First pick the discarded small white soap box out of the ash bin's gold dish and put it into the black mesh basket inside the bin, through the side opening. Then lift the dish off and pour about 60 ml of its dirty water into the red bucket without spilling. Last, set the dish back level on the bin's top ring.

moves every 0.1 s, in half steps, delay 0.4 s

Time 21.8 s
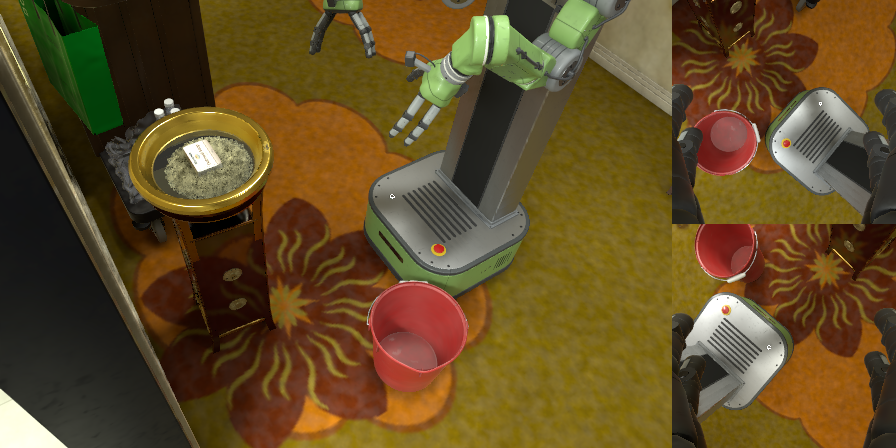C553 R516716549504590456406519529126t518426647i518574647m482574647r482426647e587685579 L550697474463587531529479593126t518574647i518426647m482426647r482574647e625682496

hold
R486498487501486504500t500506500i500494500m500494500r500506500
R462496469503462512500t500512500i500489500m500489500r500511500
R436490452503442518500t500511500i500489500m500489500r500511500
R420486440502428522500t500509499i500490499m500490499r500510499
R416480433501422525500t500506500i500496500m500496500r500504500
R415474431501420525500t500505500i500496500m500496500r500504500
R419470430499420525500t500498501i500493501m500493501r500507501 L504498501
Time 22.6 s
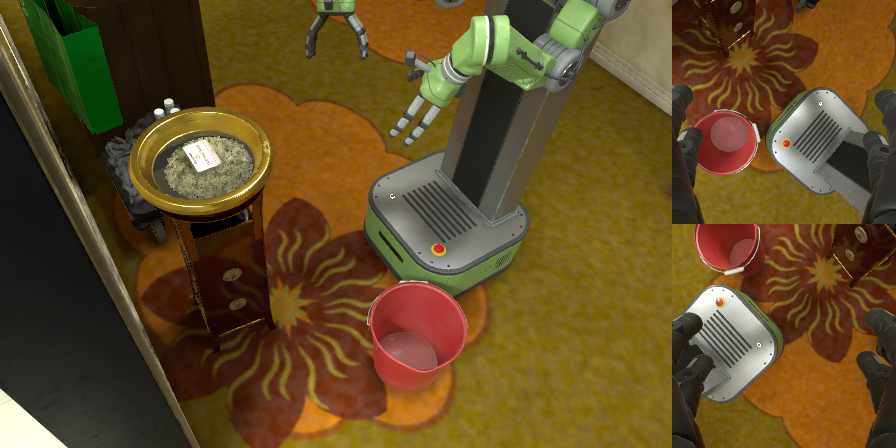C553 R511716545507591458402513513114t518435647i518565647m482565647r482435647e581685579 L550697474463587531529479593126t518574647i518426647m482426647r482574647e625682496

R422468431498422528500t500509501i500476500m500476500r500524500 L504498501
R427466434498422528500t500501500i500499500m500499500r500501500
R431464435497422526500t500509500i500493500m500493500r500507500
R435462435497420526500t500497499i500511499m500511499r500489499
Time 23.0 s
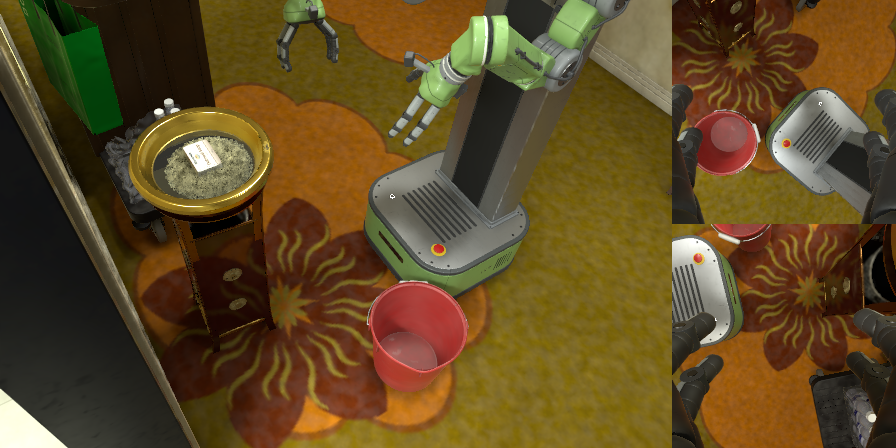C553 R494712531514593465409498458099t518443647i518558647m482558647r482442647e558681575 L550697474463588531529479593126t518574647i518426647m482426647r482574647e625682496

R438464439497420526500i500508499m500508499r500492499
R442464442497420526500
R446464443497420526500
R451464446498422523500
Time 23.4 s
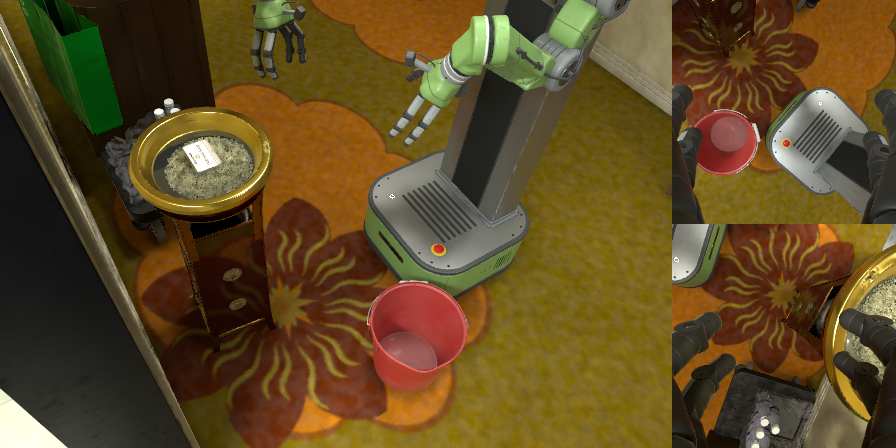C553 R479705517516595473449484416083t518449647i518547648m482547648r482453648e538671565 L550697474463588531529479593126t518574647i518426647m482426647r482574647e625682496

R456466448498422523500
R459468452498420523500
R460468455498420523500e472444460
R461470459500420523500e475444464
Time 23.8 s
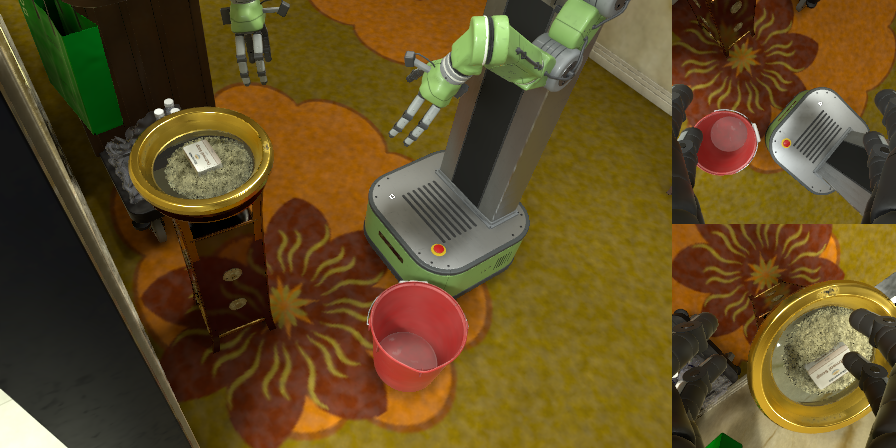C553 R466698505513597480507479403095t518444647i518556647m482556647r482444647e525659554 L550697474463588531529479593126t518574647i518426647m482426647r482574647e625682496

R465472460500420523500e479450464
R468474461500420523500e482454468 Le498502499
R469476463500420523500
R470478467502420522500
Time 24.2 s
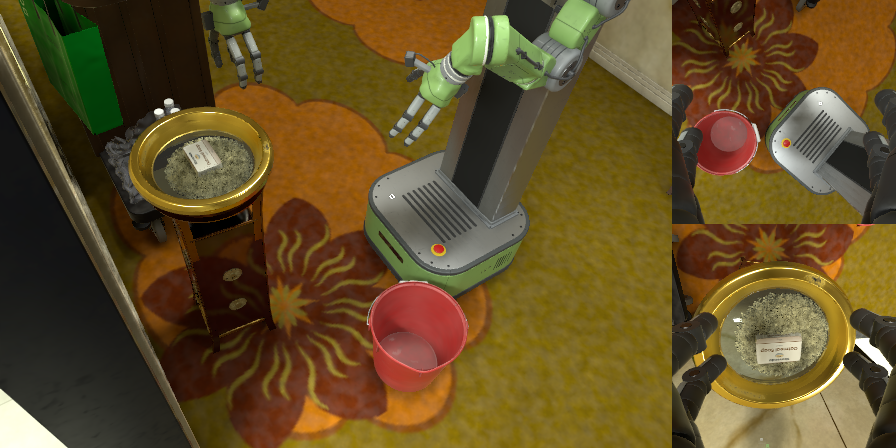C553 R458692495509599486561484423095t518444647i518556647m482556647r482444647e517647545 L550697474463587531529479593126t518574647i518426647m482426647r482574647e625681496

R470478467503420524500
R472480469503420524500
R475482470505422524500
R475484472505426524500e497494482
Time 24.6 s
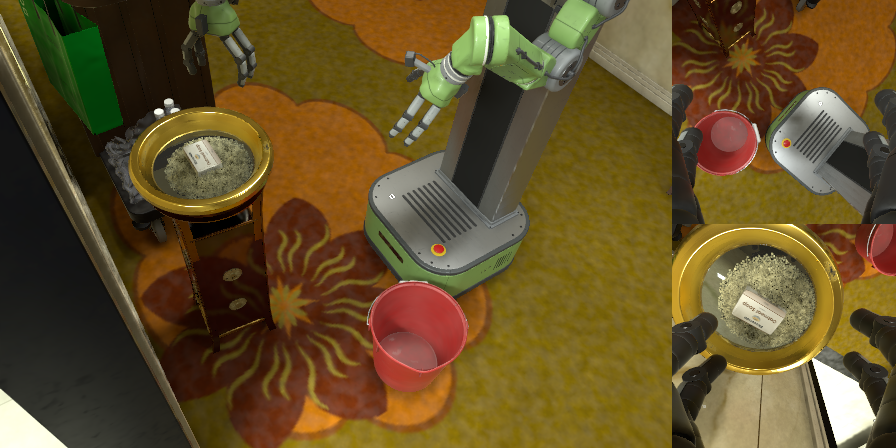C553 R450687486501599490595496470096t518444647i518556647m482556647r482444647e513636538 L550697474463587531529479593126t518574647i518426647m482426647r482574647e625681496

R478486475504434522500
R487492483503454516500
R494494493500478508500
hold
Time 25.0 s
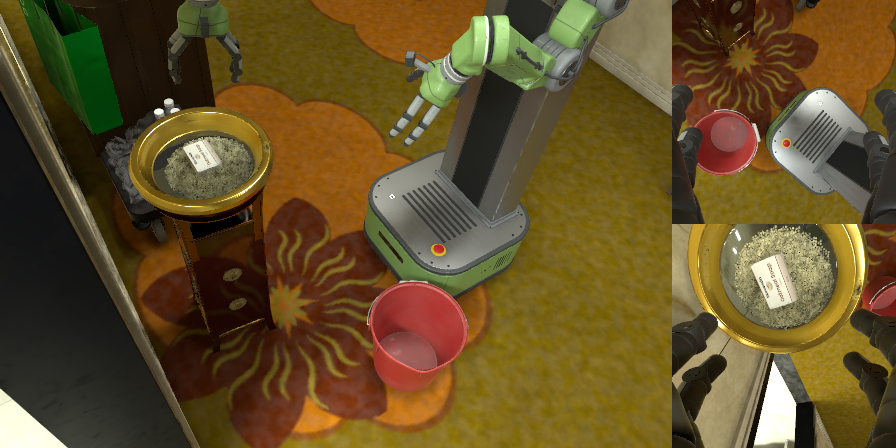C553 R444683479491599491596512527096t518444647i518556647m482556647r482444647e511629533 L550697474463587531529479593126t518574647i518426647m482426647r482574647e625681496

hold
hold
R502498501
hold
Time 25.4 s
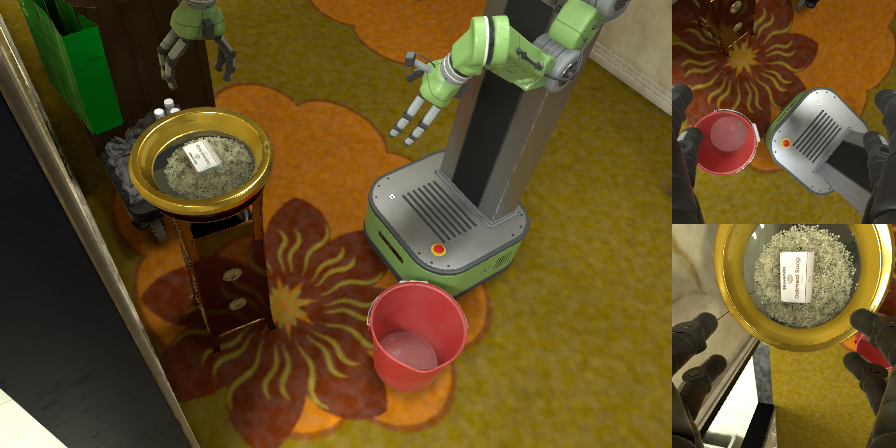C553 R441682476485598489583519553096t518444647i518556647m482556647r482444647e511629531 L550697474463587531529479593126t518574647i518426647m482426647r482574647e625682496

R505496503
hold
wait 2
R502500501 L501500502
R502506501e498506499 L501506502e498506499
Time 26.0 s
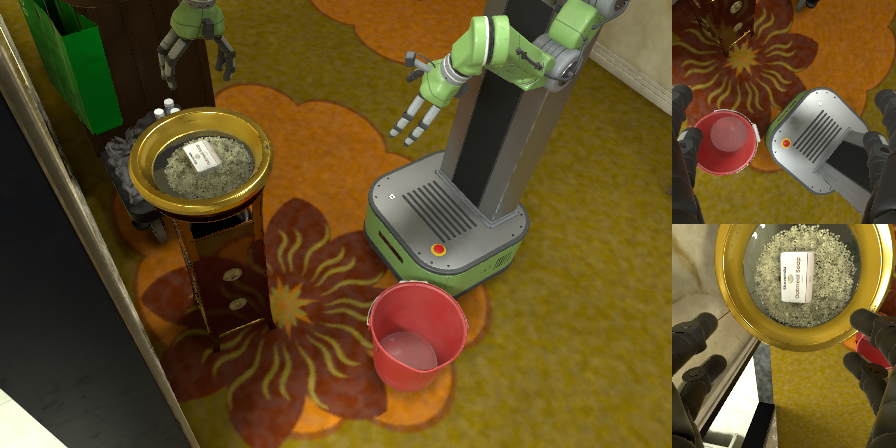C553 R441682476484598489583519552096t518444647i518556647m482556647r482444647e511629531 L550697474463587531529479593126t518574647i518426647m482426647r482574647e625682496

R502518501e498516499 L502518501e498518499
R503530503e498528499 L502532501e499532498
R502542501e498538499 L501542502e500540500
R501548502e498544499 L501548502e500546500
R501548502e498546499 L502548501e499548498
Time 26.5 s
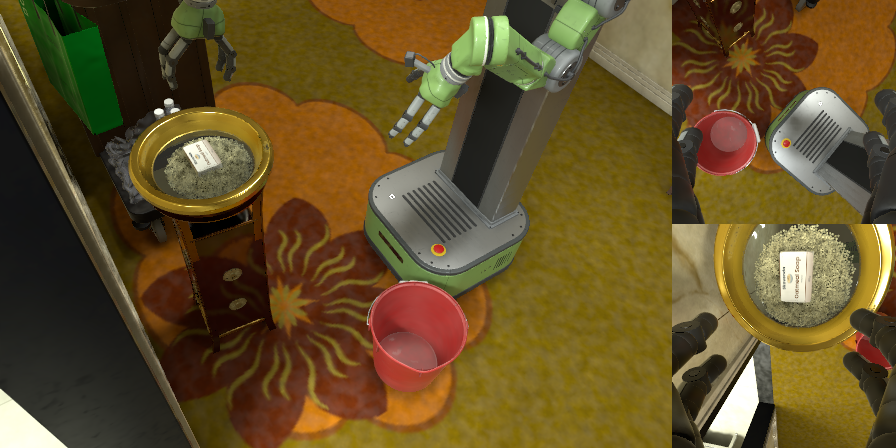C553 R442682476484598489583519552096t518444647i518556647m482556647r482444647e512630531 L550698474463587531529479593126t518574647i518426647m482426647r482574647e625682496

R503546503e499546498 L502546499e498548499
R502542501e499544498 L501544502e498546499
R502544501e499546498 L501546502e498546499
R502544501e498546499 L502546501e498548499
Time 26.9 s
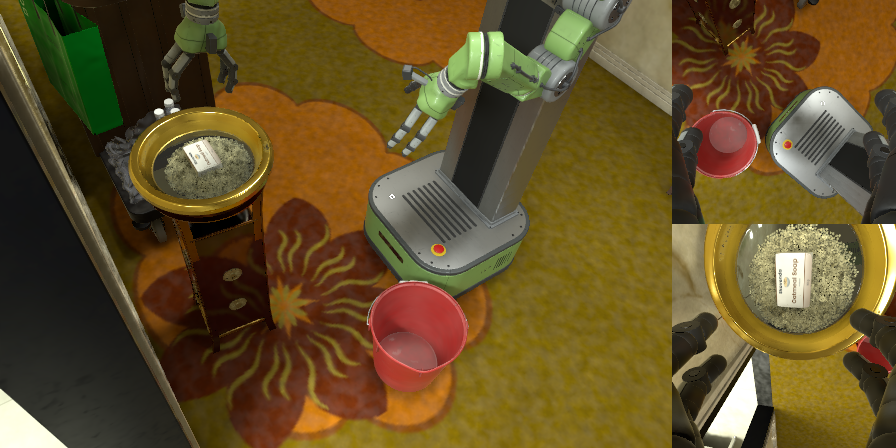C553 R442691476484598489583519552096t518444647i518556647m482556647r482444647e512638531 L550706474463587531529479593126t518574647i518426647m482426647r482574647e625690497

R503548503e499546498 L502546501e498548499
R502544501e498544499 L501544502e498546499
R502544501e498544499 L501546502e498546499
R501542502e498544499 L501544502e498546499
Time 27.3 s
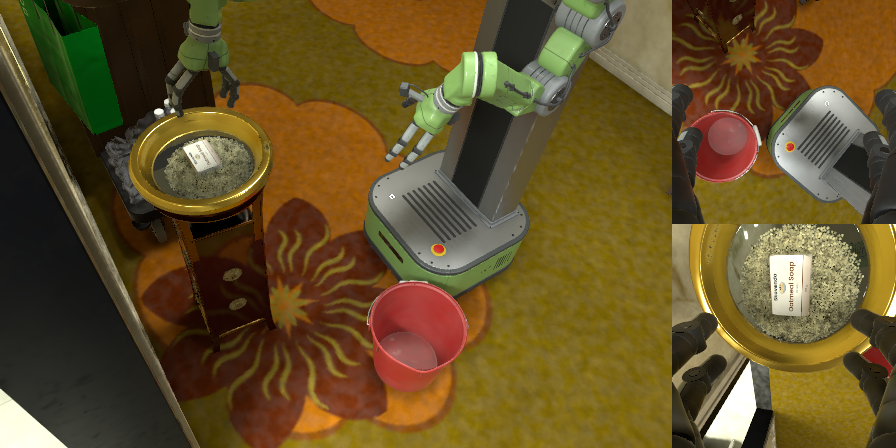C553 R442700476484598489583519552096t518444647i518556647m482556647r482444647e512648531 L550716474463587531529479593126t518574647i518426647m482426647r482574647e625700497

R503546503e498546499 L502544501e498546499
R501542502e498544499 L502542499e498544499
R502540501e498542499 L502542499e498544499
R502532501e498538499 L501536502e497540497
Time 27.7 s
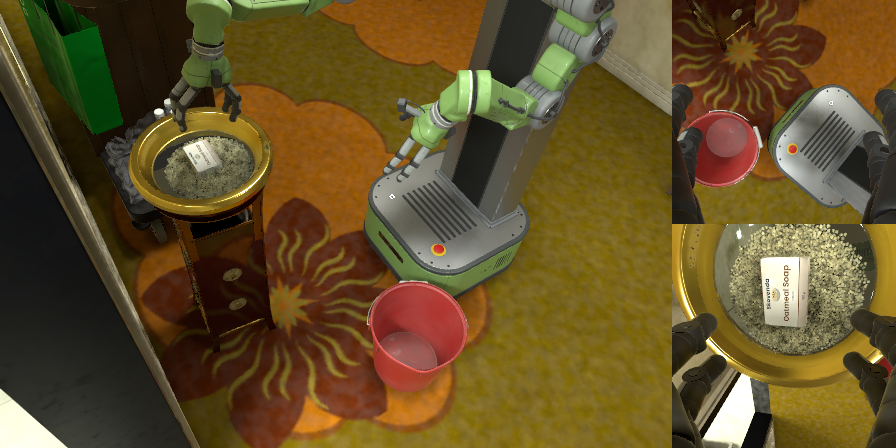C553 R442710476484598489583519552096t518444647i518556647m482556647r482444647e512657531 L550726474463587531529479593126t518574647i518426647m482426647r482574647e625710497

R502524501e498530499 L501524502e495532497
R501510502e498514499 L501510502e495516497
Le497506497
hold
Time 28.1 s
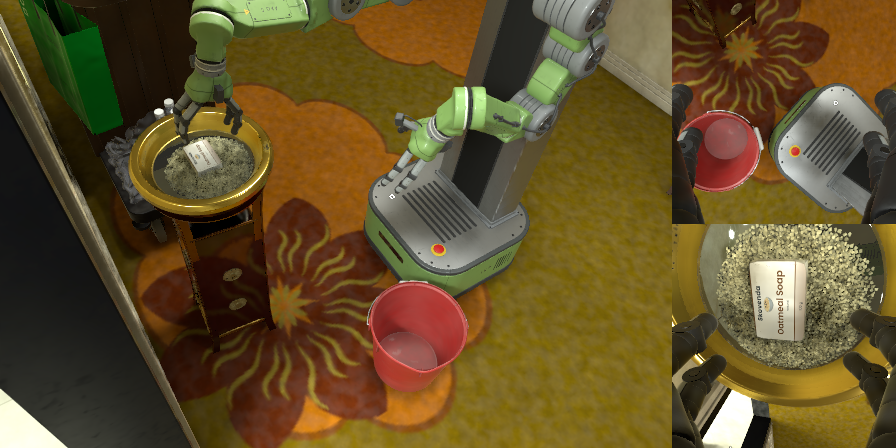C553 R442720476484598489583519552096t518444647i518556647m482556647r482444647e512667531 L550735474463587531529479593126t518574647i518426647m482426647r482574647e625719497

hold
R494516500t500507500i500496500m500496500r500504500
R486534496i500490500m500490500r500510500
R482544495498502501500i500490500m500490500r500510500
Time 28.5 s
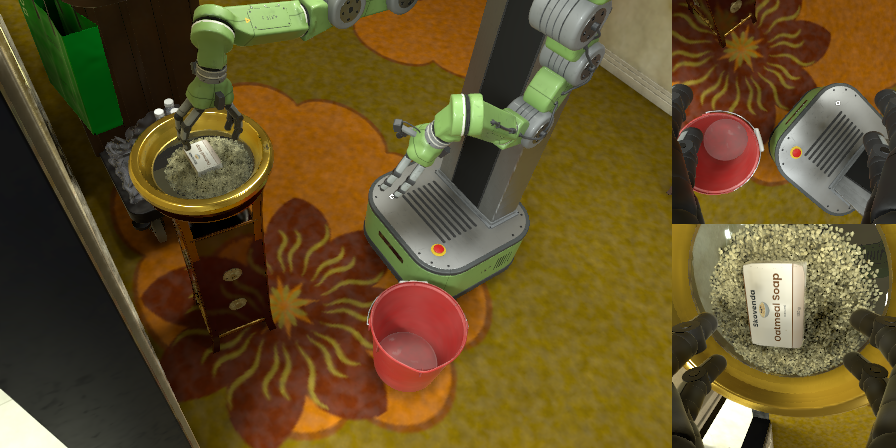C553 R442723476484598489583519552096t518444647i518556647m482556647r482444647e511671531 L550739474463587531529479593126t518574647i518426647m482426647r482574647e625723496

R482544495t500501500i500495500m500495500r500505500
R487542498i500497500m500497500r500503500
R494538500t500501500
R498536501t500503500
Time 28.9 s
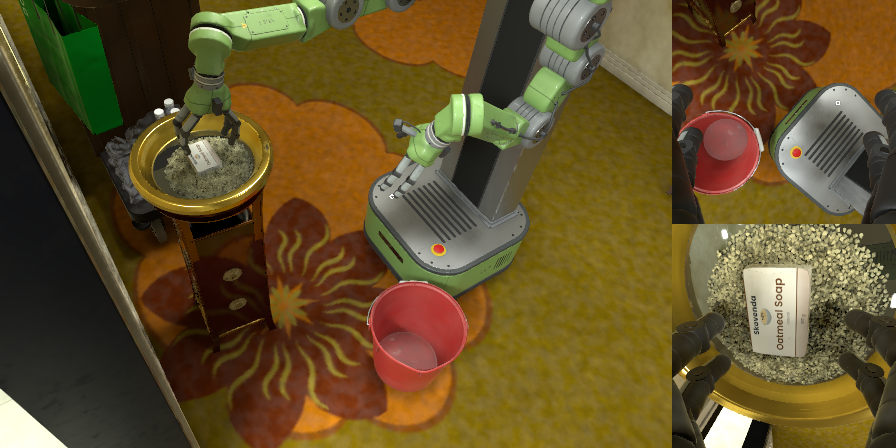C553 R440727476485598489583519552083t518450647i518550647m482550647r482450647e510671531 L550739474463587531529479593126t518574647i518426647m482426647r482574647e625723496

R498532501t500501500i500498500m500498500r500502500
R500520500t500505500i500491500m500491500r500509500
Rt500510500i500484499m500484499r500516499
Rt500501500i500499500m500498500r500501500
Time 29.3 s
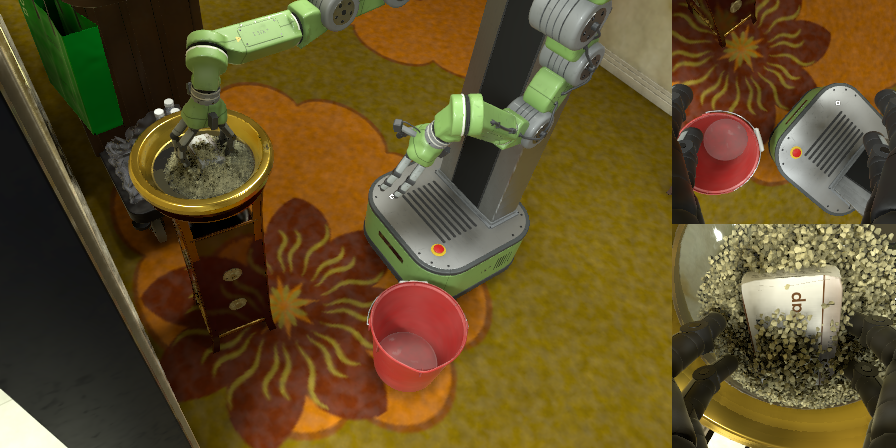C553 R437736475485598488584519551079t518451647i518546647m482546647r482454647e508672530 L550739474463587531529479593126t518574647i518426647m482426647r482574647e625723496

Rt500499500i500506500m500505500r500495500
Rt500497500i500507500m500507500r500494500
Ri500506500m500506500r500495500
R503502503m500505500r500497500
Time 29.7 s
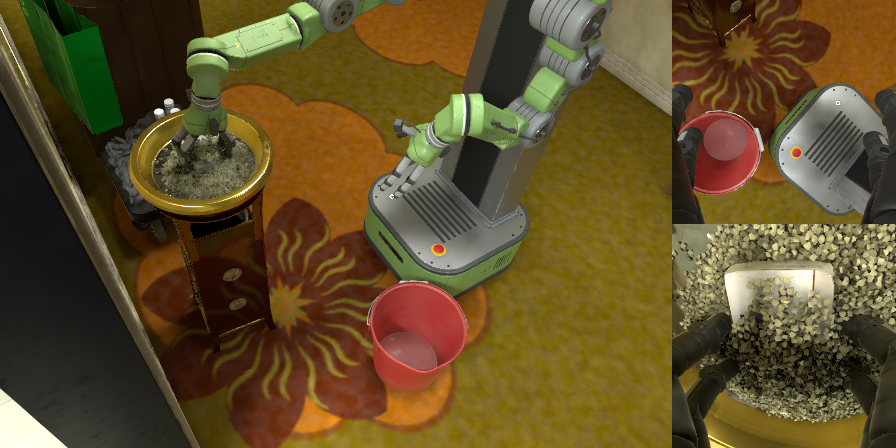C553 R437740474484598488584519551066t518457647i518539646m482539646r482460647e507672529 L550739474463587531529479593126t518574647i518426647m482426647r482574647e625723496

Rt500501500r500501500
Rt500506500i500495500m500494500r500506500
Rt500511500i500488500m500488500r500512500
Rt500512500i500488500m500488500r500512500
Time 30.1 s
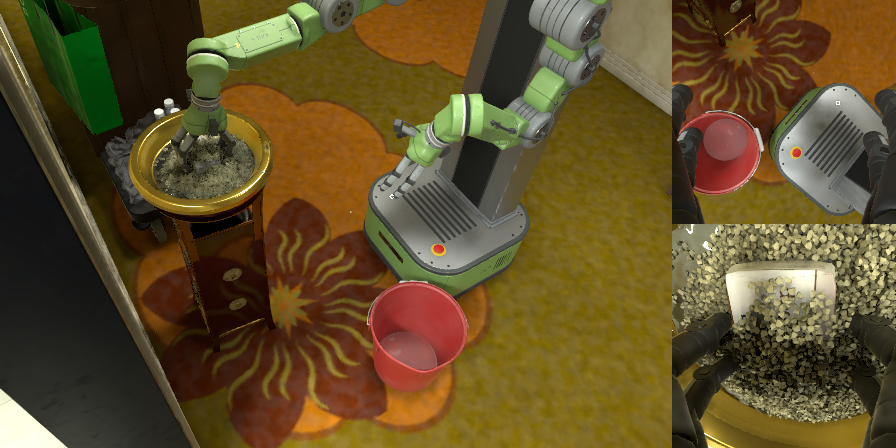C553 R437740474484598488584520551075t518454647i518545646m482545646r482454647e507672529 L550739474463587531529479593126t518574647i518426647m482426647r482574647e625723496

Rt500512500i500488500m500488500r500512500
Rt500501499i500498500m500498500r500502500
Rt500507499i500489499m500489499r500511499
Rt500515497i500477496m500477496r500522496
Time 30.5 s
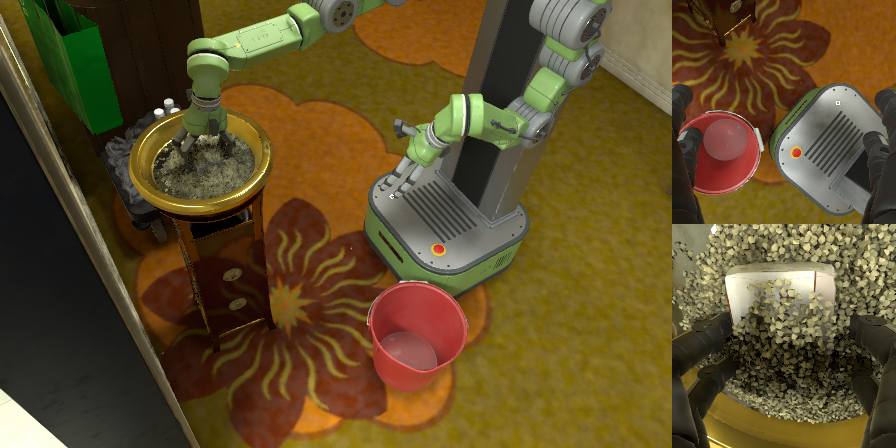C553 R437740475484598488584520551064t518460647i518540647m482541646r482460647e508673529 L550739474463587531529479593126t518574647i518426647m482426647r482574647e625723496

Rt500523494i500466491m500467491r500533490
Rt500524494i500466491m500466491r500533490
hold
Rt500523494i500466491m500468491r500531491
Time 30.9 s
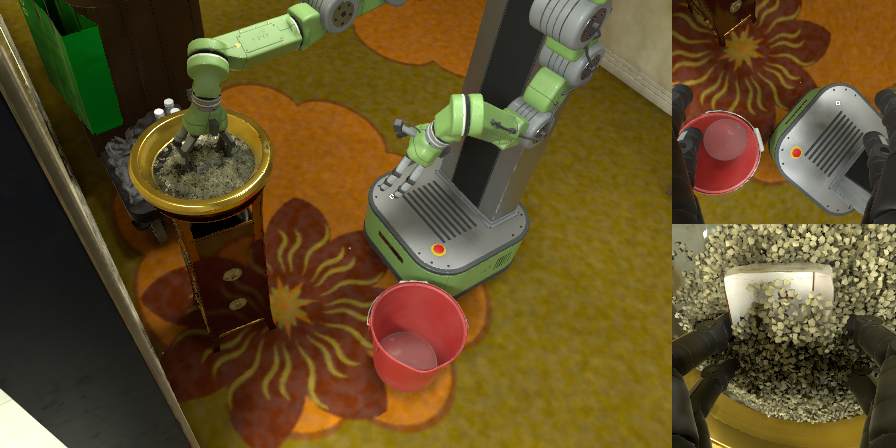C553 R437740475484598488584520551061t518462647i518539647m482540647r482461647e508673529 L550739474463587531529479593126t518574647i518426647m482426647r482574647e625723496

Rt500523494m500467491r500531491
hold
hold
hold
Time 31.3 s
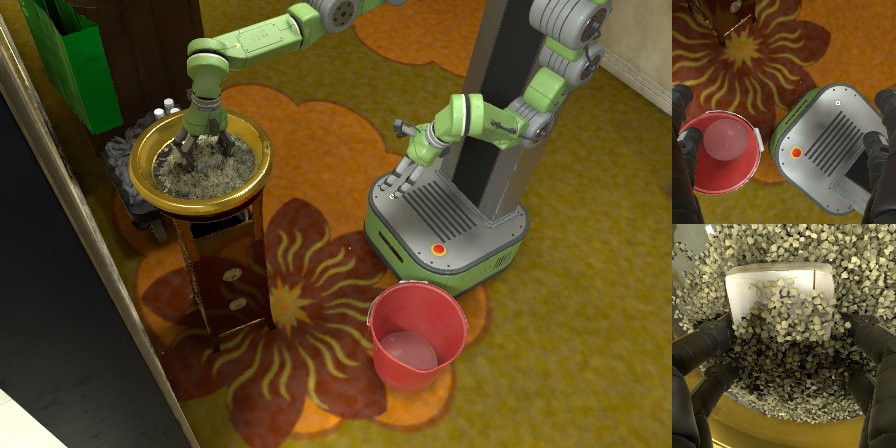C553 R437740475484598488584520551056t519465646i518536646m482537646r482465646e508673529 L550739474463587531529479593126t518574647i518426647m482426647r482574647e625723496

hold
hold
hold
hold
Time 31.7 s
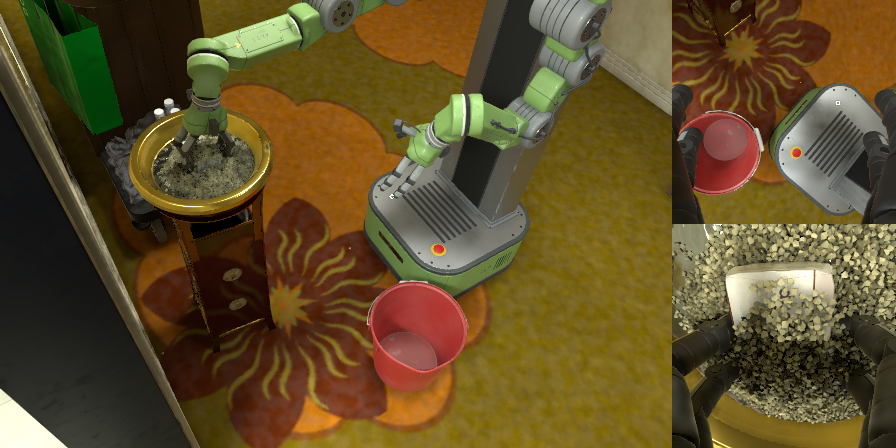C553 R437740475484598488584520551055t519465646i518536646m482537646r482465646e508673529 L550739474463587531529479593126t518574647i518426647m482426647r482574647e625723496

hold
hold
hold
hold
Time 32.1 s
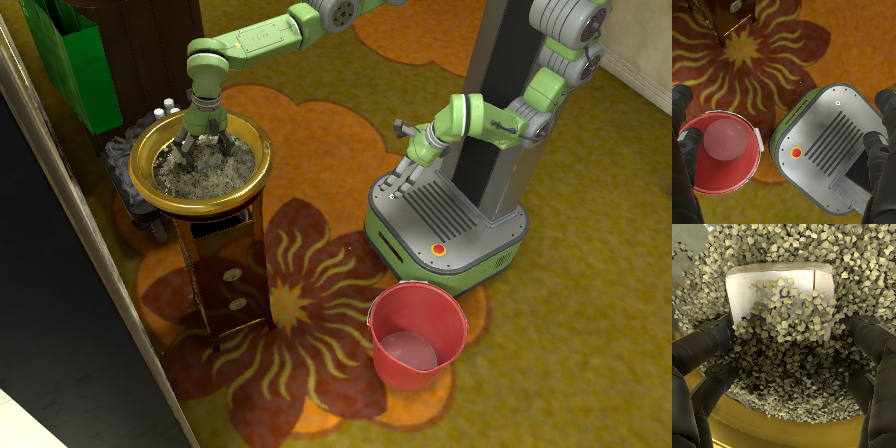C553 R437740475484598488584520551055t519465646i518536646m482537646r482465646e508673529 L550739474463587531529479593126t518574647i518426647m482426647r482574647e625723496

hold
hold
hold
hold
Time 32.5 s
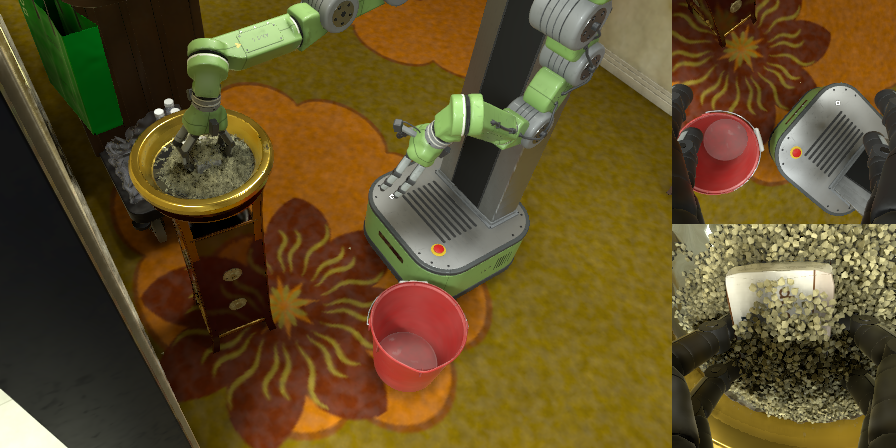C553 R437740475484598488584520551055t519465646i518536646m482537646r482465646e508673529 L550739474463587531529479593126t518574647i518426647m482426647r482574647e625723496

hold
hold
hold
hold
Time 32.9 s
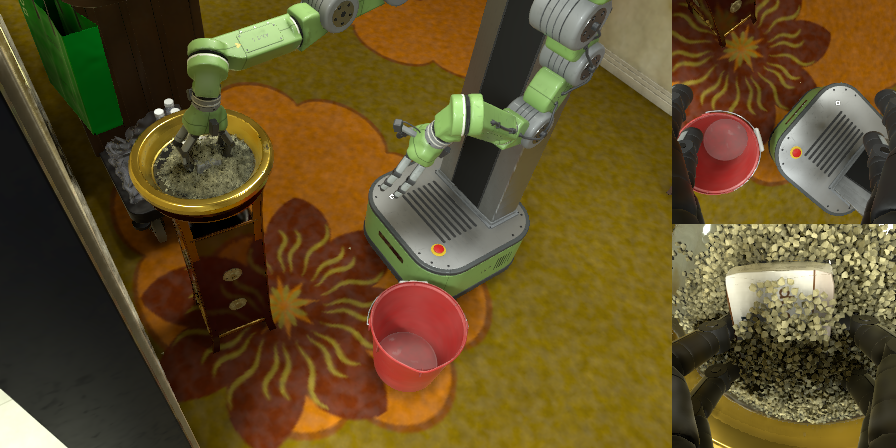C553 R437740475484598488584520551055t519465646i518536646m482536646r482465646e508673529 L550739474463587531529479593126t518574647i518426647m482426647r482574647e625723496

R501498502
R502480501501500504500
R502464501505500511500
R504462499514500525500
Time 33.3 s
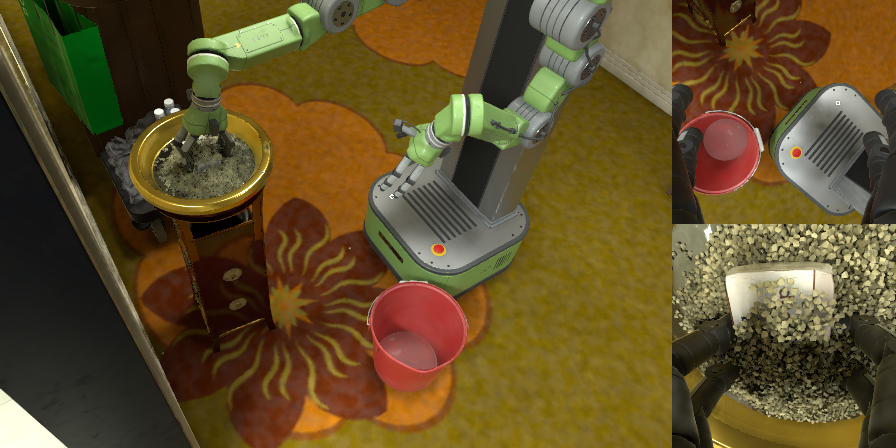C553 R437740475484598488584520551055t519465646i518536646m482536646r482465646e508673529 L550739474463587531529479593126t518574647i518426647m482426647r482574647e625723496

R508472498522500539500
R510482497527500550500
R510484497528500554500
R508484498528500554500
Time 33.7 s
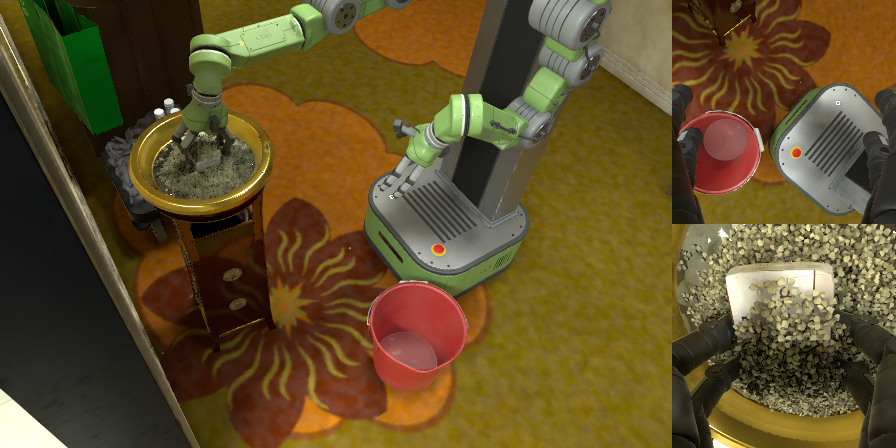C553 R436736475479597491583523552055t519465646i518536646m482536646r482465646e509674529 L550739474463587531529479593126t518574647i518426647m482426647r482574647e625723496

R506484498530500552500
R504486499529500550500
R504486499526500547500
R504486499518500534500
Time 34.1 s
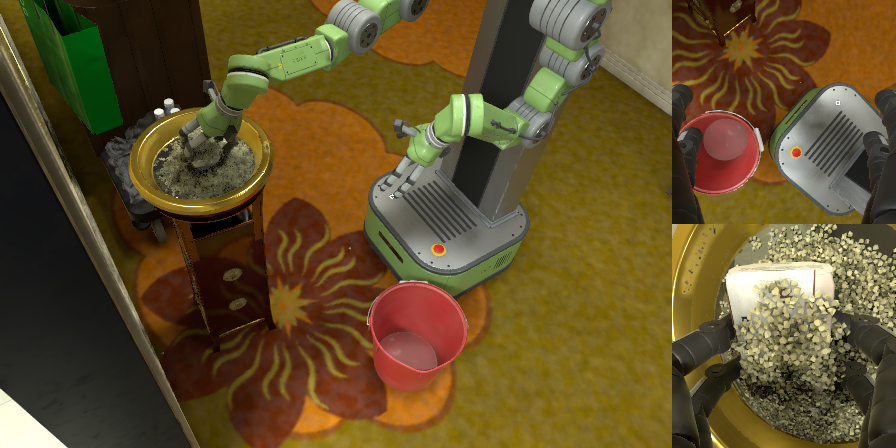C553 R437732475447584508571540558055t519465646i518536646m482536646r482465646e521684527 L550739474463587531529479593126t518574647i518426647m482426647r482574647e625723496

R504482499511500524500
R502482501509500516500
R502482501508500514500
R503478503506498513500
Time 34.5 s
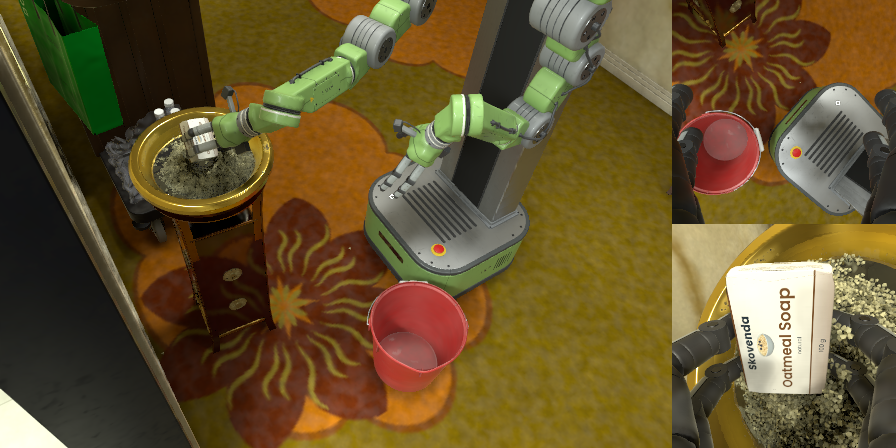C553 R437729475423560522556549566055t519465646i518536646m482536646r482465646e530692524 L550739474463587531529479593126t518574647i518426647m482426647r482574647e625723496

R506474507506496513500
R518456520507484517500
R533440534510472520500
R558438550513462523500
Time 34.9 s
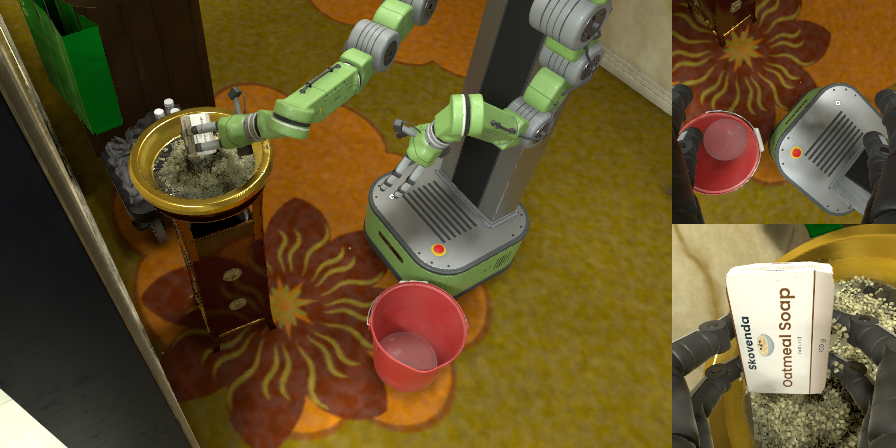C553 R437725474416549525550551569055t519465646i518536646m482536646r482465646e533694523 L550739474463587531529479593126t518574647i518426647m482426647r482574647e625723496

R574442555516458527500
R592462559519460528500
R602482556519464528500
R605508553520468525500
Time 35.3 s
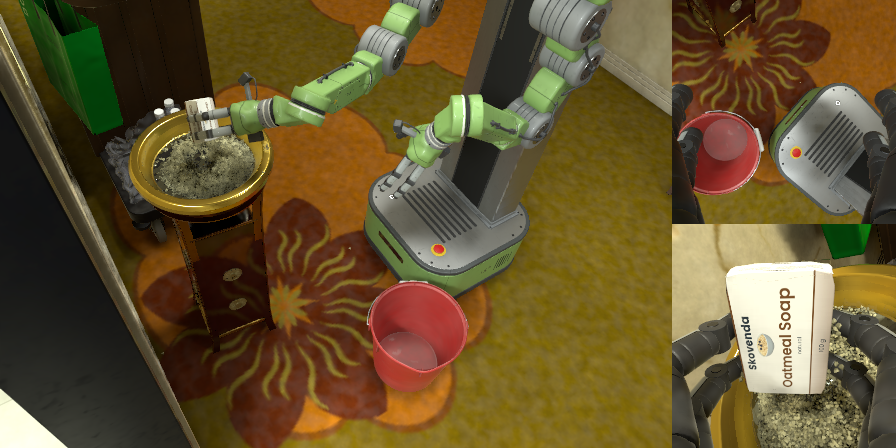C553 R441715479408537514533552578055t519465646i518536646m482536646r482465646e539702531 L550739474463587531529479593126t518574647i518426647m482426647r482574647e625723496

R605524547519470524500
R602542541518474520500
R599558538518478518500
R589572533516482518500
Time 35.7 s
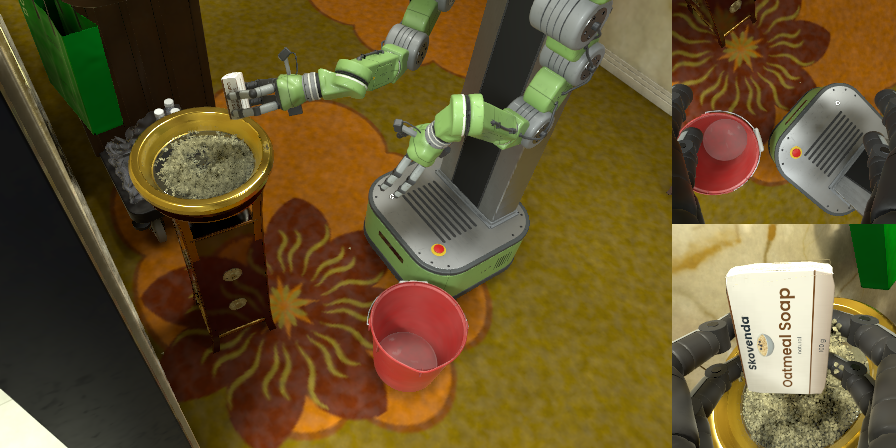C553 R461708489402519490500545589055t519465646i518536646m482536646r482465646e557717556 L550739474463587531529479593126t518574647i518426647m482426647r482574647e625723496

R581582529517484516500
R571592523516486512500
R561602518515488510500
R543610511517488510500
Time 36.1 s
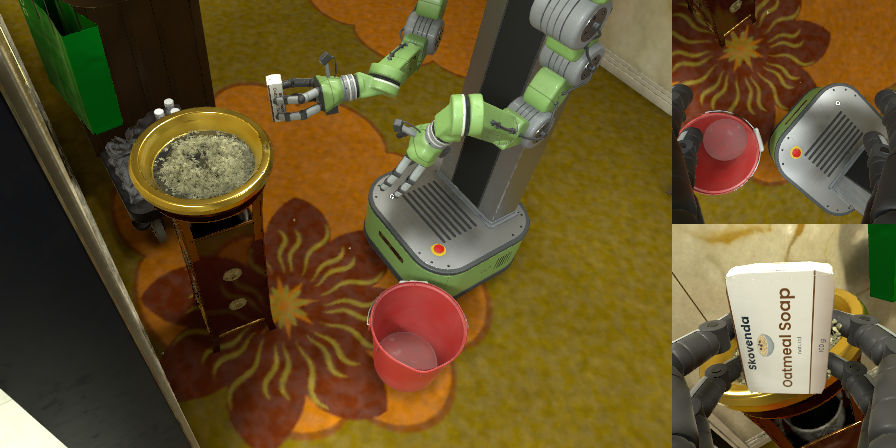C553 R482717498404508474478531592055t519465646i518536646m482536646r482465646e572723581 L550739474463587531529479593126t518574647i518426647m482426647r482574647e625723496

R526616505517490508500
R506616498516494504500
R490616493515496502500
R471612487515496500500
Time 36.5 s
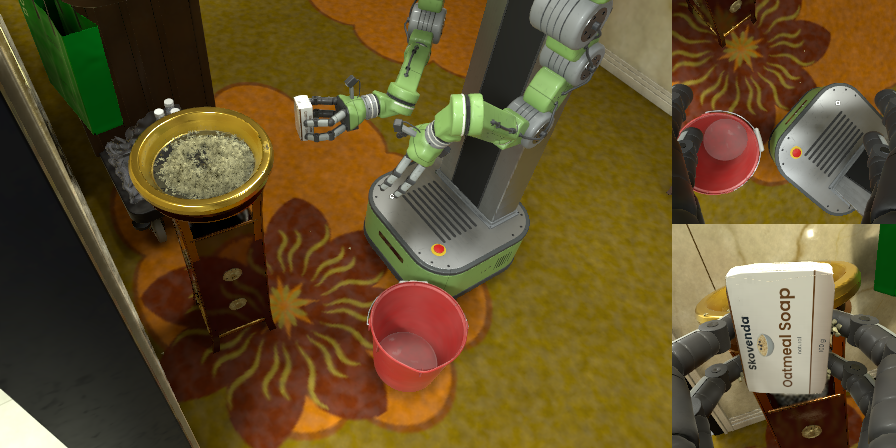C553 R496737502406504465466518592055t519465646i518536646m482536646r482465646e576724596 L550739474463587531529479593126t518574647i518426647m482426647r482574647e625723496

R458604483514498498500
R451588483512500497500
R453570482509500495500
R470542490
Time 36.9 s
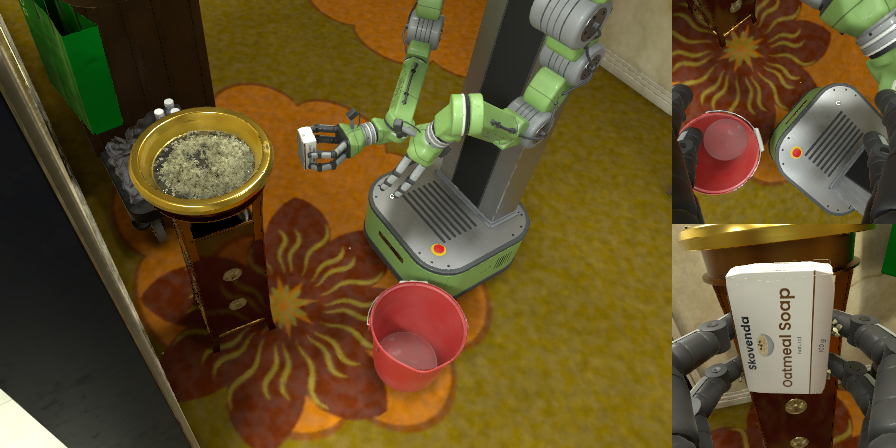C553 R496761500408504462462506592055t519465646i518536646m482536646r482465646e576728593 L550739474463588531529479593126t518574647i518426647m482426647r482574647e625723496

R487514498
hold
hold
hold
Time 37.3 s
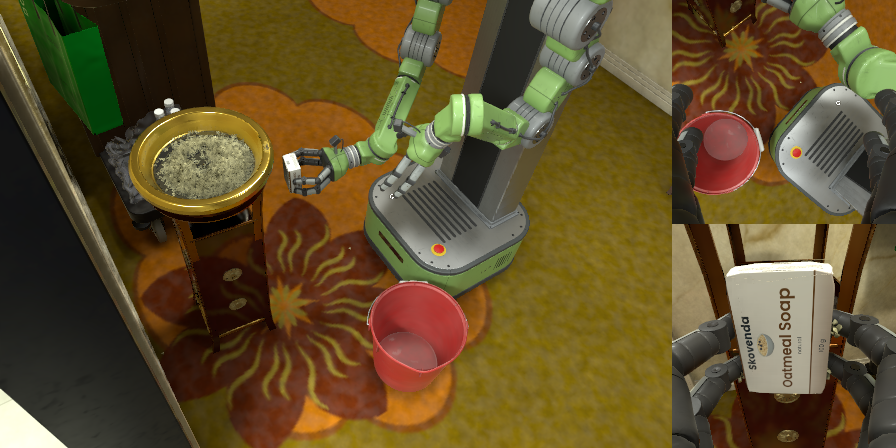C553 R486778497408508462462500592055t519465646i518536646m482536646r482465646e572732581 L550739474463588531529479593126t518574647i518426647m482426647r482574647e625723496

hold
hold
hold
hold
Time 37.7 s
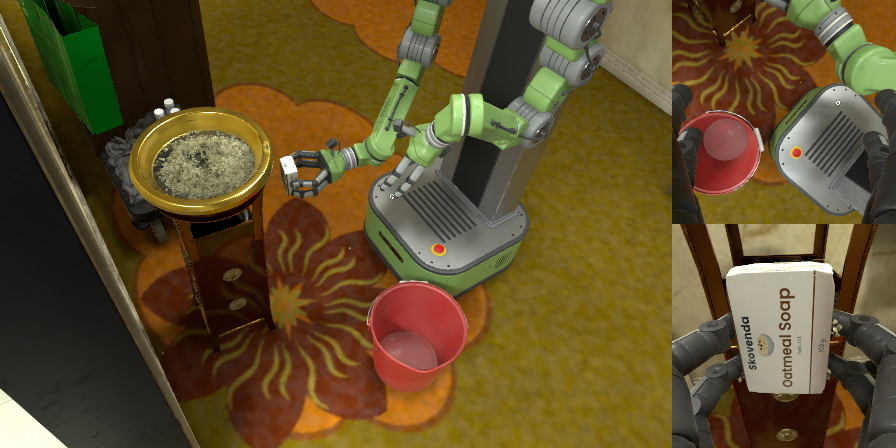C553 R485779497408509462461500592055t519465646i518536646m482536646r482465646e571732579 L550739474463587531529479593126t518574647i518426647m482426647r482574647e625724496

hold
hold
hold
hold
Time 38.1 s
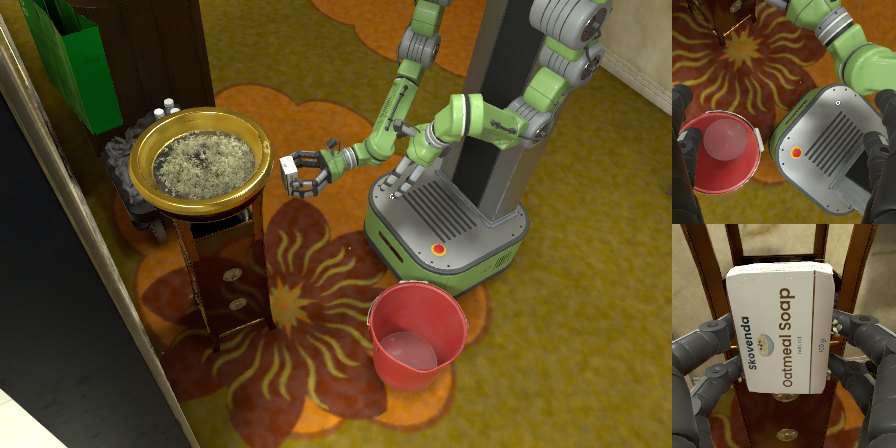C553 R485779497408509462461500592055t519465646i518536646m482536646r482465646e571732579 L550739474463587531529479593126t518574647i518426647m482426647r482574647e625724496

hold
hold
hold
hold
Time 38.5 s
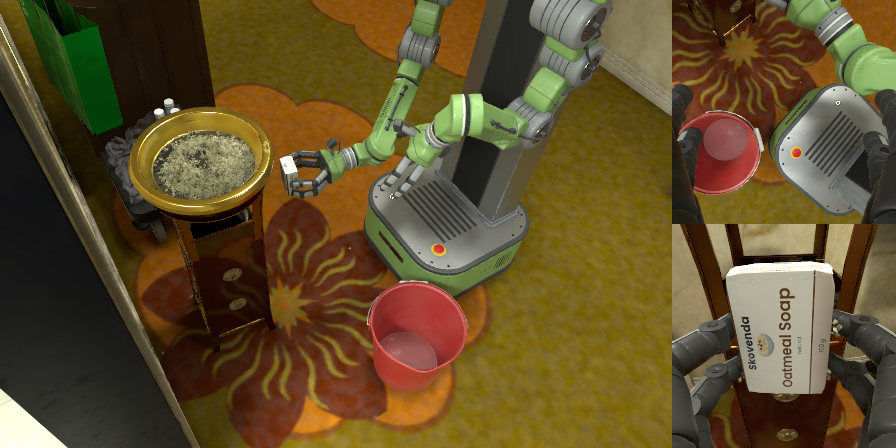C553 R485779497408509462461500592055t519465646i518536646m482536646r482465646e571732579 L550739474463587531529479593126t518574647i518426647m482426647r482574647e625724496

hold
hold
hold
hold
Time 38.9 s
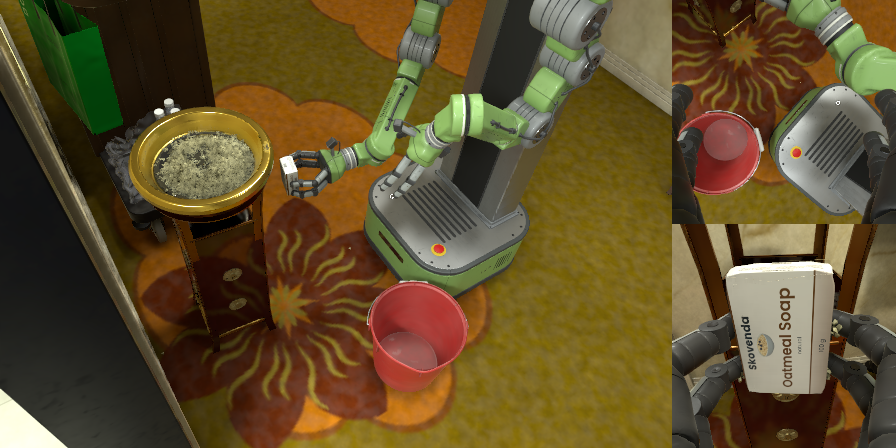C553 R485779497408509462461500592055t519465646i518536646m482536646r482465646e571732579 L550739474463587531529479593126t518574647i518426647m482426647r482574647e625724496

hold
hold
hold
hold
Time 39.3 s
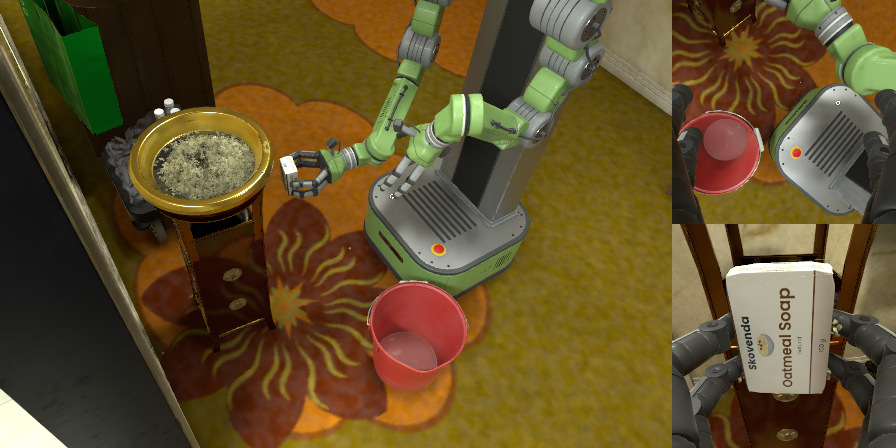C553 R485779497408509462461500592055t519465646i518536646m482536646r482465646e571732579 L550739474463587531529479593126t518574647i518426647m482426647r482574647e625724496

hold
hold
hold
hold
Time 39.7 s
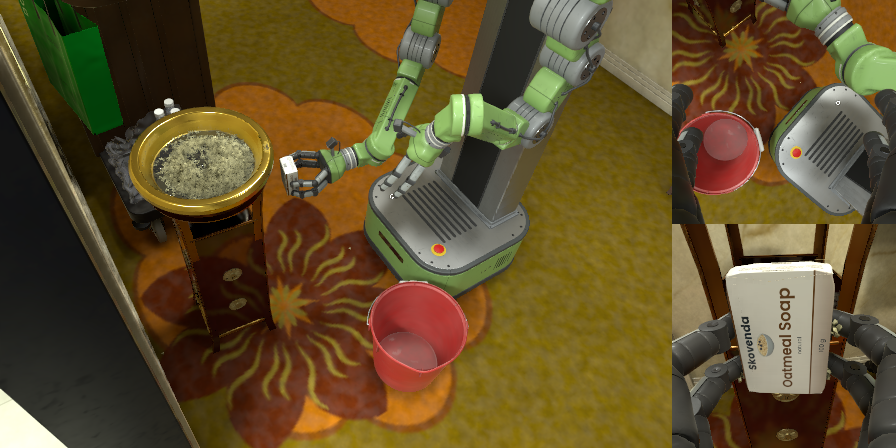C553 R485779497408509462461500592055t519465646i518536646m482536646r482465646e571732579 L550739474463587531529479593126t518574647i518426647m482426647r482574647e625724496

hold
hold
hold
hold
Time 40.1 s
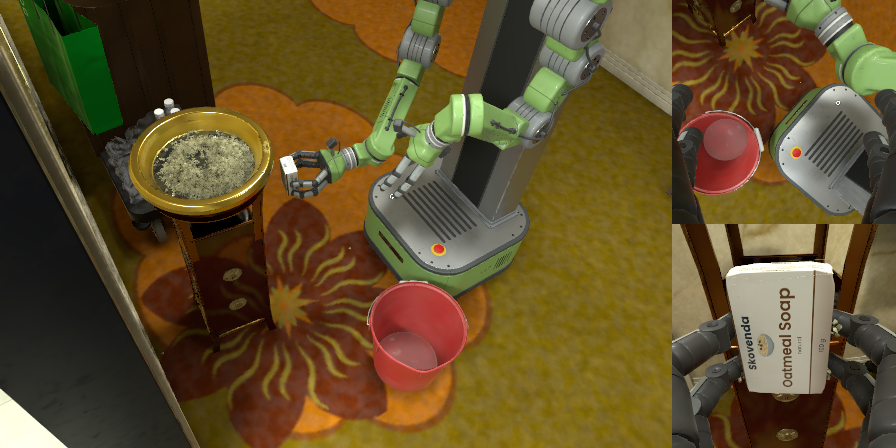C553 R485779497408509462461500592055t519465646i518536646m482536646r482465646e571732579 L550739474463587531529479593126t518574647i518426647m482426647r482574647e625724496

hold
hold
hold
hold
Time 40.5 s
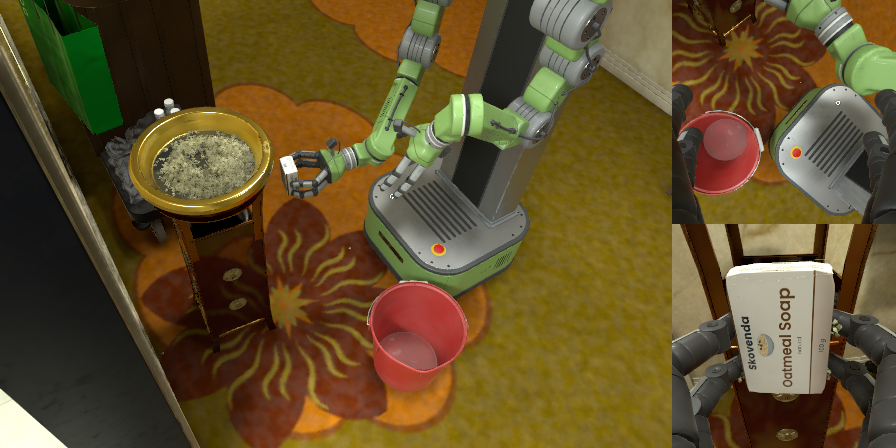C553 R485779497408509462461500592055t519465646i518536646m482536646r482465646e571732579 L550739474463587531529479593126t518574647i518426647m482426647r482574647e625724496

hold
hold
hold
hold
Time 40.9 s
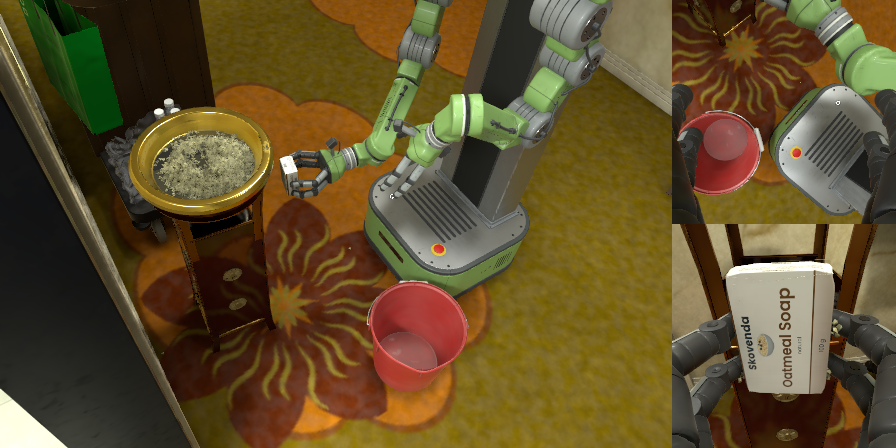C553 R485779497408509462461500592055t519465646i518536646m482536646r482465646e571732579 L550739474463587531529479593126t518574647i518426647m482426647r482574647e625724496

hold
hold
hold
hold
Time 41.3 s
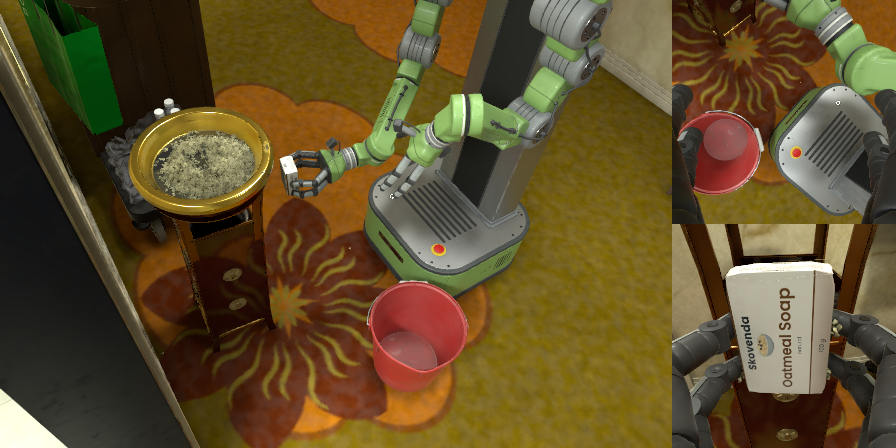C553 R485779497408509462461500592055t519465646i518536646m482536646r482465646e571732579 L550739474463587531529479593126t518574647i518426647m482426647r482574647e625724496

hold
hold
hold
hold
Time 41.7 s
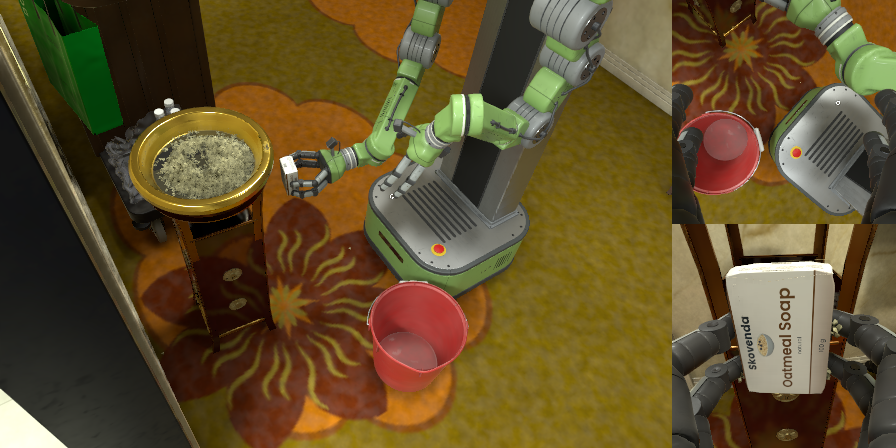C553 R485779497408509462461500592055t519465646i518536646m482536646r482465646e571732579 L550739474463587531529479593126t518574647i518426647m482426647r482574647e625724496

hold
hold
hold
hold
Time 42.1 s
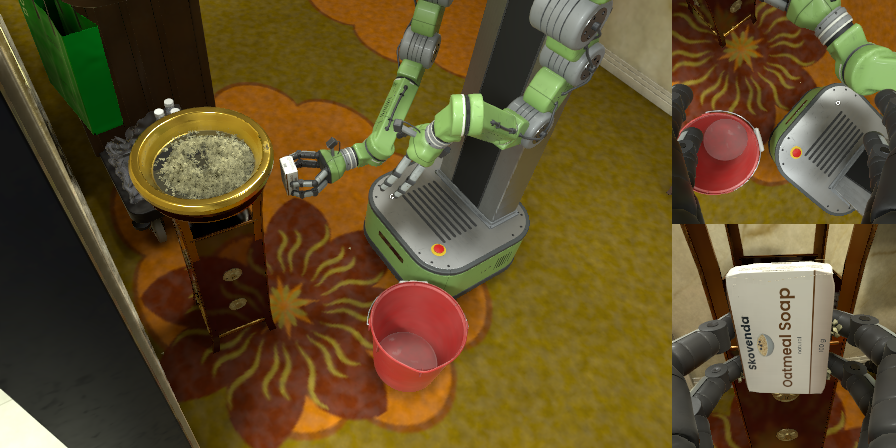C553 R485779497408509462461500592055t519465646i518536646m482536646r482465646e571732579 L550739474463587531529479593126t518574647i518426647m482426647r482574647e625724496

hold
hold
hold
hold
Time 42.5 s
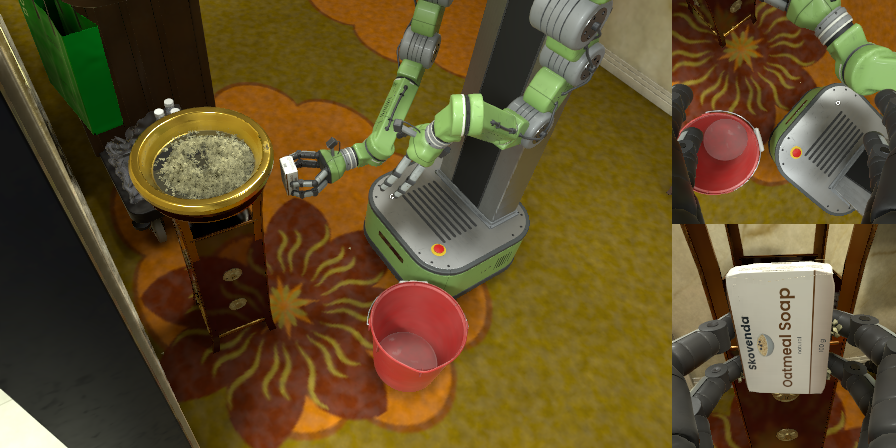C553 R485779497408509462461500592055t519465646i518536646m482536646r482465646e571732579 L550739474463587531529479593126t518574647i518426647m482426647r482574647e625724496

hold
hold
hold
hold
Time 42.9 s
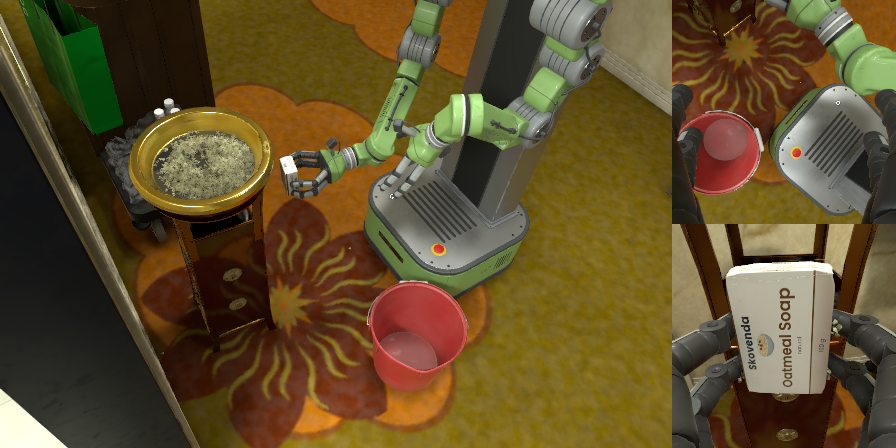C553 R485779497408509462461500592055t519465646i518536646m482536646r482465646e571732579 L550739474463587531529479593126t518574647i518426647m482426647r482574647e625724496

hold
hold
hold
hold
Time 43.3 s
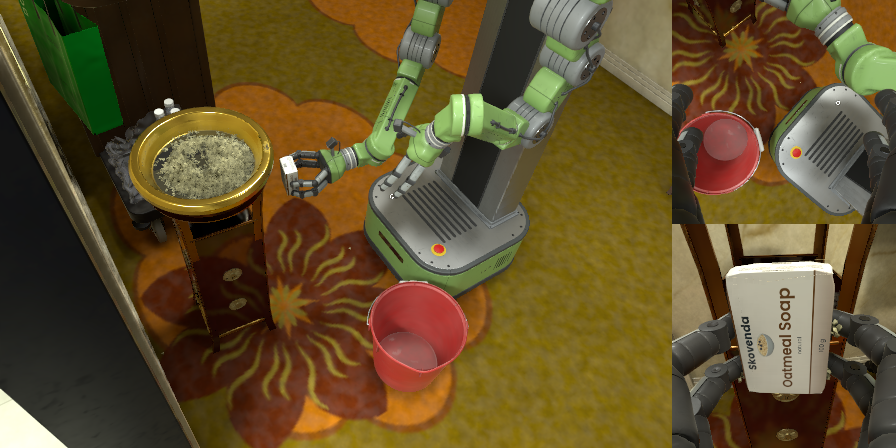C553 R485779497408509462461500592055t519465646i518536646m482536646r482465646e571732579 L550739474463587531529479593126t518574647i518426647m482426647r482574647e625724496

hold
hold
hold
hold
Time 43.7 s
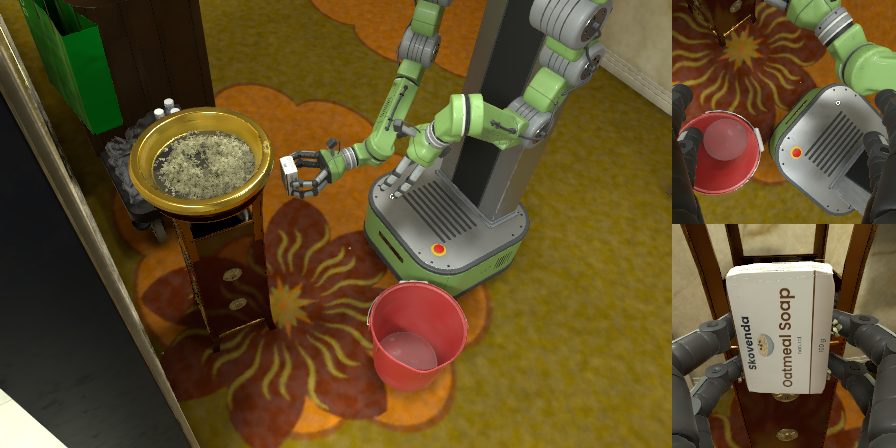C553 R485779497408509462461500592055t519465646i518536646m482536646r482465646e571732579 L550739474463587531529479593126t518574647i518426647m482426647r482574647e625724496

hold
hold
hold
hold
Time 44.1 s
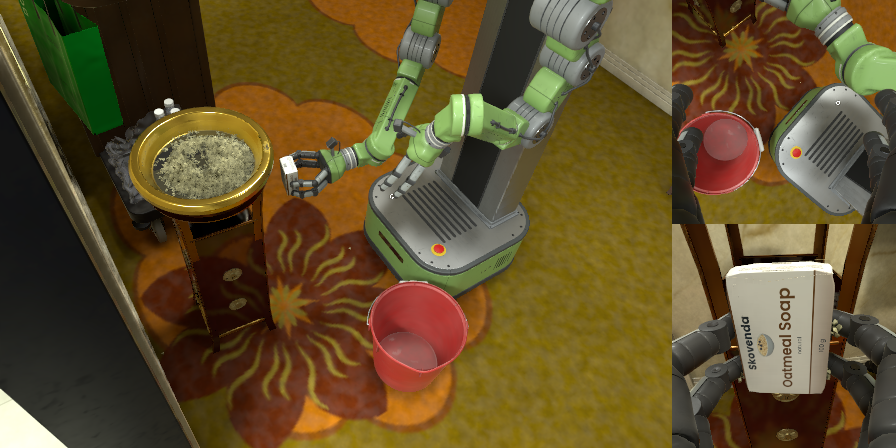C553 R485779497408509462461500592055t519465646i518536646m482536646r482465646e571732579 L550739474463587531529479593126t518574647i518426647m482426647r482574647e625724496

hold
hold
hold
hold
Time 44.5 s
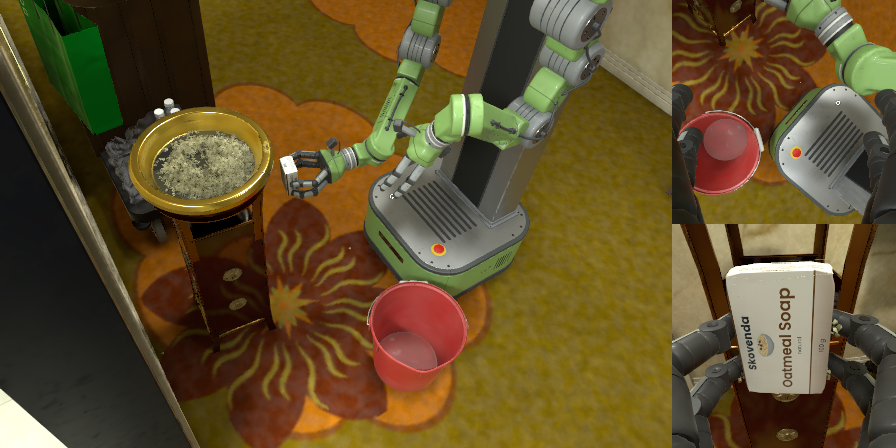C553 R485779497408509462461500592055t519465646i518536646m482536646r482465646e571732579 L550739474463587531529479593126t518574647i518426647m482426647r482574647e625724496

hold
hold
hold
hold
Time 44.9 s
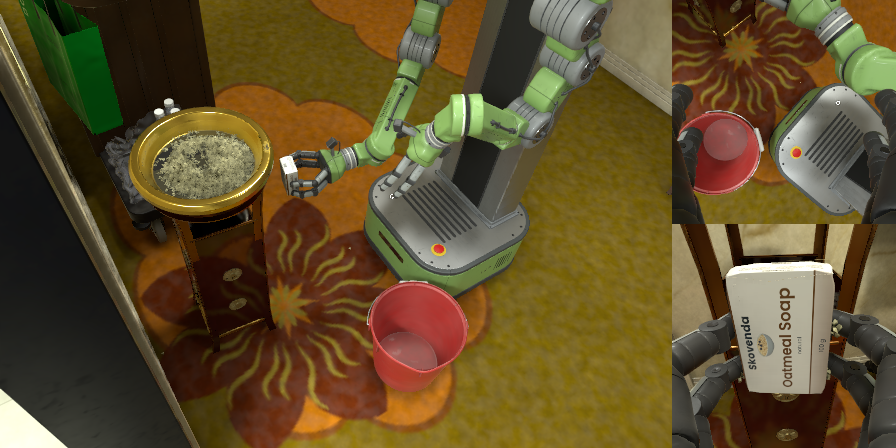C553 R485779497408509462461500592055t519465646i518536646m482536646r482465646e571732579 L550739474463587531529479593126t518574647i518426647m482426647r482574647e625724496

hold
hold
hold
hold
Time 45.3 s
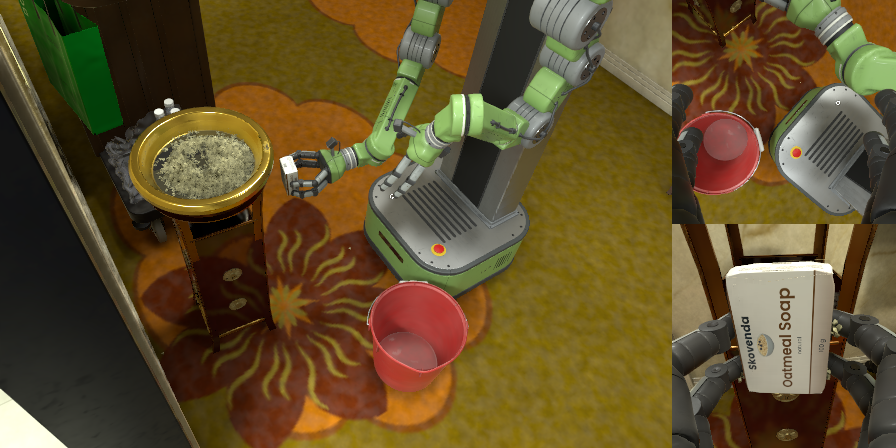C553 R485779497408509462461500592055t519465646i518536646m482536646r482465646e571732579 L550739474463587531529479593126t518574647i518426647m482426647r482574647e625724496

hold
hold
hold
hold
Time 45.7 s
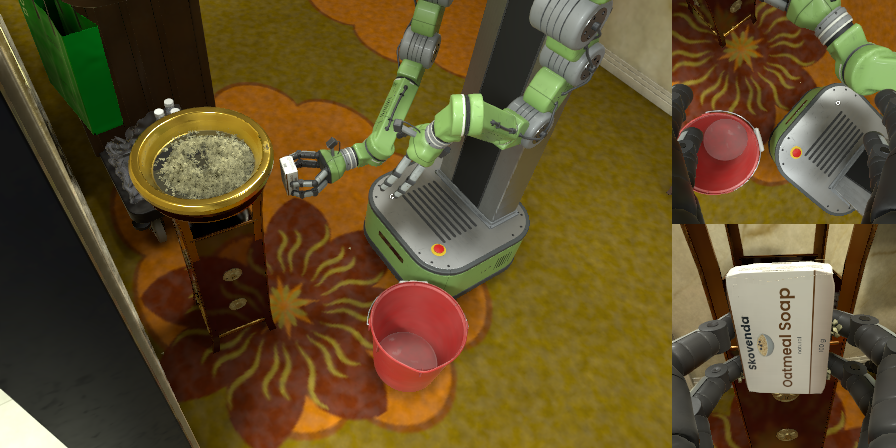C553 R485779497408509462461500592055t519465646i518536646m482536646r482465646e571732579 L550739474463587531529479593126t518574647i518426647m482426647r482574647e625724496

hold
hold
hold
hold
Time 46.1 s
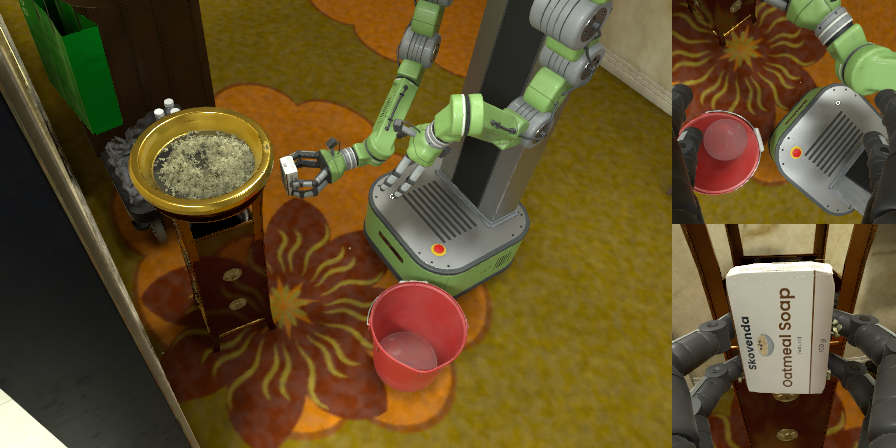C553 R485779497408509462461500592055t519465646i518536646m482536646r482465646e571732579 L550739474463587531529479593126t518574647i518426647m482426647r482574647e625724496

hold
hold
hold
hold
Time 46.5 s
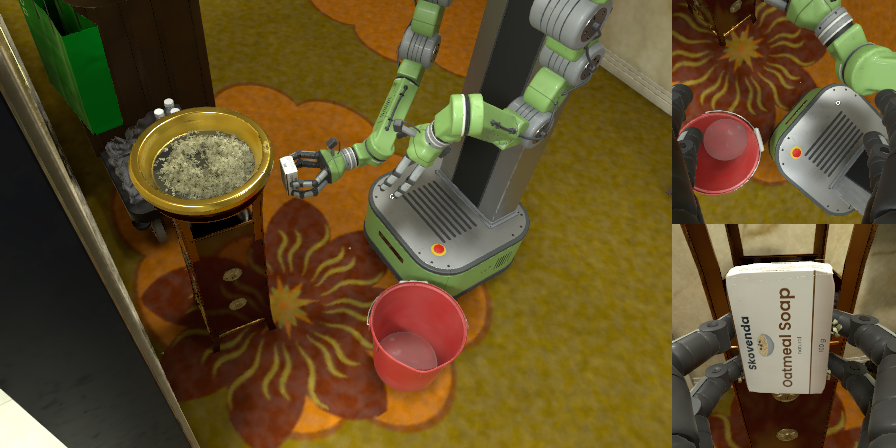C553 R485779497408509462461500592055t519465646i518536646m482536646r482465646e571732579 L550739474463587531529479593126t518574647i518426647m482426647r482574647e625724496

hold
hold
R476500490500498500500
R451502481500494500500
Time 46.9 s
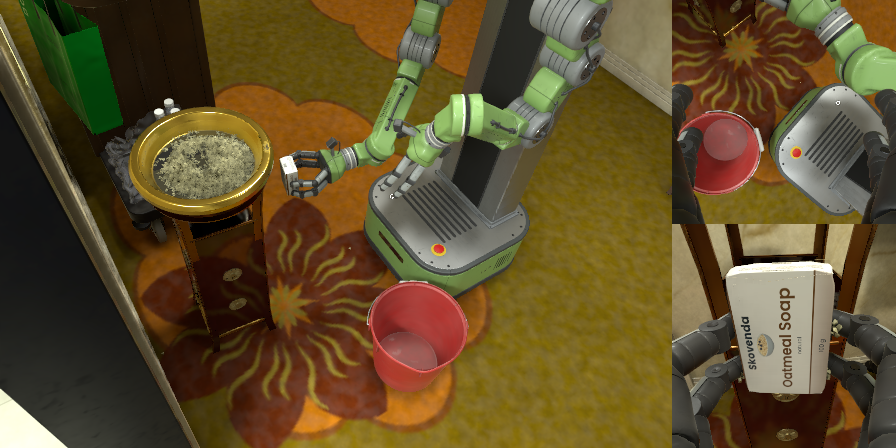C553 R485779497408509462461500592055t519465646i518536646m482536646r482465646e571732579 L550739474463587531529479593126t518574647i518426647m482426647r482574647e625724496

R431502472500492500500
R425504470500492500500
R422502468500494500500
R427504471500496500500
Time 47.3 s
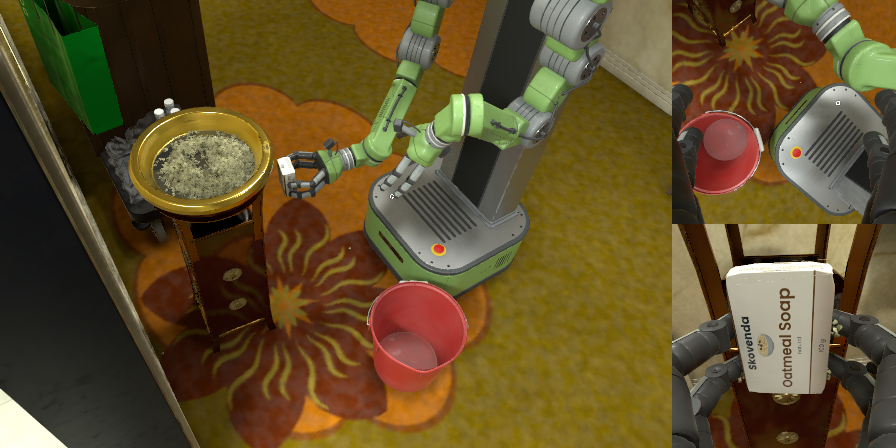C553 R482779495409509461461500592055t519465646i518536646m482536646r482465646e571732578 L550739474463587531529479593126t518574647i518426647m482426647r482574647e625724496

R433502471
R440502472
R442500473
R444502472
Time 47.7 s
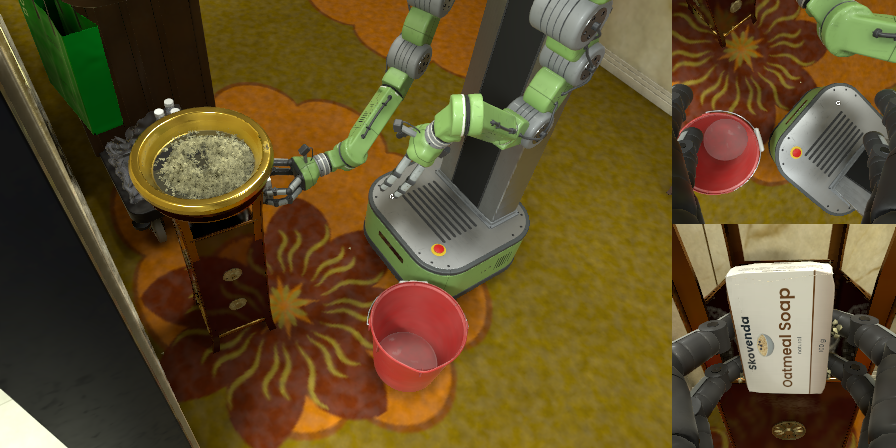C553 R466780489411508456456500590055t519465646i518536646m482536646r482465646e563732568 L550739474463587531529479593126t518574647i518426647m482426647r482574647e625724496

R447504476503500495500
R452508477505500490500e451476460
R459512481506500486500e459478468
R466514483507500481500e463474471
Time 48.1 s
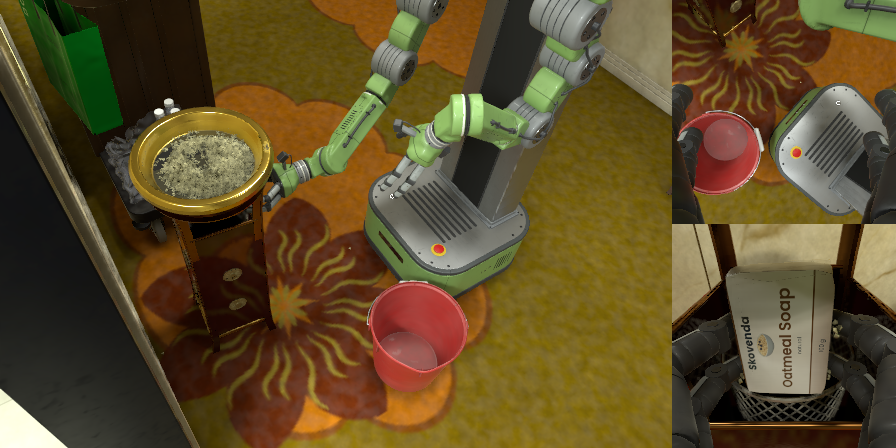C553 R453781482411508456455500590055t519465646i518536646m482536646r482465646e552729557 L550739474463587531529479593126t518574647i518426647m482426647r482574647e625724496

R471516486509500481500e463470473
R473514487510500483500
R483510492507500488500
hold
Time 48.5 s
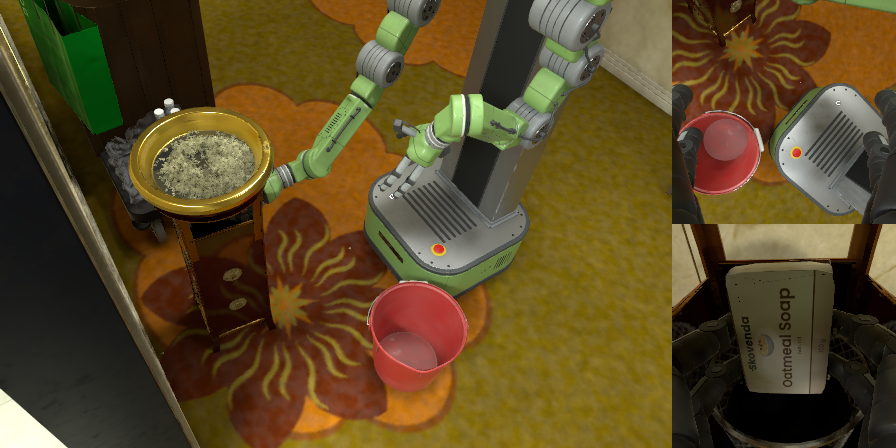C553 R444784478412516456455500589055t519465646i518536646m482536646r482465646e541724548 L550739474463587531529479593126t518574647i518426647m482426647r482574647e625724496

hold
hold
hold
hold
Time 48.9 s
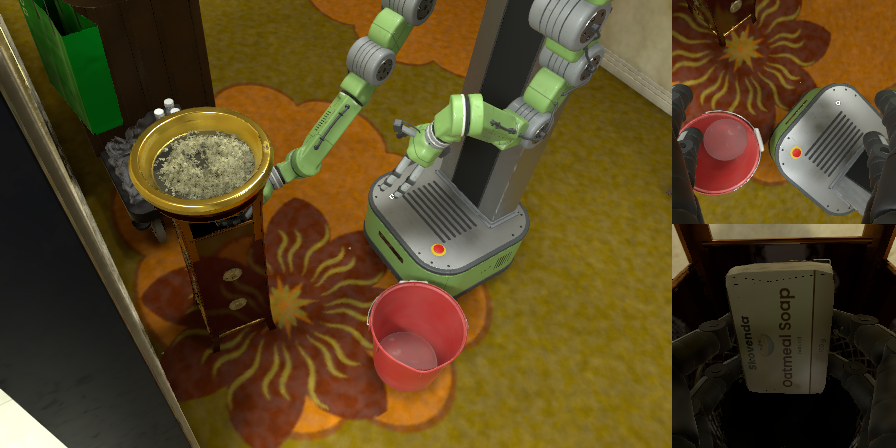C553 R439787475414527457455500589055t519465646i518536646m482536646r482465646e535719543 L550739474463587531529479593126t518574647i518426647m482426647r482574647e625724496

R500498500
hold
R500496500
R501498502
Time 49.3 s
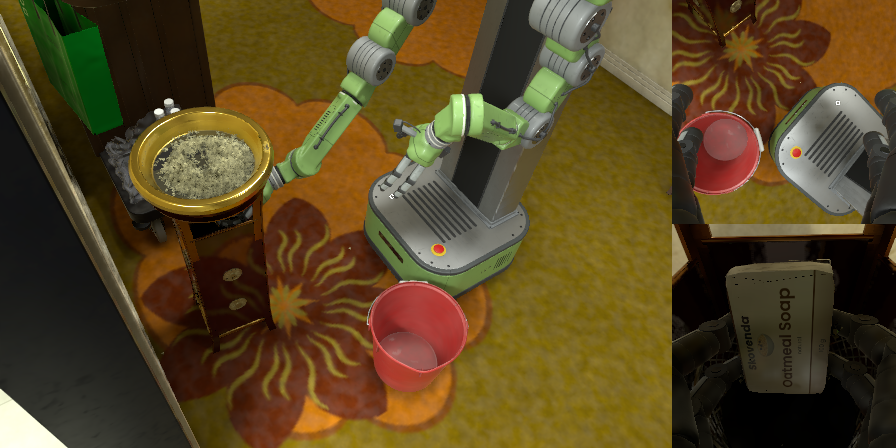C553 R439787475414527457455500589055t519465646i518536646m482536646r482465646e535719543 L550739474463587531529479593126t518574647i518426647m482426647r482574647e625724496

hold
hold
hold
hold
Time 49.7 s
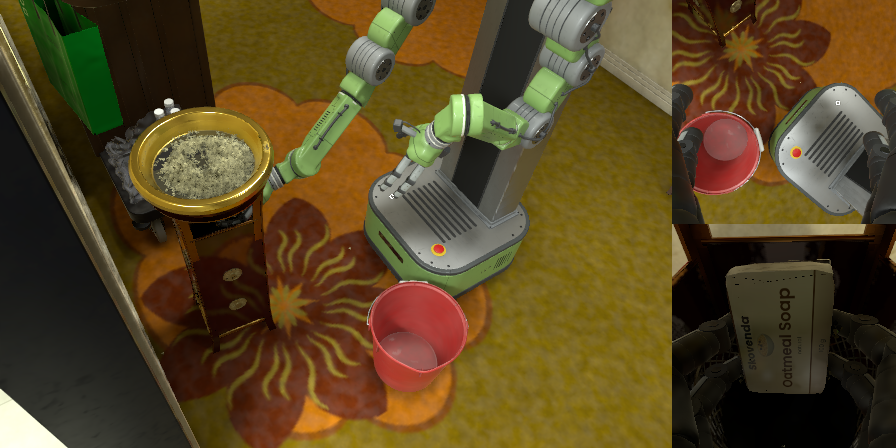C553 R439787475414527457455500589055t519465646i518536646m482536646r482465646e534718543 L550739474463587531529479593126t518574647i518426647m482426647r482574647e625724496

hold
Rt500521495i500470492m500470492r500529492
Rt500510498i500484497m500483497r500515497
Rt500496500i500501500m500501500r500497500
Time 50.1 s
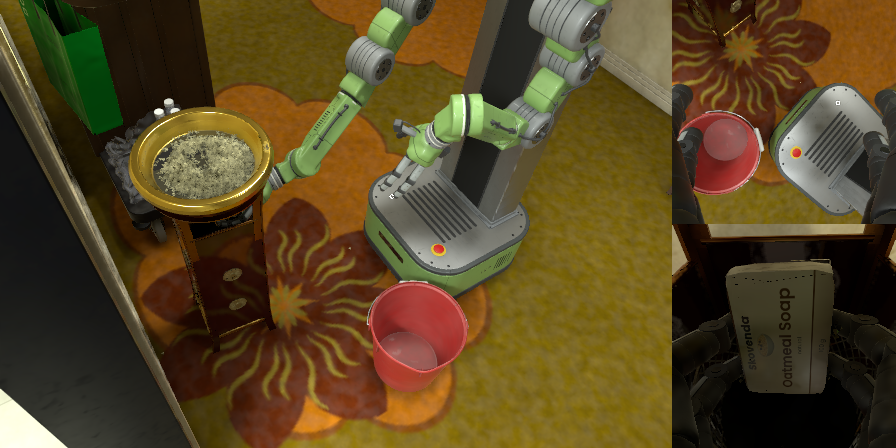C553 R439787475414527457455500589055t519465646i518536646m482536646r482465646e534718542 L550739474463587531529479593126t518574647i518426647m482426647r482574647e625724496

Rt500490500i500509500m500508500r500490500
Rt500490500i500510500m500509500r500490500
Rm500508500r500492500
Rt500498500i500503500m500503500r500497500
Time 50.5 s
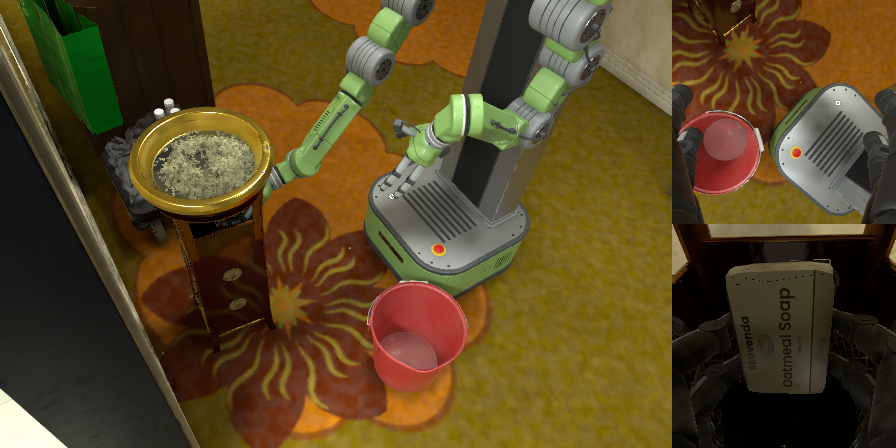C553 R439787475414527457455500589056t519464646i518536646m482537646r482465646e534718542 L550739474463587531529479593126t518574647i518426647m482426647r482574647e625724496

Rt500501500
hold
hold
hold
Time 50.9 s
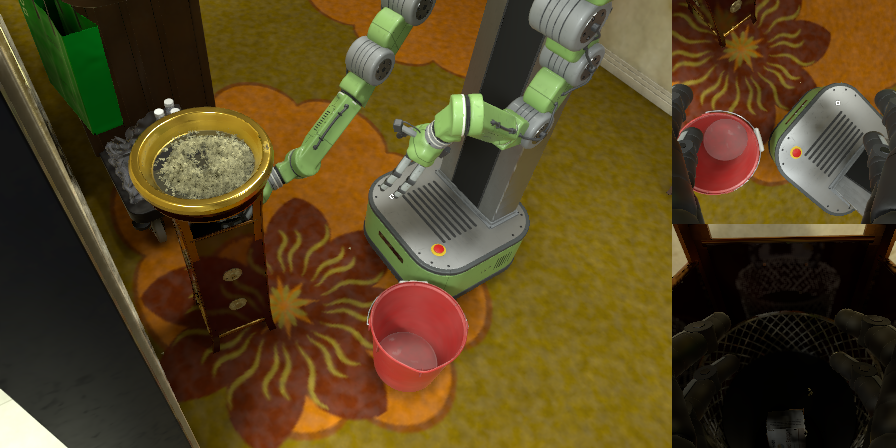C553 R439787475414527457455500589076t519454646i518545646m482545646r482455646e534718542 L550739474463587531529479593126t518574647i518426647m482426647r482574647e625724496

hold
hold
hold
hold
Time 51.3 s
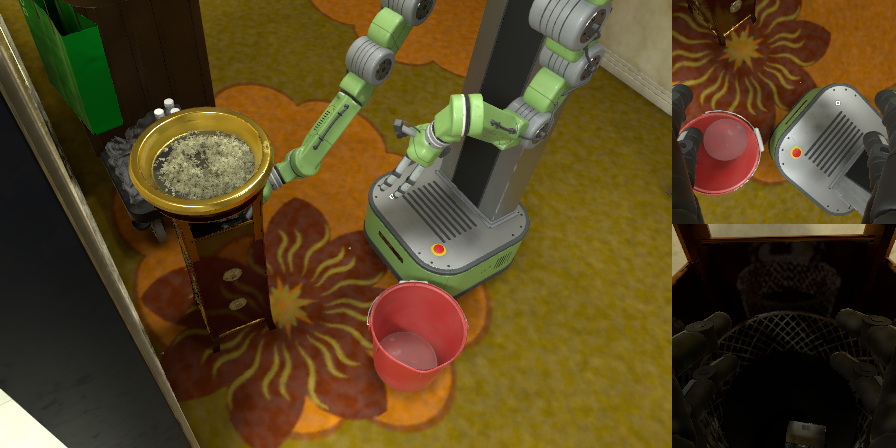C553 R439787475414527457455500589075t519455646i518546646m482546646r482454646e534718542 L550739474463587531529479593126t518574647i518426647m482426647r482574647e625724496

hold
R515490508496500509500t500502500i500498500m500497500r500503500 L489500491480512504500t500498500i500502500m500502500r500498500
R529480514490500517500t500503500i500495500m500495500r500505500 L475500480459526508500t500492500i500508500m500508500r500492500
R542478521490500522500t500510499i500486499m500486499r500514499 L467500472446534509500t500488500i500512500m500512500r500488500e492502494
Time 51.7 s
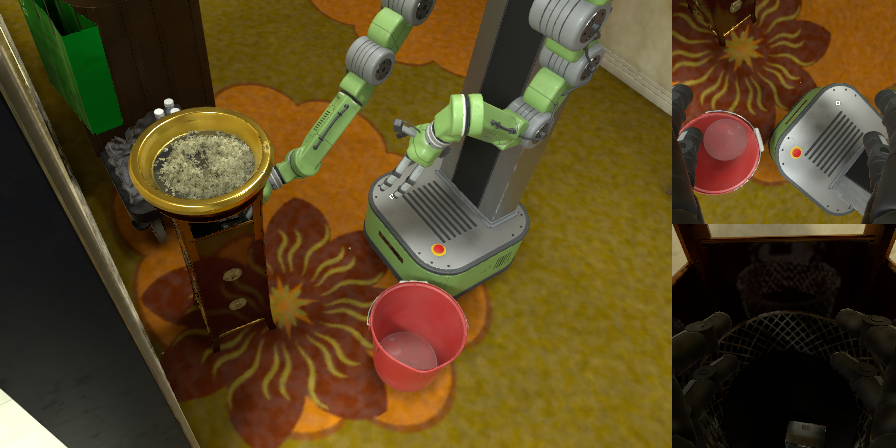C553 R439787475414527457455500589075t519455646i518546646m482546646r482454646e534718542 L550739474463587531529479593126t518574647i518426647m482426647r482574647e625724496

R547474524490500522500t500502500i500497500m500497500r500503500 L464500471443534510500t500489500i500511500m500511500r500489500
R556482529492500515500i500502500m500502500r500498500 L462500469440536509500t500492500i500511500m500511500r500489500
R564488534495498510500 L460500470440536507500t500494500i500511500m500511500r500489500
R569490536 L462500469440536507500t500495500i500511500m500511500r500489500
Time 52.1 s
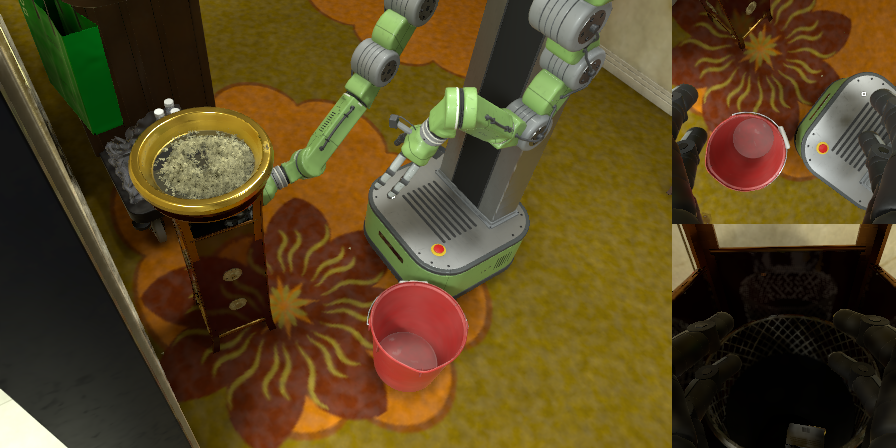C553 R442784477412519456455500589069t519457646i518542646m482542646r482458646e538721545 L546739471463591519541498591121t518568647i518432647m482432647r482568647e624724495

R571492536499500502500 L463500471439534505500t500495500i500511500m500511500r500489500
R573494535499502502500 L463500471438534503500t500493500i500510500m500510500r500490500
R577494534499504502500 L460500470438534501500t500492500i500504500m500504500r500496500
R578494533498506501500 L460500470438534501500t500491500i500504500m500504500r500496500
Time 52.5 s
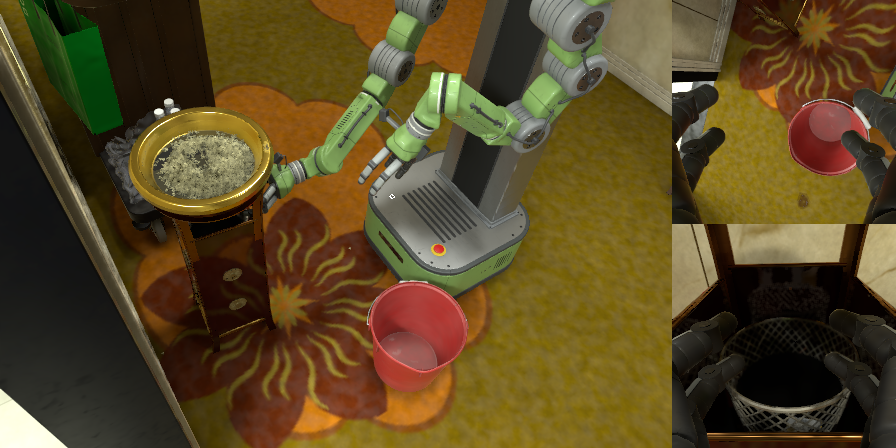C553 R454781483411510455455500589066t519459646i518541646m482541646r482459646e550729555 L538740463459591490561535571095t518557647i518446647m482446647r482554647e623725494

R577490536498510499500 L463500471437534499500t500502500i500502500m500502500r500498500
R569480543486518489500 L464500471435534498500t500496500i500514499m500514499r500486499
R558468548477524479500 L463500473437532498500t500500499i500501500m500501500r500499500
R546460549470528475500 L463500473436530496500t500495500
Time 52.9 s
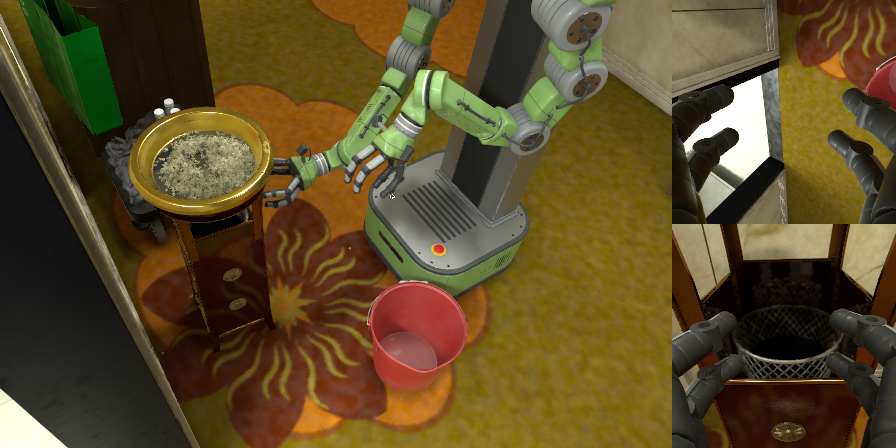C553 R469780490410509457457500590067t519459646i518542646m482541646r482459646e563732568 L530740456452580463574559532077t518548647i518456647m482456647r482544647e624728495

R537456548467530474500 L464500475436530496500t500497500
R527452544468532476500 L466500475436530494500t500497500
R520450542466532477500 L466498475435530492500
R511448538465530479500 L466498475435530492500
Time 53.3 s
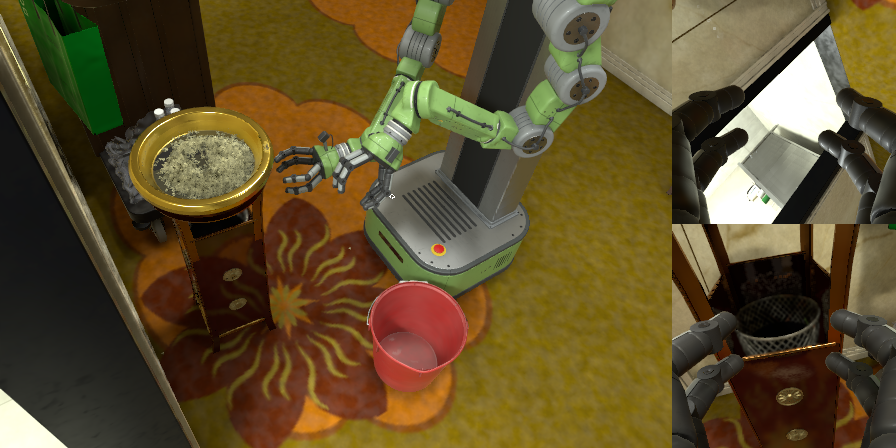C553 R482776499407515467469514594067t519459646i518542646m482542646r482459646e571732579 L521739450443560444578561486067t518545647i518462647m482462647r482538647e627730495

R502446535465530479500 L466498475436528489500
R494444531465530479500 L466498477436528489500
R489442528463530481500 L464498477436528487500
R483440526464532483500 L464498477436528487500
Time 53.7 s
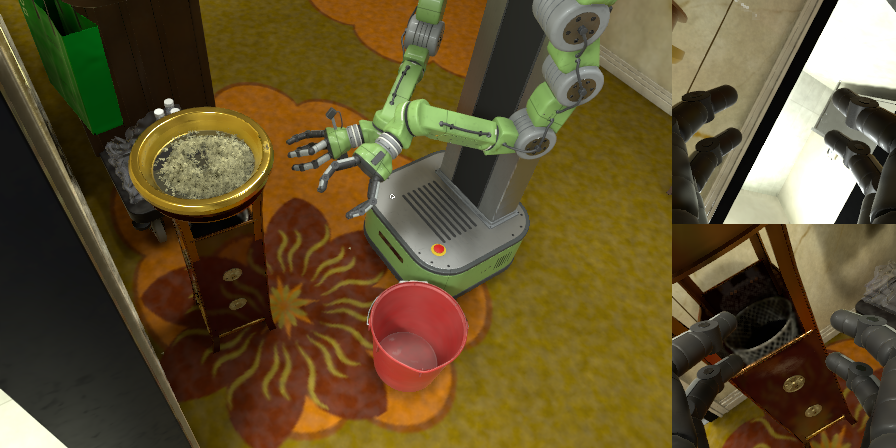C553 R487766509405526483495540592067t519459646i518542646m482542646r482458646e574728587 L513738444432535436573540445068t518542647i518458647m482458647r482542647e630732495

R476440524464532483500 L464496477437528485500
R470440519462530484500 L467496478437528483500
R468442518462530484500 L467496478439528482500
R465444516465528485500 L467496478441528484500
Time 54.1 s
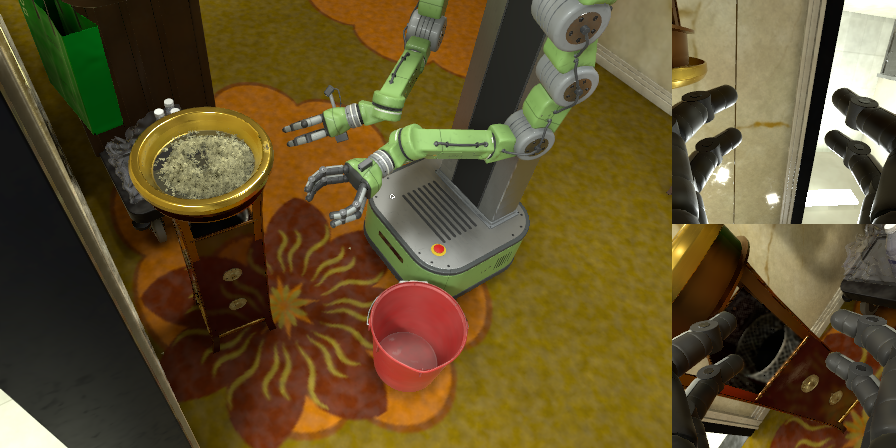C553 R486755515407537494520561577067t519459646i518542646m482542646r482458646e575726589 L505737439421513439561503421068t518542647i518458647m482458647r482542647e629733496

R462444513467528487500 L467492478443526483500
R458444512465528487500 L467490480443528481500
R453444510463530486500 L464490483442530479500
R450446506463530486500 L463492486441532477500
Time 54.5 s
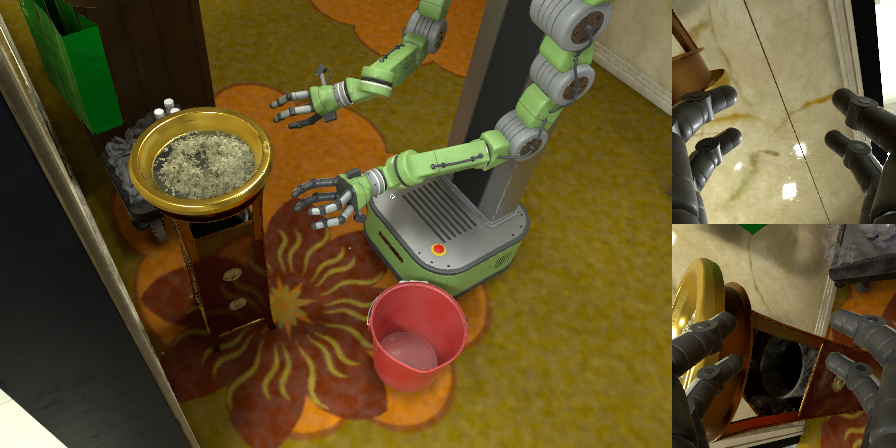C553 R480743520412548502542575551067t519459646i518542646m482542646r482458646e574724584 L496736436411499454542460419068t518542647i518458647m482458647r482542647e624732495

R447448505465530485500 L463492486443532475500
R445450504465530485500 L463490486445532474500
R442452500462530484500 L461488488444532472500e449474452
R441456498464530483500 L460488491446534472500
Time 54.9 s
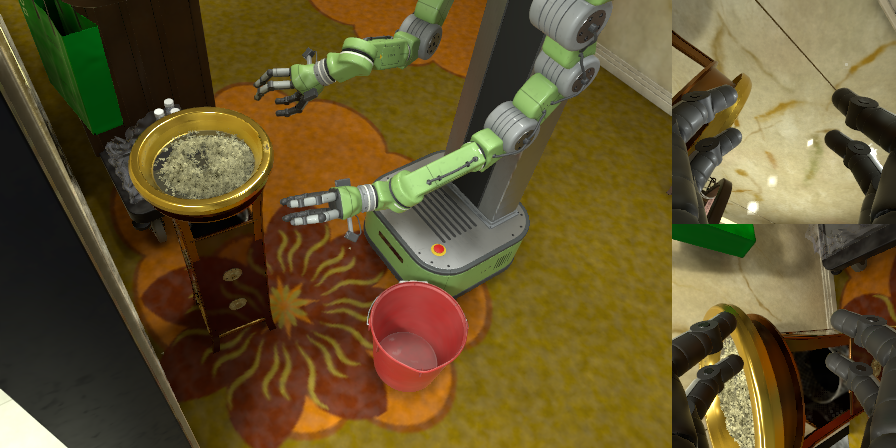C553 R470733522419558506558579521067t519459646i518542646m482542646r482458646e569722576 L488734432403497475519424437068t518542647i518458647m482458647r482542647e614722489

R441458496464532483500 L460488491445534470500
R440464494466532483500 L459486495447534469500
R438468493466532483500 L458484498447534468500
R437474491465530481500 L457484502448534465500
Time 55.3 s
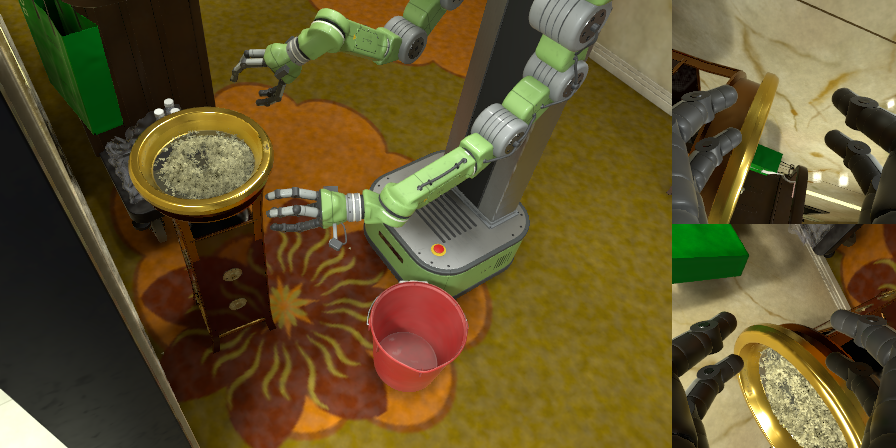C553 R459723522427568506567573486067t519459646i518542646m482542646r482458646e556718565 L480733430400509497492404472068t518542647i518458647m482458647r482542647e604717480

R438480487467530480500 L456484506448534465500
R441488484469532480500 L455482511450532464500
R443496481469532478500 L456482513450532463500
R444506481471532477500 L457482517449530461500
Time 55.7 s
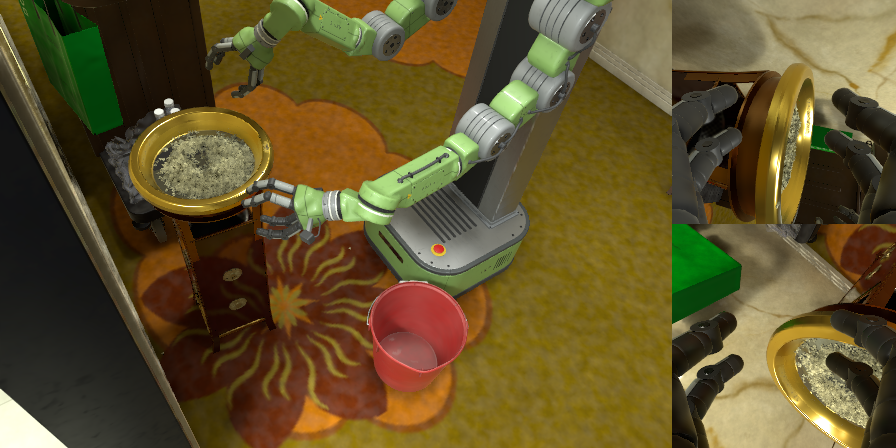C553 R446717520438578504568557454067t519459646i518542646m482542646r482458646e540709556 L471731430406533513469406515068t518542647i518458647m482458647r482542647e592708470

R448514478472532475500 L458482520448530459500
R452528472476532474500 L464482525450528458500
R458540470480532473500 L467480528450526458500
R469546473483528476500 L473482529453524461500
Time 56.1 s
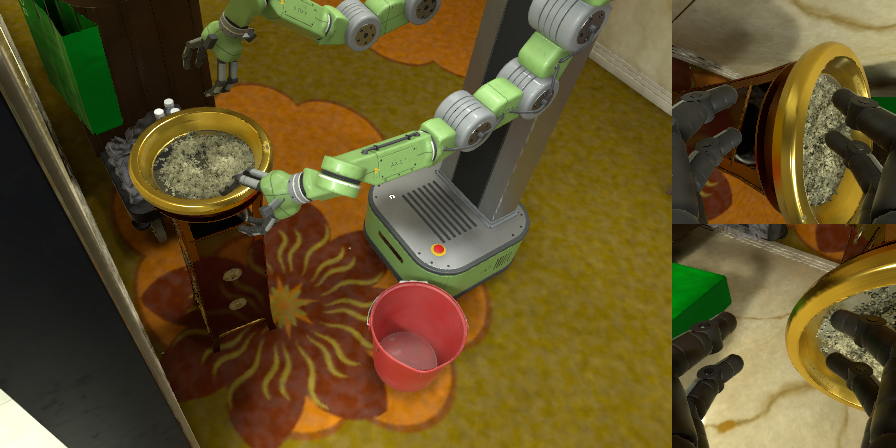C553 R433715516452588498562533428067t519459646i518542646m482542646r482458646e524699551 L462729432423561517456429555068t518542647i518458647m482458647r482542647e577695464

R481542476488522479500 L481482526456520465500
R492528486492512488500 L490488517472512477500
L498492509
R506502498 L504496501498500499500
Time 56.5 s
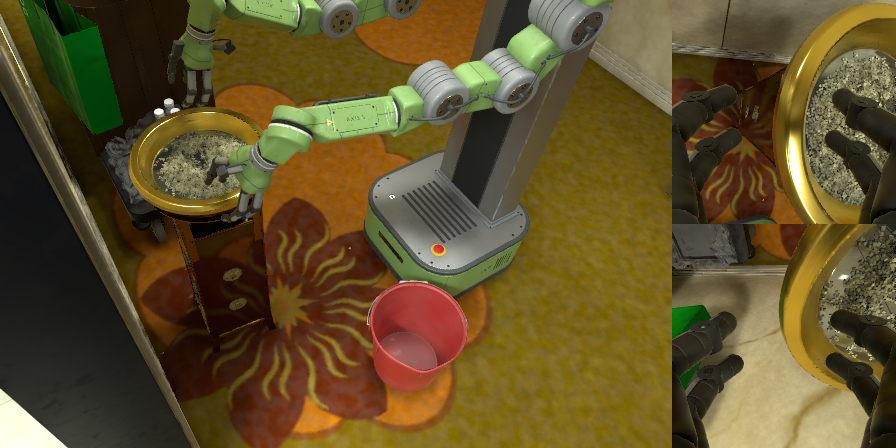C553 R423722510469595493546509412067t519459646i518542646m482542646r482458646e510688548 L454727436447585504454468583068t518542647i518458647m482458647r482542647e560679465

hold
hold
L502500501
hold
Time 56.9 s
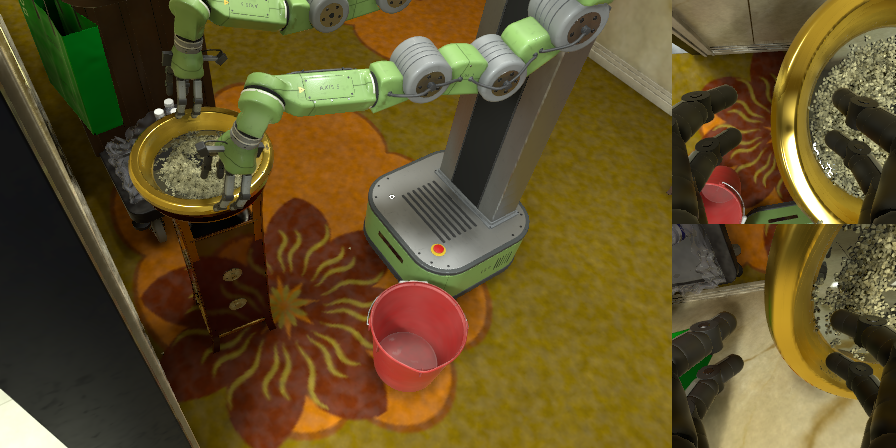C553 R421727508476597491539501408067t519459646i518542646m482542646r482458646e504683546 L452725439459591493458488590068t518542647i518458647m482458647r482542647e551669469

L504498501
R504500501 L507496502
hold
hold
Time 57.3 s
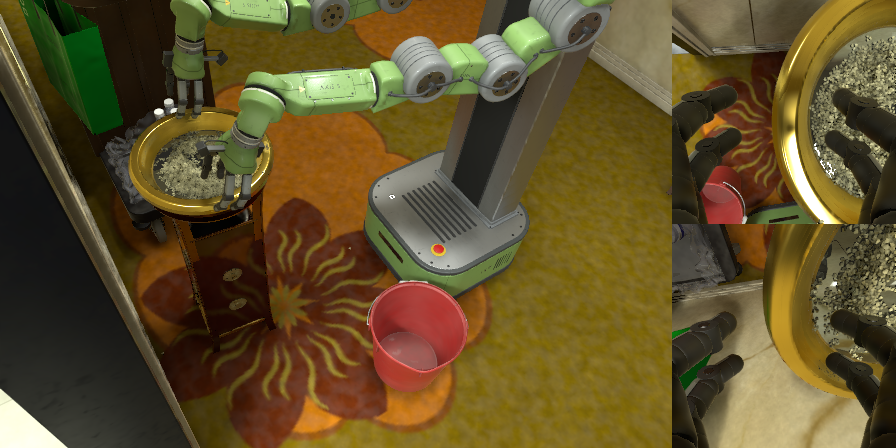C553 R422727508476597491540501408067t519459646i518542646m482542646r482458646e505684546 L452725439459591492458489590068t518542647i518458647m482458647r482542647e551669469

hold
R503516503t500502500i500498500m500498500r500502500e498498499 L502522506t500498500i500501500m500501500r500499500e496518499
R502534506t500503500i500496500m500496500r500504500e500500500 L501544510t500497500i500504500m500504500r500496500e495538504
R502542506500502500500t500508499i500488499m500488499r500512499e502500501 L501554512t500491499i500513498m500513498r500487498e495546504
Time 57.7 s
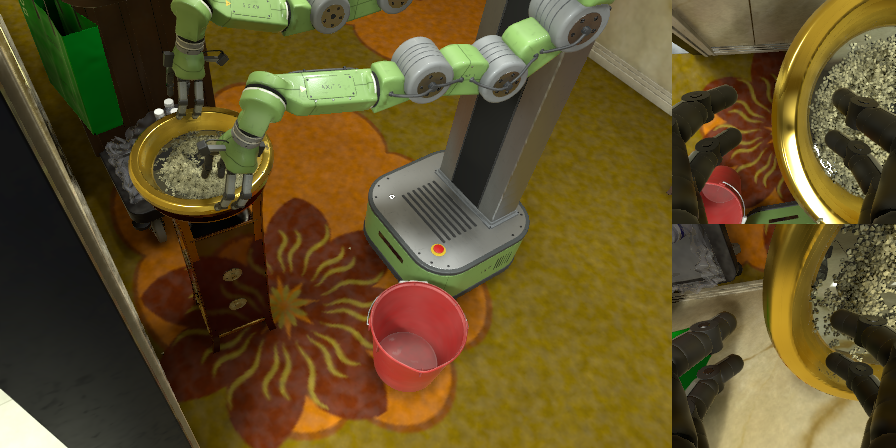C553 R422727508476597491540501408067t519459646i518542646m482542646r482458646e505684546 L452725439459591492458488590068t518542647i518458647m482458647r482542647e552669470

R501536504t500502500i500497500m500497500r500503500e501496502 L498546509t500499500i500502500m500502500r500498500e496538501
R503534503t500499501i500502501m500502501r500498501e501496502 L500544506t500501500e496528501
R505530503t500497501i500505501m500505501r500495501 L502538506
R504518501 L503522503
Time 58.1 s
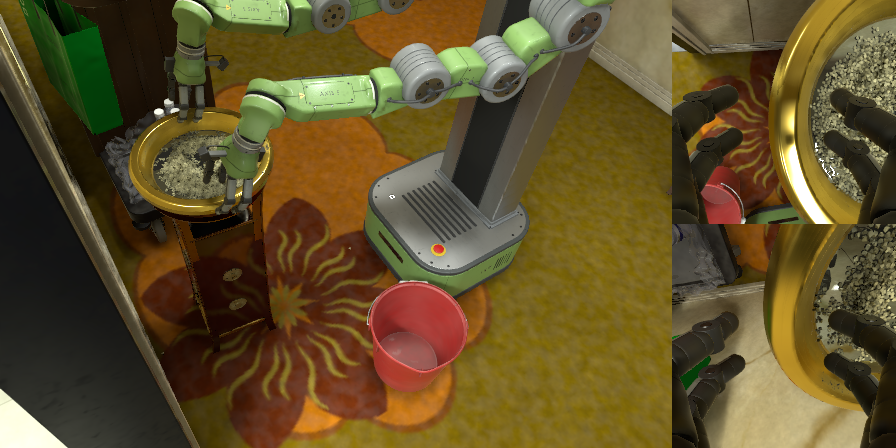C553 R422732508476597491540502408062t519461646i518539646m482539646r482461646e505684547 L452731440459591493458488590063t518540647i518460647m482460647r482540647e551673470

hold
hold
hold
hold
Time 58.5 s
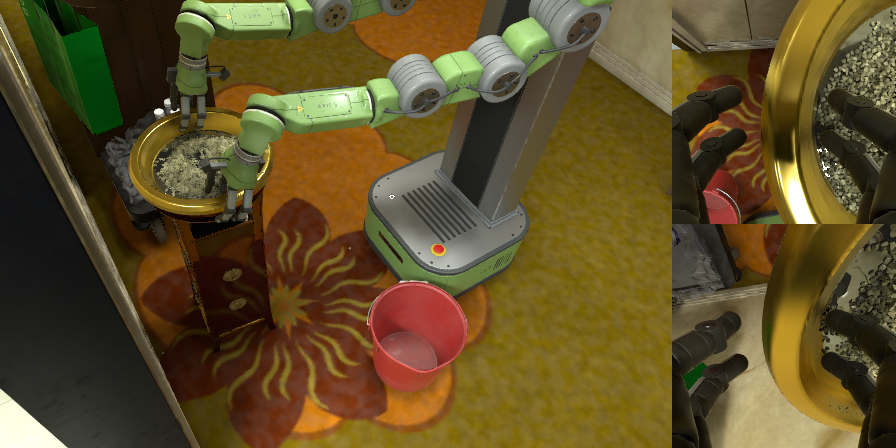C553 R422739509476597491539501408061t519461647i518538647m482538647r482462647e506685548 L451740442459591493458488590061t518539646i518462647m482462647r482538647e551680471

hold
hold
hold
hold
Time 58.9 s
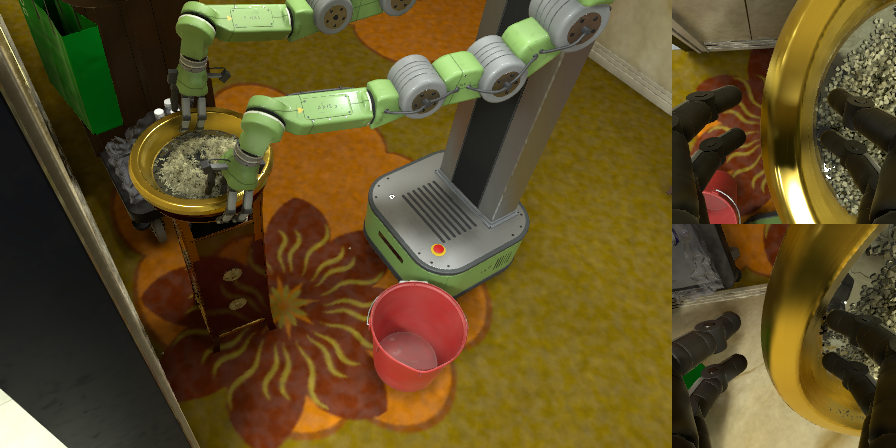C553 R422740509476597491539501408061t519461647i518539647m482539647r482461647e507685548 L451740442459591492458488590061t518539646i518461647m482461647r482539647e551680471

hold
hold
hold
hold
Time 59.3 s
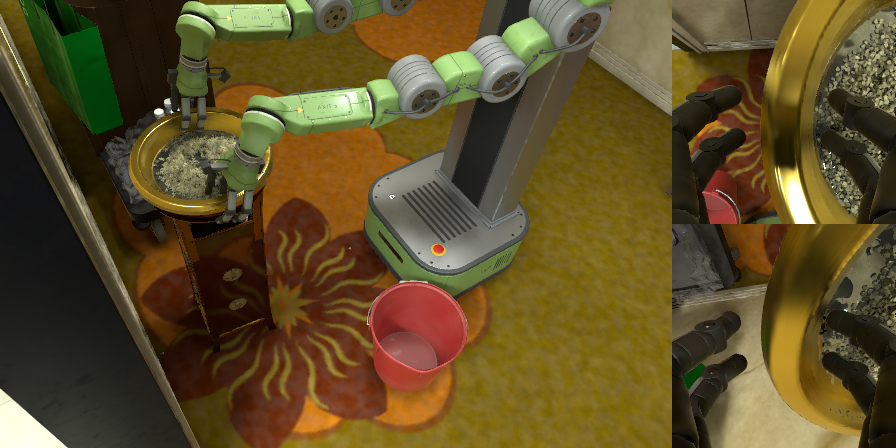C553 R422740509476597491539501408061t519461647i518539647m482539647r482461647e507685548 L451740442459591492458488590061t518539646i518461647m482461647r482539647e551680471

Rt500505500i500495500m500495500r500505500 Lt500495500i500505500m500505500r500495500
hold
Rt500505500i500495500m500495500r500505500 Lt500495500i500505500m500505500r500495500
Rt500506500i500495500m500495500r500505500 Lt500495500i500505500m500505500r500495500
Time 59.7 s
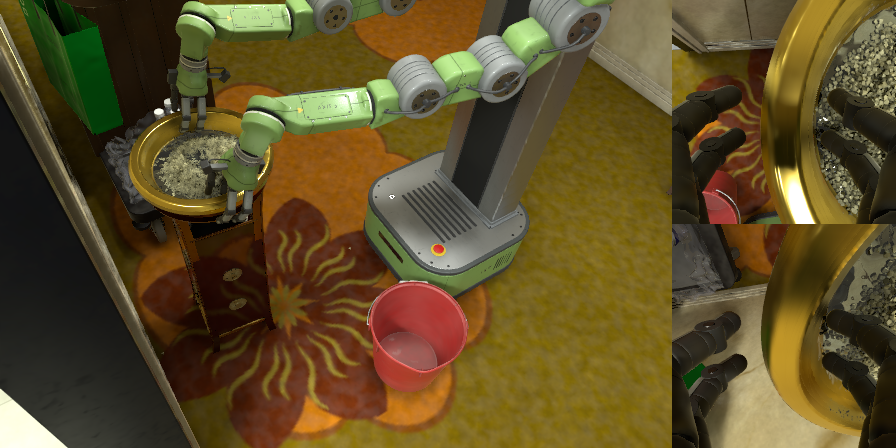C553 R422740509476597491539501408061t519461647i518539647m482539647r482461647e507685548 L451740442459591492458488590061t518539646i518461647m482461647r482539647e551680471

Rt500506500i500499500m500495500r500505500 Lt500495500i500505500m500505500r500495500
Rt500506500m500495500r500505500 Lt500495500i500505500m500505500r500495500
Rt500506500m500499500r500505500 Lt500495500i500506500m500506500r500499500
Rt500506500r500505500 Lt500495500i500506500m500506500
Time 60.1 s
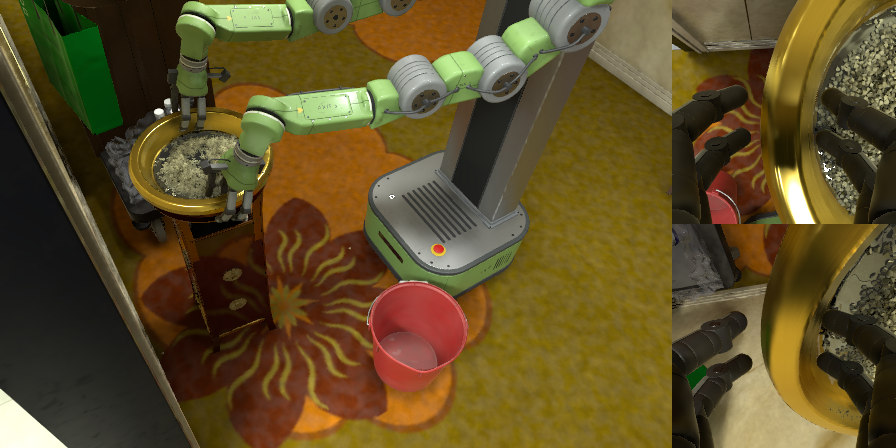C553 R422740509476597491539501408053t519467647i518535647m482534647r482466647e507685548 L451740442459591492458488590052t518534646i518466647m482466647r482534647e551680471

Rt500506500r500505500 Lt500495501i500506500m500506500
Rt500506500r500505500 Lt500501500i500506500m500506500
Rt500506500r500505500 Li500506500m500506500
Rt500503500r500505500 Li500506500m500506500
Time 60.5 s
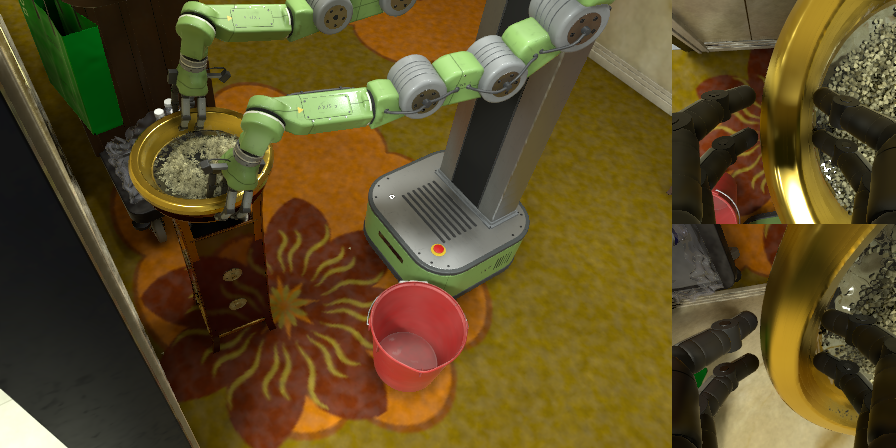C553 R422740509476597491539501408044t519475647i518535647m482532647r482472647e507685548 L451740442459591493458488590039t518528647i518472647m482472647r482531647e551680471

Rt500500499r500505500 Li500500499m500506500
Rt500500499r500505500 Lm500506500
Rt500506498i500494499m500494499r500505498 Lm500506500
Rt500518493i500477494m500477493r500521491 Lt500496499i500506499m500506498r500494499
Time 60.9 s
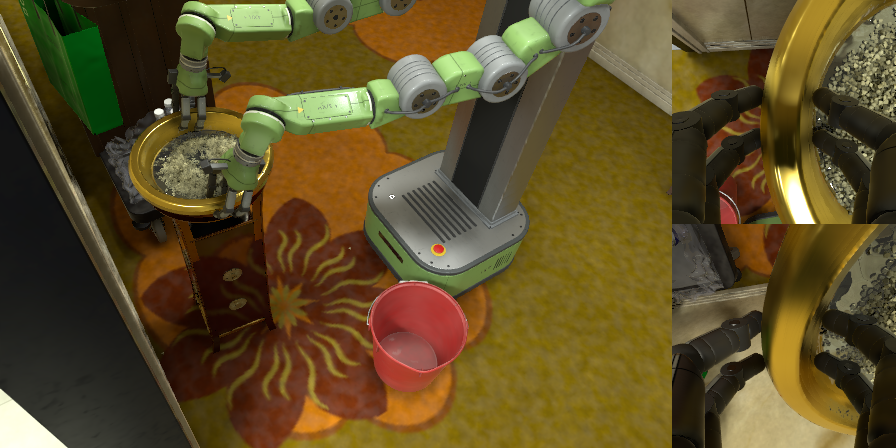C553 R422740509476597491539501408039t519481647i518536647m482532647r482478647e507685548 L451740442459591492458488590034t518528647i518478647m482480647r482532647e551680471

Rt500527487i500462486m500462485r500534481 Lt500484495i500522492m500521490r500477493
Rt500530484i500457482m500457481r500539477 Lt500474490i500536483m500534480r500462485
Rm500459481 Lt500470487i500541477m500539475r500457480
Rm500459482 Lm500537476
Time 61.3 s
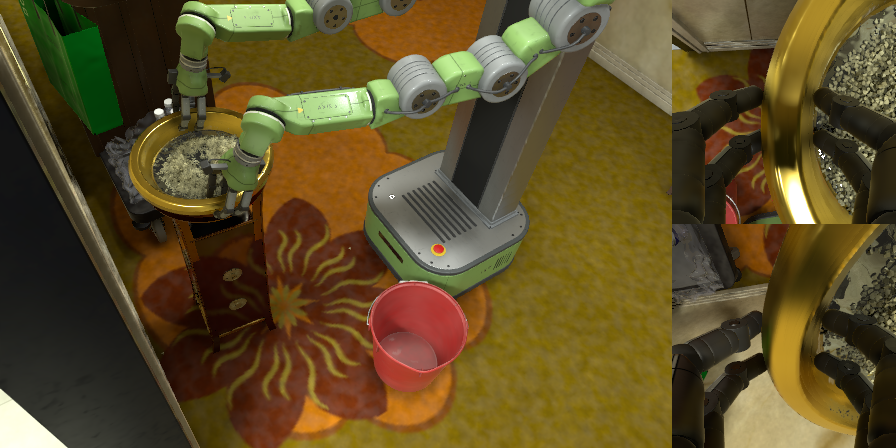C553 R421740509476597491539501408038t519481647i518535647m482532647r482481647e507685548 L451740441459591492458488590035t518528647i518478646m482485648r482532647e551680471

R502490499 L506490498
R500480500 L504482501
R500468500 L504470501r500460482
R501456502 L504460501
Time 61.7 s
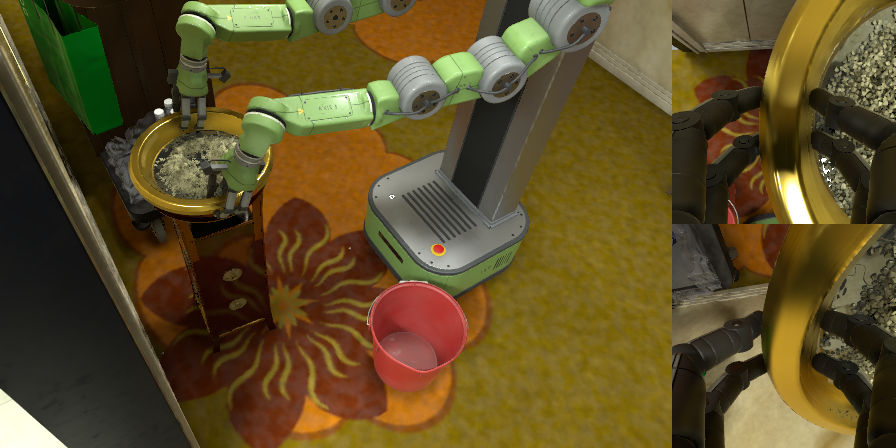C553 R422740509476597490540500408034t519483646i518533646m482530646r482482646e507686548 L451740442458590493458487590029t519524645i518479646m482489645r482528646e551680471

R501450502 L506454500497502497500
R501448502 L509450502494502495500
R502446501 L508452500
R502452501 L506460500
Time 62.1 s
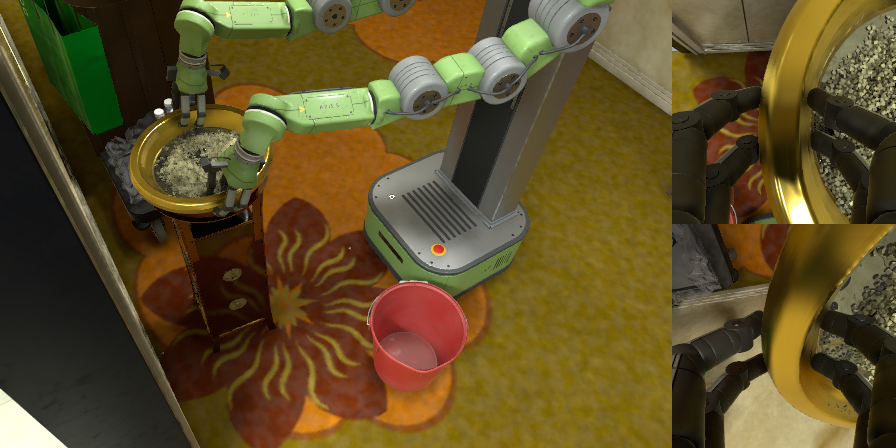C553 R422737509477597490540500408034t519483646i518533646m482528646r482482646e506685548 L451737442457590494458486590028t519523645i518479646m482493644r482527645e552680471

R501462502 L506472500
hold
R501486502
L508496500
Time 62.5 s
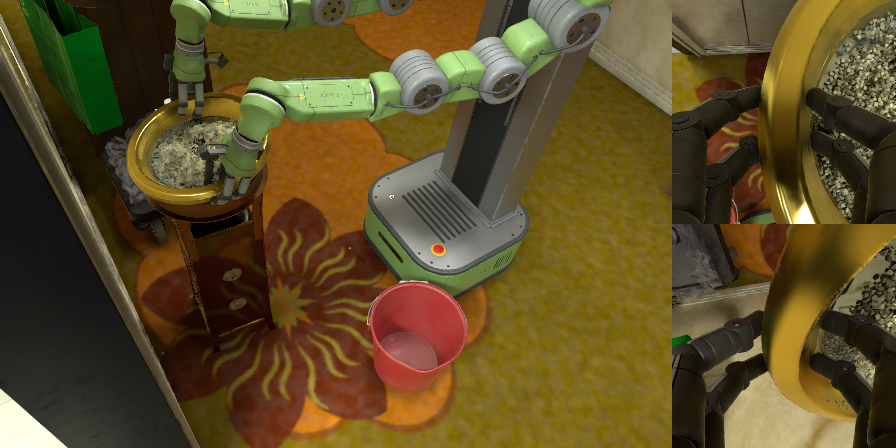C553 R422729509478597489540499408034t519483646i518533646m482528646r482482646e506681548 L451728442457590494458486590027t519522645i518479646m482494643r482527645e552677471

hold
hold
hold
hold
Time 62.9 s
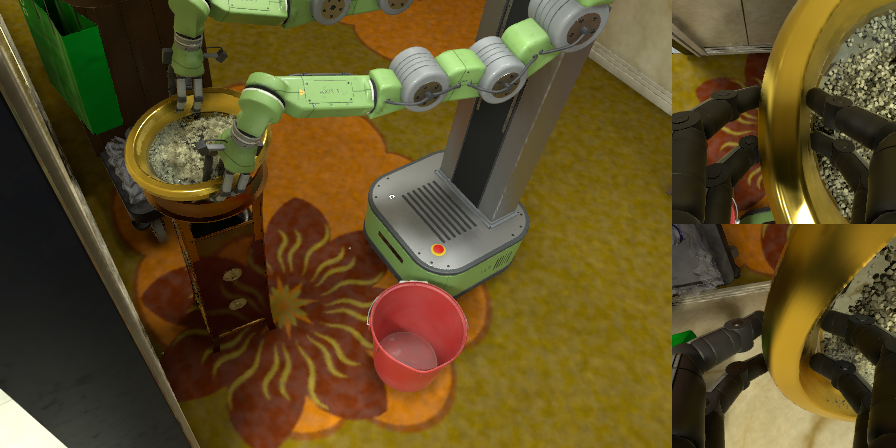C553 R422726509478597490540499408034t519483646i518533646m482528646r482482646e505679548 L451726442457590494458486590027t519522645i518479646m482494643r482527645e551675470

hold
hold
hold
Rm500461482r500539476
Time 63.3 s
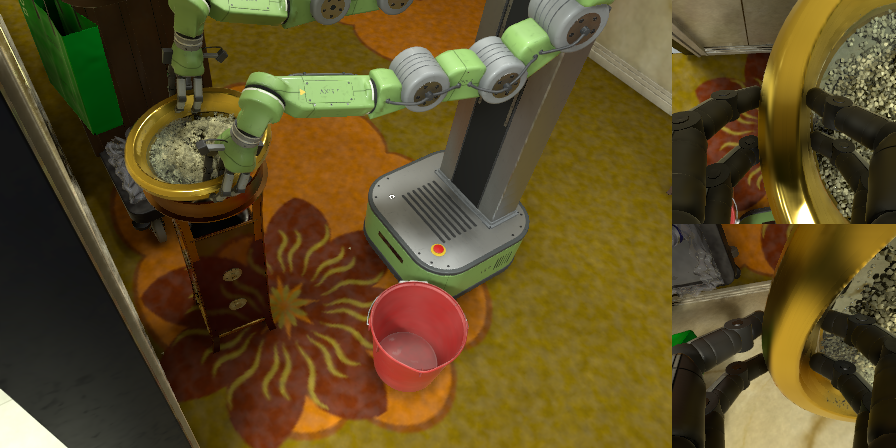C553 R422726509478597490540499408034t519483646i518533646m482528646r482482646e505679548 L451726442457590494458486590027t519522645i518479646m482495643r482527645e552675470

hold
hold
hold
hold
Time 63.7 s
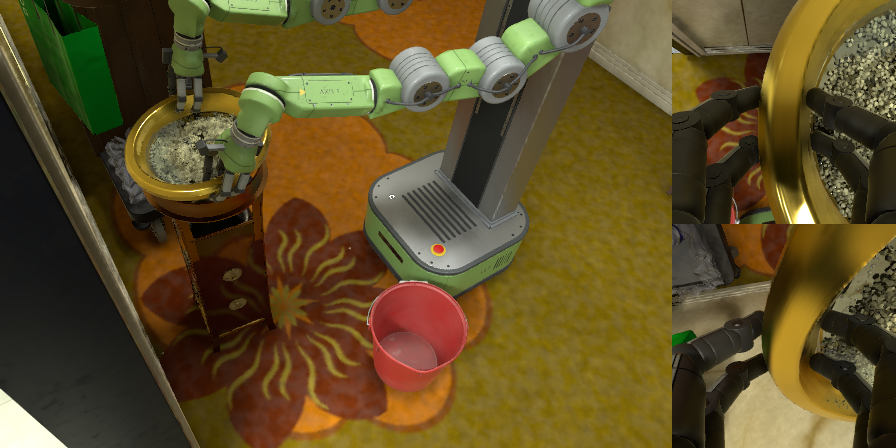C553 R422726509478597490540499408034t519483646i518533646m482528646r482482646e505679548 L451726442457590494458486590027t519522645i518479646m482495643r482527645e552675470

hold
hold
hold
hold
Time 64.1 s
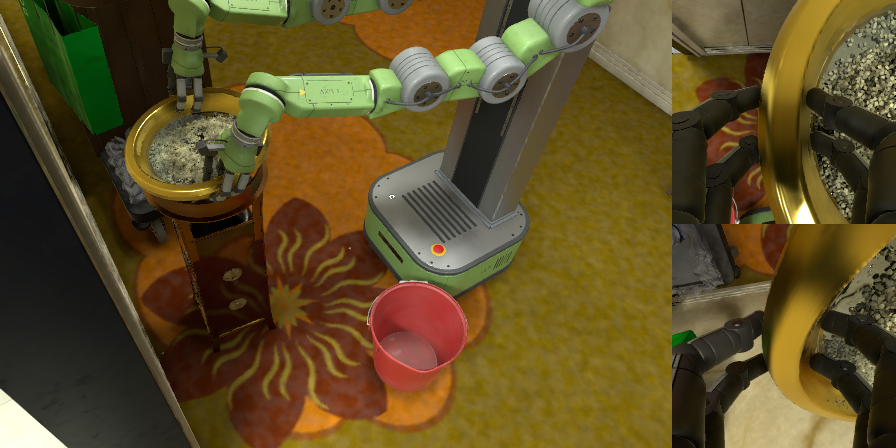C553 R422726509478597490540499408034t519483646i518533646m482528646r482482646e505679548 L451726442457590494458486590027t519522645i518479646m482495643r482527645e552675470

hold
hold
hold
hold
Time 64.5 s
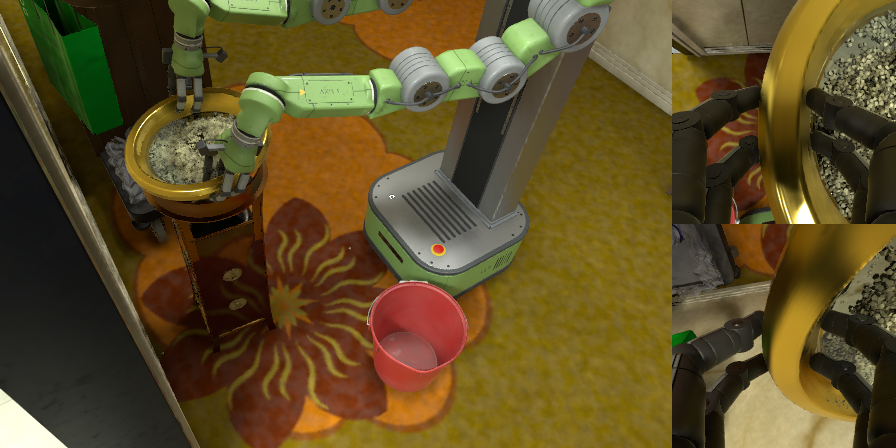C553 R422726509478597490540499408034t519483646i518533646m482528646r482482646e505679548 L451726442457590494458486590027t519522645i518479646m482495643r482527645e552675470

hold
hold
hold
hold
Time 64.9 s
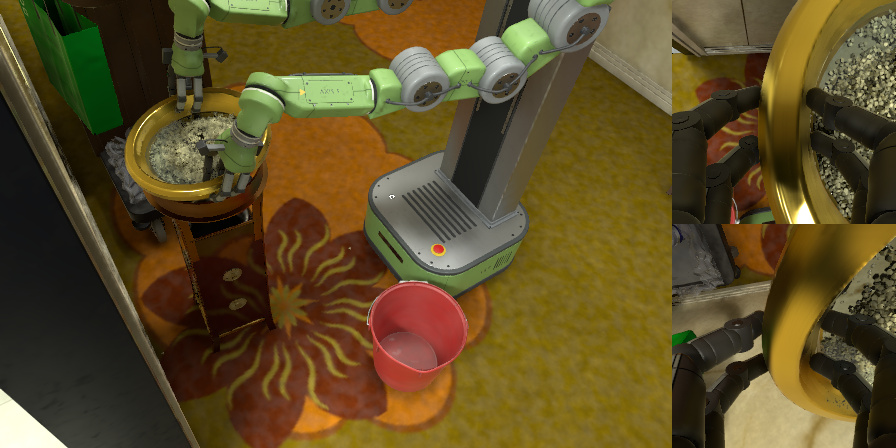C553 R422726509478597490540499408034t519483646i518533646m482528646r482482646e505679548 L451726442457590494458486590027t519522645i518479646m482495643r482527645e552675470

hold
hold
hold
hold
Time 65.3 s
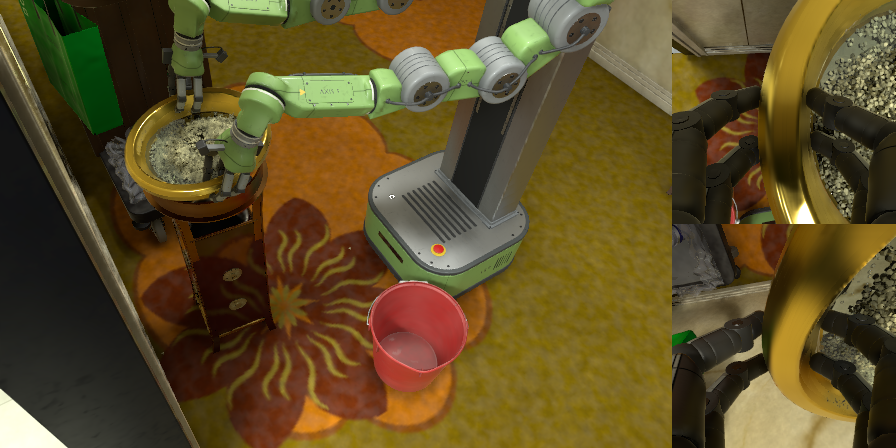C553 R422726509478597490540499408034t519483646i518533646m482528646r482482646e505679548 L451726442457590494458486590027t519522645i518479646m482495643r482527645e552675470

hold
hold
hold
hold
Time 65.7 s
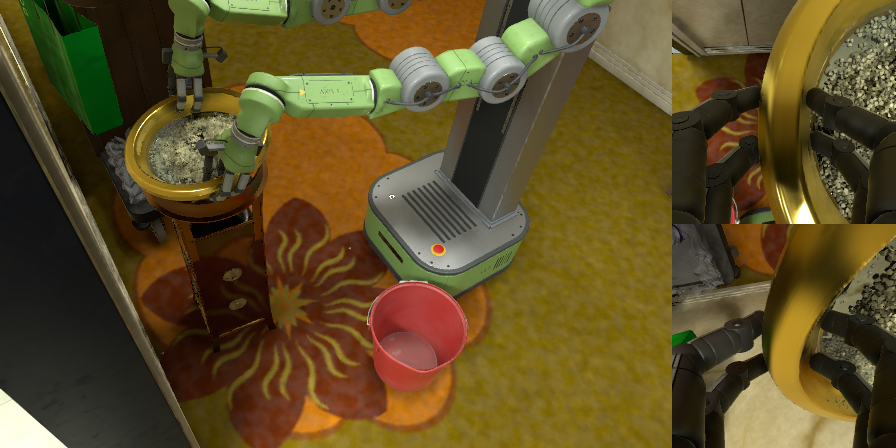C553 R422726509478597490540499408034t519483646i518533646m482528646r482482646e505679548 L451726442457590494458486590027t519522645i518479646m482495643r482527645e552675470

hold
hold
hold
hold
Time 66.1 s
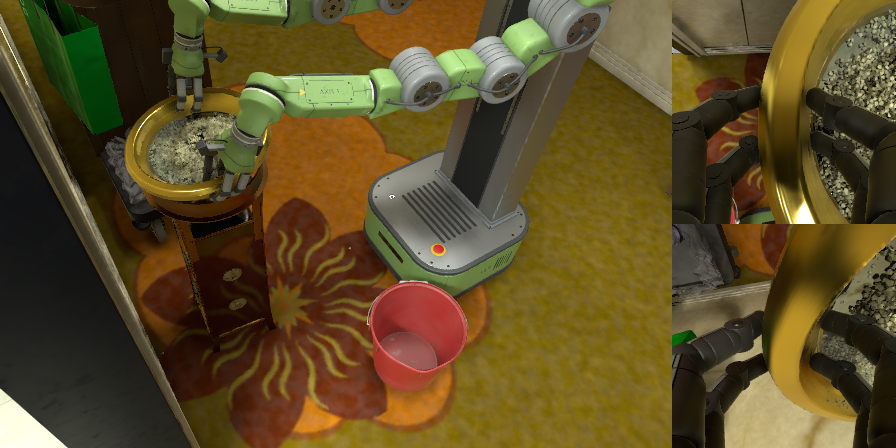C553 R422726509478597490540499408034t519483646i518533646m482528646r482482646e505679548 L451726442457590494458486590027t519522645i518479646m482495643r482527645e552675470

hold
hold
hold
hold
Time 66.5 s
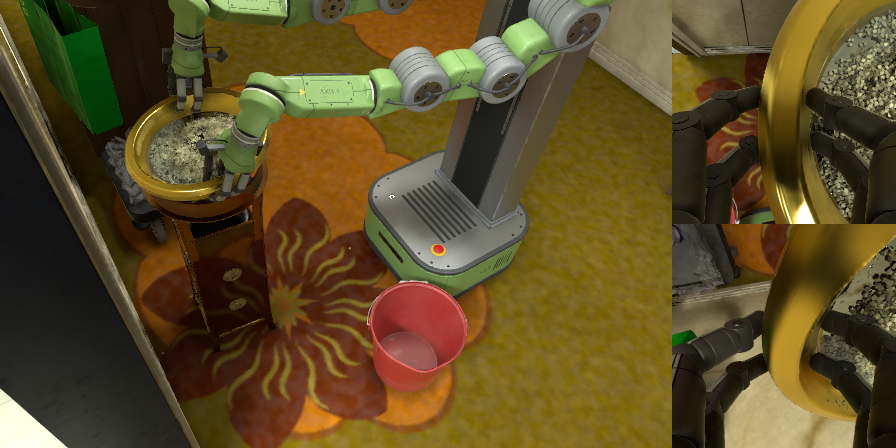C553 R422726509478597490540499408034t519483646i518533646m482528646r482482646e505679548 L451726442457590494458486590027t519522645i518479646m482495643r482527645e552675470

hold
Rt499528486i500458484r500540475
hold
hold
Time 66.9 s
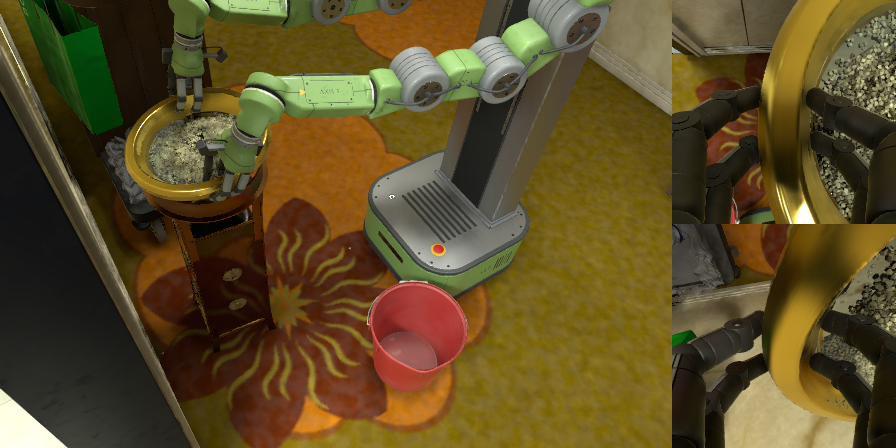C553 R422726509478597490540499408034t519483646i518533646m482528646r482482646e505679548 L451726442457590494458486590027t519522645i518479646m482495643r482527645e552675470

hold
hold
hold
hold
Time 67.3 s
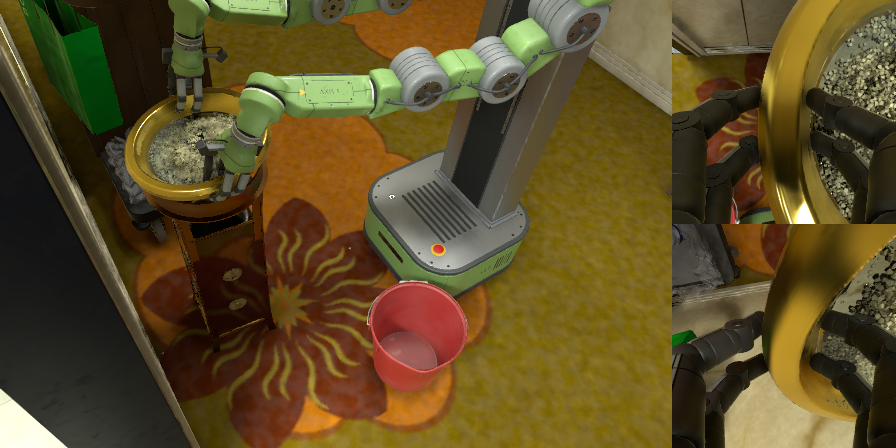C553 R422726509478597490540499408034t518483646i518533646m482528646r482482646e505679548 L451726442457590494458486590027t519522645i518479646m482495643r482527645e552675470

hold
hold
hold
hold
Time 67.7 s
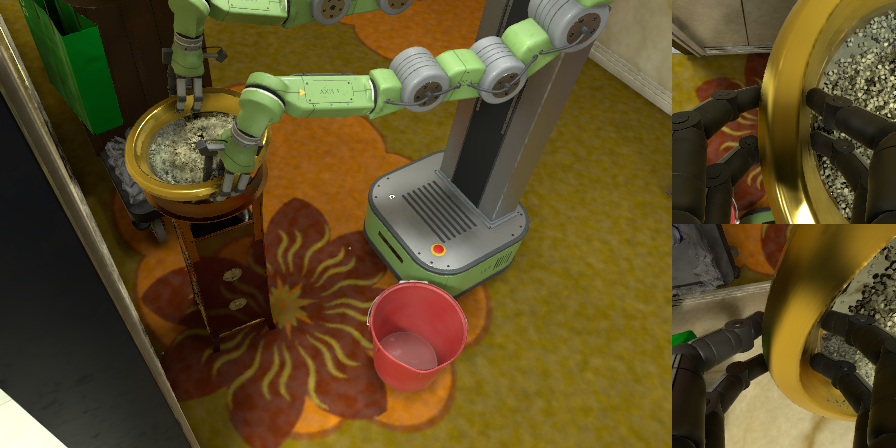C553 R422726509478597490539499408034t518483646i518533646m482528646r482482646e505679548 L451726442457590494458486590027t519522645i518479646m482495643r482527645e552675470

hold
hold
hold
hold
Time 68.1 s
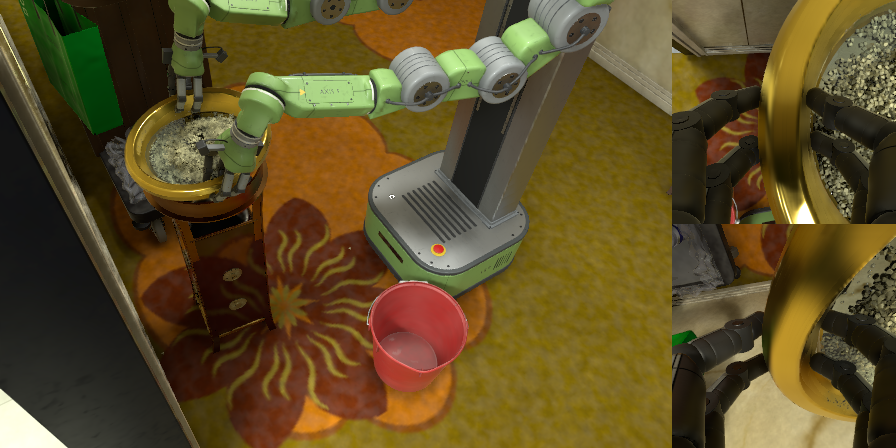C553 R422726509478597490539499408034t518483646i518533646m482528646r482482646e505679548 L451726442457590494458486590027t519522645i518479646m482495643r482527645e552675470

hold
hold
hold
hold
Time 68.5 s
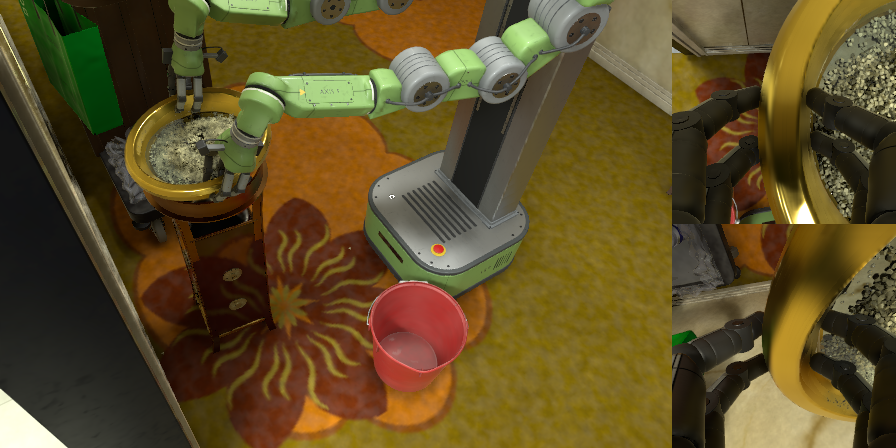C553 R422726509478597490539499408034t518483646i518533646m482528646r482482646e505679548 L451726442457590494458486590027t519522645i518479646m482495643r482527645e552675470

hold
hold
hold
hold
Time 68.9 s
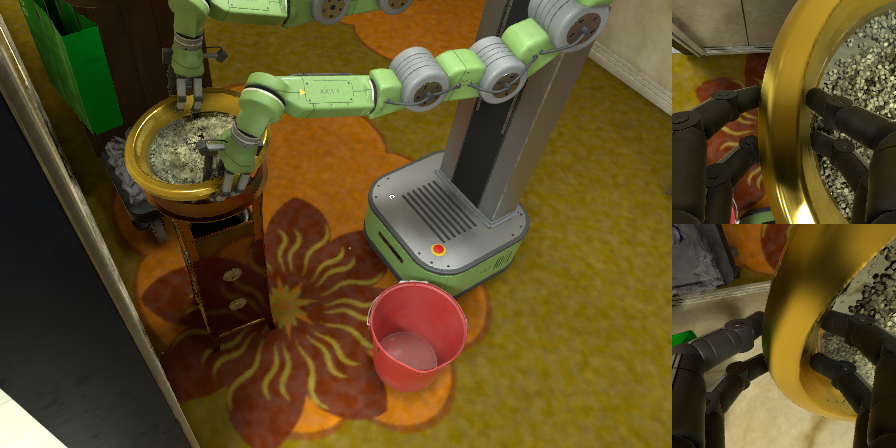C553 R422726509478597490539499408034t518483646i518533646m482528646r482482646e505679548 L451726442457590494458486590027t519522645i518479646m482495643r482527645e552675470

hold
hold
hold
hold
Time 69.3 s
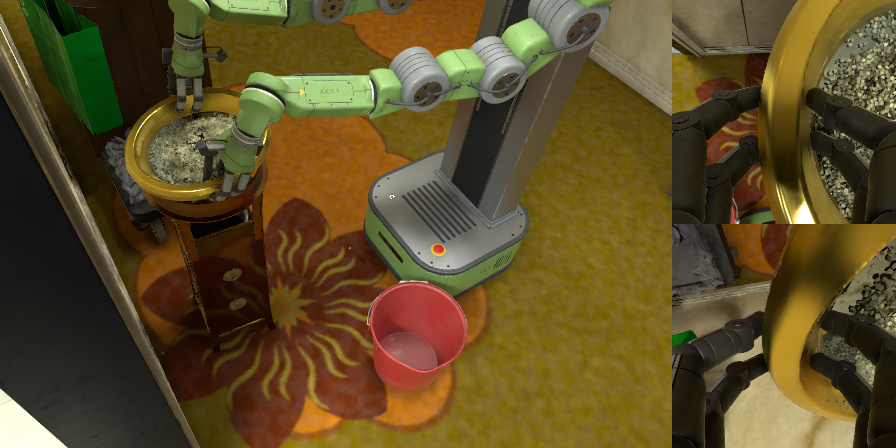C553 R422726509478597490539499408034t518483646i518533646m482528646r482482646e505679548 L451726442457590494458486590027t519522645i518479646m482495643r482527645e552675470

hold
hold
hold
hold
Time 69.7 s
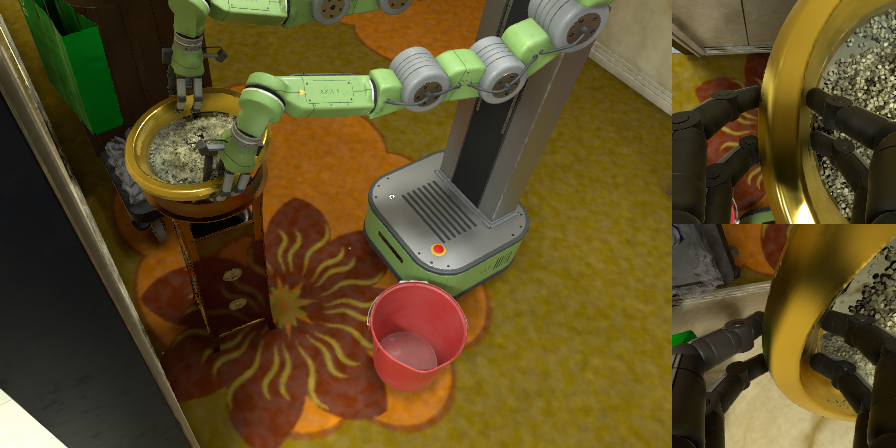C553 R422726509478597490539499408034t518483646i518533646m482528646r482482646e505679548 L451726442457590494458486590027t519522645i518479646m482495643r482527645e552675470

hold
hold
hold
hold
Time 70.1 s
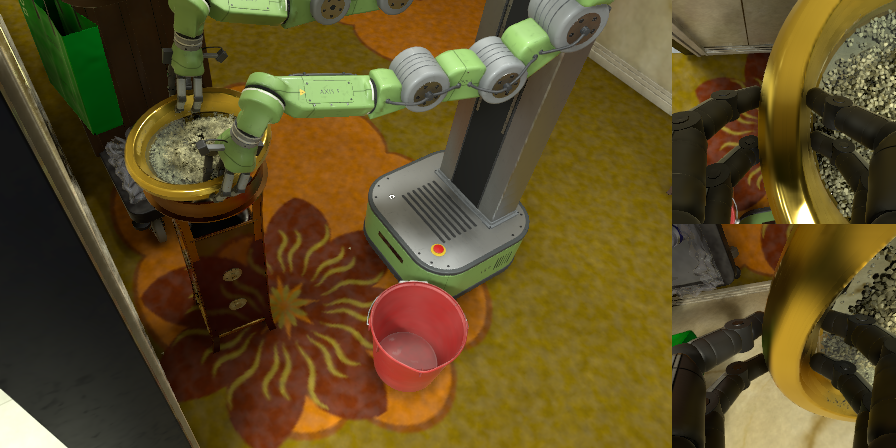C553 R422726509478597490539499408034t518483646i518533646m482528646r482482646e505679548 L451726442457590494458486590027t519522645i518479646m482495643r482527645e552675470

hold
hold
hold
hold
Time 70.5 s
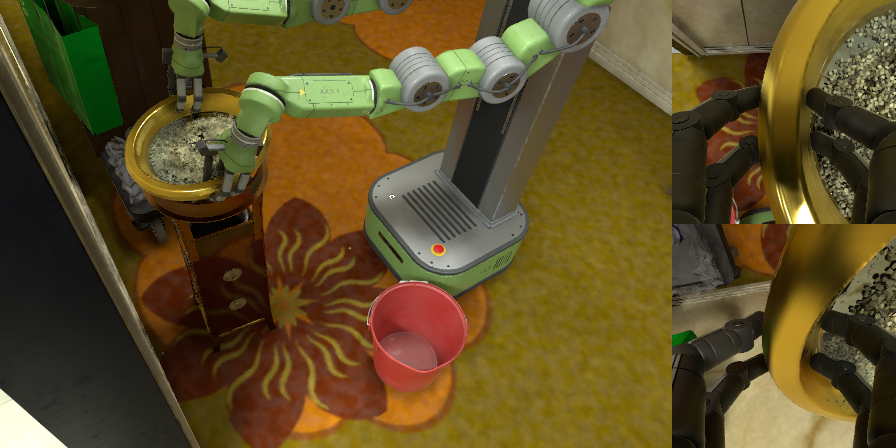C553 R422726509478597490539499408034t518483646i518533646m482528646r482482646e505679548 L451726442457590494458486590027t519522645i518479646m482495643r482527645e552675470

hold
hold
hold
hold
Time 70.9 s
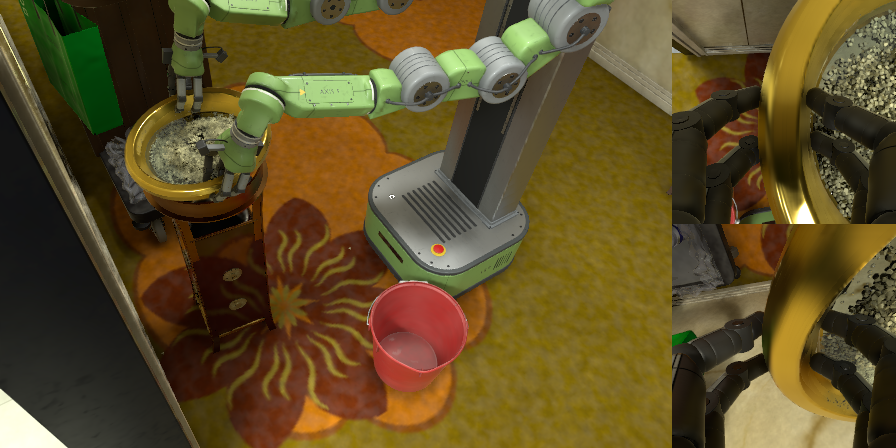C553 R422726509478597490539499408034t518483646i518533646m482528646r482482646e505679548 L451726442457590494458486590027t519522645i518479646m482495643r482527645e552675470

hold
hold
hold
hold
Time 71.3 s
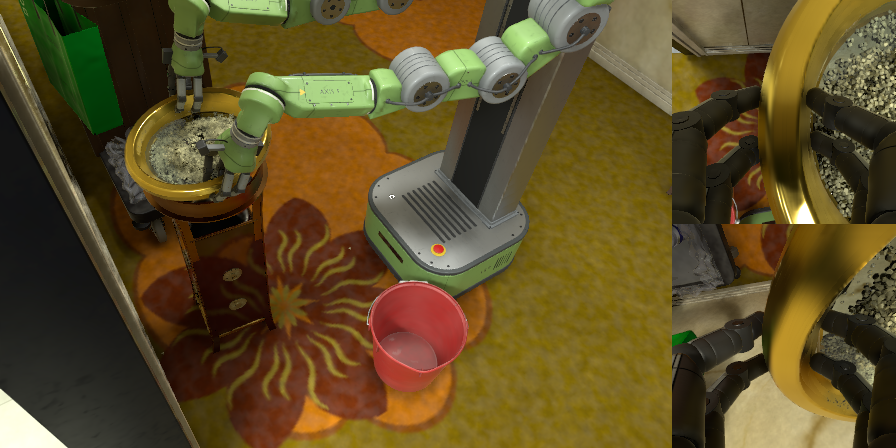C553 R422726509478597490539499408034t518483646i518533646m482528646r482482646e505679548 L451726442457590494458486590027t519522645i518479646m482495643r482527645e552675470

hold
hold
hold
hold
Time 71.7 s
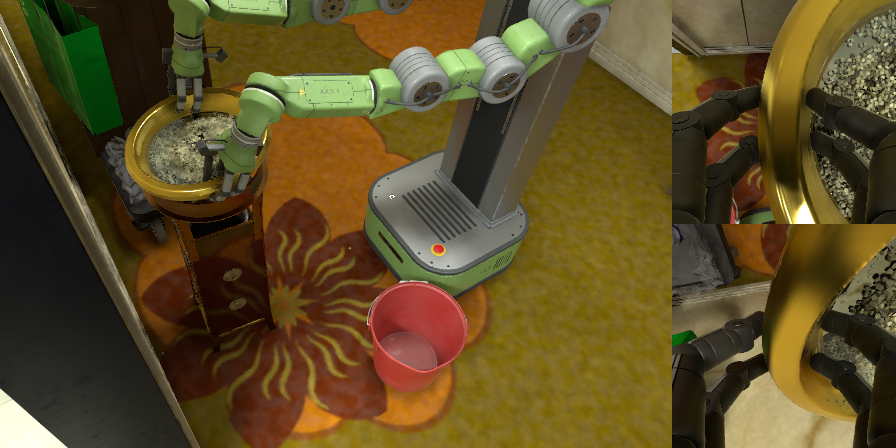C553 R422726509478597490539499408034t518483646i518533646m482528646r482482646e505679548 L451726442457590494458486590027t519522645i518479646m482495643r482527645e552675470

hold
hold
hold
hold
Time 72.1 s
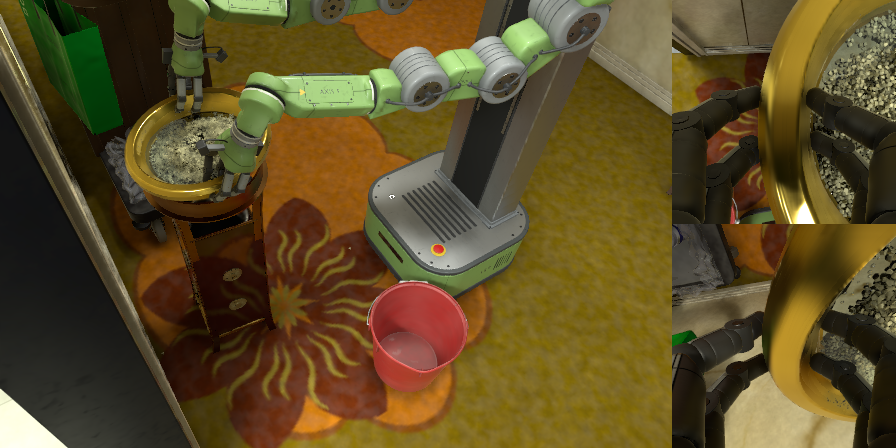C553 R422726509478597490539499408034t518483646i518533646m482528646r482482646e505679548 L451726442457590494458486590027t519522645i518479646m482495643r482527645e552675470

hold
Rt500527486r500540473
hold
hold
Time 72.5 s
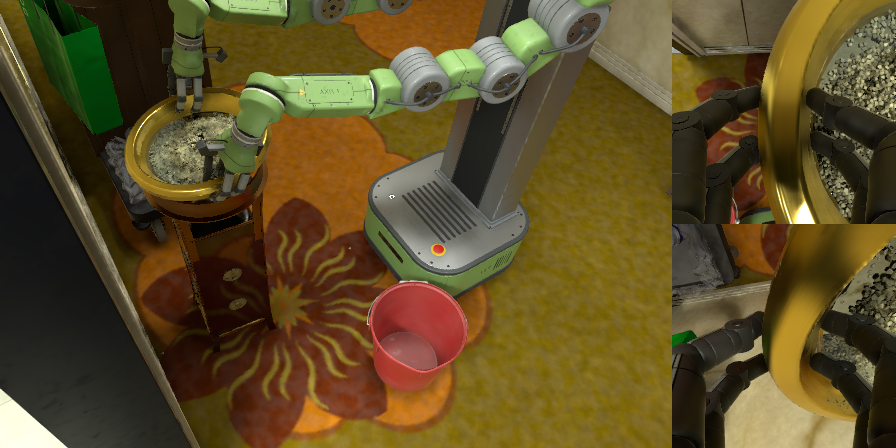C553 R422726509478597490539499408034t518483646i518533646m482528646r482482646e505679548 L451726442457590494458486590027t519522645i518479646m482495643r482527645e552675470

hold
hold
hold
hold
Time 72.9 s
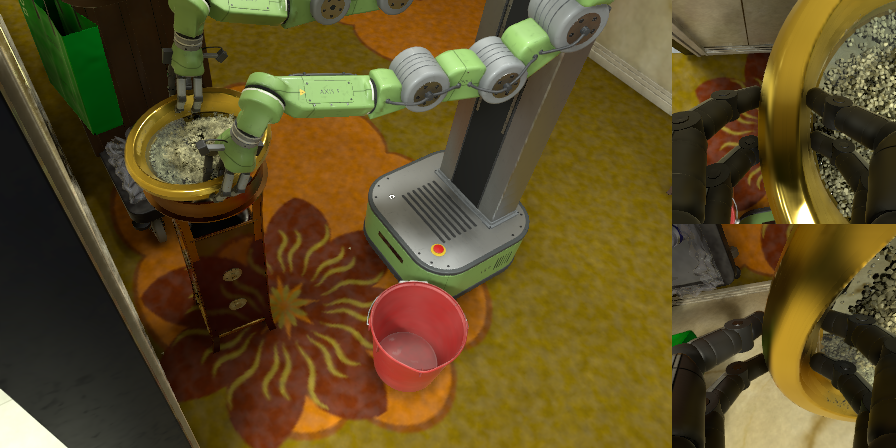C553 R422726509478597490539499408034t519483646i518533646m482528646r482482646e505679548 L451726442457590494458486590027t519522645i518479646m482494643r482527645e552675470

hold
hold
hold
hold
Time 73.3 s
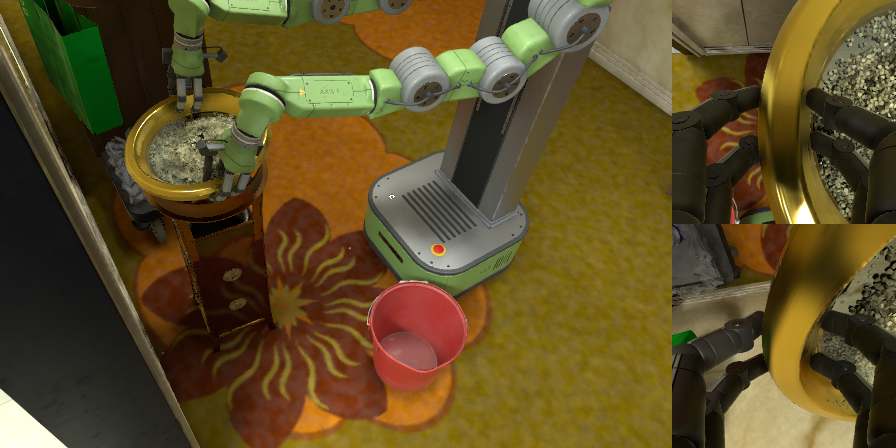C553 R422726509478597490540499408034t519483646i518533646m482528646r482482646e505679548 L451726442457590494458486590027t519522645i518479646m482495643r482527645e552675470

hold
hold
hold
hold
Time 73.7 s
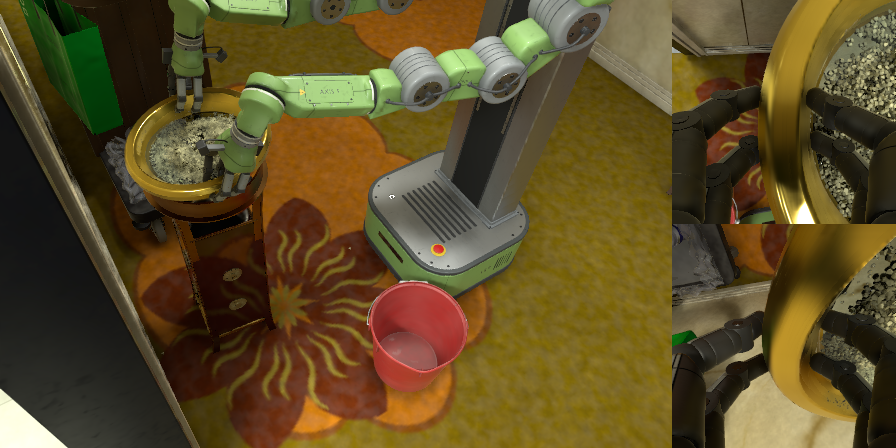C553 R422726509478597490540499408034t519483646i518533646m482528646r482482646e505679548 L451726442457590494458486590027t519522645i518479646m482495643r482527645e552675470

hold
hold
hold
hold
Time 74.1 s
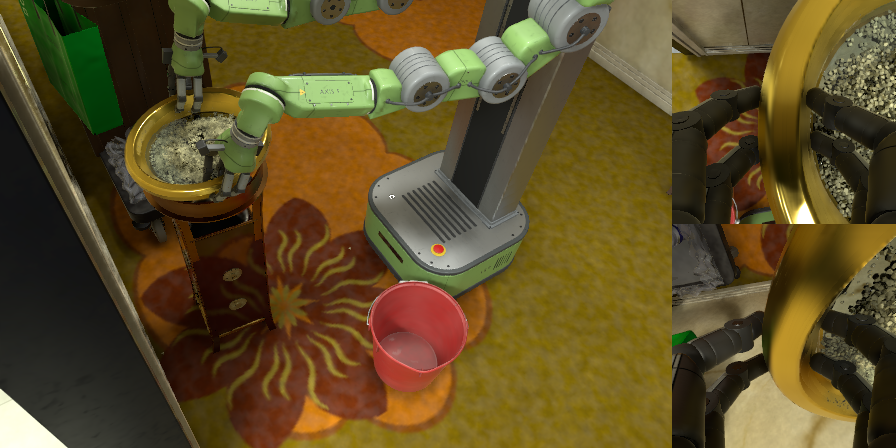C553 R422726509478597490540499408034t519483646i518533646m482528646r482482646e505679548 L451726442457590494458486590027t519522645i518479646m482495643r482527645e552675470

hold
hold
hold
hold
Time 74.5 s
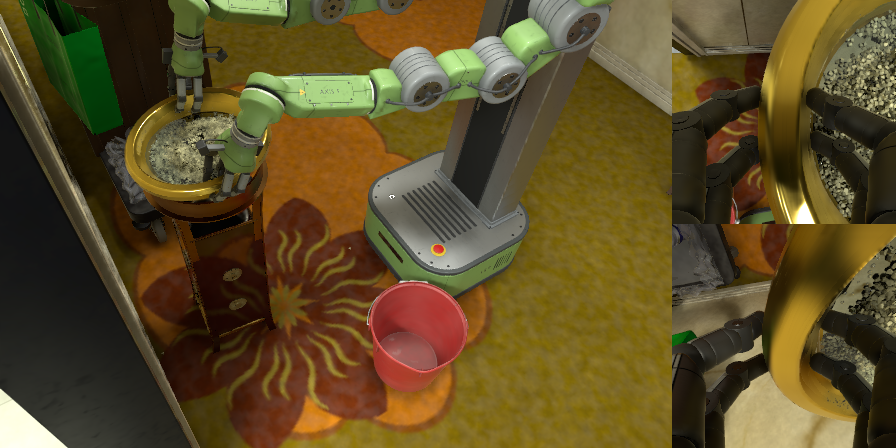C553 R422726509478597490540499408034t519483646i518533646m482528646r482482646e505679548 L451726442457590494458486590027t519522645i518479646m482495643r482527645e552675470

hold
hold
hold
hold
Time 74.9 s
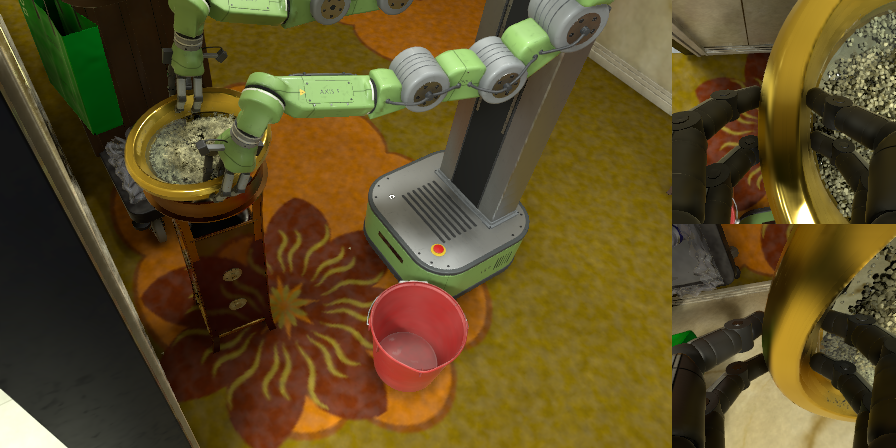C553 R422726509478597490540499408034t519483646i518533646m482528646r482482646e505679548 L451726442457590494458486590027t519522645i518479646m482495643r482527645e552675470

hold
hold
hold
hold
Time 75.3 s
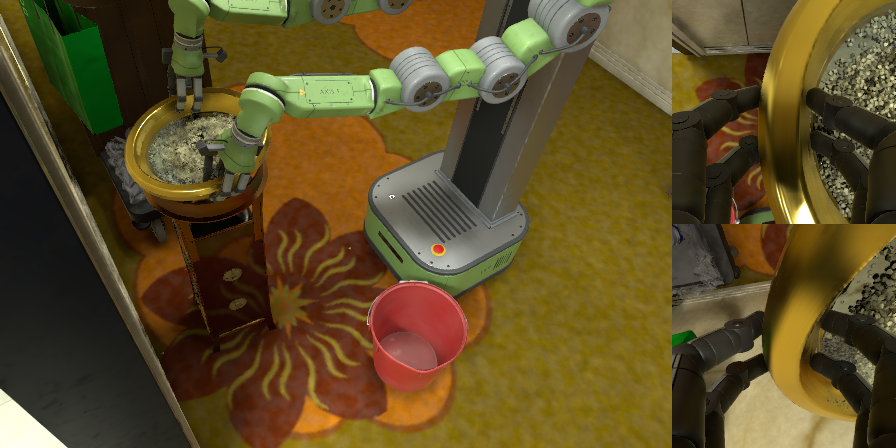C553 R422726509478597490540499408034t519483646i518533646m482528646r482482646e505679548 L451726442457590494458486590027t519522645i518479646m482495643r482527645e552675470

hold
hold
hold
hold
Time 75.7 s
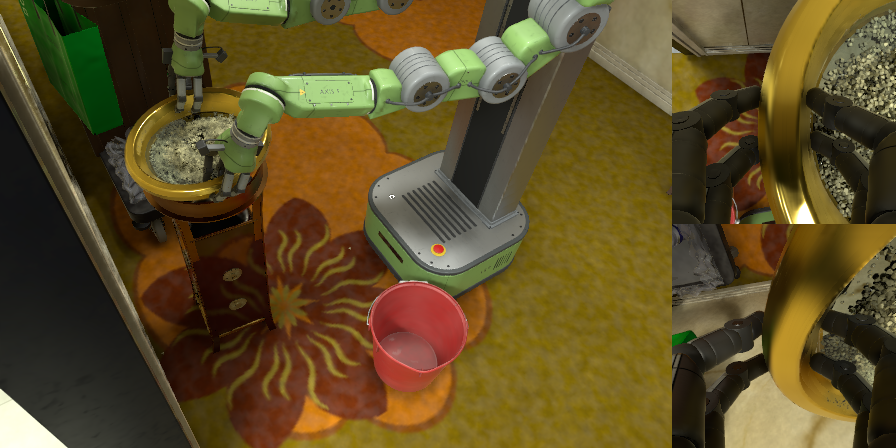C553 R422726509478597490540499408034t519483646i518533646m482528646r482482646e505679548 L451726442457590494458486590027t519522645i518479646m482495643r482527645e552675470

hold
hold
hold
hold
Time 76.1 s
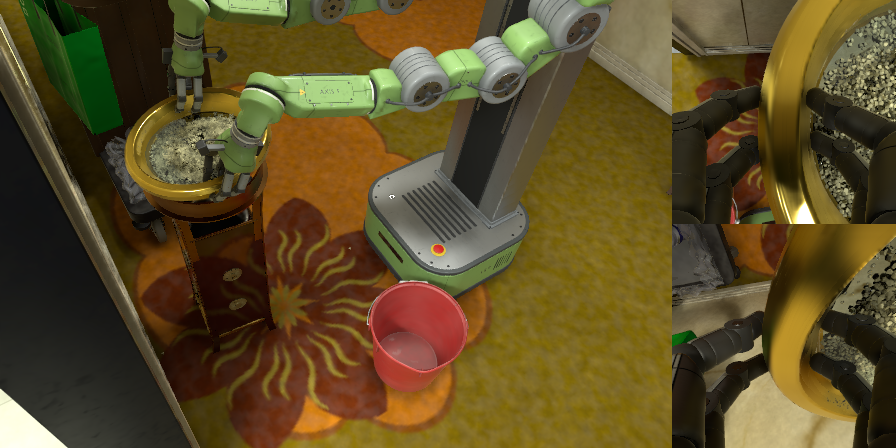C553 R422726509478597490540499408034t519483646i518533646m482528646r482482646e505679548 L451726442457590494458486590027t519522645i518479646m482495643r482527645e552675470

hold
hold
hold
hold
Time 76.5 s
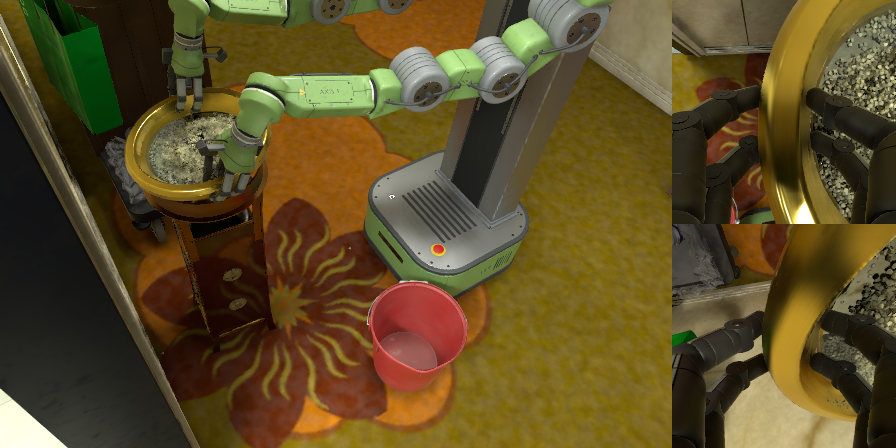C553 R422726509478597490540499408034t519483646i518533646m482528646r482482646e505679548 L451726442457590494458486590027t519522645i518479646m482495643r482527645e552675470

hold
hold
hold
hold
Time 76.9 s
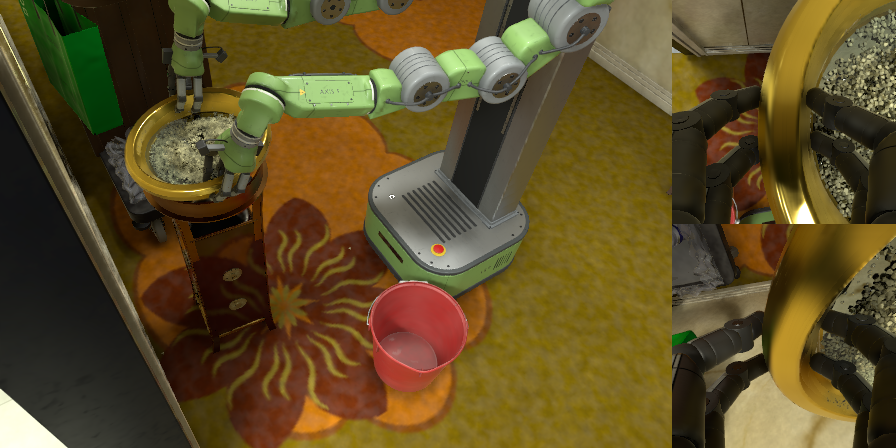C553 R422726509478597490540499408034t519483646i518533646m482528646r482482646e505679548 L451726442457590494458486590027t519522645i518479646m482495643r482527645e552675470

hold
hold
hold
Rt500527487i499459485m499461481r499541473
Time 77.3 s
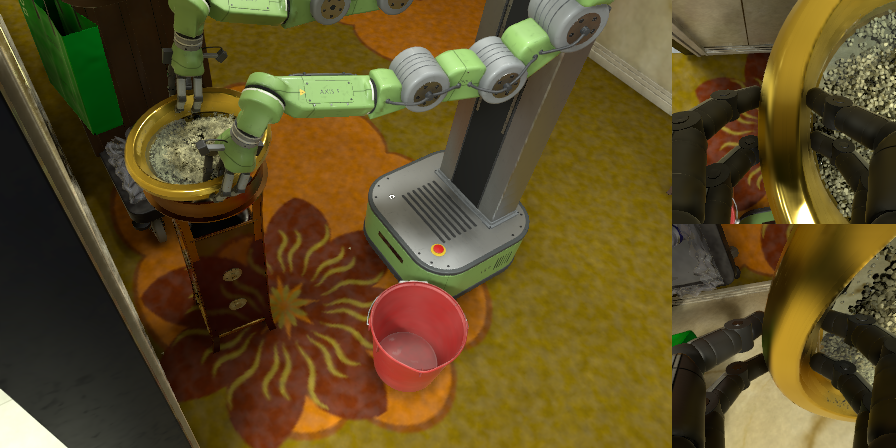C553 R422726509478597490540499408034t519483646i518533646m482528646r482482646e505679548 L451726442457590494458486590027t519522645i518479646m482495643r482527645e552675470

hold
hold
hold
hold
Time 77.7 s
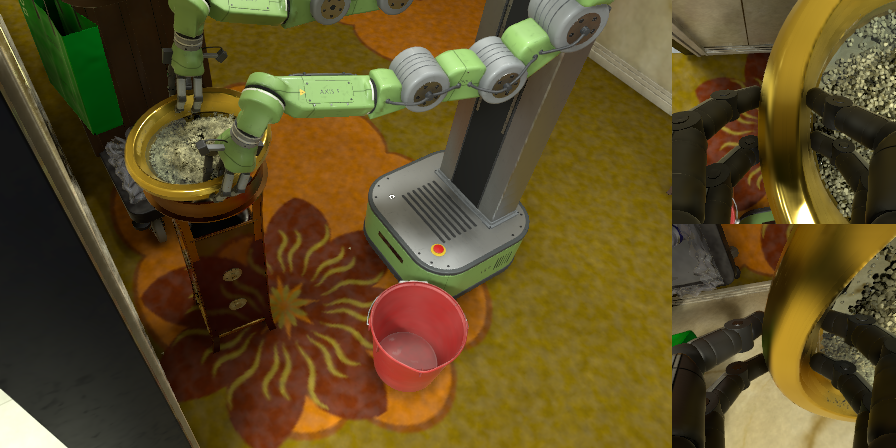C553 R422726509478597490540499408034t519483646i518533646m482528646r482482646e505679548 L451726442457590494458486590027t519522645i518479646m482495643r482527645e552675470

hold
hold
hold
hold
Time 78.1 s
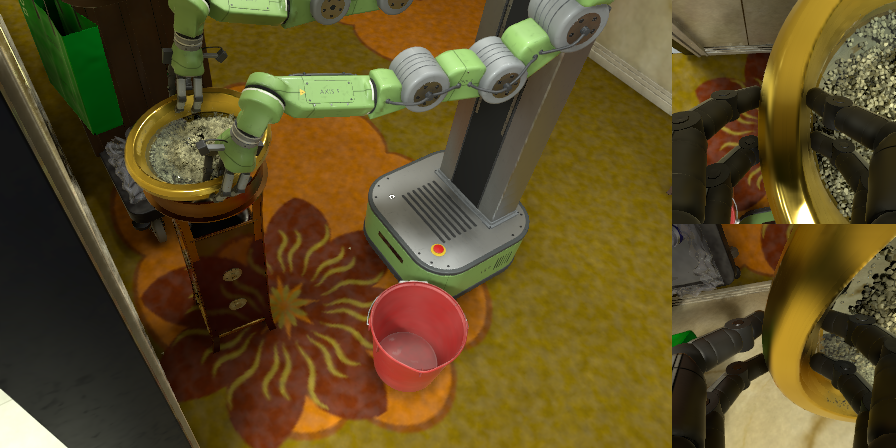C553 R422726509478597490540499408034t519483646i518533646m482528646r482482646e505679548 L451726442457590494458486590027t519522645i518479646m482494643r482527645e552675470

hold
hold
hold
hold
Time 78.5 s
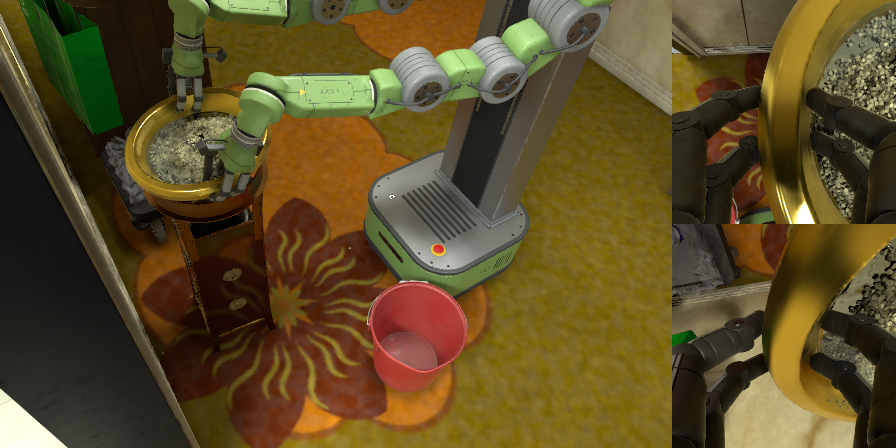C553 R422726509478597490540499408034t519483646i518533646m482528646r482482646e505679548 L451726442457590494458486590027t519522645i518479646m482494643r482527645e552675470

hold
hold
hold
hold
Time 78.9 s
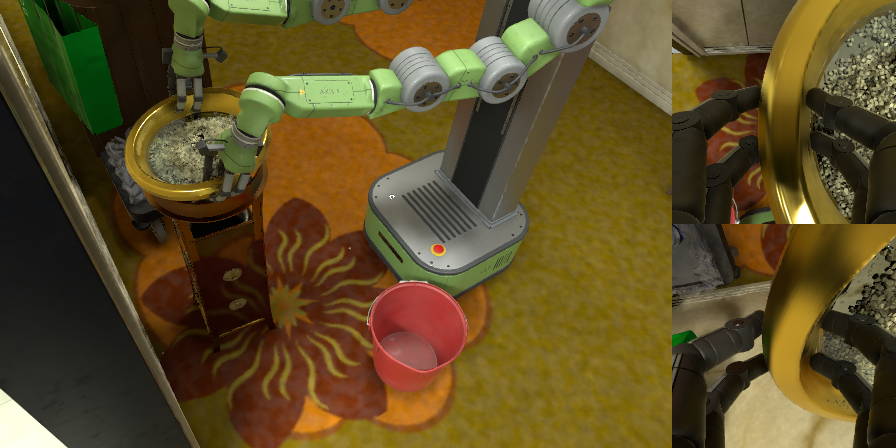C553 R422726509478597490540499408034t519483646i518533646m482528646r482482646e505679548 L451726442457590494458486590027t519522645i518479646m482494643r482527645e552675470

hold
hold
hold
hold
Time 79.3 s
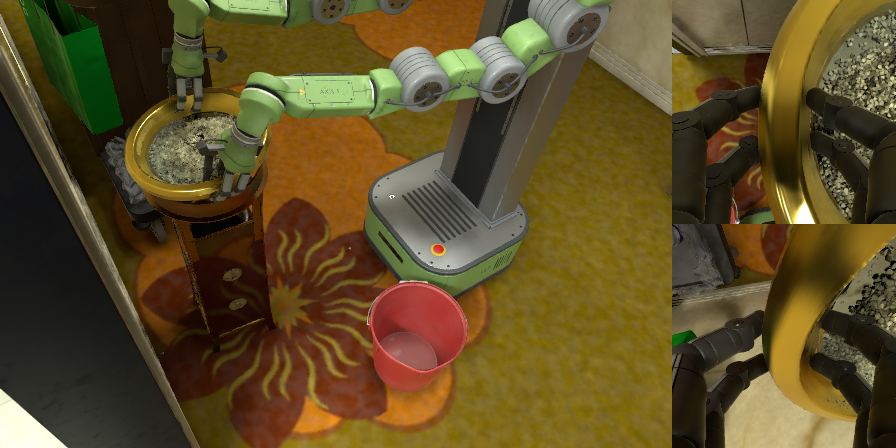C553 R422726509478597490540499408034t519483646i518533646m482528646r482482646e505679548 L451726442457590494458486590027t519522645i518479646m482494643r482527645e552675470

hold
hold
hold
hold
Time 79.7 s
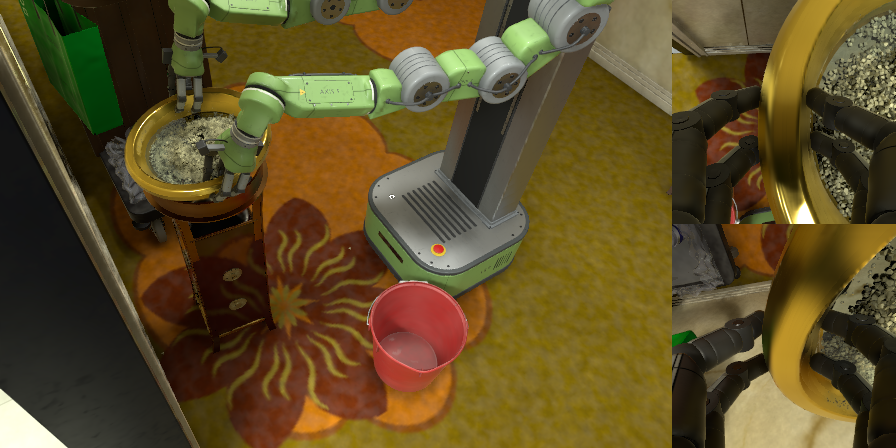C553 R422726509478597490540499408034t519483646i518533646m482528646r482482646e505679548 L451726442457590494458486590027t519522645i518479646m482494643r482527645e552675470

hold
hold
hold
hold
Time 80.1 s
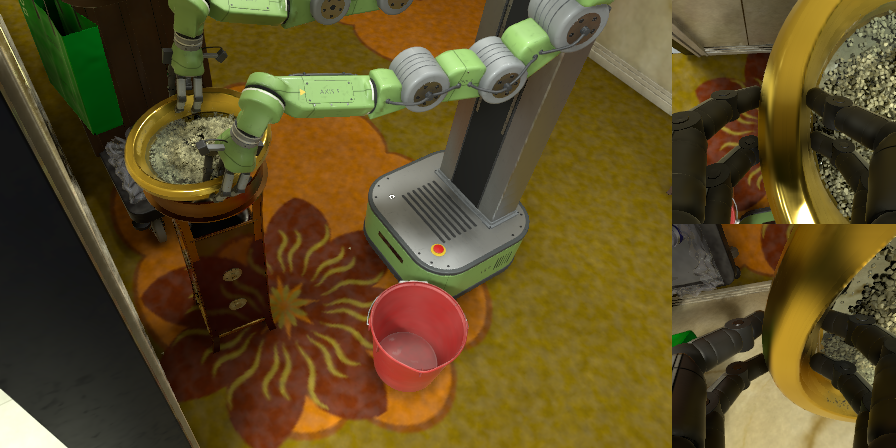C553 R422726509478597490540499408034t519483646i518533646m482528646r482482646e505679548 L451726442457590494458486590027t519522645i518479646m482494643r482527645e552675470

hold
hold
hold
hold
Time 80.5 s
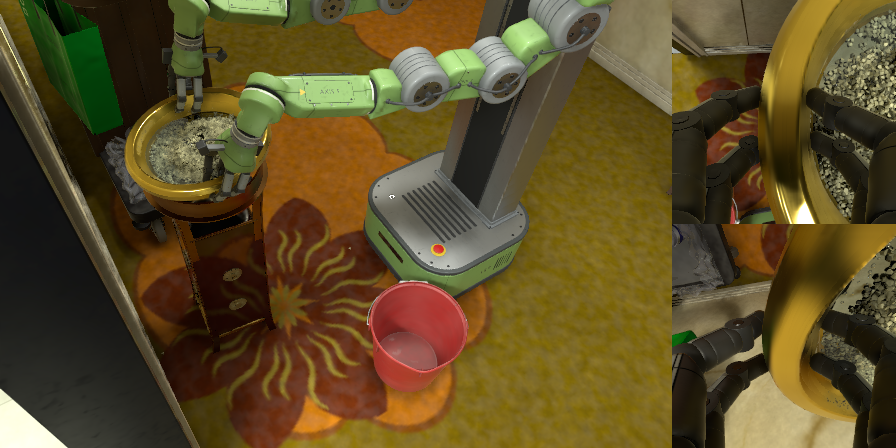C553 R422726509478597490540499408034t519483646i518533646m482528646r482482646e505679548 L451726442457590494458486590027t519522645i518479646m482494643r482527645e552675470

hold
hold
hold
hold
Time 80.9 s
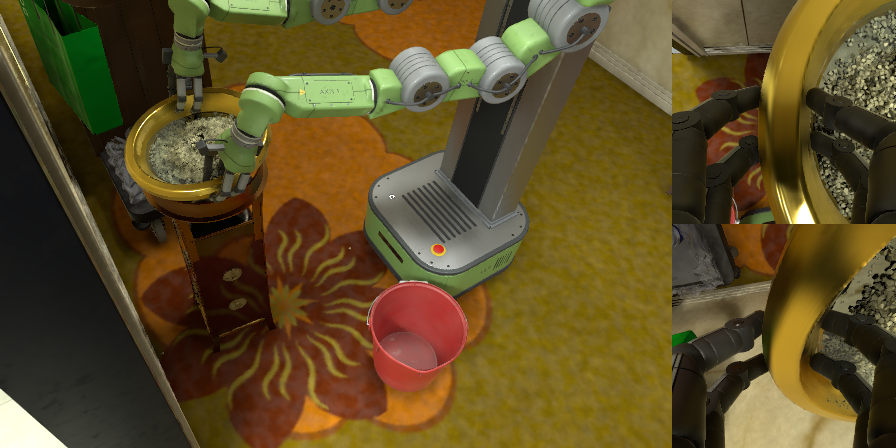C553 R422726509478597490540499408034t519483646i518533646m482528646r482482646e505679548 L451726442457590494458486590027t519522645i518479646m482494643r482527645e552675470

hold
hold
hold
hold
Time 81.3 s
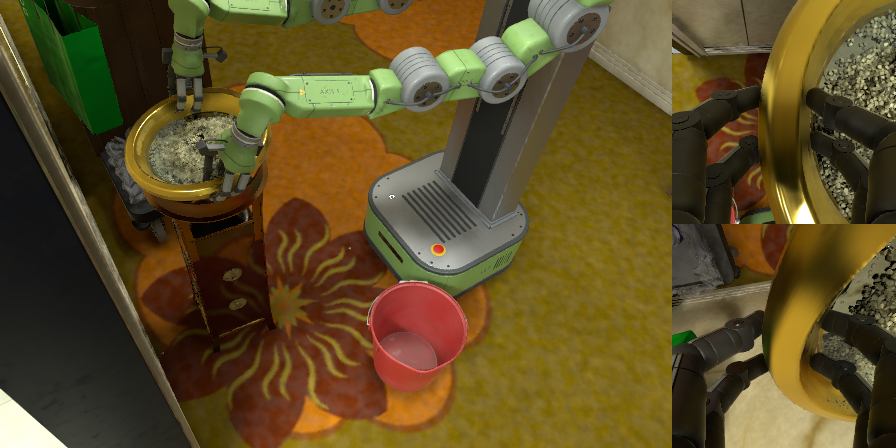C553 R422726509478597490540499408034t519483646i518533646m482528646r482482646e505679548 L451726442457590494458486590027t519522645i518479646m482494643r482527645e552675470

hold
hold
hold
hold
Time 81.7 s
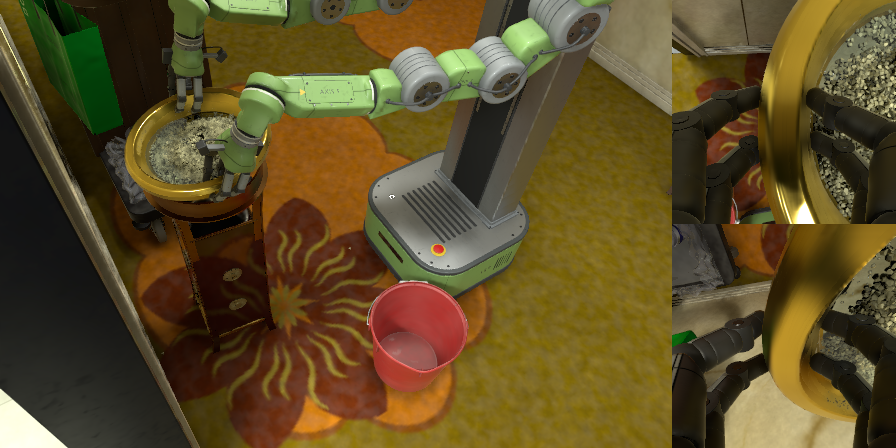C553 R422726509478597490540499408034t519483646i518533646m482528646r482482646e505679548 L451726442457590494458486590027t519522645i518479646m482494643r482527645e552675470

hold
R509486495502500508500 L515492496493502498500
R518482489500500513500 L524488489492502502500
R528476481499502517500 L532484480492502507500
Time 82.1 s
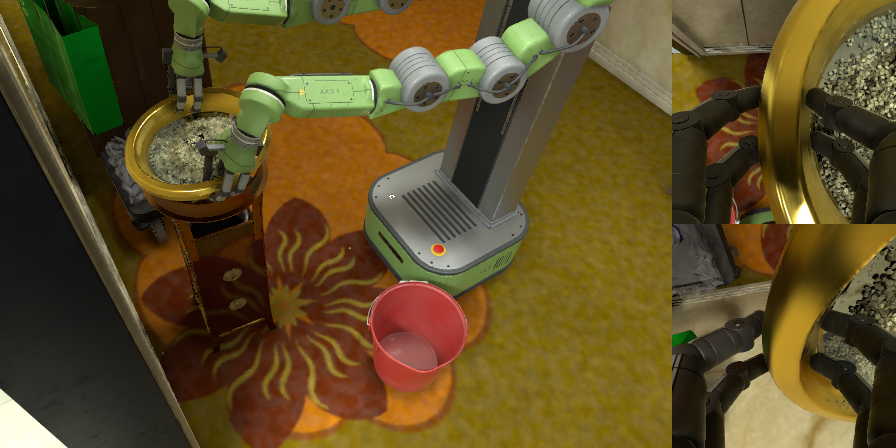C553 R422726509478597490540499408034t519483646i518533646m482528646r482482646e505679548 L451726442457590494458486590027t519522645i518479646m482494643r482527645e552675470

R533472478499502517500 L536480475490502507500
R541470469499502519500 L545478468488502510500
R547474459499502519500 L550480458490502507500
R557480446500500515500 L561488445490502503500
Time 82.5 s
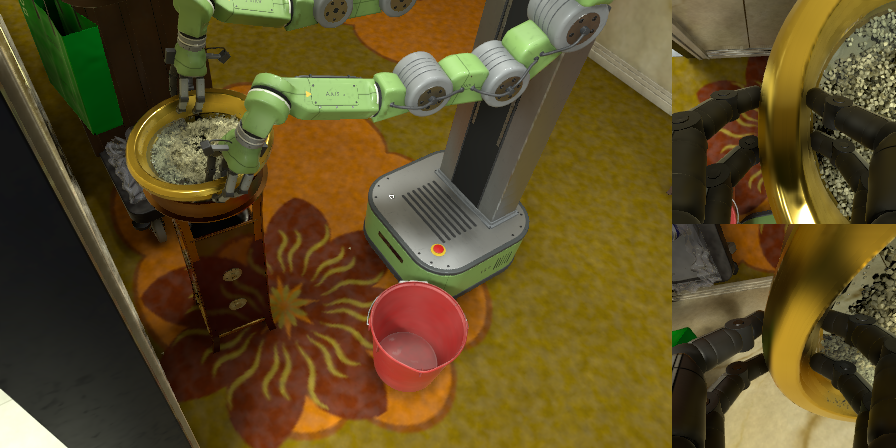C553 R424725507475596488540499408034t519484646i518533646m482528646r482482646e507681548 L453725440454589493458485590027t519522645i518479646m482495643r482527645e554678470

R562486434 L568492434494500500500
R569492428t499529484i500457483m500460481r500539477 L574496426
R570492426 L574496424
R569492428e520500475 L574496426i500543477m500530481e527514471
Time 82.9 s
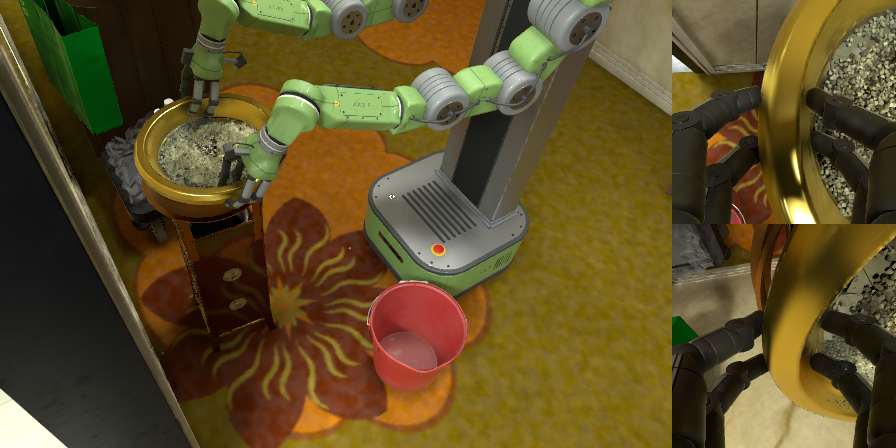C553 R432721499466593486540500408034t519483646i518533646m482528646r482482646e515688546 L461722433446584490460485590027t519522645i518479646m482495643r482527645e563686469

R569492428501500504500e533496463 L573494427492500494500e528510473
R569492428e531494462 L573496427e528504473
R569492428e530492458 L575494428e527498471
R569494428e530492458 L575496428494500495500e527500471
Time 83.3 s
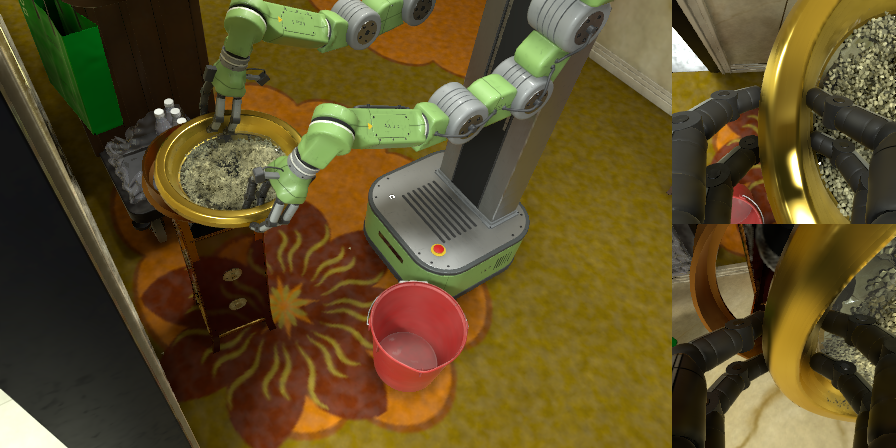C553 R446721484465592485541501409034t519484646i518533646m482528646r482482646e523690541 L476722418445583490459484590027t519522645i518479646m482495643r482527645e572690464

R569492428504500505500e529490456 L573496429e525498470
R569496430e530490458 L576500430e525498470
R573504435e531490462 L577504434494500493500e526500474
R575514443 L579516442e529508479
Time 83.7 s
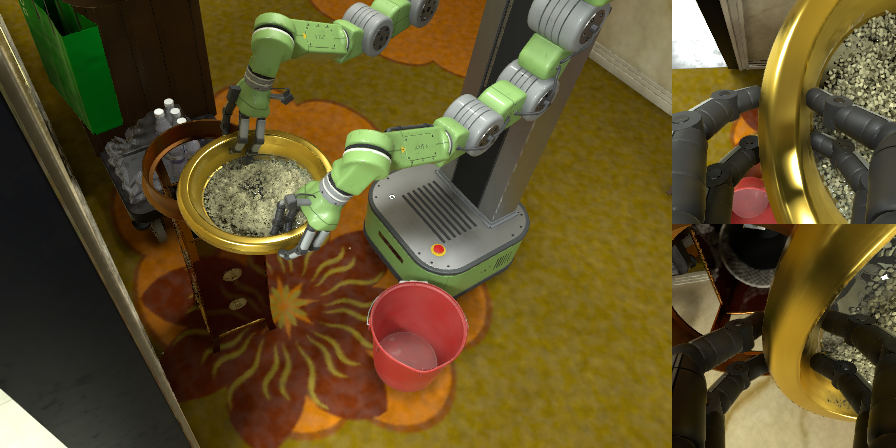C553 R460721469465592484541500409034t518484646i518533646m482528646r482482646e529690534 L490722402445583489459485590027t519522645i518479646m482495643r482527645e580693459

R575524451e521500479 L579526450e533518484
R575542464e539524483 L581542464e514512492
R574550476501500504500e524518489 L578552475e537534504
R571564492 L574566491
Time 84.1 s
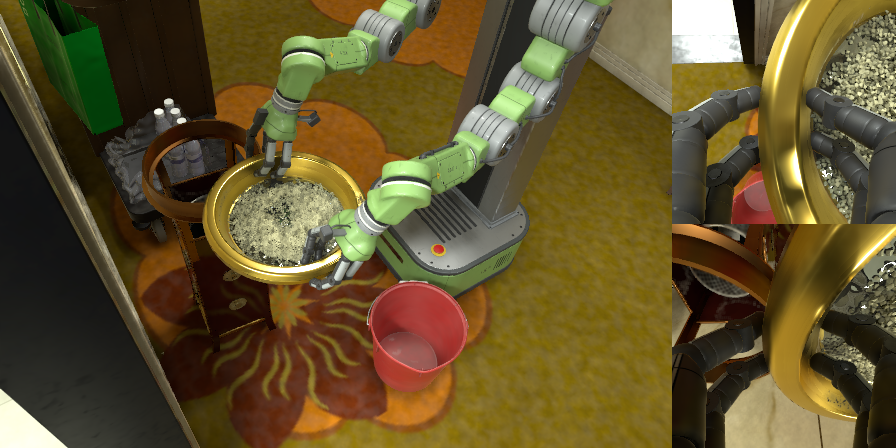C553 R474722454465592485542501409034t518484646i518533646m482528646r482482646e536689526 L505723388446583488458485589027t519522645i518479646m482495644r482527645e586693453

R566568504 L567570501
R562574511e536558517 L562574511e517522514
R559576516e521534507 L559576516e532542532
R557580519 L559578518
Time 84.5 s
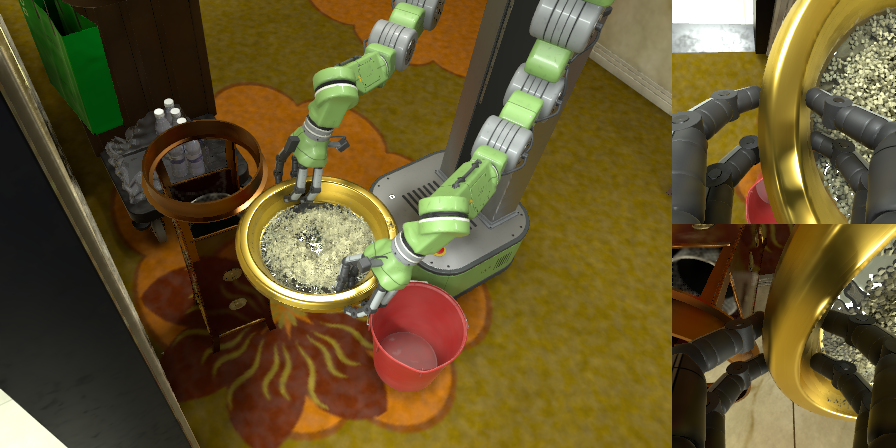C553 R490732446466593484543500410034t518484646i518533646m482528646r482482646e543693524 L522734380446583488457485589027t519522645i518478646m482495644r482527645e595698451

R557580519m500462483r500539476 L559578516
R557578519 L557576517
R555578517 L557576517
R557578517 L559578516
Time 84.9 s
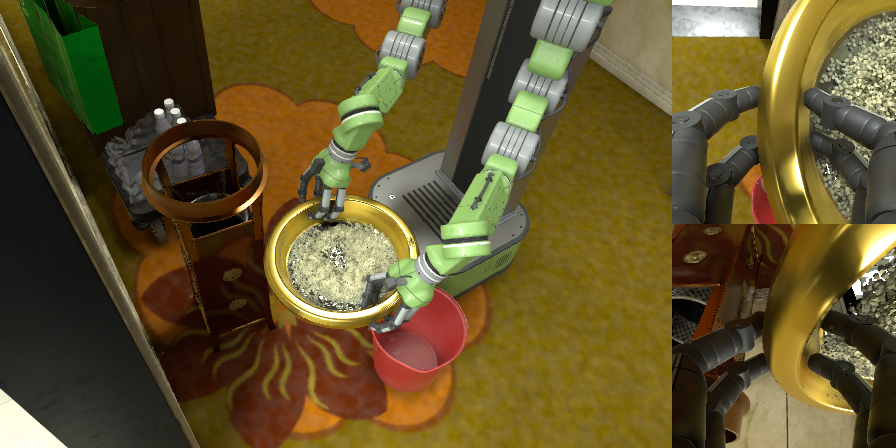C553 R502749448465592484542500409034t518484646i518533646m482527645r482482646e551703528 L534750382446583488457485589026t519520644i518478647m482495643r482527645e602707456

R557578517 L559578516
R557576517 L559576516
R557578519 L559578516
R557578519 L557578517
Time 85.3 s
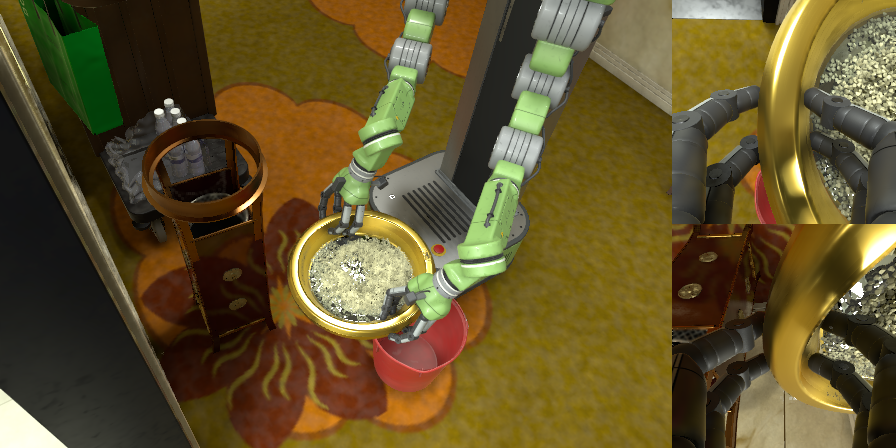C553 R514766451465592483542500409033t518484646i518533646m482527645r482482646e557711535 L546768385446583489457485589026t519520644i518478647m482495643r482527645e609715463

R555576517 L557574517
R550568515 L552566514
R543558512 L545558512493500496500
R534544511 L534544509
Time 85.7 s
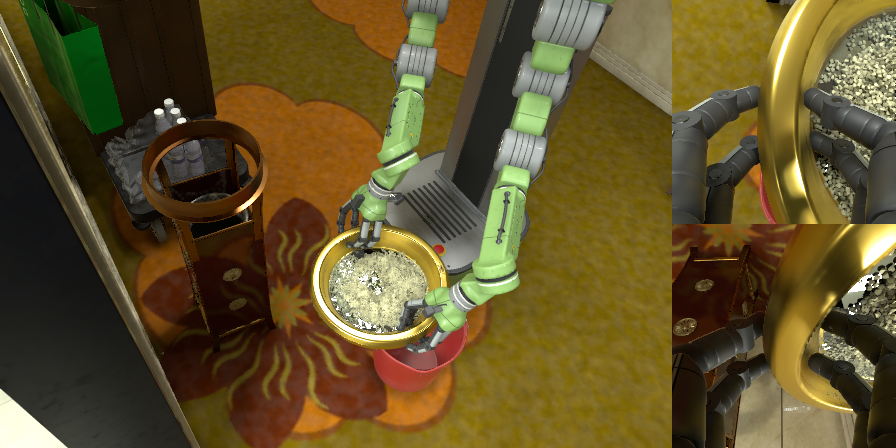C553 R526783454465592484542500409033t518484646i518533646m482527645r482482646e563718539 L558785388446583489457485589026t519520644i518478647m482495643r482527645e614721467

R526530509 L526530509
R514512506 L516512504
hold
R501494502
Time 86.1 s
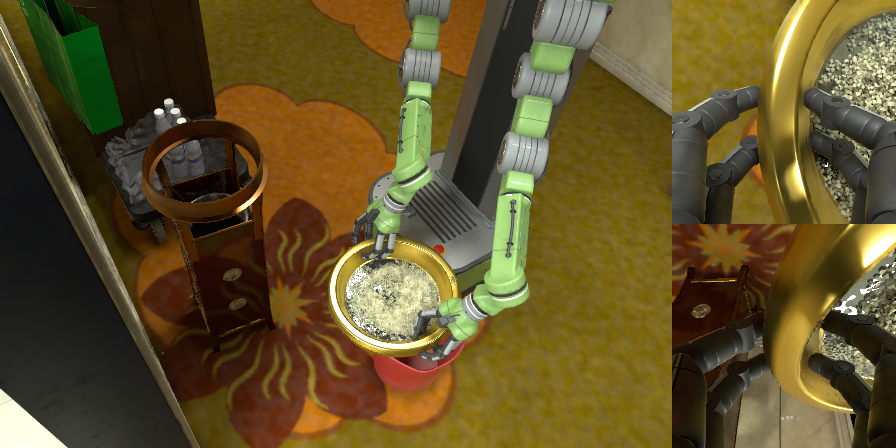C553 R536798456465592484542500409033t518484646i518533646m482527645r482482646e566722541 L567800390446583488457485589026t519520644i518478647m482495643r482527645e617724470

L501494502
hold
hold
hold
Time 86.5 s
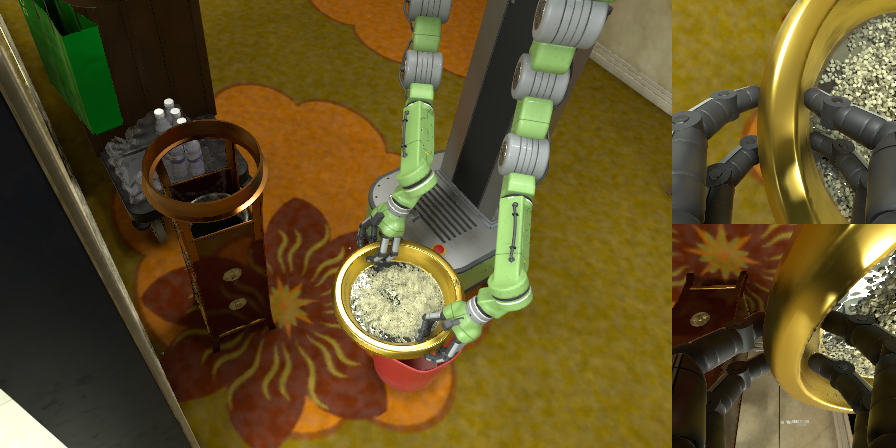C553 R538801457465592483543500410033t518484646i518533646m482527646r482482646e567723542 L570803391446583488457485589026t519520644i518478647m482495643r482527645e618725470

hold
R501498502 L502496501
R501506502 L502504501e499512504
R501516502e501520489 L502518501e499524504
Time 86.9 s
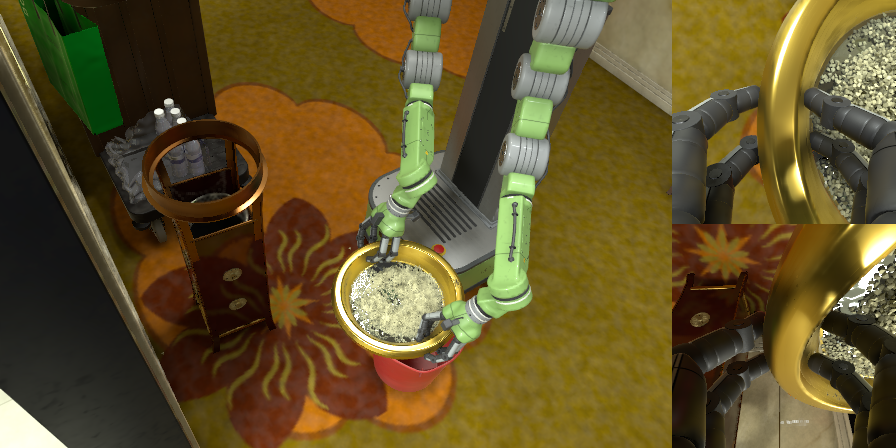C553 R538802457465592483542500409033t518484646i518533646m482526646r482482646e567723541 L570803391446583488457485589026t519520644i518478647m482495643r482527645e618725470

R501528504e503532489 L501530502e501538504
R499540502e501542489 L501540502e500550506
R501550502e501548489 L502548501e500556506
R501556502e500548487 L502556501e499556502
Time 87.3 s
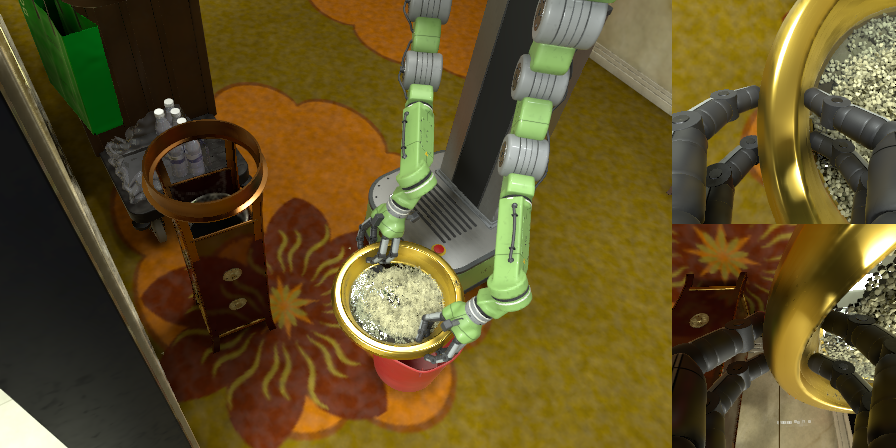C553 R538803457465592483542500409033t518484646i518533646m482526646r482482646e567724541 L570804391446583488457485589026t519520644i518478647m482495643r482527645e618726470

R501552502e500544487 L502552501e499552502
R501544504e501544489 L501546502e500550506
R501540502e501542489 L502540501e500550506
R501542502e501542489 L502540501e500548506
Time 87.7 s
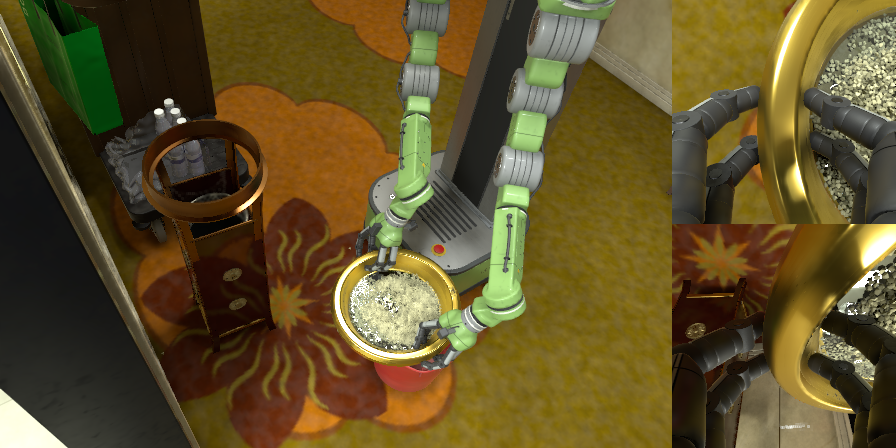C553 R538813457465592483542500409033t518484646i518533646m482526646r482482646e567733541 L570815391446584488457485589026t519520644i518478647m482495643r482527645e618735470

R501540502e501542489 L502540501e500548506
R499540502e501542489 L500540500e500548506
R499540502e501540489 L501540502e500548506
R501540502e501540489 L502540501e500548506
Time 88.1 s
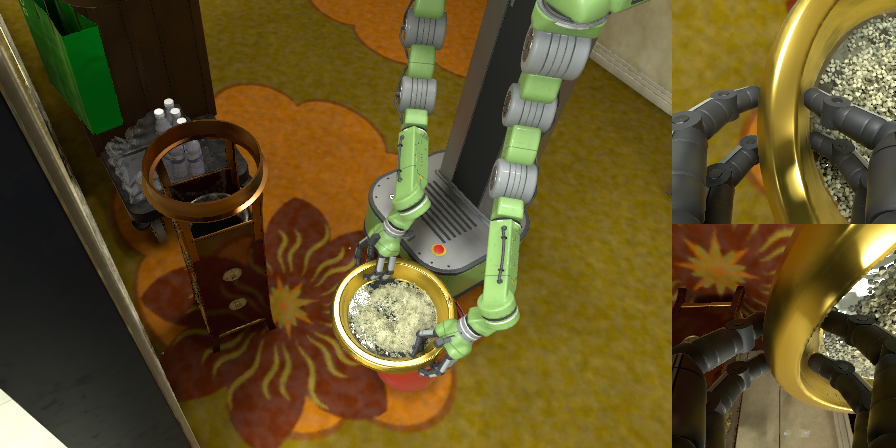C553 R538824457465592483542500409033t518484646i518533646m482526646r482482646e567743541 L570826391446583488457485589026t519520644i518478647m482495643r482527645e618745469

R501538502e501540489 L502538501e500548506
R501538502e501540489 L502538501e500548506
R501536502e501540489 L501536502e500546506
R501528502e502540491 L502528501e500546508
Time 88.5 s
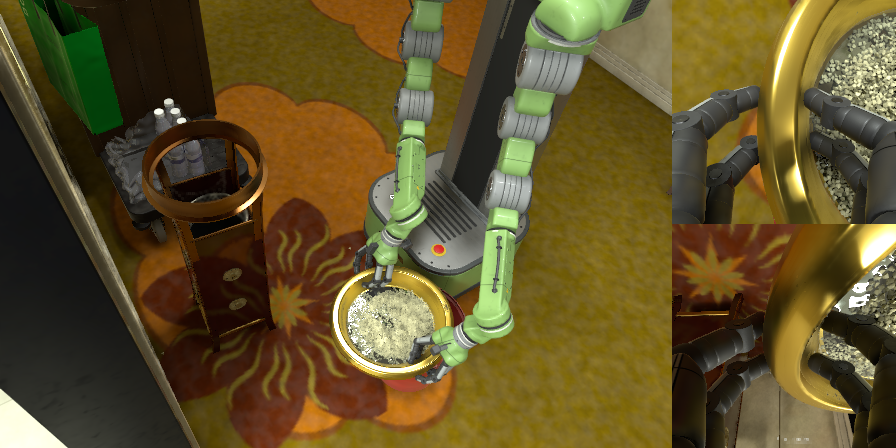C553 R538834457465592483542500409033t518484646i518533646m482526646r482482646e567753541 L570835391446583488457485589026t519520644i518478647m482495643r482527645e618755469

R501516502t500529484m500463483r500540475e502528491 L502516499e500534508
Re501510489 L502502499493502496500e500518506
hold
hold
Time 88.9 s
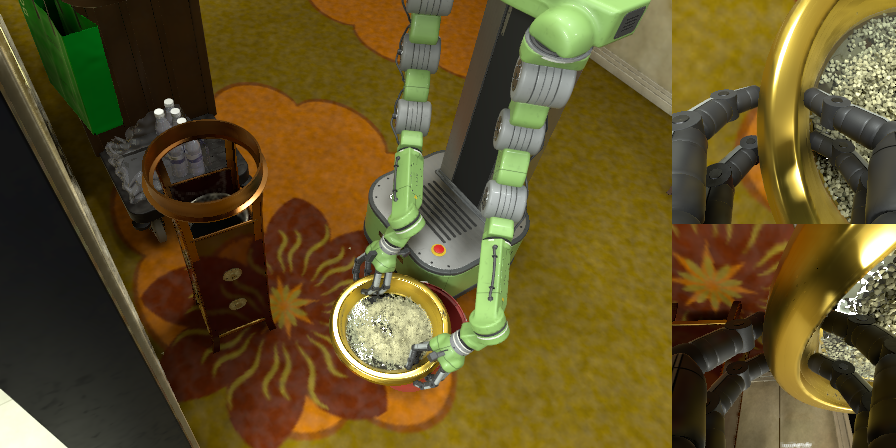C553 R538843457465592483542500409033t518484646i518533646m482526646r482482646e567762541 L570844391446584488457485589026t519520644i518478647m482495643r482527645e618764470

hold
hold
hold
hold
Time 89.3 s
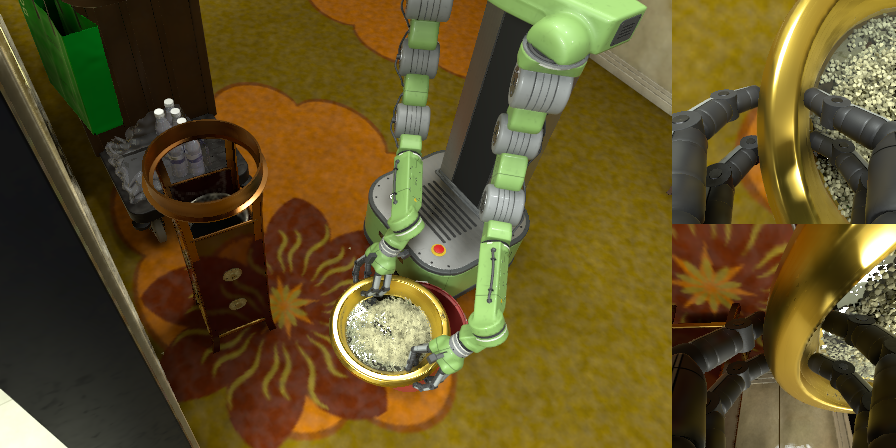C553 R538844457465592483543500409033t519484646i518533646m482526646r482482646e567766541 L570846391446584488457485589026t519520644i518478647m482495643r482527645e618768470

hold
hold
hold
hold
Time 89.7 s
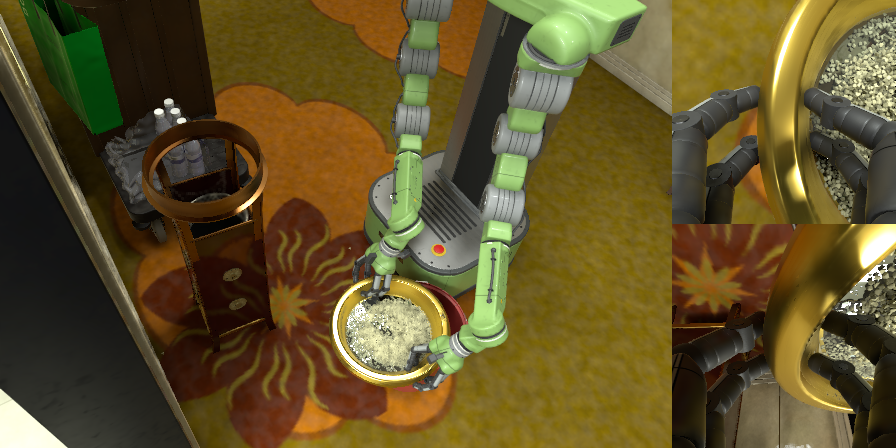C553 R538845457465592483543500409033t519484646i518533646m482526646r482482646e567766541 L570846391446584488457485589026t519520644i518478647m482495643r482527645e618768470

hold
hold
hold
hold
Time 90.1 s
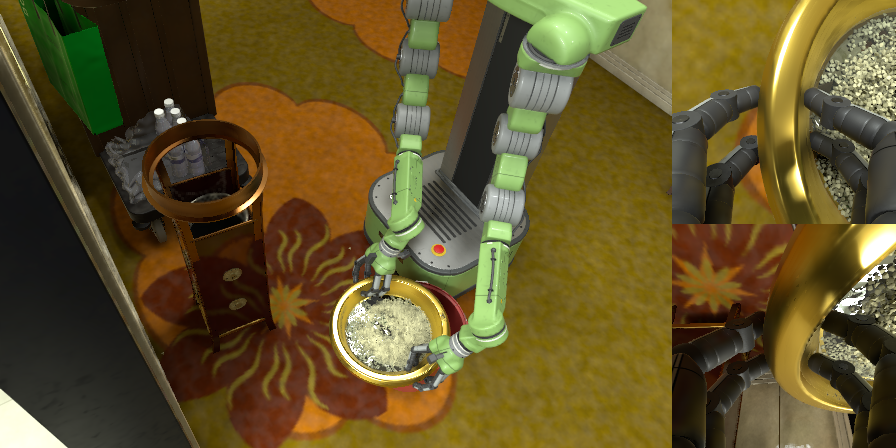C553 R538845457465592483543500409033t519484646i518533646m482527646r482482646e567766541 L570846391446584488457485589026t519520644i518478647m482495643r482527645e618768470

hold
hold
hold
hold
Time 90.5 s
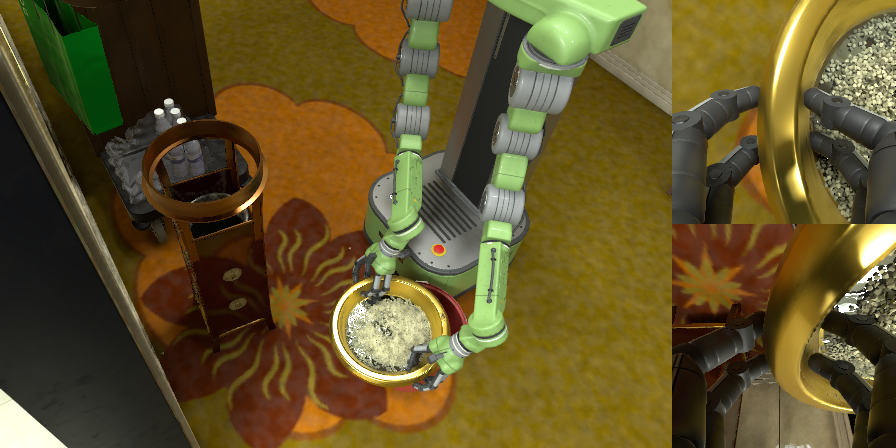C553 R538845457465592483543500409033t519484646i518533646m482527646r482482646e567766541 L570846391446584488457485589026t519520644i518478647m482495643r482527645e618768470

hold
hold
hold
hold
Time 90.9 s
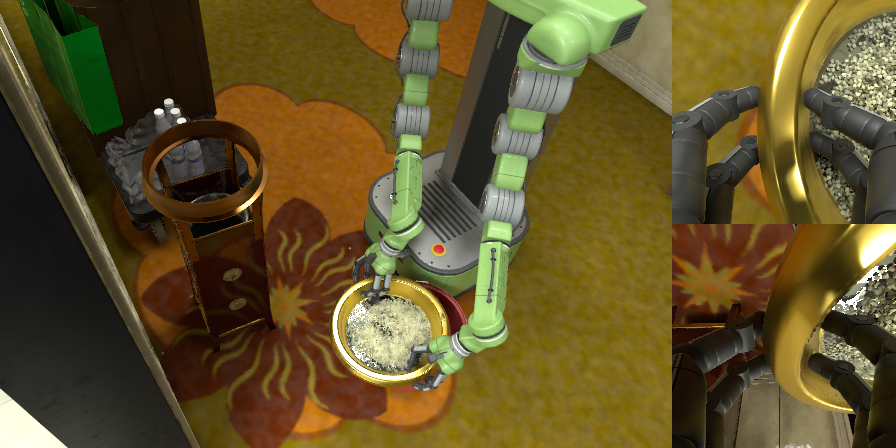C553 R538845457465592483543500409033t519484646i518533646m482527646r482482646e567766541 L570846391446584488457485589026t519520644i518478647m482495643r482527645e618768470

hold
hold
Ri500457482m500463484
hold
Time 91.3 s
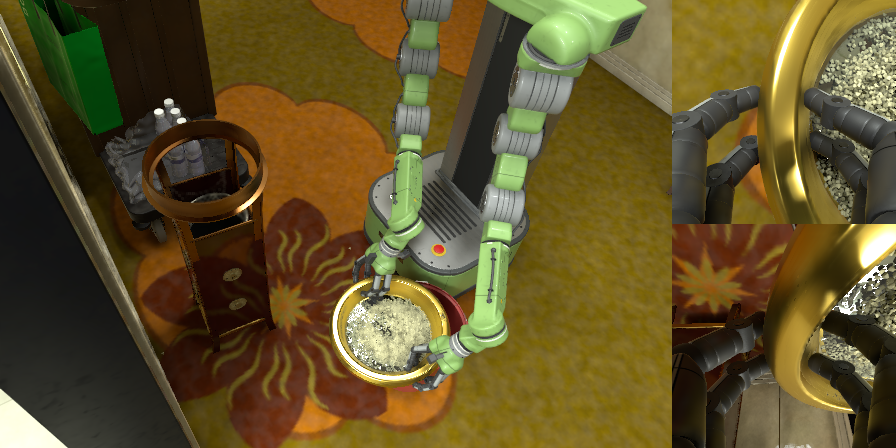C553 R538845457465592483543500409033t519484646i518533646m482527646r482482646e567766541 L570846391446583488457485589026t519520644i518478647m482495643r482527645e618768470

hold
hold
hold
hold
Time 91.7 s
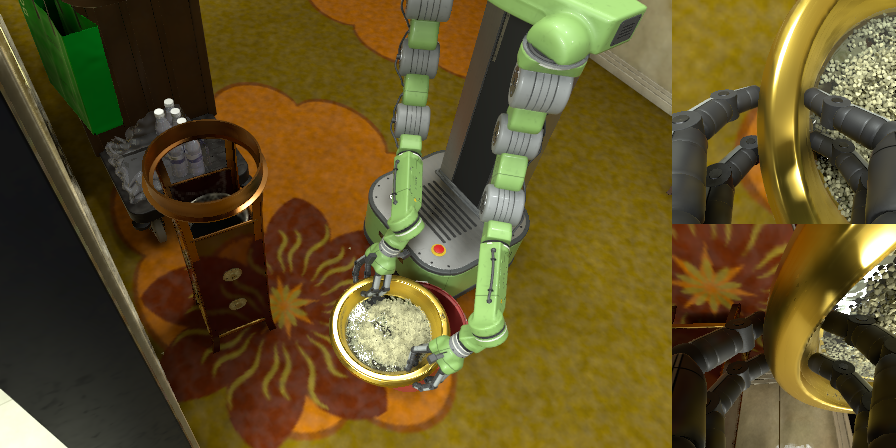C553 R538845457465592483543500409033t519484646i518533646m482527646r482482646e567766541 L570846391446584488457485589026t519520644i518478647m482495643r482527645e618768470

hold
hold
hold
hold
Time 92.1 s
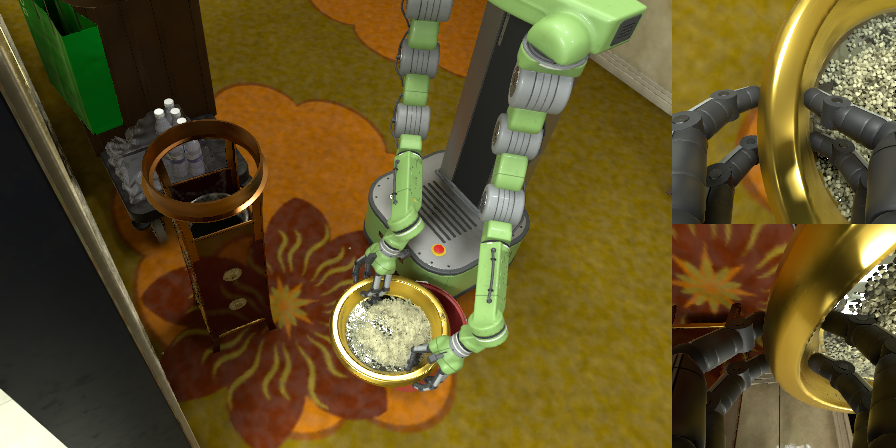C553 R538845457465592483543500409033t519484646i518533646m482527646r482482646e567766541 L570846391446584488457485589026t519520644i518478647m482495643r482527645e618768470

hold
hold
hold
hold
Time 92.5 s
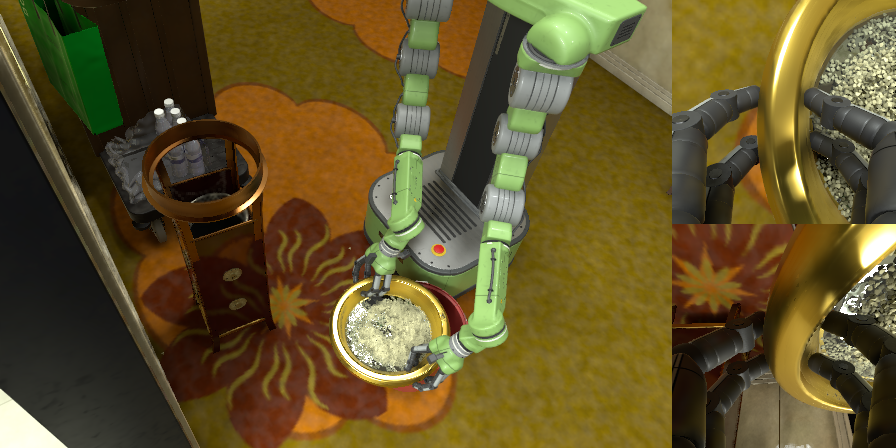C553 R538845457465592483543500409033t519484646i518533646m482527646r482482646e567766541 L570846391446584488457485589026t519520644i518478647m482495643r482527645e618768470

hold
hold
hold
hold
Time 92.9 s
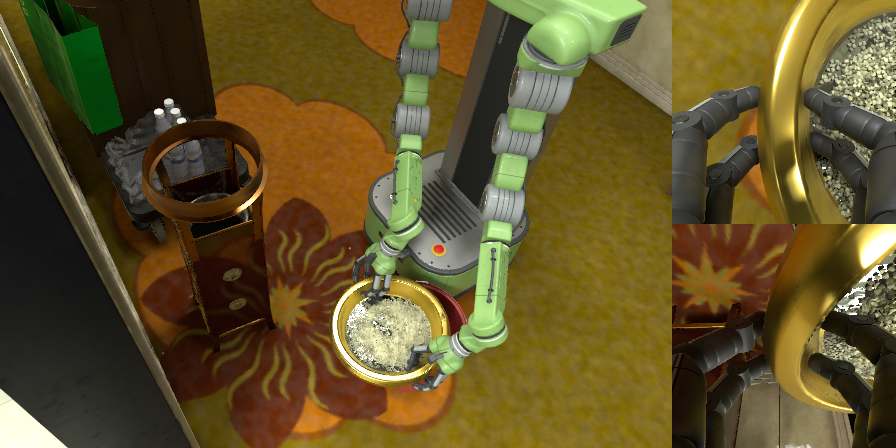C553 R538845457465592483543500409033t519484646i518533646m482527646r482482646e567766541 L570846391446584488457485589026t519520644i518478647m482495643r482527645e618768470

hold
hold
hold
hold
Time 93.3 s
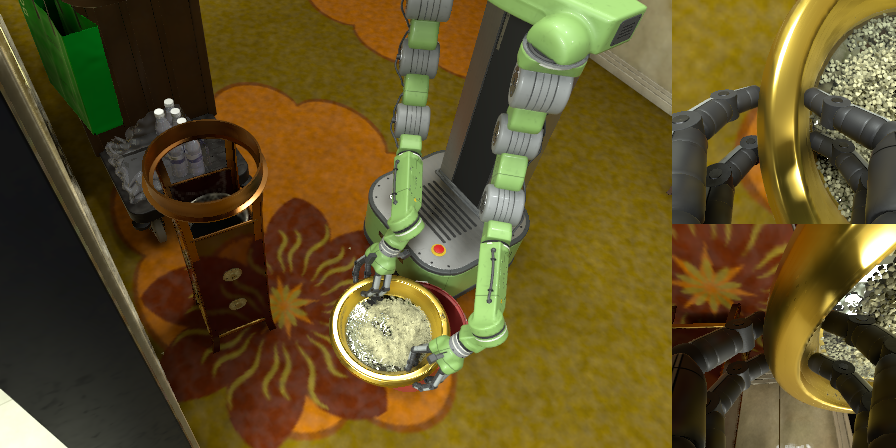C553 R538845457465592483543500409033t519484646i518533646m482527646r482482646e567766541 L570846391446584488457485589026t519520644i518478647m482495643r482527645e618768470

hold
hold
hold
hold
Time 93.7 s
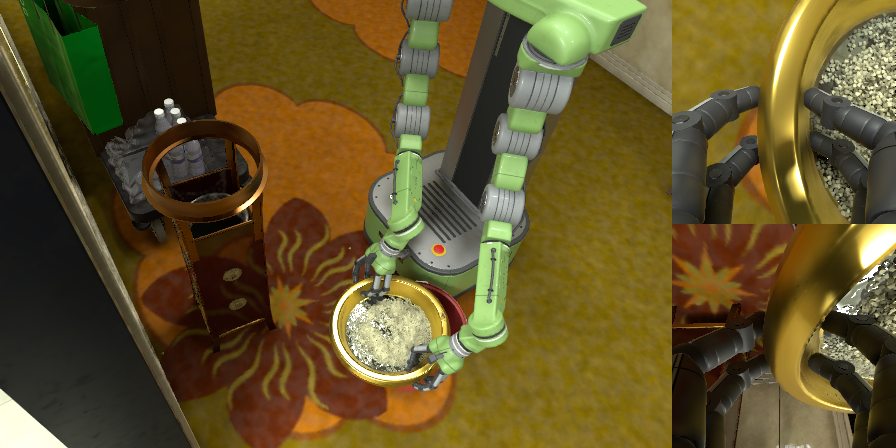C553 R538845457465592483543500409033t519484646i518533646m482527646r482482646e567766541 L570846391446584488457485589026t519520644i518478647m482495643r482527645e618768470

hold
hold
hold
hold
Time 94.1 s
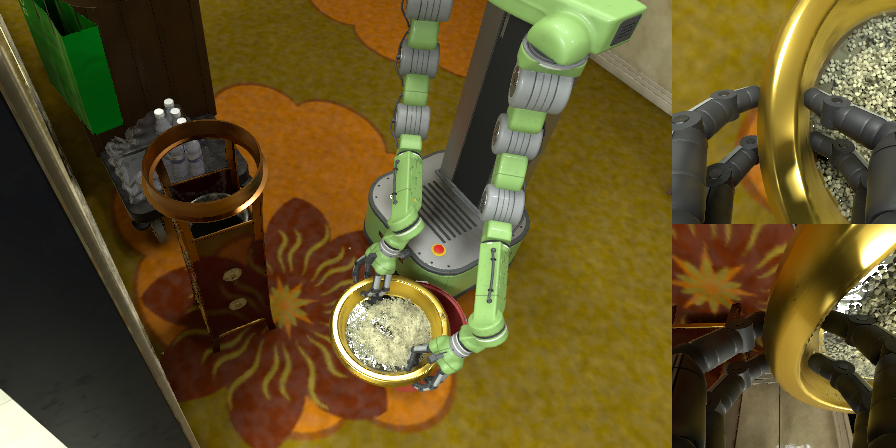C553 R538845457465592483543500409033t519484646i518533646m482527646r482482646e567766541 L570846391446584488457485589026t519520644i518478647m482495643r482527645e618768470

hold
hold
hold
hold
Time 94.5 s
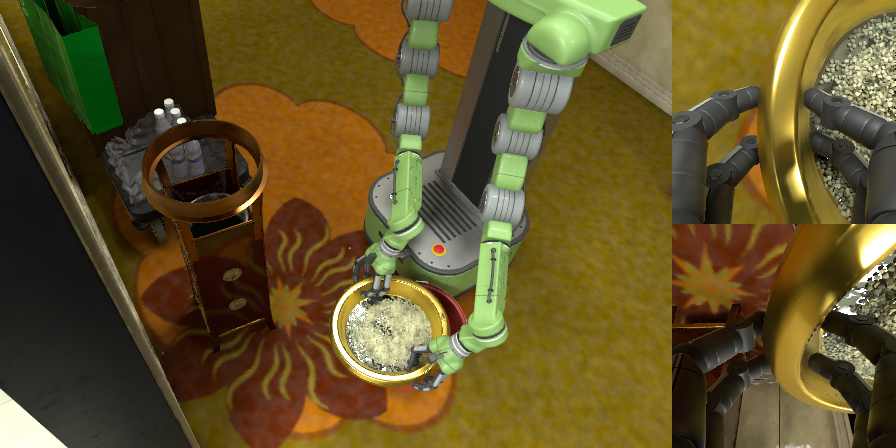C553 R538845457465592483543500409033t519484646i518533646m482527646r482482646e567766541 L570846391446584488457485589026t519520644i518478647m482495643r482527645e618768470

hold
hold
hold
hold
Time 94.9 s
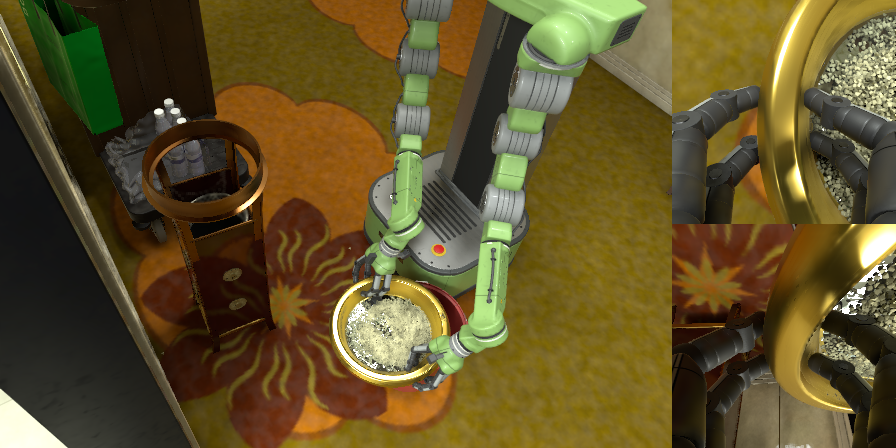C553 R538845457465592483543500409033t519484646i518533646m482527646r482482646e567766541 L570846391446584488457485589026t519520644i518478647m482495643r482527645e618768470

Rm500464485r500540474
hold
hold
hold
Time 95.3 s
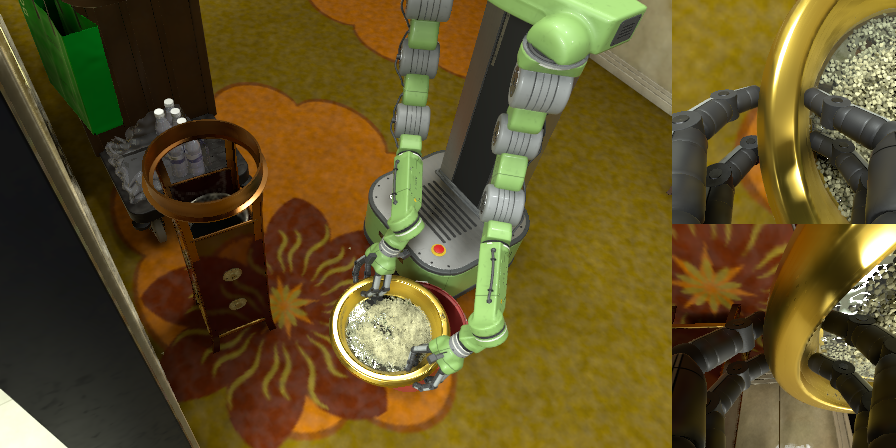C553 R538845457465592483543500409033t519484646i518533646m482527646r482482646e567766541 L570846391446584488457485589026t519520644i518478647m482495643r482527645e618768470

hold
hold
hold
hold
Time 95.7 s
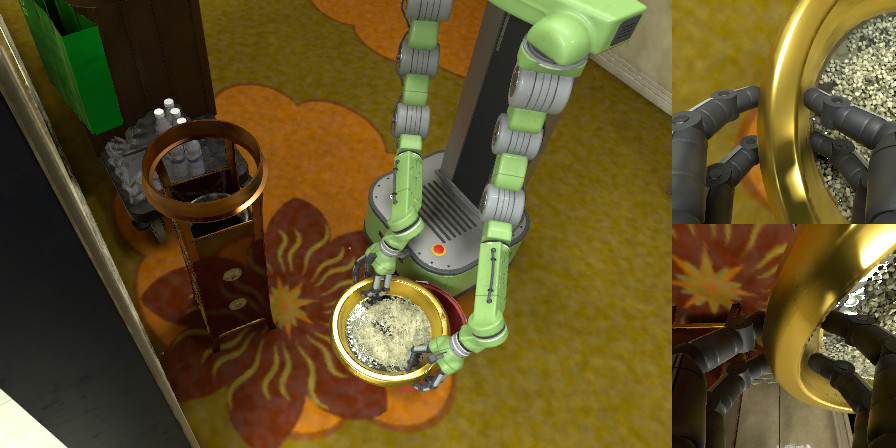C553 R538845457465592483543500409033t519484646i518533646m482527646r482482646e567766541 L570846391446584488457485589026t519520644i518478647m482495643r482527645e618768470

hold
hold
hold
hold
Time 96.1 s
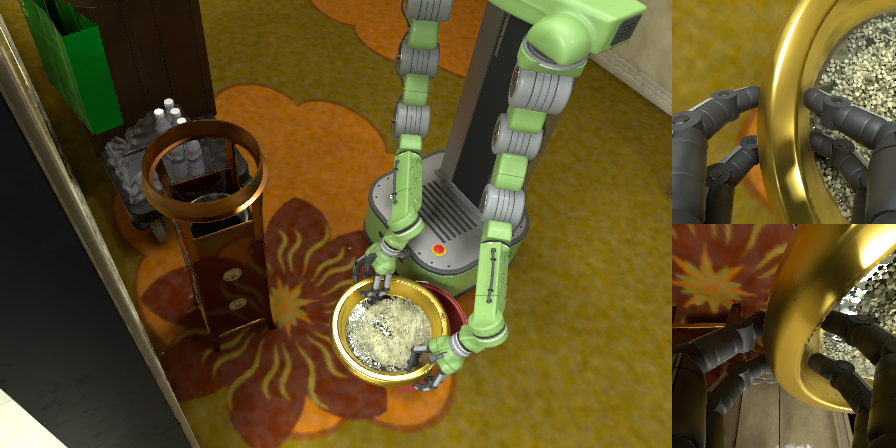C553 R538845457465592483543500409033t519484646i518533646m482527646r482482646e567766541 L570846391446584488457485589026t519520644i518478647m482495643r482527645e618768470

hold
hold
hold
hold
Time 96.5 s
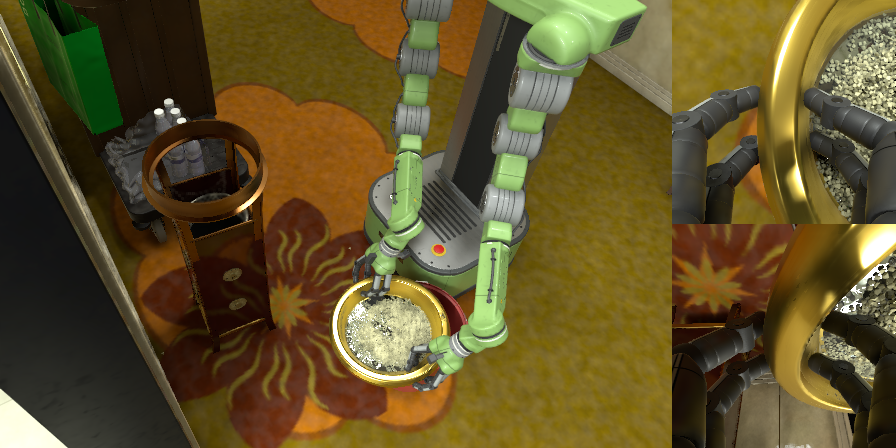C553 R538845457465592483543500409033t519484646i518533646m482527646r482482646e567766541 L570846391446584488457485589026t519520644i518478647m482495643r482527645e618768470

hold
hold
hold
hold
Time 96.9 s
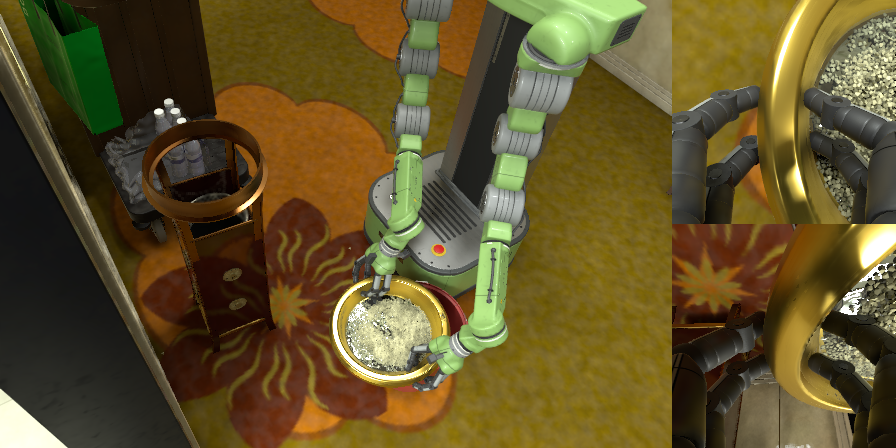C553 R538845457465592483543500409033t519484646i518533646m482527646r482482646e567766541 L570846391446584488457485589026t519520644i518478647m482495643r482527645e618768470

hold
hold
hold
hold
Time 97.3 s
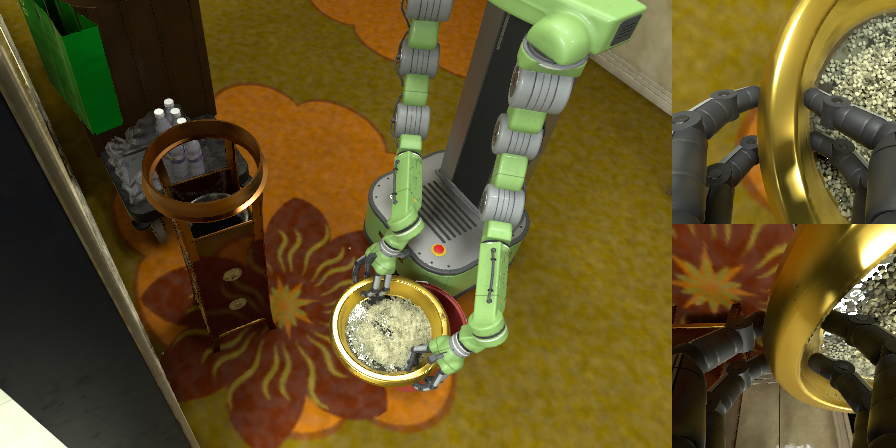C553 R538845457465592483543500409033t519484646i518533646m482527646r482482646e567766541 L570846391446584488457485589026t519520644i518478647m482495643r482527645e618768470

hold
hold
hold
hold
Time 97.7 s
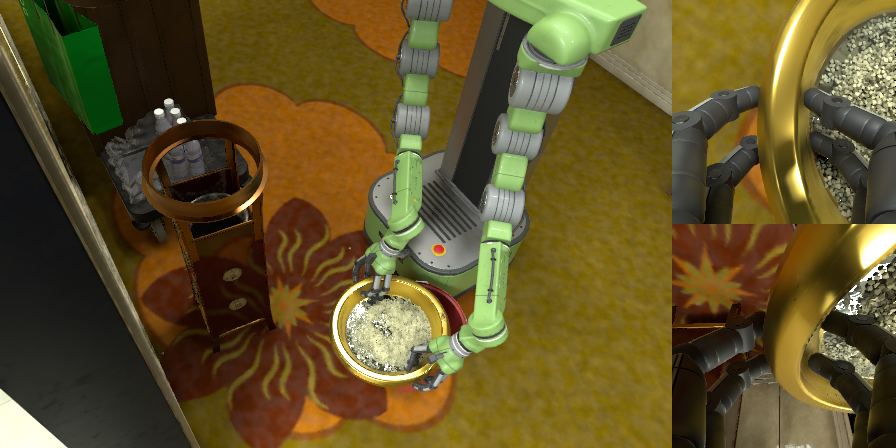C553 R538845457465592483543500409033t519484646i518533646m482527646r482482646e567766541 L570846391446584488457485589026t519520644i518478647m482495643r482527645e618768470

hold
hold
R499492502502502508500 L501492502490502501500
R499488504500502513500 L501488502488502503500
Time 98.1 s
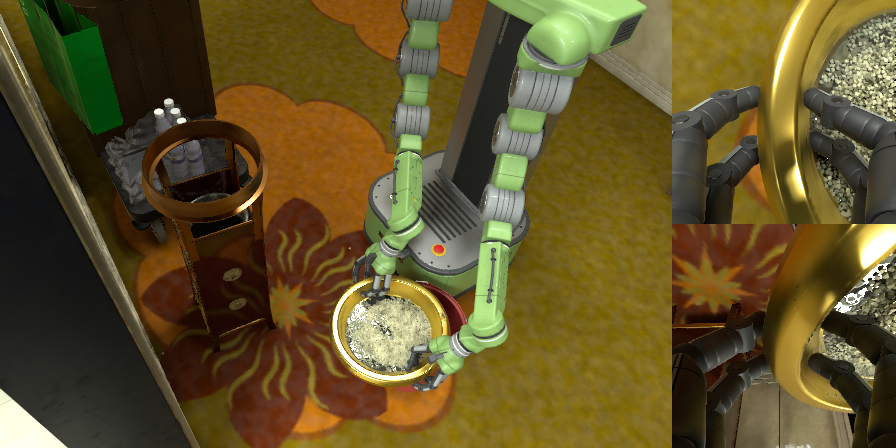C553 R538845457465592483543500409033t519484646i518533646m482527646r482482646e567766541 L570846391446584488457485589026t519520644i518478647m482495643r482527645e618768470

R501486504498502515500 L503486503487502506500
R501486504498502515500 L503486503488502508500
R501488502498502515500 L502488501486500510500
R499488504498502515500 L501488502486500508500
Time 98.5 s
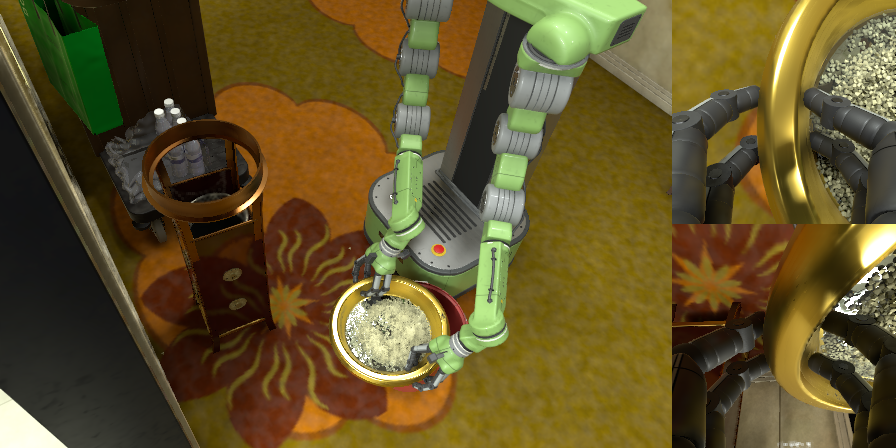C553 R538844457463591483542500409033t519484646i518533646m482527646r482482646e568766542 L570846391445582487457485589026t519520644i518478647m482495643r482527645e618768470

R499488504496502516500 L501488502486502508500
R501486504497502518500 L502486501486502508500i500544475m500530479r500460482
R501488504499502517500 L503488503486500510500
R499488504498502515500 L501488504488500508500
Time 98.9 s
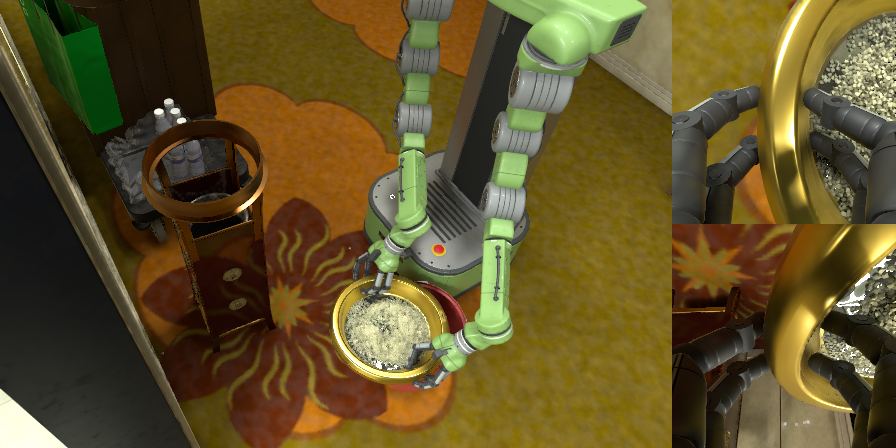C553 R538843457456587479542500409033t519484646i518533646m482527646r482483646e569768545 L569844391438577483458486590026t519520644i518478647m482495643r482527645e619769473

R499488504498502515500m500461481r500539476 L501488504488500508500
R499486504496502516500 L501488502486500508500
R501488504496502516500 L501488502486500508500
R501488504498504515500 L501488504488500508500
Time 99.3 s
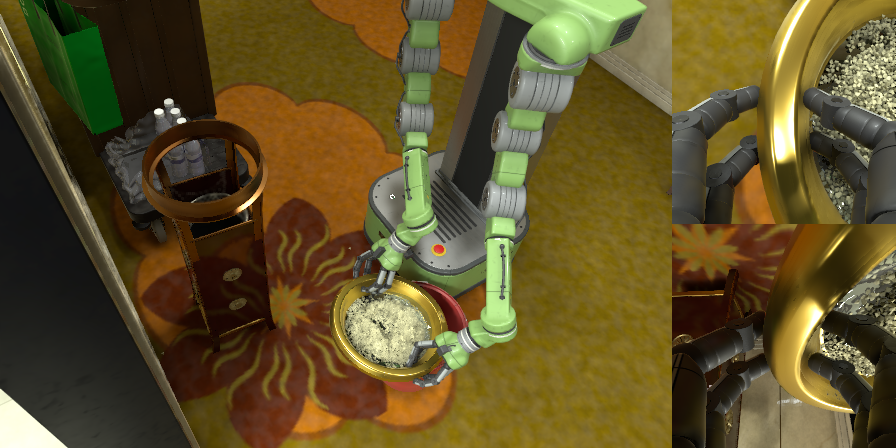C553 R538841457447581475543499409033t519484646i518533646m482527646r482482646e571769547 L569842391431569480460486590026t519520644i518478647m482495643r482526644e621771475

R501486502498504515500 L501488502486500508500
R499488502499504517500 L501488502486500508500
R499488504499504517500 L501488504488500508500
R499486504499504517500 L503486503488500508500
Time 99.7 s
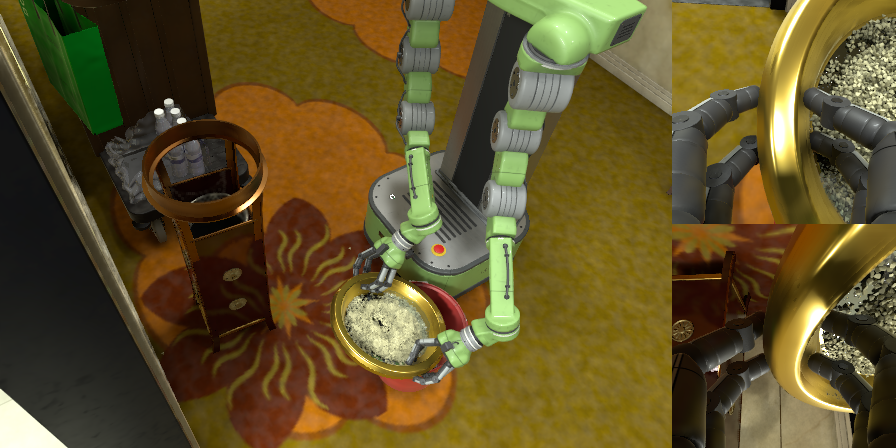C553 R537839458440575471543499410033t519484646i518533646m482526646r482482646e572770550 L569840392425562477461486591026t519520644i518478647m482495643r482526644e621771477

R499488504498504515500 L503488503486498508500
R499488502498504515500 L501488502486498508500
R499490504498504515500 L501488502488498508500
R501488502498504513500 L502488501487498506500
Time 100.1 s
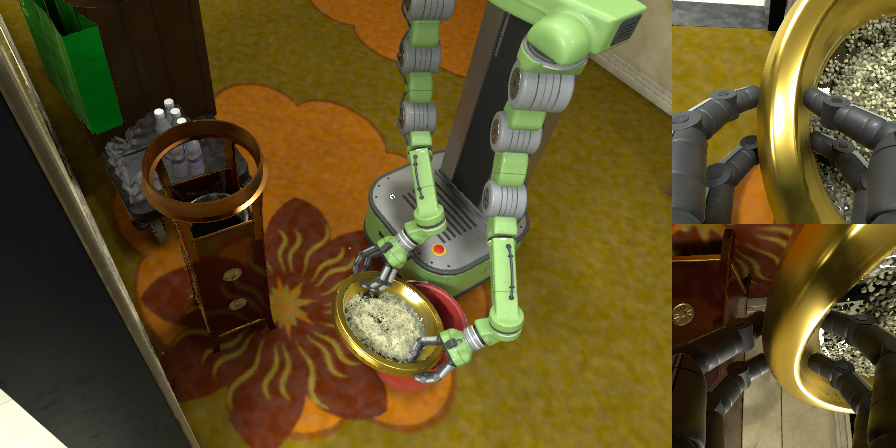C553 R537837458433567469542500409034t519484646i518533646m482526646r482482646e573771551 L568838392420554475463487592026t519520644i518478647m482495643r482527644e622772478

L502492501
hold
hold
L502496501
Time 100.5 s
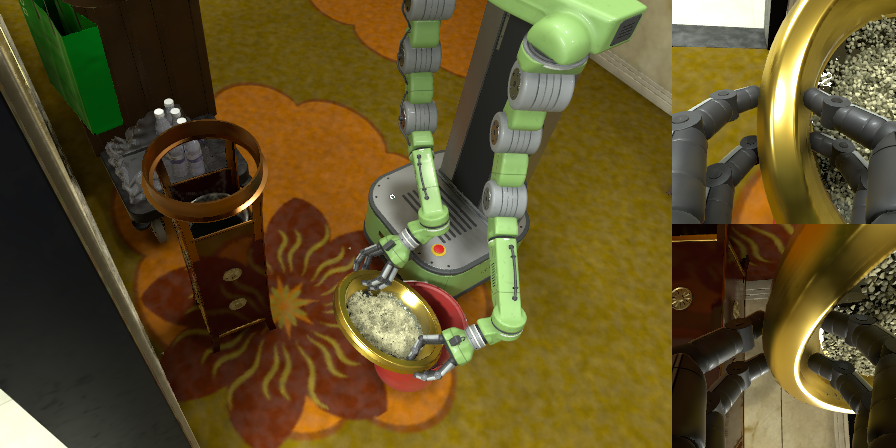C553 R537835458428560465543500410034t519484646i518533646m482526646r482482646e574772552 L568836392415545472463488592026t519520644i518478647m482495643r482527644e622773479

hold
hold
R497496505
R495494506
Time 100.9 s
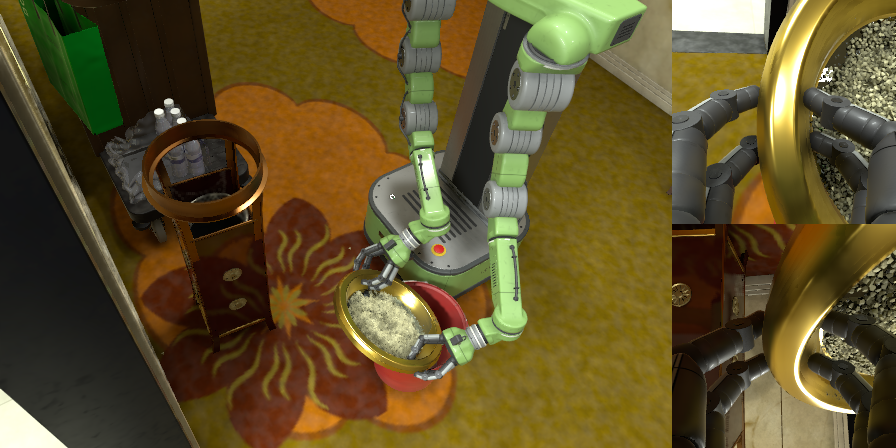C553 R537835458427559465543499410034t519484646i518533646m482526646r482482646e574772552 L568835392415544472464488592026t519520644i518478647m482496643r482527644e623773479

R497494505504506505500
L502494499493498496500
R499496502
hold
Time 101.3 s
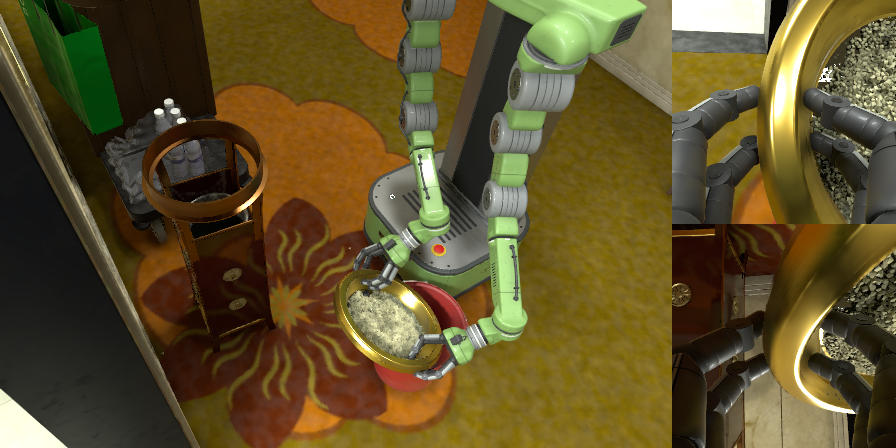C553 R537835458427559465543499410034t519484646i518533646m482526646r482482646e574772552 L568835392415544472464488592026t519520644i518478647m482496643r482527644e623773479

hold
hold
hold
hold
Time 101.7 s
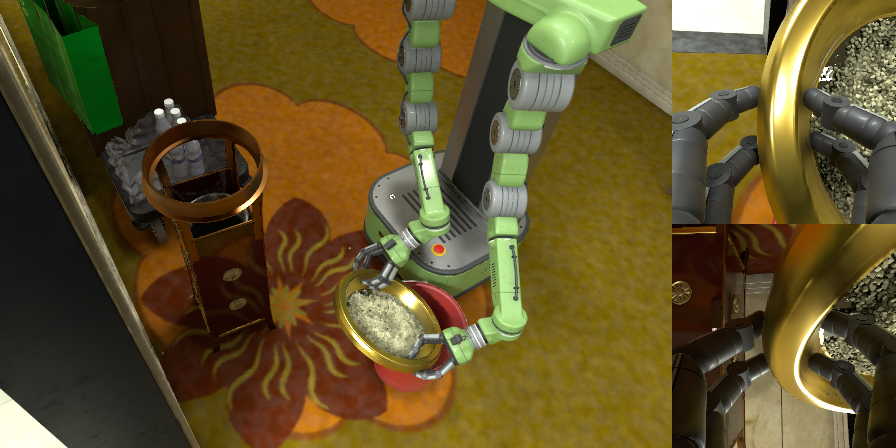C553 R536835458426558465543500410034t519484646i518533646m482526646r482482646e574772552 L568835392414543472464488592026t519520644i518478647m482496643r482527644e623773479

hold
hold
hold
hold
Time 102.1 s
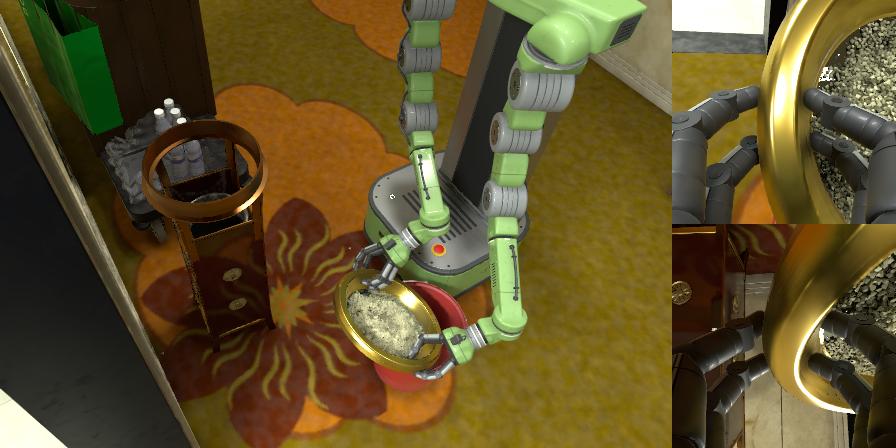C553 R536835458426558465543500410034t519484646i518533646m482526646r482482646e574772552 L568835392414543472464488592026t519520644i518478647m482496643r482527644e623773479

hold
hold
hold
hold
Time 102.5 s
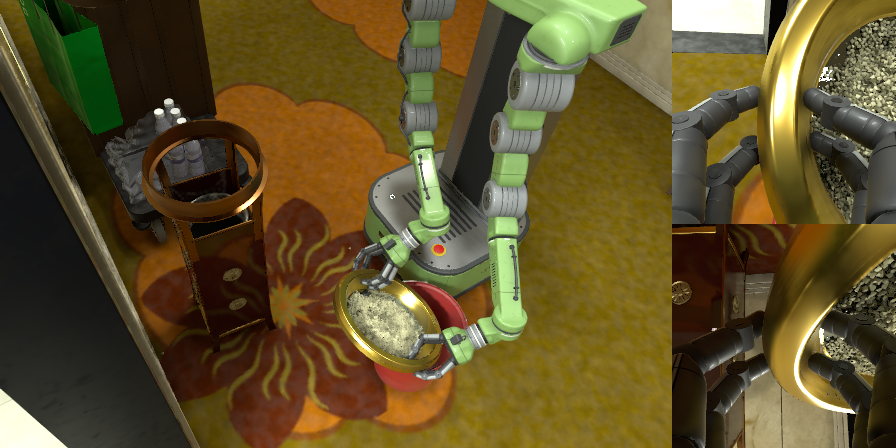C553 R536835458426558465543500410034t519484646i518533646m482526646r482482646e574772552 L568835392414543472464488592026t519520644i518478647m482496643r482527644e623773479

hold
hold
hold
hold
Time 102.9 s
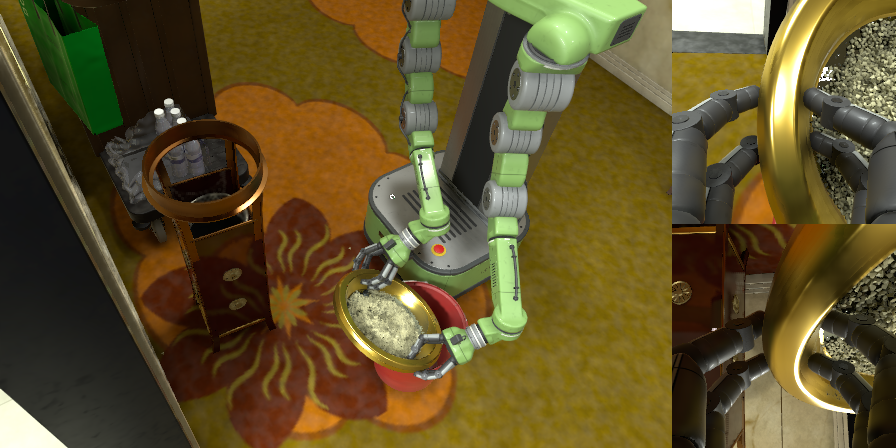C553 R536835458426558465543500410034t519484646i518533646m482526646r482482646e574772552 L568835392414543472464488592026t519520644i518478647m482496643r482527644e623773479

hold
hold
R499494504 L504494501491498498500
R502492506502506506500 L504490501490498501500
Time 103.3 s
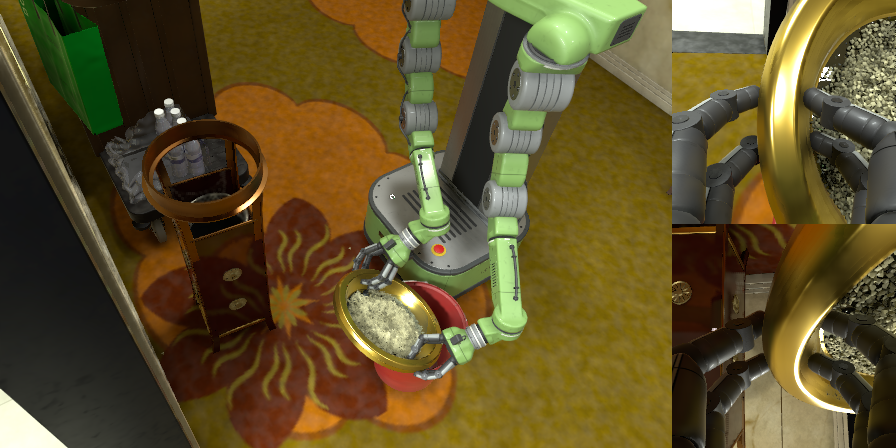C553 R536835458426558465543500410034t519484646i518533646m482526646r482482646e574772552 L568835392414543472464488592026t519520644i518478647m482496643r482527644e623773479

R502490506500506508500 L506490500490498501500
R501490504500506508500 L506488500490498501500
R501492504502506508500
hold
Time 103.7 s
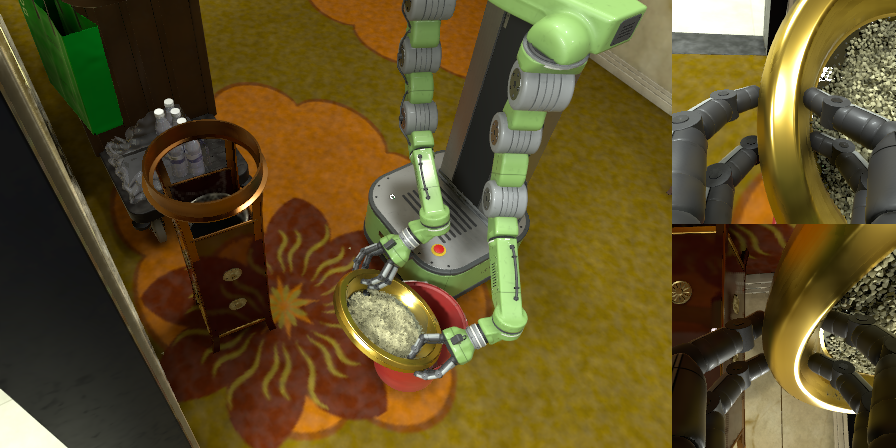C553 R536834458426558465543500410034t519484646i518533646m482527646r482482646e574772552 L568835392414542472464488592026t519520644i518478647m482496643r482527644e623773479

hold
hold
hold
hold
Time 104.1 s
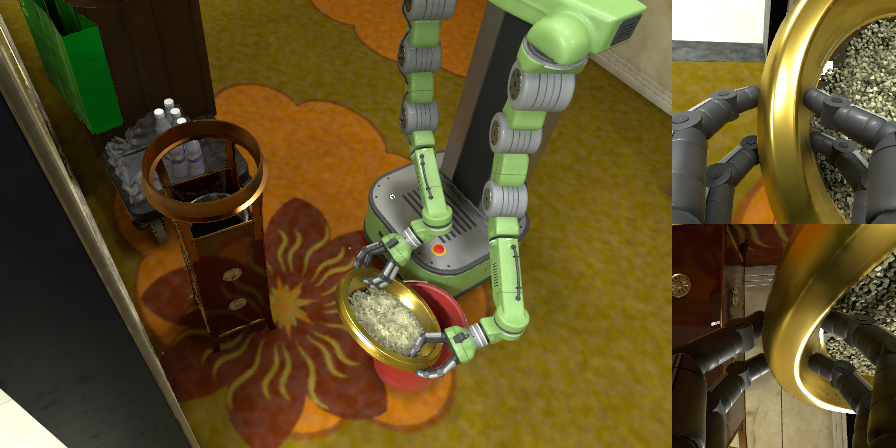C553 R537833459424554464543500410034t519484646i518533646m482526646r482482646e574772553 L569834393413539471464488593026t519520644i518478647m482496643r482527644e623773479

hold
hold
hold
hold
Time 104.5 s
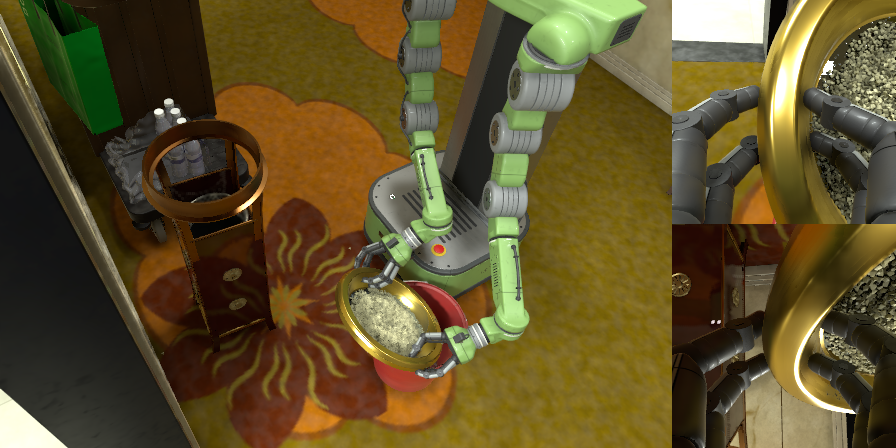C553 R537833459424554464543500410034t519484646i518533646m482526646r482482646e575772553 L569834393413539471464488593026t519520644i518478647m482496643r482527644e623773479

L502494499
R499494504
hold
hold
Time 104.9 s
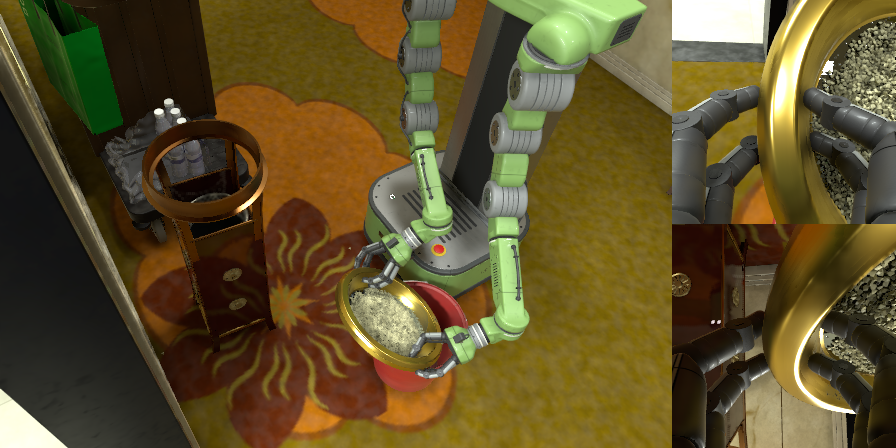C553 R537833459424554464543500410034t519484646i518533646m482526646r482482646e575772553 L569834393413539471464488593026t519520644i518478647m482496643r482527644e623773479

hold
hold
hold
hold
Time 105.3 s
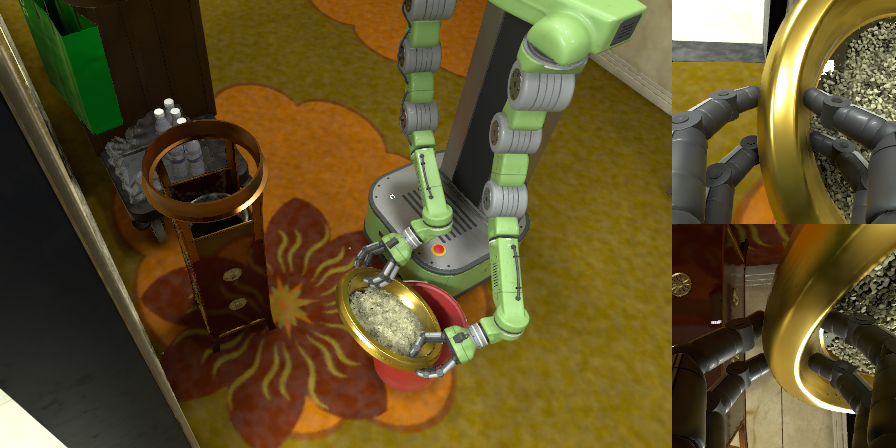C553 R537833459424554464543500410034t519484646i518533646m482526646r482482646e574772553 L568834393413539471464488593026t519520644i518478647m482496643r482527644e623773479

hold
hold
hold
hold
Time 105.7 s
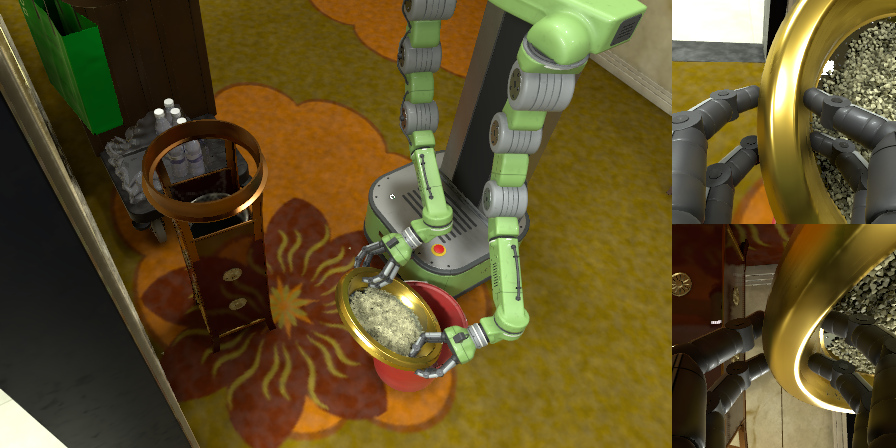C553 R537833459424554464543500410034t519484646i518533646m482526646r482482646e575772553 L568834393413539471464488593026t519520644i518478647m482496643r482527644e623773479

hold
hold
hold
hold
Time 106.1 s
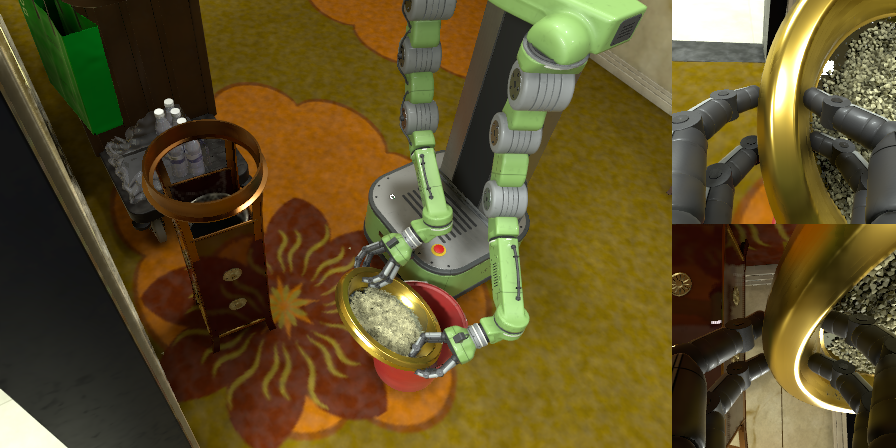C553 R537833459424554464543500410034t519484646i518533646m482526646r482482646e575772553 L568834393413539471464488593026t519520644i518478647m482496643r482527644e623773479

hold
hold
hold
hold
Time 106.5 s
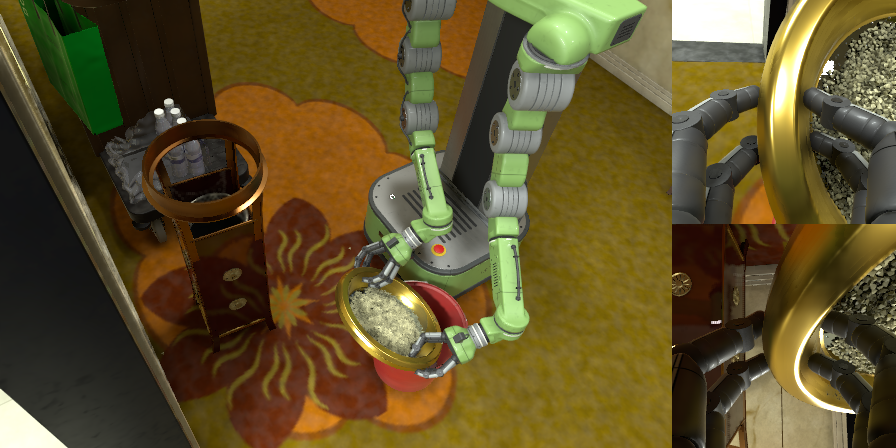C553 R537833459424554464543500410034t519484646i518533646m482526646r482482646e575772553 L568834393413539471464488593026t519520644i518478647m482496643r482527644e623773479

hold
hold
hold
hold
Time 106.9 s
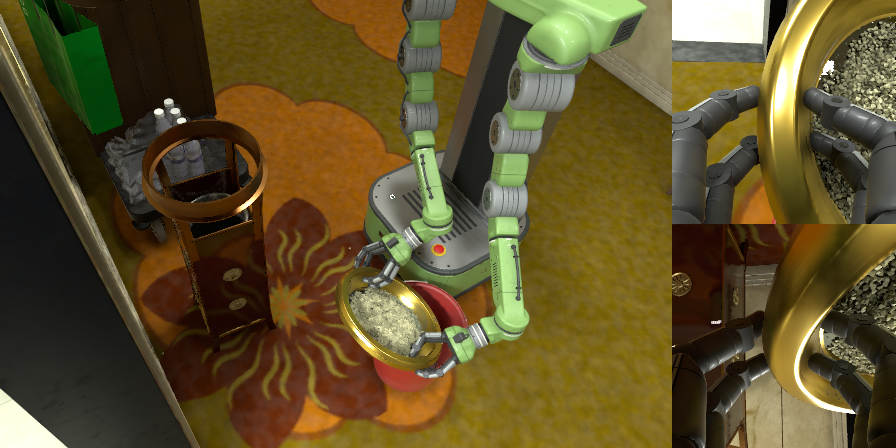C553 R537833459424554464543500410034t519484646i518533646m482526646r482482646e575772553 L568834393413539471464488593026t519520644i518478647m482496643r482527644e623773479

hold
R497502503505506496500 L501502498495498489500
R496508501509506489500 L499506498499498482500
R494510500512506484500 L499510496500498477500
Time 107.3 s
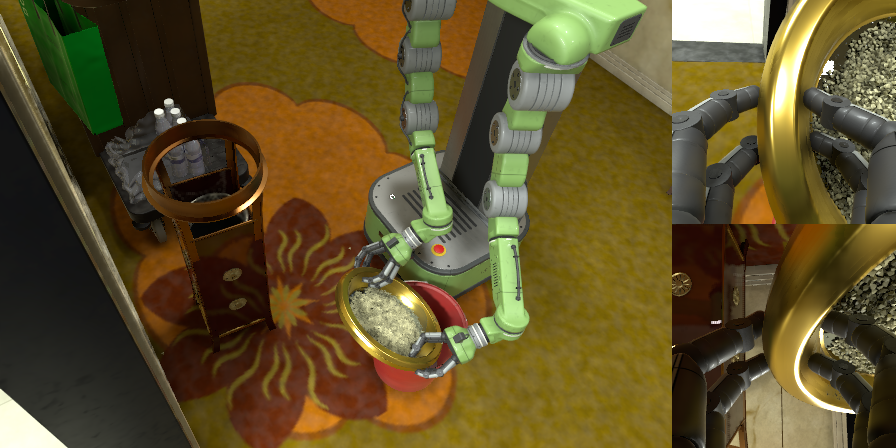C553 R537833459424554464543500410034t519484646i518533646m482526646r482482646e575772553 L568834393413539471464488593026t519520644i518478647m482496643r482527644e623773479

R494510500512504484500 L499510496502498477500
R494512502512504484500 L499512498501498475500
R494512502513506482500 L499512498501498475500
R494514500513506482500 L499512498503498474500
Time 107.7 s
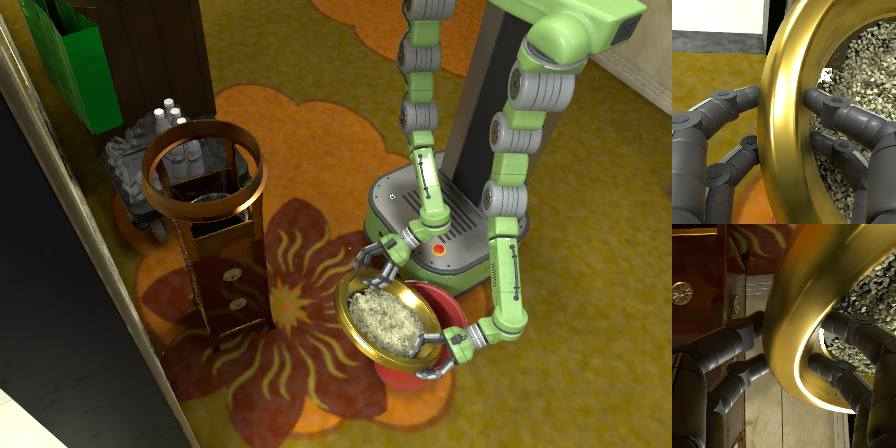C553 R537835459428560466543500409034t519484646i518533646m482526646r482482646e574772553 L568835392415545473464488592026t519520644i518478647m482496643r482527644e623773479

R494512500513504482500 L499510496503498474500
R494512500514504483500 L497512497501500475500
R494512502514506483500 L497510497501500475500
R494510500513504482500 L497510497501500475500
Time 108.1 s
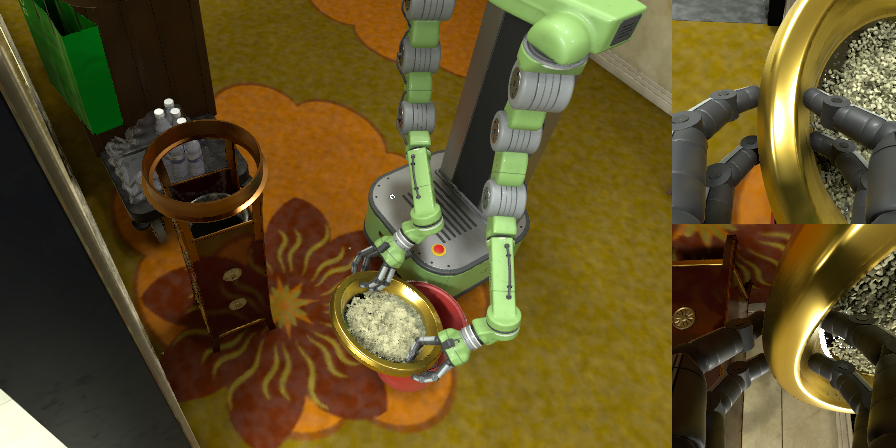C553 R536838458437572471542500409034t519484646i518533646m482527646r482482646e572771551 L567839392422558476462486591026t519520644i518478647m482496643r482527644e622772478

R494512502513504482500 L499510498501500475500
R494510500513504486500 L499508498502500477500
R494508502511504488500 L499506498500500479500
R497502503508504493500 L499502498
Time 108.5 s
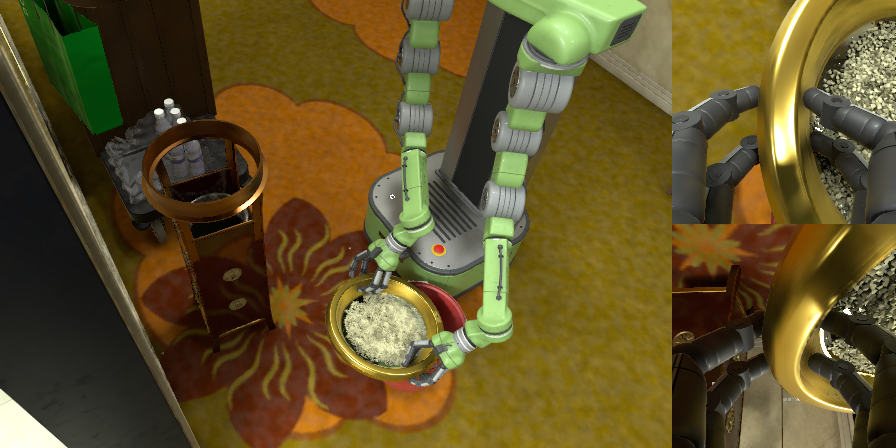C553 R535842458448582476542500409034t519484646i518533646m482526646r482482646e570769547 L567843392432571481460486590026t519520644i518478647m482496643r482527644e620771475

R497498503 L502498499493502492500
hold
hold
hold
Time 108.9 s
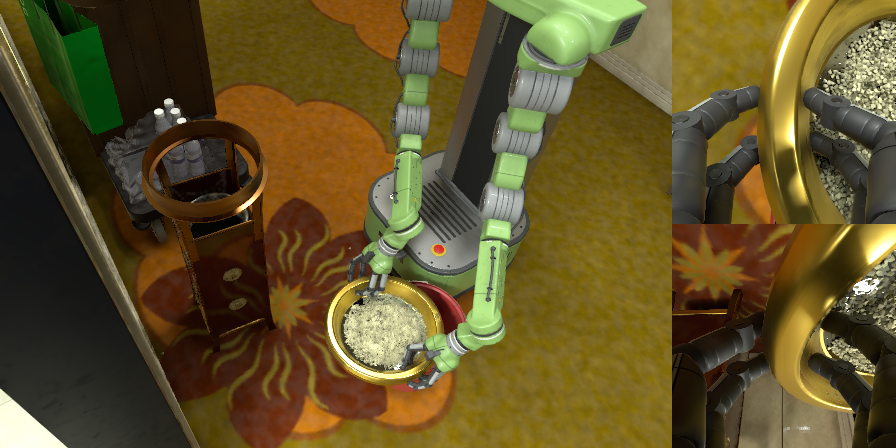C553 R535845458459589481542500409034t519484646i518533646m482527646r482482646e568768544 L566846392441580485458486589026t519520644i518478647m482496643r482527644e618769472

hold
hold
hold
R499492504 L502492499
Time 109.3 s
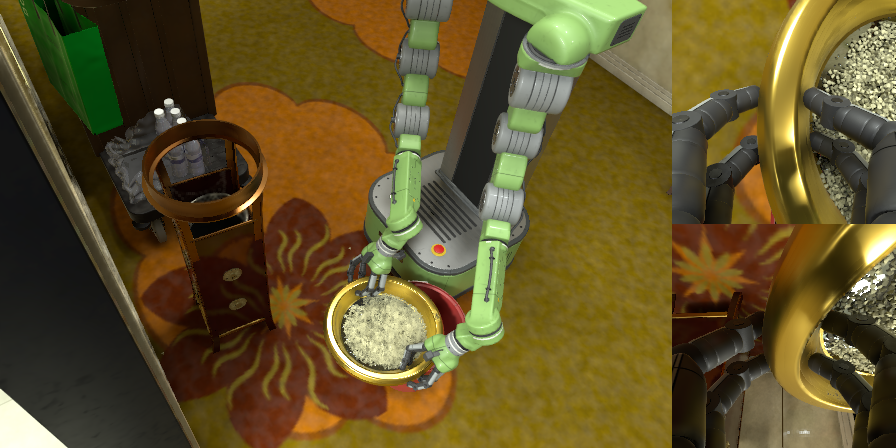C553 R534845457460590481542500409034t519484646i518533646m482527646r482482646e567767543 L566846391442580485458486590026t519520644i518478647m482496643r482527644e618769471

R499484504e501484496 L502484499e500490506
R499472502e500470494 L504470499e500478506
R499460502e500458494 L504458499e500466506
R499448502e501454496 L504448499e500462508
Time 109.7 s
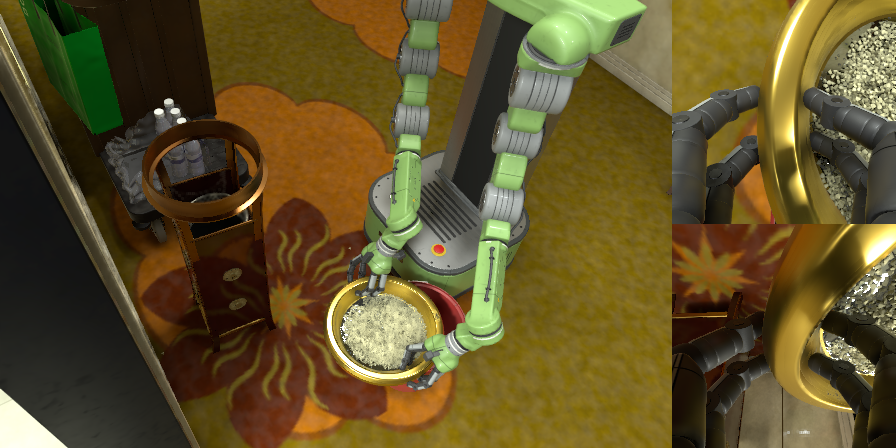C553 R534845457460590481542500409034t519484646i518533646m482527646r482482646e567767543 L566846391442580485458486589026t519520644i518478647m482496643r482527644e618769471

R499442504e499452498 L502442501e501460510
R499446502e501452496 L502446499e500460508
R499454502e500452494 L504452499e500460506
R499456502e500452492 L504454501e500460506
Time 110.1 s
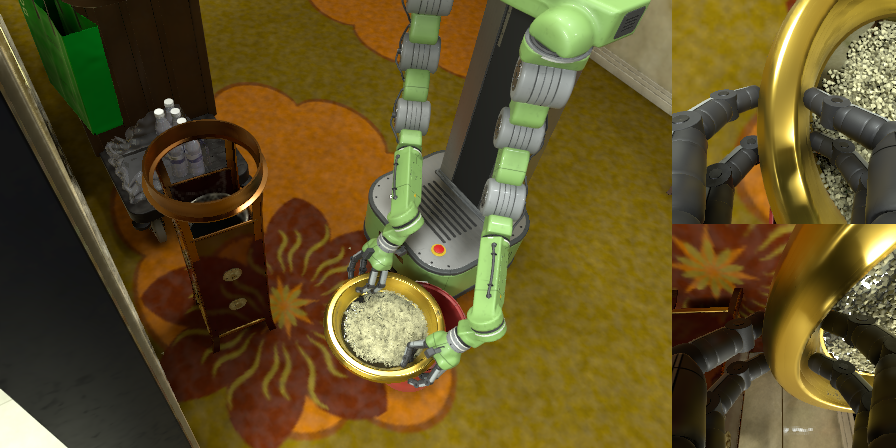C553 R534840457460590481542500409033t519484646i518533646m482527646r482482646e567763543 L566840391442580485458486590026t519520644i518478647m482496643r482527644e618765472

R499452502e500450494 L504452499e500460506
R499454504e500450494 L502454501e499460504
R499454504e500450494 L502454501e499460504
R499454502e500450494 L502452501e500460506
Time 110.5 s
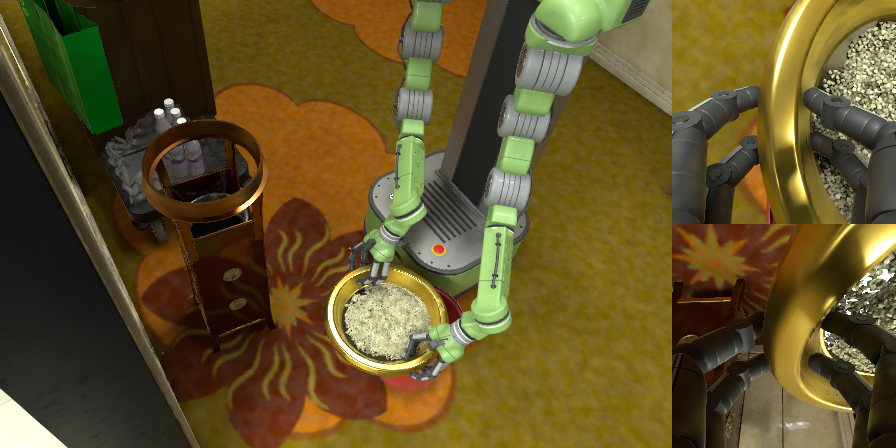C553 R535830457460590481542500409034t519484646i518533646m482527646r482482646e567755544 L566830391442580486458486590026t519520644i518478647m482496643r482527644e618756472

R499452502e500452492 L504452499e500460506
R499454502e500452494 L504454501e500460506
R499454504e500452494 L504452501e500460506
R499454502e500450494 L502452501e500460506
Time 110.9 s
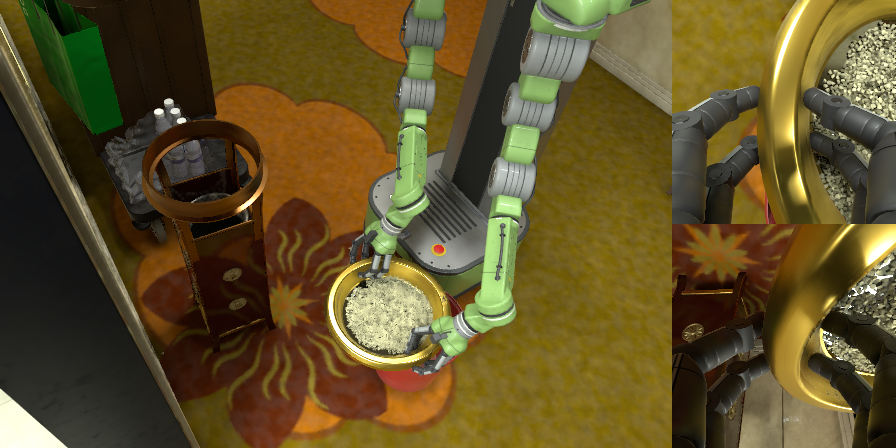C553 R535821458460590481542500409033t519484646i518533646m482527646r482482646e567746544 L566822391442580486458486590026t519520644i518478647m482496643r482527644e618747472

R499454502e500450492 L502454501e499460504
R499454504e500450492 L502454501e499460504
R499456502e500450492 L504458501e499460504
R499468502e499454490 L504466501e501464502
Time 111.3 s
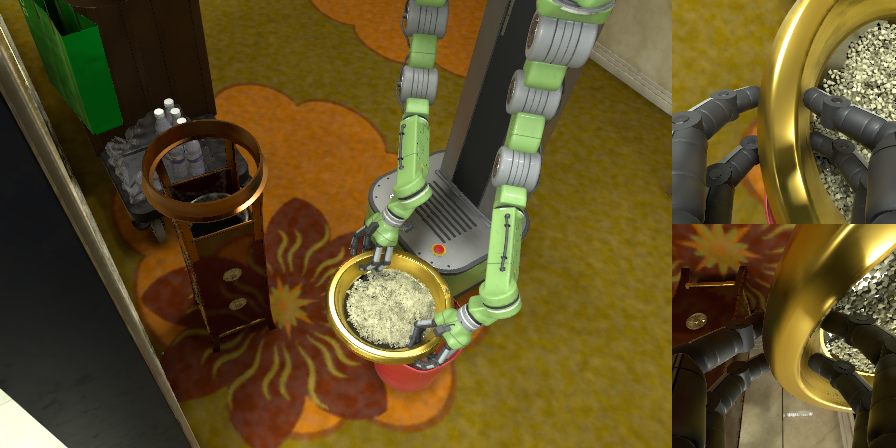C553 R535812457460590481542500409034t519484646i518533646m482527646r482482646e567737544 L566812391442580485458486590026t519520644i518478647m482496643r482527644e618738472

R499482502e499468488
Re500486492 L502492501
hold
hold
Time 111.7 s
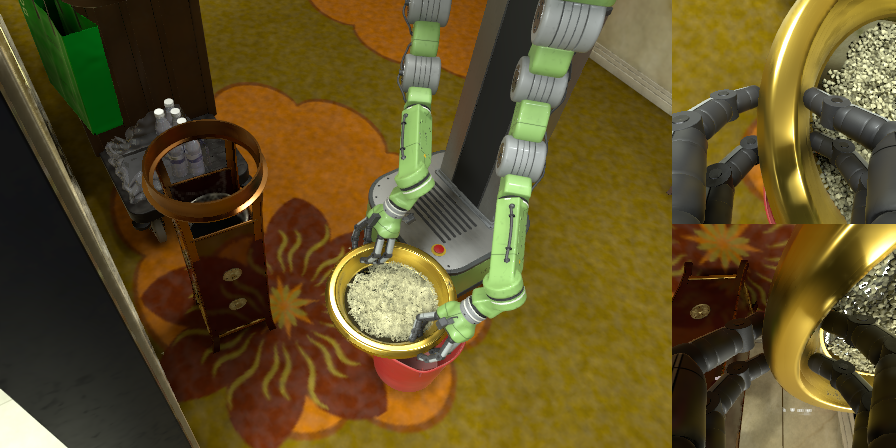C553 R535803457460590481542500409034t519484646i518533646m482527646r482482646e567728544 L566804391442580485458486590026t519520644i518478647m482496643r482527644e618729472

hold
R499494504
hold
hold
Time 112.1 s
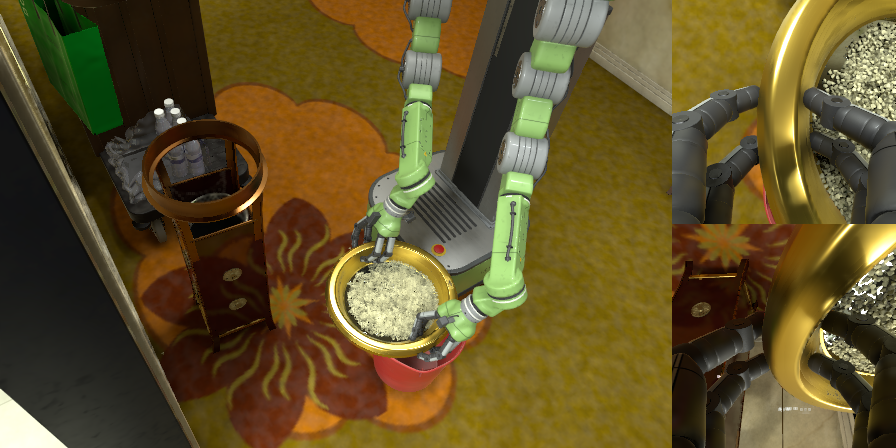C553 R534803457460590481542500409034t519484646i518533646m482527646r482482646e567725543 L566804391442580485458486590026t519520644i518478647m482496643r482527644e618726471

hold
hold
hold
hold
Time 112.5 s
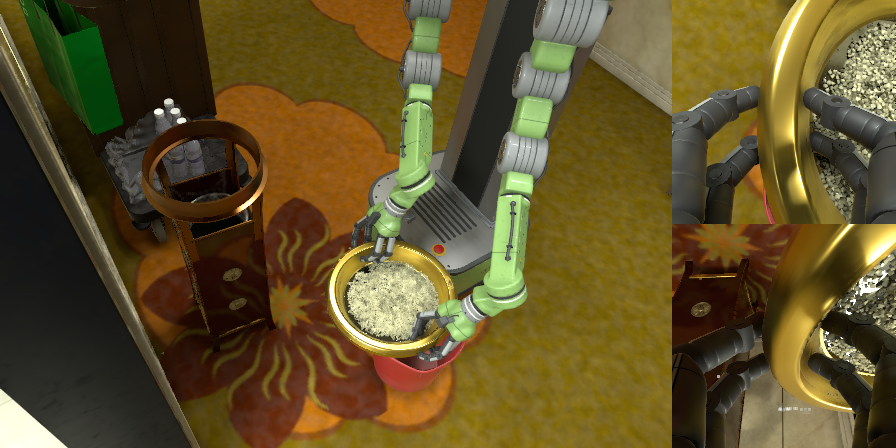C553 R534803457460590481542500409034t519484646i518533646m482527646r482482646e567725543 L566803391442580485458486590026t519520644i518478647m482496643r482527644e618726472

hold
hold
hold
hold
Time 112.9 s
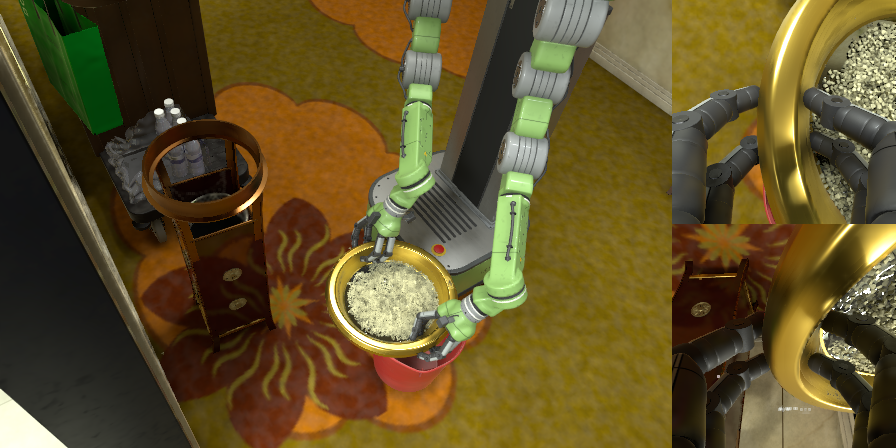C553 R534803457460590481542500409034t519484646i518533646m482527646r482482646e567725543 L566803391442580485458486590026t519520644i518478647m482496643r482527644e618726472

hold
hold
hold
hold
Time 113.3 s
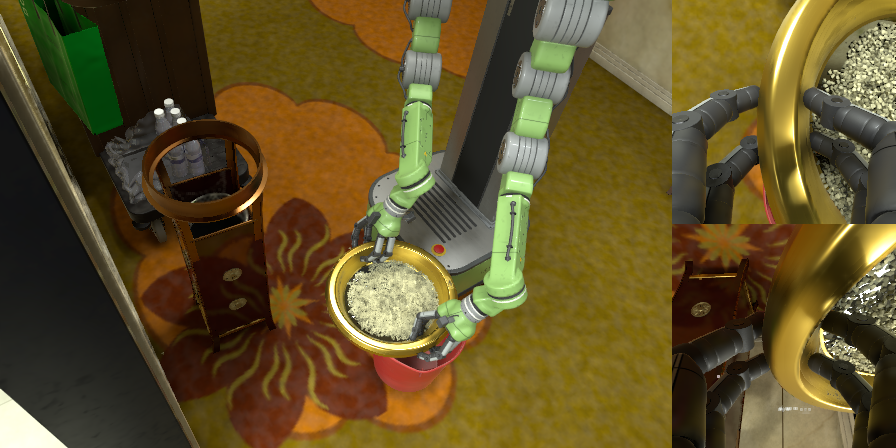C553 R534803457460590481542500409034t519484646i518533646m482527646r482482646e567725543 L566803391442580485458486590026t519520644i518478647m482496643r482527644e618726472

hold
hold
hold
R490480501 L493480498
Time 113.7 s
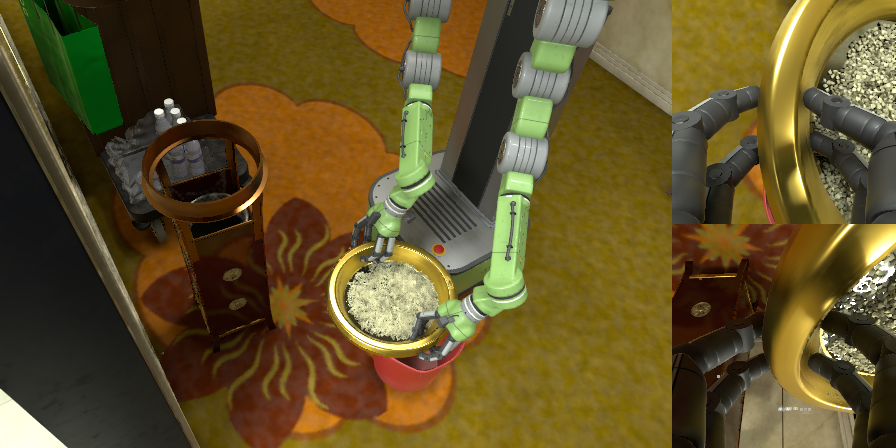C553 R534803457460590481542500409034t519484646i518533646m482527646r482482646e567725543 L566803391442580485458486590026t519520644i518478647m482496643r482527644e618726472

R479464498 L482462495
R467444493 L470444490
R458434493 L464434490
R449420490 L454420486
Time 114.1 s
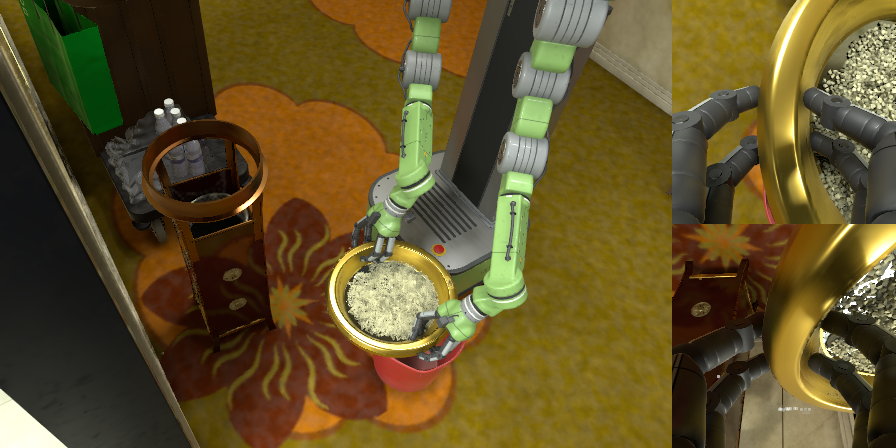C553 R534802457460590481542500409034t519484646i518533646m482527646r482482646e567725543 L566803391442580485458486590026t519520644i518478647m482496643r482527644e618726472

R442410488 L447410484
R438406487 L443404483
R436402487 L441400484
R436402487 L441402484
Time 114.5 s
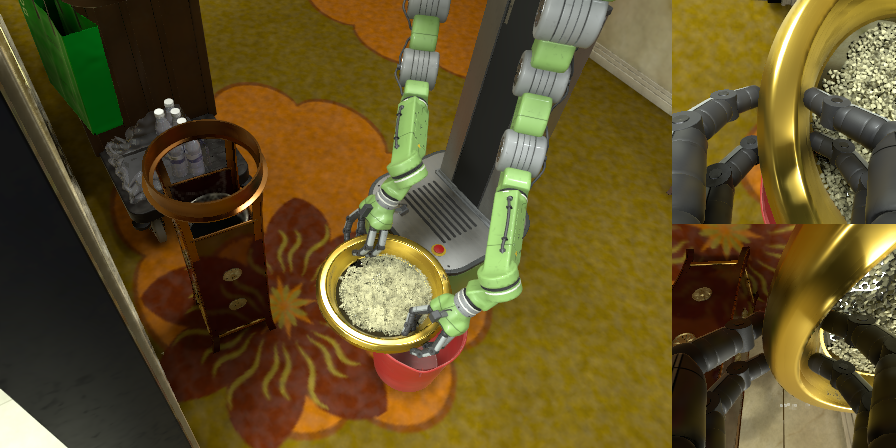C553 R527792455460590481542500409034t519484646i518533646m482527646r482482646e565723543 L559792389442580485458486590026t519520644i518478647m482496643r482527644e616724471

R438402487 L443402483
R438402487 L443402483492502494500
R438402487 L443400483
R436402487 L444400485e464466469
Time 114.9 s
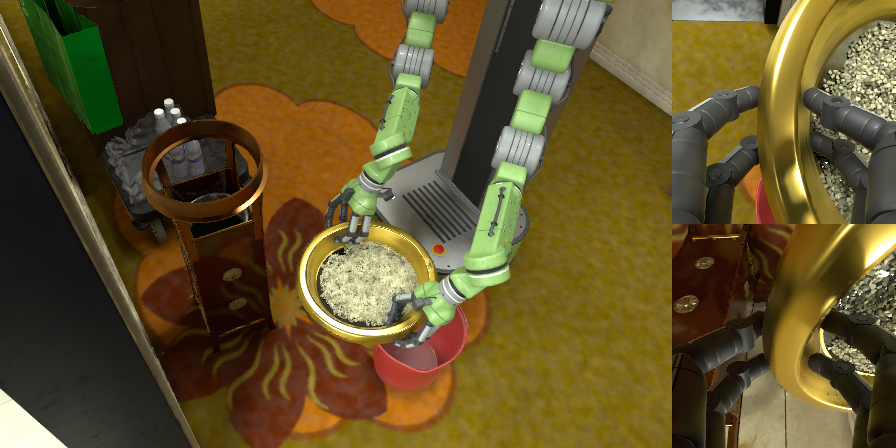C553 R515773452460590481542500409034t519484646i518533646m482527646r482482646e561719539 L547774386442580485458486590026t519520644i518478647m482496643r482527644e612719468

R436402489 L444402485e463466465
R435402492 L440402488
R434404494 L440404493
R427410507 L435410504
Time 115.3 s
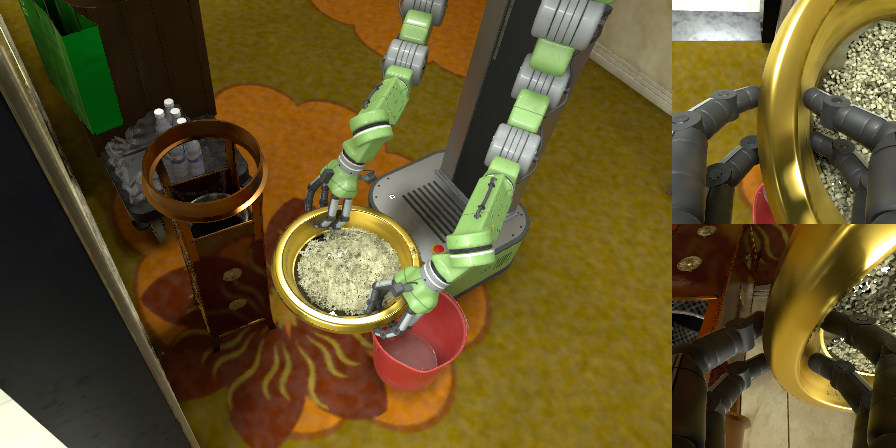C553 R503755449460590481542500409034t519484646i518533646m482527646r482482646e555711533 L534755382443581485458486590026t519520644i518478647m482496643r482527644e606712461

R423416520 L428418517
R417430539 L421432535
R414446554e455466511 L419446551e470484505
R416464568e459482522 L421464565e455490517
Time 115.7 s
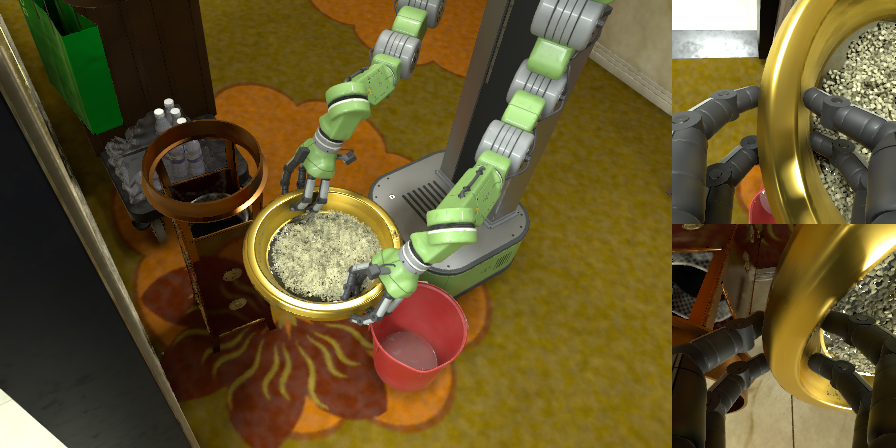C553 R489736446460590481542500409034t519484646i518533646m482527646r482482646e547701526 L521737380443581485458486590026t519520644i518478647m482496643r482527644e598704454

R418476578e463492530 L423476572e459490524
R422488583506504505500e466500533 L425488578493504496500
R425492586e466500535 L428494581e476500519
R425496586506504505500e467502537 L428498583e461498532
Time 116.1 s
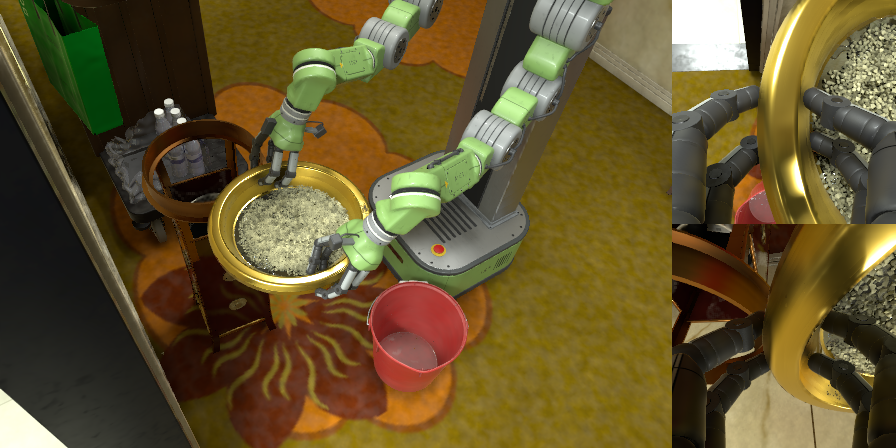C553 R473725454460590481542499409034t519484646i518533646m482527646r482482646e539694527 L504725388442580485458486590026t519520644i518478647m482496643r482527644e589697453

R425494586e466502533 L428498583e459494531
R425494586506504505500e465500531 L428498583e458492529
R425496586e465496531 L428498583493502496500e457488531
R425494586e463492531 L428496581
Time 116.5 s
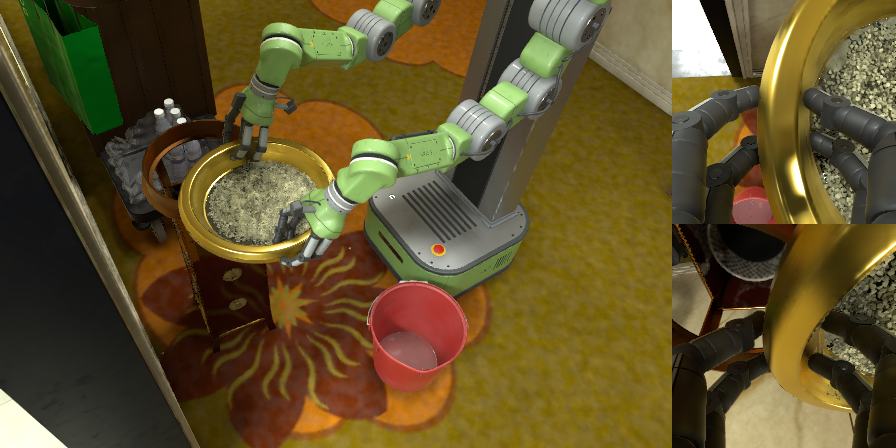C553 R457723470460590481541499409033t519484646i518533646m482527646r482482646e532694534 L487724403442580486459486590026t519520644i518478647m482496643r482527644e582696459

R428494588504504505500e463490531 L430496581493504496500
R429496585e463488530 L432498580
R430496583506504505500e461484530 L433500578
R438502574 L443508569
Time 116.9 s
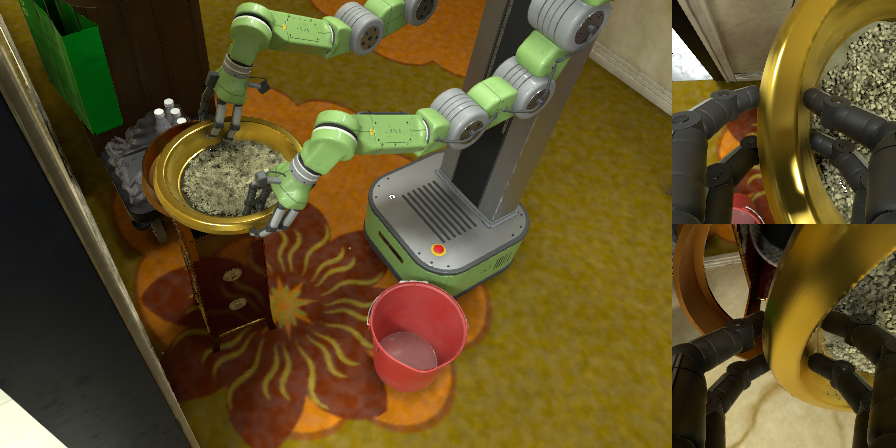C553 R441724487460590482540499409034t519484646i518533646m482527646r482482646e525695541 L471724420442580486459486590026t519520644i518478647m482496643r482527644e574695465

R451512560 L455516555
R473526535 L478530531
R488532516 L496538514
R500534506 L507540502
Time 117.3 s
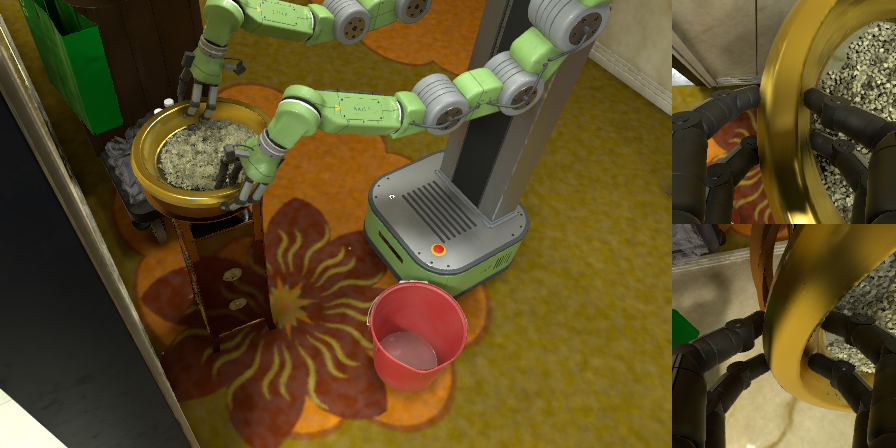C553 R426725503460590482539499408034t519484646i518533646m482527646r482482646e517693549 L456725436442581487460486591026t519520644i518478647m482496643r482527644e564691471

R503530503 L508534498493502496500
R502522501 L508528498
R501518502 L508524498
R501514502 L508520498
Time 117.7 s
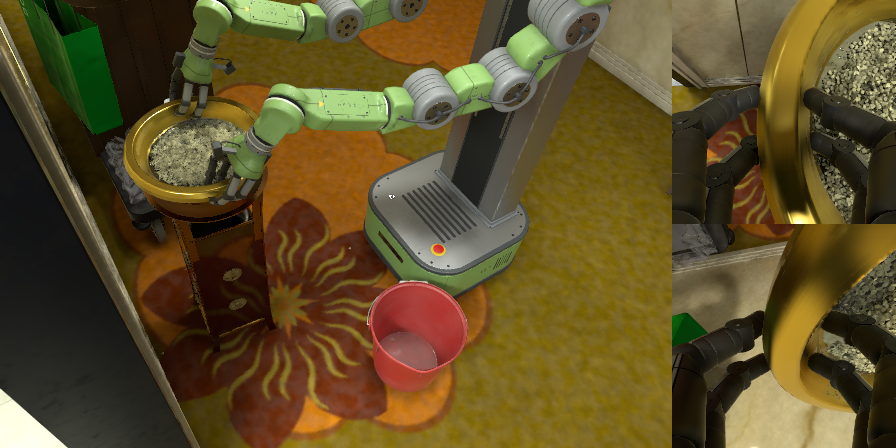C553 R421732509460590482539499408034t519484646i518533646m482527646r482482646e514694552 L450732443442581487460486591026t519520644i518478647m482496643r482527644e560690474

R502514501 L508518498
R501510504 L506514498
hold
R499504504 L504502501
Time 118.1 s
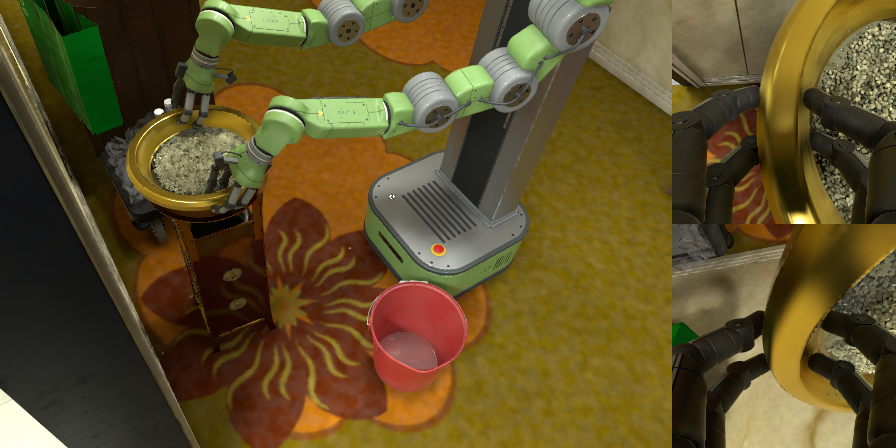C553 R421738509460590482539499408034t519484646i518533646m482527646r482482646e515697553 L450738442442580487460487591026t519520644i518478647m482496643r482527644e561693475

hold
L504500501
hold
hold
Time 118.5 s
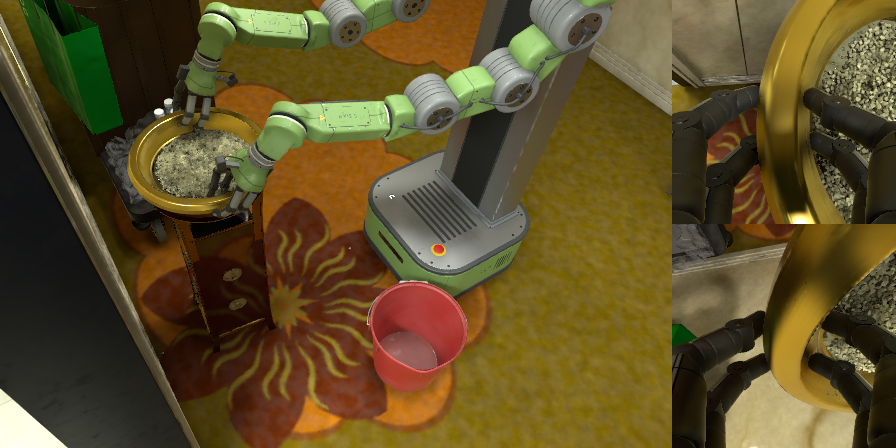C553 R421739509459589482539499408033t519484646i518533646m482527646r482483646e516698553 L451740442442580487460486591026t519520644i518478647m482496643r482527644e561694474

hold
hold
R498502507
hold
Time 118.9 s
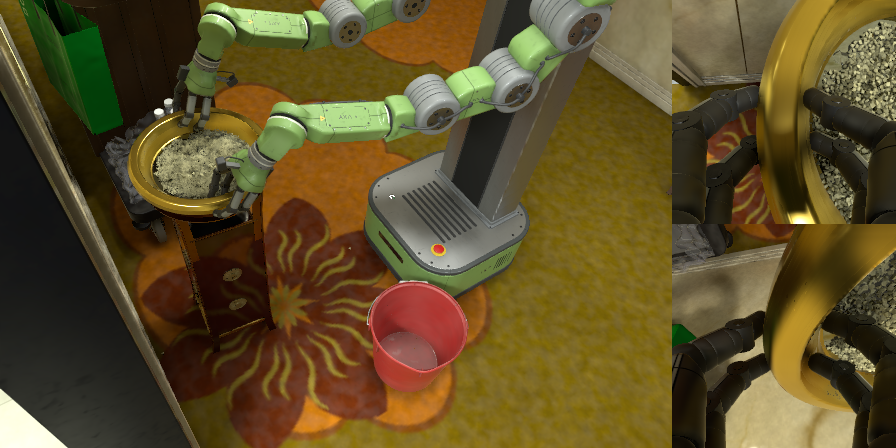C553 R421739509459590482539499408033t519484646i518533646m482527646r482483646e516698553 L451741442442580487460486591026t519520644i518477647m482496643r482527644e561694474

hold
L502498501
hold
hold
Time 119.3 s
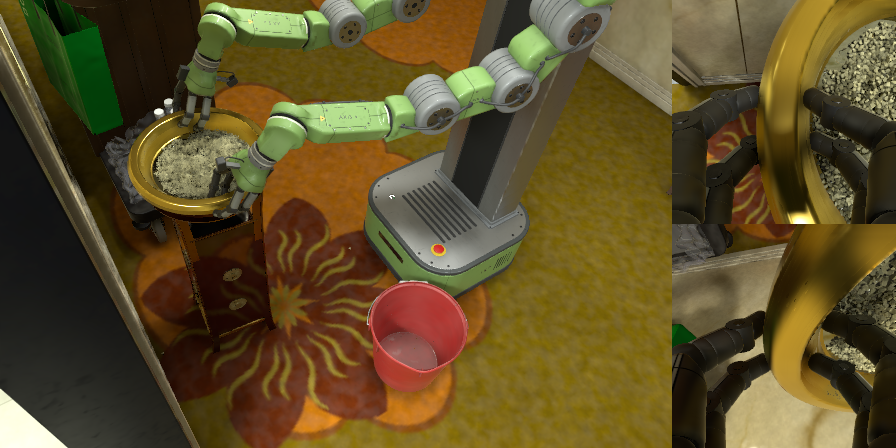C553 R421739509459590482540499408033t519484646i518533646m482527646r482483646e516698553 L451741442442580487460486591026t519520644i518478647m482496643r482527644e561694474

hold
hold
hold
hold
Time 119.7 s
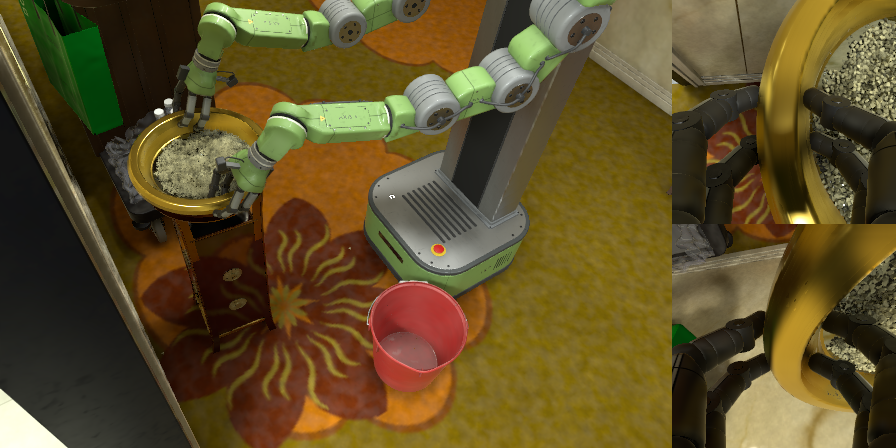C553 R421739509459590482540499408033t519484646i518534646m482527646r482483646e516698553 L451741442442580487460486591026t519520644i518477647m482496643r482527644e561694474

hold
hold
hold
R502496501502502501500 L502496501498500499500
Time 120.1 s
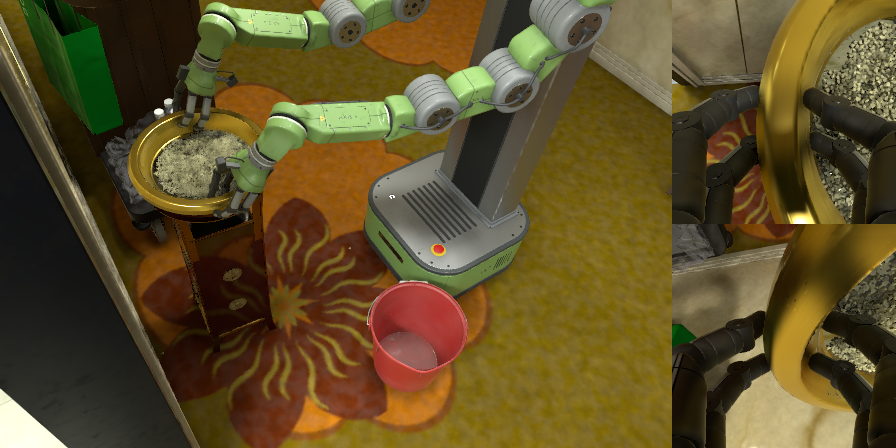C553 R421739509459590482540499408033t519484646i518534646m482527646r482483646e516698553 L451741442442580487460486591026t519520644i518477647m482496643r482527644e561694474

hold
hold
hold
R504494501502502501500 L504494501498500499500
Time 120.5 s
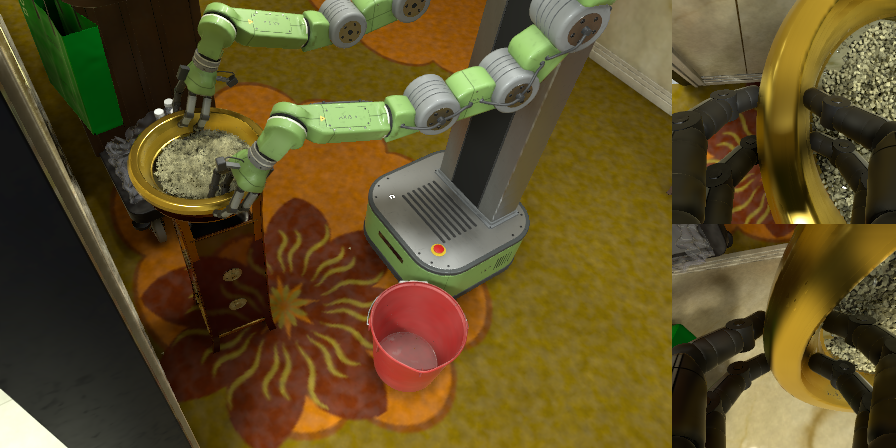C553 R421739509459590482540499408033t519484646i518533646m482527646r482483646e516698553 L451741442442580487460485591026t519520644i518477647m482496643r482526644e561694474

hold
hold
hold
R504492501 L504494501498500499500
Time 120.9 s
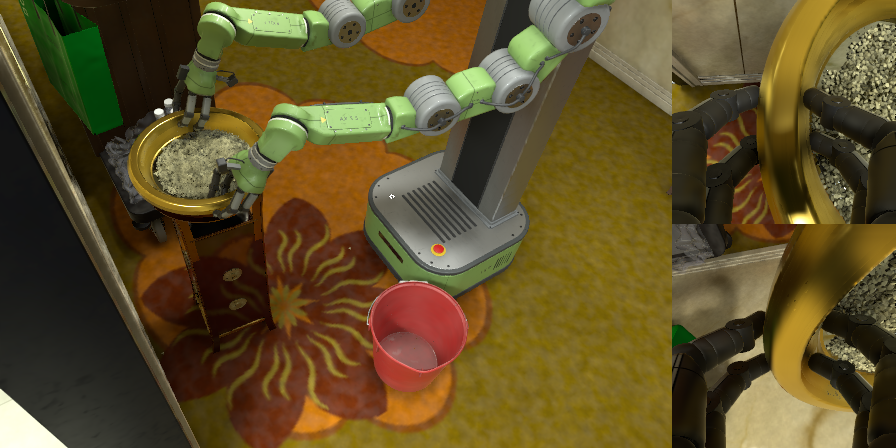C553 R421739509460590481540499408033t519484646i518533646m482527646r482483646e516698553 L451741442441580488460484590026t519520644i518478647m482496642r482526644e562694474

hold
hold
L504494501495500497500
Rt500527486i500459484m500463483r500537479 Lm500529481
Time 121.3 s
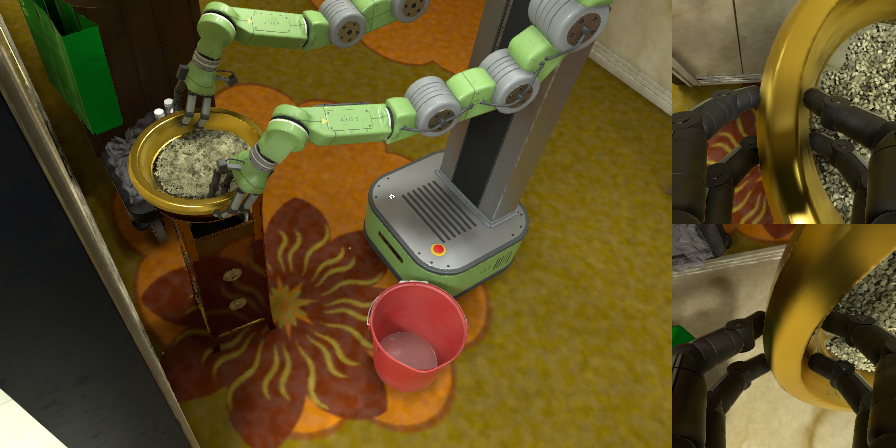C553 R421739509460590481539498408033t519484646i518533646m482527646r482483646e516698553 L451741442440579489460483590026t519520644i518478647m482496642r482526644e562695474

R502496501500500500500t500514494i500479495m500481494r500519492 L504496501498500501500t500480492i500538480m500522486r500466486
Rt500499500i500500501m500500501r500501500 Lt500498499i500516493m500498499r500486497
R504496501501500502500i500501500m500501500r500499500 Lt500516502i500489499m500471504r500509502
Rt500498500m500502500r500498500 L504498501497500497500t499522502i500481500m500463504r500516502
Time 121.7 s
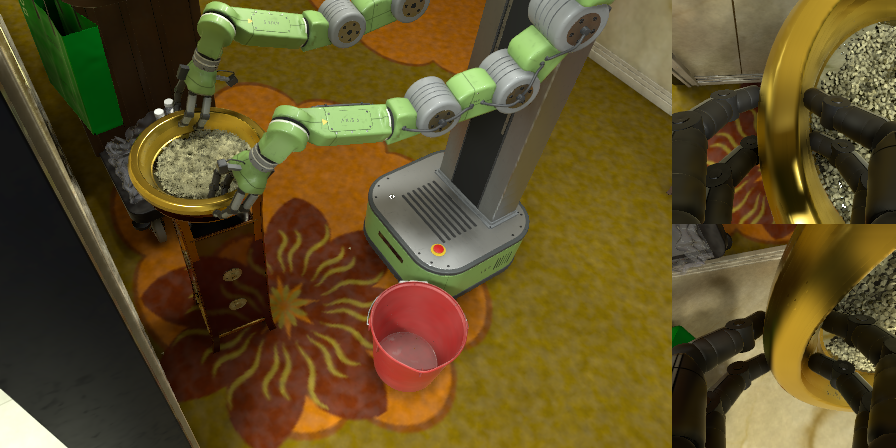C553 R422739509460590482539499408033t519484646i518533646m482527646r482483646e516698553 L451741442440579489460482590026t519520644i518478647m482496642r482526644e562695474

Rt500499499i500501499m500502499r500498499 Lt499522502i500479500m500462502r500518502
Rt500498500i500502500m500504500r500497500 Lt500510500i500486500m500482500r500511500
Rt500486500i500509500m500509500r500487500 Lt500502500i500495500m500495500r500504500
R502500499t500479500i500514501m500514501r500482501 Li500500499m500502500
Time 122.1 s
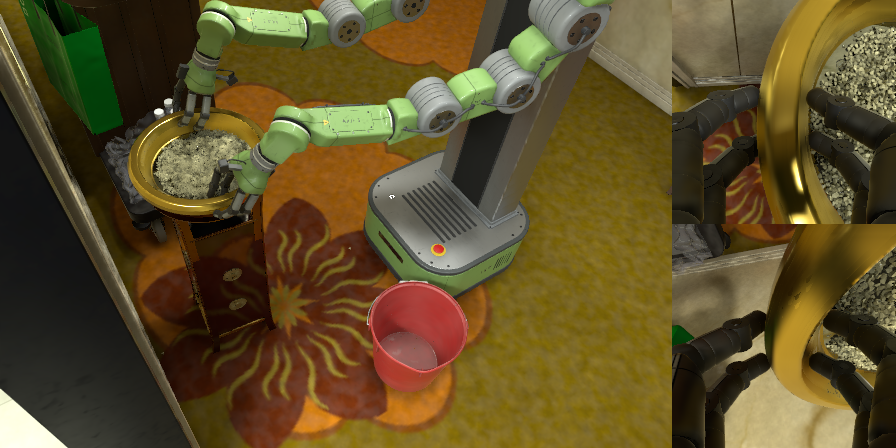C553 R421739509460590481540498408038t519482647i518536646m482528646r482481647e515698553 L451740442439579489461482590038t519528645i518474646m482482645r482529646e563695474

Rt500481500i500515501m500515501r500482500 Li500501500
Ri500508500m500510500
Ri500502500m500503500
Ri500498500m500499500
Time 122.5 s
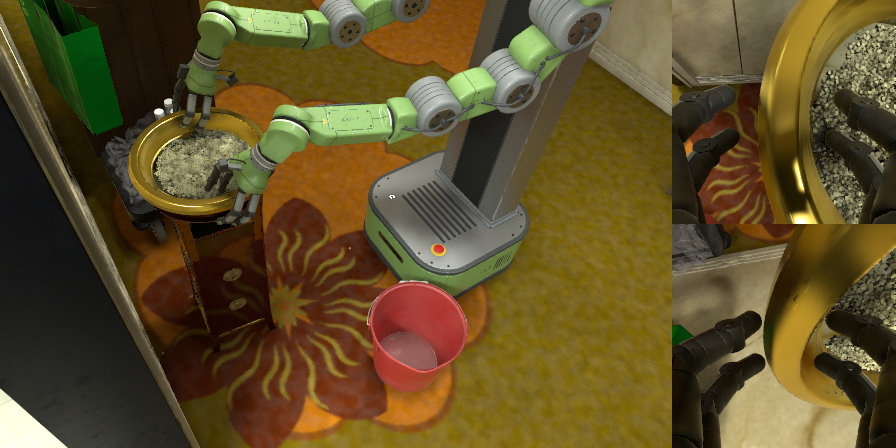C553 R422739509460590481540498408052t519472647i518541646m482534646r482473647e516698553 L451741442440579489460482590070t518543646i518457647m482456647r482542647e562695474

Ri500496500m500496500
Ri500495500m500497500r500499500
Ri500495500
Ri500495500
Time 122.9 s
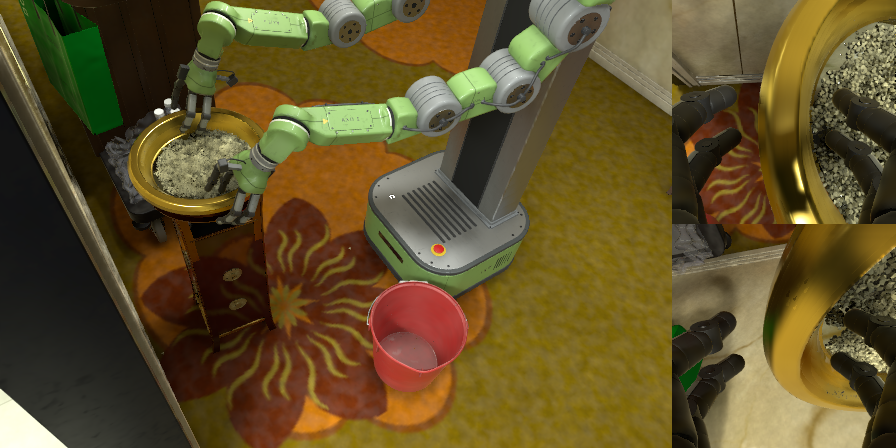C553 R422739509460590481540498408077t519458647i518551647m482545647r482459647e516698553 L451741442440579489460483590069t518543646i518458646m482458647r482542647e562695474

Ri500495500 Lr500499500
hold
hold
R506498498503502503500
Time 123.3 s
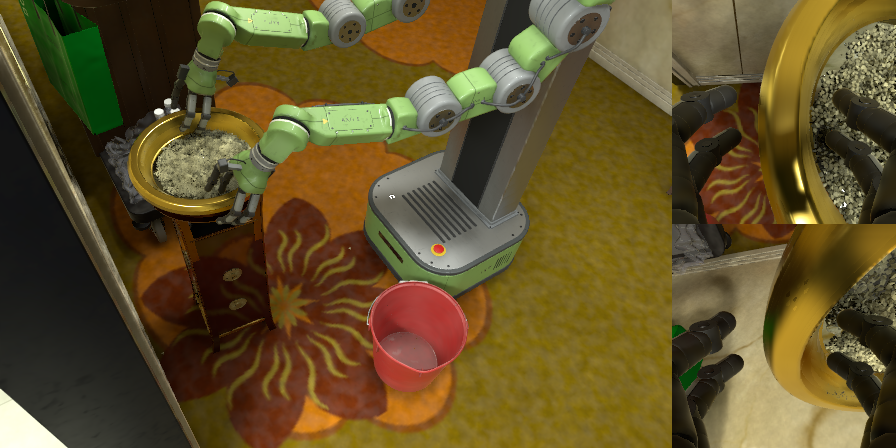C553 R422739509460590481540498408072t519458647i518546647m482543647r482458647e516698553 L451741442440579489460483590069t518543646i518458646m482458647r482542647e562695474

R506498498505502503500
R506498498 Lr500501500
hold
hold
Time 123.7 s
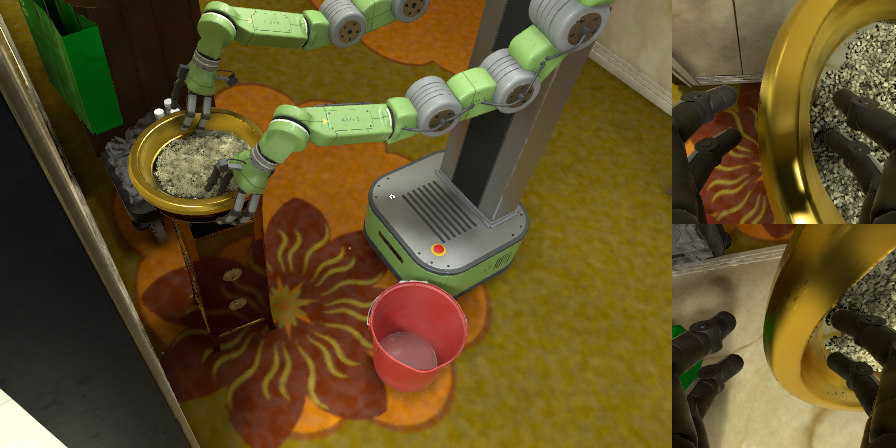C553 R422739509460590481540499408068t519458647i518542647m482542647r482458647e516698553 L451741442440579489460483590069t518543646i518458646m482458647r482541647e562695474

hold
hold
hold
hold
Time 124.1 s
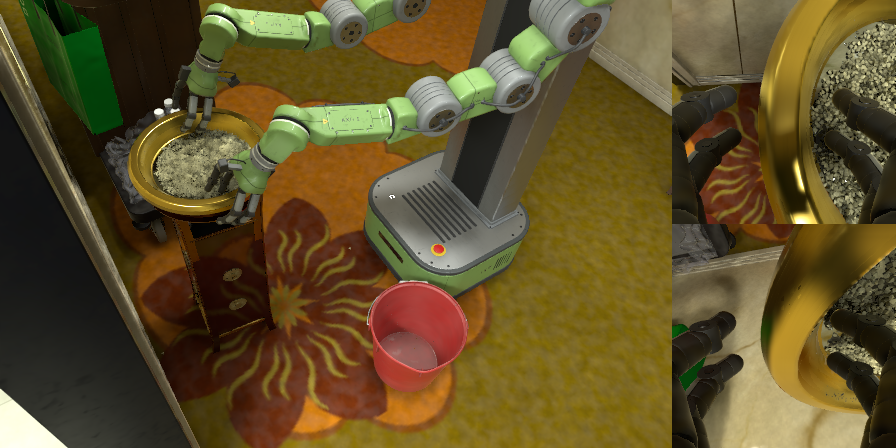C553 R422739509459590483539501408068t519458647i518542647m482542647r482458647e516698552 L451741442440579489460483590069t518543646i518458646m482458647r482542647e562695474

R500484500 L503482497
R499470502 L506464492
R502452501 L514448490
R509442504 L522440489
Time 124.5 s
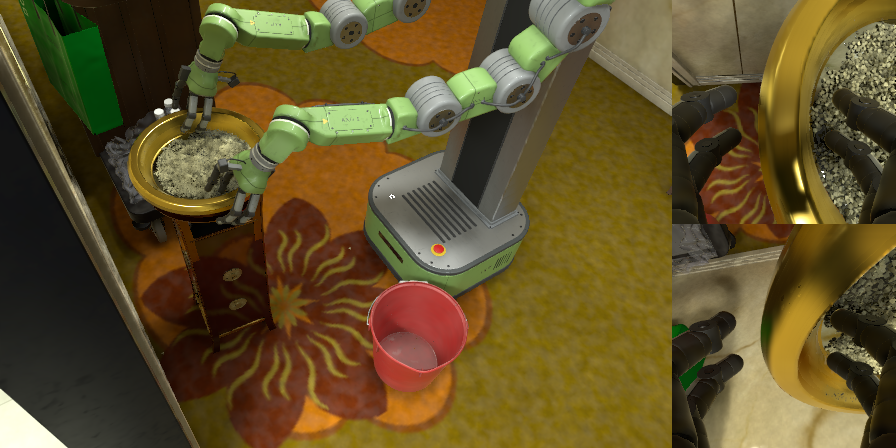C553 R422739509459590483539501408068t519458647i518542647m482542647r482458647e516698552 L451741442440579489460483590069t518543646i518458646m482458647r482542647e562695474

R519430515 L535432492
R527426528 L545428497
R531426537 L552430501
R530432539 L552434501
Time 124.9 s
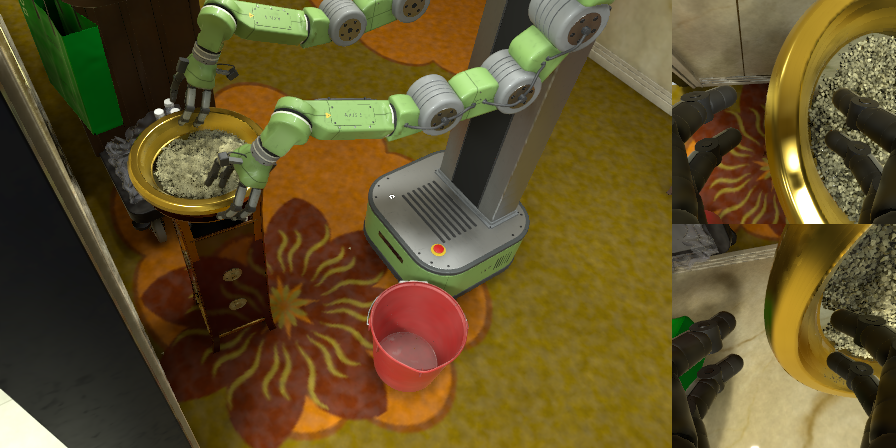C553 R422732509459590483539501408068t519458647i518542647m482542647r482458647e516696552 L453733441440579489460483590069t518542646i518458646m482458647r482542647e563693473

R526444532 L544448500
R519458522 L532462501
R510476512 L517478501
hold
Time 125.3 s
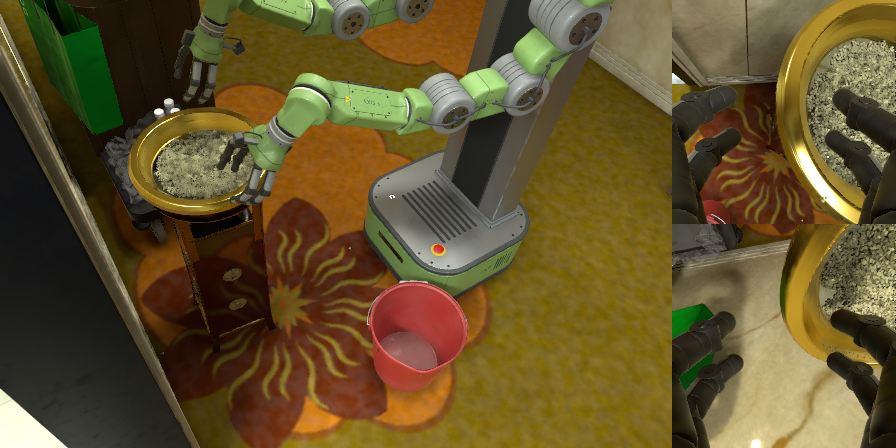C553 R427718515458589483539501408068t519458647i518542647m482542647r482458647e517693554 L462719440440579489460483590069t518542646i518458646m482458647r482542647e568692474

hold
R502500501
hold
hold
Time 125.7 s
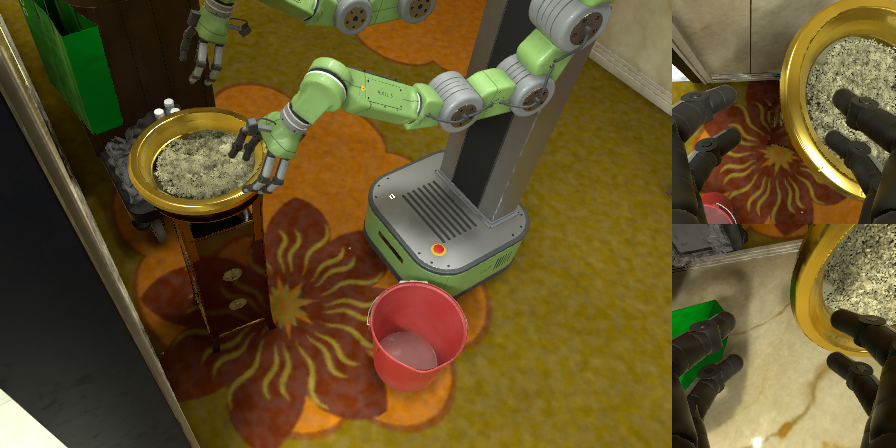C553 R430710519459589483539501408068t519458647i518542647m482542647r482458647e519691556 L467712440440579489460483590069t518542646i518458646m482458647r482542647e572692474

hold
L502498499
hold
hold
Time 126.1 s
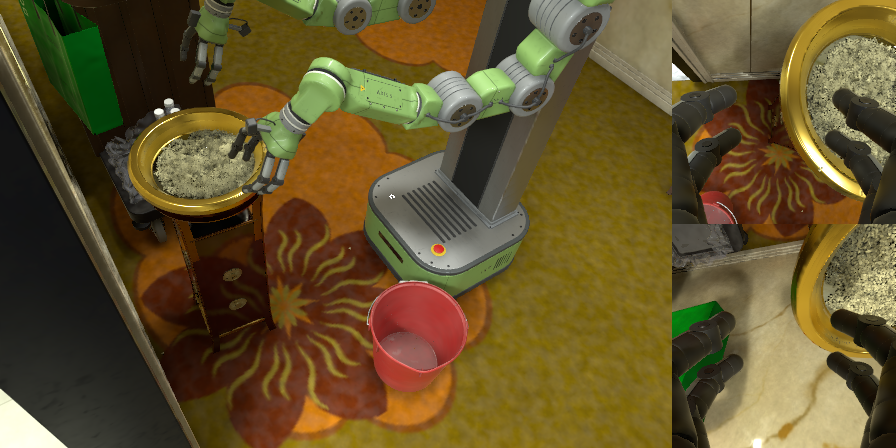C553 R430711519459590483539501408068t519458647i518542647m482542647r482458647e519691556 L467712440440579489460483590069t518542646i518458646m482458647r482542647e571691474

hold
hold
hold
hold
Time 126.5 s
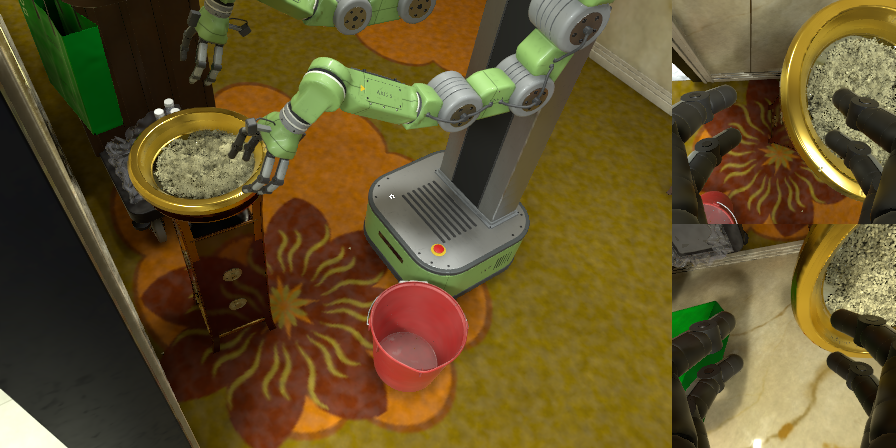C553 R430711519459590483539501408068t519458647i518542647m482542647r482458647e519691556 L467712440440579489460483590069t518542646i518458646m482458647r482542647e571691474

hold
hold
hold
hold
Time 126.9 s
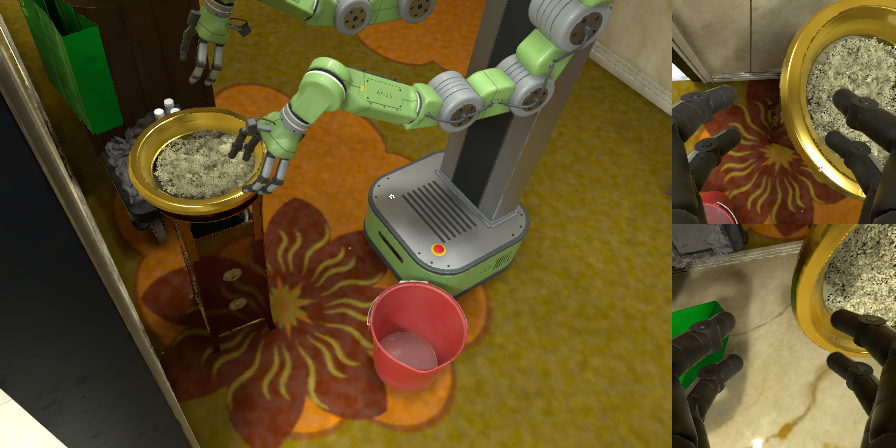C553 R430711519459590483539501408068t519458647i518542647m482542647r482458647e519691556 L467712440440579489460483590069t518542646i518458646m482458647r482542647e571691474

hold
hold
hold
hold
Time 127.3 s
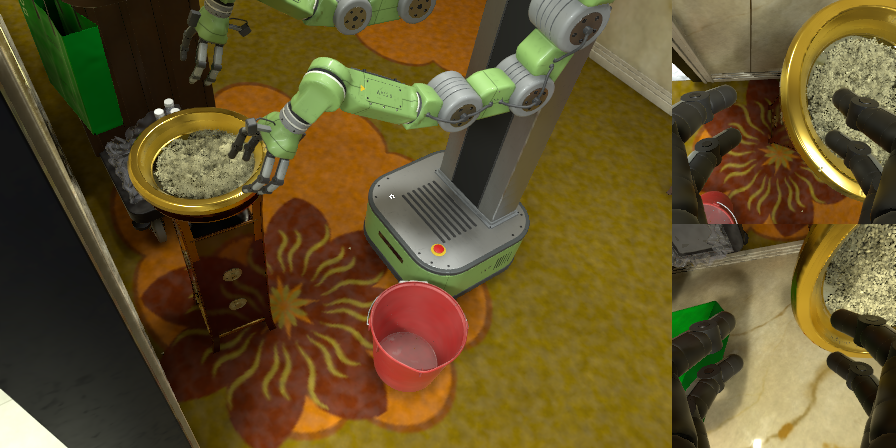C553 R430711519459590483539501408068t519458647i518542647m482542647r482458647e519691556 L467712440440579489460483590069t518542646i518458646m482458647r482542647e571691474

hold
hold
hold
hold
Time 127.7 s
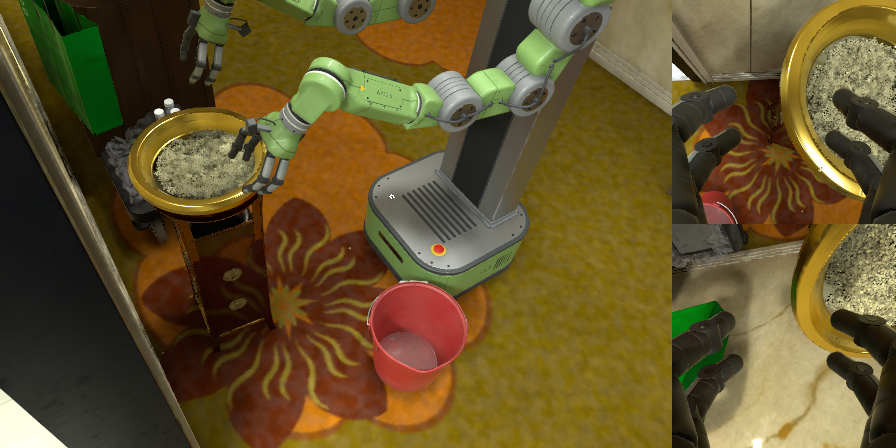C553 R430711519459590483539501408068t519458647i518542647m482542647r482458647e519691556 L467712440440579489460483590069t518542646i518458646m482458647r482542647e571691474

hold
hold
hold
hold
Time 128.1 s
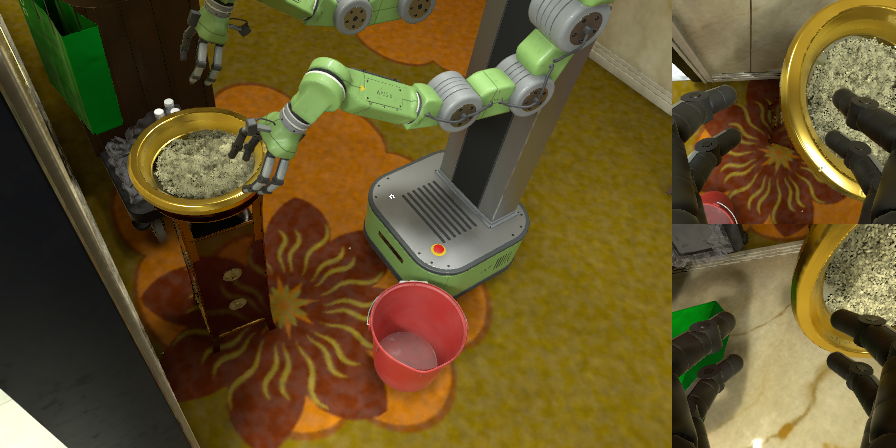C553 R430711519459590483539501408068t519458647i518542647m482542647r482458647e519691556 L467712440440579489460483590069t518542646i518458646m482458647r482542647e571691474

hold
hold
hold
hold
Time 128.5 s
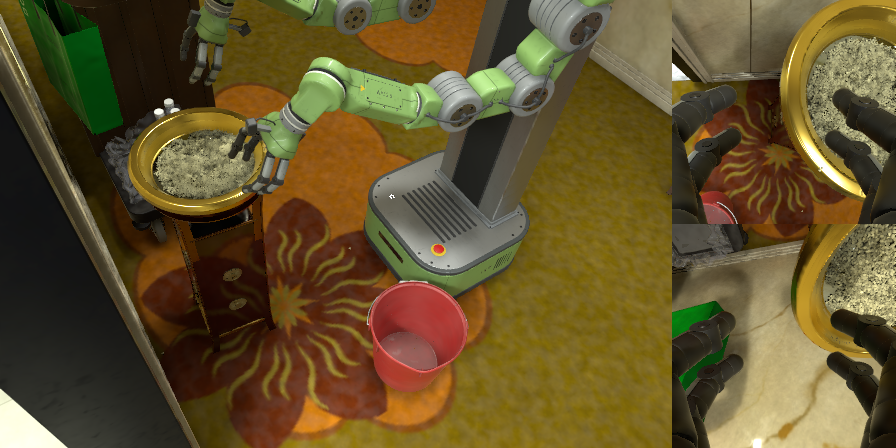C553 R430711519459590483539501408068t519458647i518542647m482542647r482458647e519691556 L467712440440579489460483590069t518542646i518458646m482458647r482542647e571691474

done
